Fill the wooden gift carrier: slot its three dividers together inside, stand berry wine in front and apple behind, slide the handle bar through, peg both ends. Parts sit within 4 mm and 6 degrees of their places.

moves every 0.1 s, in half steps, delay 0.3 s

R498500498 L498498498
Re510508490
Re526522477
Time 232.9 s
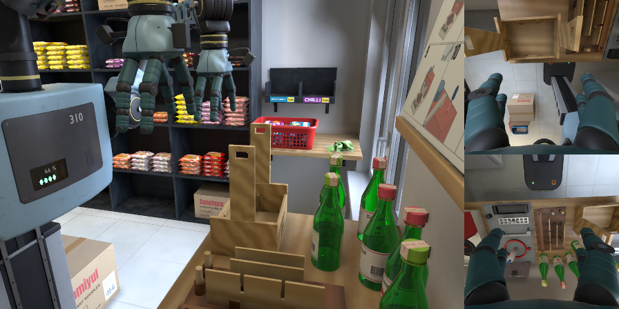C518 R473522368500600500531500595111t519434631i519566631m481566631r481434631e416474317 L490532433500600500468500405112t519566631i519434631m481434631r481566631e447485496

Re538534466
Re546542465
Re539538472
hold
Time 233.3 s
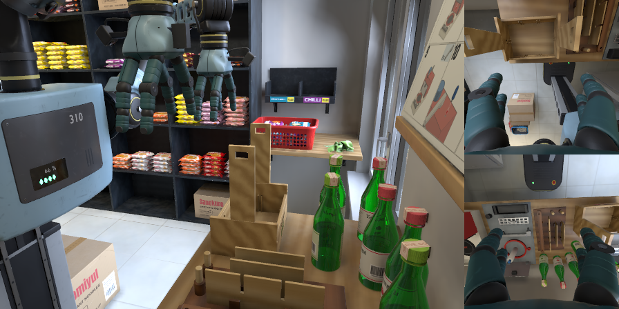C518 R473522368500600500531500595111t519434631i519566631m481566631r481434631e419477314 L490532433500600500468500405112t519566631i519434631m481434631r481566631e447485496

hold
R494498501
hold
hold
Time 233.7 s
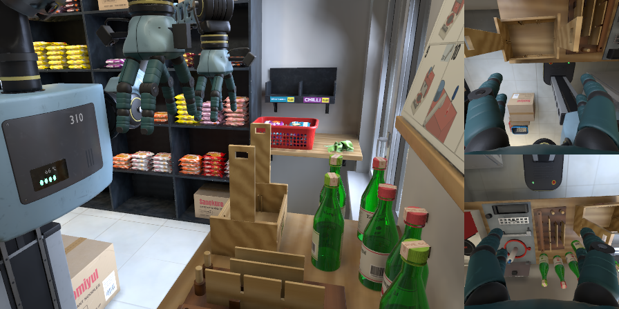C518 R473522367500600500532500595111t519434631i519566631m481566631r481434631e424481310 L490532433500600500468500405112t519566631i519434631m481434631r481566631e447486496

L498500498
R498496498e504496499 L498494498e500494500
R498482498e504484497 L496482499e500482500
R498464498e502468500 L496464501e500464500
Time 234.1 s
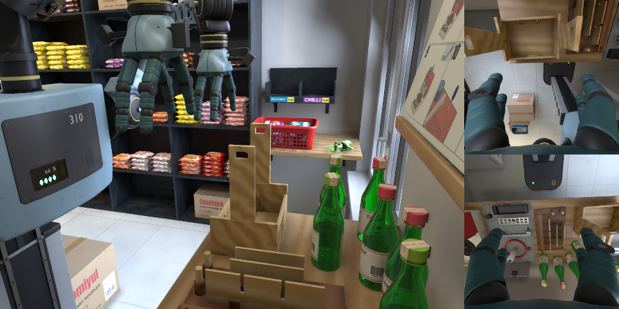C518 R473522368500600500531500595111t519434631i519566631m481566631r481434631e424481310 L490532433500600500468500405112t519566631i519434631m481434631r481566631e447486496

R496448499e500454502 L496448499e500454498
R496440499e501450504 L496440499e499448496
R496444499e500452502 L498444498e502450498
R498450498e502452500 L498448498e502452498
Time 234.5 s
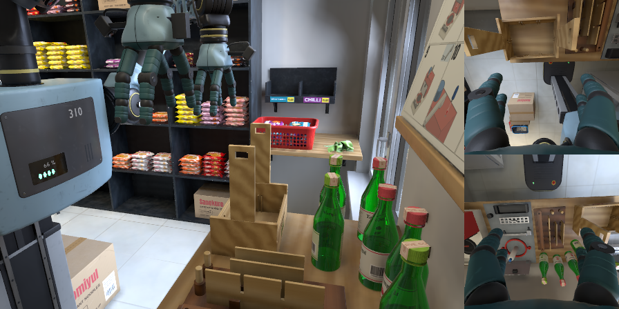C518 R473517368500600500531500595111t519434631i519566631m481566631r481434631e424476310 L490527433500600500468500405112t519566631i519434631m481434631r481566631e447480496

R498452498e502452500 L498450498e502452500
R498452498e502452500 L498450498e500450500
R498454500e502452500 L498454500e502452500
R496466501e502456498 L496466501e502456502
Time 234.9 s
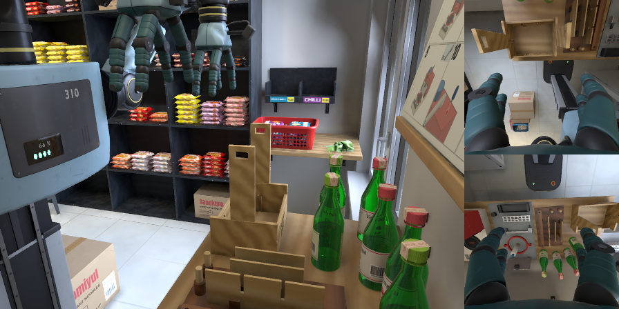C518 R473507368500600500531500595111t519434631i519566631m481566631r481434631e424467310 L490517433500600500468500405112t519566631i519434631m481434631r481566631e447471496

hold
hold
hold
L498498498
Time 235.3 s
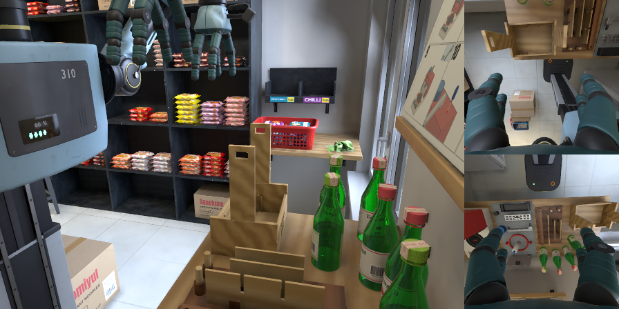C518 R473500368500600500531500595111t519434631i519566631m481566631r481434631e424460310 L490510433500600500468500405112t519566631i519434631m481434631r481566631e447464496

hold
hold
B500502502
B498509513
R498498500 B495521530
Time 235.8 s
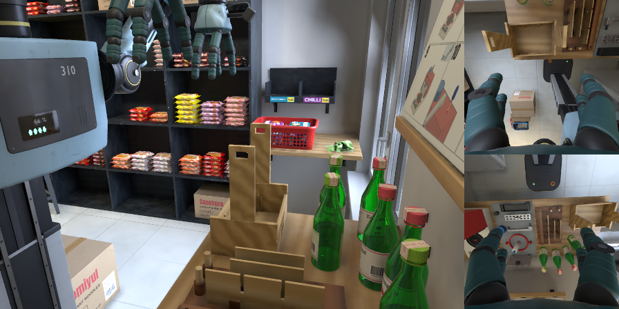C518 R473500368500600500531500595111t519434631i519566631m481566631r481434631e424460310 L490511433500600500468500405112t519566631i519434631m481434631r481566631e447464496

B492532546
B490540557
B488544562
B488543560
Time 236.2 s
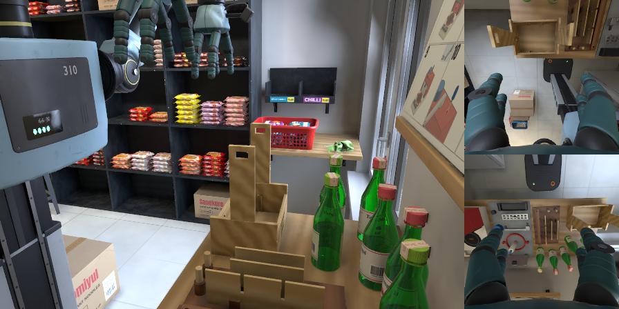C518 R474500373500600501527499596111t519434631i519566631m481566631r481434631e429460316 L489510439500600501472501404112t519566631i519434631m481434631r481566631e443464503

B490537552
B493527539
B497515522
hold
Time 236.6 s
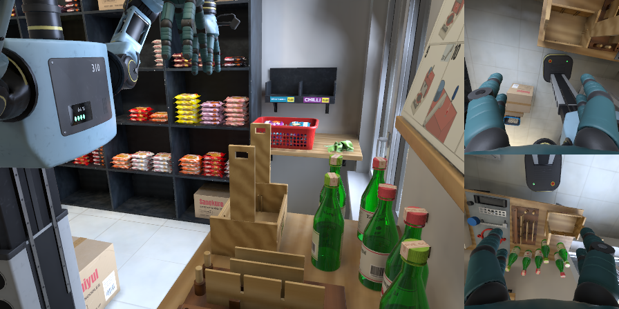C518 R478500416500600500507500600111t519434631i519566631m481566631r481434631e446460349 L479511483500600499492499400112t519566631i519434631m481434631r481566631e420464534

hold
hold
hold
hold
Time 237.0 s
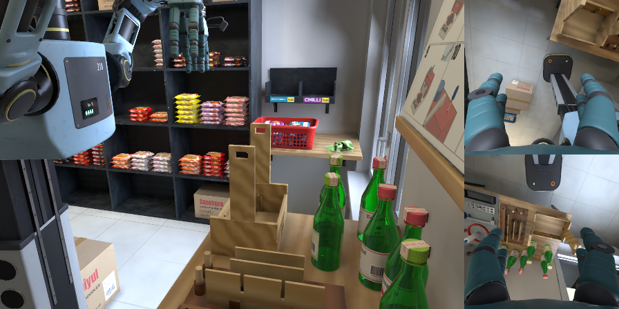C518 R478500424500600500502500600111t519434631i519566631m481566631r481434631e449460354 L475510492500600500498500400112t519566631i519434631m481434631r481566631e416463539

hold
hold
hold
hold
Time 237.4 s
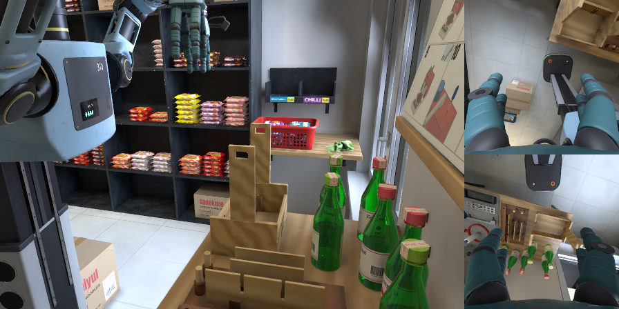C518 R478500424500600500502500600111t519434631i519566631m481566631r481434631e449460355 L475510492500600500498500400112t519566631i519434631m481434631r481566631e415464539

hold
hold
hold
R499496494
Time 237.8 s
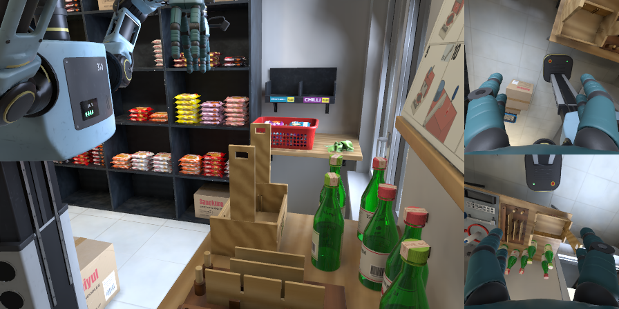C518 R478500424500600500502500600111t519434631i519566631m481566631r481434631e449460355 L475510491500600500498500400112t519566631i519434631m481434631r481566631e415464539

R505498485500502500500t500506500i500494500m500494500r500506500e493496495
R514520469t500512500i500488500m500488500r500512500e494502481
R522546453498504500500t500511500i500489500m500489500r500511500
R531572437498506500500t500511500i500489500m500489500r500511500
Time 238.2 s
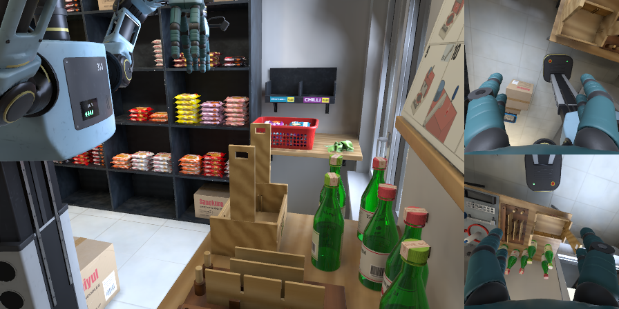C518 R478500424500600500502500600111t519434631i519566631m481566631r481434631e448459354 L475510492500600500498500400112t519566631i519434631m481434631r481566631e415464539

R537586428496508501500t500511500i500489500m500489500r500511500
R540594423496508501500t500511500i500489500m500489500r500511500
R540596421496508501500t500511500i500490500m500490500r500510500
R540598421498508498500t500511500i500490500m500490500r500510500
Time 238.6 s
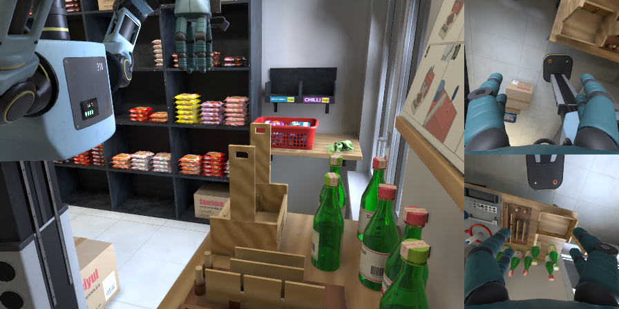C518 R482507417499600499504501600090t519447631i519554632m481554632r481446632e449462349 L475510492500600500498500400112t519566631i519434631m481434631r481566631e415464539

R540598423496508499500t500511500i500489500m500489500r500511500
R540598423496508499500t500512500i500489500m500489500r500511500
R540596423496508499500t500512499i500489499m500489499r500511499
R540596423496508499500t500513499i500488499m500488499r500512499
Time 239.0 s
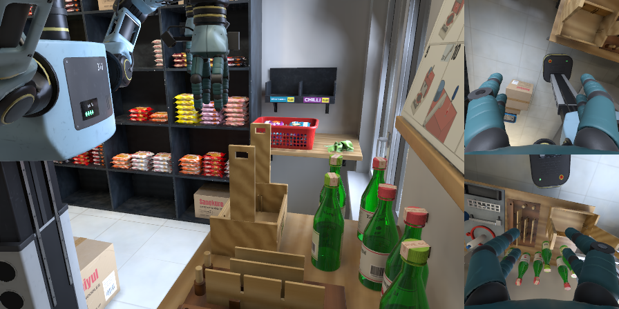C518 R491527401499600498510502599060t519463632i519540632m481540632r481460632e451471337 L475510492500600500498500400112t519566631i519434631m481434631r481566631e415464539

R540596423496508499500t500512500i500487500m500487500r500513500
R542598421496508499500t500505500i500488500m500488500r500512500
R542598423496508499500t500504500i500495500m500495500r500505500e509538484
R541598425496508499500i500495500m500495500r500505500e511548484
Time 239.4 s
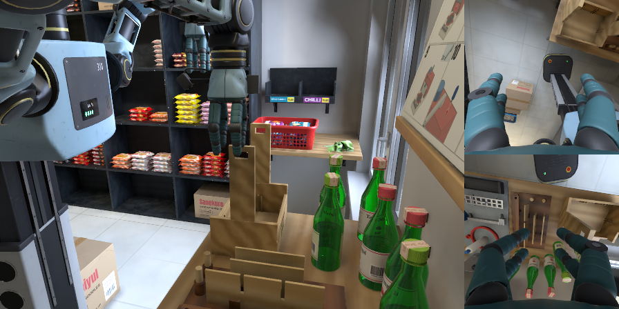C518 R498543389498600496514504599035t519477631i519528631m481528631r481472631e452478332 L475510492500600500498500400112t519566631i519434631m481434631r481566631e415464539

R538600432495508497500t500506498i500492497m500492497r500508497e515558485
R527610450497508496500t500501500i500497500m500497500r500503500e520570488
R516618468497506496500t500506498i500491497m500491497r500509497e521570494
R507606484498504498500t500498501i500502501m500502501r500498501
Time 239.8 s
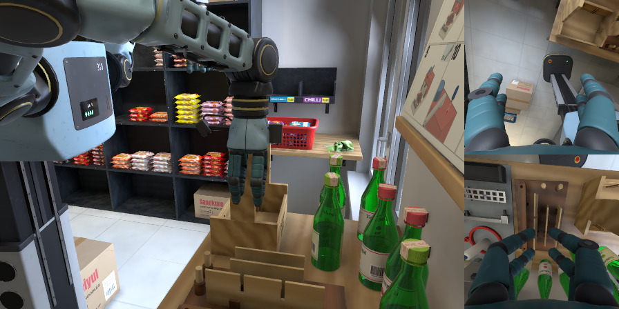C518 R507564374497600493520507598017t519484631i519517631m481517631r481483631e455489328 L475510492500600500498500400112t519566631i519434631m481434631r481566631e415464539

R501582496i500502501m500502501r500498501
R500548500
hold
hold
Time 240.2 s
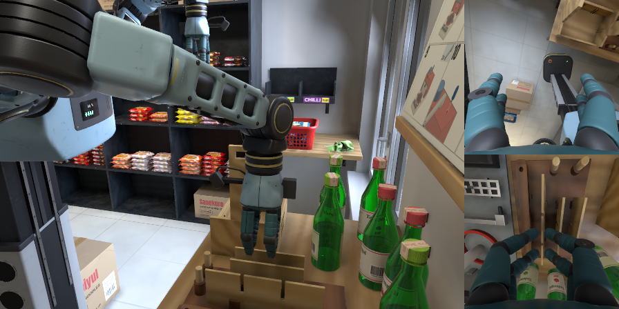C518 R511584368497600492523509597009t519487630i519513630m481513630r481487630e458500328 L475510491500600500498500400112t519566631i519434631m481434631r481566631e415464539

hold
hold
hold
hold
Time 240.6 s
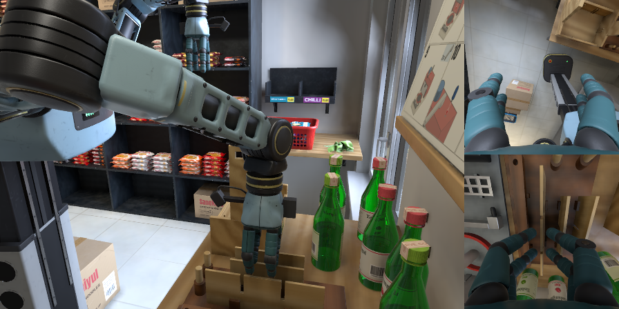C518 R511588368498600492524509597013t519485631i519515631m481515631r481485631e459501328 L475510492500600500498500400112t519566631i519434631m481434631r481566631e415464539

R496498501
hold
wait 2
R498516498500502498500
R499534496e504524499
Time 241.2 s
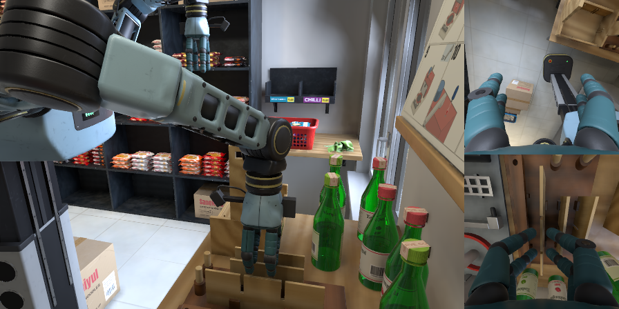C518 R511588368498600492524509597013t519485631i519515631m481515631r481485631e459501328 L475510492500600500498500400112t519566631i519434631m481434631r481566631e415464539

R499544496e504538497
R497544496t500505500i500496500m500496500r500504500e504534499
R498530498
R498516500t500505500i500495500m500495500r500505500
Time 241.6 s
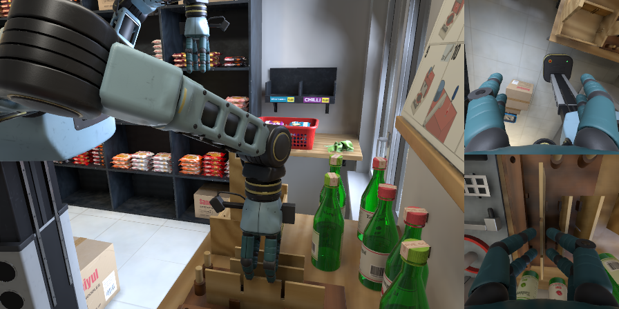C518 R511593368498600492524509597013t519485631i519515631m481515631r481485631e459504328 L475510492500600500498500400112t519566631i519434631m481434631r481566631e415464539

Rt500505500i500495500m500495500r500505500
Rt500505500i500495500m500495500r500505500
Rt500499500i500501500m500500501r500505500
Rt500505497i500492496m500492496r500508496
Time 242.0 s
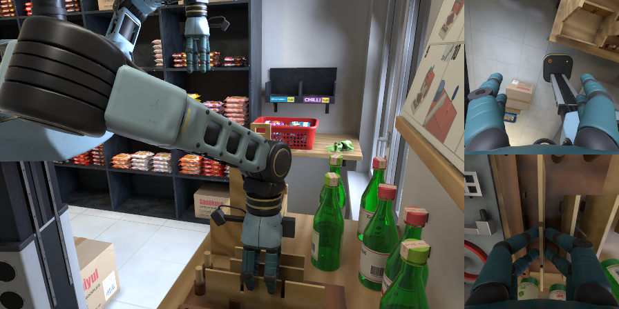C518 R511597367498600492525509597003t519491631i519510631m481510631r481490631e460507328 L475510492500600500498500400112t519566631i519434631m481434631r481566631e415464539

Rt500515492i500477487m500477487r500521488
Rt500523486i500466477m500466476r500532477
Rt500524485i500465475m500465474r500534475
Rt500523486
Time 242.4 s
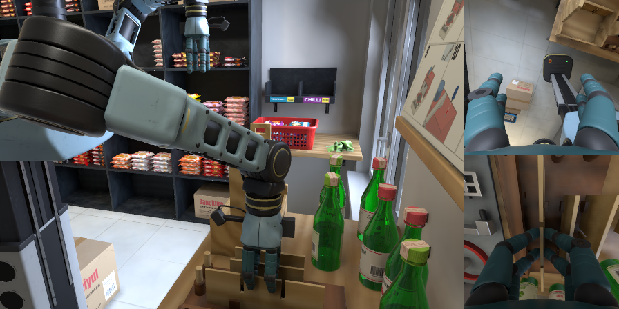C518 R511598367498600492525509597000t519493630i519509630m481509631r481493631e460507328 L475510492500600500498500400112t519566631i519434631m481434631r481566631e415464539

hold
R498494498m500466475
R498474498
R498448498
R498418500500498500500
R498396500500494500500
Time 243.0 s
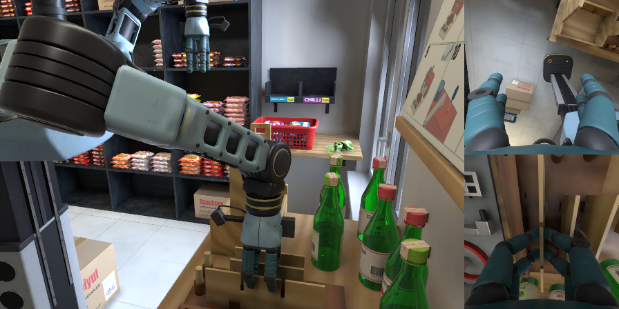C518 R511597367498600492525508597000t519493630i519508630m481508630r481493630e460507328 L475510492500600500498500400112t519566631i519434631m481434631r481566631e415464539

R498382500502488502500
R498376500500484502500
R498374500500482502500e481454496
R498372500500482500500e484452501
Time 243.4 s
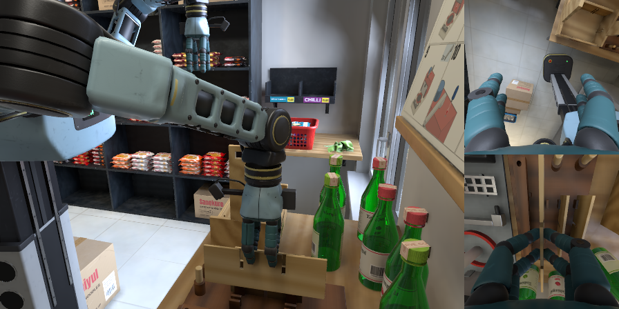C518 R511582367499600492522508597000t519493630i519508630m481508630r481493630e457502325 L475510492500600500498500400112t519566631i519434631m481434631r481566631e415464539

R498370500500482500500
R496370503500482502500
R496372511500480502500
R498376523500476502500
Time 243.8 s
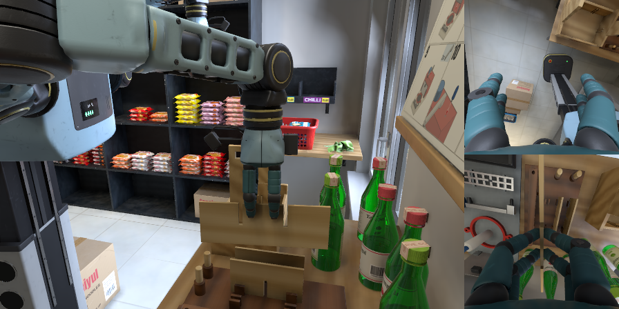C518 R511556367500600493510507599000t519493630i519508630m481508630r481493630e451492323 L475510492500600500498500400112t519566631i519434631m481434631r481566631e415464539

R499386547500472500500
R499400571500468500500
R498424596500464500500
R497450613500462500500e538464572
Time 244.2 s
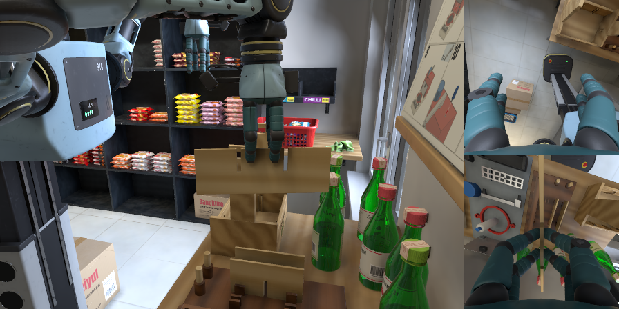C518 R511534371501600493496507600000t519493630i519508630m481508630r481493630e451485326 L475510491500600500498500400112t519566631i519434631m481434631r481566631e415464539

R497474623500462500500
R497488625500464500500
R498496627502464500500
R498500627502464500500
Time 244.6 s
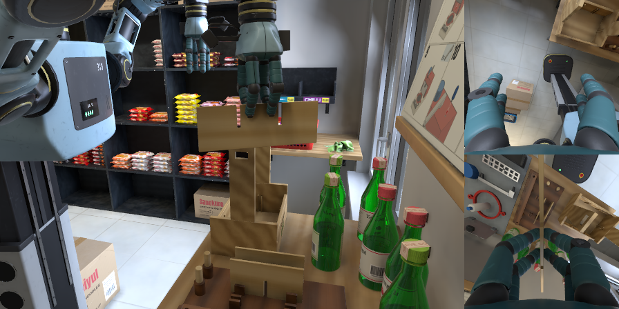C518 R511523390502600493473507596000t519493630i519508630m481508630r481493630e457478339 L475510492500600500498500400112t519566631i519434631m481434631r481566631e415464539

R498506627502464498500t500522487
R497514625502464498500
R498532618502464498500
R498552606502464498500
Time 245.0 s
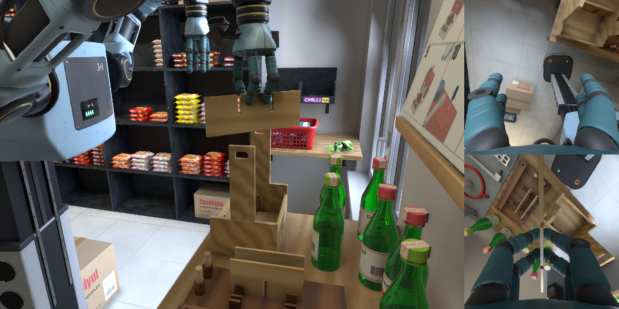C518 R510523414503600494452507587000t519493630i519508630m481508630r481493630e464477355 L475510492500600500498500400112t519566631i519434631m481434631r481566631e415464539

R498580586502464498500
R497602562502468498500
R498616535502472498500
R499624515502478498500
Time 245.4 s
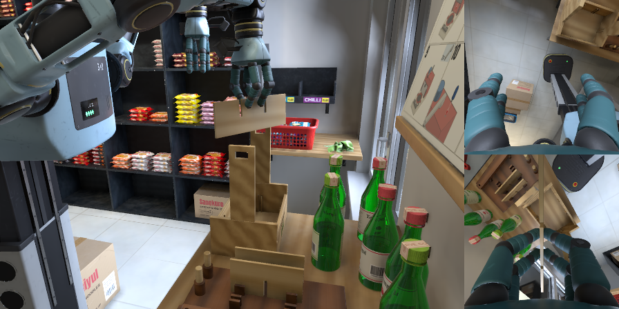C518 R510531434505600494433507574000t519493630i519508630m481508630r481493630e469481370 L475510492500600500498500400112t519566631i519434631m481434631r481566631e415464539

R498628502502480500500
R498628498500482500500e515550501
R497628496500482498500
R497622496500484498500
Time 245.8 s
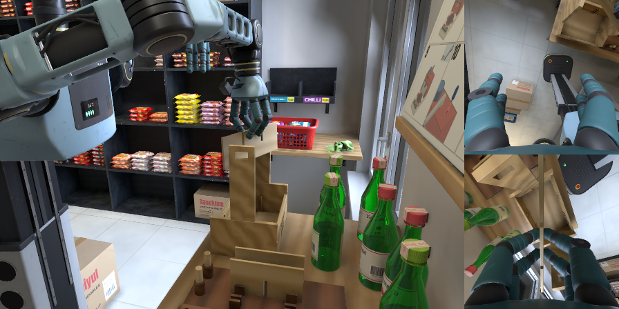C518 R510553439506600495423508563000t519493630i519508630m481508630r481493630e473490373 L475510492500600500498500400112t519566631i519434631m481434631r481566631e415464539

R497604496502488498500
R497580496
R497548494
hold
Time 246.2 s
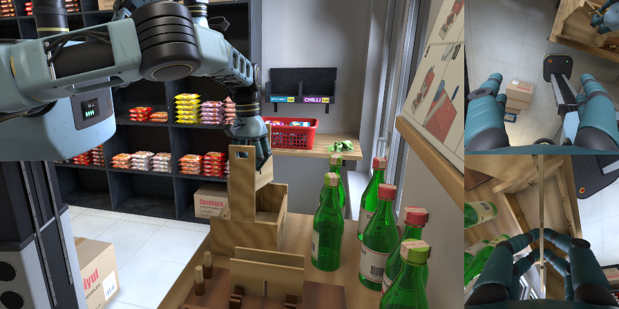C518 R510575439507600495417508555000t519493630i519508630m481508630r481493630e475500375 L475510492500600500498500400112t519566631i519434631m481434631r481566631e415464539

R497504496
R498500498500500500500
hold
hold
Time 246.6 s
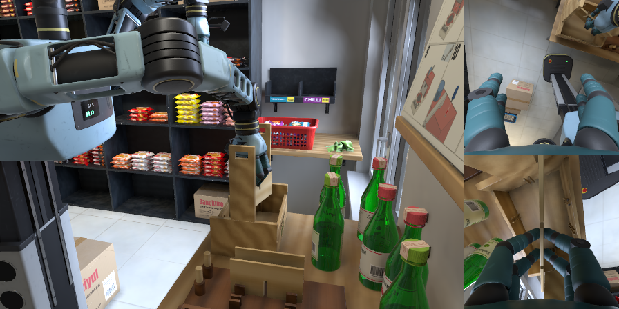C518 R510581439507600496416508554000t519493630i519508630m481508630r481493630e476502375 L475510492500600500498500400112t519566631i519434631m481434631r481566631e415464539

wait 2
R497498496
R497498494
Rt500521488m500465474r500533475
hold
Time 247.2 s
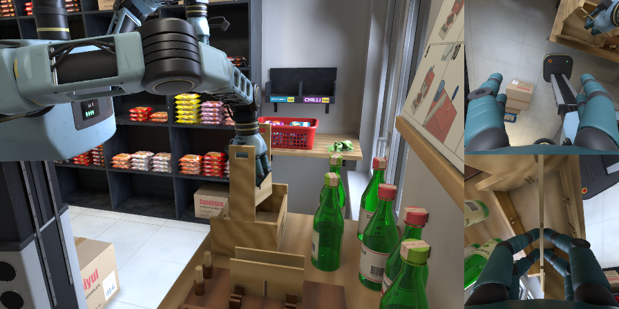C518 R510582439507600496416508554000t519493630i519508630m481508630r481493630e476503375 L475510492500600500498500400112t519566631i519434631m481434631r481566631e415464539

hold
R500500498500488502500
R500500498501476504500
R499500496503466506500
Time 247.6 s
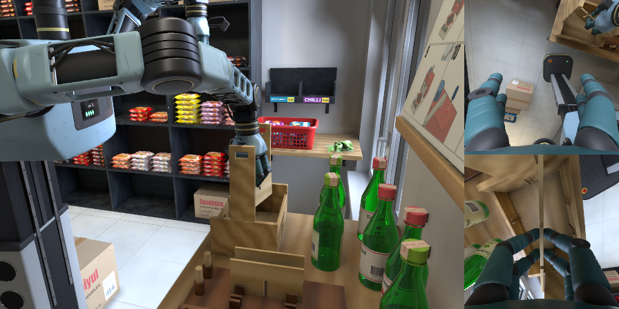C518 R510582438507600496416508554000t519493630i519508630m481508630r481493630e476503374 L475510492500600500498500400112t519566631i519434631m481434631r481566631e415464539

R501502496503464507500
R501504496503466506500
R499504496503472506500
R497506496503482504500
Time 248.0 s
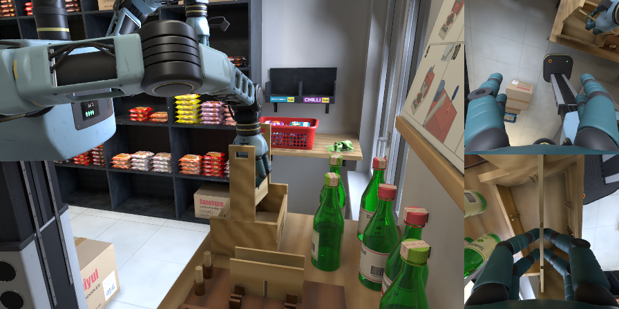C518 R510582438505600498409505541000t519493630i519508630m481508630r481493630e476503374 L475510492500600500498500400112t519566631i519434631m481434631r481566631e415464539

R498508498
R498506498
hold
hold
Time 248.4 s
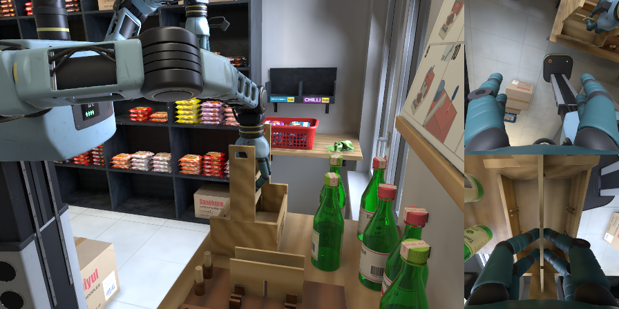C518 R511583438502600500403502526000t519493630i519508630m481508630r481493630e476506373 L475510492500600500498500400112t519566631i519434631m481434631r481566631e415464539

hold
R497500496
R499502496
R499504496500500502500
R500506498
R498508498
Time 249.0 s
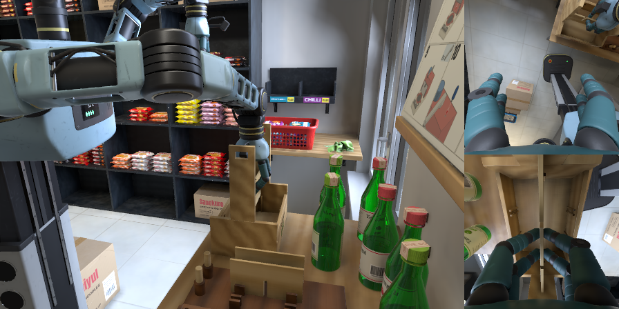C518 R511584438502600500403502526000t519493630i519508630m481508630r481493630e476506373 L475510492500600500498500400112t519566631i519434631m481434631r481566631e415464539

R497510496
hold
hold
hold
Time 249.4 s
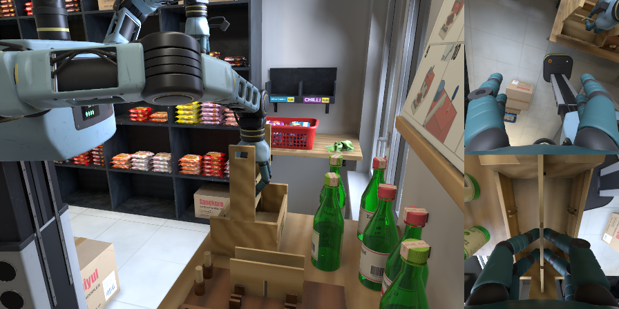C518 R511586438501600500403501526000t519493630i519508630m481508630r481493630e476507373 L475510492500600500498500400112t519566631i519434631m481434631r481566631e415464539

hold
R498516498
R498532498
R498548498
R498552498
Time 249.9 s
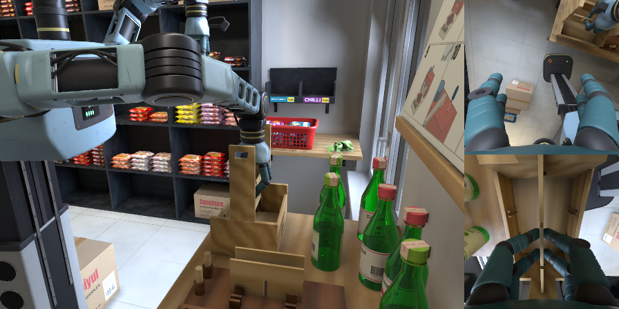C518 R511587438501600500403501526000t519493630i519508630m481508630r481493630e476508373 L475510492500600500498500400112t519566631i519434631m481434631r481566631e415464539

R498546498
R498534498
R497518496
hold
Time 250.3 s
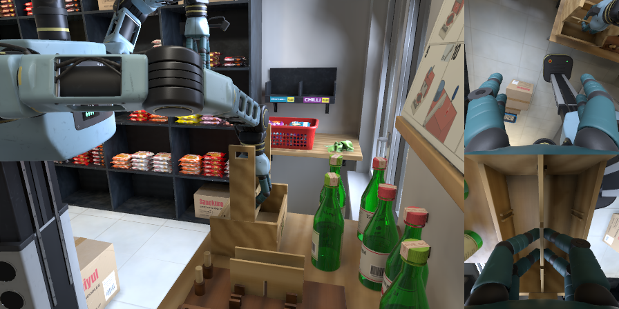C518 R511596438500600500403500526000t519493630i519508630m481508630r481493630e476513375 L475510492500600500498500400112t519566631i519434631m481434631r481566631e415464539

hold
R498500498
R498500500
hold
Rt500516492i500473482m500472481r500527482
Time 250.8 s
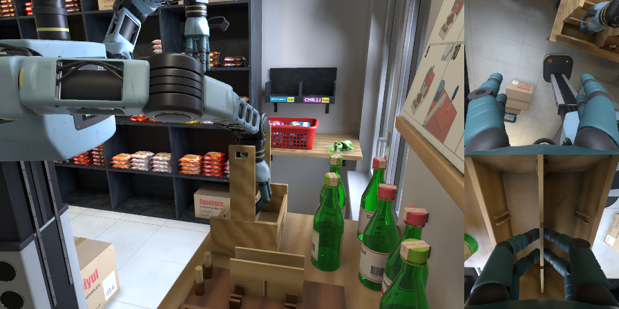C518 R511598438501600500403501526000t519493630i519508630m481508630r481493630e476514376 L475510492500600500498500400112t519566631i519434631m481434631r481566631e415464539

R498502498t500505498i500490495m500490495r500510495
R498498498t500499500i500501500m500501500r500499500
R498478498500498500500t500497500i500503500m500503500r500497500
R498450498500496500500t500496500i500504500m500504500r500496500
R500416498502488500500
R497390496502480502500t500498500r500497500
R497376496502474502500t500498500i500502500m500502500r500497500
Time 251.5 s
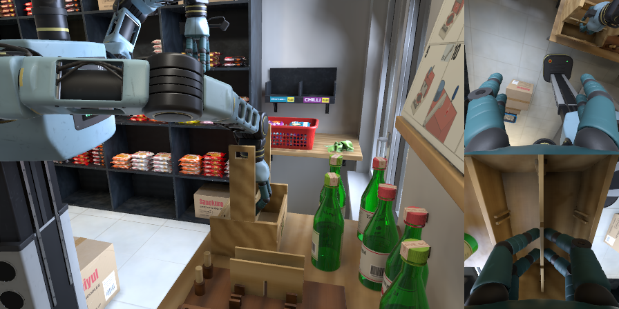C518 R511596438501600500403501525004t519490630i519511631m481511631r481490631e476512375 L475511492500600500498500400112t519566631i519434631m481434631r481566631e415464539

R497372496503470504500t500497500r500497500
R501372494503466504500i500502500m500502500
R504378487503462504500
R511394471503458504500t500499501
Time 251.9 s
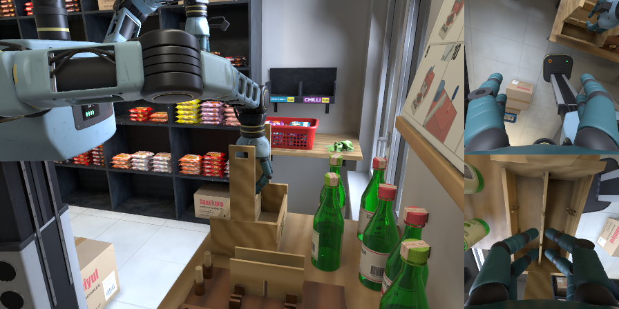C518 R511577438501600502401500513010t519487630i519513631m481513631r481487631e476502371 L475510492500600500498500400112t519566631i519434631m481434631r481566631e415464539

R516414458503456504500
R522436447503456504500
R525454438505458503500
R530470431504458501500
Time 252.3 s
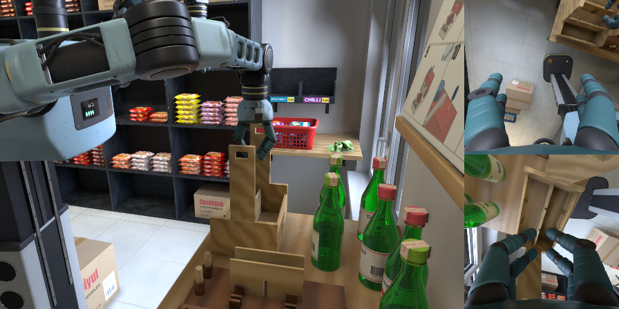C518 R512556435498600503401499489013t519485631i519515631m481515631r481486631e474495367 L475510492500600500498500400112t519566631i519434631m481434631r481566631e415464539

R533482427504458501500
R532492425504456501500
R530502423504456501500
R526512424506458499500
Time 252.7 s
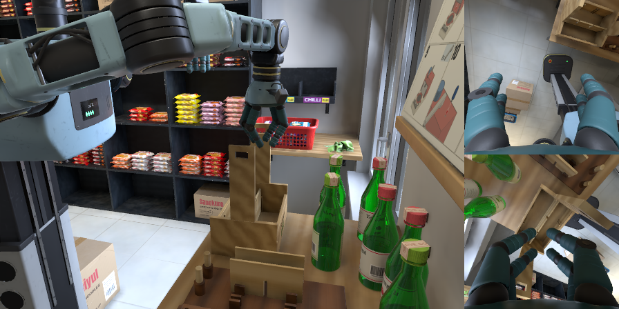C518 R517548426496600505406498465014t519485631i519515631m481515631r481485631e473495362 L475510492500600500498500400112t519566631i519434631m481434631r481566631e415464539

R520520425506458499500
R513530428506458499500
R505542432504456499500
R496558438506458499500e488522459
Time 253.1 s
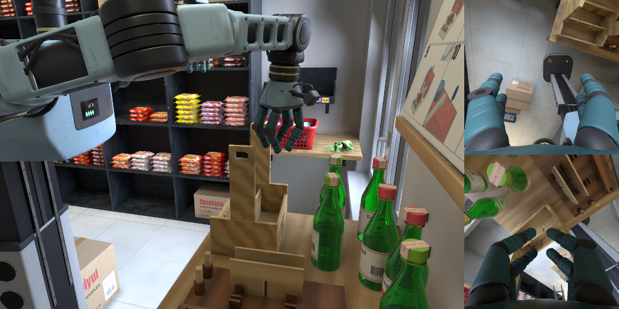C518 R523548412494600507419499441014t519485631i519515631m481515631r481485631e472497354 L475510492500600500498500400112t519566631i519434631m481434631r481566631e415464539

R485572442506458501500e486530456
R473588446506458501500
R464602452506458499500
R461610455508460499500
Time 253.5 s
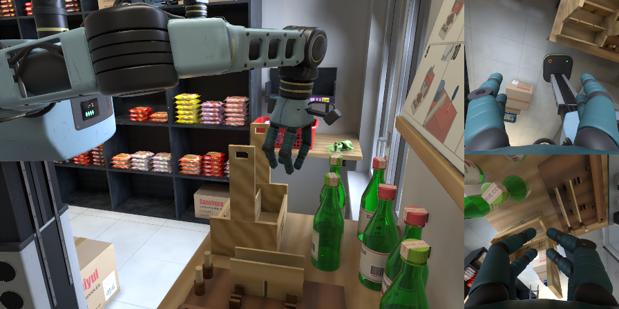C518 R525558399492599509441502419014t519485631i519515631m481515631r481485631e470502344 L475510492500600500498500400112t519566631i519434631m481434631r481566631e415464539

R460608459508462499500
R467592468506472499500
R477572478504482499500
R488544490
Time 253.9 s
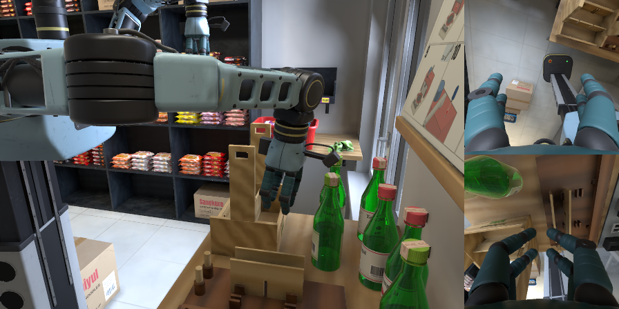C518 R520574391490599511461506408014t519485631i519515631m481515631r481485631e467509337 L475510492500600500498500400112t519566631i519434631m481434631r481566631e415464539

R493520497500496500500
hold
hold
hold
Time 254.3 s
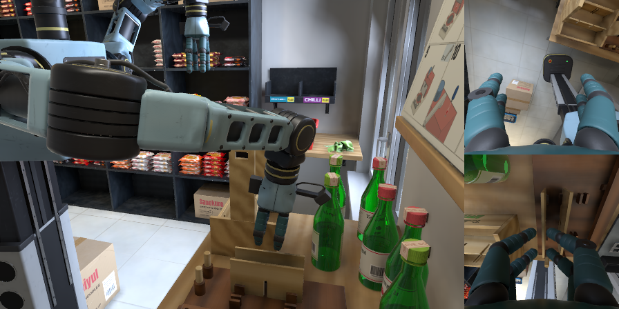C518 R516588386488599512474509404014t519485631i519515631m481515631r481485631e464516333 L475510492500600500498500400112t519566631i519434631m481434631r481566631e415464539

hold
hold
R498498500
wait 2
R500512500
R502528500
R500542498
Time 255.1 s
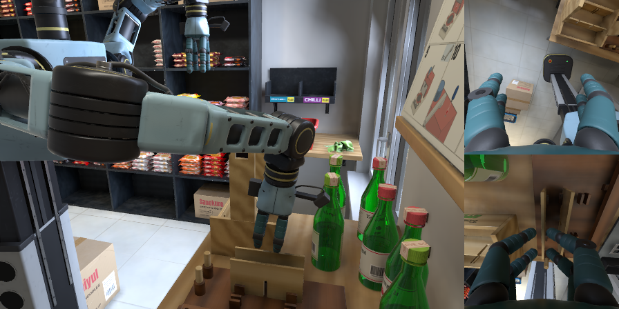C518 R516589386488599512475508404014t519485631i519515631m481515631r481485631e464516334 L475510492500600500498500400112t519566631i519434631m481434631r481566631e415463539

R498546498500500498500t500505500i500496501m500496501r500504501
R498534498
R498518500t500506500i500496500m500495500r500504500
Rt500506500i500494500m500494500r500505500
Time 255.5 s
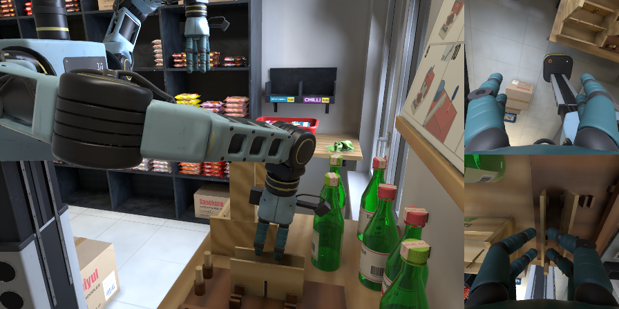C518 R516595386488599512475508404012t519486631i519514631m481514631r481486631e465519335 L475510492500600500498500400112t519566631i519434631m481434631r481566631e415463539

Rt500506500i500494500m500494500r500506500
Rt500501500i500499500m500499500
Rt500506497i500491496m500491496r500508497
Rt500516491i500477486m500476486r500521487
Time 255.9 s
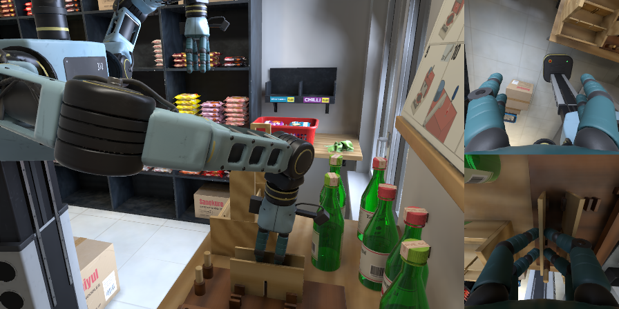C518 R516597386489599512475508404002t519492632i519510632m481510632r481491632e465520335 L475510492500600500498500400112t519566631i519434631m481434631r481566631e415463539

Rt500524485i500465476m500465475r500532476
Rt500525484i500464473m500463473r500534474
hold
Rt500524485m500464474
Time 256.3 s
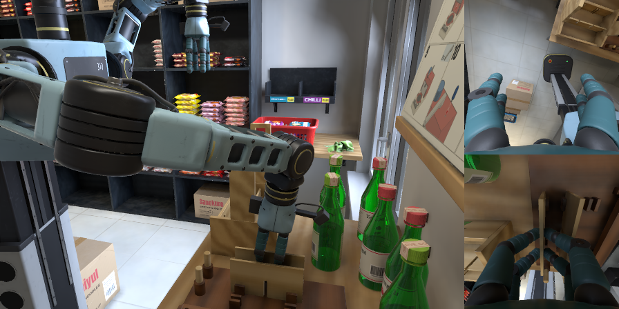C518 R516598386489599511475508404000t519494631i519508631m481508631r481493631e465520335 L475510492500600500498500400112t519566631i519434631m481434631r481566631e415464539

R498494500
R498472500
R498444500
R497414507e499458492
R497392515
R496378521
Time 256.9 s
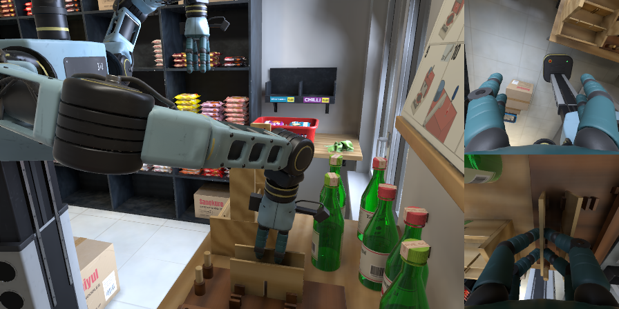C518 R516593386489599511475508404000t519494631i519508631m481508631r481494631e464518334 L475510492500600500498500400112t519566631i519434631m481434631r481566631e415463539

R497370527
R497368529
R498368531
R495368529
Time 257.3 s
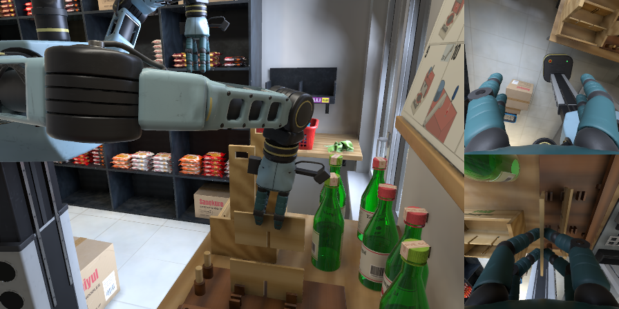C518 R516572390489599512475509404000t519494630i519508631m481508631r481493631e464509334 L475510492500600500498500400112t519566631i519434631m481434631r481566631e415464539

R496368531
R494370534
R491374540e511440545
R480386557e509444549
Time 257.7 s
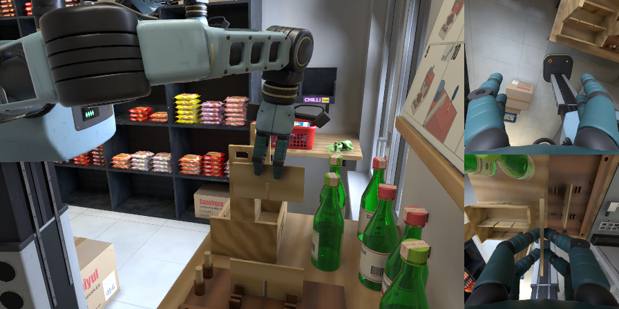C518 R516549395489599512475509404000t519494630i519508631m481508631r481493631e465500337 L475510492500600500498500400112t519566631i519434631m481434631r481566631e415464539

R468402575
R453434594
R445464606500502500500
R446500610
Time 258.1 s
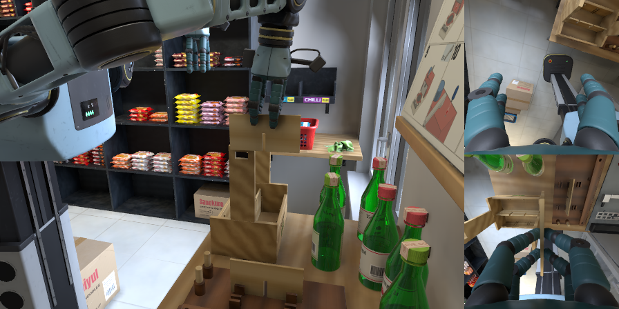C518 R513527405489599512475508404000t519494630i519508631m481508631r481494631e467490345 L475510492500600500498500400112t519566631i519434631m481434631r481566631e415464539

R452530611
R474566597
R495592578
R513612559
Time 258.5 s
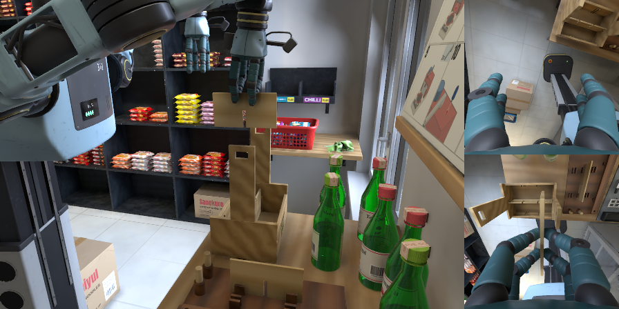C518 R505524423489599511474508404000t519494630i519508631m481508631r481494631e469487353 L475510492500600500498500400112t519566631i519434631m481434631r481566631e415464539

R525620544
R529624537
R531624533e514554542
R533624532
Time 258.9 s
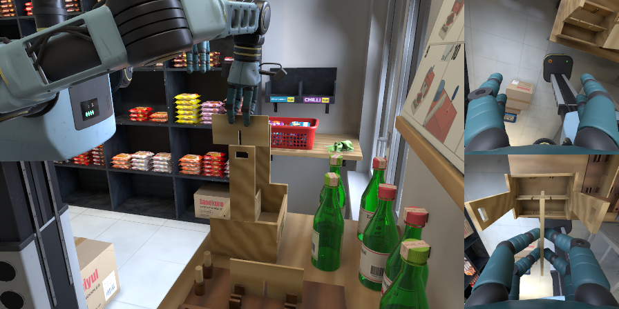C518 R504541437488599511474507404000t519494630i519508631m481508631r481494631e473492363 L475510492500600500498500400112t519566631i519434631m481434631r481566631e415464539

R533620532
R525606526
R517584515
R507550505
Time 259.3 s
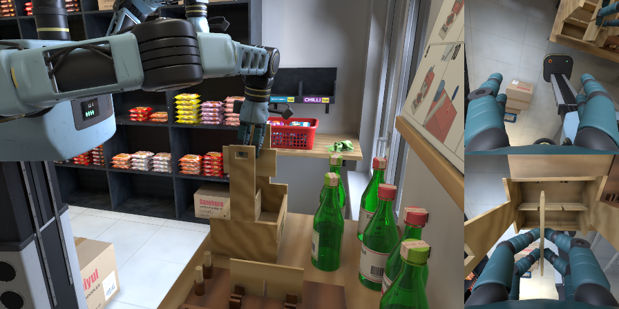C518 R511566445488599511474508404000t519494630i519508631m481508631r481494631e476505375 L475510492500600500498500400112t519566631i519434631m481434631r481566631e415464539

Rt500523486m500464473
hold
hold
hold
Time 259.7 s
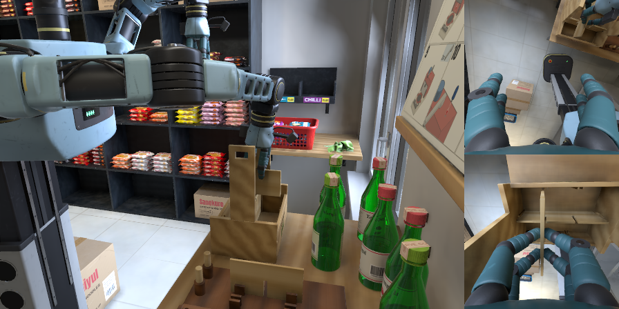C518 R513577448488599511474508404000t519494630i519508631m481508631r481494631e476511379 L475510492500600500498500400112t519566631i519434631m481434631r481566631e415464539

hold
hold
R497500496
hold
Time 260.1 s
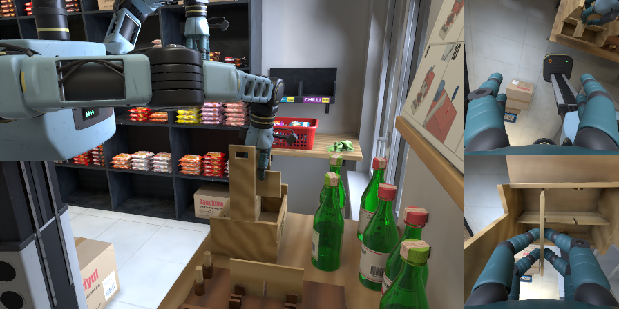C518 R513577447489599512474508404000t519494630i519508631m481508631r481494631e476511379 L475510492500600500498500400112t519566631i519434631m481434631r481566631e415464539

R497500496
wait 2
R502504498494498503500
R502508500489496504500
R500512500489496504500
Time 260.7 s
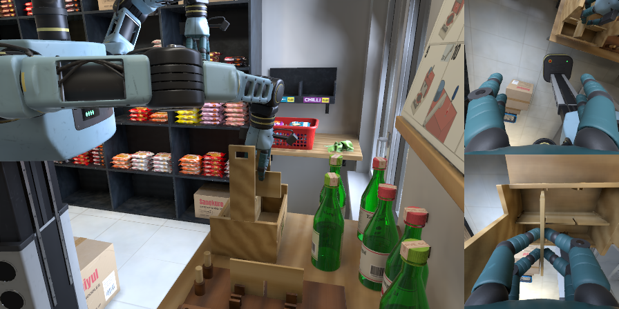C518 R513578447489599512474508404000t519494630i519508631m481508631r481494631e476511378 L475510492500600500498500400112t519566631i519434631m481434631r481566631e415464539

R498512500
R498512498
R497510496
R497506496
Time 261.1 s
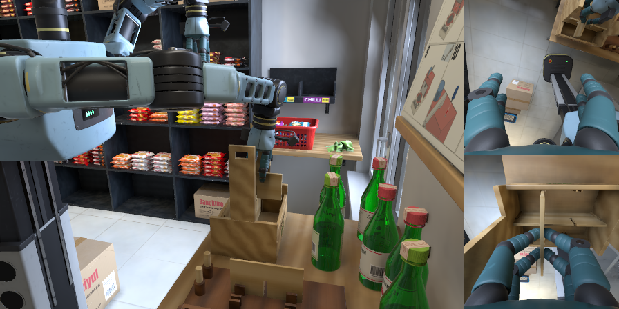C518 R514579447486599506476502403000t519494630i519508631m481508631r481494631e475512384 L475510492500600500498500400112t519566631i519434631m481434631r481566631e415464539

hold
R498500498
hold
hold
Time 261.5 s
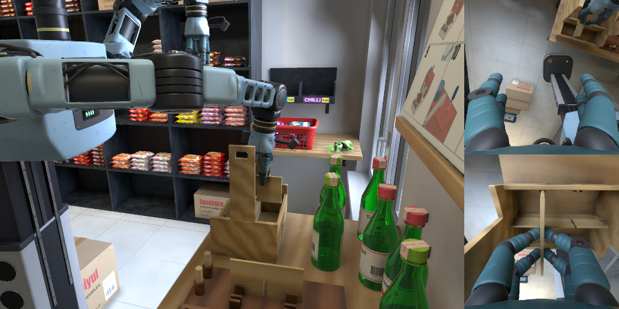C518 R514581447486599505476502403000t519494630i519508631m481508631r481494631e475513384 L475510492500600500498500400112t519566631i519434631m481434631r481566631e415464539

R496500499
R495502497
R499506496501500506500
R503506495502500512500
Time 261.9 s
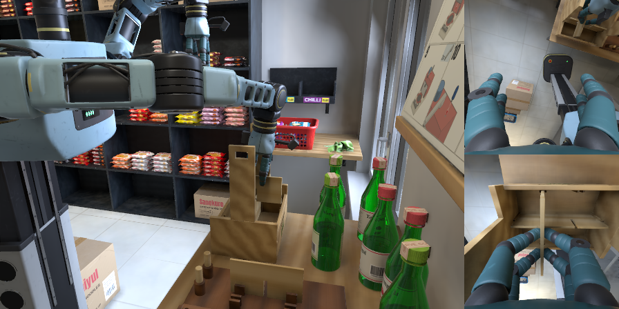C518 R514581447486599505476502403000t519494630i519508631m481508631r481494631e475513384 L475510492500600500498500400112t519566631i519434631m481434631r481566631e415464539

R506506497504500509500
hold
R498504498499500494500
R492506500498500488500
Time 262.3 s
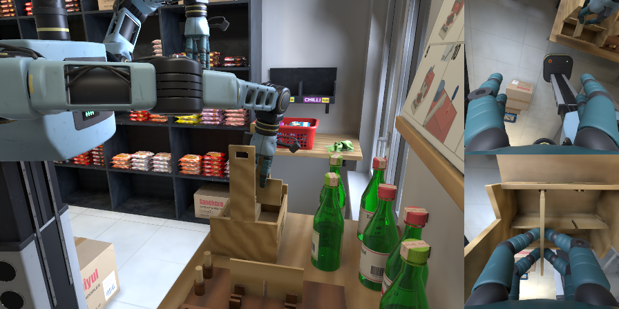C518 R514583447481598506476502403000t519494630i519508631m481508631r481494631e475515387 L475510492500600500498500400112t519566631i519434631m481434631r481566631e415464539

R490508500
R492510500499500494500
R495512497
R498514498
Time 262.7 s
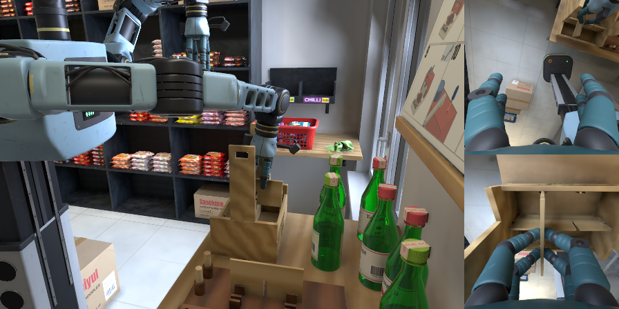C518 R514584447485599506476502403000t519494630i519508631m481508631r481494631e475515386 L475510492500600500498500400112t519566631i519434631m481434631r481566631e415464539

hold
R499508496t500522487
hold
hold
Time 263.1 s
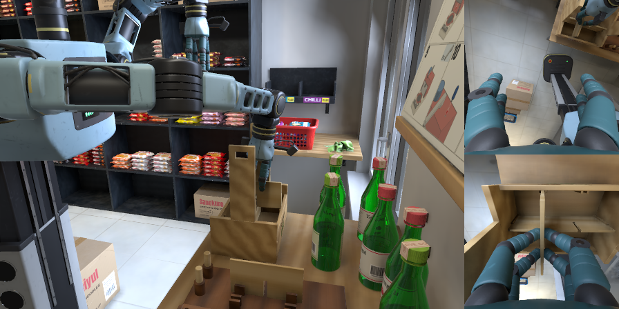C518 R513585448487599505476502403000t519494630i519508631m481508631r481494631e475515385 L474510492500600500498500400112t519566631i519434631m481434631r481566631e415464539

R499500496
R499494496
R500488498
R498484498
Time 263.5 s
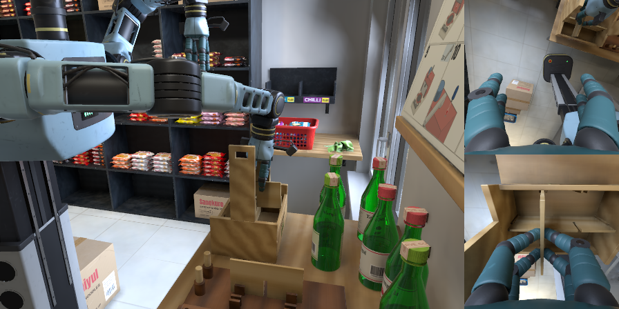C518 R513585447488599505476502403000t519494630i519508631m481508631r481494631e475515385 L475510492500600500498500400112t519566631i519434631m481434631r481566631e415464539

hold
hold
hold
hold
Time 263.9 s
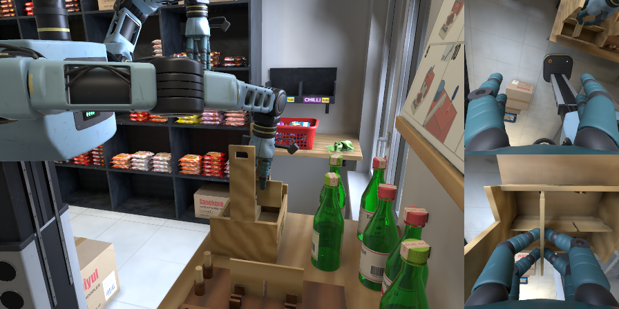C518 R514584447487599505476502403000t519494630i519508631m481508631r481494631e475514384 L475511492500600500498500400112t519566631i519434631m481434631r481566631e415464539

hold
R499500496500500502500
R497502496
R497504496
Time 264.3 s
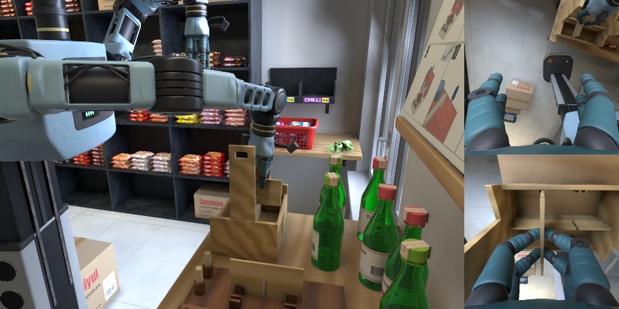C518 R513583447486599505476502403000t519494630i519508631m481508631r481494631e475514384 L475510492500600500498500400112t519566631i519434631m481434631r481566631e415464539

R498506498
R498508498
R498510498
R497510496
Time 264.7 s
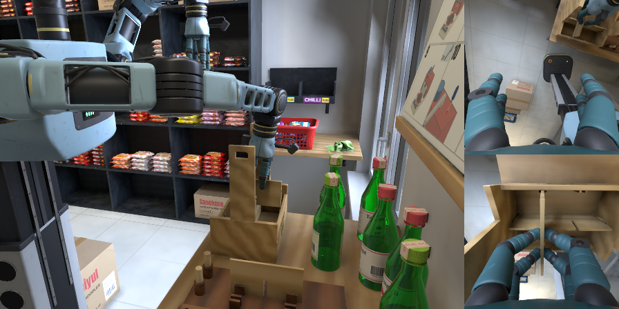C518 R514584447486599505476502403000t519494630i519508631m481508631r481494631e475515385 L475510492500600500498500400112t519566631i519434631m481434631r481566631e415464539

R497512496
hold
hold
hold
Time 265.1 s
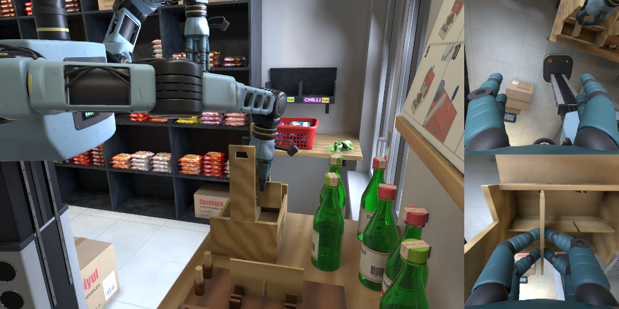C518 R513585447486599505476502403000t519494630i519508631m481508631r481494631e475516385 L475510492500600500498500400112t519566631i519434631m481434631r481566631e415464539

R501500496
R501492496
R501484496
R497480496
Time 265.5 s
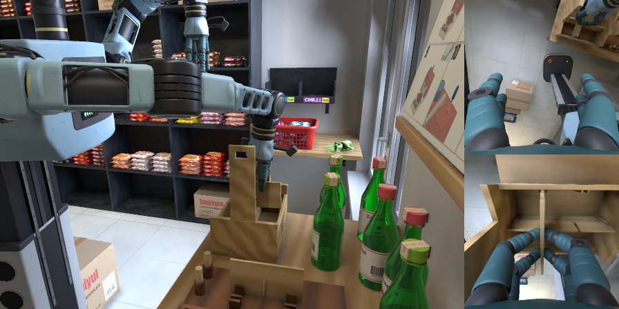C518 R513586447487599505476502403000t519494630i519508631m481508631r481494631e475516385 L475510492500600500498500400112t519566631i519434631m481434631r481566631e415464539

hold
R495490497
hold
R498498498
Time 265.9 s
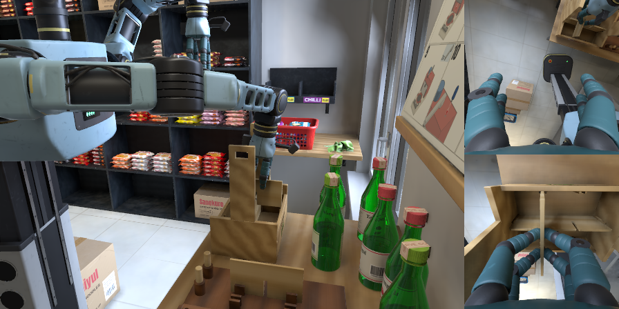C518 R514583447486599506476502403000t519494630i519508631m481508631r481494630e475514384 L475510492500600500498500400112t519566631i519434631m481434631r481566631e415464539

hold
R498498498500500502500
R500494498495500507500
R500488498492500512500t500521488m500464472r500534474
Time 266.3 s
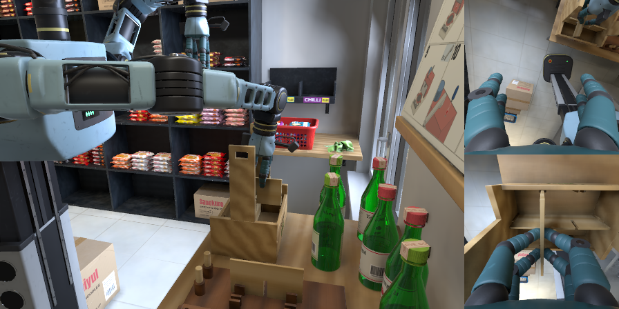C518 R514583447486599505476502403000t519494630i519508631m481508631r481494630e475514385 L475510492500600500498500400112t519566631i519434631m481434631r481566631e415464539

R498490498492500510500
R498496498493500507500
R497500496496500503500
hold
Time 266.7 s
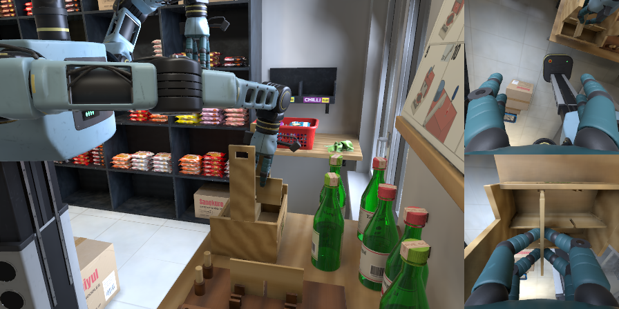C518 R514581447480598502476497403000t519494630i519508631m481508631r481494630e474515390 L475510492500600500498500400112t519566631i519434631m481434631r481566631e415464539

hold
hold
hold
hold
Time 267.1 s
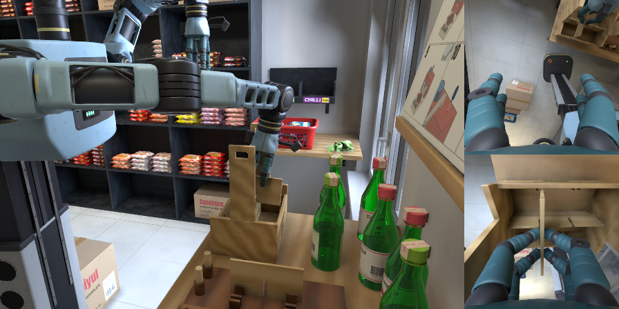C518 R514582447479598500476495403000t519494630i519508631m481508631r481494630e473515392 L475510492500600500498500400112t519566631i519434631m481434631r481566631e415464539

hold
hold
R495498497
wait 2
R496498499
hold
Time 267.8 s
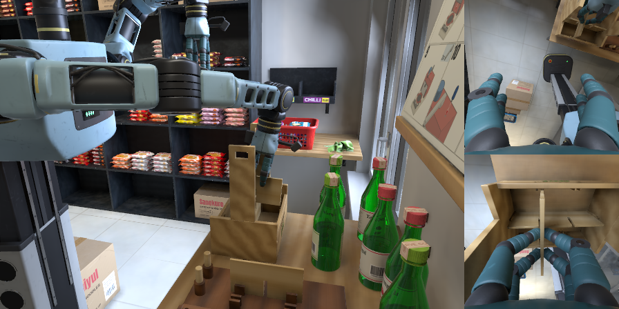C518 R514582447479598500476495403000t519494630i519508631m481508631r481494630e473515391 L475510492500600500498500400112t519566631i519434631m481434631r481566631e415464539

hold
R495488497
R495480497
R495482497
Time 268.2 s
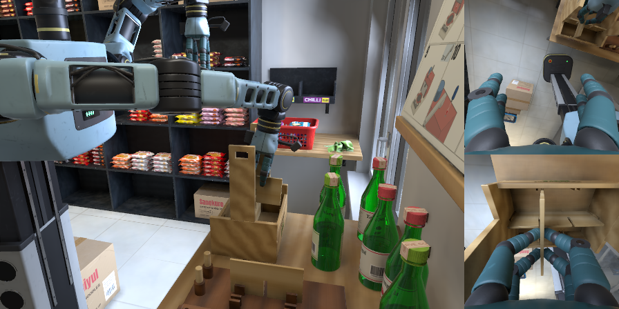C518 R514582447479598500476495403000t519494630i519508631m481508631r481494630e473515392 L475510492500600500498500400112t519566631i519434631m481434631r481566631e415464539

hold
hold
hold
R498498498505500493500
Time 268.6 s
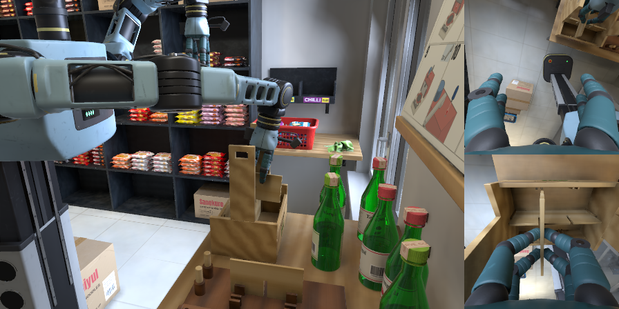C518 R514579447479598500476495403000t519494630i519508631m481508631r481494630e474514391 L475510492500600500498500400112t519566631i519434631m481434631r481566631e415464539

R496498499510500488500
R495500497508500488500
R495506497
R497512496
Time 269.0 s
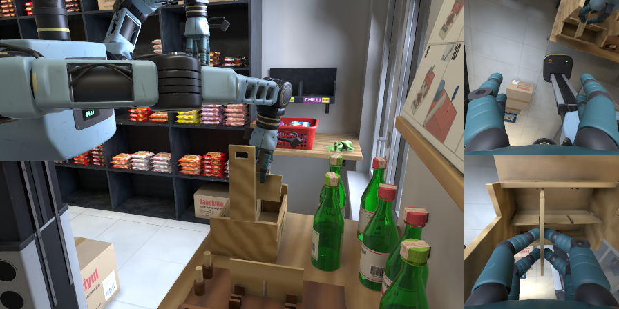C518 R514579447482598503476498403000t519494630i519508631m481508631r481494630e475513387 L475511492500600500498500400112t519566631i519434631m481434631r481566631e415464539

R498512498
R498512498
hold
hold
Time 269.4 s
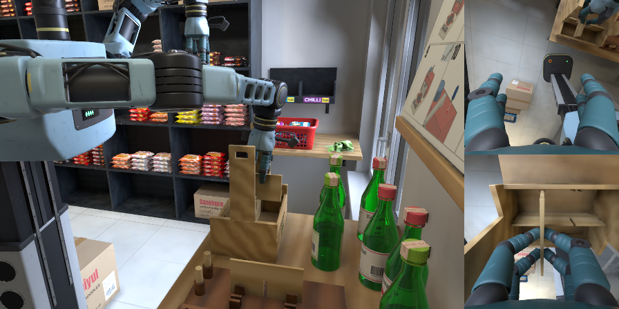C518 R514580447485599504476501403000t519494630i519508631m481508631r481494630e475513385 L475510492500600500498500400112t519566631i519434631m481434631r481566631e415464539

R497500496
R497492496
R498490498
hold
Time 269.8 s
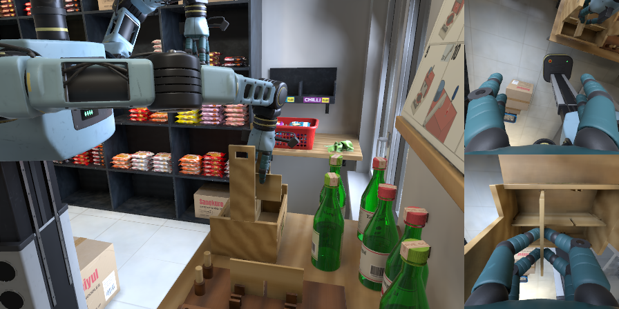C518 R514580447485599504476501403000t519494630i519508631m481508631r481494630e475513386 L475510492500600500498500400112t519566631i519434631m481434631r481566631e415464539

R495494497502500500500
hold
hold
R498502498
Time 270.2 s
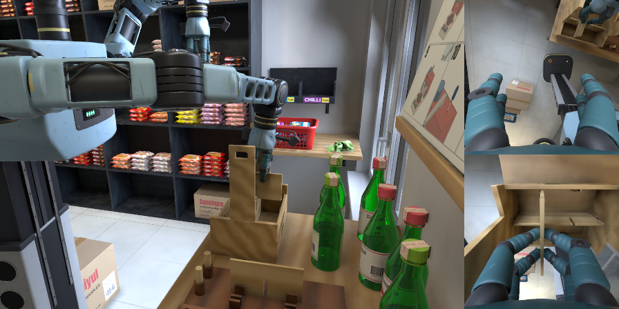C518 R514579447485599504476501403000t519494630i519508631m481508631r481494630e475512385 L475510492500600500498500400112t519566631i519434631m481434631r481566631e415464539

R496504499502500498500
R496506499
R496508499
R497510496
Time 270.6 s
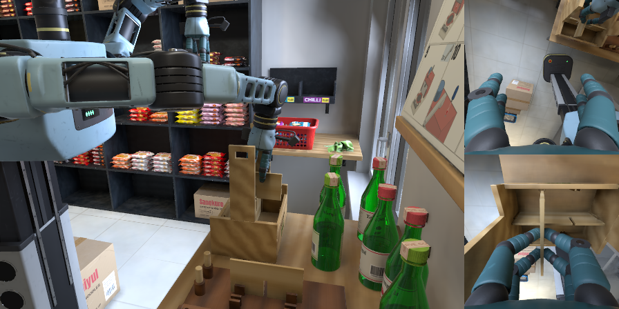C518 R514579447485599505476501403000t519494630i519508631m481508631r481494630e475512384 L475510492500600500498500400112t519566631i519434631m481434631r481566631e415464539

R497510496
hold
R498502498
hold
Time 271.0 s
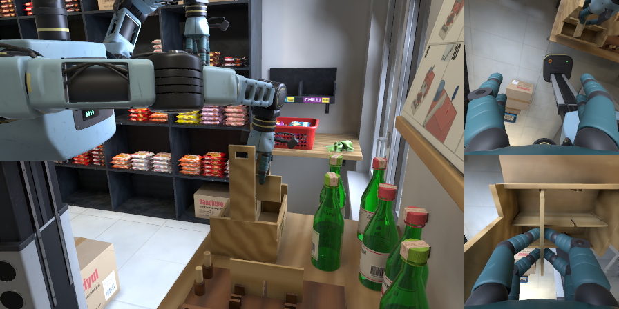C518 R513581447486599506476502403000t519494630i519508631m481508631r481494630e475513384 L475510492500600500498500400112t519566631i519434631m481434631r481566631e415464539

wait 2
R498500498
R498502498t500521489r500534473
R500506498501500506500
R503508495502500510500
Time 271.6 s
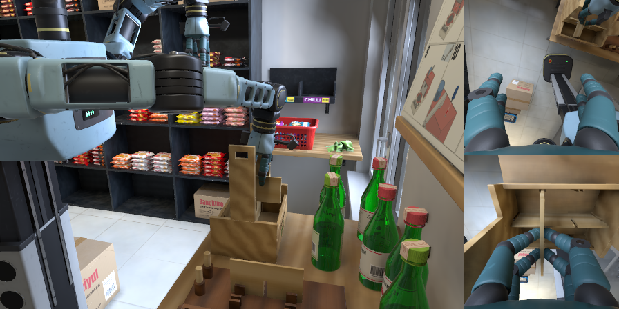C518 R513581447486599506476502403000t519494630i519508631m481508631r481494630e475513384 L475510492500600500498500400112t519566631i519434631m481434631r481566631e415464539

R505506495502500510500
R503504495501500504500
R498504498499500494500
R492506500498500488500
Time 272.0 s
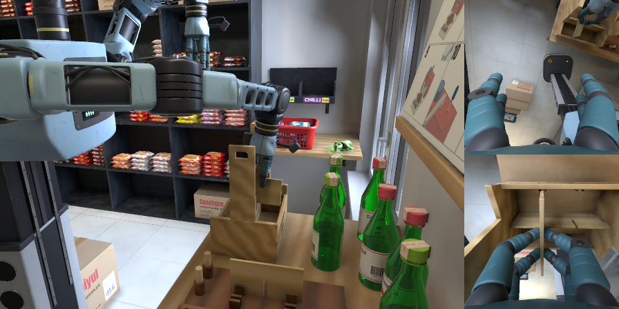C518 R514583447481598506476501403000t519494631i519508631m481508631r481494630e475516386 L475510492500600500498500400112t519566631i519434631m481434631r481566631e415464539

R490508500498500490500
R491510498
R495512497
R498514498
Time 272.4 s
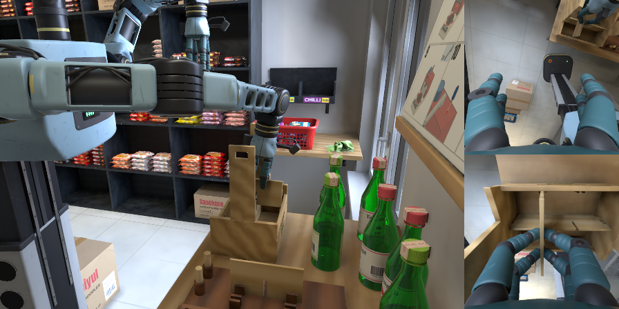C518 R514584447485599505476502403000t519494631i519508631m481508631r481494630e475515385 L475510492500600500498500400112t519566631i519434631m481434631r481566631e415464539

hold
R496508499
R494506499
R494506499500500498500
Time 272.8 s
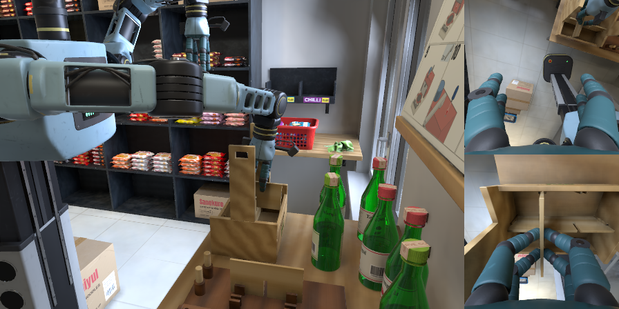C518 R514586447486599505475502403000t519493631i519508630m481507630r481493630e475516385 L475510492500600500498500400112t519566631i519434631m481434631r481566631e415464539

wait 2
R494498499
R494490499
R494484499
R496480499
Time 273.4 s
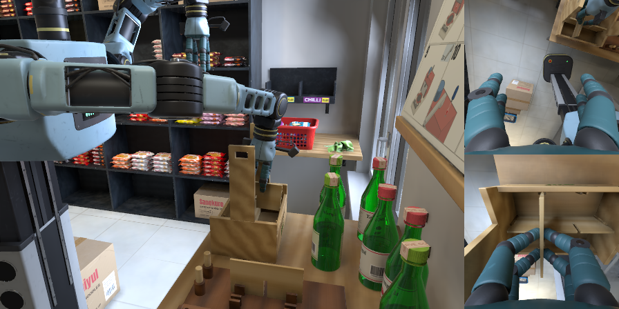C518 R514586447485599505476502403000t519493631i519508630m481507630r481493630e475516385 L475510492500600500498500400112t519566631i519434631m481434631r481566631e415464539

hold
R498492498
hold
hold
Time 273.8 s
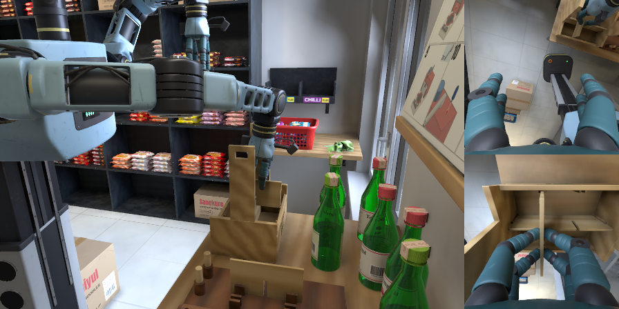C518 R513583447486599505476502403000t519494631i519508630m481507630r481493630e475514384 L475510492500600500498500400112t519566631i519434631m481434631r481566631e415464539

hold
R498500498
R498502498500500498500
R496504499
R496506499499500496500
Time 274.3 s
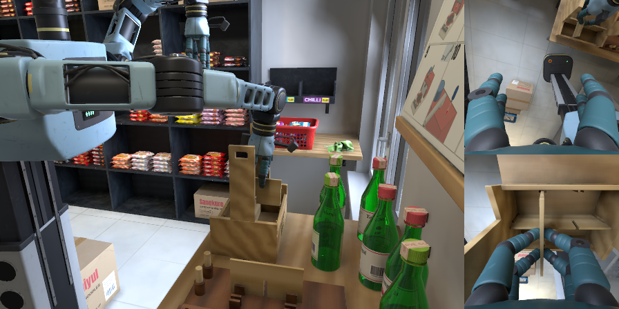C518 R513583447486599505476501403000t519494631i519508630m481507630r481493630e475514385 L475510492500600500498500400112t519566631i519434631m481434631r481566631e415464539

R496508499
R498510498
R498512498500500500500
R498512498
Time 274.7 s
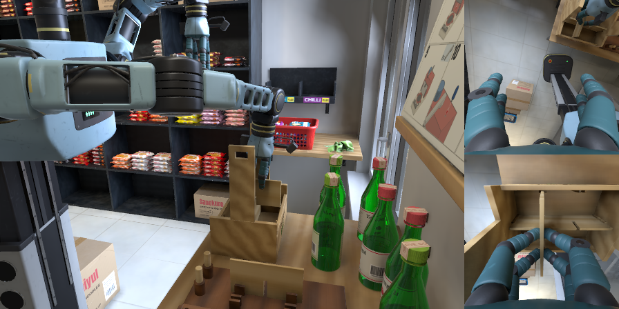C518 R513584448488599504476501403000t519494631i519508630m481507630r481493630e475514384 L475510492500600500498500400112t519566631i519434631m481434631r481566631e415464539

hold
hold
hold
R497500494
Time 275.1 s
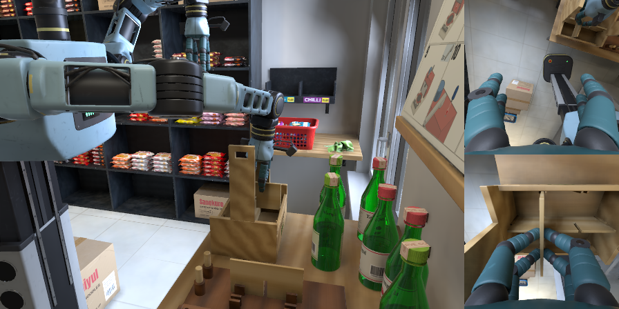C518 R513586448488599504476501403000t519494631i519508630m481507630r481493630e475516385 L475510492500600500498500400112t519566631i519434631m481434631r481566631e415464539

R499502494
R499508494
R499512496
R498514498
R498514498
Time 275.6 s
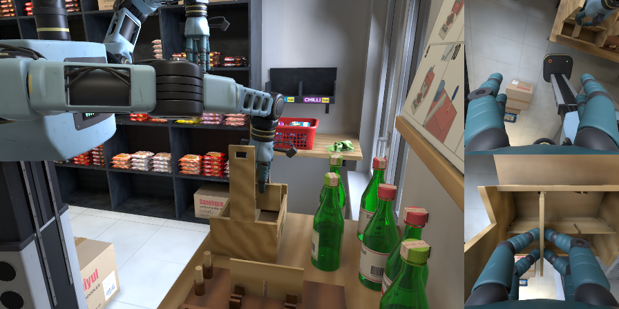C518 R513587447488599504476501403000t519494631i519508630m481507630r481493630e475516385 L475510492500600500498500400112t519566631i519434631m481434631r481566631e415464539

R498510498
R497506496t500522487r500534474
hold
hold
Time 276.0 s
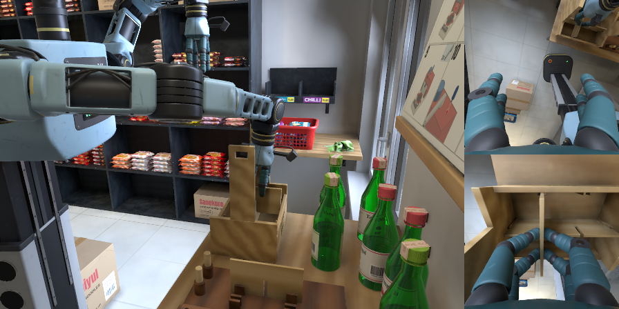C518 R513590447488599504476501403000t519494631i519508630m481507630r481493630e475518385 L475510492500600500498500400112t519566631i519434631m481434631r481566631e415464539

hold
R498518498
R498538498502500500500
R496546499
R496538499
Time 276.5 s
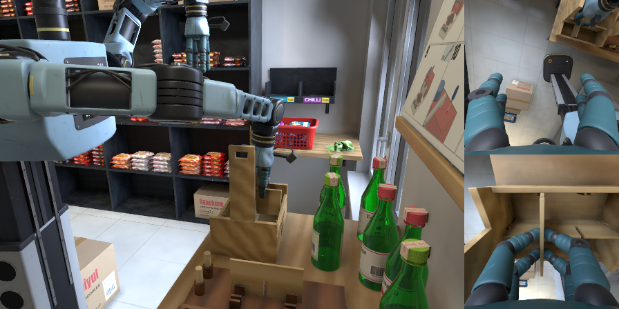C518 R513590447488599504476501403000t519494631i519508630m481507630r481493630e475518385 L475510492500600500498500400112t519566631i519434631m481434631r481566631e415464539

R498522498
hold
hold
hold
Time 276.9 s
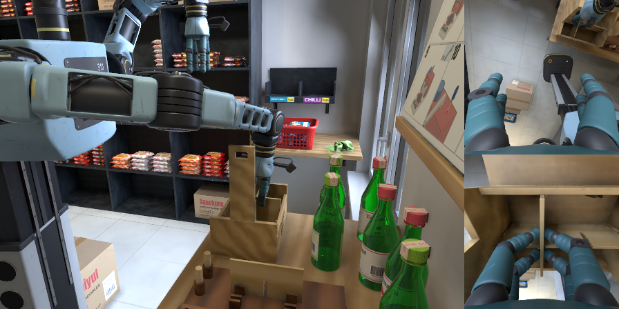C518 R513598447488599505476502403000t519494631i519508631m481507630r481493630e474522387 L475510492500600500498500400112t519566631i519434631m481434631r481566631e415464539

hold
R498504498t500511495i500480490m500480489r500519490
R498500498t500499500i500499500m500501500r500501500
R497480496t500498500i500502500m500502500r500498500
R497454496t500496500i500504500m500504500r500496500
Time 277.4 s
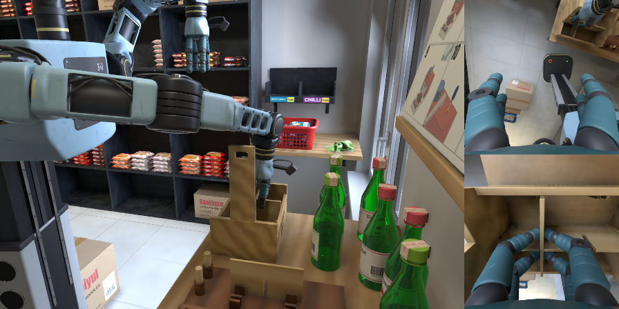C518 R513598447488599505476502403000t519494631i519508631m481507630r481493630e474522387 L475510492500600500498500400112t519566631i519434631m481434631r481566631e415464539

R497418496t500494500i500506500m500505500r500494500
R498390498t500494500i500506500m500505500r500493500
R495376497i500502500m500503500r500496500
R497372496
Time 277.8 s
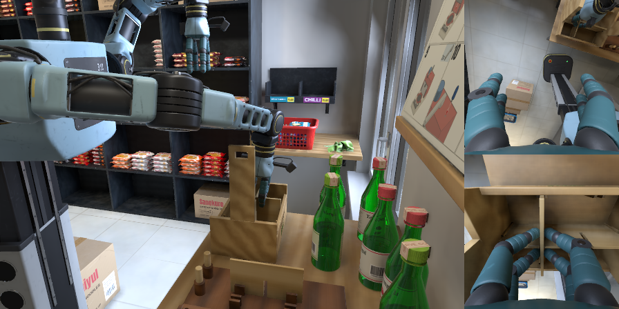C518 R513595447488599505476502403004t519491631i519511631m481511631r481490631e474521386 L475511492500600500498500400112t519566631i519434631m481434631r481566631e415464539

R500374490502500502500e500436490
R502376479
R508386456
R514400432
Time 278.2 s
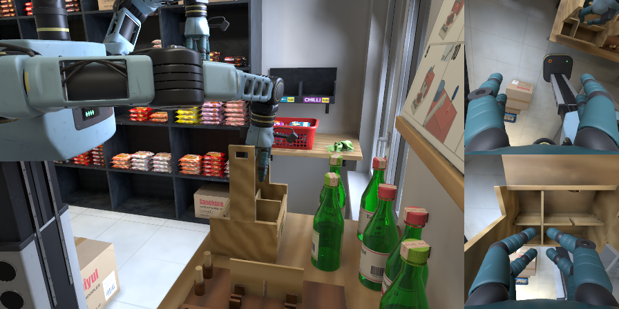C518 R513572447489599505476502403014t519485631i519515631m481515631r481485631e475507381 L475510492500600500498500400112t519566631i519434631m481434631r481566631e415464539

R521426406502500502500
R528452389
R530476378502500500500
R531492376502500500500
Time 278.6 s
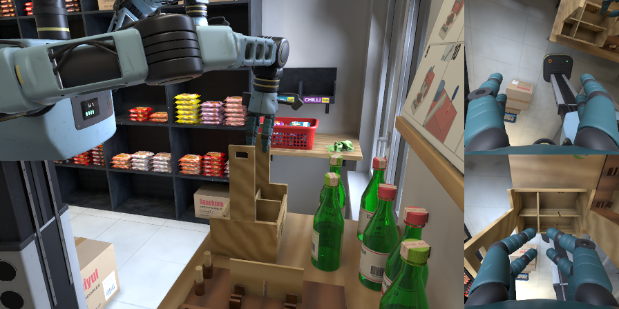C518 R515554441488599507476504403014t519485631i519515631m481515631r481485631e475499376 L475511492500600500498500400112t519566631i519434631m481434631r481566631e415464539

R527502375
R523512375502502502500
R514530379
R503548385
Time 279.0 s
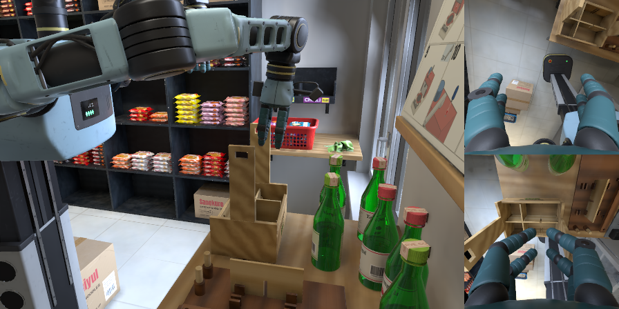C518 R522548417489599509476506403014t519485631i519515631m481515631r481485631e473497357 L475510492500600500498500400112t519566631i519434631m481434631r481566631e415464539

R489568398500500500500
R477582413502500500500
R466594427e468532437
R458602441
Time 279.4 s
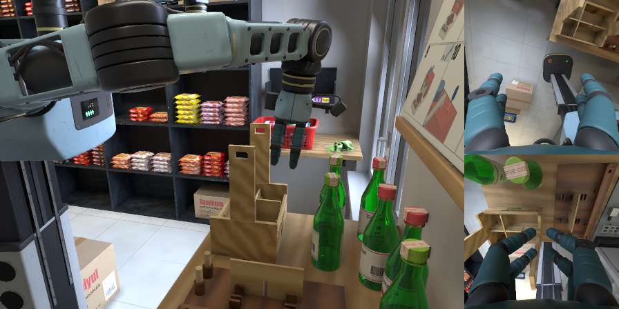C518 R525554396488599510475507404014t519485631i519515631m481515631r481485631e469502343 L475510492500600500498500400112t519566631i519434631m481434631r481566631e415464539

R455606447
R456602451
R466588462502500500500
R477570476
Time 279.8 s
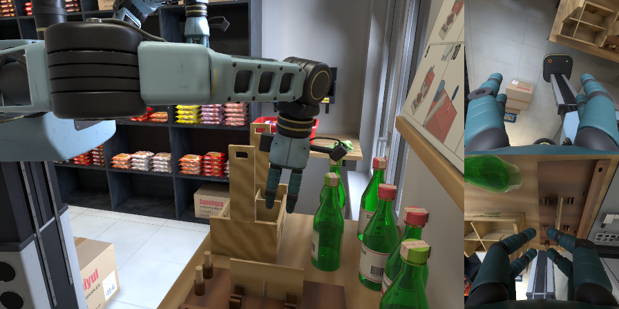C518 R520569384489599511475508404014t519485631i519515631m481515631r481485631e464506334 L475510492500600500498500400112t519566631i519434631m481434631r481566631e415464539

R488542488
hold
hold
hold
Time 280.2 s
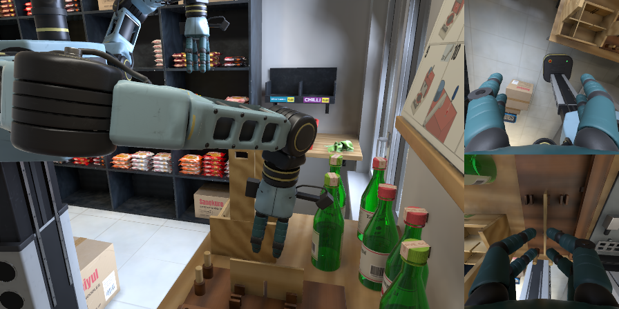C518 R514587377489599512475509404014t519485631i519515631m481515631r481485631e459514327 L475510491500600500498500400112t519566631i519434631m481434631r481566631e415464539

hold
hold
hold
R500500502
hold
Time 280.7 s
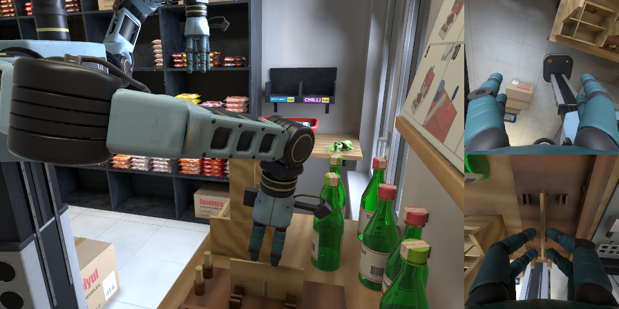C518 R514589376489599512475509404014t519485631i519515631m481515631r481485631e459514327 L475510492500600500498500400112t519566631i519434631m481434631r481566631e415464539

hold
R498498500
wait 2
R498512500
R498528500
R498542500
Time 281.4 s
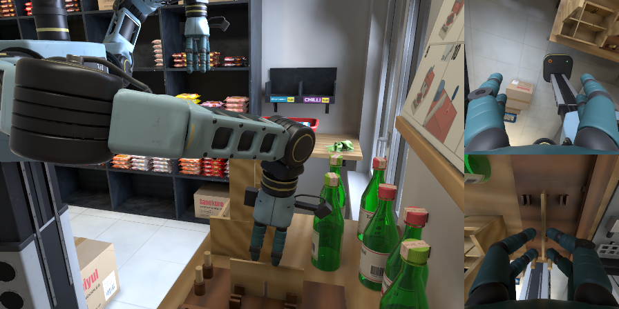C518 R514589377489599512475509404014t519485631i519515631m481515631r481485631e460514327 L475510492500600500498500400112t519566631i519434631m481434631r481566631e415464539

R498546500t500505500i500495500m500496500r500504500
R498532498
R498516498t500505500i500495500m500496500
Rt500505500i500495500m500495500r500504500
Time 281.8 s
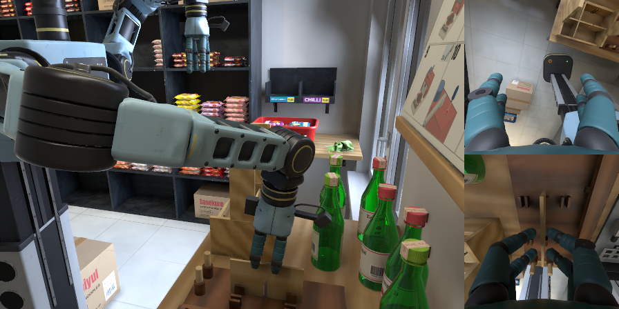C518 R514594377488599512475508404013t519485631i519515631m481515631r481485631e460516328 L475510492500600500498500400112t519566631i519434631m481434631r481566631e415464539

Rt500505500i500495500r500504500
Rt500500499i500499500m500495500
Rt500502499i500497499m500499500r500501500
Rt500511495i500483492m500485493r500514494
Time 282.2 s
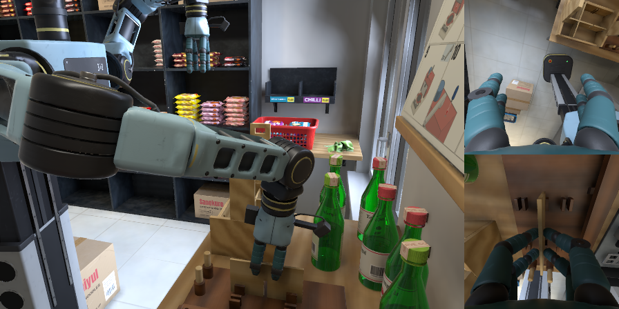C518 R514597377489599512475509404002t519491632i519509632m481510631r481490631e460518329 L475510492500600500498500400112t519566631i519434631m481434631r481566631e415464539

Rt500521490i500471482m500473483r500527484
Rt500526484i500463472m500465474r500534475
Ri500464473
Rt500524485
R498494500r500532476
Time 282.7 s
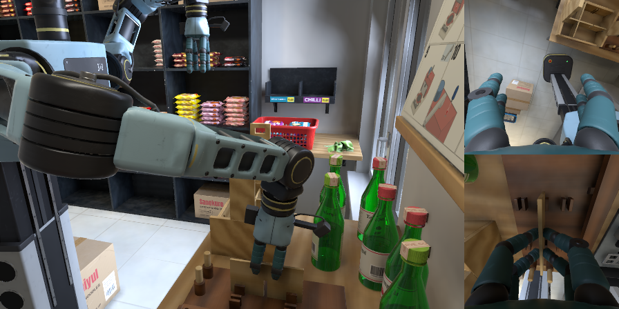C518 R514597376489599512475508404000t519493631i519508631m481507631r481492630e460518329 L475510492500600500498500400112t519566631i519434631m481434631r481566631e415464539

R498472500
R498446502
R497414507
R496394513e497454496 Le502500502
R496380519
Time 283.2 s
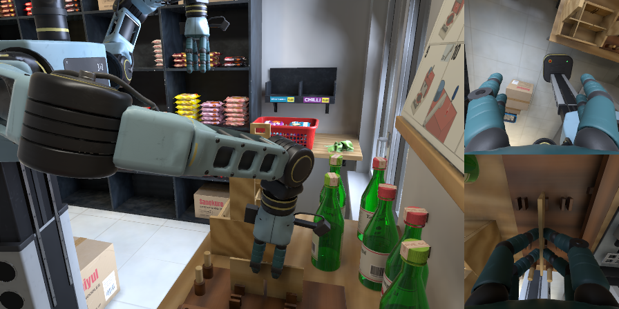C518 R514595376489599512475508404000t519493630i519507631m481507630r481493630e460516328 L475510492500600500498500400112t519566631i519434631m481434631r481566631e415464539

R494372523
R495370525
R495370527
R495368527
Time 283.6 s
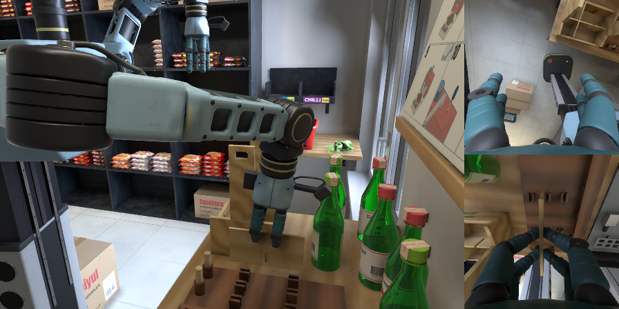C518 R514576379490599512475509404000t519493630i519507631m481507630r481493630e459507327 L475510492500600500498500400112t519566631i519434631m481434631r481566631e415464539

R495368527
R496370533e512446532
R494374542e516444542
R493388560e520446553
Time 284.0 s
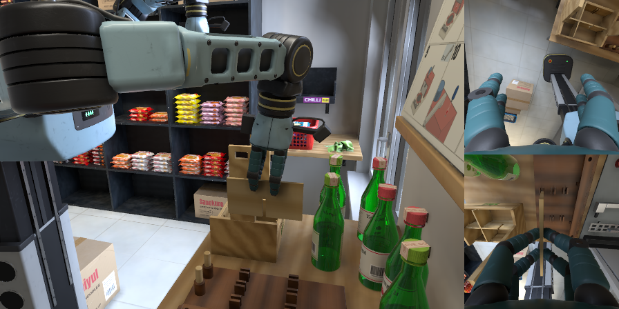C518 R513552384490599512475509404000t519493630i519507631m481507630r481493630e460499329 L475510492500600500498500400112t519566631i519434631m481434631r481566631e415464539

R489404581
R487432604
R486460621
R487490627
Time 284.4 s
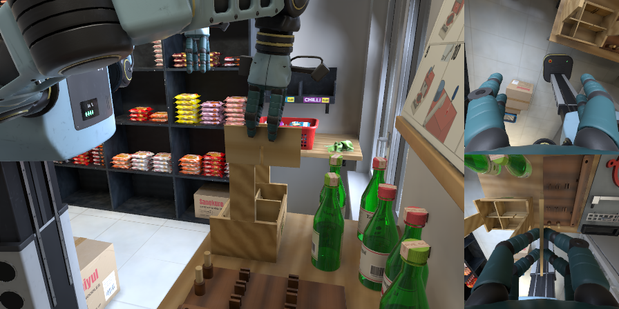C518 R512530392489599512475509404000t519493630i519508631m481507630r481493630e463489338 L475510491500600500498500400112t519566631i519434631m481434631r481566631e415464539

R487518625500502500500
R488554606
R490584585
R492608552
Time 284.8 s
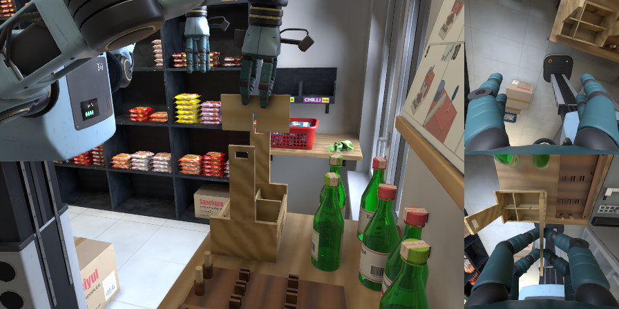C518 R511523411489599511475508404000t519493630i519508631m481507630r481493630e467486349 L475510492500600500498500400112t519566631i519434631m481434631r481566631e415464539

R495622525
R497630507e513550493
R498634498
R497634496
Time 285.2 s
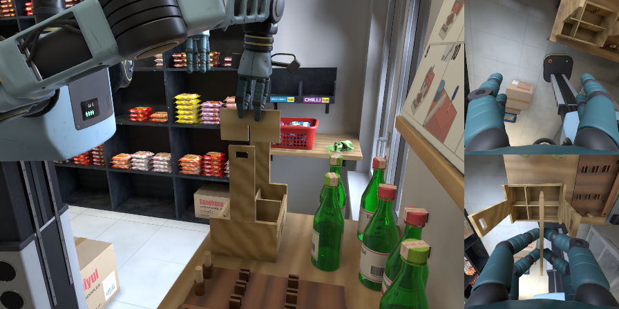C518 R509539429488599511474507404000t519493630i519508631m481507630r481493630e472493360 L475510492500600500498500400112t519566631i519434631m481434631r481566631e415464539

R497630496
R497612496
R497588494
R497552494
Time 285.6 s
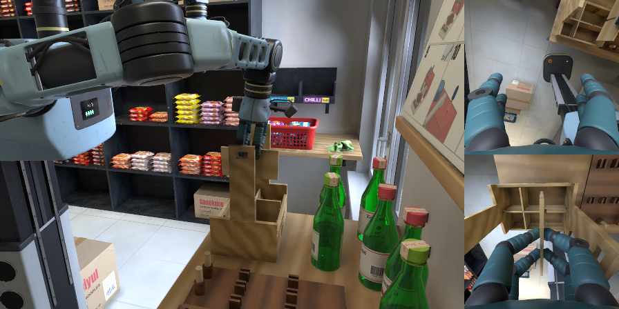C518 R509560430488599511474508404000t519493630i519508631m481507630r481493630e474500359 L475510492500600500498500400112t519566631i519434631m481434631r481566631e415464539

Rt500523486m500466474
hold
hold
hold
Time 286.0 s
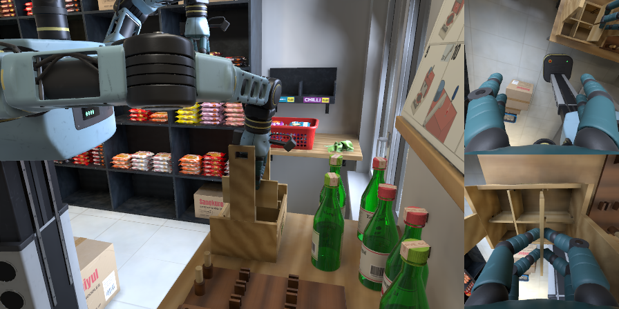C518 R509577430488599511474508404000t519493630i519508631m481507630r481493630e475508360 L475510492500600500498500400112t519566631i519434631m481434631r481566631e415464539

hold
hold
R497500496
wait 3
Re501492506
Rt500522487i500464472e501466514
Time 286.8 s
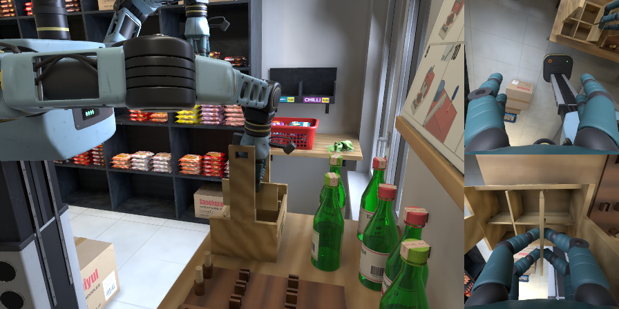C518 R509578429489599511474508404000t519493630i519508631m481507630r481493630e475508359 L475510492500600500498500400112t519566631i519434631m481434631r481566631e415464539

R498498498e496436523
Re494424534
Re490422543
Re485424550
Re482430556
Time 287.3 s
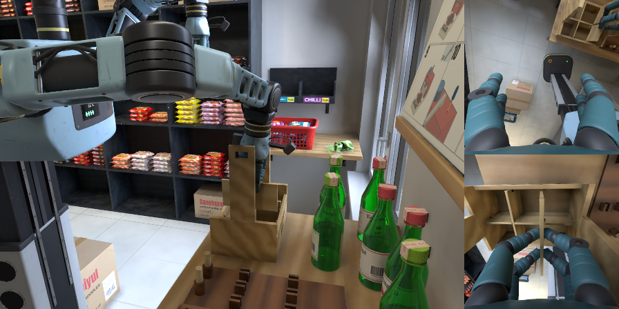C518 R508578430488599511474508404000t519493630i519507631m481507630r481493630e474499363 L475510492500600500498500400112t519566631i519434631m481434631r481566631e415464539

Re479438561
R501496496e484460546
Re491480526
hold
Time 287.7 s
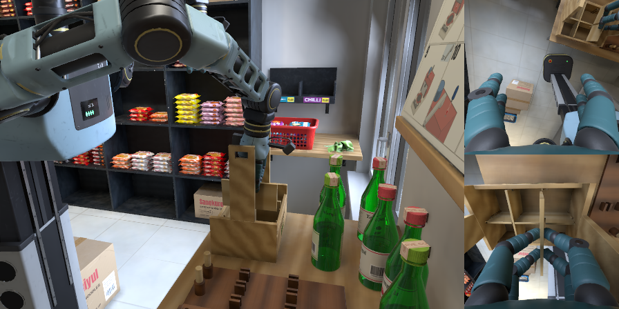C518 R508578430488599512474508404000t519493630i519507631m481507630r481493630e472489370 L475510492500600500498500400112t519566631i519434631m481434631r481566631e415464539

hold
hold
hold
R496504501492498501500
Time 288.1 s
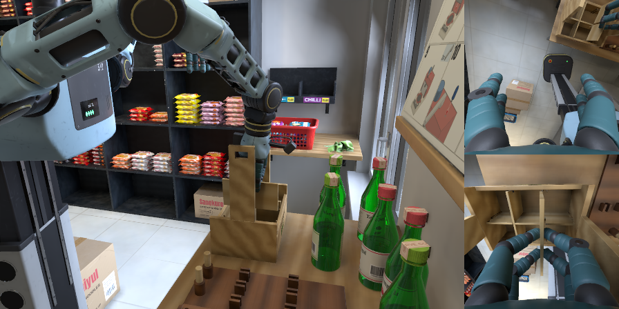C518 R509577430489599512474508404000t519493630i519507631m481507630r481493630e470483375 L475510492500600500498500400112t519566631i519434631m481434631r481566631e415464539

R496508503487496505500e508522521
R498512502489496504500e511528514
R498512500e511526502
R498514498e507520495
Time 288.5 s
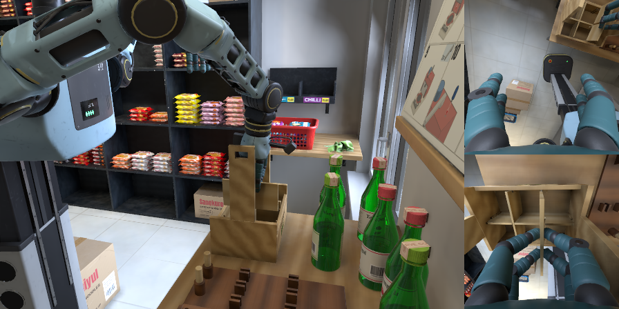C518 R509578429488599510474507404000t519493630i519507631m481507630r481493630e470483376 L475510492500600500498500400112t519566631i519434631m481434631r481566631e415464539

R497512496e507518493
R497514496e505514495
hold
hold
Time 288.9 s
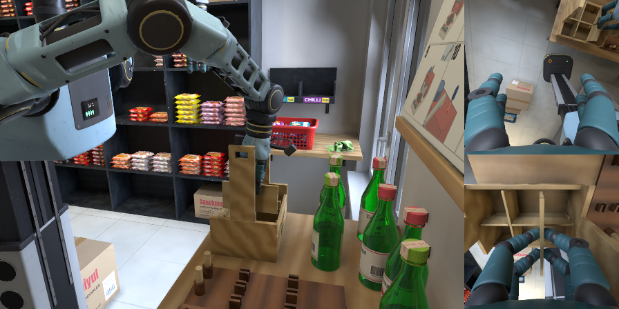C518 R509579430486599505476501403000t519493630i519507631m481507630r481493630e472487377 L475510492500600500498500400112t519566631i519434631m481434631r481566631e415464539

Rt500524485i500464473m500466475r500532477
hold
R497510496
R497502496
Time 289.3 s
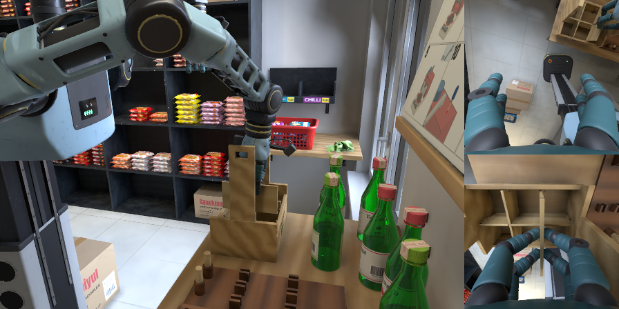C518 R509580430487599505476502403000t519493630i519507631m481507630r481493630e472488377 L475510492500600500498500400112t519566631i519434631m481434631r481566631e416464539

R497494496
R498492498e500502492
hold
hold
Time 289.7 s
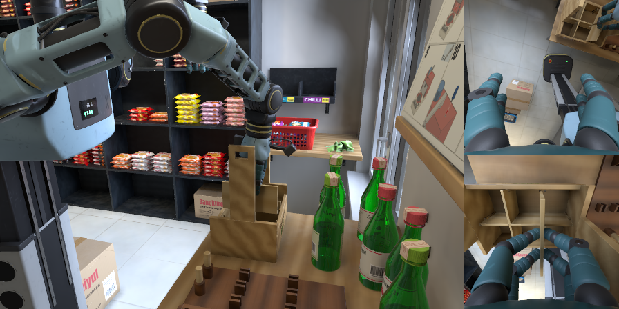C518 R509579430486599505476502403000t519493630i519508631m481507630r481493630e472488377 L475510492500600500498500400112t519566631i519434631m481434631r481566631e416464539

hold
hold
R500500498502498500500
R500502498e504512491
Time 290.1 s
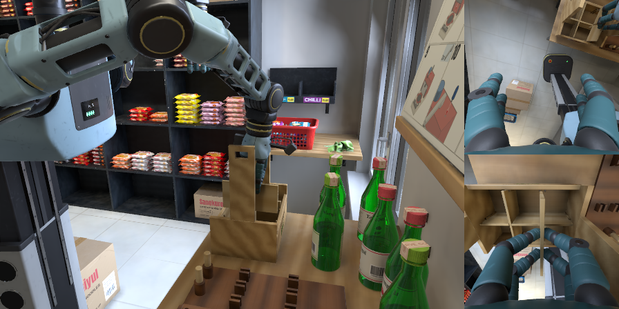C518 R509579430486599505476502403000t519493630i519508631m481507630r481493630e472488376 L475510492500600500498500400112t519566631i519434631m481434631r481566631e415464539

R500506498e504514489
R497508496e504514491
R498510498e505516495
R498512498e505518493
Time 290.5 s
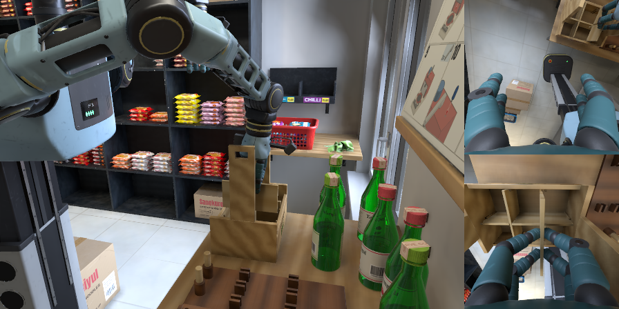C518 R509579430486599506477502403000t519493630i519508631m481507630r481493630e472489374 L475510492500600500498500400112t519566631i519434631m481434631r481566631e415464539

R498512498e503514495
Re504512497
hold
hold
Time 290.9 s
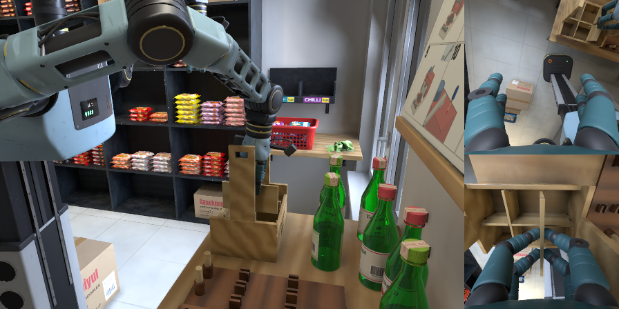C518 R509579430487599506477502403000t519494630i519508631m481507630r481493630e473491373 L474510492500600500498500400112t519566631i519434631m481434631r481566631e415464539

hold
R497506496
R497500496e500506492
R498496498e502510489
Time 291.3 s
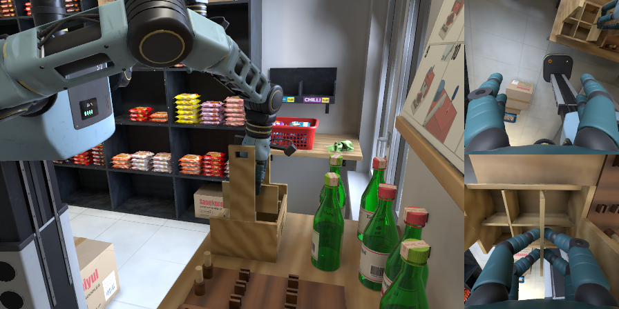C518 R509580430487599506477503403000t519494630i519508631m481507630r481493630e473491373 L475510492500600500498500400112t519566631i519434631m481434631r481566631e416464539

R498490498e502508489
hold
hold
hold
hold
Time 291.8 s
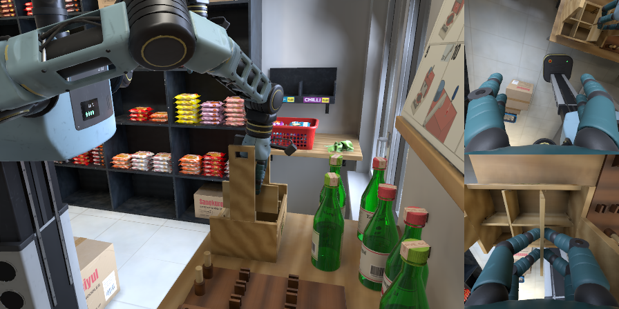C518 R509579430486599506477502403000t519493630i519508631m481507630r481493630e473492372 L475511492500600500498500400112t519566631i519434631m481434631r481566631e415464539

hold
R500506498502500500500
R498510498
R497514496
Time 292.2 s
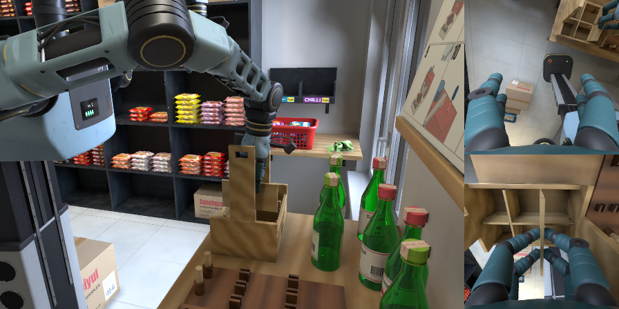C518 R509578430486599506477502403000t519493630i519508631m481507630r481493630e473492371 L475510492500600500498500400112t519566631i519434631m481434631r481566631e415464539

R497512496
R498512498
hold
R500512498
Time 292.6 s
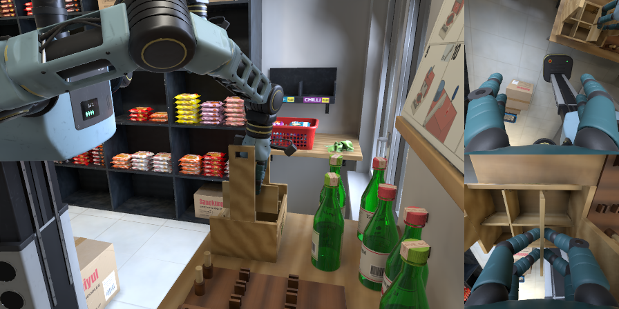C518 R509579430487599506477503403000t519494630i519508631m481507630r481493630e474493371 L475510492500600500498500400112t519566631i519434631m481434631r481566631e415464539

hold
hold
R498506498
R498500498
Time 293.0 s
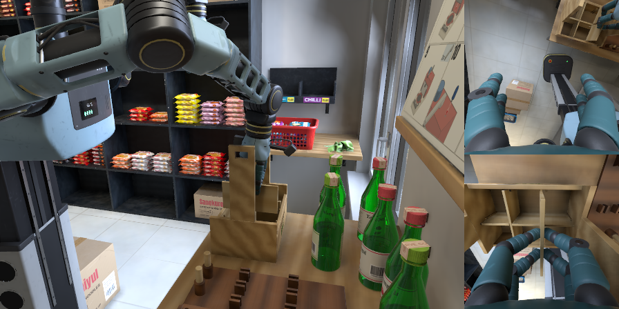C518 R509580430487599507477503403000t519494630i519508631m481507630r481493630e474493371 L475510492500600500498500400112t519566631i519434631m481434631r481566631e415464539

R498496498
R498490498
hold
hold
hold
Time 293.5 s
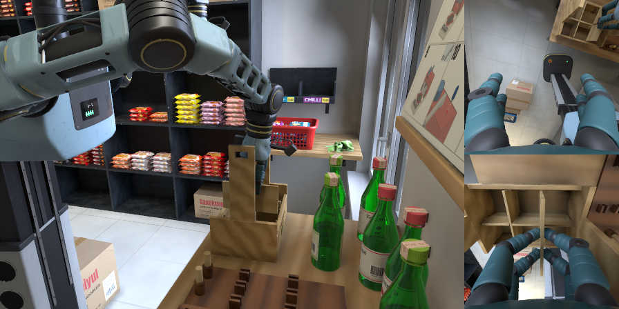C518 R509579430486599506477503403000t519494630i519508631m481507630r481493630e474493371 L475511492500600500498500400112t519566631i519434631m481434631r481566631e415464539

hold
hold
R499500496492500501500
R499502496486500501500
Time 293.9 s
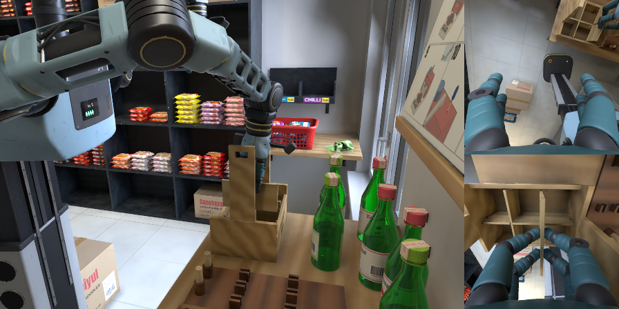C518 R509578430487599506477503403000t519494630i519508631m481507630r481493630e473492371 L475510492500600500498500400112t519566631i519434631m481434631r481566631e415464539

R498506498486500501500
R496510501
R498512498
R499510496
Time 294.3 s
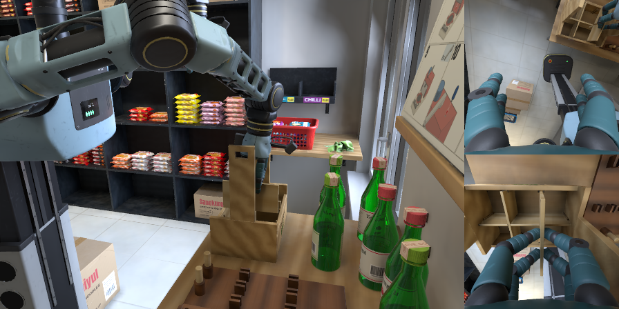C518 R509579430486599501477498403000t519494630i519508631m481507630r481493630e473492373 L475510492500600500498500400112t519566631i519434631m481434631r481566631e415464539

R499506496
hold
hold
hold
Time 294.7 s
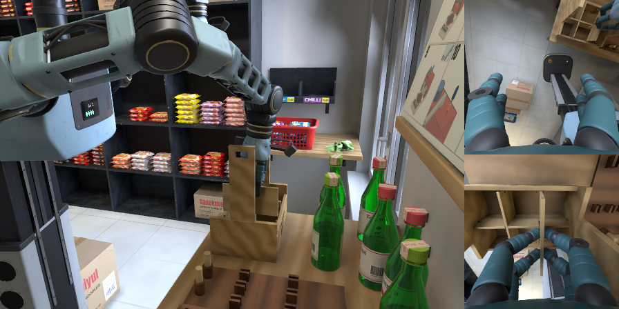C518 R509581430486599499477496403000t519494630i519508631m481507630r481493630e474494375 L475510492500600500498500400112t519566631i519434631m481434631r481566631e415464539

R496502499502500500500
R494504499
R498506498503500506500
R503506495504500511500
R506506497
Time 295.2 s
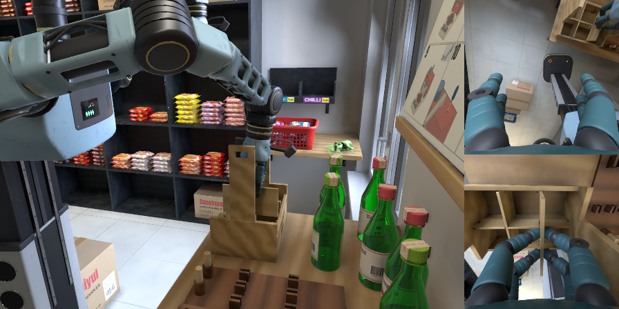C518 R509581430486599499477496403000t519494630i519508631m481507630r481493630e474494375 L475510492500600500498500400112t519566631i519434631m481434631r481566631e415464539

R506504497
R498506498499500494500
R492506500498500488500
R490508500
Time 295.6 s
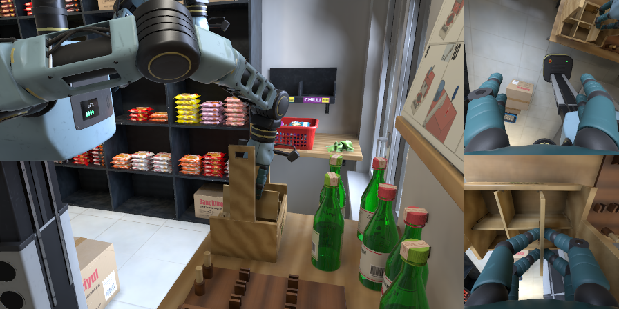C518 R510583430481598501477497403000t519494630i519508631m481507630r481493630e475497375 L475510492500600500498500400112t519566631i519434631m481434631r481566631e415464539

R492510500499500494500
R495512497
R498514498
R498510498
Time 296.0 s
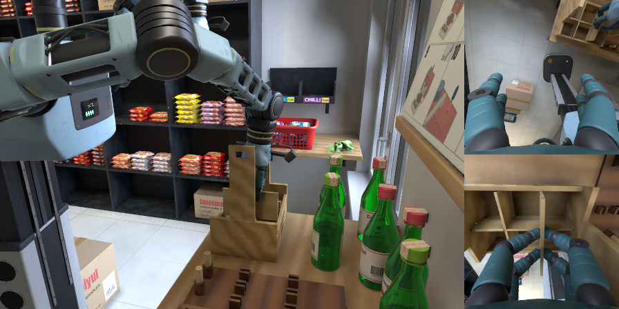C518 R509584430486599500477497403000t519494630i519508631m481507630r481493630e474496375 L475510492500600500498500400112t519566631i519434631m481434631r481566631e415464539

hold
hold
hold
hold
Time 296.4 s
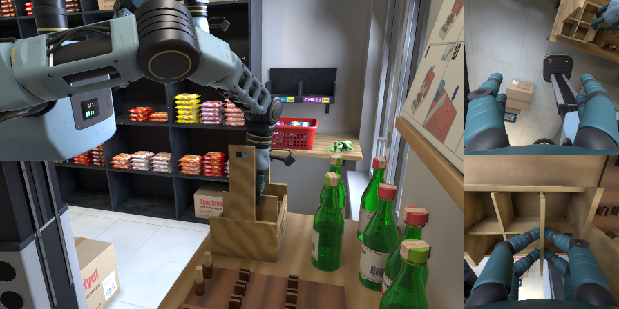C518 R509586430486599500477497403000t519494630i519508631m481507630r481493630e475497376 L475510492500600500498500400112t519566631i519434631m481434631r481566631e415464539

R500500498
R500504498
R498508498e504516499
R498510498e506522497
R497514496500500500500
R497514496
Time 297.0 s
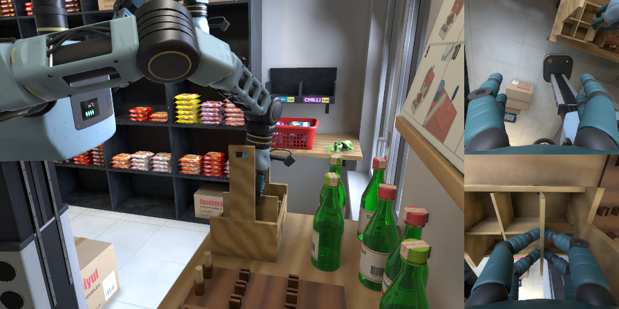C518 R509587430486599500477497403000t519494630i519508631m481507630r481493630e475498376 L475510492500600500498500400112t519566631i519434631m481434631r481566631e415464539

R498510498
R498504498500500500500
hold
hold
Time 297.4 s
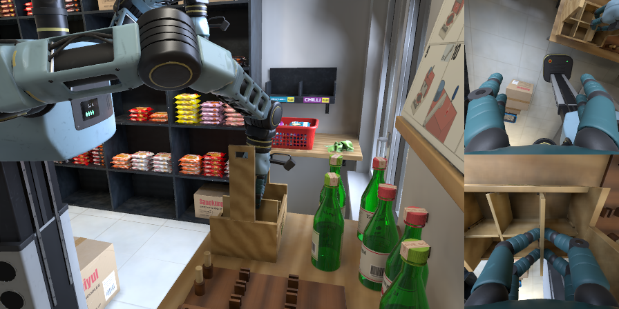C518 R509590430486599500477496403000t519494630i519508631m481507630r481493630e475500375 L475510492500600500498500400112t519566631i519434631m481434631r481566631e415464539

R498520498
R498540498
R498546498
R498538498
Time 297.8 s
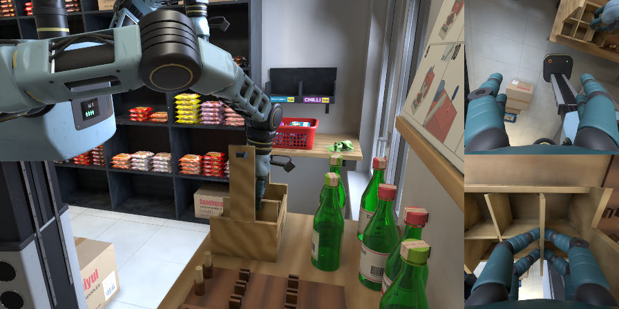C518 R509590430486599500477496403000t519494630i519508631m481507630r481493630e475501375 L475510492500600500498500400112t519566631i519434631m481434631r481566631e415464539

R498524498
hold
hold
hold
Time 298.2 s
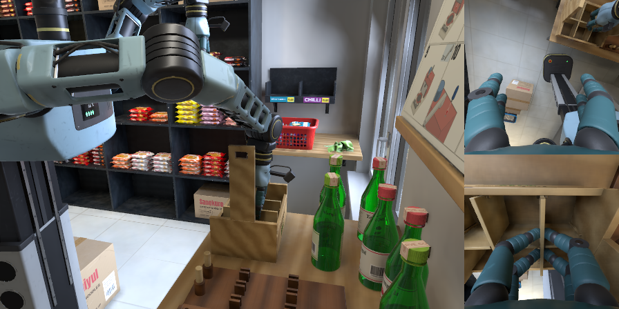C518 R509598430485599500477496403000t519494630i519508631m481507630r481493630e476506377 L475510492500600500498500400112t519566631i519434631m481434631r481566631e415464539

hold
R498504498t500512494i500480489m500481490r500518491
R498502498t500499500i500499500m500501500r500501500
R498482498t500498500i500502500m500502500r500498500
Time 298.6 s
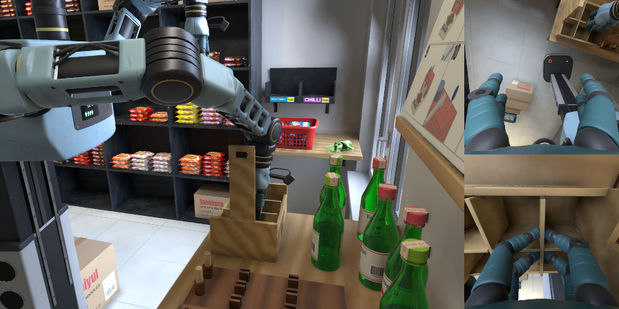C518 R509598430486599500477496403000t519494630i519508631m481507630r481493630e476506377 L475510492500600500498500400112t519566631i519434631m481434631r481566631e415464539

R497456496t500499500i500500499m500500499r500499500
R498420498t500498499i500501499m500501499r500498499
R496396499t500496500i500505500m500504500r500496500
R496380499t500488500i500513499m500512500r500487500
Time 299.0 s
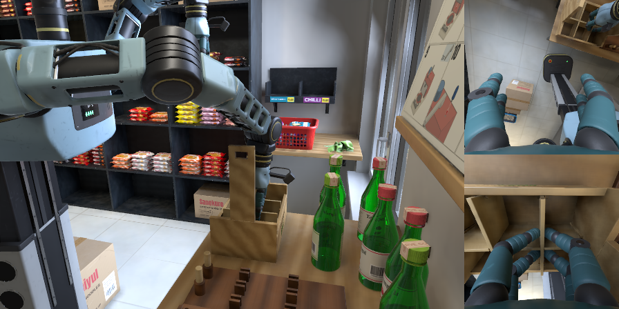C518 R509595430486599500477496403003t519491630i519510632m481510631r481491630e476504376 L475511492500600500498500400112t519566631i519434631m481434631r481566631e415464539

R497376496t500490501i500510500m500510501r500490501
R497374496m500507500e482438491
R498376498
R498374498m500501500
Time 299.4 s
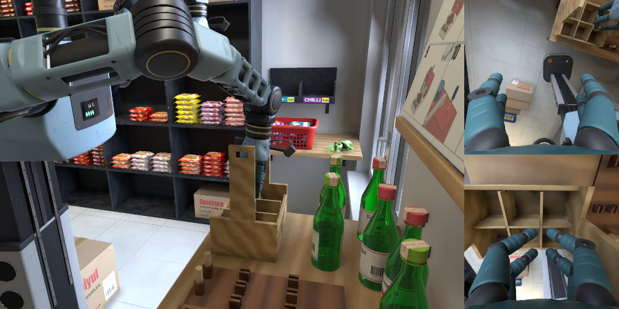C518 R509575430487599500477497403022t519481630i519519631m481518631r481481630e474493372 L475510492500600500498500400112t519566631i519434631m481434631r481566631e415464539

R498374498
R498376498
R497380496
R495400497
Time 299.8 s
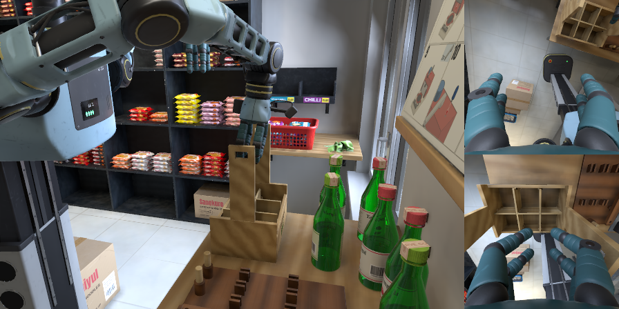C518 R509553430487599500477497403025t519480631i519521631m481521631r481480631e470483371 L475510492500600500498500400112t519566631i519434631m481434631r481566631e415464539

R496424499
R498454498
hold
hold
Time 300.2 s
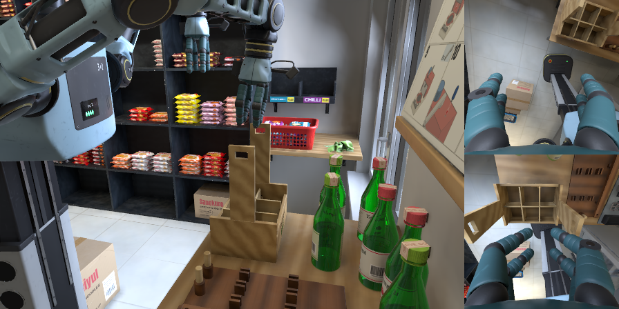C518 R509535430486599500477497403025t519480631i519521631m481521631r481480631e467478371 L475510492500600500498500400112t519566631i519434631m481434631r481566631e415464539

hold
B500500501
B502502508
B506505520
B510508535
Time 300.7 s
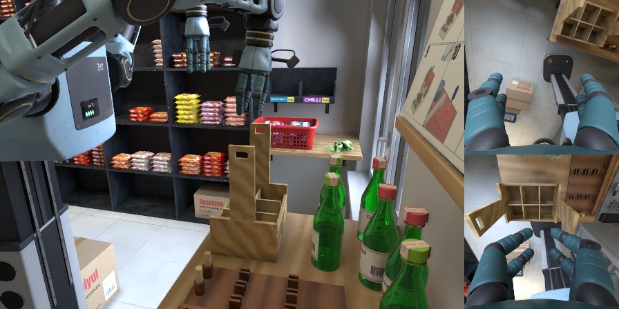C518 R509532430486599500477496403025t519480631i519521631m481521631r481480631e467476372 L475510492500600500498500400112t519566631i519434631m481434631r481566631e415464539

B514512548
B517515558
B519517566
B519518570
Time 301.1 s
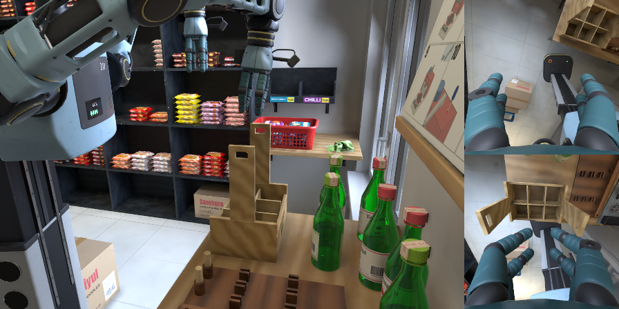C518 R512531441486599499485497401025t519480631i519521631m481521631r481480631e476477383 L473510500500600500506500400112t519566631i519434631m481434631r481566631e409464545

B519518571
R493496497500500500500 B519517569
R495498495 B518516564
B516514555
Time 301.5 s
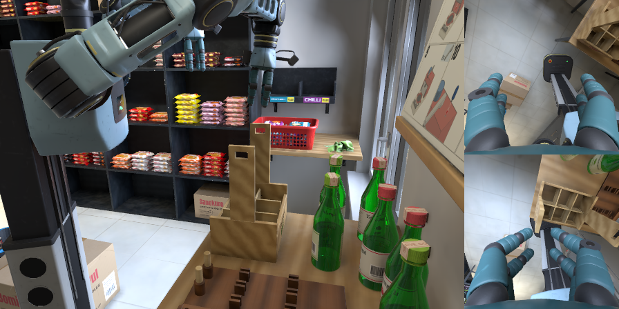C518 R516532474486599496505496400025t519480631i519521631m481521631r481480631e493476410 L466511524500600500526500403112t519566631i519434631m481434631r481566631e393464554

B513511544
B509507531
B504504517
hold
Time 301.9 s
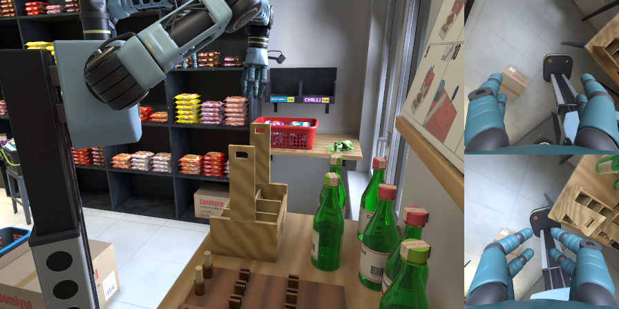C518 R513532500487599493522496402025t519480631i519521631m481521631r481480631e501476429 L456511541500600500542500409112t519566631i519434631m481434631r481566631e381464558

hold
hold
hold
hold
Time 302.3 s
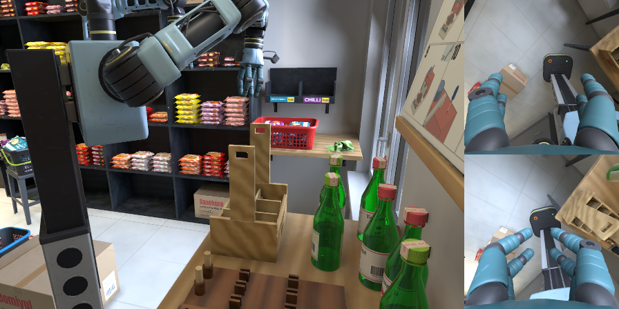C518 R511531509488599492528496404025t519480631i519521631m481521631r481480631e503476438 L451510547500600500547500412112t519566631i519434631m481434631r481566631e376464559

hold
hold
hold
hold
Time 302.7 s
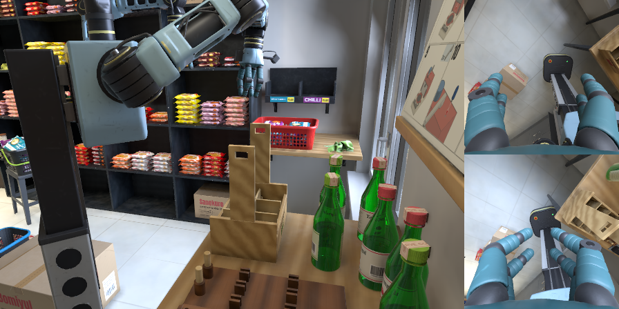C518 R511532509488599492528496404025t519480631i519521631m481521631r481480631e503476438 L451511547500600500547500412112t519566631i519434631m481434631r481566631e376464559

hold
hold
hold
Re512520500
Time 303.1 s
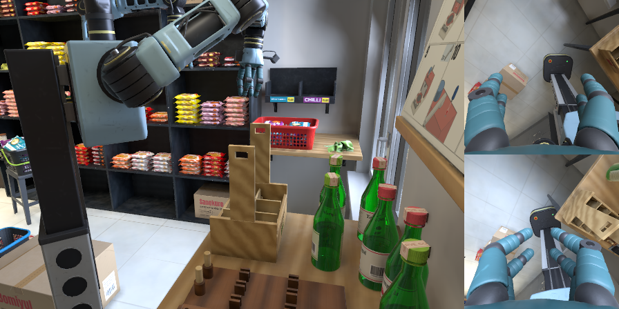C518 R511532509488599493527496404025t519480631i519521631m481521631r481480631e503476438 L451510546500600500547500412112t519566631i519434631m481434631r481566631e376464559

Re524538497
Re531554500
R499500496e529558503
Re525558505
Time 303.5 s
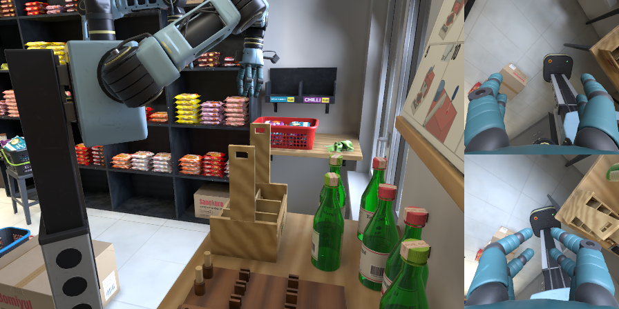C518 R511532509488599492528496404025t519480631i519521631m481521631r481480631e503477438 L451511547500600500547500412112t519566631i519434631m481434631r481566631e376464559

hold
hold
hold
hold
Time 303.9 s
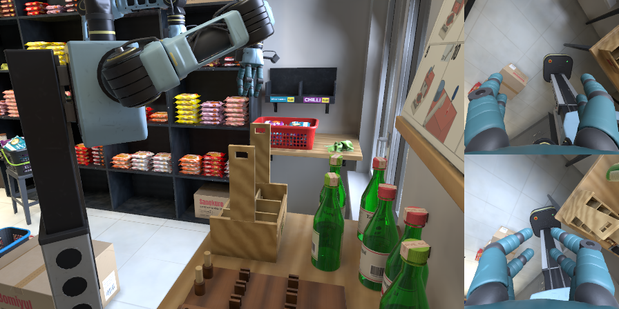C518 R511532509488599493527496404025t519480631i519521631m481521631r481480631e509488438 L451510547500600500547500412112t519566631i519434631m481434631r481566631e376464559

hold
R501498496
R506492489500506500500
R514486479500512498500
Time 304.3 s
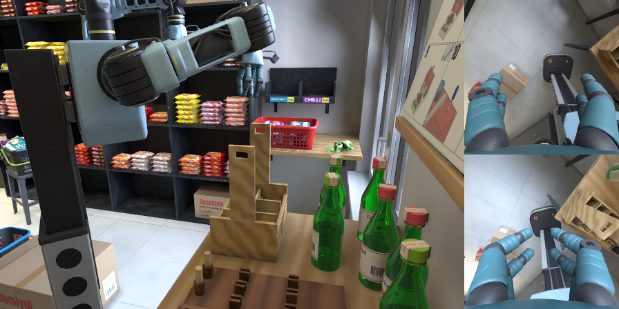C518 R511532509488599493527496404025t519480631i519521631m481521631r481480631e509489438 L451510547500600500547500412112t519566631i519434631m481434631r481566631e376464559

R526492465497524496500
R538502452497532496500
R546512444497538494500
R550514442497542494500
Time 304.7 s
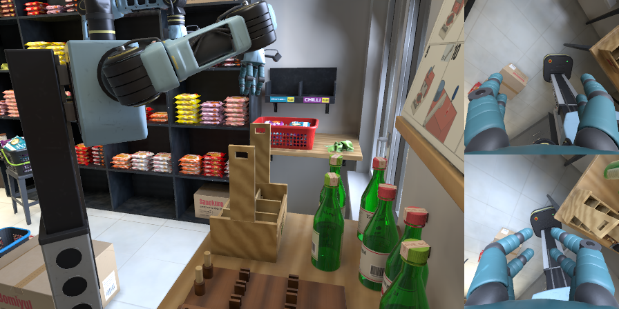C518 R514530507488599493520495402025t519480631i519521631m481521631r481480631e510488435 L451510547500600500547500412112t519566631i519434631m481434631r481566631e376464559

R550514440497542494500
R548514440497542494500
R548514440497542494500
R548514442497542494500
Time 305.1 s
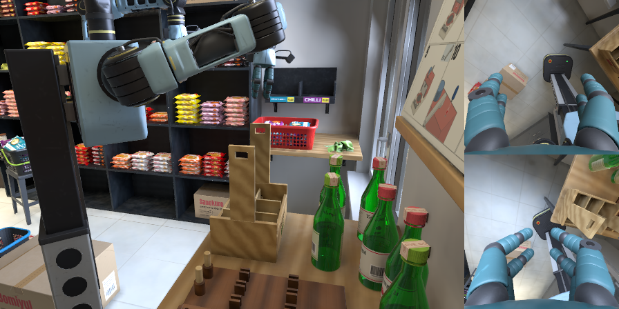C518 R523533497490599494495494400025t519480631i519521631m481521631r481480631e514489425 L451510547500600500547500412112t519566631i519434631m481434631r481566631e376464559

R548514442497542494500
R548514442497542496500
R548516442497542496500
R548516442497542494500
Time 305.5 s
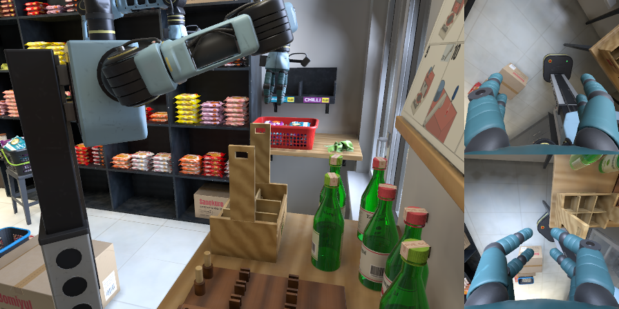C518 R531535488491599495471493404025t519480631i519521631m481521631r481480631e516489418 L451510547500600500547500412112t519566631i519434631m481434631r481566631e376464559

R548514442497542494500
R548514442497542494500
R548514442499542496500
R550514442499542496500
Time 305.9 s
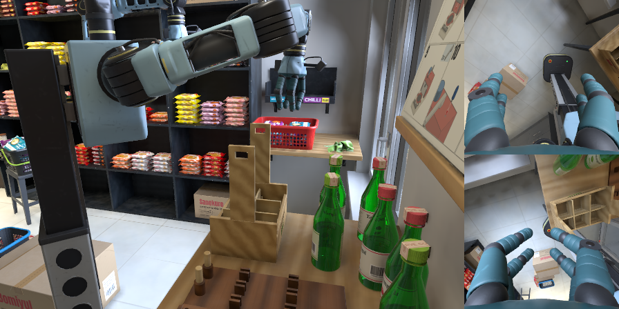C518 R542539476493600496444492418025t519480631i519521631m481521631r481480631e517491408 L451510547500600500547500412112t519566631i519434631m481434631r481566631e376464559

R550514442499542496500
R548516442497542494500
R546516444497542494500
R546514444499542496500
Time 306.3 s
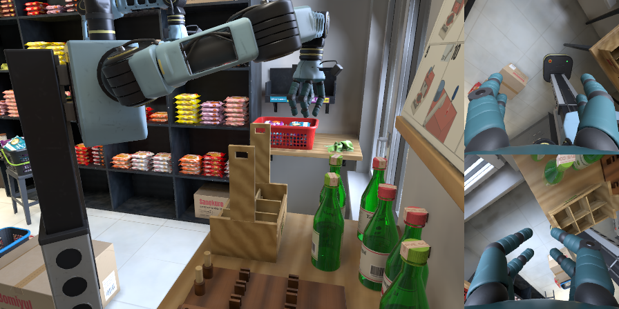C518 R551541466494600497424493436025t519480631i519521631m481521631r481480631e517493401 L451510546500600500547500412112t519566631i519434631m481434631r481566631e376464559

R548514442499542496500
R548514442499542496500
R548514442499542494500
R548514444499542496500
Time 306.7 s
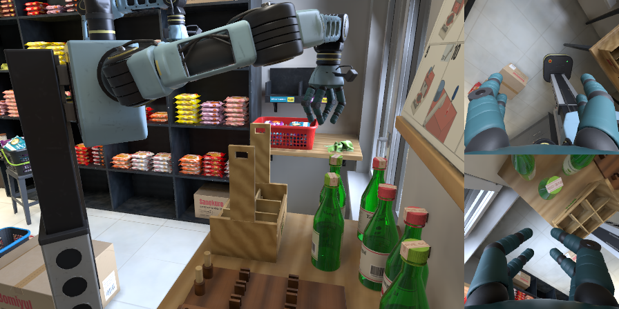C518 R561544456495600498409495459025t519480631i519521631m481521631r481480631e517495396 L451510546500600500547500412112t519566631i519434631m481434631r481566631e376464559

R548514444499542496500
R548514444499542496500
R546514442501542496500
R546514442501542496500
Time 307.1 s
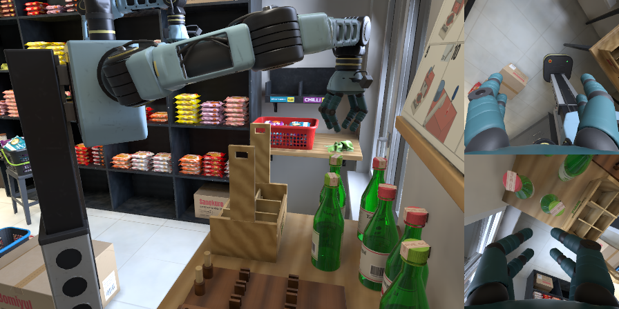C518 R570547446497600499401497485025t519480631i519521631m481521631r481480631e516497393 L451510546500600500547500412112t519566631i519434631m481434631r481566631e376464559

R546514444501542496500
R545516447499540496500
R536522456499532496500
R525528471499522496500
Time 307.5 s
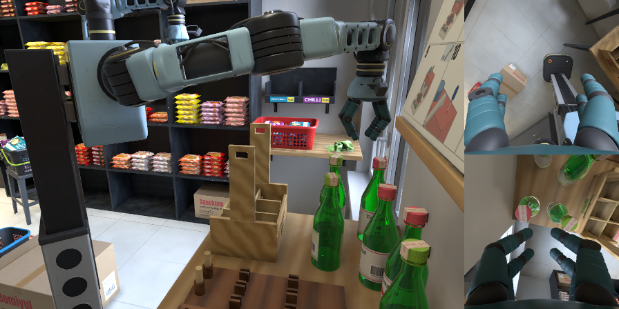C518 R578550437498600500400498508025t519480631i519521631m481521631r481480631e516499392 L452510546500600500547500412112t519566631i519434631m481434631r481566631e376464559

R511522484
R503510493500504498500
hold
hold
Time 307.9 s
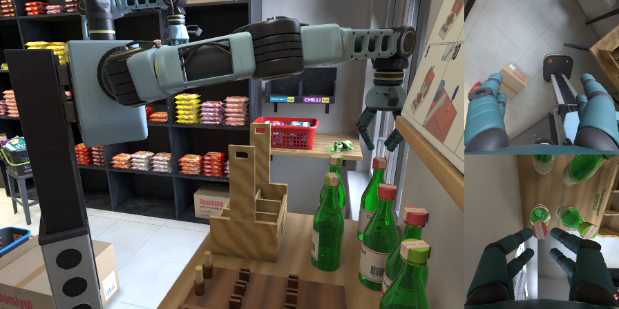C518 R585555429500600500404500527025t519480631i519521631m481521631r481480631e517501393 L452510546500600500547500412112t519566631i519434631m481434631r481566631e376464559

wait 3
R496498501
R494498503
hold
hold
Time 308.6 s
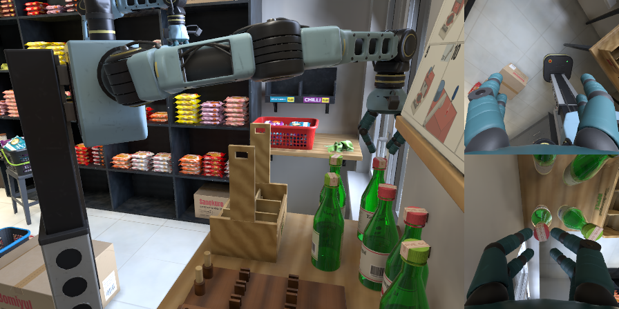C518 R585555429500600500404500528025t519480631i519521631m481521631r481480631e517501393 L452510546500600500547500412112t519566631i519434631m481434631r481566631e376464559

hold
R497504496
R497512493
R497524493
R497532493
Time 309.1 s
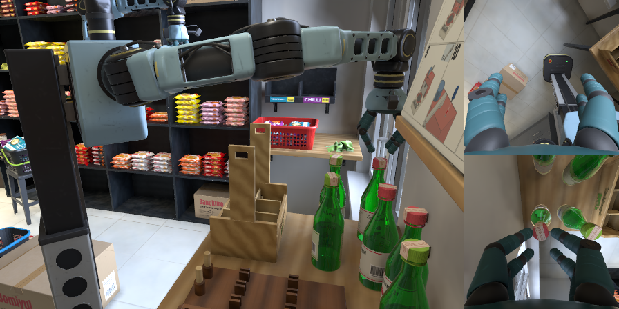C518 R585555429500600500404500528025t519480631i519521631m481521631r481480631e517501393 L452510546500600500547500412112t519566631i519434631m481434631r481566631e376464559

R497536496
R498532498t500504500i500495500m500495500r500504500
R498522500
Rt500505500i500495500m500495500r500504500
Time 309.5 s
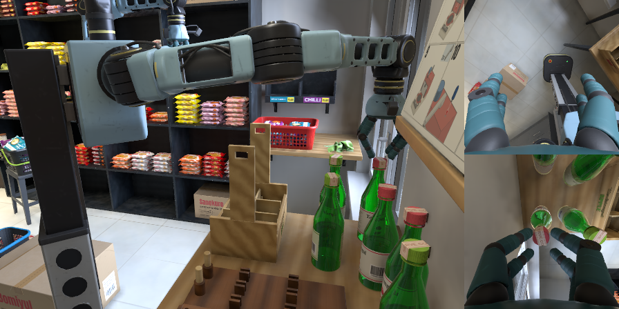C518 R585560428500600500404500528025t519480631i519521631m481521631r481480631e517504392 L452510546500600500547500412112t519566631i519434631m481434631r481566631e376464559

Rt500504500i500495500m500495500r500504500
Rt500504500i500495500m500495500r500504500
Rt500504500i500495500m500495500r500504500
Rt500504500i500495500m500495500r500504500
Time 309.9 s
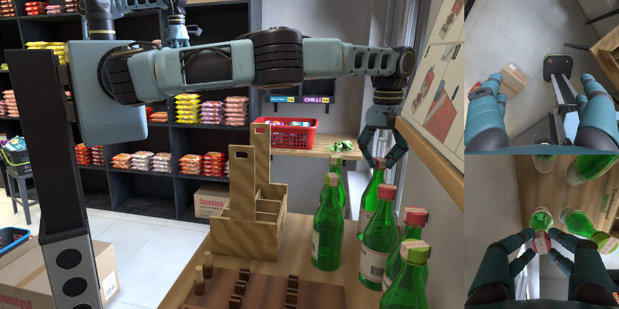C518 R585564428500600500404500528017t519484631i519517631m481517631r481483631e517505392 L452510546500600500547500412112t519566631i519434631m481434631r481566631e376464559

Rt500505500i500495500m500495500r500504500
Rt500499500i500499500m500499500r500504500
Rt500501499i500497499m500498499r500501500
Rt500506497i500490496m500491496r500508497
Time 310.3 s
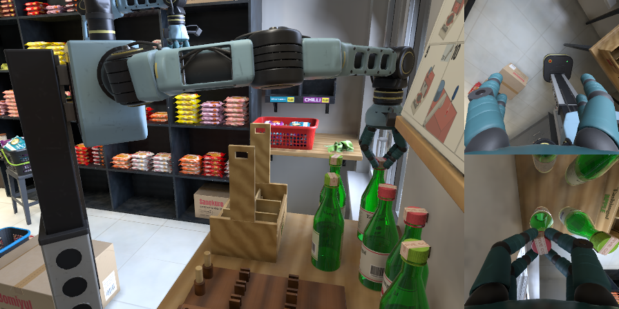C518 R585563428500600500404500527006t519489631i519511632m481511631r481488631e517505392 L452510546500600500547500412112t519566631i519434631m481434631r481566631e376464559

R498500498t500511496i500485493m500485493r500513494
hold
Rt500508497
R496492499i500487494
R496484501r500511495
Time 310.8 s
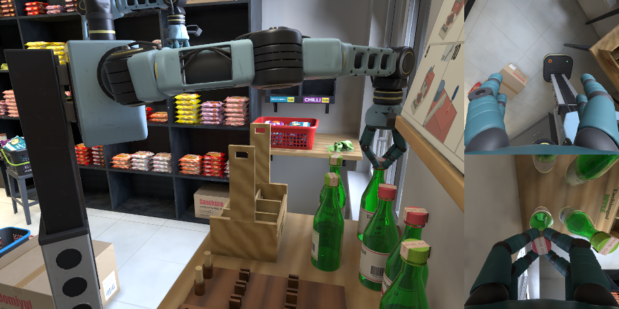C518 R585564428500600500404500527003t519490630i519509631m481509631r481490631e517505392 L452510546500600500547500412112t519566631i519434631m481434631r481566631e376464559

R496468501t499508496i500486493m500487494r500512494
R496446503t499509496i500484492m500485493r500514493
R494422503t499511495i500482491m500483492r500516492
R495398505m500483491r500517492e498462521
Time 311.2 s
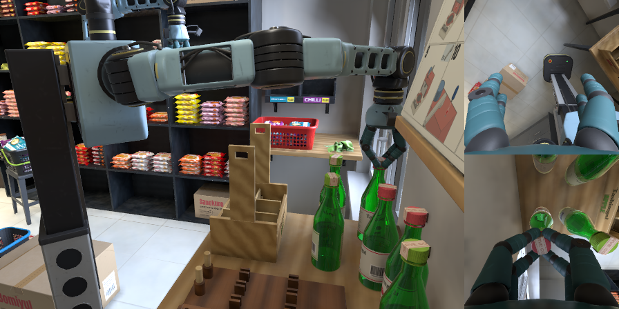C518 R585563428500600500404500528001t519491630i519509631m481508630r481491630e517505392 L452510546500600500547500412112t519566631i519434631m481434631r481566631e376464559

R495384507e498454531
R496376509e498452541
R494372511e498452551
R492370512e494452562
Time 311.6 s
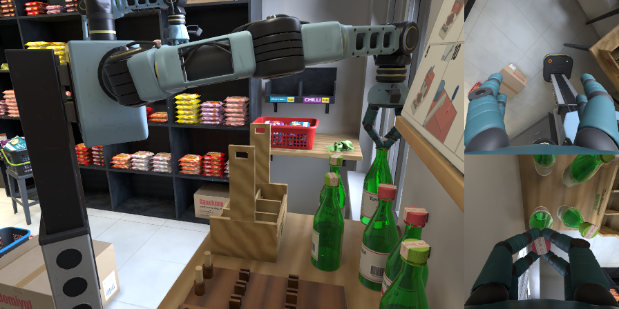C518 R585546429500600500404500528000t519492630i519508630m481507630r481491630e517498394 L452510546500600500547500412112t519566631i519434631m481434631r481566631e376464559

R486372511e490452567
R476378513e487454561
R458390516e484456532
R441406519e480460494
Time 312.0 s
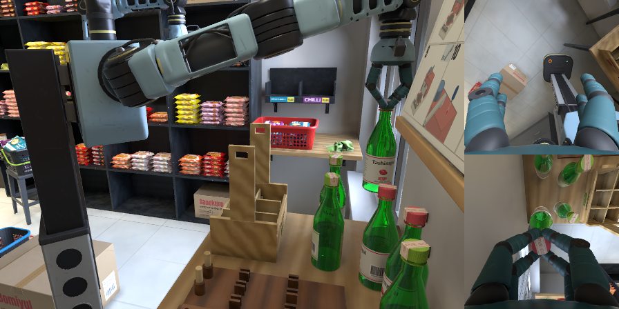C518 R585524430500600500404500528000t519492630i519508630m481507630r481492630e516489403 L452510546500600500547500412112t519566631i519434631m481434631r481566631e376464559

R421428521e479470455
R404450522500498500500e475476432
R391474525e469476422
R381494529e465480425
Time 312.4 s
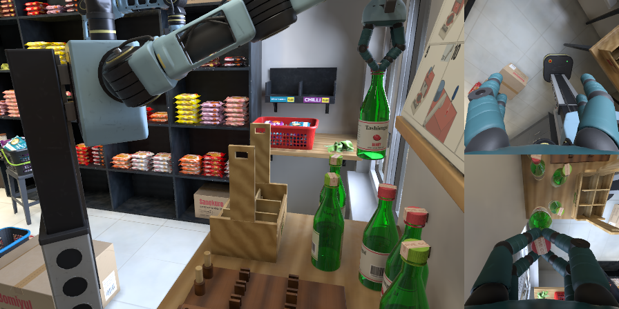C518 R578508434501600500404501527000t519492630i519508630m481507630r481492630e514483405 L452510546500600500547500412112t519566631i519434631m481434631r481566631e376464559

R380512531e471492434
R380526533e479504445
R382536533e485512454
R386544534501498504500e489514461
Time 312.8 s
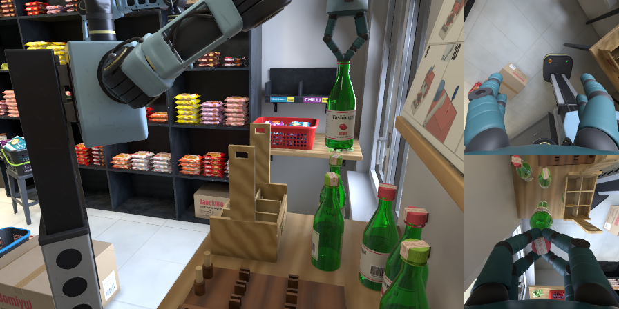C518 R559504438502600500404502527000t519492630i519508630m481506630r481492630e508478390 L452510546500600500547500412112t519566631i519434631m481434631r481566631e376464559

R390550533e492514471
R393558535e496514478
R397564534e499512486
R400570533e501510494
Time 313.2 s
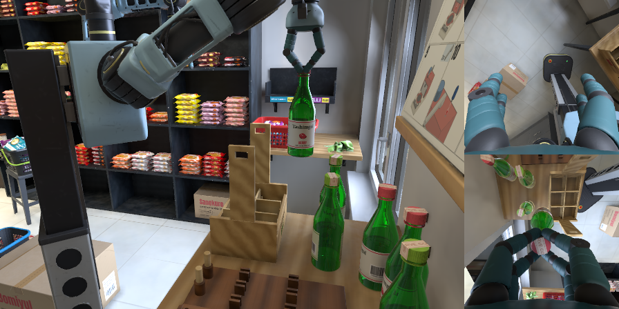C518 R536513445502600500403502526000t519492630i519508630m481506630r481492630e504480379 L452510546500600500547500412112t519566631i519434631m481434631r481566631e376464559

R406572532
R414572531501498504500
R427564524
R441554519
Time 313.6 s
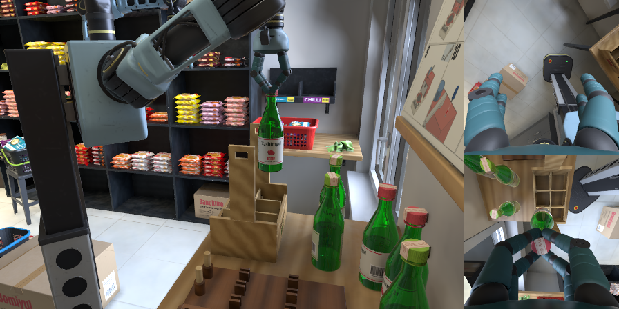C518 R519526451502600499403502526000t519492630i519507630m481506630r481492630e504482377 L452510546500600500547500412112t519566631i519434631m481434631r481566631e376464559

R456540514
R469526510
R480514504
R490504502
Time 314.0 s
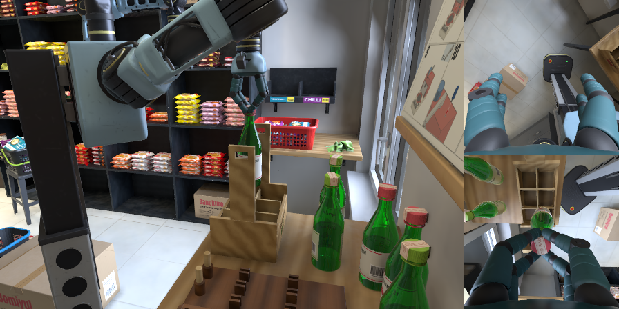C518 R508536455501600499403501525000t519492630i519507630m481506630r481492630e506483379 L452510546500600500547500412112t519566631i519434631m481434631r481566631e376464559

hold
hold
hold
hold
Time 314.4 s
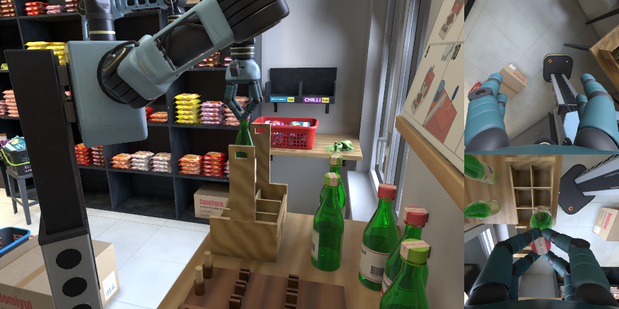C518 R506539456500600500403500525000t519492630i519507630m481506630r481492630e506484379 L452510546500600500547500412112t519566631i519434631m481434631r481566631e376464559

hold
hold
hold
hold
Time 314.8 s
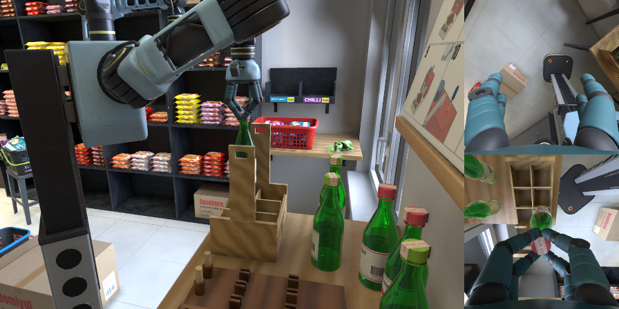C518 R506539456500600500403500525000t519492630i519507630m481506630r481492630e506484379 L452510546500600500547500412112t519566631i519434631m481434631r481566631e376464559

R496498503
R497500505
R496504509
R496508511
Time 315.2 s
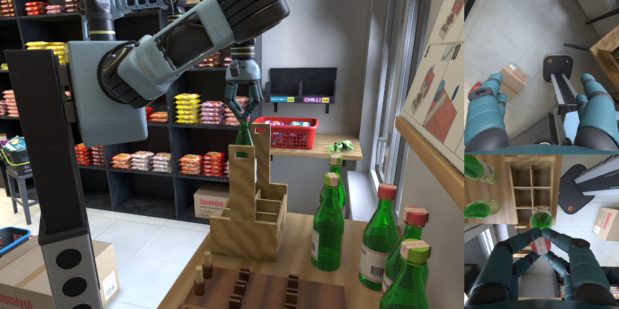C518 R506539456500600500403500525000t519492630i519507630m481506630r481492630e506484379 L452510546500600500547500412112t519566631i519434631m481434631r481566631e376464559

R498512513
R500514512
R501516508
R501516504
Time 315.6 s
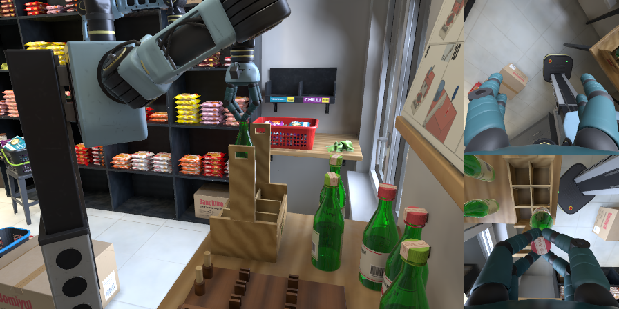C518 R506541458500600500403500525000t519492630i519507630m481506630r481492630e507483382 L452510546500600500547500412112t519566631i519434631m481434631r481566631e376464559

R500518500500502500500
R500522498500506500500
R500528498500512500500
R497532496500516500500
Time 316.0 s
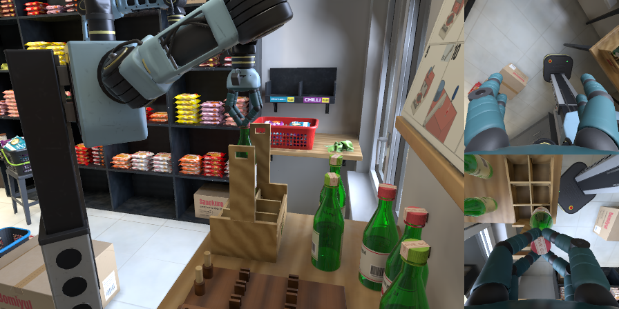C518 R506545459500600499403500525000t519492630i519508630m481506630r481492630e508484383 L452510546500600500547500412112t519566631i519434631m481434631r481566631e376464559

R495538497500520498500
R495540497500522498500
R496540499500520498500
R496536501502516500500
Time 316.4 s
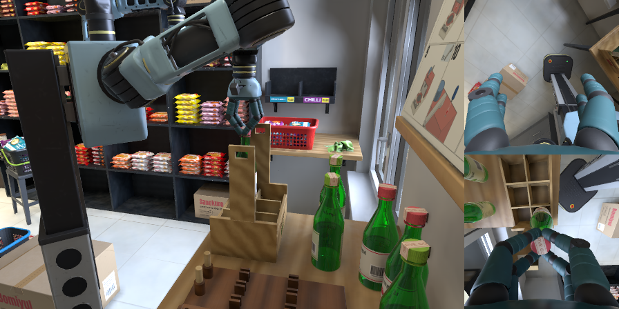C518 R507552459500600499406500534000t519492630i519507630m481506630r481492630e510486384 L452510546500600500547500412112t519566631i519434631m481434631r481566631e376464559

R496530499502510500500
R496524499
R498514498
R498506498
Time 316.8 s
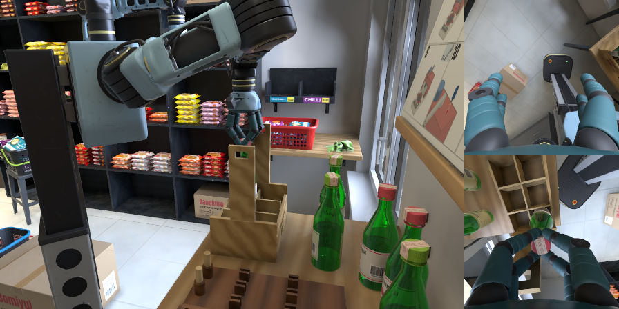C518 R506560459500600499410500544000t519492630i519507630m481506630r481492630e511489385 L452510546500600500547500412112t519566631i519434631m481434631r481566631e376464559

R498502498
hold
hold
hold
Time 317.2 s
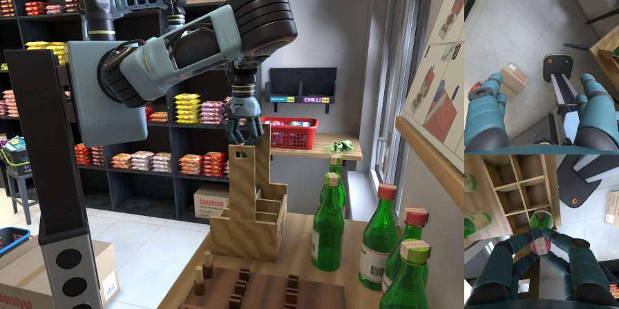C518 R506562459500600500411500545000t519493630i519507630m481506630r481492630e511489385 L451510546500600500547500412112t519566631i519434631m481434631r481566631e376464559

R500506498t499508496i500485492m500487493r500513493
Rt499498499i500497497m500499497r500502497
Rt499487502i500512501m500513501r500489501
R500502498t499484501i500516501m500517501r500485501
R500484498t500485502i500517502m500517502r500484502
R500460498t500493500i500510500m500510501r500491501
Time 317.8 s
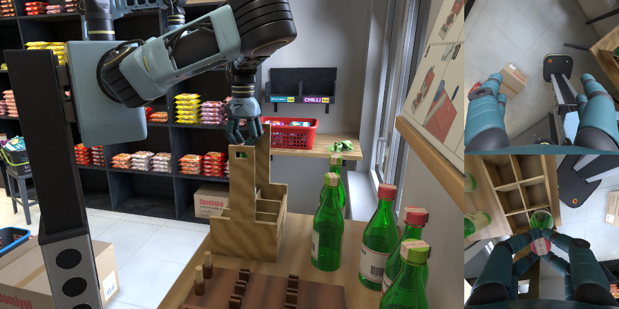C518 R506562459500600500411500545000t519492629i519508630m481507629r481491630e511489385 L451510546500600500547500412112t519566631i519434631m481434631r481566631e376464559

R498430498t500499500i500504500m500503500r500497500
R496408499i500500499
R496396499i500499500
R498398498t500503500i500496500m500497500r500503500e482462499
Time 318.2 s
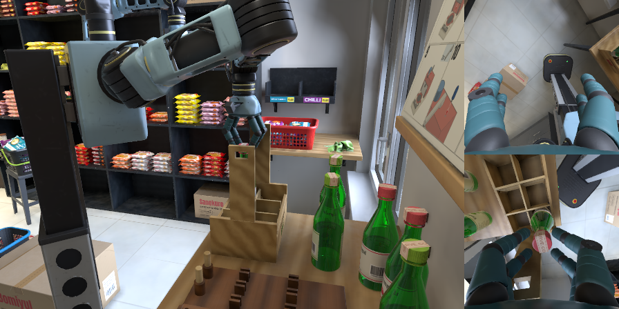C518 R506558459500600500411500545033t519475631i519525631m481524631r481476631e510488384 L452510547500600500547500412112t519566631i519434631m481434631r481566631e376464559

R498414500t500503499i500495499m500495499r500505499e484466503
R498436500498502500500t500502500i500497500m500497500r500503500
R498464498t500504499i500494498m500494498r500506498
Rt500499501i500501501m500501501r500499501
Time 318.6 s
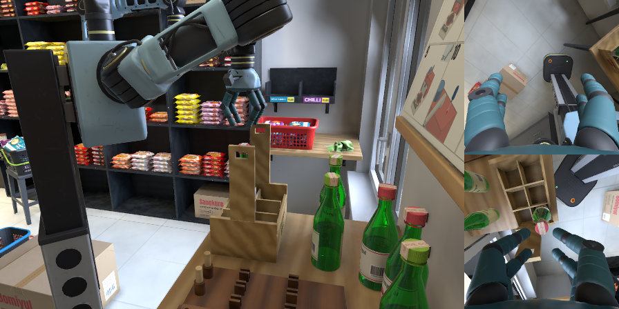C518 R506540459500600500411500545029t519477631i519523631m481523631r481477631e507482382 L451510546500600500547500412112t519566631i519434631m481434631r481566631e376464559

R500496498t500504499i500494499m500494499r500506499
Rt500499501i500502501m500502501r500498501
hold
hold
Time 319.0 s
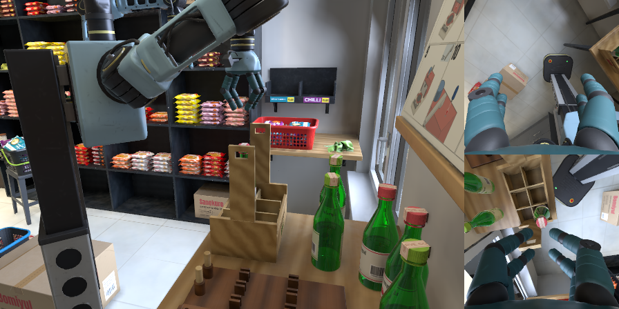C518 R506534459500600499411501545024t519479631i519519630m481519630r481481630e506480383 L451510547500600500547500412112t519566631i519434631m481434631r481566631e376464559

hold
hold
hold
hold
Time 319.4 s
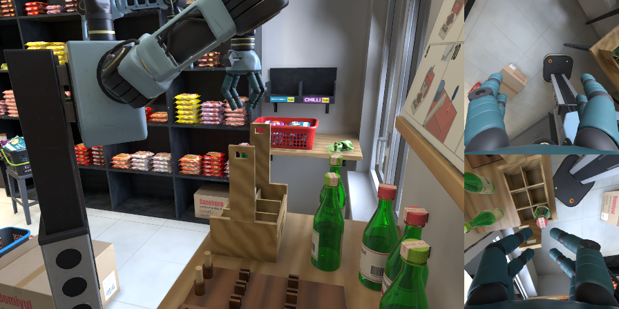C518 R506534459500600499411501545025t519479631i519520631m481521631r481479631e506480383 L451510546500600500547500412112t519566631i519434631m481434631r481566631e376464559

B499499495
B496494482
B492489465
R500500488 B488485450
R499500486 B486483442
B486483443
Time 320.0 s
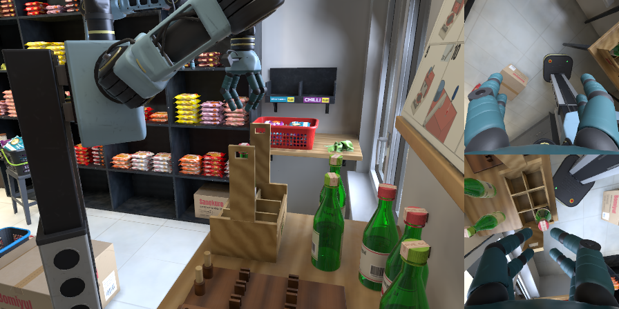C518 R506534452500600499413501550025t519479631i519521631m481521631r481479631e502480375 L456511542500600499542499409112t519566631i519434631m481434631r481566631e382464558

B488485451
B492489464
B496495482
hold
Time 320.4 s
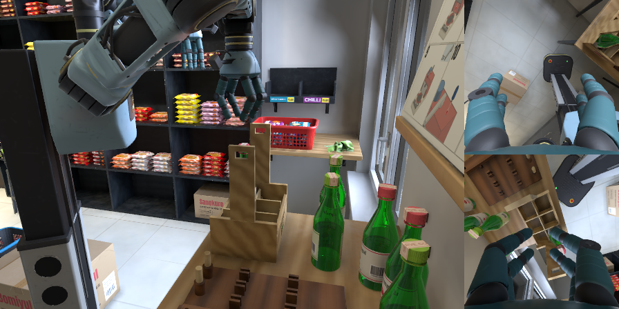C518 R502534424500600500423500564025t519479631i519521631m481521631r481479631e485481351 L468510521500600501526500404112t519566631i519434631m481434631r481566631e397464551

hold
hold
hold
hold
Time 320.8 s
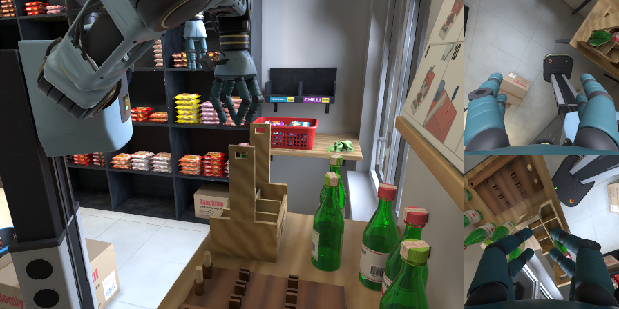C518 R501534420500600499425501566025t519479631i519521631m481521631r481479631e482480347 L470510519500600500523500403112t519566631i519434631m481434631r481566631e400464550

hold
hold
hold
hold
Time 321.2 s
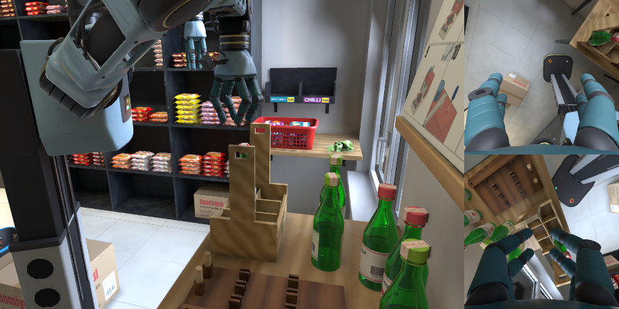C518 R501534420500600499425501566025t519479631i519521631m481521631r481479631e482481347 L470510519500600500523500403112t519566631i519434631m481434631r481566631e400464550

hold
hold
R505492495
R518488488
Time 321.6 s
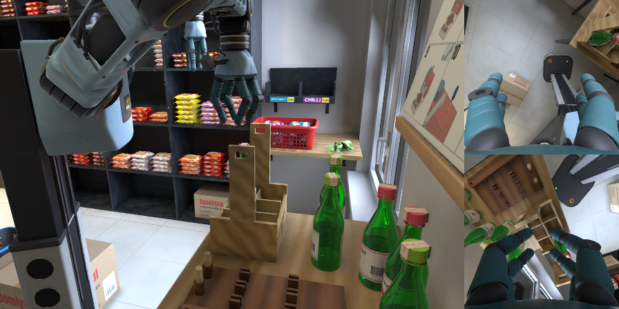C518 R501534421500600499425501566025t519479631i519521631m481521631r481479631e482481347 L470510519500600500523500403112t519566631i519434631m481434631r481566631e400464550

R543496480500498500500
R565510469
R586522459500496500500
R597528453
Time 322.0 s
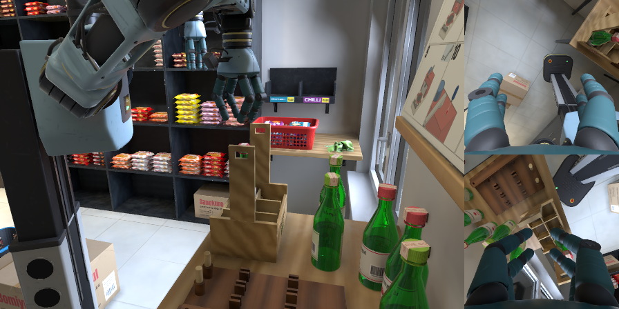C518 R503532419500600499425500566025t519479631i519521631m481521631r481479631e482481347 L470510519500600500523500403112t519566631i519434631m481434631r481566631e400464550

R602532450500496498500
R604532450500496498500
R606532449e517512513
R606530449499496496500
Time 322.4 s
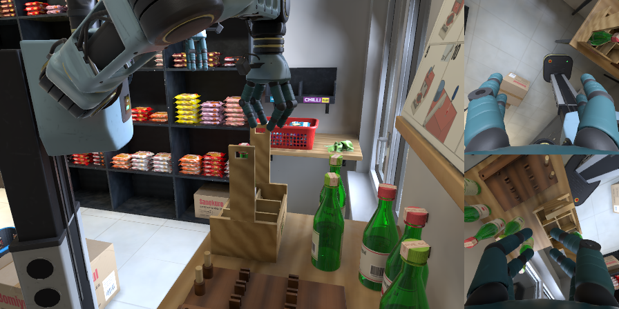C518 R519536413499600500424499565025t519479631i519521631m481521631r481479631e483485346 L470510519500600500523500403112t519566631i519434631m481434631r481566631e400464550

R606530449499496496500
R606530449499496496500
R606530449499496496500
R605530452
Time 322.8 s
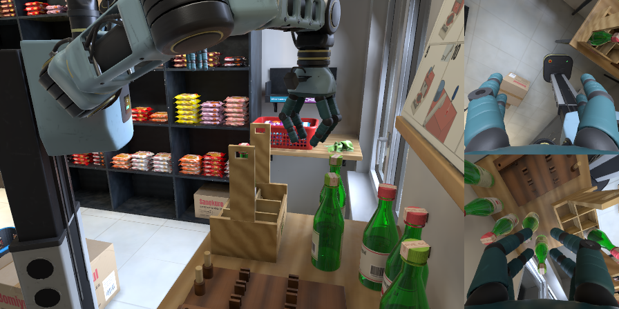C518 R542543403499600500422499562025t519479631i519521631m481521631r481479631e488489349 L470510519500600500523500403112t519566631i519434631m481434631r481566631e400464550

R601530454499496496500
R590528458
R565530469
R541532482499498496500
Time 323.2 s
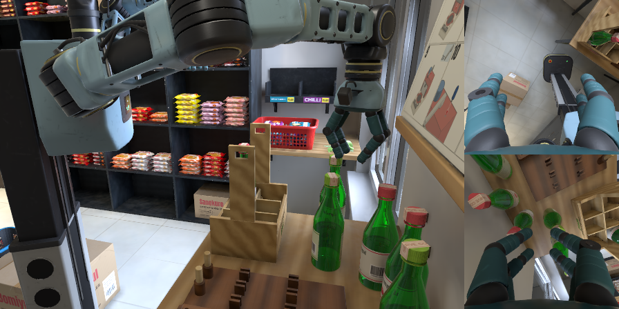C518 R559548395498600500421499561025t519479631i519521631m481521631r481479631e493492355 L470510519500600500523500403112t519566631i519434631m481434631r481566631e400464550

R519522492
R506510497
hold
hold
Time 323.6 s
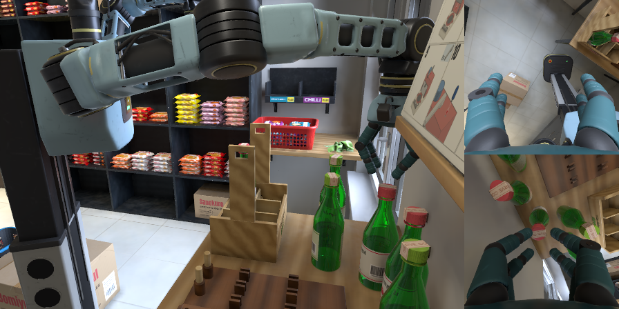C518 R571554390499600500420499560025t519479631i519521631m481521631r481479631e498497364 L470510519500600500523500403112t519566631i519434631m481434631r481566631e400464550

hold
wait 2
R497516496
R499532494
R499544494
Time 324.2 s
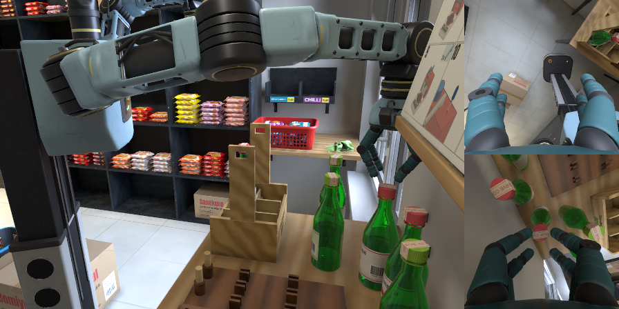C518 R571555390500600500420500560025t519479631i519521631m481521631r481479631e499497364 L470510519500600500523500403112t519566631i519434631m481434631r481566631e400464550

R497544496t500506499i500495500m500496500r500505500
R498530498
R496516499t500505500m500496500
Rt500504500i500495500m500496500r500505500
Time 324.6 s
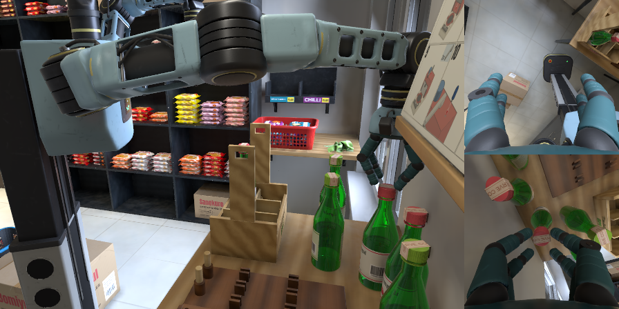C518 R572561389500600500420500560025t519479631i519521631m481521631r481479631e499500364 L470510519500600500523500403112t519566631i519434631m481434631r481566631e400464550

Rt500504500i500495500m500496500r500505500
Rt500505500m500496500
R498498500t500504500i500495500m500496500r500505500
Ri500495500m500496500r500505500
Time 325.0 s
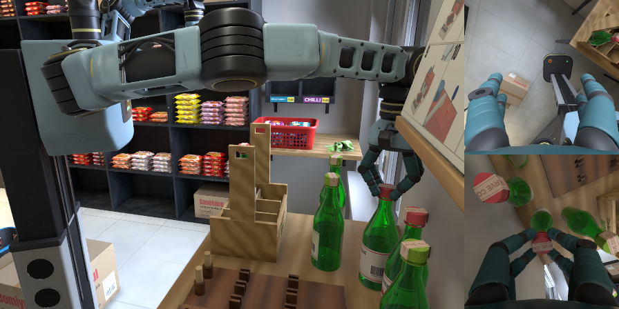C518 R571564389500600500420500560014t519485631i519515631m481516631r481485631e499501364 L470510519500600500523500403112t519566631i519434631m481434631r481566631e400464550

Rt500499500i500495500m500501500r500505500
Ri500494500m500501500r500506500
Ri500493500r500506500
Rt500506498i500491496m500492497r500508496
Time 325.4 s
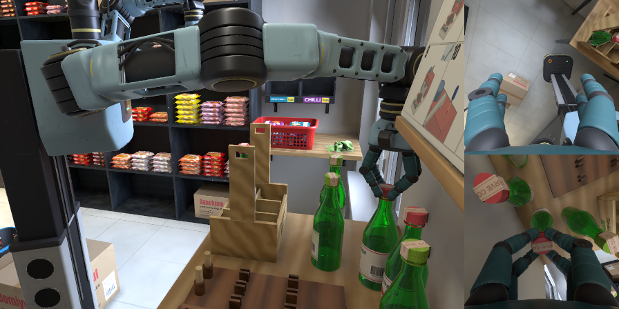C518 R571564389500600500420500560006t519489631i519511632m481513631r481490632e499501364 L470510519500600500523500403112t519566631i519434631m481434631r481566631e400464550

R498498500t500511496i500485492m500484494r500515492
R498490500t500514494i500479488m500479491r500521488
R496478501
R496456503t500510496i500483491m500485493r500517491
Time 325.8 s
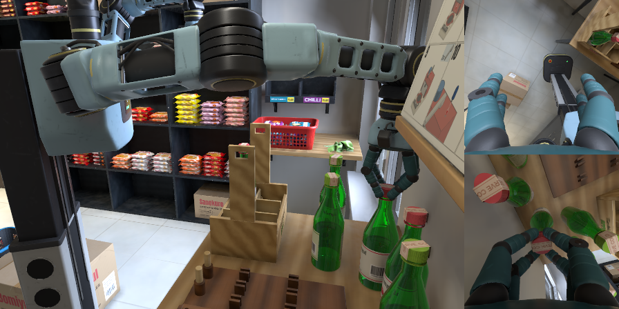C518 R571564389500600500420500560001t519491630i519508632m481510630r481492632e499501364 L470510519500600500523500403112t519566631i519434631m481434631r481566631e400464550

R494434503502498500500t500511495i500481490m500484492r500519490
R493406505500496500500
R495390507500496500500t499510495
R496378509500496500500
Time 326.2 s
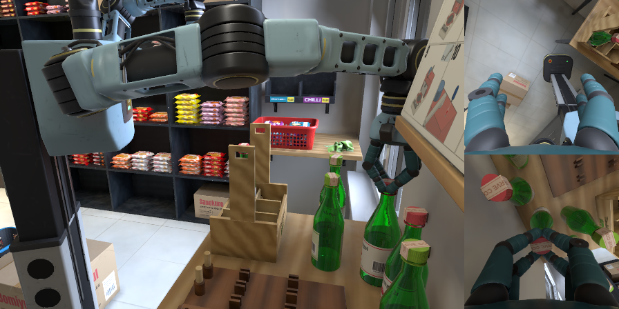C518 R572558389500600500419500559000t519493630i519507631m481508630r481492631e499499364 L470510519500600500523500403112t519566631i519434631m481434631r481566631e400464550

R496374511500494500500
R494370513500494500500
R490370514500494500500
R481376520500492500500
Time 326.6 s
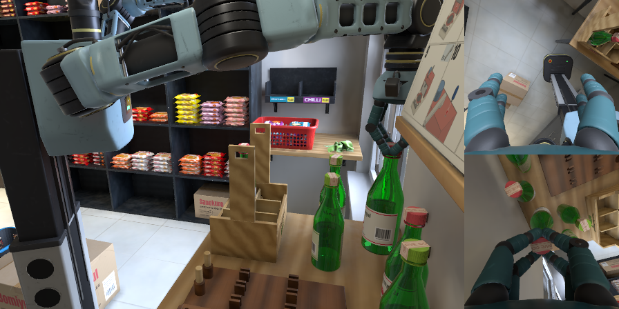C518 R572541390500600500418500557000t519494630i519507631m481507630r481492631e498494366 L470510519500600500523500403112t519566631i519434631m481434631r481566631e400464550

R470386526498492500500
R454402535498490500500
R439420544498490500500
R420446552500490500500e464456440
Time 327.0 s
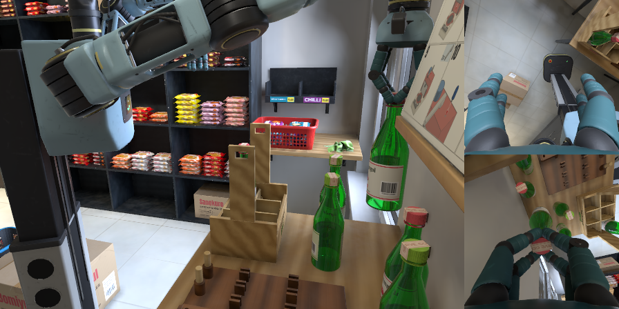C518 R570516393500600500415500553000t519494629i519507631m481507630r481492631e498485380 L470510519500600500523500403112t519566631i519434631m481434631r481566631e400464550

R405468557500488500500
R393490559500488502500
R390504562502488502500
R390514562502488502500
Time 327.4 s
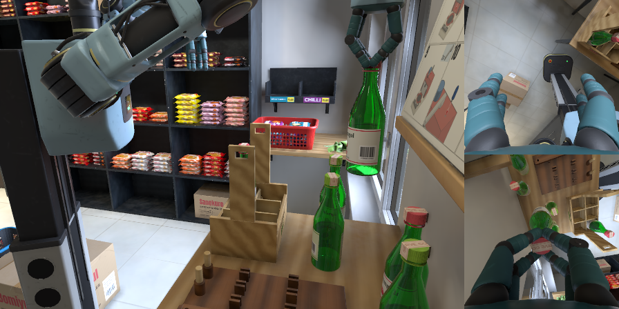C518 R560505401501600499412501548000t519494629i519507631m481507630r481492631e494478375 L470510519500600500523500403112t519566631i519434631m481434631r481566631e400464550

R389522560502488502500
R388532554501488504500
R391540545501490504500
R391550537501490504500e484506468
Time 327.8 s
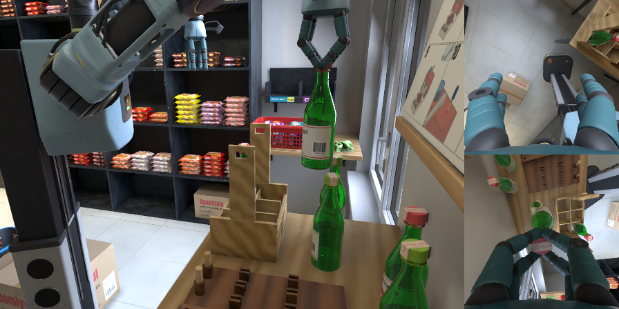C518 R539507413502600499408502540000t519494629i519507631m481507630r481493631e487475360 L470510519500600500523500403112t519566631i519434631m481434631r481566631e400464550

R396560532503490504500e486508470
R397568526503490504500
R402574521501490504500
R409574515500490502500
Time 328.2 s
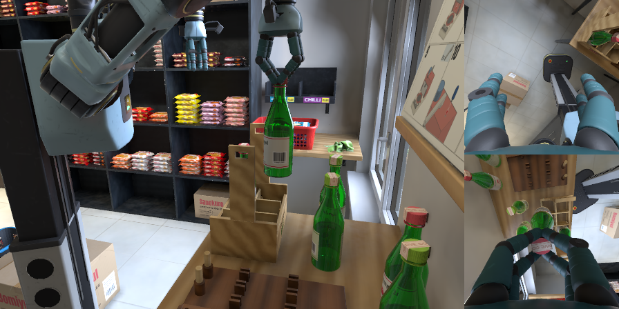C518 R519517421501600499406501534000t519494629i519507631m481507630r481493631e484476354 L470510519500600500523500403112t519566631i519434631m481434631r481566631e400464550

R417570514500492502500
R431560511502492502500
R443548509
R460534506
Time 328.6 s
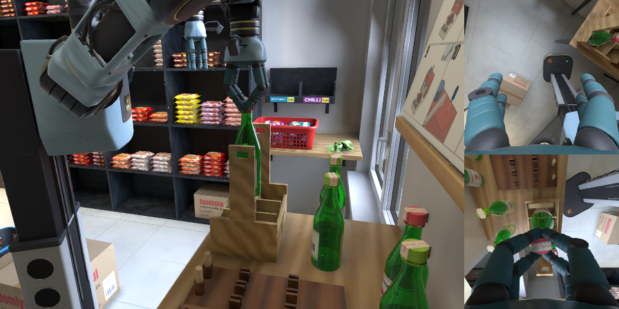C518 R503530424501600499404501528000t519494629i519507631m481507630r481493631e484479350 L470510519500600500523500403112t519566631i519434631m481434631r481566631e400464550

R474520503500498502500
R486508501
hold
hold
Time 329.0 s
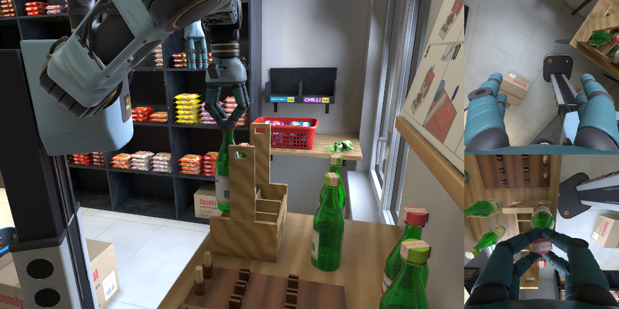C518 R496538425501600500403501526000t519494629i519507631m481507630r481493631e484481350 L470510519500600500523500403112t519566631i519434631m481434631r481566631e400464550

hold
R498496498
R500498498
R502502498
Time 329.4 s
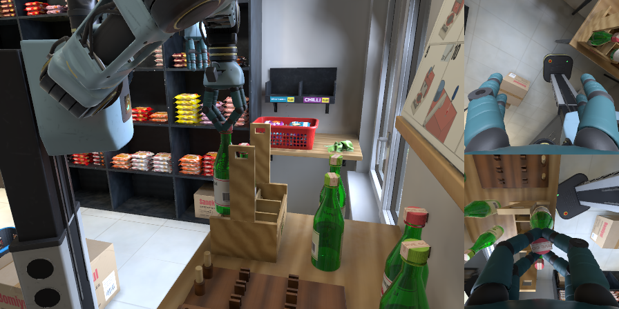C518 R495539425500600500403500525000t519494629i519507631m481507630r481493631e484481350 L470510519500600500523500403112t519566631i519434631m481434631r481566631e400464550

R503506495
R503508493
R502512491
R502514491
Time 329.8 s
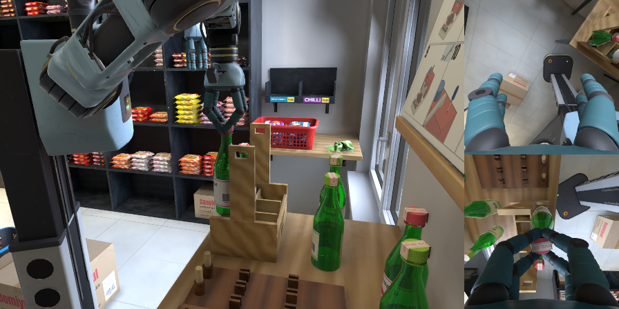C518 R496540425500600500403500525000t519494629i519507631m481507630r481493631e485481349 L470510519500600500523500403112t519566631i519434631m481434631r481566631e400464550

R503516493
R501518496e500502498
R501520496500498500500
R500522498500494500500
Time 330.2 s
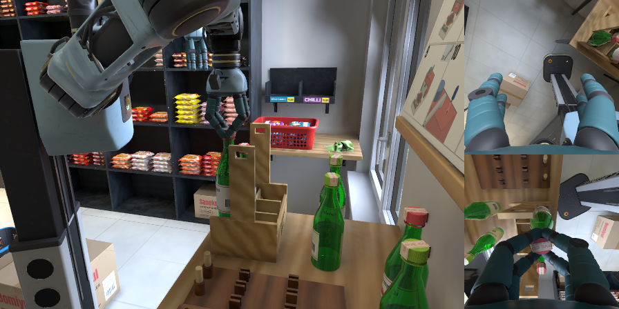C518 R497543424500600500403500525000t519494629i519507631m481507630r481493631e485483348 L470510519500600500523500403112t519566631i519434631m481434631r481566631e400464550

R500526500500488500500
R498532500500482500500
R498538502502480500500
R496540501502480500500
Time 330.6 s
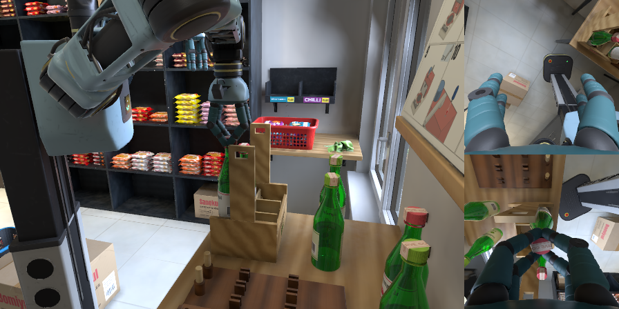C518 R497548423500600500402500522000t519494629i519507631m481507630r481493631e485484348 L470510519500600500523500403112t519566631i519434631m481434631r481566631e400464550

R496540501502482500500
R496536499500484500500
R498530498500488498500
R498522498
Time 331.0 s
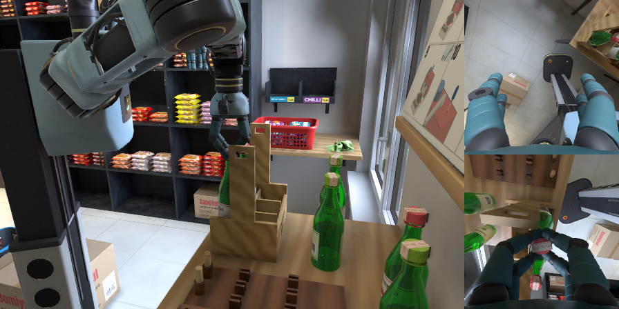C518 R497556424499600500400499510000t519494629i519507631m481507630r481493631e487488349 L470510519500600500523500403112t519566631i519434631m481434631r481566631e400464550

R498514498
R498506500
hold
R498502500
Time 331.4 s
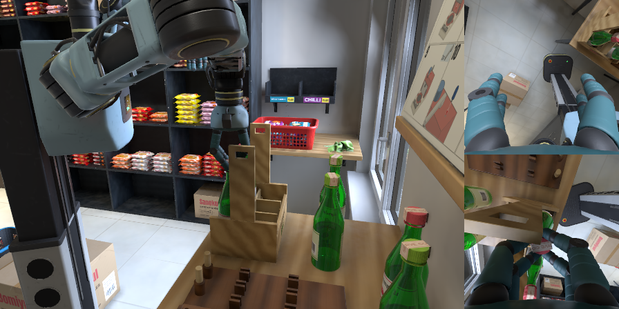C518 R497562424500600500400500504000t519494629i519507631m481507630r481493631e489490349 L470510519500600500523500403112t519566631i519434631m481434631r481566631e400464550

hold
hold
hold
R498506498t499509496
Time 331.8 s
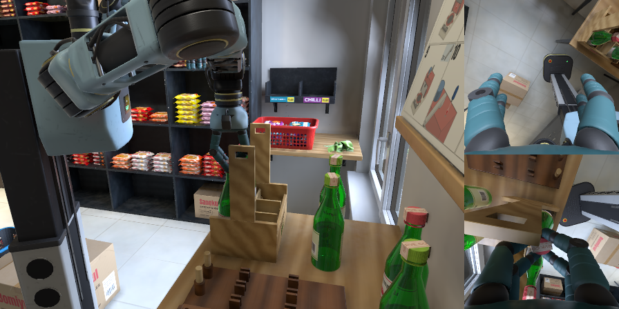C518 R497562424500600500400500504000t519494629i519507631m481507630r481493631e489490349 L470510519500600500523500403112t519566631i519434631m481434631r481566631e400464550

Rt499503498i500490494m500492496r500511494
R498506498t499491501i500505499m500506500r500495499
R498502500t499483502i500516500m500515501r500485500
R500482500500502500500t499483502i500517501m500517502r500483501
R500452500500504500500t500487501i500517501m500516502r500484501e489478498
R498416498498510500500t500495500i500508500m500507500r500493500e482462499
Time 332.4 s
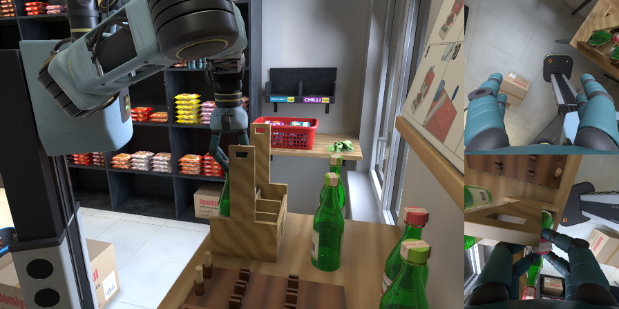C518 R497562424500600500400500504000t519492629i519508630m481509630r481491631e489490349 L470510519500600500523500403112t519566631i519434631m481434631r481566631e400464550

R499396496494516499500t500499500i500502500m500501500r500499500
R515396491491524498500t500501500i500499500
R540412484489530496500
R568442475487536496500i500499500
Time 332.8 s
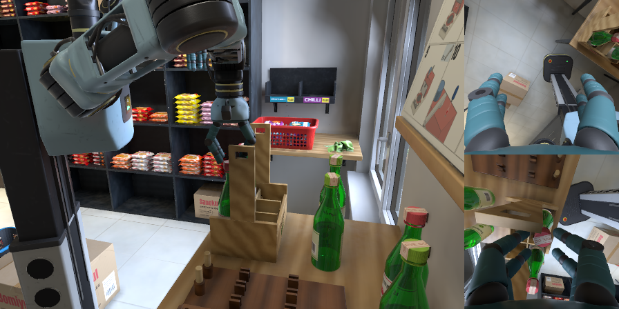C518 R498552424500600500400500508035t518475631i519526631m481526631r481475631e486485349 L470510519500600500523500403112t519566631i519434631m481434631r481566631e400464550

R587470467487540494500
R598488461486540492500
R602496458486540490500
R604500456486540490500
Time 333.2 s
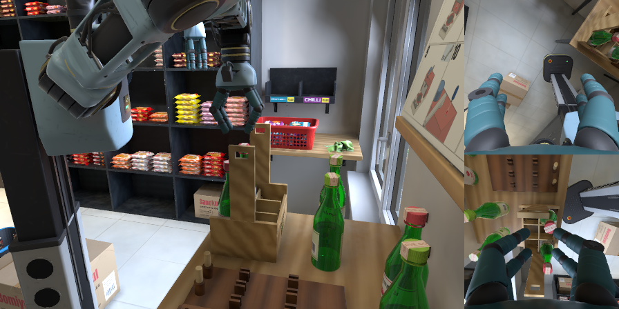C518 R506538421502600493404504527033t518476631i519525631m481524631r481476631e485481351 L470510519500600500523500403112t519566631i519434631m481434631r481566631e400464550

R604500456486540488500e516494532
R604500458487540486500
R606500457487540484500
R604500458487540484500
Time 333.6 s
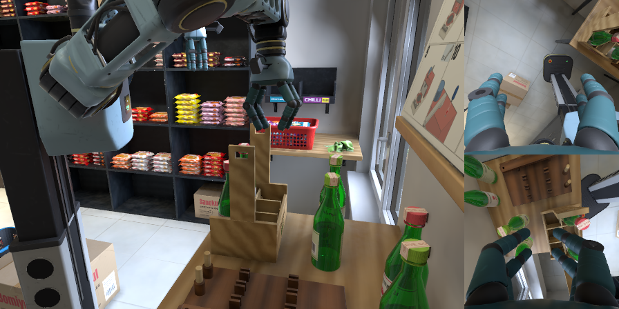C518 R523537414503599485412509547032t518476631i519524631m481524631r481476631e487481354 L470510519500600500523500403112t519566631i519434631m481434631r481566631e400464550

R601502454487540484500
R594506448487538484500
R586512439486538482500
R574518429488538480500
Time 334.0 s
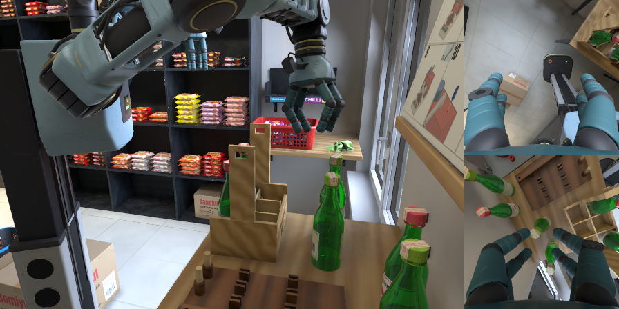C518 R545537406505597476430521569032t518476631i519524631m481524631r481476631e492481362 L470510519500600500523500403112t519566631i519434631m481434631r481566631e400464550

R564524419488538480500
R552532409488538480500
R542540400488536480500e506534480
R534550402490532481500e505538475
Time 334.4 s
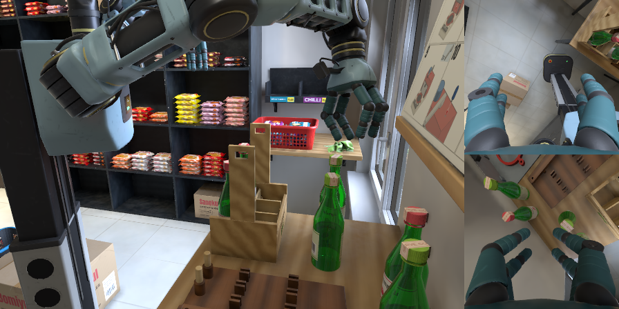C518 R560540395507594467451532581032t518476631i519524631m481524631r481476631e495484367 L470510519500600500523500403112t519566631i519434631m481434631r481566631e400464550

R528558409491526483500e507548472
R519562431
R510558455
R504538477
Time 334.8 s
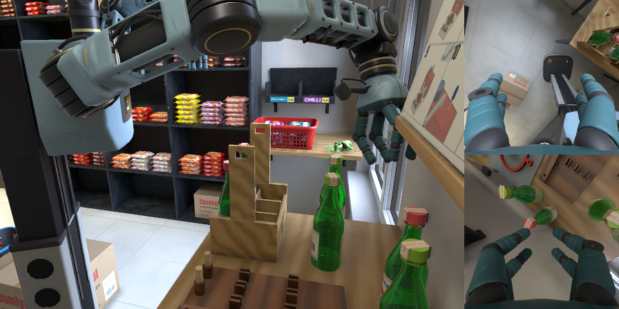C518 R568546380509592461471540587032t518476631i519524631m481524631r481476631e496489364 L470510519500600500523500403112t519566631i519434631m481434631r481566631e400464550

hold
hold
hold
hold
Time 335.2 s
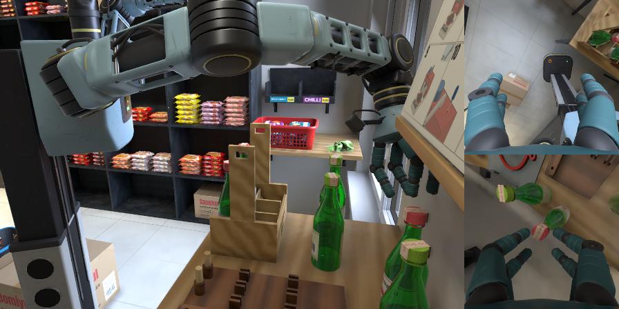C518 R571556370510590458479543588032t518476631i519524631m481524631r481476631e497495361 L470510519500600500523500403112t519566631i519434631m481434631r481566631e400464550

R496514491
R499530482
R499540476
R500540478t500505500i500495500m500495500r500505500
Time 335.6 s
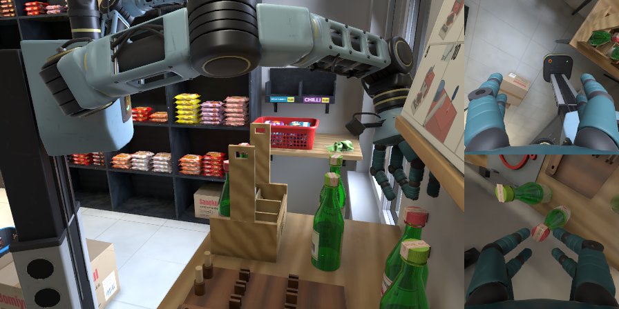C518 R571556370510590458479544587032t518476631i519524631m481524631r481476631e497496360 L470510519500600500523500403112t519566631i519434631m481434631r481566631e400464550

R499528486
Rt500505500i500495500m500495500r500505500
R498502498t500505500i500495500m500495500r500505500
Rt500505500i500495500m500495500r500505500
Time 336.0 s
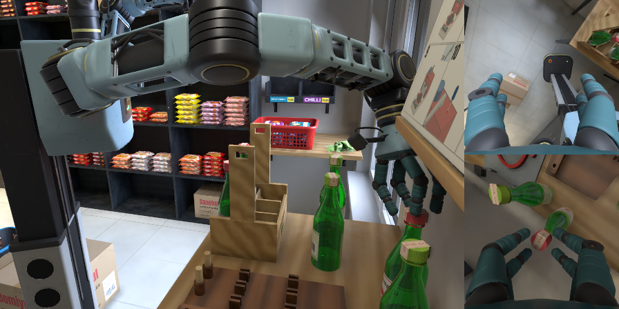C518 R571563366510590458479544587028t518478631i519522631m481522631r481478631e497499359 L470510519500600500523500403112t519566631i519434631m481434631r481566631e400464550

Rt500505500i500495500m500495500r500505500
Rt500505500i500495500m500495500r500505500
Rt500505500i500495500m500495500r500506500
Rt500505500i500495500m500495500r500506500
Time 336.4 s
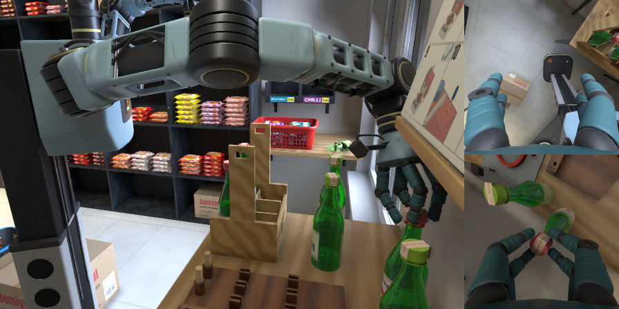C518 R571564366510590458479544587016t518484631i519516631m481516631r481484631e497499359 L470510519500600500523500403112t519566631i519434631m481434631r481566631e400464550

Rt500500499i500495500m500494500r500506500
Rt500499499i500495500m500494499r500507499
Ri500494500m500493499r500503499
Ri500493499m500492499
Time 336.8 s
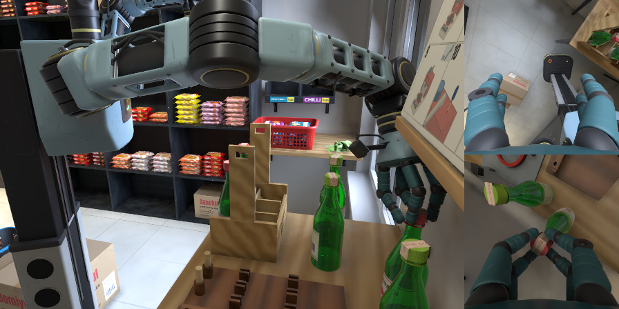C518 R572564366510590458479544587007t519488632i519512632m481512632r481488632e497499359 L470510519500600500523500403112t519566631i519434631m481434631r481566631e400464550

R496490503t500504499i500493497m500493497r500509496
R495478505t500509497i500487493m500487493r500518492
R494460513t500513494i500481489m500480488r500524488
R492442520t500512495i500479489m500479489r500523489
R488418533500498500500
R484402542500496500500i500481490
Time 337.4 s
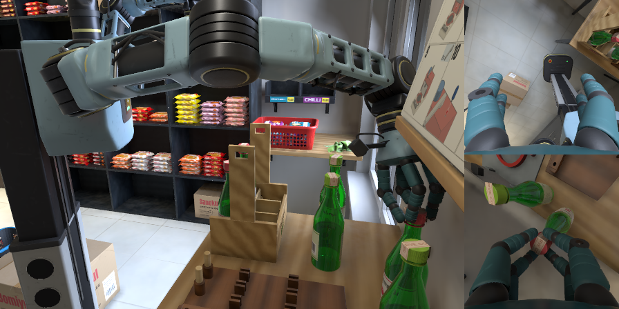C518 R571563366510590458479543588003t519490630i519509632m481509631r481491631e496498359 L470510519500600500523500403112t519566631i519434631m481434631r481566631e400464550

R481390550502492502500
R480388555503488504500
R476384557503482506500
R470382559503480506500
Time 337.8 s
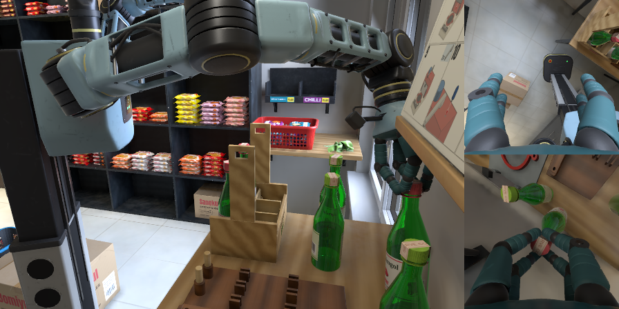C518 R570549372511590458477543587000t519492629i519508631m481507631r481493631e495492360 L470510519500600500523500403112t519566631i519434631m481434631r481566631e400464550

R463380560503478506500
R456382559505476505500
R449388563505474505500e481452520
R442398568505472505500e481454520
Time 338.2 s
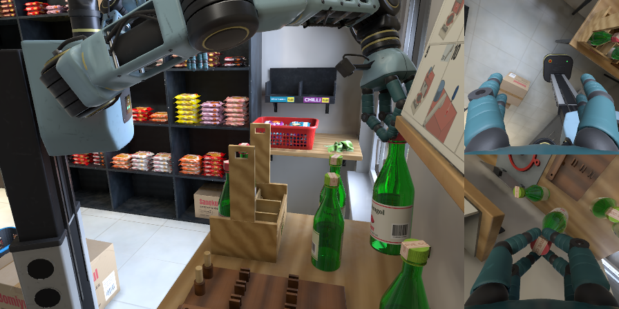C518 R567531381513591461468540586000t519492629i519508631m481507631r481494631e494486362 L470510519500600500523500403112t519566631i519434631m481434631r481566631e400464550

R437412575505472507500e482458522
R434430584505470507500e481456526
R432450594505466505500e483460528
R430468605505464505500e481462530
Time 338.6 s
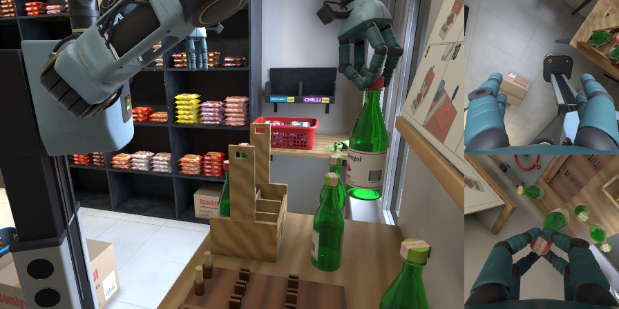C518 R558512392516593467454537581000t520492629i519508631m481507631r481494631e490477364 L470510519500600500523500403112t519566631i519434631m481434631r481566631e400464550

R426492606505464505500e482468526
R424510602505464505500e488478521
R418532591507464505500e493490507
R415548579507466503500
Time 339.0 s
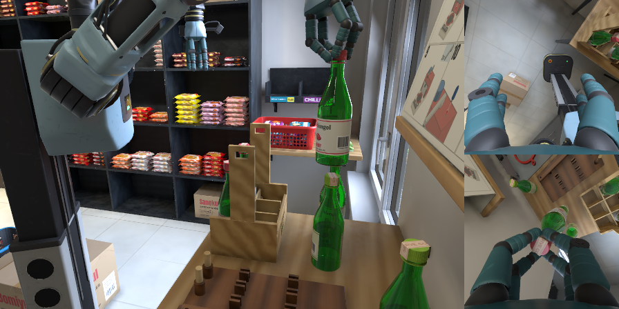C518 R547502408519594473437533570000t520492629i519508631m481507631r481494631e487470368 L470510519500600500523500403112t519566631i519434631m481434631r481566631e400464550

R410562564507468503500
R408572554505468503500
R407582546505468503500
R408588540504470501500
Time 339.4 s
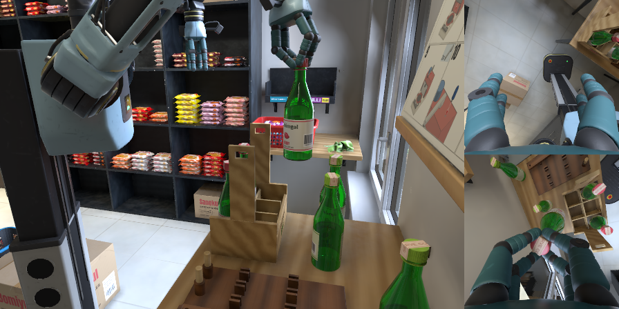C518 R531509427523595481421530553000t520492629i519508631m481507631r481494631e485467369 L470510519500600500523500403112t519566631i519434631m481434631r481566631e400464550

R413586535504472501500
R418578530502476502500
R432566525502480502500
R445554521502482502500
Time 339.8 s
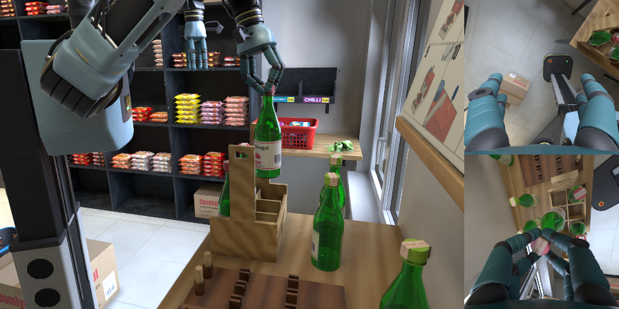C518 R515525436527596487412529538000t520492629i519508631m481507631r481494631e486469367 L470510519500600500523500403112t519566631i519434631m481434631r481566631e400464550

R460538514502488502500
R473524507502492502500
R484510503
hold
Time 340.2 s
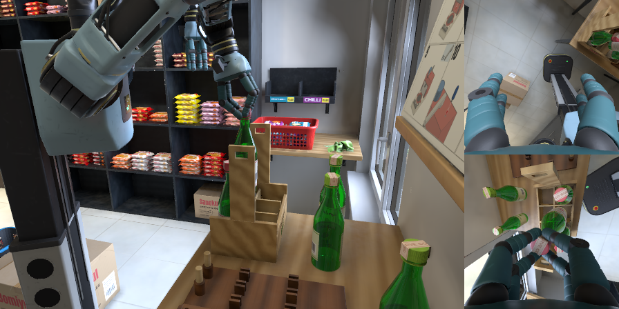C518 R504537440528596492408529526000t520492629i519508631m481507631r481494631e488471370 L470510519500600500523500403112t519566631i519434631m481434631r481566631e400464550

hold
hold
R496498499
R496502499
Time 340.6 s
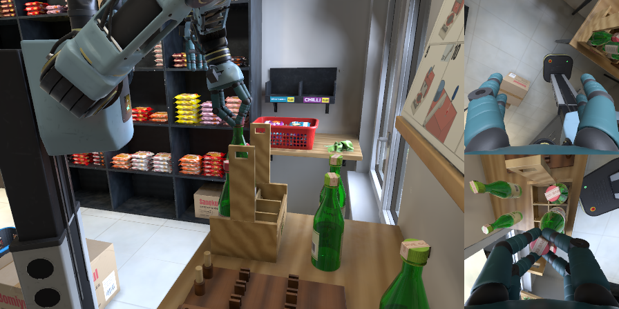C518 R501539441527596493407528524000t520493629i519508631m481507631r481494631e488471370 L470510519500600500523500403112t519566631i519434631m481434631r481566631e400464550

R494506499
R493510497
R493514497
R495516497
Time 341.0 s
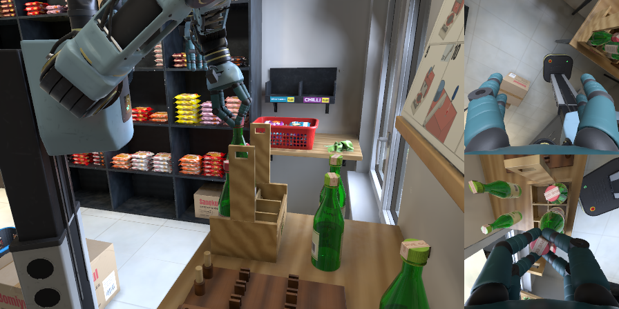C518 R501540441527596493407528524000t520493629i519508631m481507631r481494631e488471370 L470510519500600500523500403112t519566631i519434631m481434631r481566631e400464550

R498514498
R500514498
R500514498
R500514498
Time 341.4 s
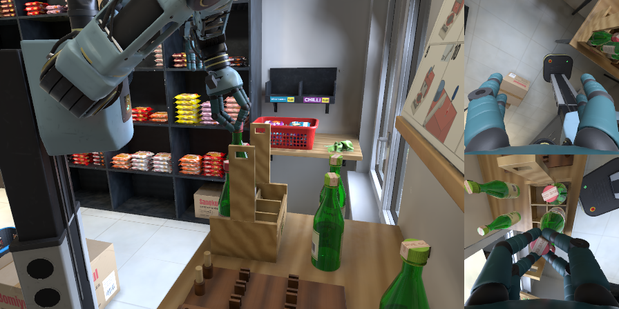C518 R501543441527596493407528524000t520493629i519508631m481507631r481494631e489472371 L470510519500600500523500403112t519566631i519434631m481434631r481566631e400464550

R500512498
R500510498
R497506496
R497504496
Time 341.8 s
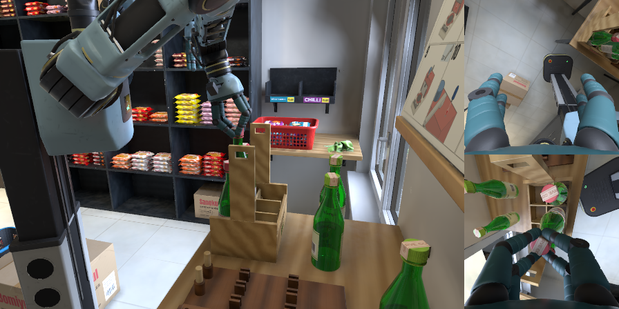C518 R501547441527596493407528525000t520493629i519508631m481507631r481494631e490473371 L470510519500600500523500403112t519566631i519434631m481434631r481566631e400464550

hold
hold
hold
hold
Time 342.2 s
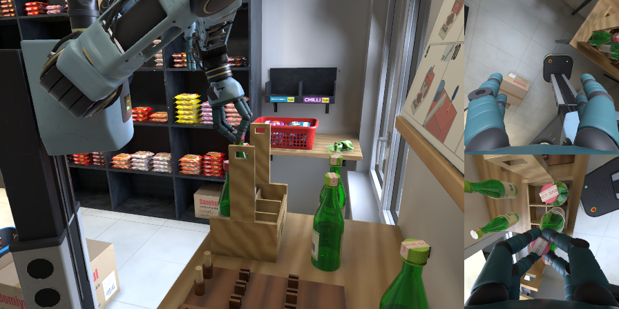C518 R502549441527596493407528524000t520493629i519508631m481507631r481494631e491474371 L470510519500600500523500403112t519566631i519434631m481434631r481566631e400464550

hold
hold
R496510501
R494524501
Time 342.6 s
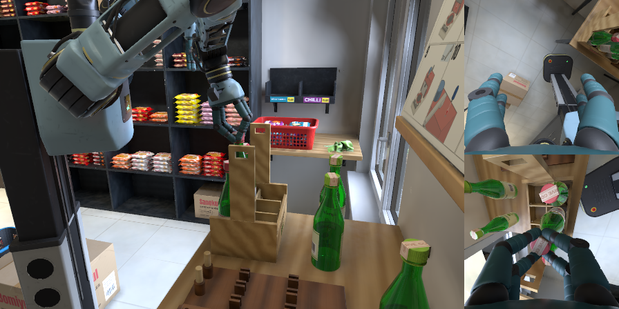C518 R502549441527596493407528524000t520493629i519508631m481507631r481494631e491474371 L470510519500600500523500403112t519566631i519434631m481434631r481566631e400464550

R496540501
R496546501498500500500
R498542500
R498536498
R498526498
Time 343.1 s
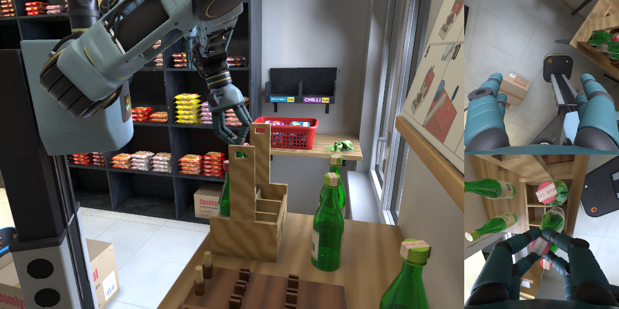C518 R501554441527596493407528524000t520493629i519508631m481507631r481494631e492476373 L470510519500600500523500403112t519566631i519434631m481434631r481566631e400464550

R496520499
hold
hold
hold
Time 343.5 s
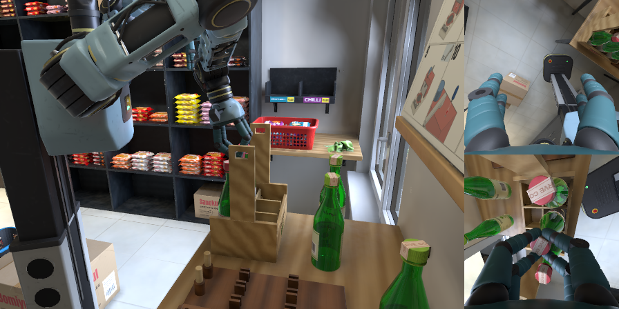C518 R502562441527596492407528524000t520493629i519508631m481507631r481494631e495479376 L470510519500600500523500403112t519566631i519434631m481434631r481566631e400464550

hold
R499508496
Rt499502498i500489494m500490494r500511494
Rt499492501i500505499m500506499r500495499
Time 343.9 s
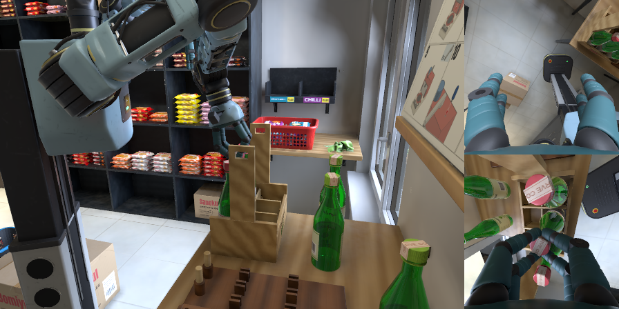C518 R501562442527596492407528524000t520493629i519507631m481506631r481494631e495479376 L470510519500600500523500403112t519566631i519434631m481434631r481566631e400464550

R498502498t499485502i500516501m500517501r500484500
R498482498t499485502i500518501m500518501r500483500
R498454498t499487501i500517501m500515501r500484500
R500418498500500502500t500494500i500507500m500506500r500492500
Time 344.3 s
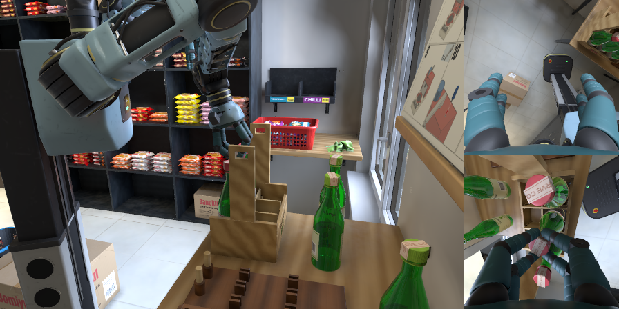C518 R501563441527596492407528524004t519488629i519509630m481508630r481490630e495479376 L470510519500600500523500403112t519566631i519434631m481434631r481566631e400464550

R501398496501500506500t500499500i500501500r500498500
R515396483503500507500t500502500r500501500
R535410469504502509500t500505500i500496500m500497500r500504500
R562440450504502511500t500501500i500498500m500499500r500501500
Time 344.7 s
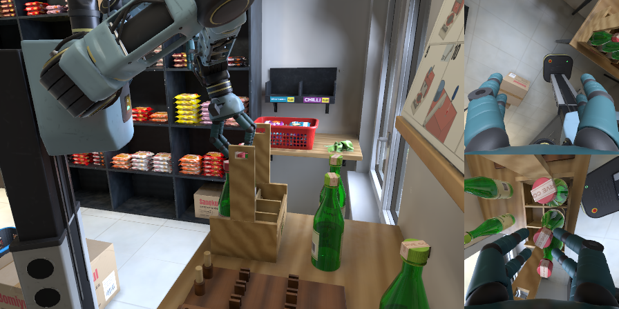C518 R502553442527596493407528524036t519473631i519526631m481525631r481474631e492476372 L470510519500600500523500403112t519566631i519434631m481434631r481566631e400464550

R581468436503502514500t500504499i500492498m500492498r500507499
R594490425503502514500t500502500i500498500m500498500r500502500e492530447
R597498422503502514500t500505499i500493498m500494499r500506499
R597500422504502511500t500499501i500501501m500501501r500499501
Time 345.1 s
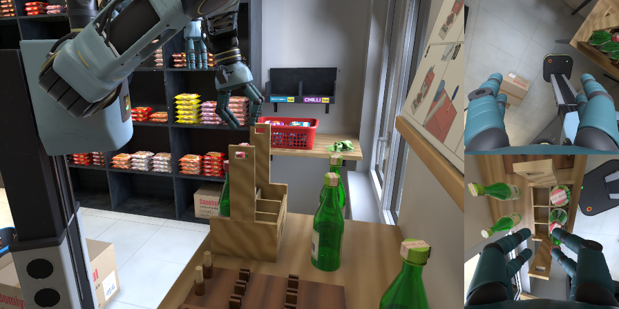C518 R509538436520598495406521526029t519477631i519523631m481523631r481477631e489477361 L470510519500600500523500403112t519566631i519434631m481434631r481566631e400464550

R597504422504502511500t500499501i500502501r500499501
R595518423502502512500
R592536426502502512500
R585556433502502510500i500501500m500501500
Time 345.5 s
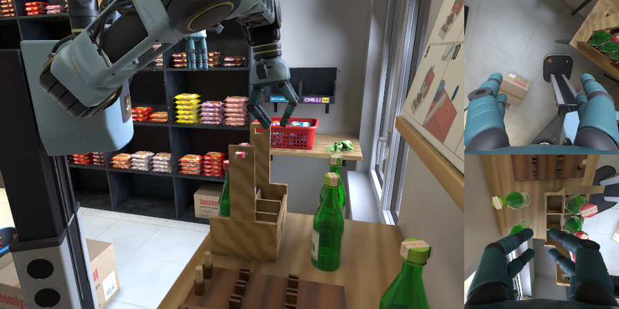C518 R525538424512599497404512527021t519480630i519518630m481519630r481481630e488482355 L470510519500600500523500403112t519566631i519434631m481434631r481566631e400464550

R574568441501502508500
R553568455501502506500
R531558472
R514536487
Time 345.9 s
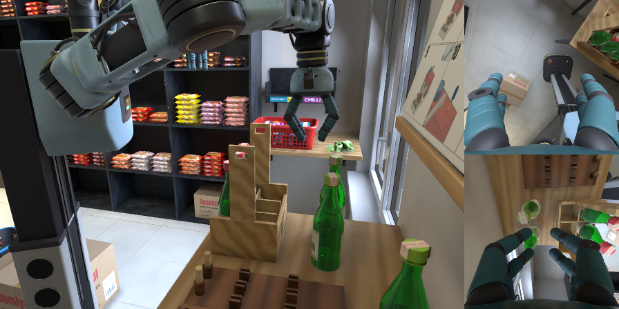C518 R544545410502600500404502528026t519478631i519521631m481521631r481479631e491490353 L470510519500600500523500403112t519566631i519434631m481434631r481566631e400464550

R503516495
hold
hold
hold
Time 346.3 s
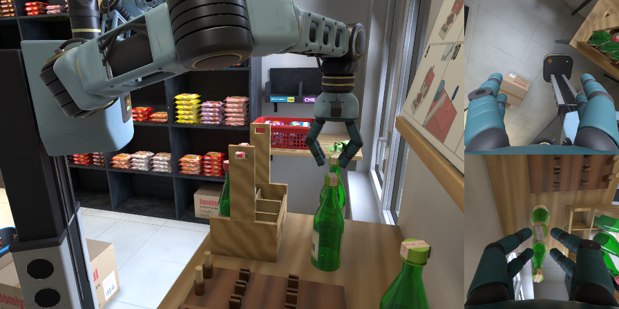C518 R550554405500600500404500529026t519478631i519521631m481521631r481479631e493493354 L470510519500600500523500403112t519566631i519434631m481434631r481566631e400464550

R499516496e503500504
R499534494
R499544494
R497544496t500506500i500495500m500495500r500505500
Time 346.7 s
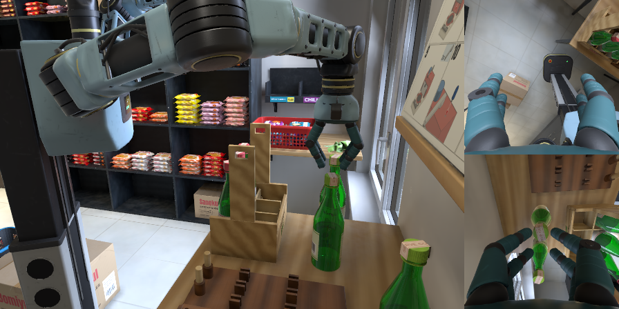C518 R550555405501600500404501529026t519478631i519521631m481521631r481479631e493493354 L470510519500600500523500403112t519566631i519434631m481434631r481566631e400464550

R498530498
R498516500t500506500i500495500m500495500r500506500
Rt500506500i500495500m500495500r500506500
Rt500506500i500495500m500495500r500506500
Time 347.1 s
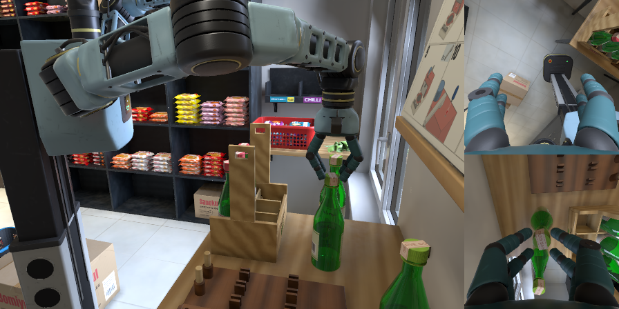C518 R550562404500600500404500529021t519481632i519519631m481519631r481481631e493496354 L470510519500600500523500403112t519566631i519434631m481434631r481566631e400464550

Rt500506500i500495500m500495500r500506500
Rt500501499i500495500m500495500r500506500
Rt500500499i500499500m500495500r500506500
Rt500505498i500495498m500496498r500504498
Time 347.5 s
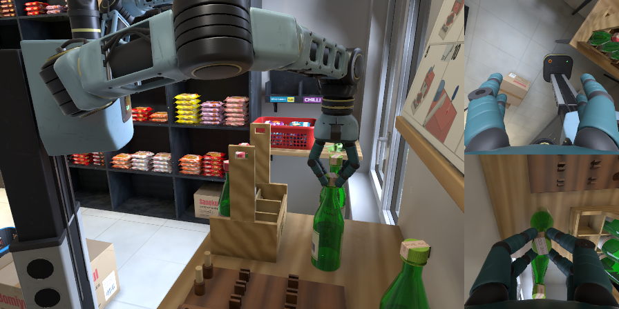C518 R550564404500600500404500529010t519488632i519514631m481514631r481487631e494496354 L470510519500600500523500403112t519566631i519434631m481434631r481566631e400464550

Rt500511497i500489495m500491496r500510495
Rt500512496i500485494m500488494r500514493
Ri500486494m500488494
Ri500485493m500488494
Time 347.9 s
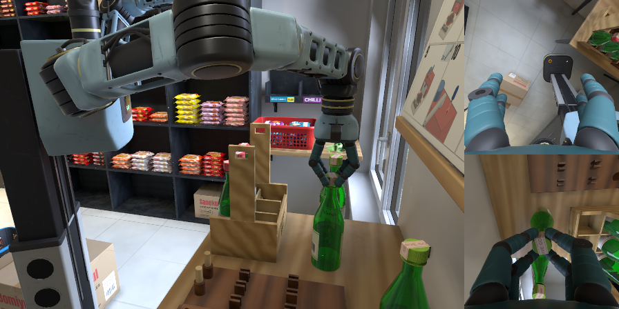C518 R550564404501600500404501529006t519489631i519512631m481510631r481491632e494496354 L470510519500600500523500403112t519566631i519434631m481434631r481566631e400464550

Rr500511495
R496496501i500486494r500511494
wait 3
R496486501
R494474501
R489454504t499510495i500485493m500488494r500512494
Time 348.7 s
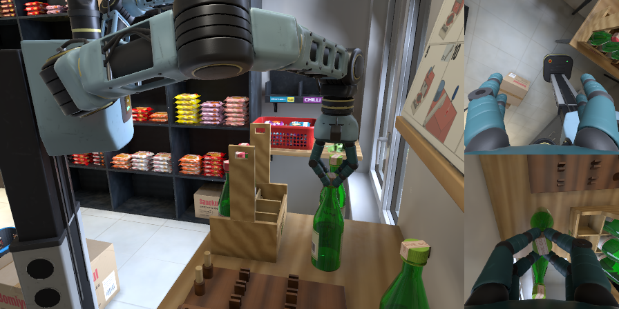C518 R550564404500600500404501529002t519492631i519511631m481509630r481493630e494496354 L470510519500600500523500403112t519566631i519434631m481434631r481566631e400464550

R483438507t499511495i500483492m500486494r500514493
R474414511500498500500t499512494i500481491m500484492r500515492
R467400517t499513494i500481490r500516491
R452398525m500484492
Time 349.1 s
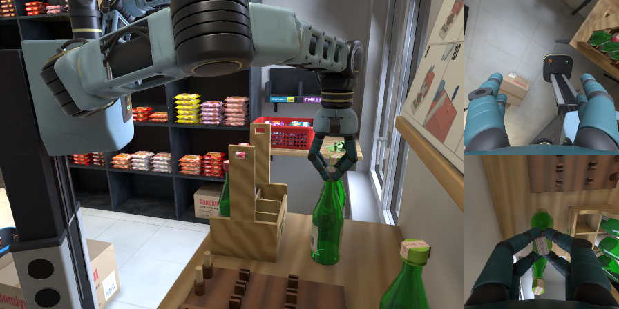C518 R549558405501600500404501529002t519492631i519511631m481508630r481494630e492494353 L470510519500600500523500403112t519566631i519434631m481434631r481566631e400464550

R439408532500498502500e484462499
R424428539e484466499
R413448543500496502500e485472499
R409474546e489482498
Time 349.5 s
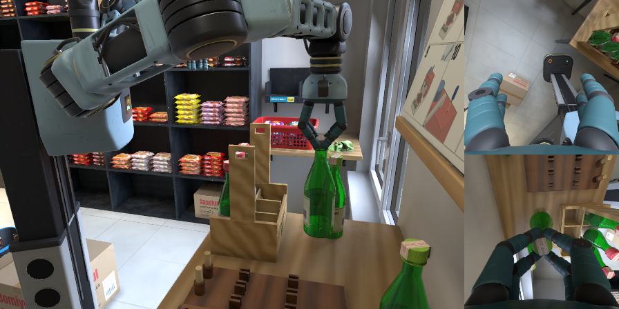C518 R541541409501600500404501528000t519493630i519510631m481508630r481494630e489488352 L470510519500600500523500403112t519566631i519434631m481434631r481566631e400464550

R413494545e494488499
R426508539500498502500e498492502
R440512530
R457512520
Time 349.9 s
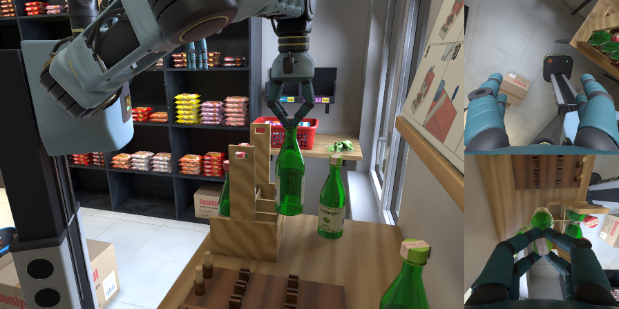C518 R526535417501600500403501526000t519493630i519510631m481508630r481494630e487484351 L470510519500600500523500403112t519566631i519434631m481434631r481566631e400464550

R474508511
R485504505
R492498501
hold
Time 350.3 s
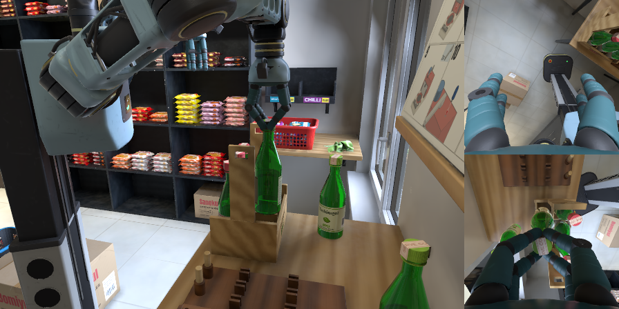C518 R518538421501600500403501526000t519493630i519510630m481508630r481494630e487483351 L470510519500600500523500403112t519566631i519434631m481434631r481566631e400464550

hold
hold
R495498497
R493502493
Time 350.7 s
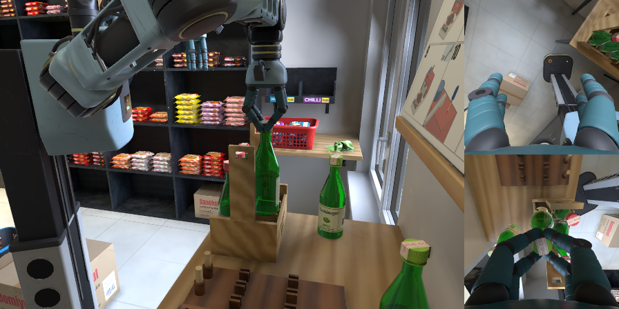C518 R517538421500600500403500526000t519493630i519510630m481508630r481494630e487484351 L470510519500600500523500403112t519566631i519434631m481434631r481566631e400464550

R492504489
R491508487
R489512486
R489514486
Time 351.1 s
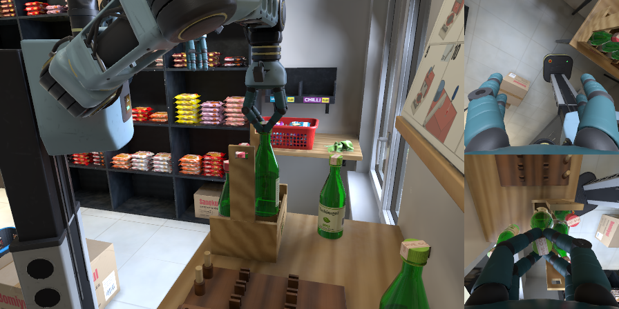C518 R517539420500600500403500525000t519493630i519510631m481508630r481494630e486484350 L470510519500600500523500403112t519566631i519434631m481434631r481566631e400464550

R490516490
R491516494
R491518498500502500500
R494522501500504500500
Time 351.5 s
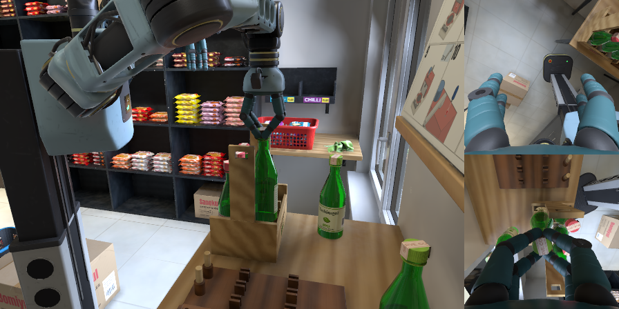C518 R516542418500600500403500526000t519493630i519510630m481508630r481494630e486486348 L470510519500600500523500403112t519566631i519434631m481434631r481566631e400464550

R496528503500510500500
R496532503500516500500
R498538502498520500500
R500540502498520500500
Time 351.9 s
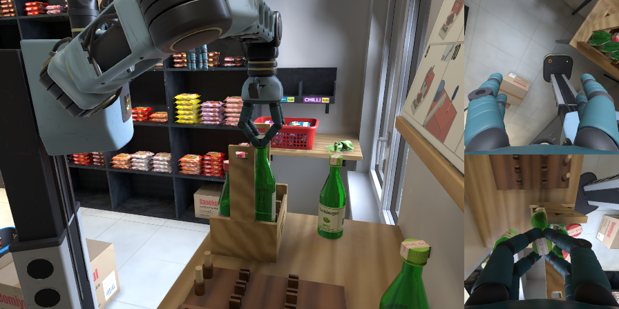C518 R515548418500600500404500528000t519493630i519510630m481508630r481494630e486488347 L470510519500600500523500403112t519566631i519434631m481434631r481566631e400464550

R500540502498518500500
R498538502500516500500e508506509
R498532502500512500500e505502505
R498524500
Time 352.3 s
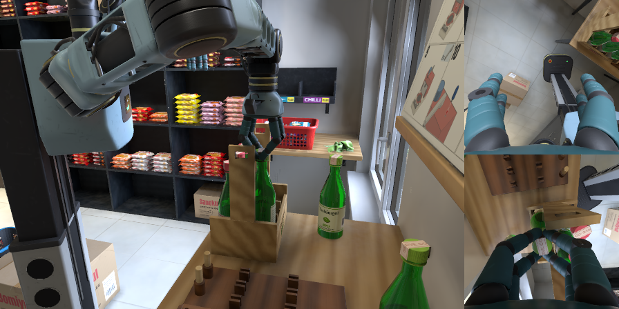C518 R515556419499600499408500540000t519493630i519510631m481508630r481494630e488490348 L470510519500600500523500403112t519566631i519434631m481434631r481566631e400464550

R498514500
R496506501
R496500499
hold
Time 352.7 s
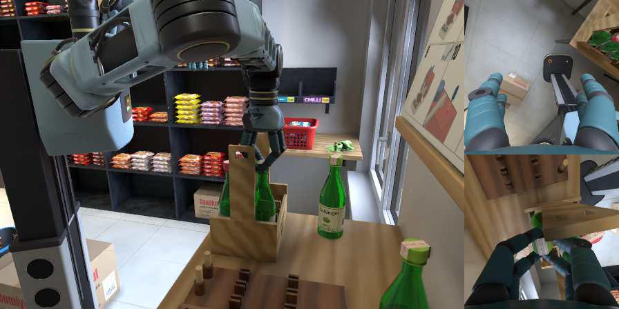C518 R515562419499600499410500545000t519493630i519510631m481508630r481494630e489491349 L470510519500600500523500403112t519566631i519434631m481434631r481566631e400464550

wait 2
R498504500t499511494i500482491r500515492
Rt499504497i500489495m500492496r500508496
Rt499492500i500503499m500506500r500493500
R498500498t499484501i500513500m500515501r500483501
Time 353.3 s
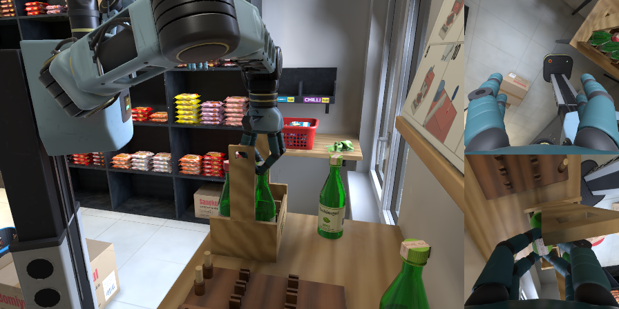C518 R515562419499600499410500544000t519494630i519510630m481508630r481494630e489491349 L470510519500600500523500403112t519566631i519434631m481434631r481566631e400464550

R500478498t499485501i500514501m500517502r500482502
R500454500t500488501i500514501m500514501r500484501
R507442503502498500500t500496500i500506500m500506500r500493500
R518450507500496500500i500502500r500499500
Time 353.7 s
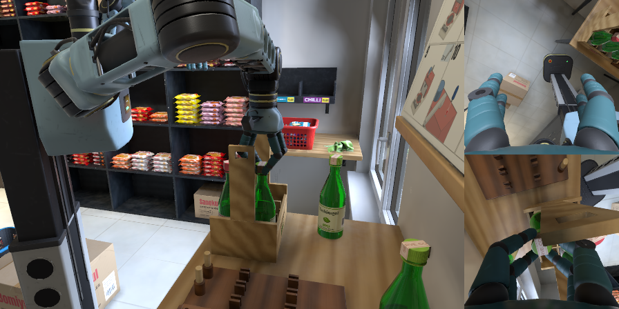C518 R515561419499600499410500544023t518479631i519519631m481519631r481482631e489491349 L470510519500600500523500403112t519566631i519434631m481434631r481566631e400464550

R548468517500494500500t500501500i500499500
R577484530500492500500t500504500i500496500m500496500r500504500
R603496539500488498500t500504499i500495499m500495499r500505499
R614498543502488498500t500502500i500497500m500497500r500503500e542504584
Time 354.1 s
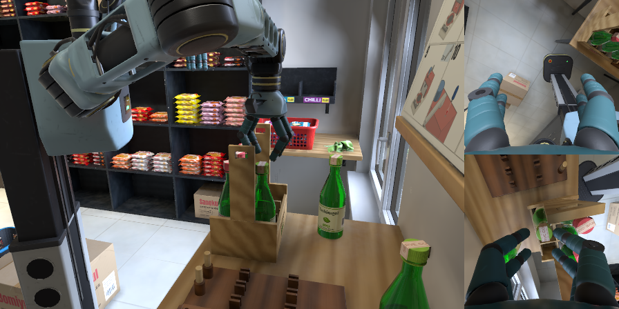C518 R519552420499600499410499543033t518475631i519525631m481525631r481475631e489488351 L470510519500600500523500403112t519566631i519434631m481434631r481566631e400464550

R618498545502488498500t500504499i500494499m500495499r500506499e540508592
R618498543501488496500t500499500i500501500m500501500r500499500
R612498542501488496500t500500501i500501501m500501501r500499501
R603500537501490496500t500499501i500502501r500498501
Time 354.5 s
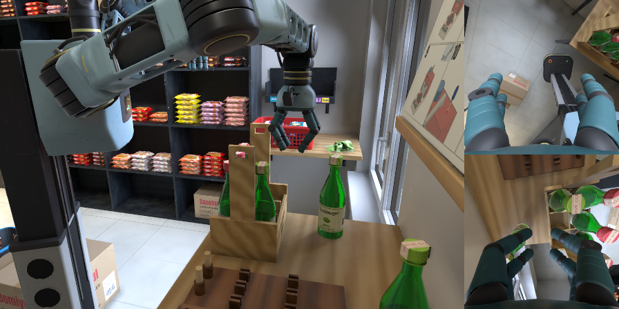C518 R539552428498600499407498536024t518479631i519520630m481520630r481480631e497489366 L470511519500600500523500403112t519566631i519434631m481434631r481566631e400464550

R577510528501492496500
R548520517
R522518506
hold
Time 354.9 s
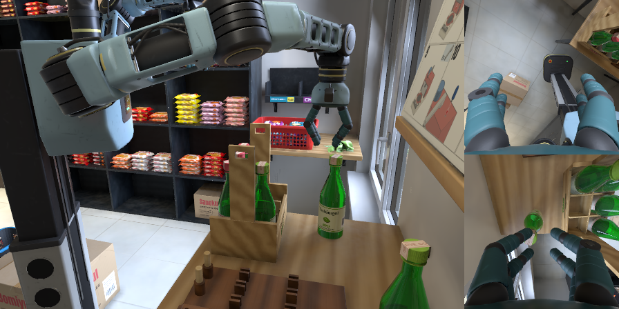C518 R558552435498600500405498530025t518479631i519521631m481521631r481479631e502494384 L470510519500600500523500403112t519566631i519434631m481434631r481566631e400464550

hold
R498500498
hold
R498502498
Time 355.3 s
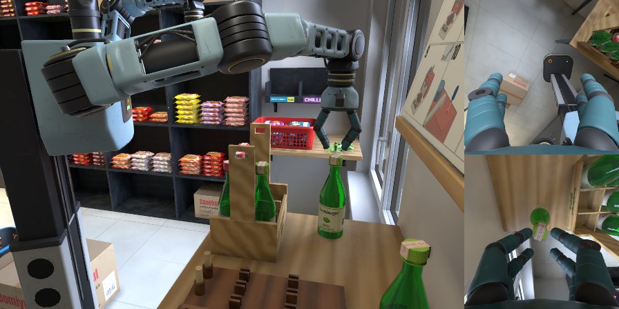C518 R561554437499600500404499529026t518479631i519521631m481521631r481479631e502496387 L470510519500600500523500403112t519566631i519434631m481434631r481566631e400464550

R499506496
R500514492
R500524492
R499532494
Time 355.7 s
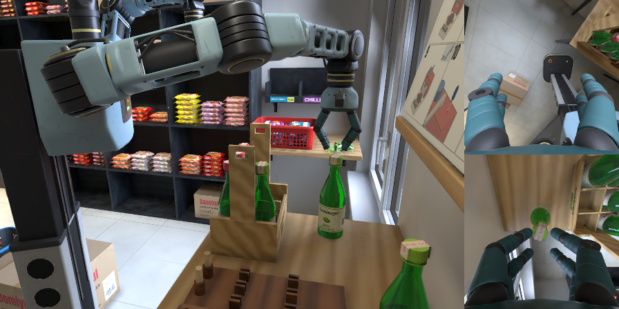C518 R561555437500600500404500529026t518479631i519521631m481521631r481479631e502496387 L470510519500600500523500403112t519566631i519434631m481434631r481566631e400464550

R497536496
R497534496t500506500i500495500m500495500r500506500
R498522498
R498512498t500506500i500495500m500494500r500506500
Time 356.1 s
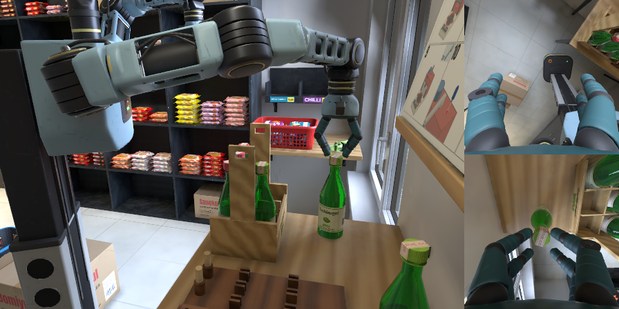C518 R561560436500600500404500529026t518479631i519521631m481521631r481479631e503499387 L470510519500600500523500403112t519566631i519434631m481434631r481566631e400464550

Rt500506500i500495500m500494500r500506500
Rt500506500i500495500m500495500r500506500
Rt500501500i500495500m500494500r500506500
Ri500494500m500494500r500506500
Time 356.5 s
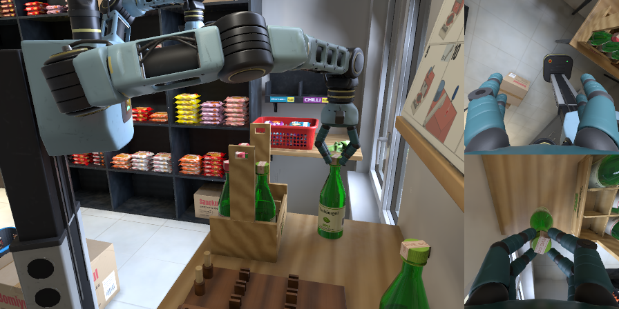C518 R562564436500600500404500529014t518486631i519516631m481516631r481485631e503500387 L470510519500600500523500403112t519566631i519434631m481434631r481566631e400464550

Ri500500499m500494500r500506500
Rm500494499r500506499
Rt500505498i500493497m500495497r500506497
Rt500510496i500485494m500489494r500512494
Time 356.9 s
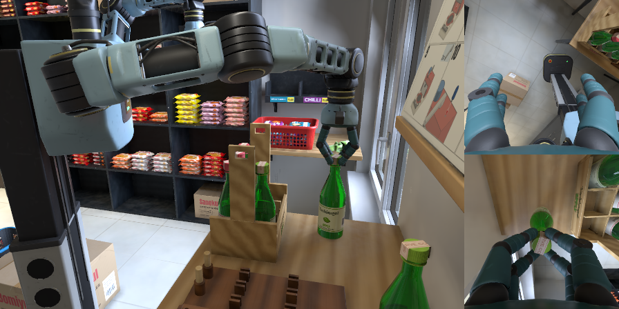C518 R561564436500600500404500529009t519487632i519513632m481509632r481491632e503500387 L470510519500600500523500403112t519566631i519434631m481434631r481566631e400464550

Rt500511496i500483494m500487494r500513493
Rm500488494
Ri500486494m500488494
Rr500513494
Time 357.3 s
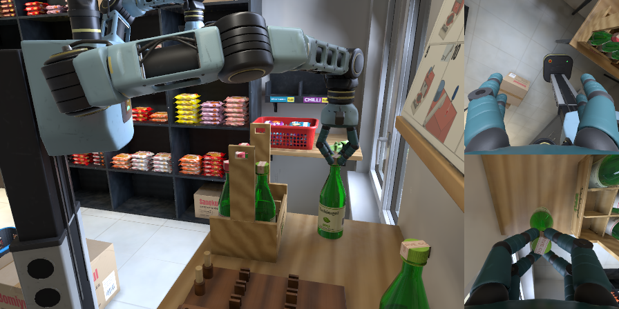C518 R562564436500600500404500529004t519490631i519510631m481507630r481494631e503500387 L470510519500600500523500403112t519566631i519434631m481434631r481566631e400464550

R497498496i500486494
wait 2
Rt500509496i500485493m500487493r500514493
Ri500484493m500486493
Rt500510496
R498492498m500486493r500515492
R496484499i500483492m500485493
R490468502t499510496r500516492
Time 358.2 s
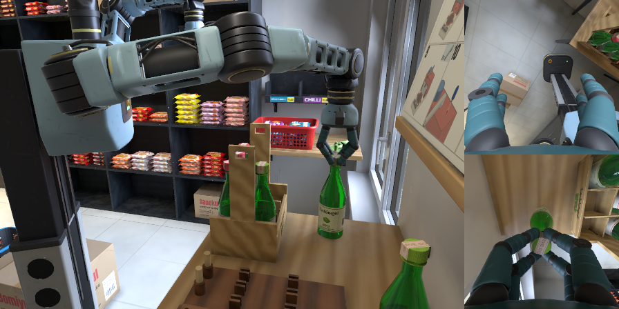C518 R562564436500600500404500529003t519490630i519510631m481507630r481494631e503500386 L470510519500600500523500403112t519566631i519434631m481434631r481566631e400464550

R482448503500498500500t499511495i500481491m500483491r500518490
R471432510i500481490
R458414516t499512494i500480490m500482490r500519490
R445410523500498500500
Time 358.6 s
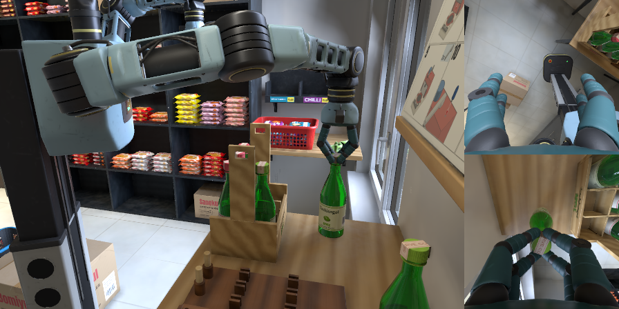C518 R561562436500600500404500529002t519491631i519510631m481506630r481494631e503499386 L470510519500600500523500403112t519566631i519434631m481434631r481566631e400464550

R430416528
R417432534500498500500
R404448541500498500500e484458489
R402464541500496502500e484464493
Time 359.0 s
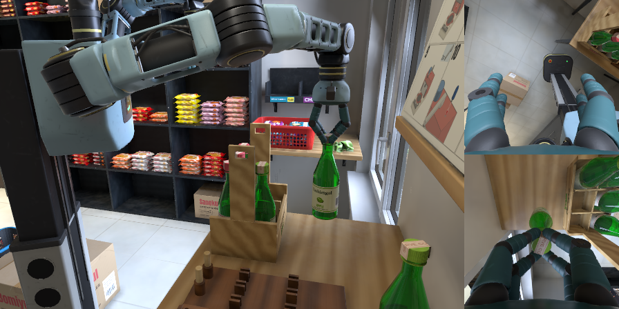C518 R554547439500600500404500528001t519491630i519509631m481506630r481494631e500490382 L470510519500600500523500403112t519566631i519434631m481434631r481566631e400464550

R404478541
R415488534
R430494530500498502500
R451498520
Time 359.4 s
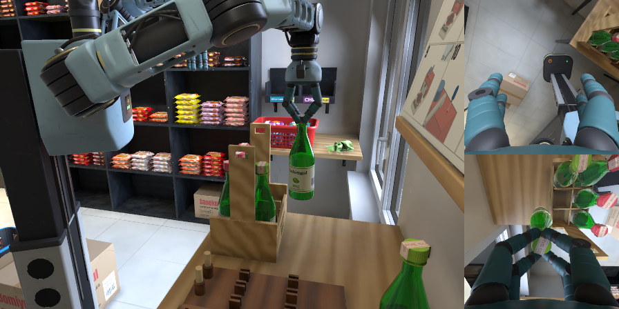C518 R537539446501600500403501526001t519491630i519509631m481506630r481494631e497483380 L470510519500600500523500403112t519566631i519434631m481434631r481566631e400464550

R470500512
R483498505
hold
hold
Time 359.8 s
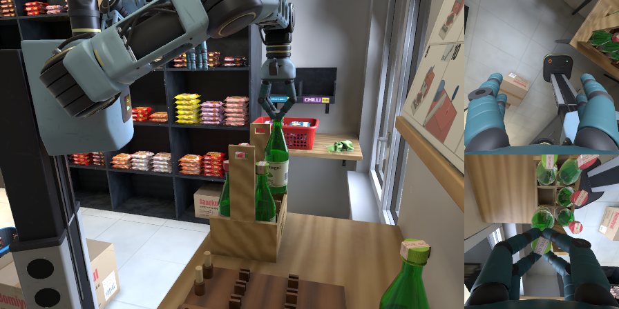C518 R526538451501600500403501525001t519491630i519509631m481506630r481494631e496481380 L470510519500600500523500403112t519566631i519434631m481434631r481566631e400464550

hold
hold
hold
R496498499
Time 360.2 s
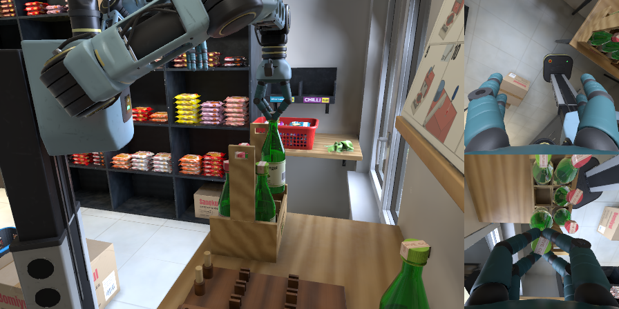C518 R525539452500600500403500525001t519492630i519509631m481506630r481494631e496481380 L470510519500600500523500403112t519566631i519434631m481434631r481566631e400464550

R496502501
R497506505
R497510507
R497514507
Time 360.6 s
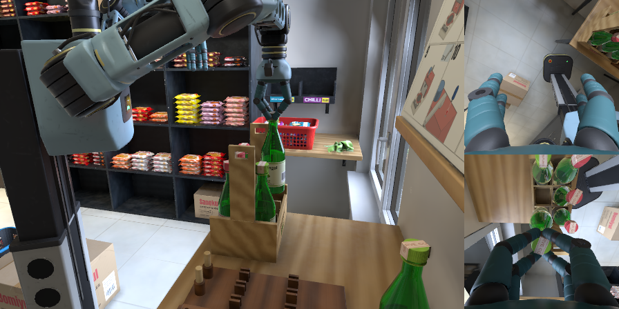C518 R525539452500600500403500525001t519492630i519509631m481506630r481494631e497481381 L470510519500600500523500403112t519566631i519434631m481434631r481566631e400464550

R497516507
R495516505
R494516503
R494520501500496500500
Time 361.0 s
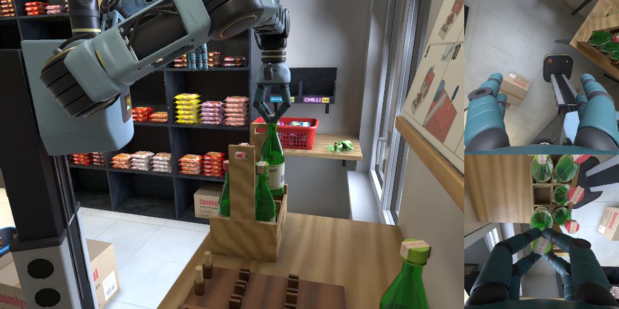C518 R525541453500600500403500525001t519492630i519509631m481506630r481494631e497482382 L470510519500600500523500403112t519566631i519434631m481434631r481566631e400464550

R494522499500494500500
R495528497500488500500
R497532496500484500500
R497536496500480500500
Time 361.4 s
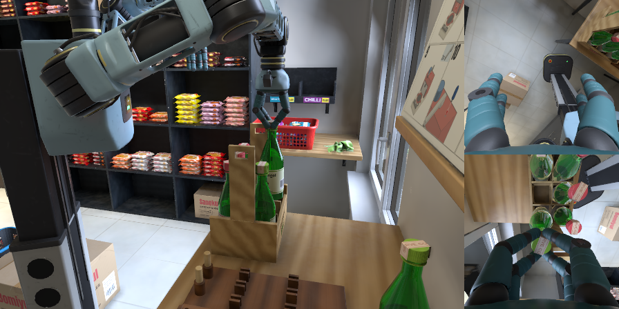C518 R524546454500600500403500524001t519492630i519509631m481506630r481494631e498484383 L470510519500600500523500403112t519566631i519434631m481434631r481566631e400464550

R497540496500480500500
R497540496500480500500
R497538496500484500500
R498528498
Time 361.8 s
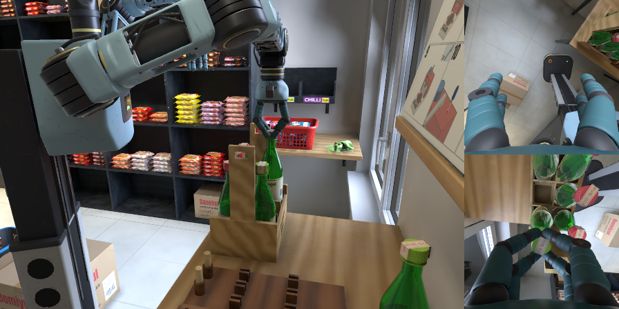C518 R524552454499600499401500515001t519492630i519509631m481506630r481494631e499487383 L470510519500600500523500403112t519566631i519434631m481434631r481566631e400464550

R498522498
R498512498502498498500
R498506498
hold
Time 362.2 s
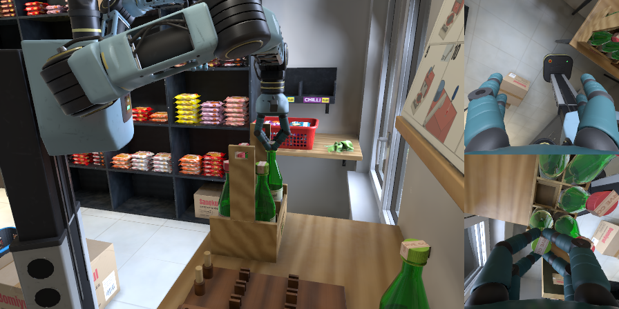C518 R524560454499600499400499505001t519492630i519509631m481506630r481494631e500490383 L470510519500600500523500403112t519566631i519434631m481434631r481566631e400464550

hold
hold
R498506498t499511495i500481491m500483491r500518490
R498508498t499505497i500489494m500491495r500510494
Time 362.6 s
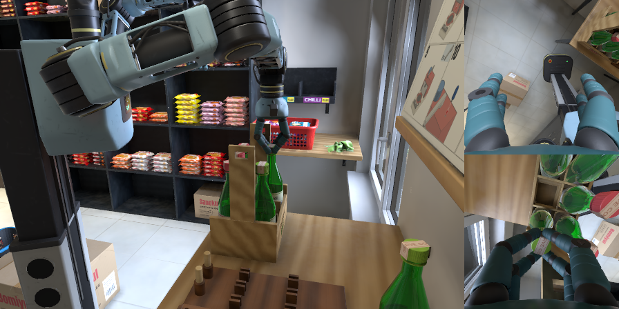C518 R524562454500600500400500504001t519492630i519509631m481506630r481494631e501491383 L470510519500600500523500403112t519566631i519434631m481434631r481566631e400464550

Rt499493500i500504499m500506499r500494499
R497502496t499486501i500514500m500517501r500484500
R498482498t500486501i500515501m500519501r500482501
R499458496t500487501i500513501r500483501
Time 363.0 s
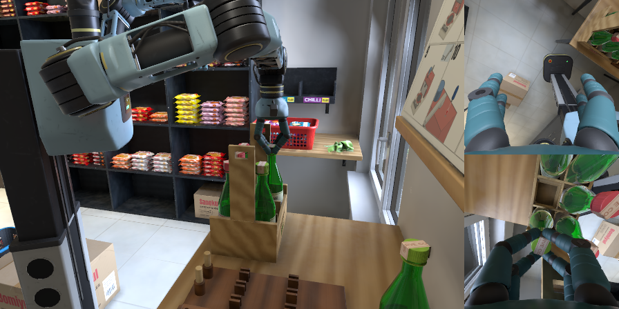C518 R524562454500600500400500504004t519489630i519510630m481507630r481492630e501491383 L470510519500600500523500403112t519566631i519434631m481434631r481566631e400464550

R500444490500502498500t500495500i500506500m500506500r500492500
R500448478497502494500t500499500i500502500r500499500
R504466448496504491500t500502500
R511482420495506487500e482480438
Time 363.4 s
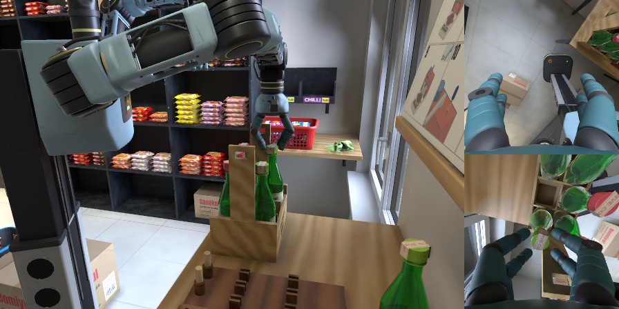C518 R524556454501600500400501505034t519474631i519524631m481524631r481474631e500489382 L470511519500600500523500403112t519566631i519434631m481434631r481566631e400464550

R519492395495506485500e476486417
R522496380495506483500e468490408
R523498374494508481500
R522498372494508481500
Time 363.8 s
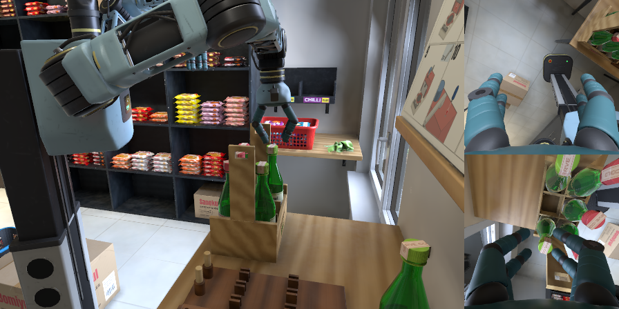C518 R527552442508600497401509508032t519476631i519525631m481524631r481476631e497485371 L470510519500600500523500403112t519566631i519434631m481434631r481566631e400464550

R521496374494508481500
R521496374494508481500
R523496374494508481500
R523498374494508481500e437532416
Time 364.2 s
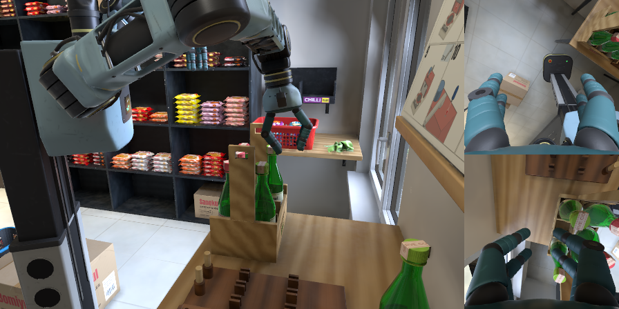C518 R531551422519598495403520511032t519476631i519525631m481524631r481476631e491485357 L470510519500600500523500403112t519566631i519434631m481434631r481566631e400464550

R523498374494508479500e436546423
R521498374494508479500e433558427
R521498374494508479500
R523498374496508478500
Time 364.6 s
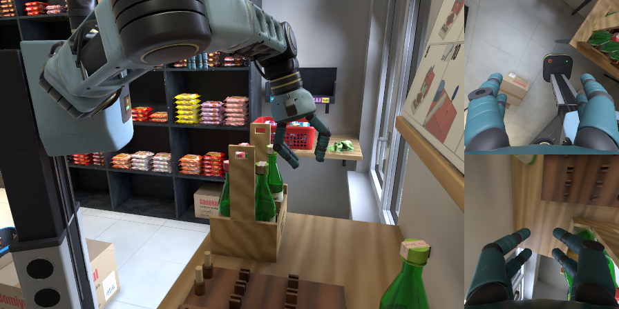C518 R537551396532594491407533516032t519476631i519525631m481524631r481476631e478493336 L470510519500600500523500403112t519566631i519434631m481434631r481566631e400464550

R523496374496508478500
R523496374496508478500
R521498374496508478500
R522500378496508480500
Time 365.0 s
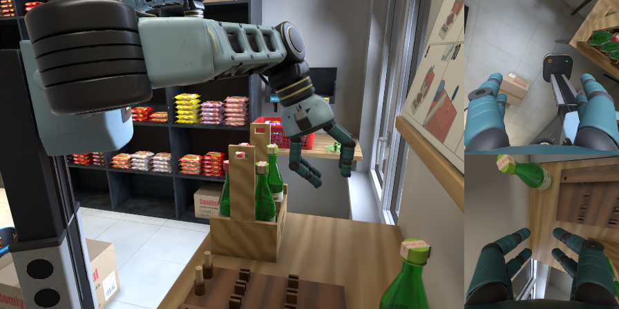C518 R542550373544589488413545519032t519476631i519525631m481524631r481476631e464505325 L470510519500600500523500403112t519566631i519434631m481434631r481566631e400464550

R527512395495506483500
R531524417495506487500
R535538447496504491500
R533542469
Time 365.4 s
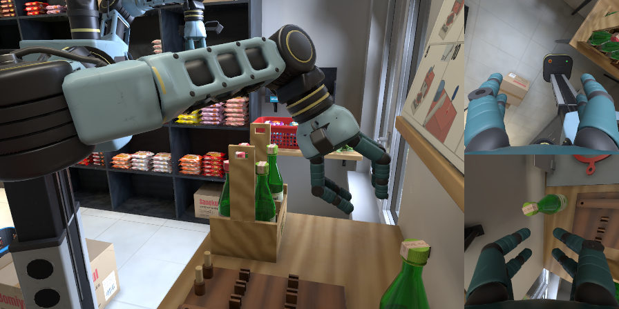C518 R547551351554583485420556523032t519476631i519525631m481524631r481476631e453515320 L470510519500600500523500403112t519566631i519434631m481434631r481566631e400464550

R520530488
R507514497
hold
hold
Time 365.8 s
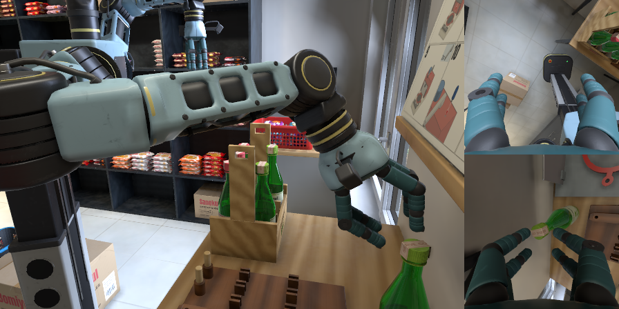C518 R553557344556581484422559523032t519476631i519525631m481524631r481476631e452516320 L470510519500600500523500403112t519566631i519434631m481434631r481566631e400464550

R498498500
R500500500
R509512496
R519524492
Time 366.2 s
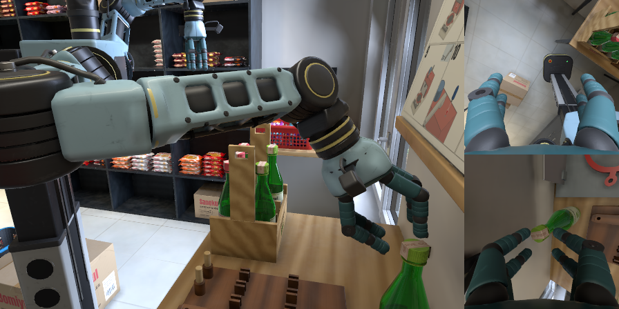C518 R553558344557581483423559523032t519476631i519525631m481524631r481476631e453515320 L470510519500600500523500403112t519566631i519434631m481434631r481566631e400464550

R523532492
R523532492t500505500i500496500m500496500r500505500
R515522495
R506510497t500505500i500496500m500496500r500505500
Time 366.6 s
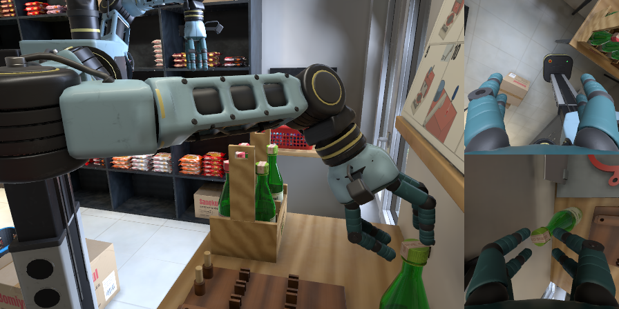C518 R556562343556581483423559523032t519476631i519525631m481524631r481476631e455514321 L470510519500600500523500403112t519566631i519434631m481434631r481566631e400464550

Rt500505500i500496500m500496500r500505500
Rt500505500i500496500m500496500r500505500
Rt500505500i500496500m500496500r500505500
Rt500505500i500496500m500496500r500505500
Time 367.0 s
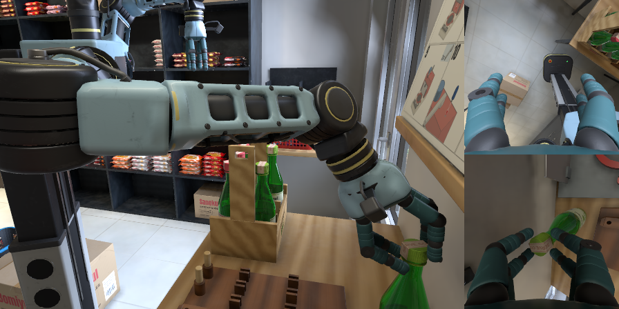C518 R558565342556581483423559523021t519482631i519520631m481520631r481482631e457513321 L470510519500600500523500403112t519566631i519434631m481434631r481566631e400464550

Rt500505500i500496500m500496500r500505500
Rt500505500i500496500m500496500r500505500
Rt500505500i500496500m500496500r500500499
Rt500506500i500501500m500501500r500499500
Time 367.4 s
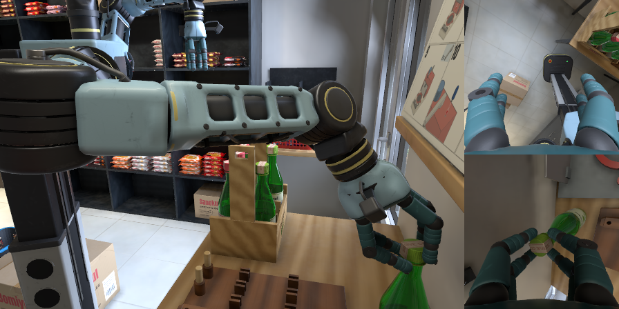C518 R558565342557581483423559523011t519488631i519515631m481515631r481487631e457513321 L470510519500600500523500403112t519566631i519434631m481434631r481566631e400464550

Rt500506500i500501500
Rt500505497i500492497m500492497r500509497
Rt500509494i500485494m500485494r500516493
R496496501t500505497i500490497m500490497r500510497
R493486503t500505497i500491496m500489496r500510496
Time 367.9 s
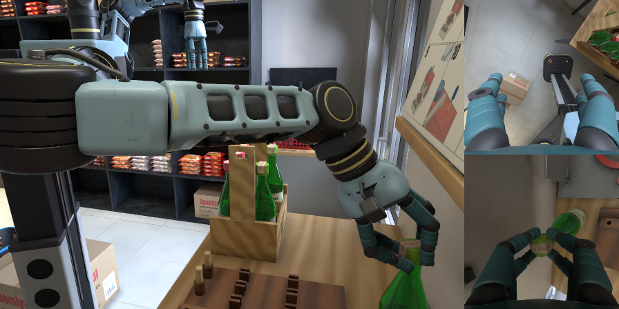C518 R558565342557581483423559523006t519492632i519515631m481516631r481486631e457513321 L470510519500600500523500403112t519566631i519434631m481434631r481566631e400464550

R485472507t499505498i500490496m500488496r500511496
R478458510t499507497i500487495m500485494r500513494
R470446516t499507496i500485493m500483493r500514493
R468436526500500500500t499508495i500484492m500482491r500515492
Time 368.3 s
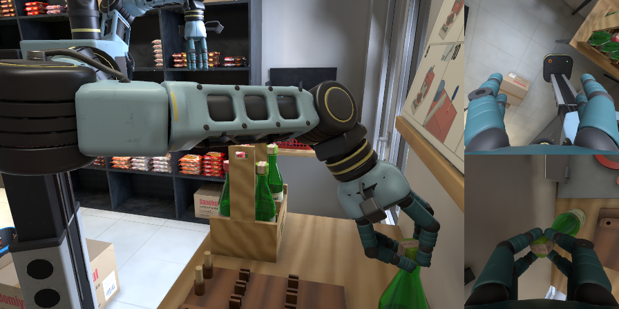C518 R558565342556581483422559523001t519494630i519512630m481514631r481491630e456514321 L470510519500600500523500403112t519566631i519434631m481434631r481566631e400464550

R471438542500500502500i500483492m500481491r500516492
R478446557
R490460575501498504500
R500472594501498506500
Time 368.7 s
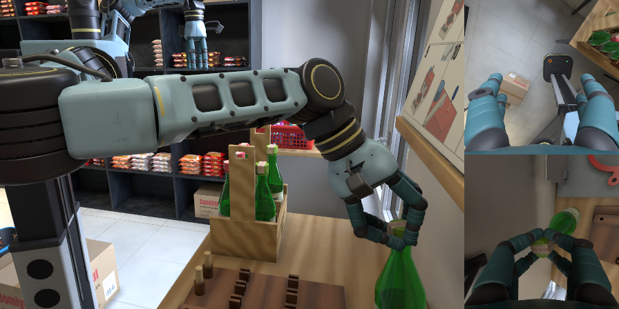C518 R553555345556581483423559523000t519496628i519510630m481513631r481492630e454514320 L470510519500600500523500403112t519566631i519434631m481434631r481566631e400464550

R504478607501498506500
R506482617501500506500
R505478621503500506500
R503472624503498506500
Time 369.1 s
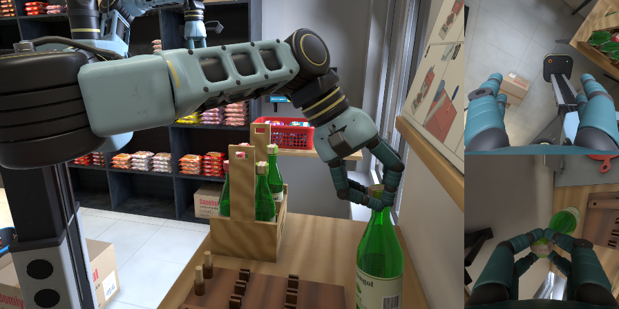C518 R552550359554583484421556523000t519497628i519510630m481513631r481493630e462508323 L470510519500600500523500403112t519566631i519434631m481434631r481566631e400464550

R498464620503498506500e573446561
R494458619503498506500e568446567
R488458616501498506500e560448570
R484460617501498506500e557454575
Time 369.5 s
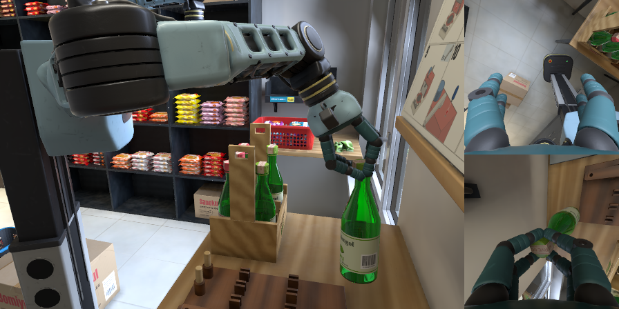C518 R553546381551585485418553523000t519497628i519510630m481512630r481493630e476499333 L470510519500600500523500403112t519566631i519434631m481434631r481566631e400464550

R477464616503498506500e551462576
R471470617503498506500e545464577
R458480612503498507500e539470576
R446488604503498507500e529474568
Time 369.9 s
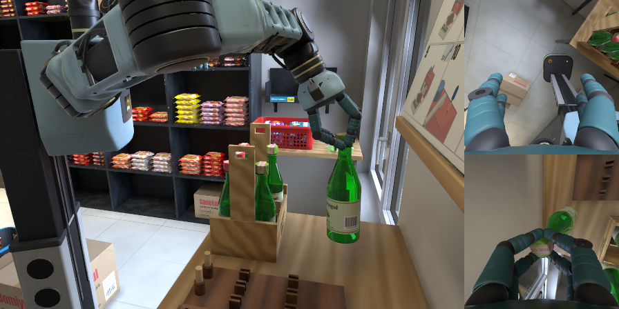C518 R552540402547587486416549523000t519497628i519509630m481512630r481493630e487491346 L470510519500600500523500403112t519566631i519434631m481434631r481566631e400464550

R432494592503498507500
R417498579503498507500
R410502564
R407506548501500506500
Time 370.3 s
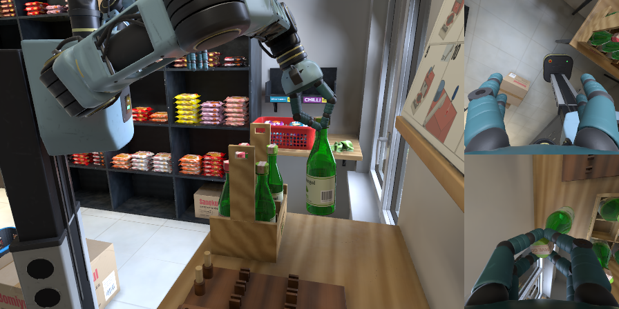C518 R544537422543589488414545523000t519497628i519509630m481512630r481493630e492486359 L470511519500600500523500403112t519566631i519434631m481434631r481566631e400464550

R417506532501500506500
R430504519501500506500
R449504512
R467502506
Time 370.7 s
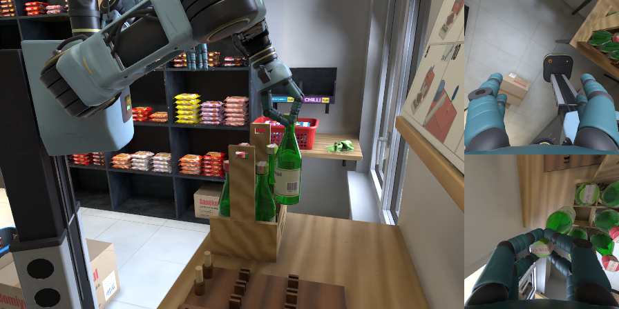C518 R528539434540591489412542523000t519497628i519509630m481512630r481493630e494483365 L470510519500600500523500403112t519566631i519434631m481434631r481566631e400464550

R480500502502498502500
hold
R495496497500500502500
hold
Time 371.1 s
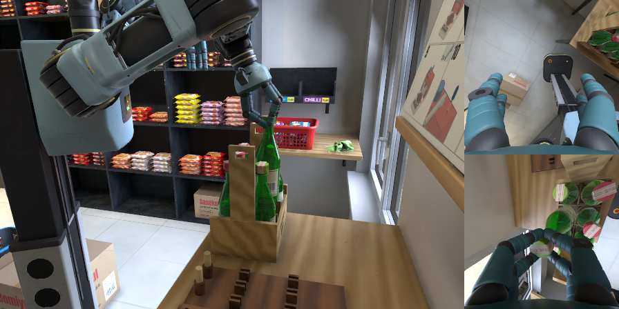C518 R520540437539592489411540523000t519497628i519509630m481512630r481493630e494483366 L470510519500600500523500403112t519566631i519434631m481434631r481566631e400464550

hold
hold
hold
hold
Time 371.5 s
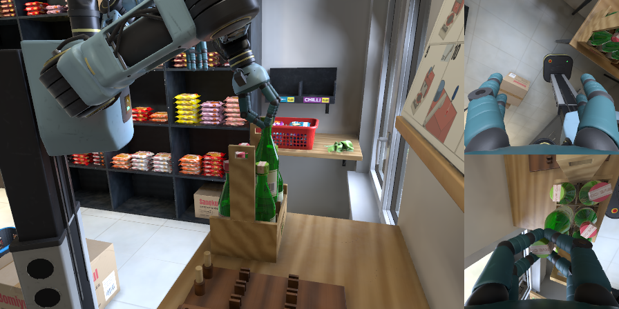C518 R519540436538592490411539523000t519497628i519509630m481512630r481493630e494483366 L470510519500600500523500403112t519566631i519434631m481434631r481566631e400464550

R498498500
R500502502
R503506504
R503508504
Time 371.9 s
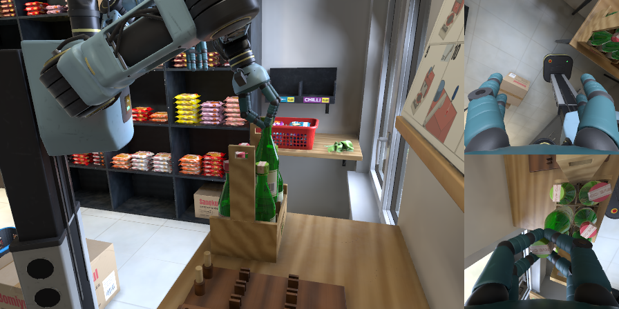C518 R519540437538592490411539523000t519497628i519509630m481512630r481493630e494483366 L470510519500600500523500403112t519566631i519434631m481434631r481566631e400464550

R503512504
R501514504
R498514502e503500506
R494514501e501500506
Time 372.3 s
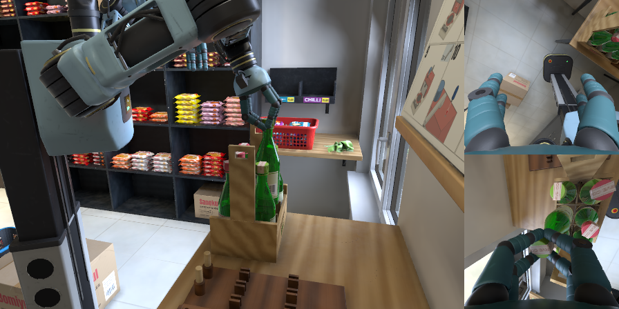C518 R520542437538592490411539523000t519497628i519509630m481512630r481493630e495484367 L470510519500600500523500403112t519566631i519434631m481434631r481566631e400464550

R492514500e503502504
R492514500e503506504
R494512499e503504504
R496512499
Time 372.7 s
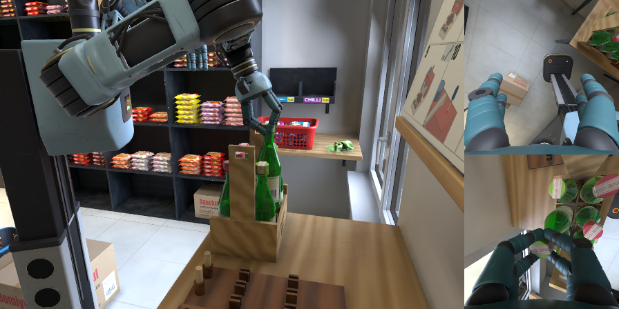C518 R520546438538592490411539523000t519497628i519509630m481512630r481493630e496485368 L470511519500600500523500403112t519566631i519434631m481434631r481566631e400464550

R496508499
R496504499
R496500499
hold
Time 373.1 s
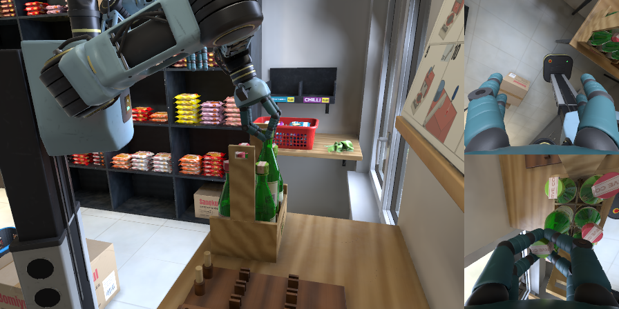C518 R520549438538592490411539523000t519497628i519509630m481512630r481493630e496486368 L470510519500600500523500403112t519566631i519434631m481434631r481566631e400464550

hold
hold
R497510496503500504500
R499524492505500507500
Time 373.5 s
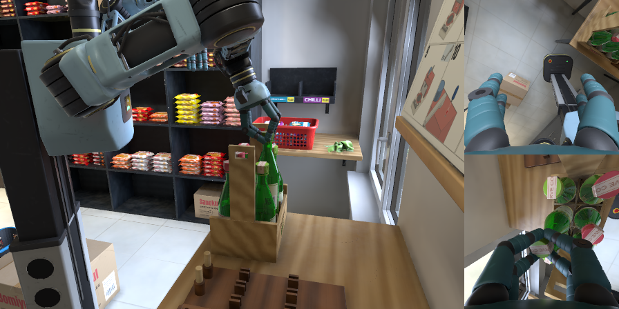C518 R520550438538592490411539523000t519497628i519509630m481512630r481493630e496486368 L470510519500600500523500403112t519566631i519434631m481434631r481566631e400464550

R500538488508500511500
R499542486509500515500
R498542488507500517500
R497536494507500517500
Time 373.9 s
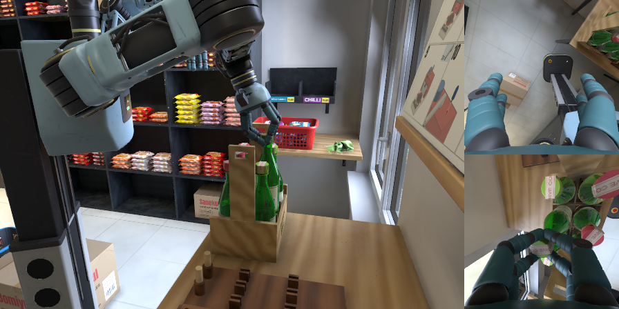C518 R520553438535593492410536524000t519497628i519509630m481512630r481493629e497489366 L470510519500600500523500403112t519566631i519434631m481434631r481566631e400464550

R498528498
R496520501
hold
R496500499
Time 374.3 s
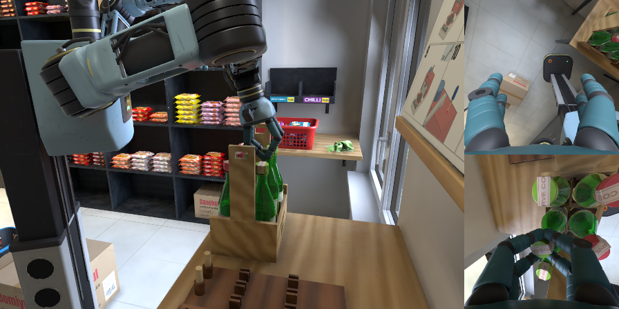C518 R520561436527596496407527525000t519498627i519509630m481512630r481494629e497493364 L470510519500600500523500403112t519566631i519434631m481434631r481566631e400464550

hold
hold
hold
R498502498t499502499i500489494m500486493r500511494
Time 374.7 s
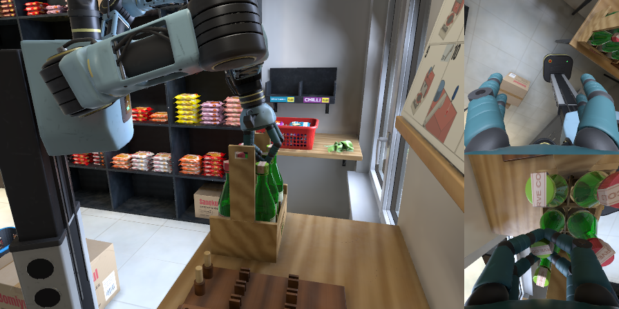C518 R520563436525597496407525526000t519498627i519509630m481512630r481494629e498494364 L470510519500600500523500403112t519566631i519434631m481434631r481566631e400464550

Rt499490503i500501499m500498498r500497500
Rt499479504i500516501m500513500r500482502
Rt500475503i500521502m500518501r500478502
Rt500475502i500521502m500519501r500479501
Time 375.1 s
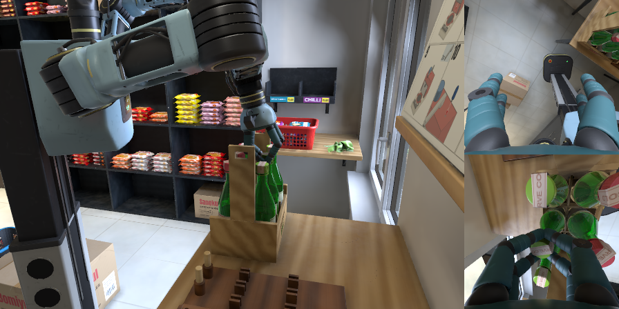C518 R520563436525597497407525526000t519498627i519509629m481512630r481493629e498494364 L470510519500600500523500403112t519566631i519434631m481434631r481566631e400464550

Rt499480501i500511501m500510501r500485500
Rt499492500i500504500m500504500r500493500
Rt500501500r500501500
R498488498t500505500
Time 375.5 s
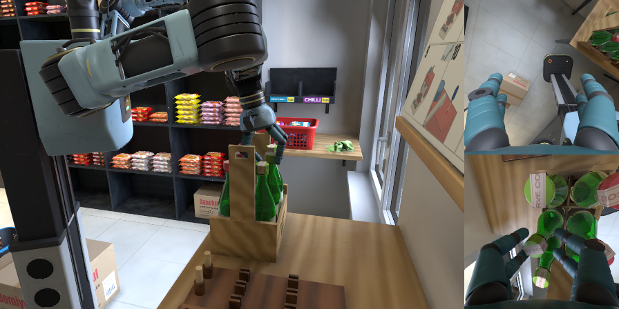C518 R520564436525597496407525526046t519468631i519530631m481529631r481469631e498494364 L470510519500600500523500403112t519566631i519434631m481434631r481566631e400464550

R498468498
R498444500
R498424500
R498408498e485460499
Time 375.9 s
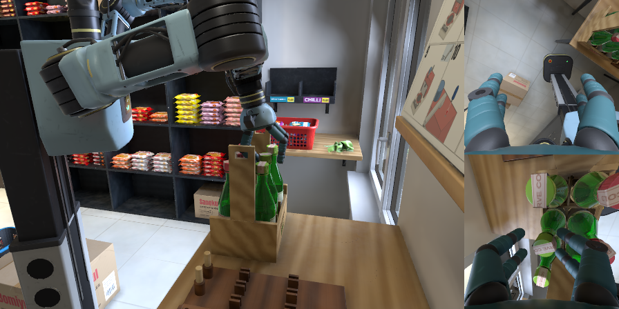C518 R520562436525597497407525526045t518469631i519530631m481530631r481469631e497494363 L470510519500600500523500403112t519566631i519434631m481434631r481566631e400464550

R498398498
R498402498
R498422498
R498450498
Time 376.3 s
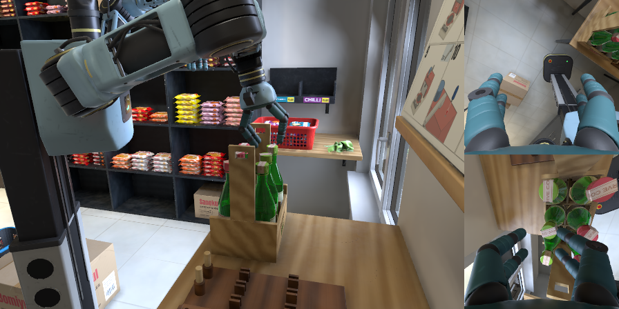C518 R520548436525597497407525526044t518470631i519530631m481530631r481469631e496489363 L470510519500600500523500403112t519566631i519434631m481434631r481566631e400464550

R500476498
R500490498
hold
hold
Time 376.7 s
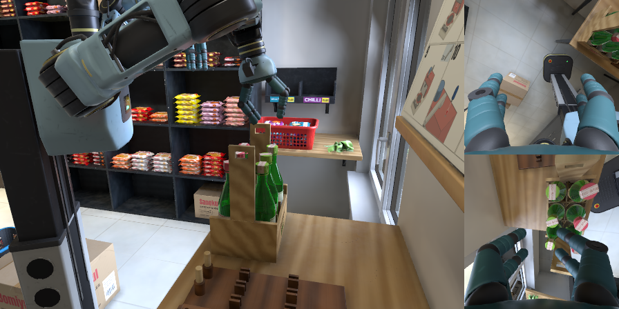C518 R520535436525597497407525526044t518470631i519530631m481530631r481469631e493484363 L470510519500600500523500403112t519566631i519434631m481434631r481566631e400464550

hold
hold
hold
R500502500
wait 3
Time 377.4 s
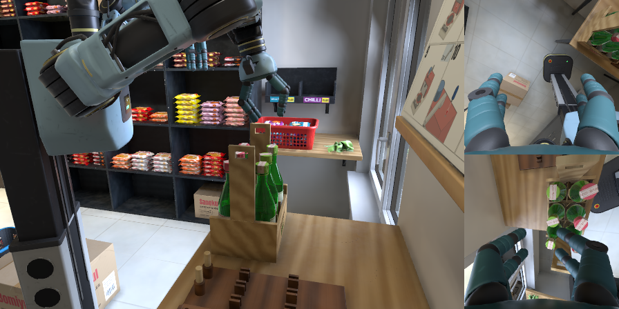C518 R520535436525597496407525526044t518470631i519530631m481530631r481469631e493484363 L470510519500600500523500403112t519566631i519434631m481434631r481566631e400464550

B500501499
B499504490
B498511473
B497519457
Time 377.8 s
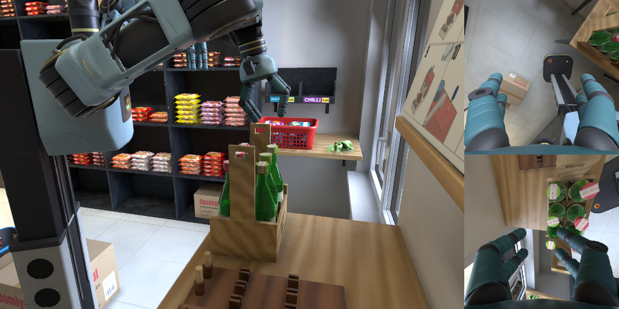C518 R520535436525597497407525526044t518470631i519530631m481530631r481469631e493484363 L470510519500600500523500403112t519566631i519434631m481434631r481566631e400464550

B496525446
B495526441
B496525443
B497521453
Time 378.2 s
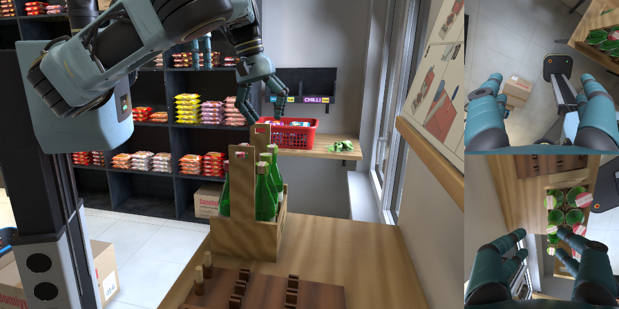C518 R516535429524597494410525537044t518470631i519530631m481530631r481469631e481484360 L476510517500600500512500401112t519566631i519434631m481434631r481566631e410464557

B497514469
B499505486
hold
hold
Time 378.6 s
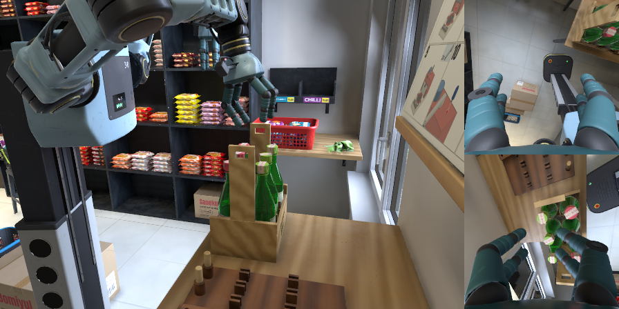C518 R510535424523597490416525548044t518470631i519530631m481530631r481469631e467484359 L482511516500600500498500400112t519566631i519434631m481434631r481566631e422464563

hold
hold
hold
hold
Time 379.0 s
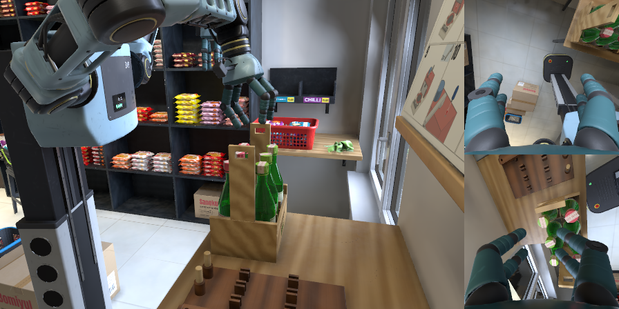C518 R510535421523597490417525549044t518470631i519530631m481530631r481469631e465484358 L483510514500600500497500400112t519566631i519434631m481434631r481566631e424464563

hold
hold
R498492488502504500500i500499500m500499500r500501500
R496486476504510501500t500504499i500493499m500493499r500507499
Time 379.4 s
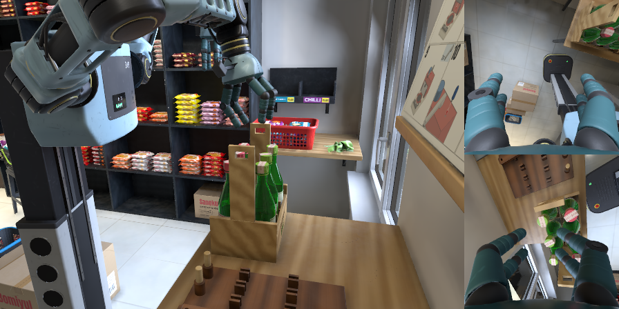C518 R510535422523597490417525549044t518470631i519530631m481530631r481469631e465484358 L483510515500600500497500400112t519566631i519434631m481434631r481566631e424464563

R495494454506520501500t500501500i500499500m500499500r500501500
R494508434509530502500t500505499i500492498m500492498r500508498
R495520418509536502500t500500501i500501500m500501500r500499500
R493522412511538504500
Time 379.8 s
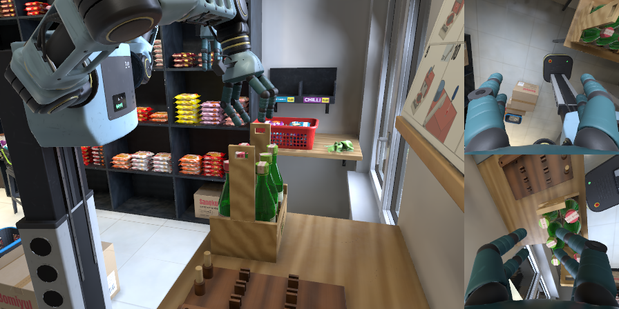C518 R510534418522597491420523555039t518472631i519527631m481527631r481473631e463484355 L483510515500600500497500400112t519566631i519434631m481434631r481566631e424464563

R493524410511540504500r500497501
R493524410509540504500m500502501
R493526412509540504500
R494528414507542505500
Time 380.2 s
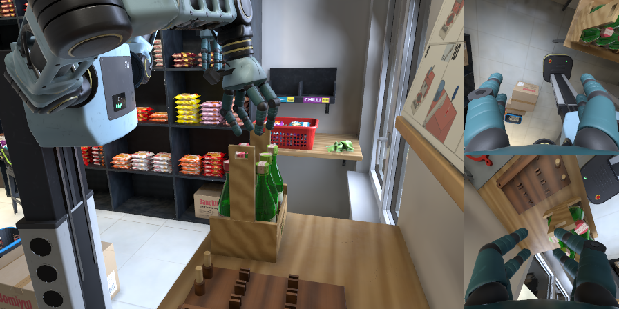C518 R509538403518598493434517573039t518472631i519527631m481527630r481473631e455490345 L483510515500600500497500400112t519566631i519434631m481434631r481566631e424464563

R494534416507542505500
R494540416507542505500e458526473
R495550420507540507500
R494560424507540507500
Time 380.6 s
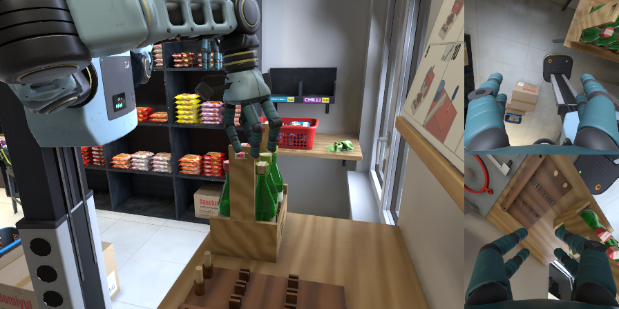C518 R509543387513599495455511589039t518472631i519528631m481528631r481472631e446496337 L483510515500600500497500400112t519566631i519434631m481434631r481566631e424464563

R494572428505540505500
R495586432505540505500
R497598440505540505500
R496606448503538506500
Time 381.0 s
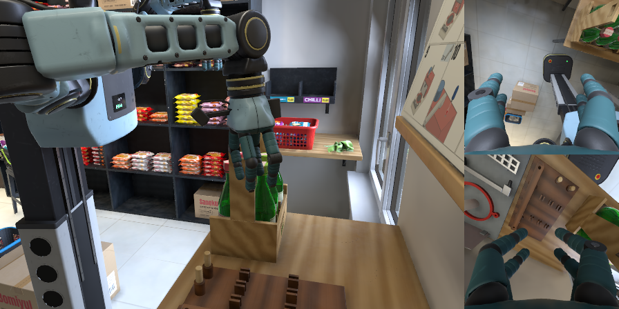C518 R508554372508600497479505598039t518472632i519528631m481528631r481472631e439502333 L483510515500600500497500400112t519566631i519434631m481434631r481566631e424464563

R495612454503534504500
R496614458503532504500e509518502
R494616460503532504500
R497610464503532504500
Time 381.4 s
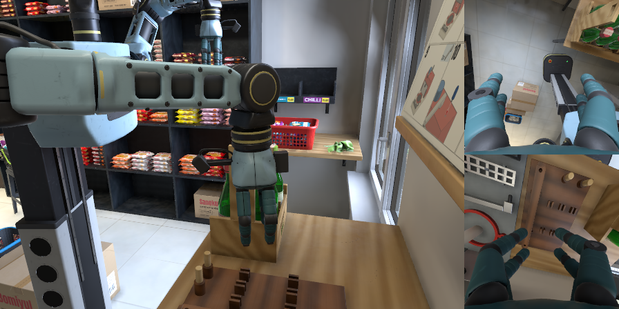C518 R508571363504600498501502600039t518472632i519528631m481528631r481472631e437506331 L483510515500600500497500400112t519566631i519434631m481434631r481566631e424464563

R497596474500524502500
R497572484500514500500
R499542494
R498516498500502498500
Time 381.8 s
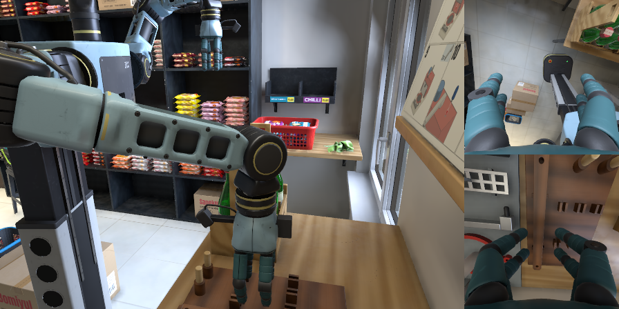C518 R507592355500600500521500598039t518472632i519528631m481528631r481472631e439510332 L483510515500600500497500400112t519566631i519434631m481434631r481566631e424464563

hold
R498498502
hold
R500502502
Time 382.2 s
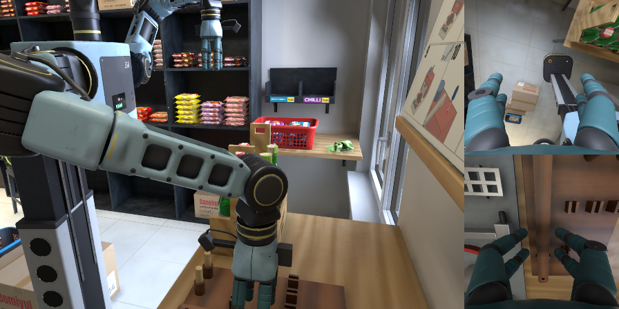C518 R507599354500600500525500597039t518472632i519528631m481528631r481472631e441512333 L483510515500600500497500400112t519566631i519434631m481434631r481566631e424464563

R501514504
R501530506
R501540504
R500540502t500507500i500495500m500494500r500506500
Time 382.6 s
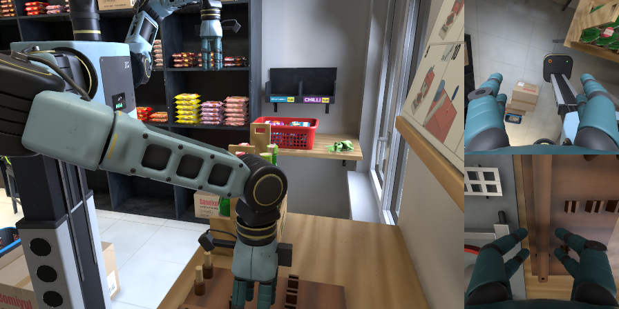C518 R508600354500600500525500597039t518472632i519528631m481528631r481472631e442512333 L483510515500600500497500400112t519566631i519434631m481434631r481566631e424464563

R498528500t500513500i500489500m500488500r500512500
Ri500489500m500488500r500512500
R496502503i500496500m500494500r500505500
Rt500503499m500498499
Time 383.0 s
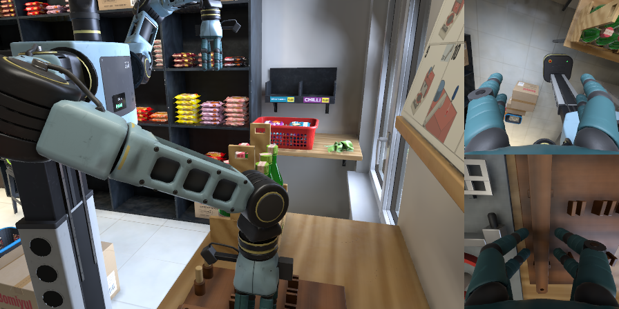C518 R508607354500600500525500597029t518478632i519523631m481523631r481477631e444514334 L483510515500600500497500400112t519566631i519434631m481434631r481566631e424464563

Rt500512495i500485494m500484493r500515494
Rt500519491i500473487m500472486r500527487
Rt500521490i500469485m500469484r500530485
Rt500521490i500468484m500468483r500530484
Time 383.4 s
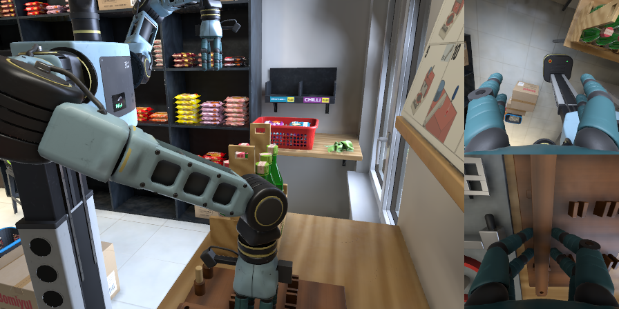C518 R508608355500600500525500597022t518482632i519521631m481520632r481481631e444514334 L483510515500600500497500400112t519566631i519434631m481434631r481566631e424464563

R498498500t500522489i500466482m500466481r500532482
Rt500523489i500465481m500465481
Rr500533482
Rm500465480r500533481
R498498502
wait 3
R498472502500498500500
R499444504500496500500
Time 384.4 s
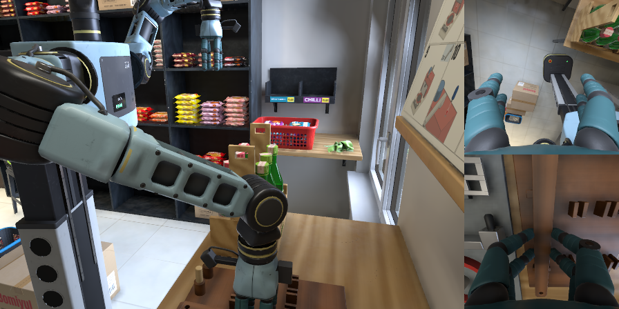C518 R508608355500600500525500597019t518484631i519520631m481519631r481483630e445514334 L483510515500600500497500400112t519566631i519434631m481434631r481566631e424464563

R498412513500488500500
R498392523498478500500e480472494
R498380533498470502500e487468496
R499374539496466503500e498468500
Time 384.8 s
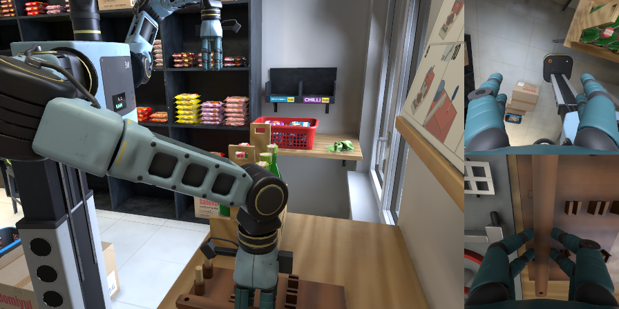C518 R508602355500600500523500597019t518484631i519520631m481519631r481483630e443513334 L483510515500600500497500400112t519566631i519434631m481434631r481566631e424464563

R499374539496464503500e500470502
R499374539496464503500
R498376541497462505500
R497378547497460505500
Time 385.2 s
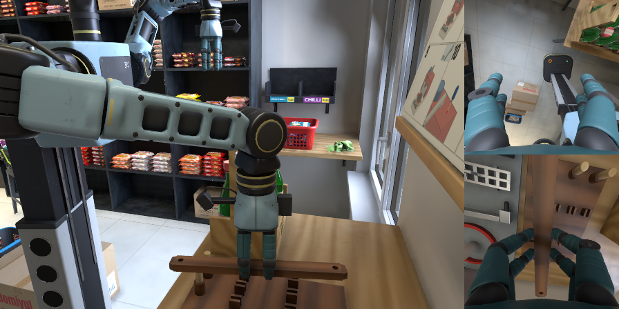C518 R508577362500600498502502600019t518484631i519520631m481519631r481483630e439507332 L483510515500600500497500400112t519566631i519434631m481434631r481566631e424464563

R498388553497458505500
R499404561497458505500
R499422569497456505500e540460527
R498438574497456505500e542462531
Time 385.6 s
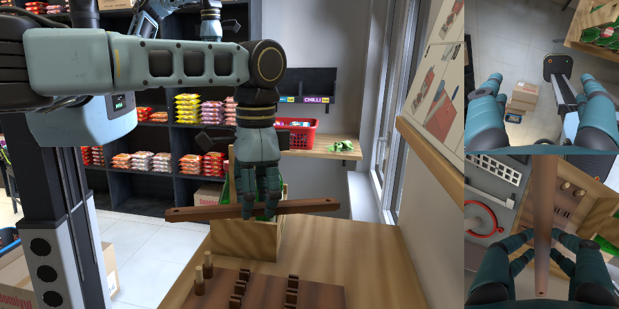C518 R508558368500600496481504598019t518484631i519520631m481519631r481483630e441503333 L483510515500600500497500400112t519566631i519434631m481434631r481566631e424464563

R498452578497456505500e543462535
R499466580497456505500
R498476584497456505500
R498486586499456504500
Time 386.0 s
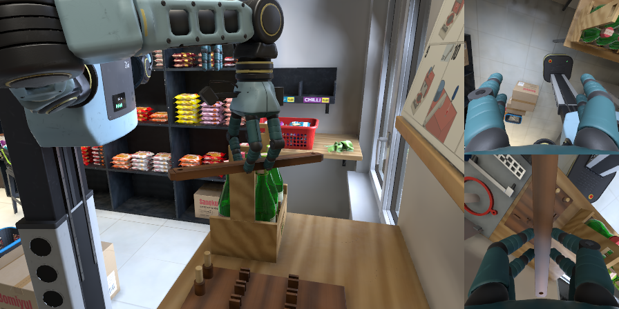C518 R508543383498600493452505587019t518484631i519520631m481519631r481483630e449495339 L483510515500600500497500400112t519566631i519434631m481434631r481566631e424464563

R498492586499456504500
R498496588499456504500
R498498588499458506500
R498498588499458506500
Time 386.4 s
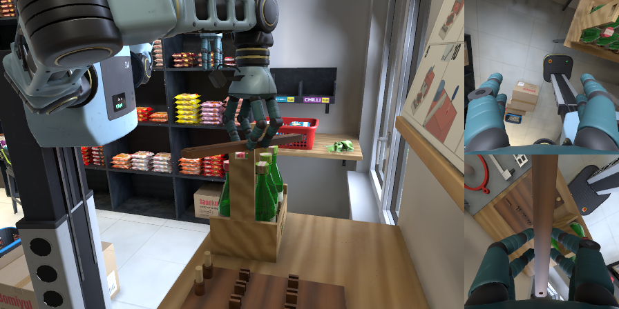C518 R508540396498600491432505573019t518484631i519520631m481519631r481483630e455491345 L483510515500600500497500400112t519566631i519434631m481434631r481566631e424464563

R498500588499458506500
R496500586499458504500
R497502578499460504500t500522490i500464480
R498504565499466504500
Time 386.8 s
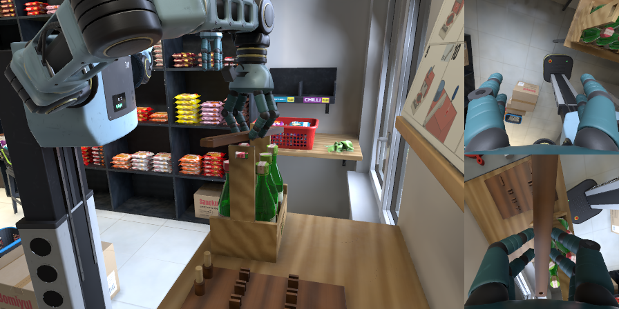C518 R508540414496599488413503548019t518484631i519520631m481519631r481483630e467488358 L483510515500600500497500400112t519566631i519434631m481434631r481566631e424464563

R498516541501476504500e519500535
R497528519500486502500
R496524503
R498512498
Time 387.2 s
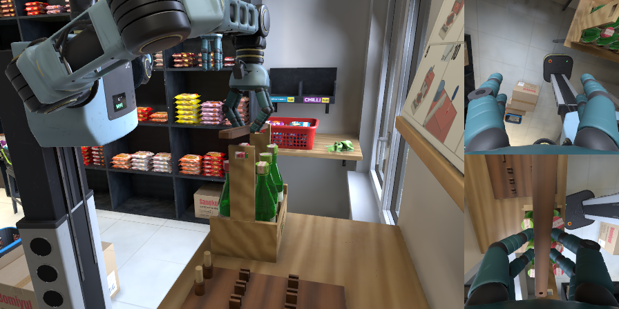C518 R508541427496599486404500528019t518484631i519519631m481518631r481483630e473488368 L483510515500600500497500400112t519566631i519434631m481434631r481566631e424464563

hold
R498500498
hold
hold
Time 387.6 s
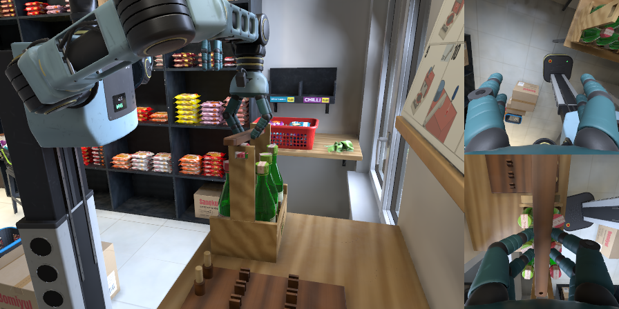C518 R508545428496599486403500525019t518484631i519519631m481518631r481483630e473488368 L483510515500600500497500400112t519566631i519434631m481434631r481566631e424464563

hold
R497498496
hold
R497500496
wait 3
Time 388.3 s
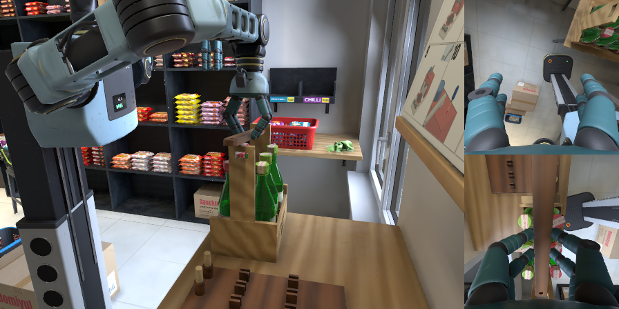C518 R508545427496599486403500526019t518484631i519519631m481518631r481483630e473488368 L483510515500600500497500400112t519566631i519434631m481434631r481566631e424464563

R501500504502496502500
R502504510502494502500
R503504514
R503504514502498500500
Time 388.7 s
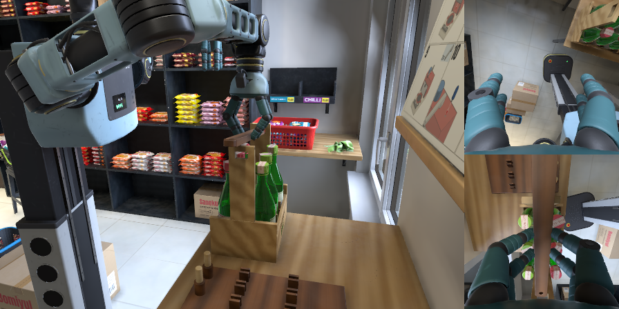C518 R508545428496599486403499525019t518484631i519519631m481518631r481483630e473489368 L483510515500600500497500400112t519566631i519434631m481434631r481566631e424464563

R503502514
R503502514
R501502516
R501502514
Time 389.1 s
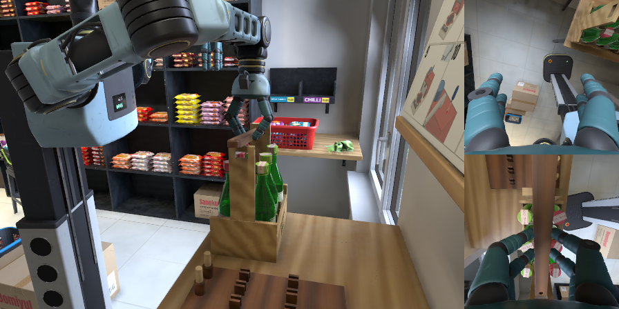C518 R509546430496599487403499523019t518484631i519519631m481518631r481483630e474489370 L483510515500600500497500400112t519566631i519434631m481434631r481566631e424464563

R500500510
hold
hold
hold
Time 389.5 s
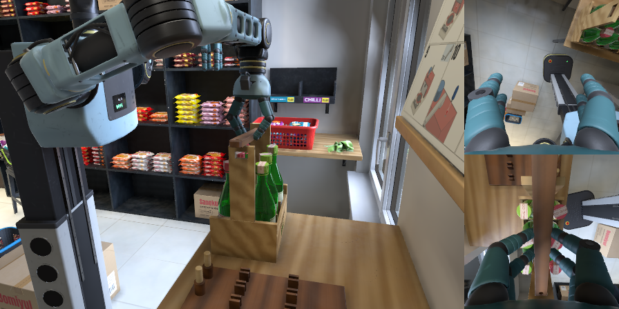C518 R509546433495599488403498523019t518484631i519519631m481518631r481483630e475489372 L483510515500600500497500400112t519566631i519434631m481434631r481566631e424464563

R503500514
R506504529
R511506545498500500500
R512506551
R512506555
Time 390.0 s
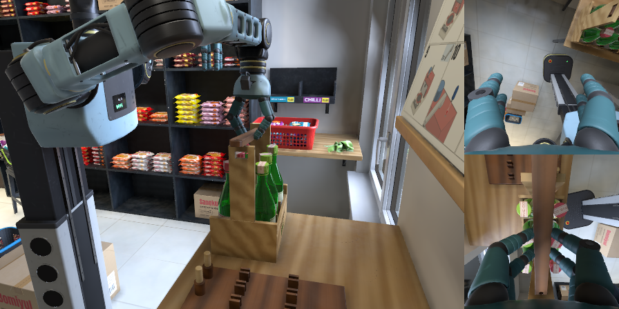C518 R510547434496599488403499523019t518484631i519519631m481518631r481483630e476489373 L483510515500600500497500400112t519566631i519434631m481434631r481566631e424464563

R512506551
R508508541506500497500
R505510528511500496500
R503512514519500494500
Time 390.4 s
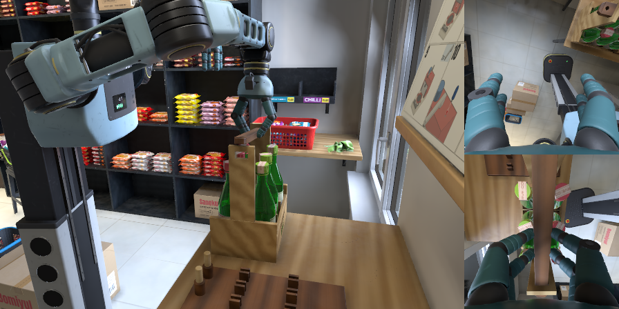C518 R512548444495599486403498523019t518484631i519519631m481518631r481483630e479491385 L483510515500600500497500400112t519566631i519434631m481434631r481566631e424464563

R498512502523498494500
R497508496517498495500
R497502496509500496500
hold
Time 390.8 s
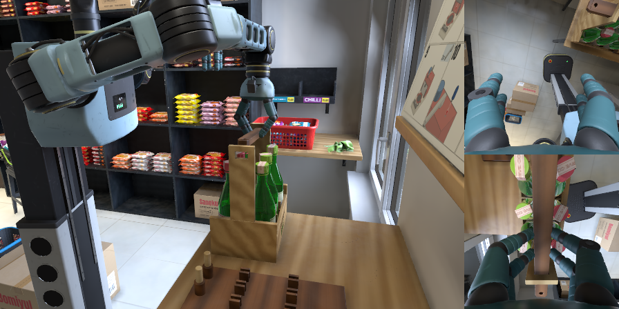C518 R514550450497600492403498523019t518484631i519519631m481518631r481483630e480492386 L483510515500600500497500400112t519566631i519434631m481434631r481566631e424464563

hold
hold
R495500495
R494500489
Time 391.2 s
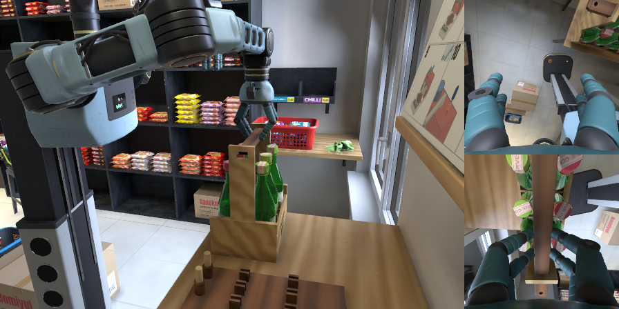C518 R514551450499600500403499522019t518484631i519519631m481518631r481483630e479493381 L483510515500600500497500400112t519566631i519434631m481434631r481566631e424464563

R493500485
R493498483
R493498485
R493498485
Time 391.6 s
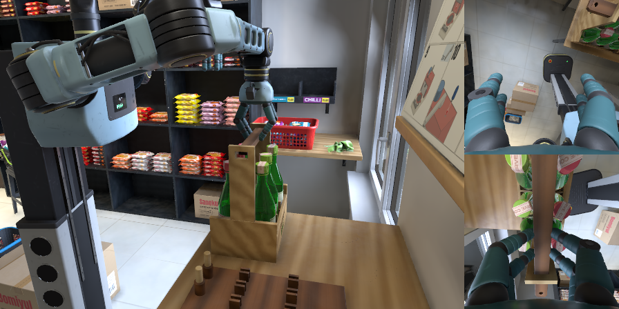C518 R514551449499600500403499522019t518484631i519519631m481518631r481483630e479493381 L483510515500600500497500400112t519566631i519434631m481434631r481566631e424464563

R493498483
R493498483
hold
hold
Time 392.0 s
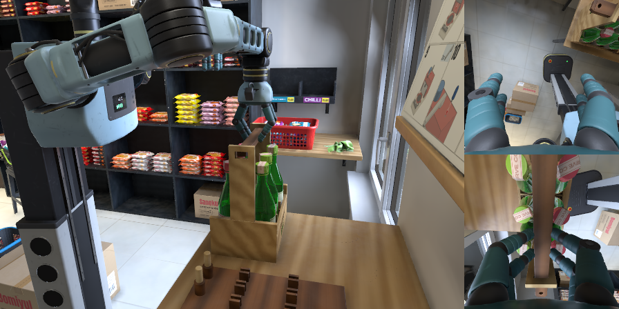C518 R513551446499600500403499523019t518484631i519519631m481518631r481483630e478493377 L483510515500600500497500400112t519566631i519434631m481434631r481566631e424464563

Rt500521491i500464479r500532482
hold
hold
R495500487
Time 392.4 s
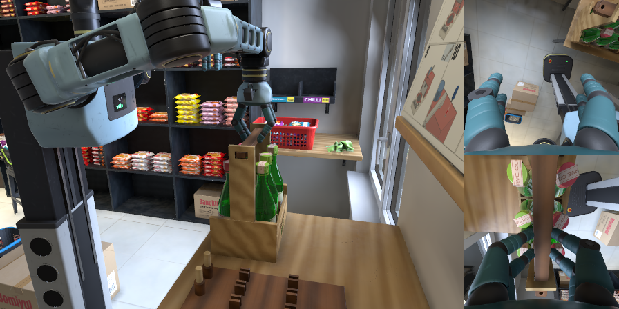C518 R512551445499600500403499523019t518484631i519519631m481518631r481483630e478493376 L483510515500600500497500400112t519566631i519434631m481434631r481566631e424464563

R491500473
R489500465
R489498465
R492498477
hold
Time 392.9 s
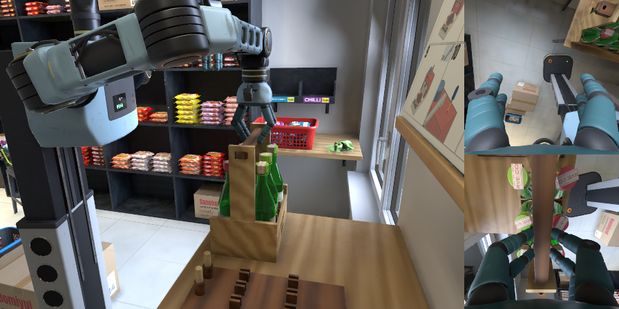C518 R512551443499600500403499523019t518484631i519519630m481518631r481483630e477493374 L483510515500600500497500400112t519566631i519434631m481434631r481566631e424464563

hold
hold
hold
R498500498t500516493i500472486m500473487r500525488
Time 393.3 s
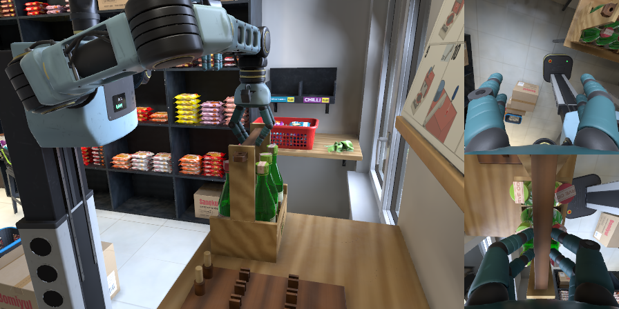C518 R511551438499600500403499523019t518484631i519519630m481518631r481483630e476493370 L483510515500600500497500400112t519566631i519434631m481434631r481566631e424464563

R497498496t500506498i500490497m500490497r500509497
R498478498t500499500i500501500m500501500r500499500
R498452498t500497500i500503500m500503500r500497500
R498420498t500495500i500505500m500505500r500496500
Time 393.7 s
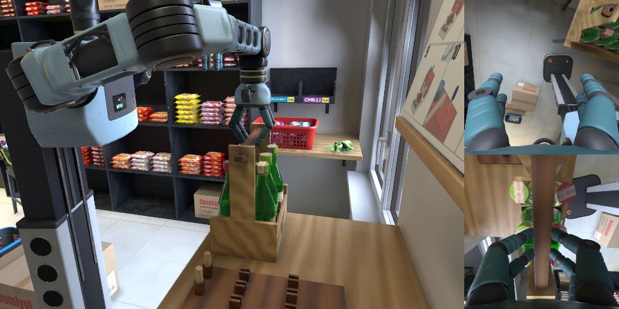C518 R511551439499600500403499523020t518483631i519520631m481519631r481482631e476493371 L483510515500600500497500400112t519566631i519434631m481434631r481566631e424464563

R495402493500502500500t500490500i500508500m500508500r500491500
R483408477i500505500
R469428455500502500500t500501500i500497500m500498500r500501500e469468463
R454456429500502500500
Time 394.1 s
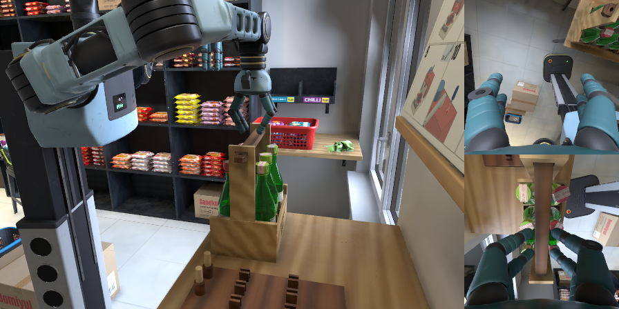C518 R511542438499600500403499523028t518479631i519523631m481523631r481479631e475490371 L483510515500600500497500400112t519566631i519434631m481434631r481566631e424464563

R442480409
R436496398500502500500
R433504395
R433516395498504502500
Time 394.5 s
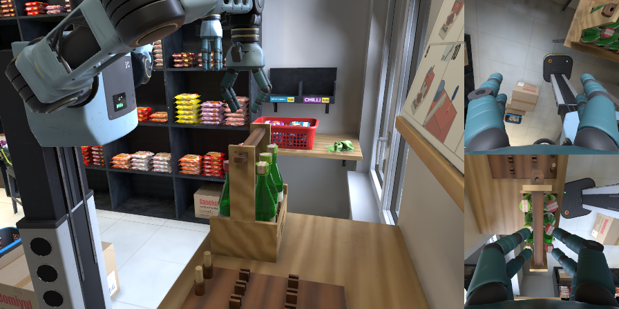C518 R505530430500600501403500524030t518477631i519523631m481523631r481477631e470485365 L483510515500600500497500400112t519566631i519434631m481434631r481566631e424464563

R434530399
R442556411
R452580428498502502500
R464600450
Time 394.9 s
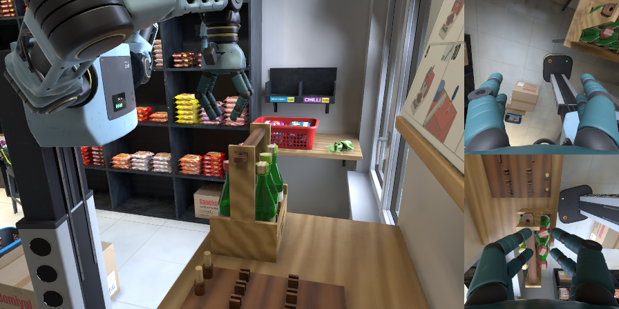C518 R493532408501600501403501526028t518478631i519522631m481522631r481478631e454491343 L483510515500600500497500400112t519566631i519434631m481434631r481566631e424464563

R476612468
R487618484498502500500e483536487
R493620495e497532494
R496622501e506530499
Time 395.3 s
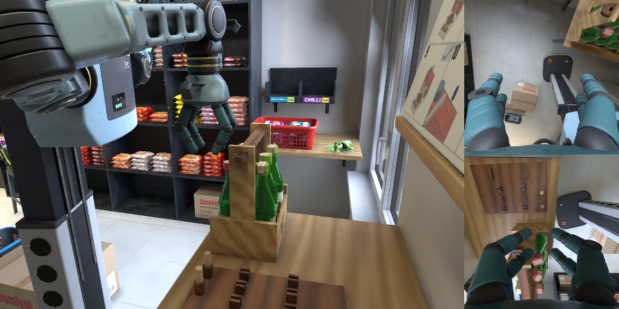C518 R486549398500600501404500527027t518478631i519522631m481522631r481478631e443501335 L483510515500600500497500400112t519566631i519434631m481434631r481566631e424464563

R496622501e511532502
R496622501
R498616500502502498500
R498598500
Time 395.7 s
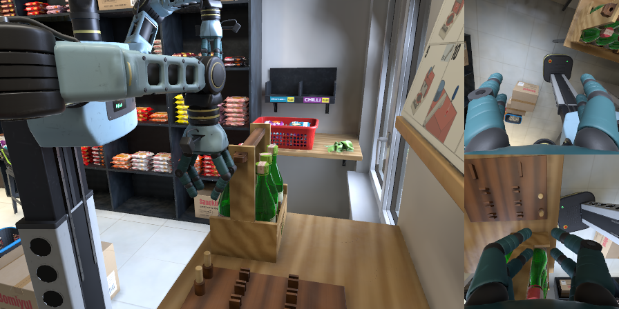C518 R486571397499600500404500528027t518478631i519522631m481522631r481478631e444506334 L483510515500600500497500400112t519566631i519434631m481434631r481566631e424464563

R498576500
R496544501
hold
R498502500
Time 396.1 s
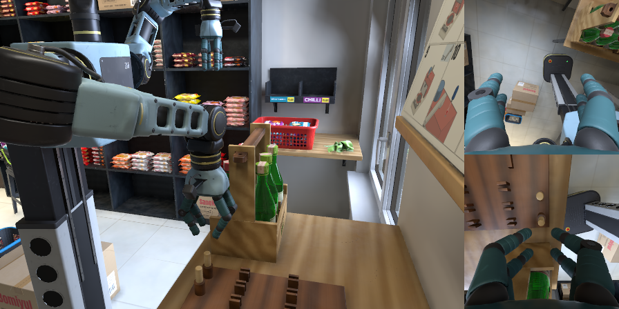C518 R486590397500600500404500529027t518478631i519522631m481522631r481478631e446512335 L483510515500600500497500400112t519566631i519434631m481434631r481566631e424464563

hold
hold
hold
hold
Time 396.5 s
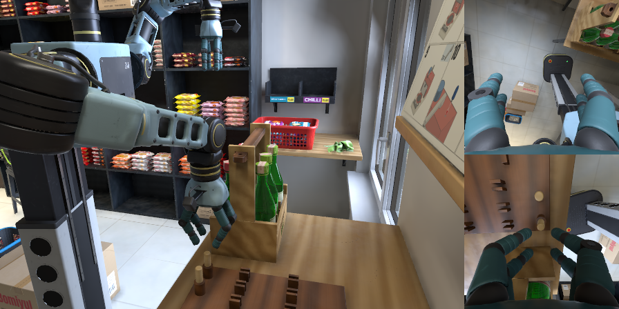C518 R486592397500600501404500529027t518478631i519522631m481522631r481478631e447513335 L483510515500600500497500400112t519566631i519434631m481434631r481566631e424464563

hold
R498498502
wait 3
R500514500
R500528498498500500500
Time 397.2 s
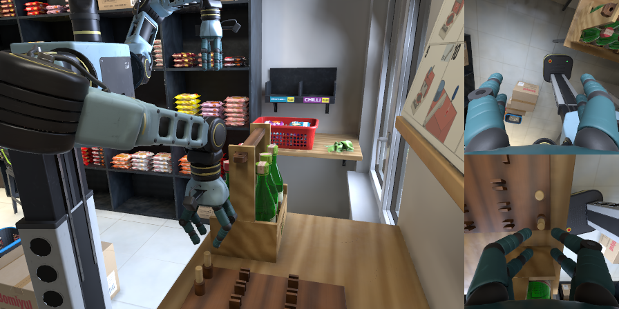C518 R486592397500600500404500529027t518478631i519522631m481522631r481478631e447513335 L483510515500600500497500400112t519566631i519434631m481434631r481566631e424464563

R500538498
R498536498t500506500i500495500m500495500r500505500
R498524500t500510500i500490500r500510500
R498512500t500505500i500496500m500495500r500504500
Rt500505500i500496500m500495500r500504500
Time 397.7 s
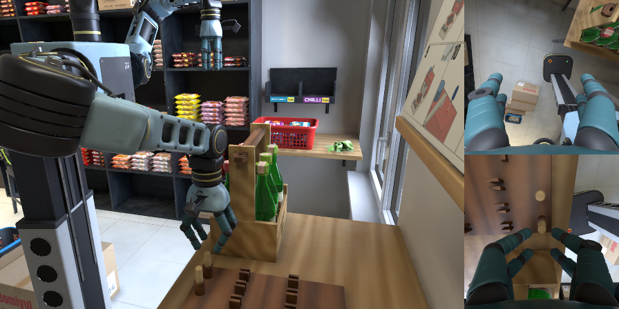C518 R486597397500600500404500529027t518478631i519522631m481522631r481478631e449515337 L483510515500600500497500400112t519566631i519434631m481434631r481566631e424464563

Ri500497500m500495500r500503500
Rt500503499i500496499m500496499r500504499
Rt500510496i500485494m500486494r500514494
Rt500516492i500476488m500478488r500522488
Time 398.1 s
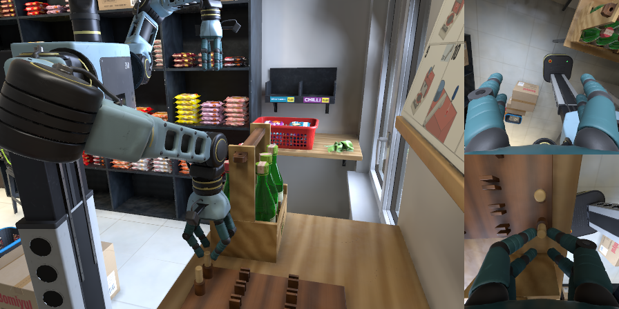C518 R486600397500600500404500529012t518486631i519515631m481516631r481485631e449515337 L483510515500600500497500400112t519566631i519434631m481434631r481566631e424464563

Rt500514493i500478489m500482491r500518491
Rt500513495i500480491m500488495r500512495
R498496500t500511496i500481492m500490496r500510496
R498476500
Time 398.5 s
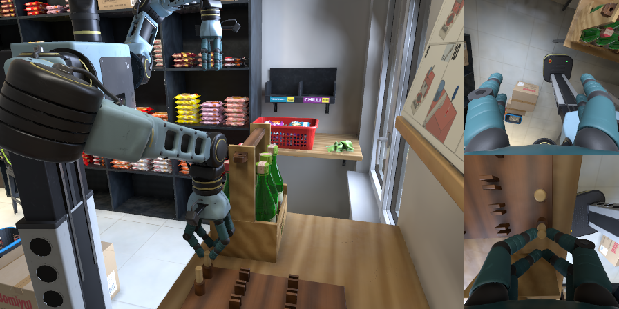C518 R486600397500600500404500529008t518489630i519513630m481506627r481495627e449515337 L483510515500600500497500400112t519566631i519434631m481434631r481566631e424464563

R498452500t500510496i500483493m500492496r500508496e493478495
R496426499t500508496i500486494m500495497r500506497
R496408501t500507497i500488495m500497498r500503498
R498394500t500506498i500490496m500498499r500502499
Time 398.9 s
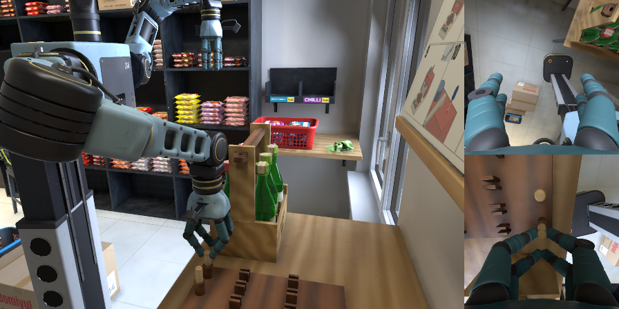C518 R486599397500600500404500529008t518489631i519513631m481506628r481495628e449515337 L483510515500600500497500400112t519566631i519434631m481434631r481566631e424464563

R498384500i500489496m500497499r500503499
R498380500500498502500t500508497i500488495m500495498r500504498
R498380500
R500380502t500507497m500496498e499462504
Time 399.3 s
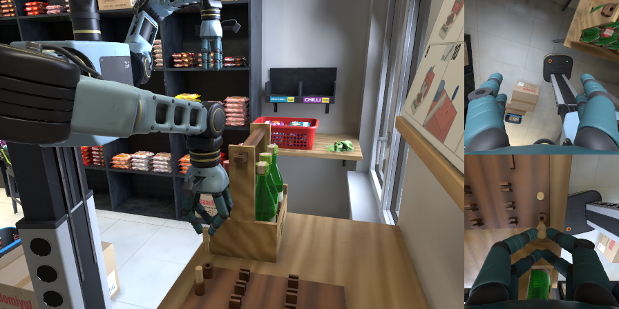C518 R486580397501600500404501529009t518488631i519513631m481507628r481494628e444508334 L483510515500600500497500400112t519566631i519434631m481434631r481566631e424464563

R505380507i500489496m500497499r500503499e508458509
R518384519t500506498e526454519
R533392532500498502500e545452532
R550408548
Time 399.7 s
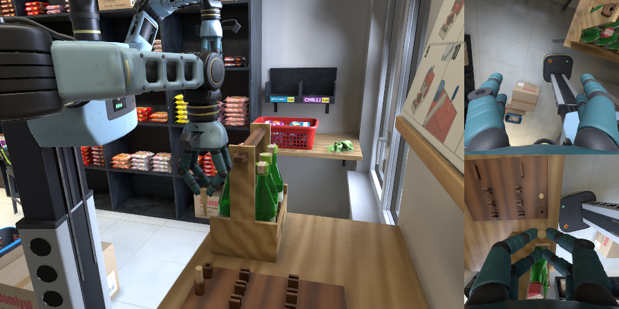C518 R486558397501600500404501528009t518488631i519513631m481507628r481494628e443502334 L483510515500600500497500400112t519566631i519434631m481434631r481566631e424464563

R562422559r500503499
R567438565500498500500
R563450561i500491496m500498499r500502499
R545468544500498498500t500506498
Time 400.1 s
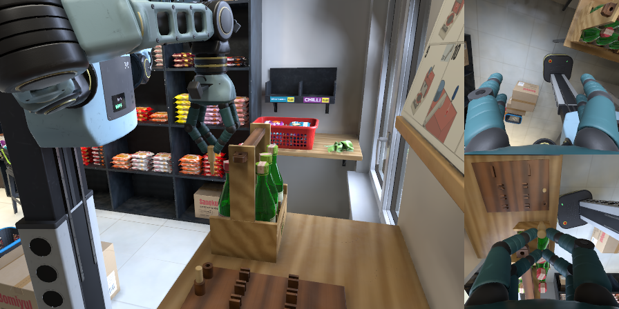C518 R493540403500600500404500527009t518488631i519513631m481507629r481494628e452493342 L483510515500600500497500400112t519566631i519434631m481434631r481566631e424464563

R526486528m500499499r500501499
R510496512t500505498i500491497
R503500504
Rt500507498i500490496m500497499r500503499
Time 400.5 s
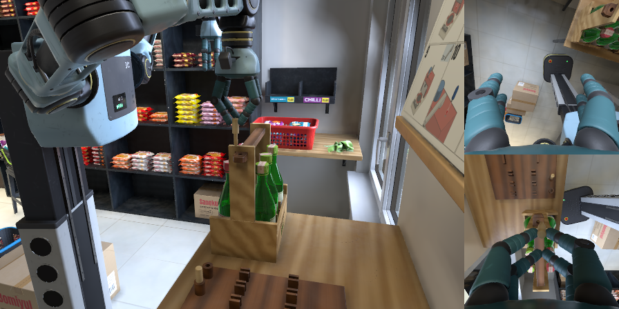C518 R503532412499600500403499526009t518488631i519513631m481507629r481494628e460489350 L484510515500600500497500400112t519566631i519434631m481434631r481566631e424464563

Rt500507497i500488495m500496498r500504498
Rm500495498
Ri500489496m500497499r500503499
R497508494
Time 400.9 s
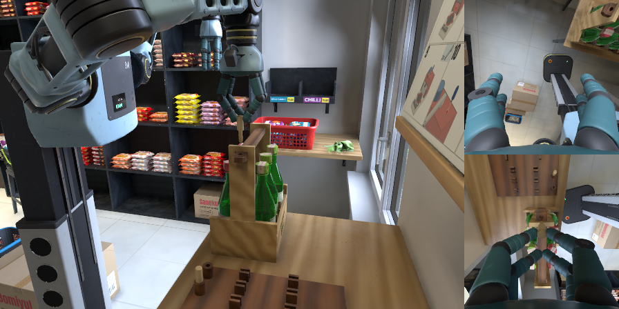C518 R504532414500600500403500526009t518488631i519513631m481507628r481494628e462489352 L483510515500600500497500400112t519566631i519434631m481434631r481566631e424464563

R496516489498500502500t500508497i500487495m500495498r500505498
R496520489
R497520493
R497518496r500504498
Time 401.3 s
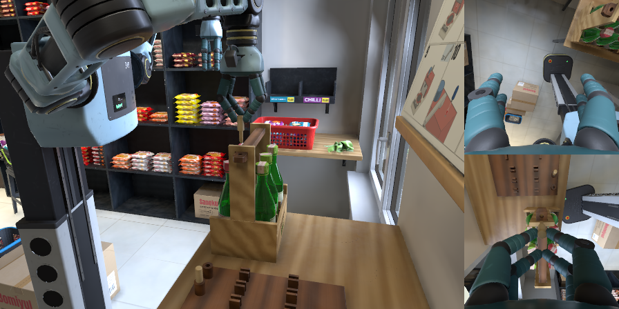C518 R504532414500600500403500526009t518488630i519513631m481507628r481494628e462489351 L483510515500600500497500400112t519566631i519434631m481434631r481566631e424464563

R498518498
R498516498t500507498i500488495m500496499
R498516500
R498518500
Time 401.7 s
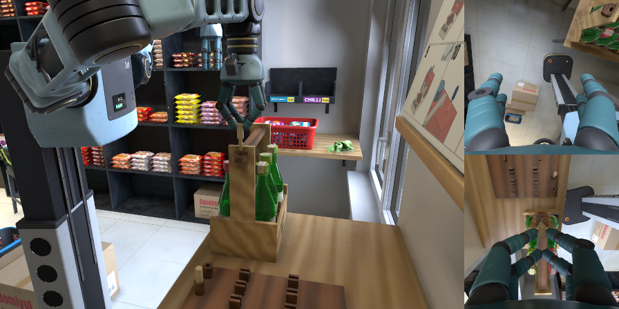C518 R504536412499600499403499526008t518488630i519513631m481507628r481494628e462491350 L483510515500600500497500400112t519566631i519434631m481434631r481566631e424464563

R498522502t500506498i500489496m500497499r500502499
R498526502t500505498i500491496m500499499r500501500
R496528501t500504499i500492497m500501500r500499501
R496520501t500503499i500493498
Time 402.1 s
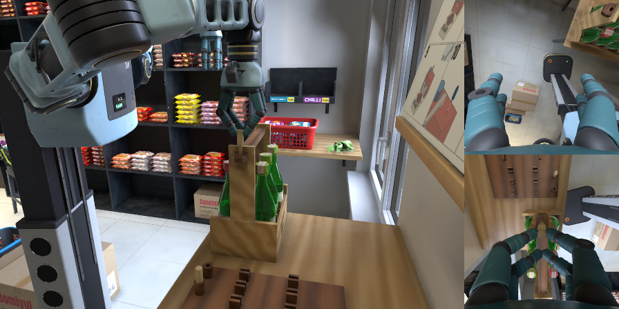C518 R504539412499600499403499526009t518488631i519513631m481507629r481494628e462492350 L483510515500600500497500400112t519566631i519434631m481434631r481566631e424464563

R498510498i500494498r500499501
Rm500501500r500499500
Rt500503499i500495498m500502501r500499500
Rr500499500
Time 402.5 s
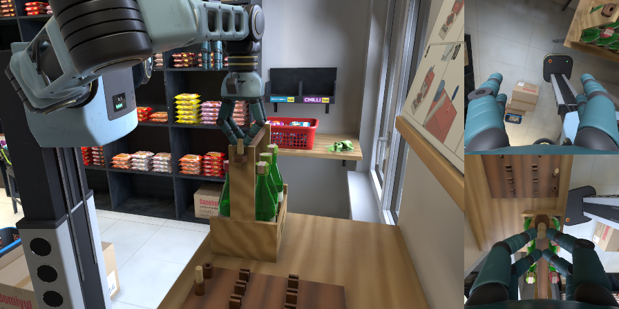C518 R504544413499600499403499526009t518488631i519513631m481508629r481493629e462494350 L483510515500600500497500400112t519566631i519434631m481434631r481566631e424464563

Rt500502499i500496498m500501500
R498502500t500501500i500498500m500499500
R498498500t500499500i500501500m500500499
R498478500t500497500i500503500m500503500r500497500
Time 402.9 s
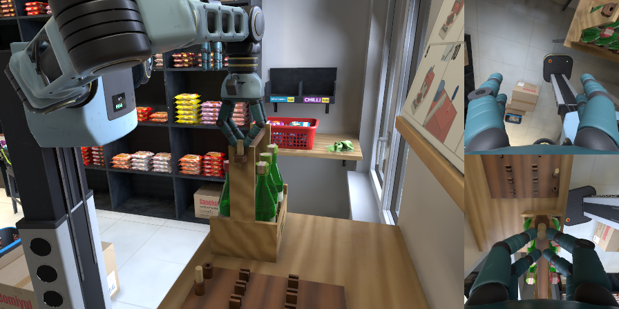C518 R504544413499600499403499526010t518488631i519514631m481510630r481492629e462494350 L483510515500600500497500400112t519566631i519434631m481434631r481566631e424464563

R496454499t500495500i500505500m500505500r500495500e497480505
R490446492t500491500i500509500m500509501r500489501e489478498
R480454479t500493500i500506500m500509501r500490501e479482488
R461472455i500503500m500507501r500492501
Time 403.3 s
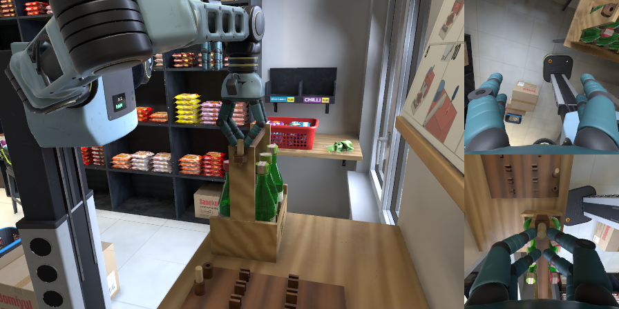C518 R504543413499600499403499526013t518486631i519515631m481510629r481491629e462494350 L483510515500600500497500400112t519566631i519434631m481434631r481566631e424464563

R444488429t500499500m500505501
R430512411500502500500
R426534408r500498501
R437568424
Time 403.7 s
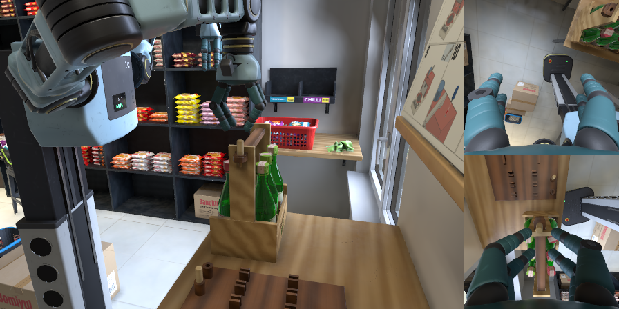C518 R501535409499600499403500526028t518478631i519522631m481519630r481481630e458491347 L483510515500600500497500400112t519566631i519434631m481434631r481566631e424464563

R453598446500502502500
R471618465
R479628477
R483630483
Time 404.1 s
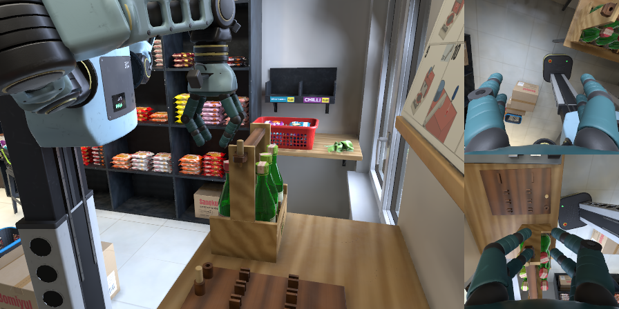C518 R489543392500600500404500527028t518478631i519522631m481522631r481478631e440501333 L483510515500600500497500400112t519566631i519434631m481434631r481566631e424464563

R483630485
R483630483500502498500
R483626485e493524495
R488608488e502516500
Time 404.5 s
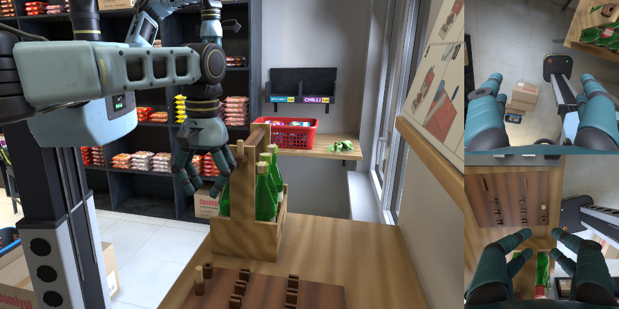C518 R485566388499600500404499527028t518478631i519522631m481522631r481478631e435509331 L483510515500600500497500400112t519566631i519434631m481434631r481566631e424464563

R490582492
R495548497
hold
R498504500
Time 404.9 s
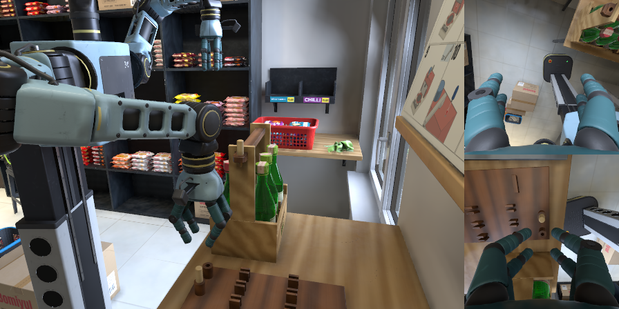C518 R483588385499600500404499528028t518478631i519522631m481522631r481478631e435512330 L483510515500600500497500400112t519566631i519434631m481434631r481566631e424464563

hold
hold
R498512500
R498526500
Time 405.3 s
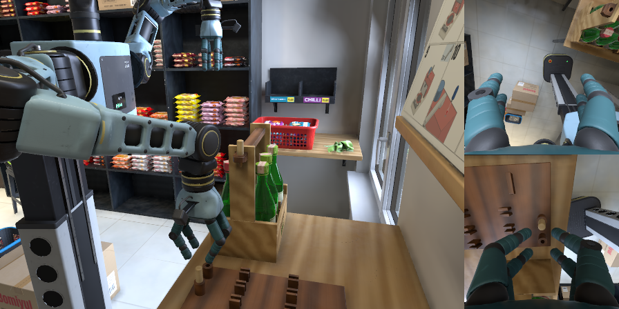C518 R483593385500600500404500528028t518478631i519522631m481522631r481478631e435513331 L483510515500600500497500400112t519566631i519434631m481434631r481566631e424464563

R498536498
R498534498t500506500i500494500m500495500r500506500
R498524500i500490500m500490500
R498512500t500506500i500495500m500496500r500506500
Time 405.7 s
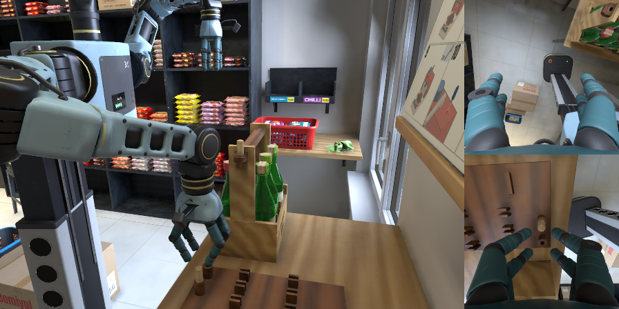C518 R483596385500600500404500528028t518478631i519522631m481522631r481478631e436514331 L483510515500600500497500400112t519566631i519434631m481434631r481566631e424464563

Rt500506500i500495500m500495500r500506500
Rt500503499i500496499m500496499r500505499
Rt500511496i500483494m500484494r500516494
Rt500515492i500476488m500477489r500523488
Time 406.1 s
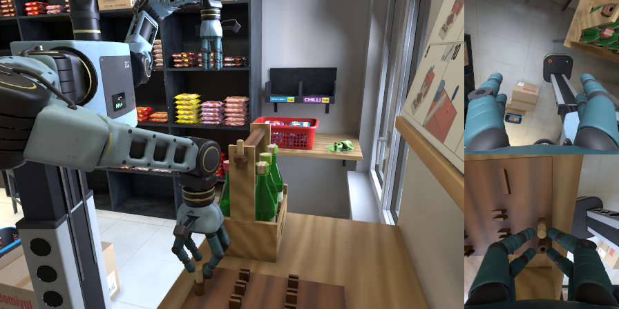C518 R483600385500600500404500528015t518484631i519515631m481515631r481483631e437515331 L483510515500600500497500400112t519566631i519434631m481434631r481566631e424464563

Rt500514494i500479490m500482491r500518491
Rt500512495i500481491m500488494r500512494
Rt500511496i500482492m500490495r500510495
R498494500t500510496i500483493m500491496r500509496
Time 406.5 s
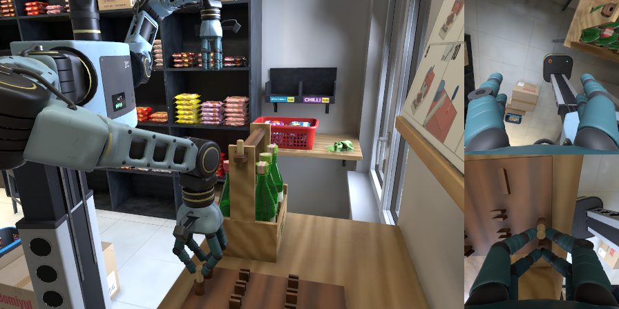C518 R483600385500600500404500528008t518488630i519512631m481505628r481494628e437515331 L483510515500600500497500400112t519566631i519434631m481434631r481566631e424464563

R498474500i500484493m500492496r500508496
R498446500t500510497i500485494m500492497
R498416500t500509497m500493497r500507497
R498394502i500486494
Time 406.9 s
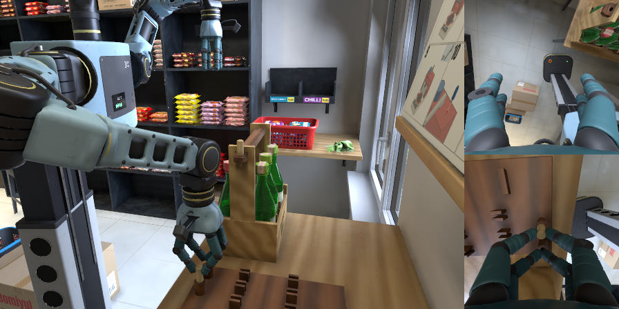C518 R483598385500600500404500528008t518488630i519512631m481506628r481494628e436514331 L483510515500600500497500400112t519566631i519434631m481434631r481566631e424464563

R498380502t500508497i500487495m500495498r500505498
R498374500t500506498i500489496m500497499r500504499
R498370500i500490496m500498499r500503499
R498368500t500505498i500491496m500498499r500502499
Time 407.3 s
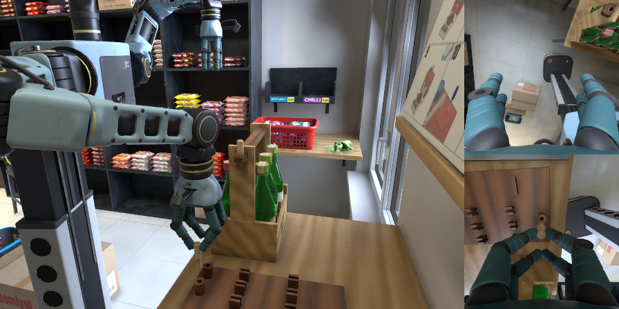C518 R483581385501600500404501528008t518488631i519512631m481506628r481494629e431511330 L483510515500600500497500400112t519566631i519434631m481434631r481566631e424464563

R498368502i500492497m500499500r500501500
R501368508t500504499i500493497m500500501r500500499e518458507
R506372523e538448515
R516380542e558442526
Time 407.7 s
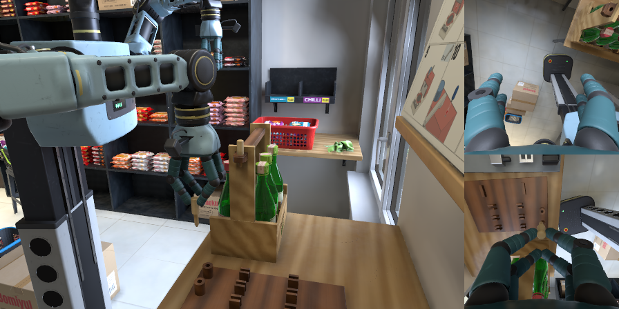C518 R483557385501600500404501529009t518487631i519513631m481507629r481493629e430508329 L483510515500600500497500400112t519566631i519434631m481434631r481566631e424463563

R528400570500498502500t500504499i500494498r500500501
R538422593t500503499m500501500r500499501
R545450609500498500500i500495499
R547472619t500502499i500496499m500502500r500498501
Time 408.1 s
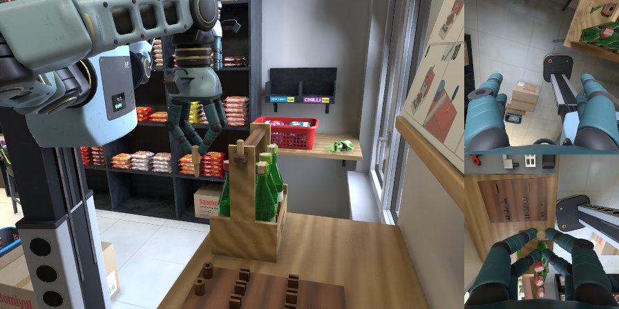C518 R485537389500600500404500528009t518487631i519513631m481507630r481493628e435501332 L483510515500600500497500400112t519566631i519434631m481434631r481566631e424464563

R548490623i500497499m500502500r500497501
R548496623m500503501e585462594
R550500623t500503499i500496498m500501500r500499500
R550500623502498498500t500504499i500493497m500497499r500503499
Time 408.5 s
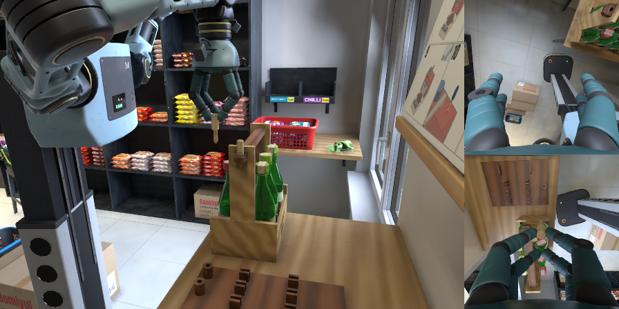C518 R494529412499600499404500527010t518486631i519513631m481509630r481491630e457488347 L483510515500600500497500400112t519566631i519434631m481434631r481566631e424464563

R550500625t500505498i500491497m500495498r500505498
R550500625t500506498i500491497m500495498r500505498
R550502623
R550502623t500505498i500492497m500499499r500501499
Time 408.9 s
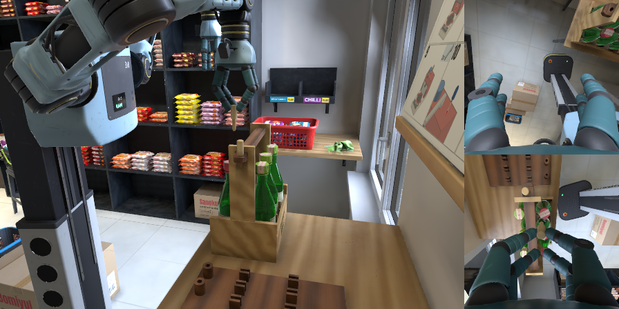C518 R503528434499600499404499526009t518487631i519513631m481508629r481492629e470483367 L483510515500600500497500400112t519566631i519434631m481434631r481566631e424464563

R550500623m500499500
R547500619t500504499i500493497
R543500606503498495500i500492497
R535502587t500505498m500498499r500502499
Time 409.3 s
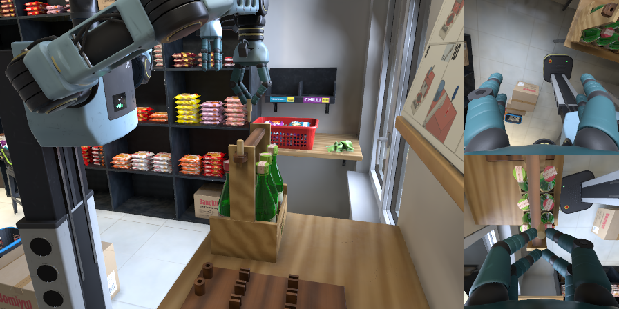C518 R512528454499600499404499526009t518487631i519513631m481507629r481493629e476483384 L483510515500600500497500400112t519566631i519434631m481434631r481566631e424464563

R521512557r500502500
R510522529502500498500t500505498i500493497m500499499r500501500
hold
R500508500i500492497
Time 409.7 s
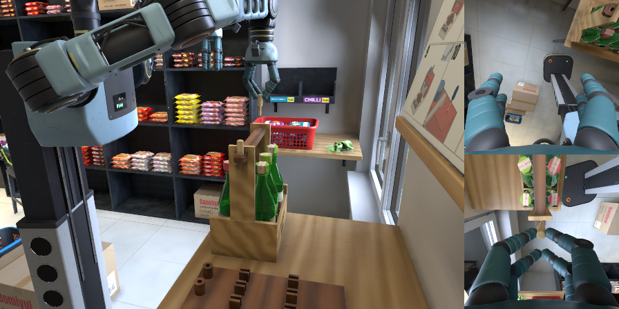C518 R520529474499600500403499525009t518487631i519512631m481507629r481493629e477486411 L483511516500600500497500400112t519566631i519434631m481434631r481566631e424464563

R498502498t500505498m500498499r500502499
Rt500506498i500490496m500497499r500503499
hold
hold
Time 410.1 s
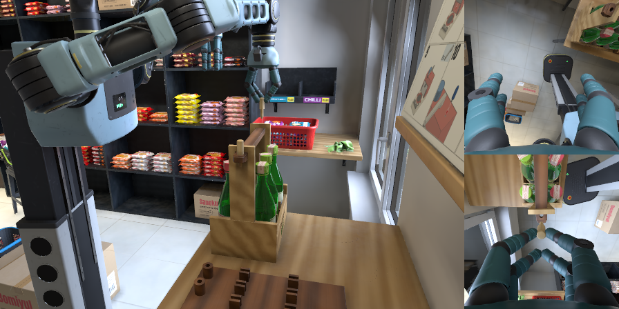C518 R520531475500600500403500525009t518487631i519513631m481507629r481493629e477487412 L483510515500600500497500400112t519566631i519434631m481434631r481566631e424464563

hold
hold
R495498495
hold
hold
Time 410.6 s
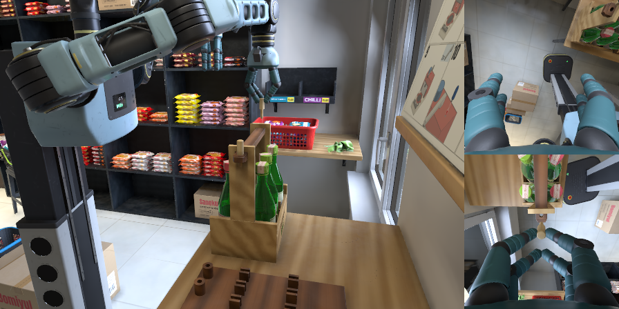C518 R520532475500600500403500525009t518487631i519512631m481507629r481493629e477487412 L483510515500600500497500400112t519566631i519434631m481434631r481566631e424464563

R497500496
hold
hold
R496506491
R493514485
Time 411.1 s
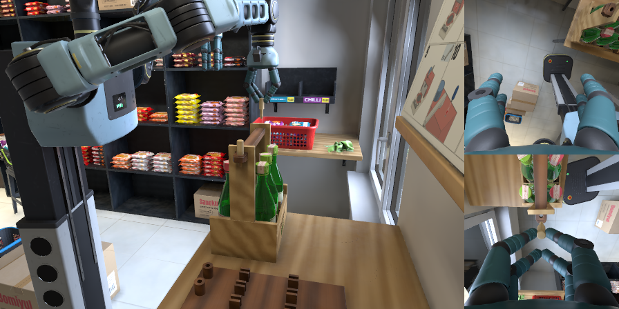C518 R520532475500600500403500525009t518487631i519512631m481507629r481493629e477487412 L483510515500600500497500400112t519566631i519434631m481434631r481566631e424464563

R493520485
R494520489498500500500
R497518493
R497518496
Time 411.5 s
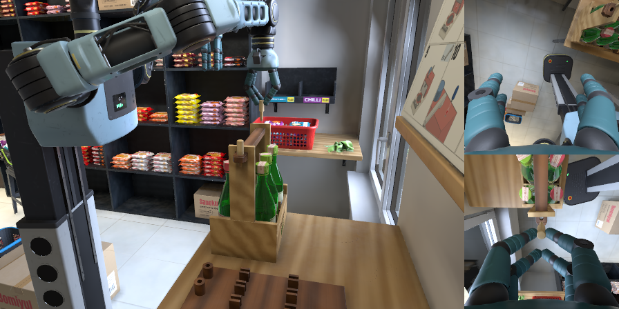C518 R520534473500600500403500525009t518487631i519512631m481507629r481493629e478488409 L483510515500600500497500400112t519566631i519434631m481434631r481566631e424464563

R498518498
R498518498
R498518498t500505498i500491496m500498499r500502499
R498520498
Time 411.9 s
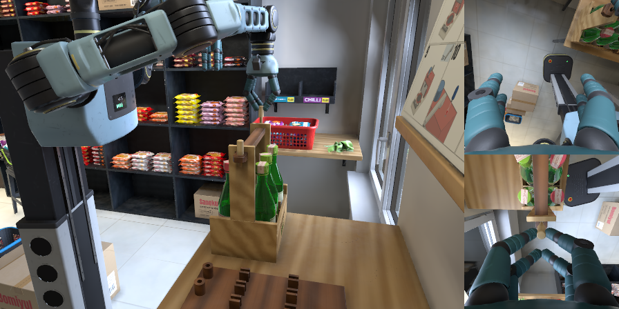C518 R519537473500600499403500525009t518487631i519512631m481507629r481493629e479489408 L483510515500600500497500400112t519566631i519434631m481434631r481566631e424464563

R498526500
R498528500
R498520498t500507498i500489496m500496498r500504498
hold
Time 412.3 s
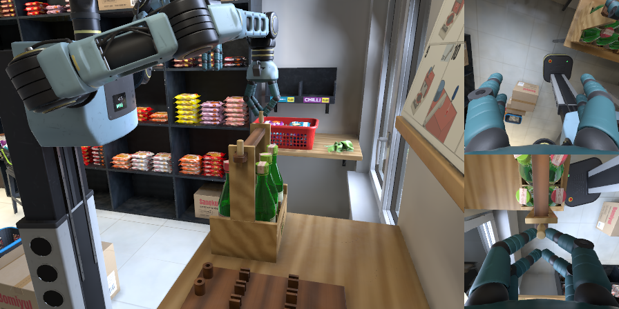C518 R520542473500600499403500525009t518487631i519512631m481507629r481493629e479491408 L483510515500600500497500400112t519566631i519434631m481434631r481566631e424464563

R495502497
hold
Rt500506498i500490496m500497499r500503499
R498500498t500504498i500493497m500498499r500502499
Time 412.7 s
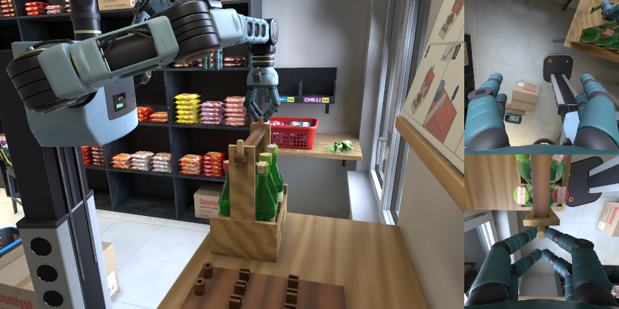C518 R520544473500600499403500525009t518487631i519512631m481506628r481493628e480492408 L483510515500600500497500400112t519566631i519434631m481434631r481566631e424464563

Rt500501500i500498500m500499500r500501500
R498498498t500499500i500501500m500501500r500499500
R498476498t500497500i500503500m500503500r500497500
R495452497t500495500i500505500m500505500r500495500
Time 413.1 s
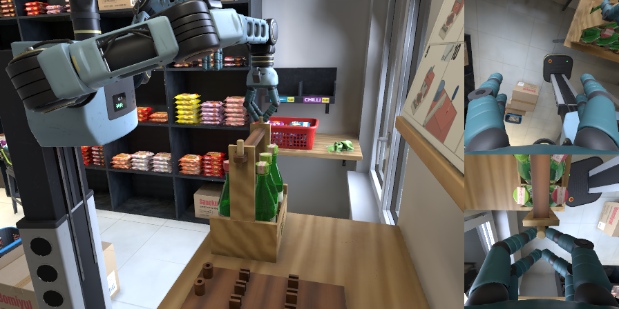C518 R520544473500600499403500525009t518487631i519513631m481507629r481493629e480492408 L483510515500600500497500400112t519566631i519434631m481434631r481566631e424464563

R486430488t500485500i500515500m500517502r500483502
R473424477t500488500i500513500m500517502r500483502
R451436454m500514502r500486502
R431450438
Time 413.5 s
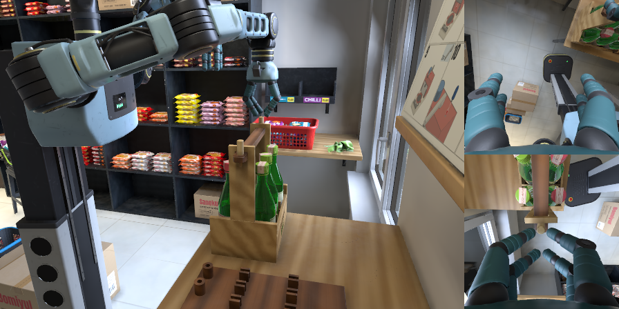C518 R519537473500600499403500525023t518479631i519519631m481513629r481487629e479489408 L483511515500600500497500400112t519566631i519434631m481434631r481566631e424464563

R429466436m500504500r500496500e486468415
R439474446
R461486467
Rm500501500
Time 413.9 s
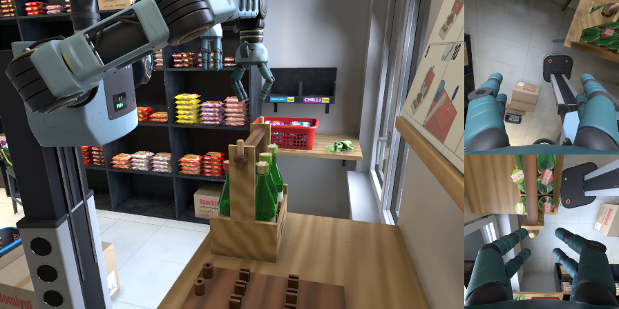C518 R509527464501600500403501525040t518472631i519528631m481527631r481473631e477482395 L483510515500600500497500400112t519566631i519434631m481434631r481566631e424464563

hold
hold
hold
hold
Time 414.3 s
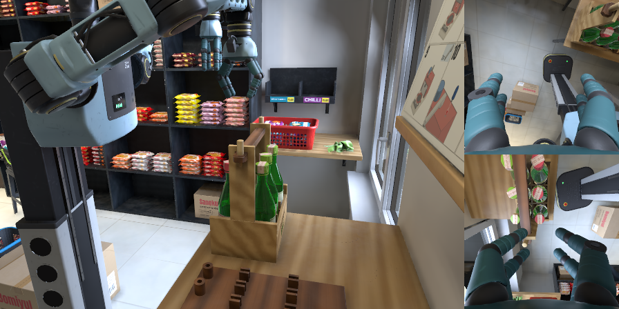C518 R504526460500600499403500525040t518472631i519528631m481528631r481472631e476480390 L483510515500600500497500400112t519566631i519434631m481434631r481566631e424464563

hold
hold
hold
hold
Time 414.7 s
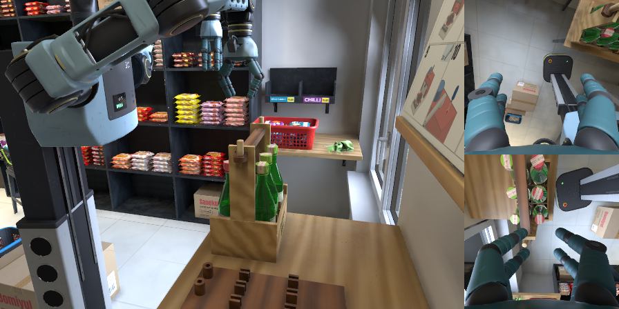C518 R505526460500600499403500525040t518472631i519528631m481528631r481472631e476480390 L483510515500600500497500400112t519566631i519434631m481434631r481566631e424464563

hold
hold
hold
hold
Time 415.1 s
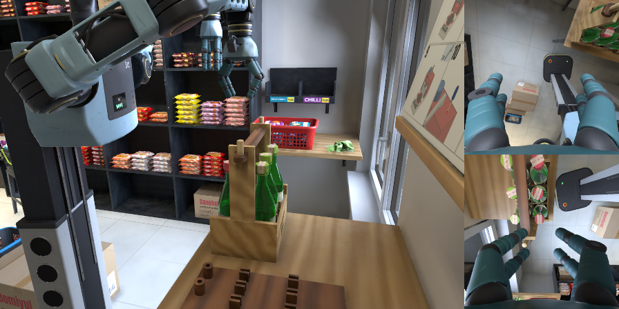C518 R505526460500600499403500525040t518472631i519528631m481528631r481472631e476480390 L483510515500600500497500400112t519566631i519434631m481434631r481566631e424464563

hold
hold
hold
hold
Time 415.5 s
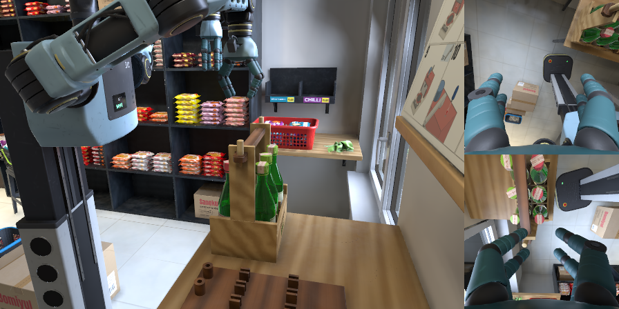C518 R505526460500600499403500525040t518472631i519528631m481528631r481472631e476480390 L483510515500600500497500400112t519566631i519434631m481434631r481566631e424464563

done
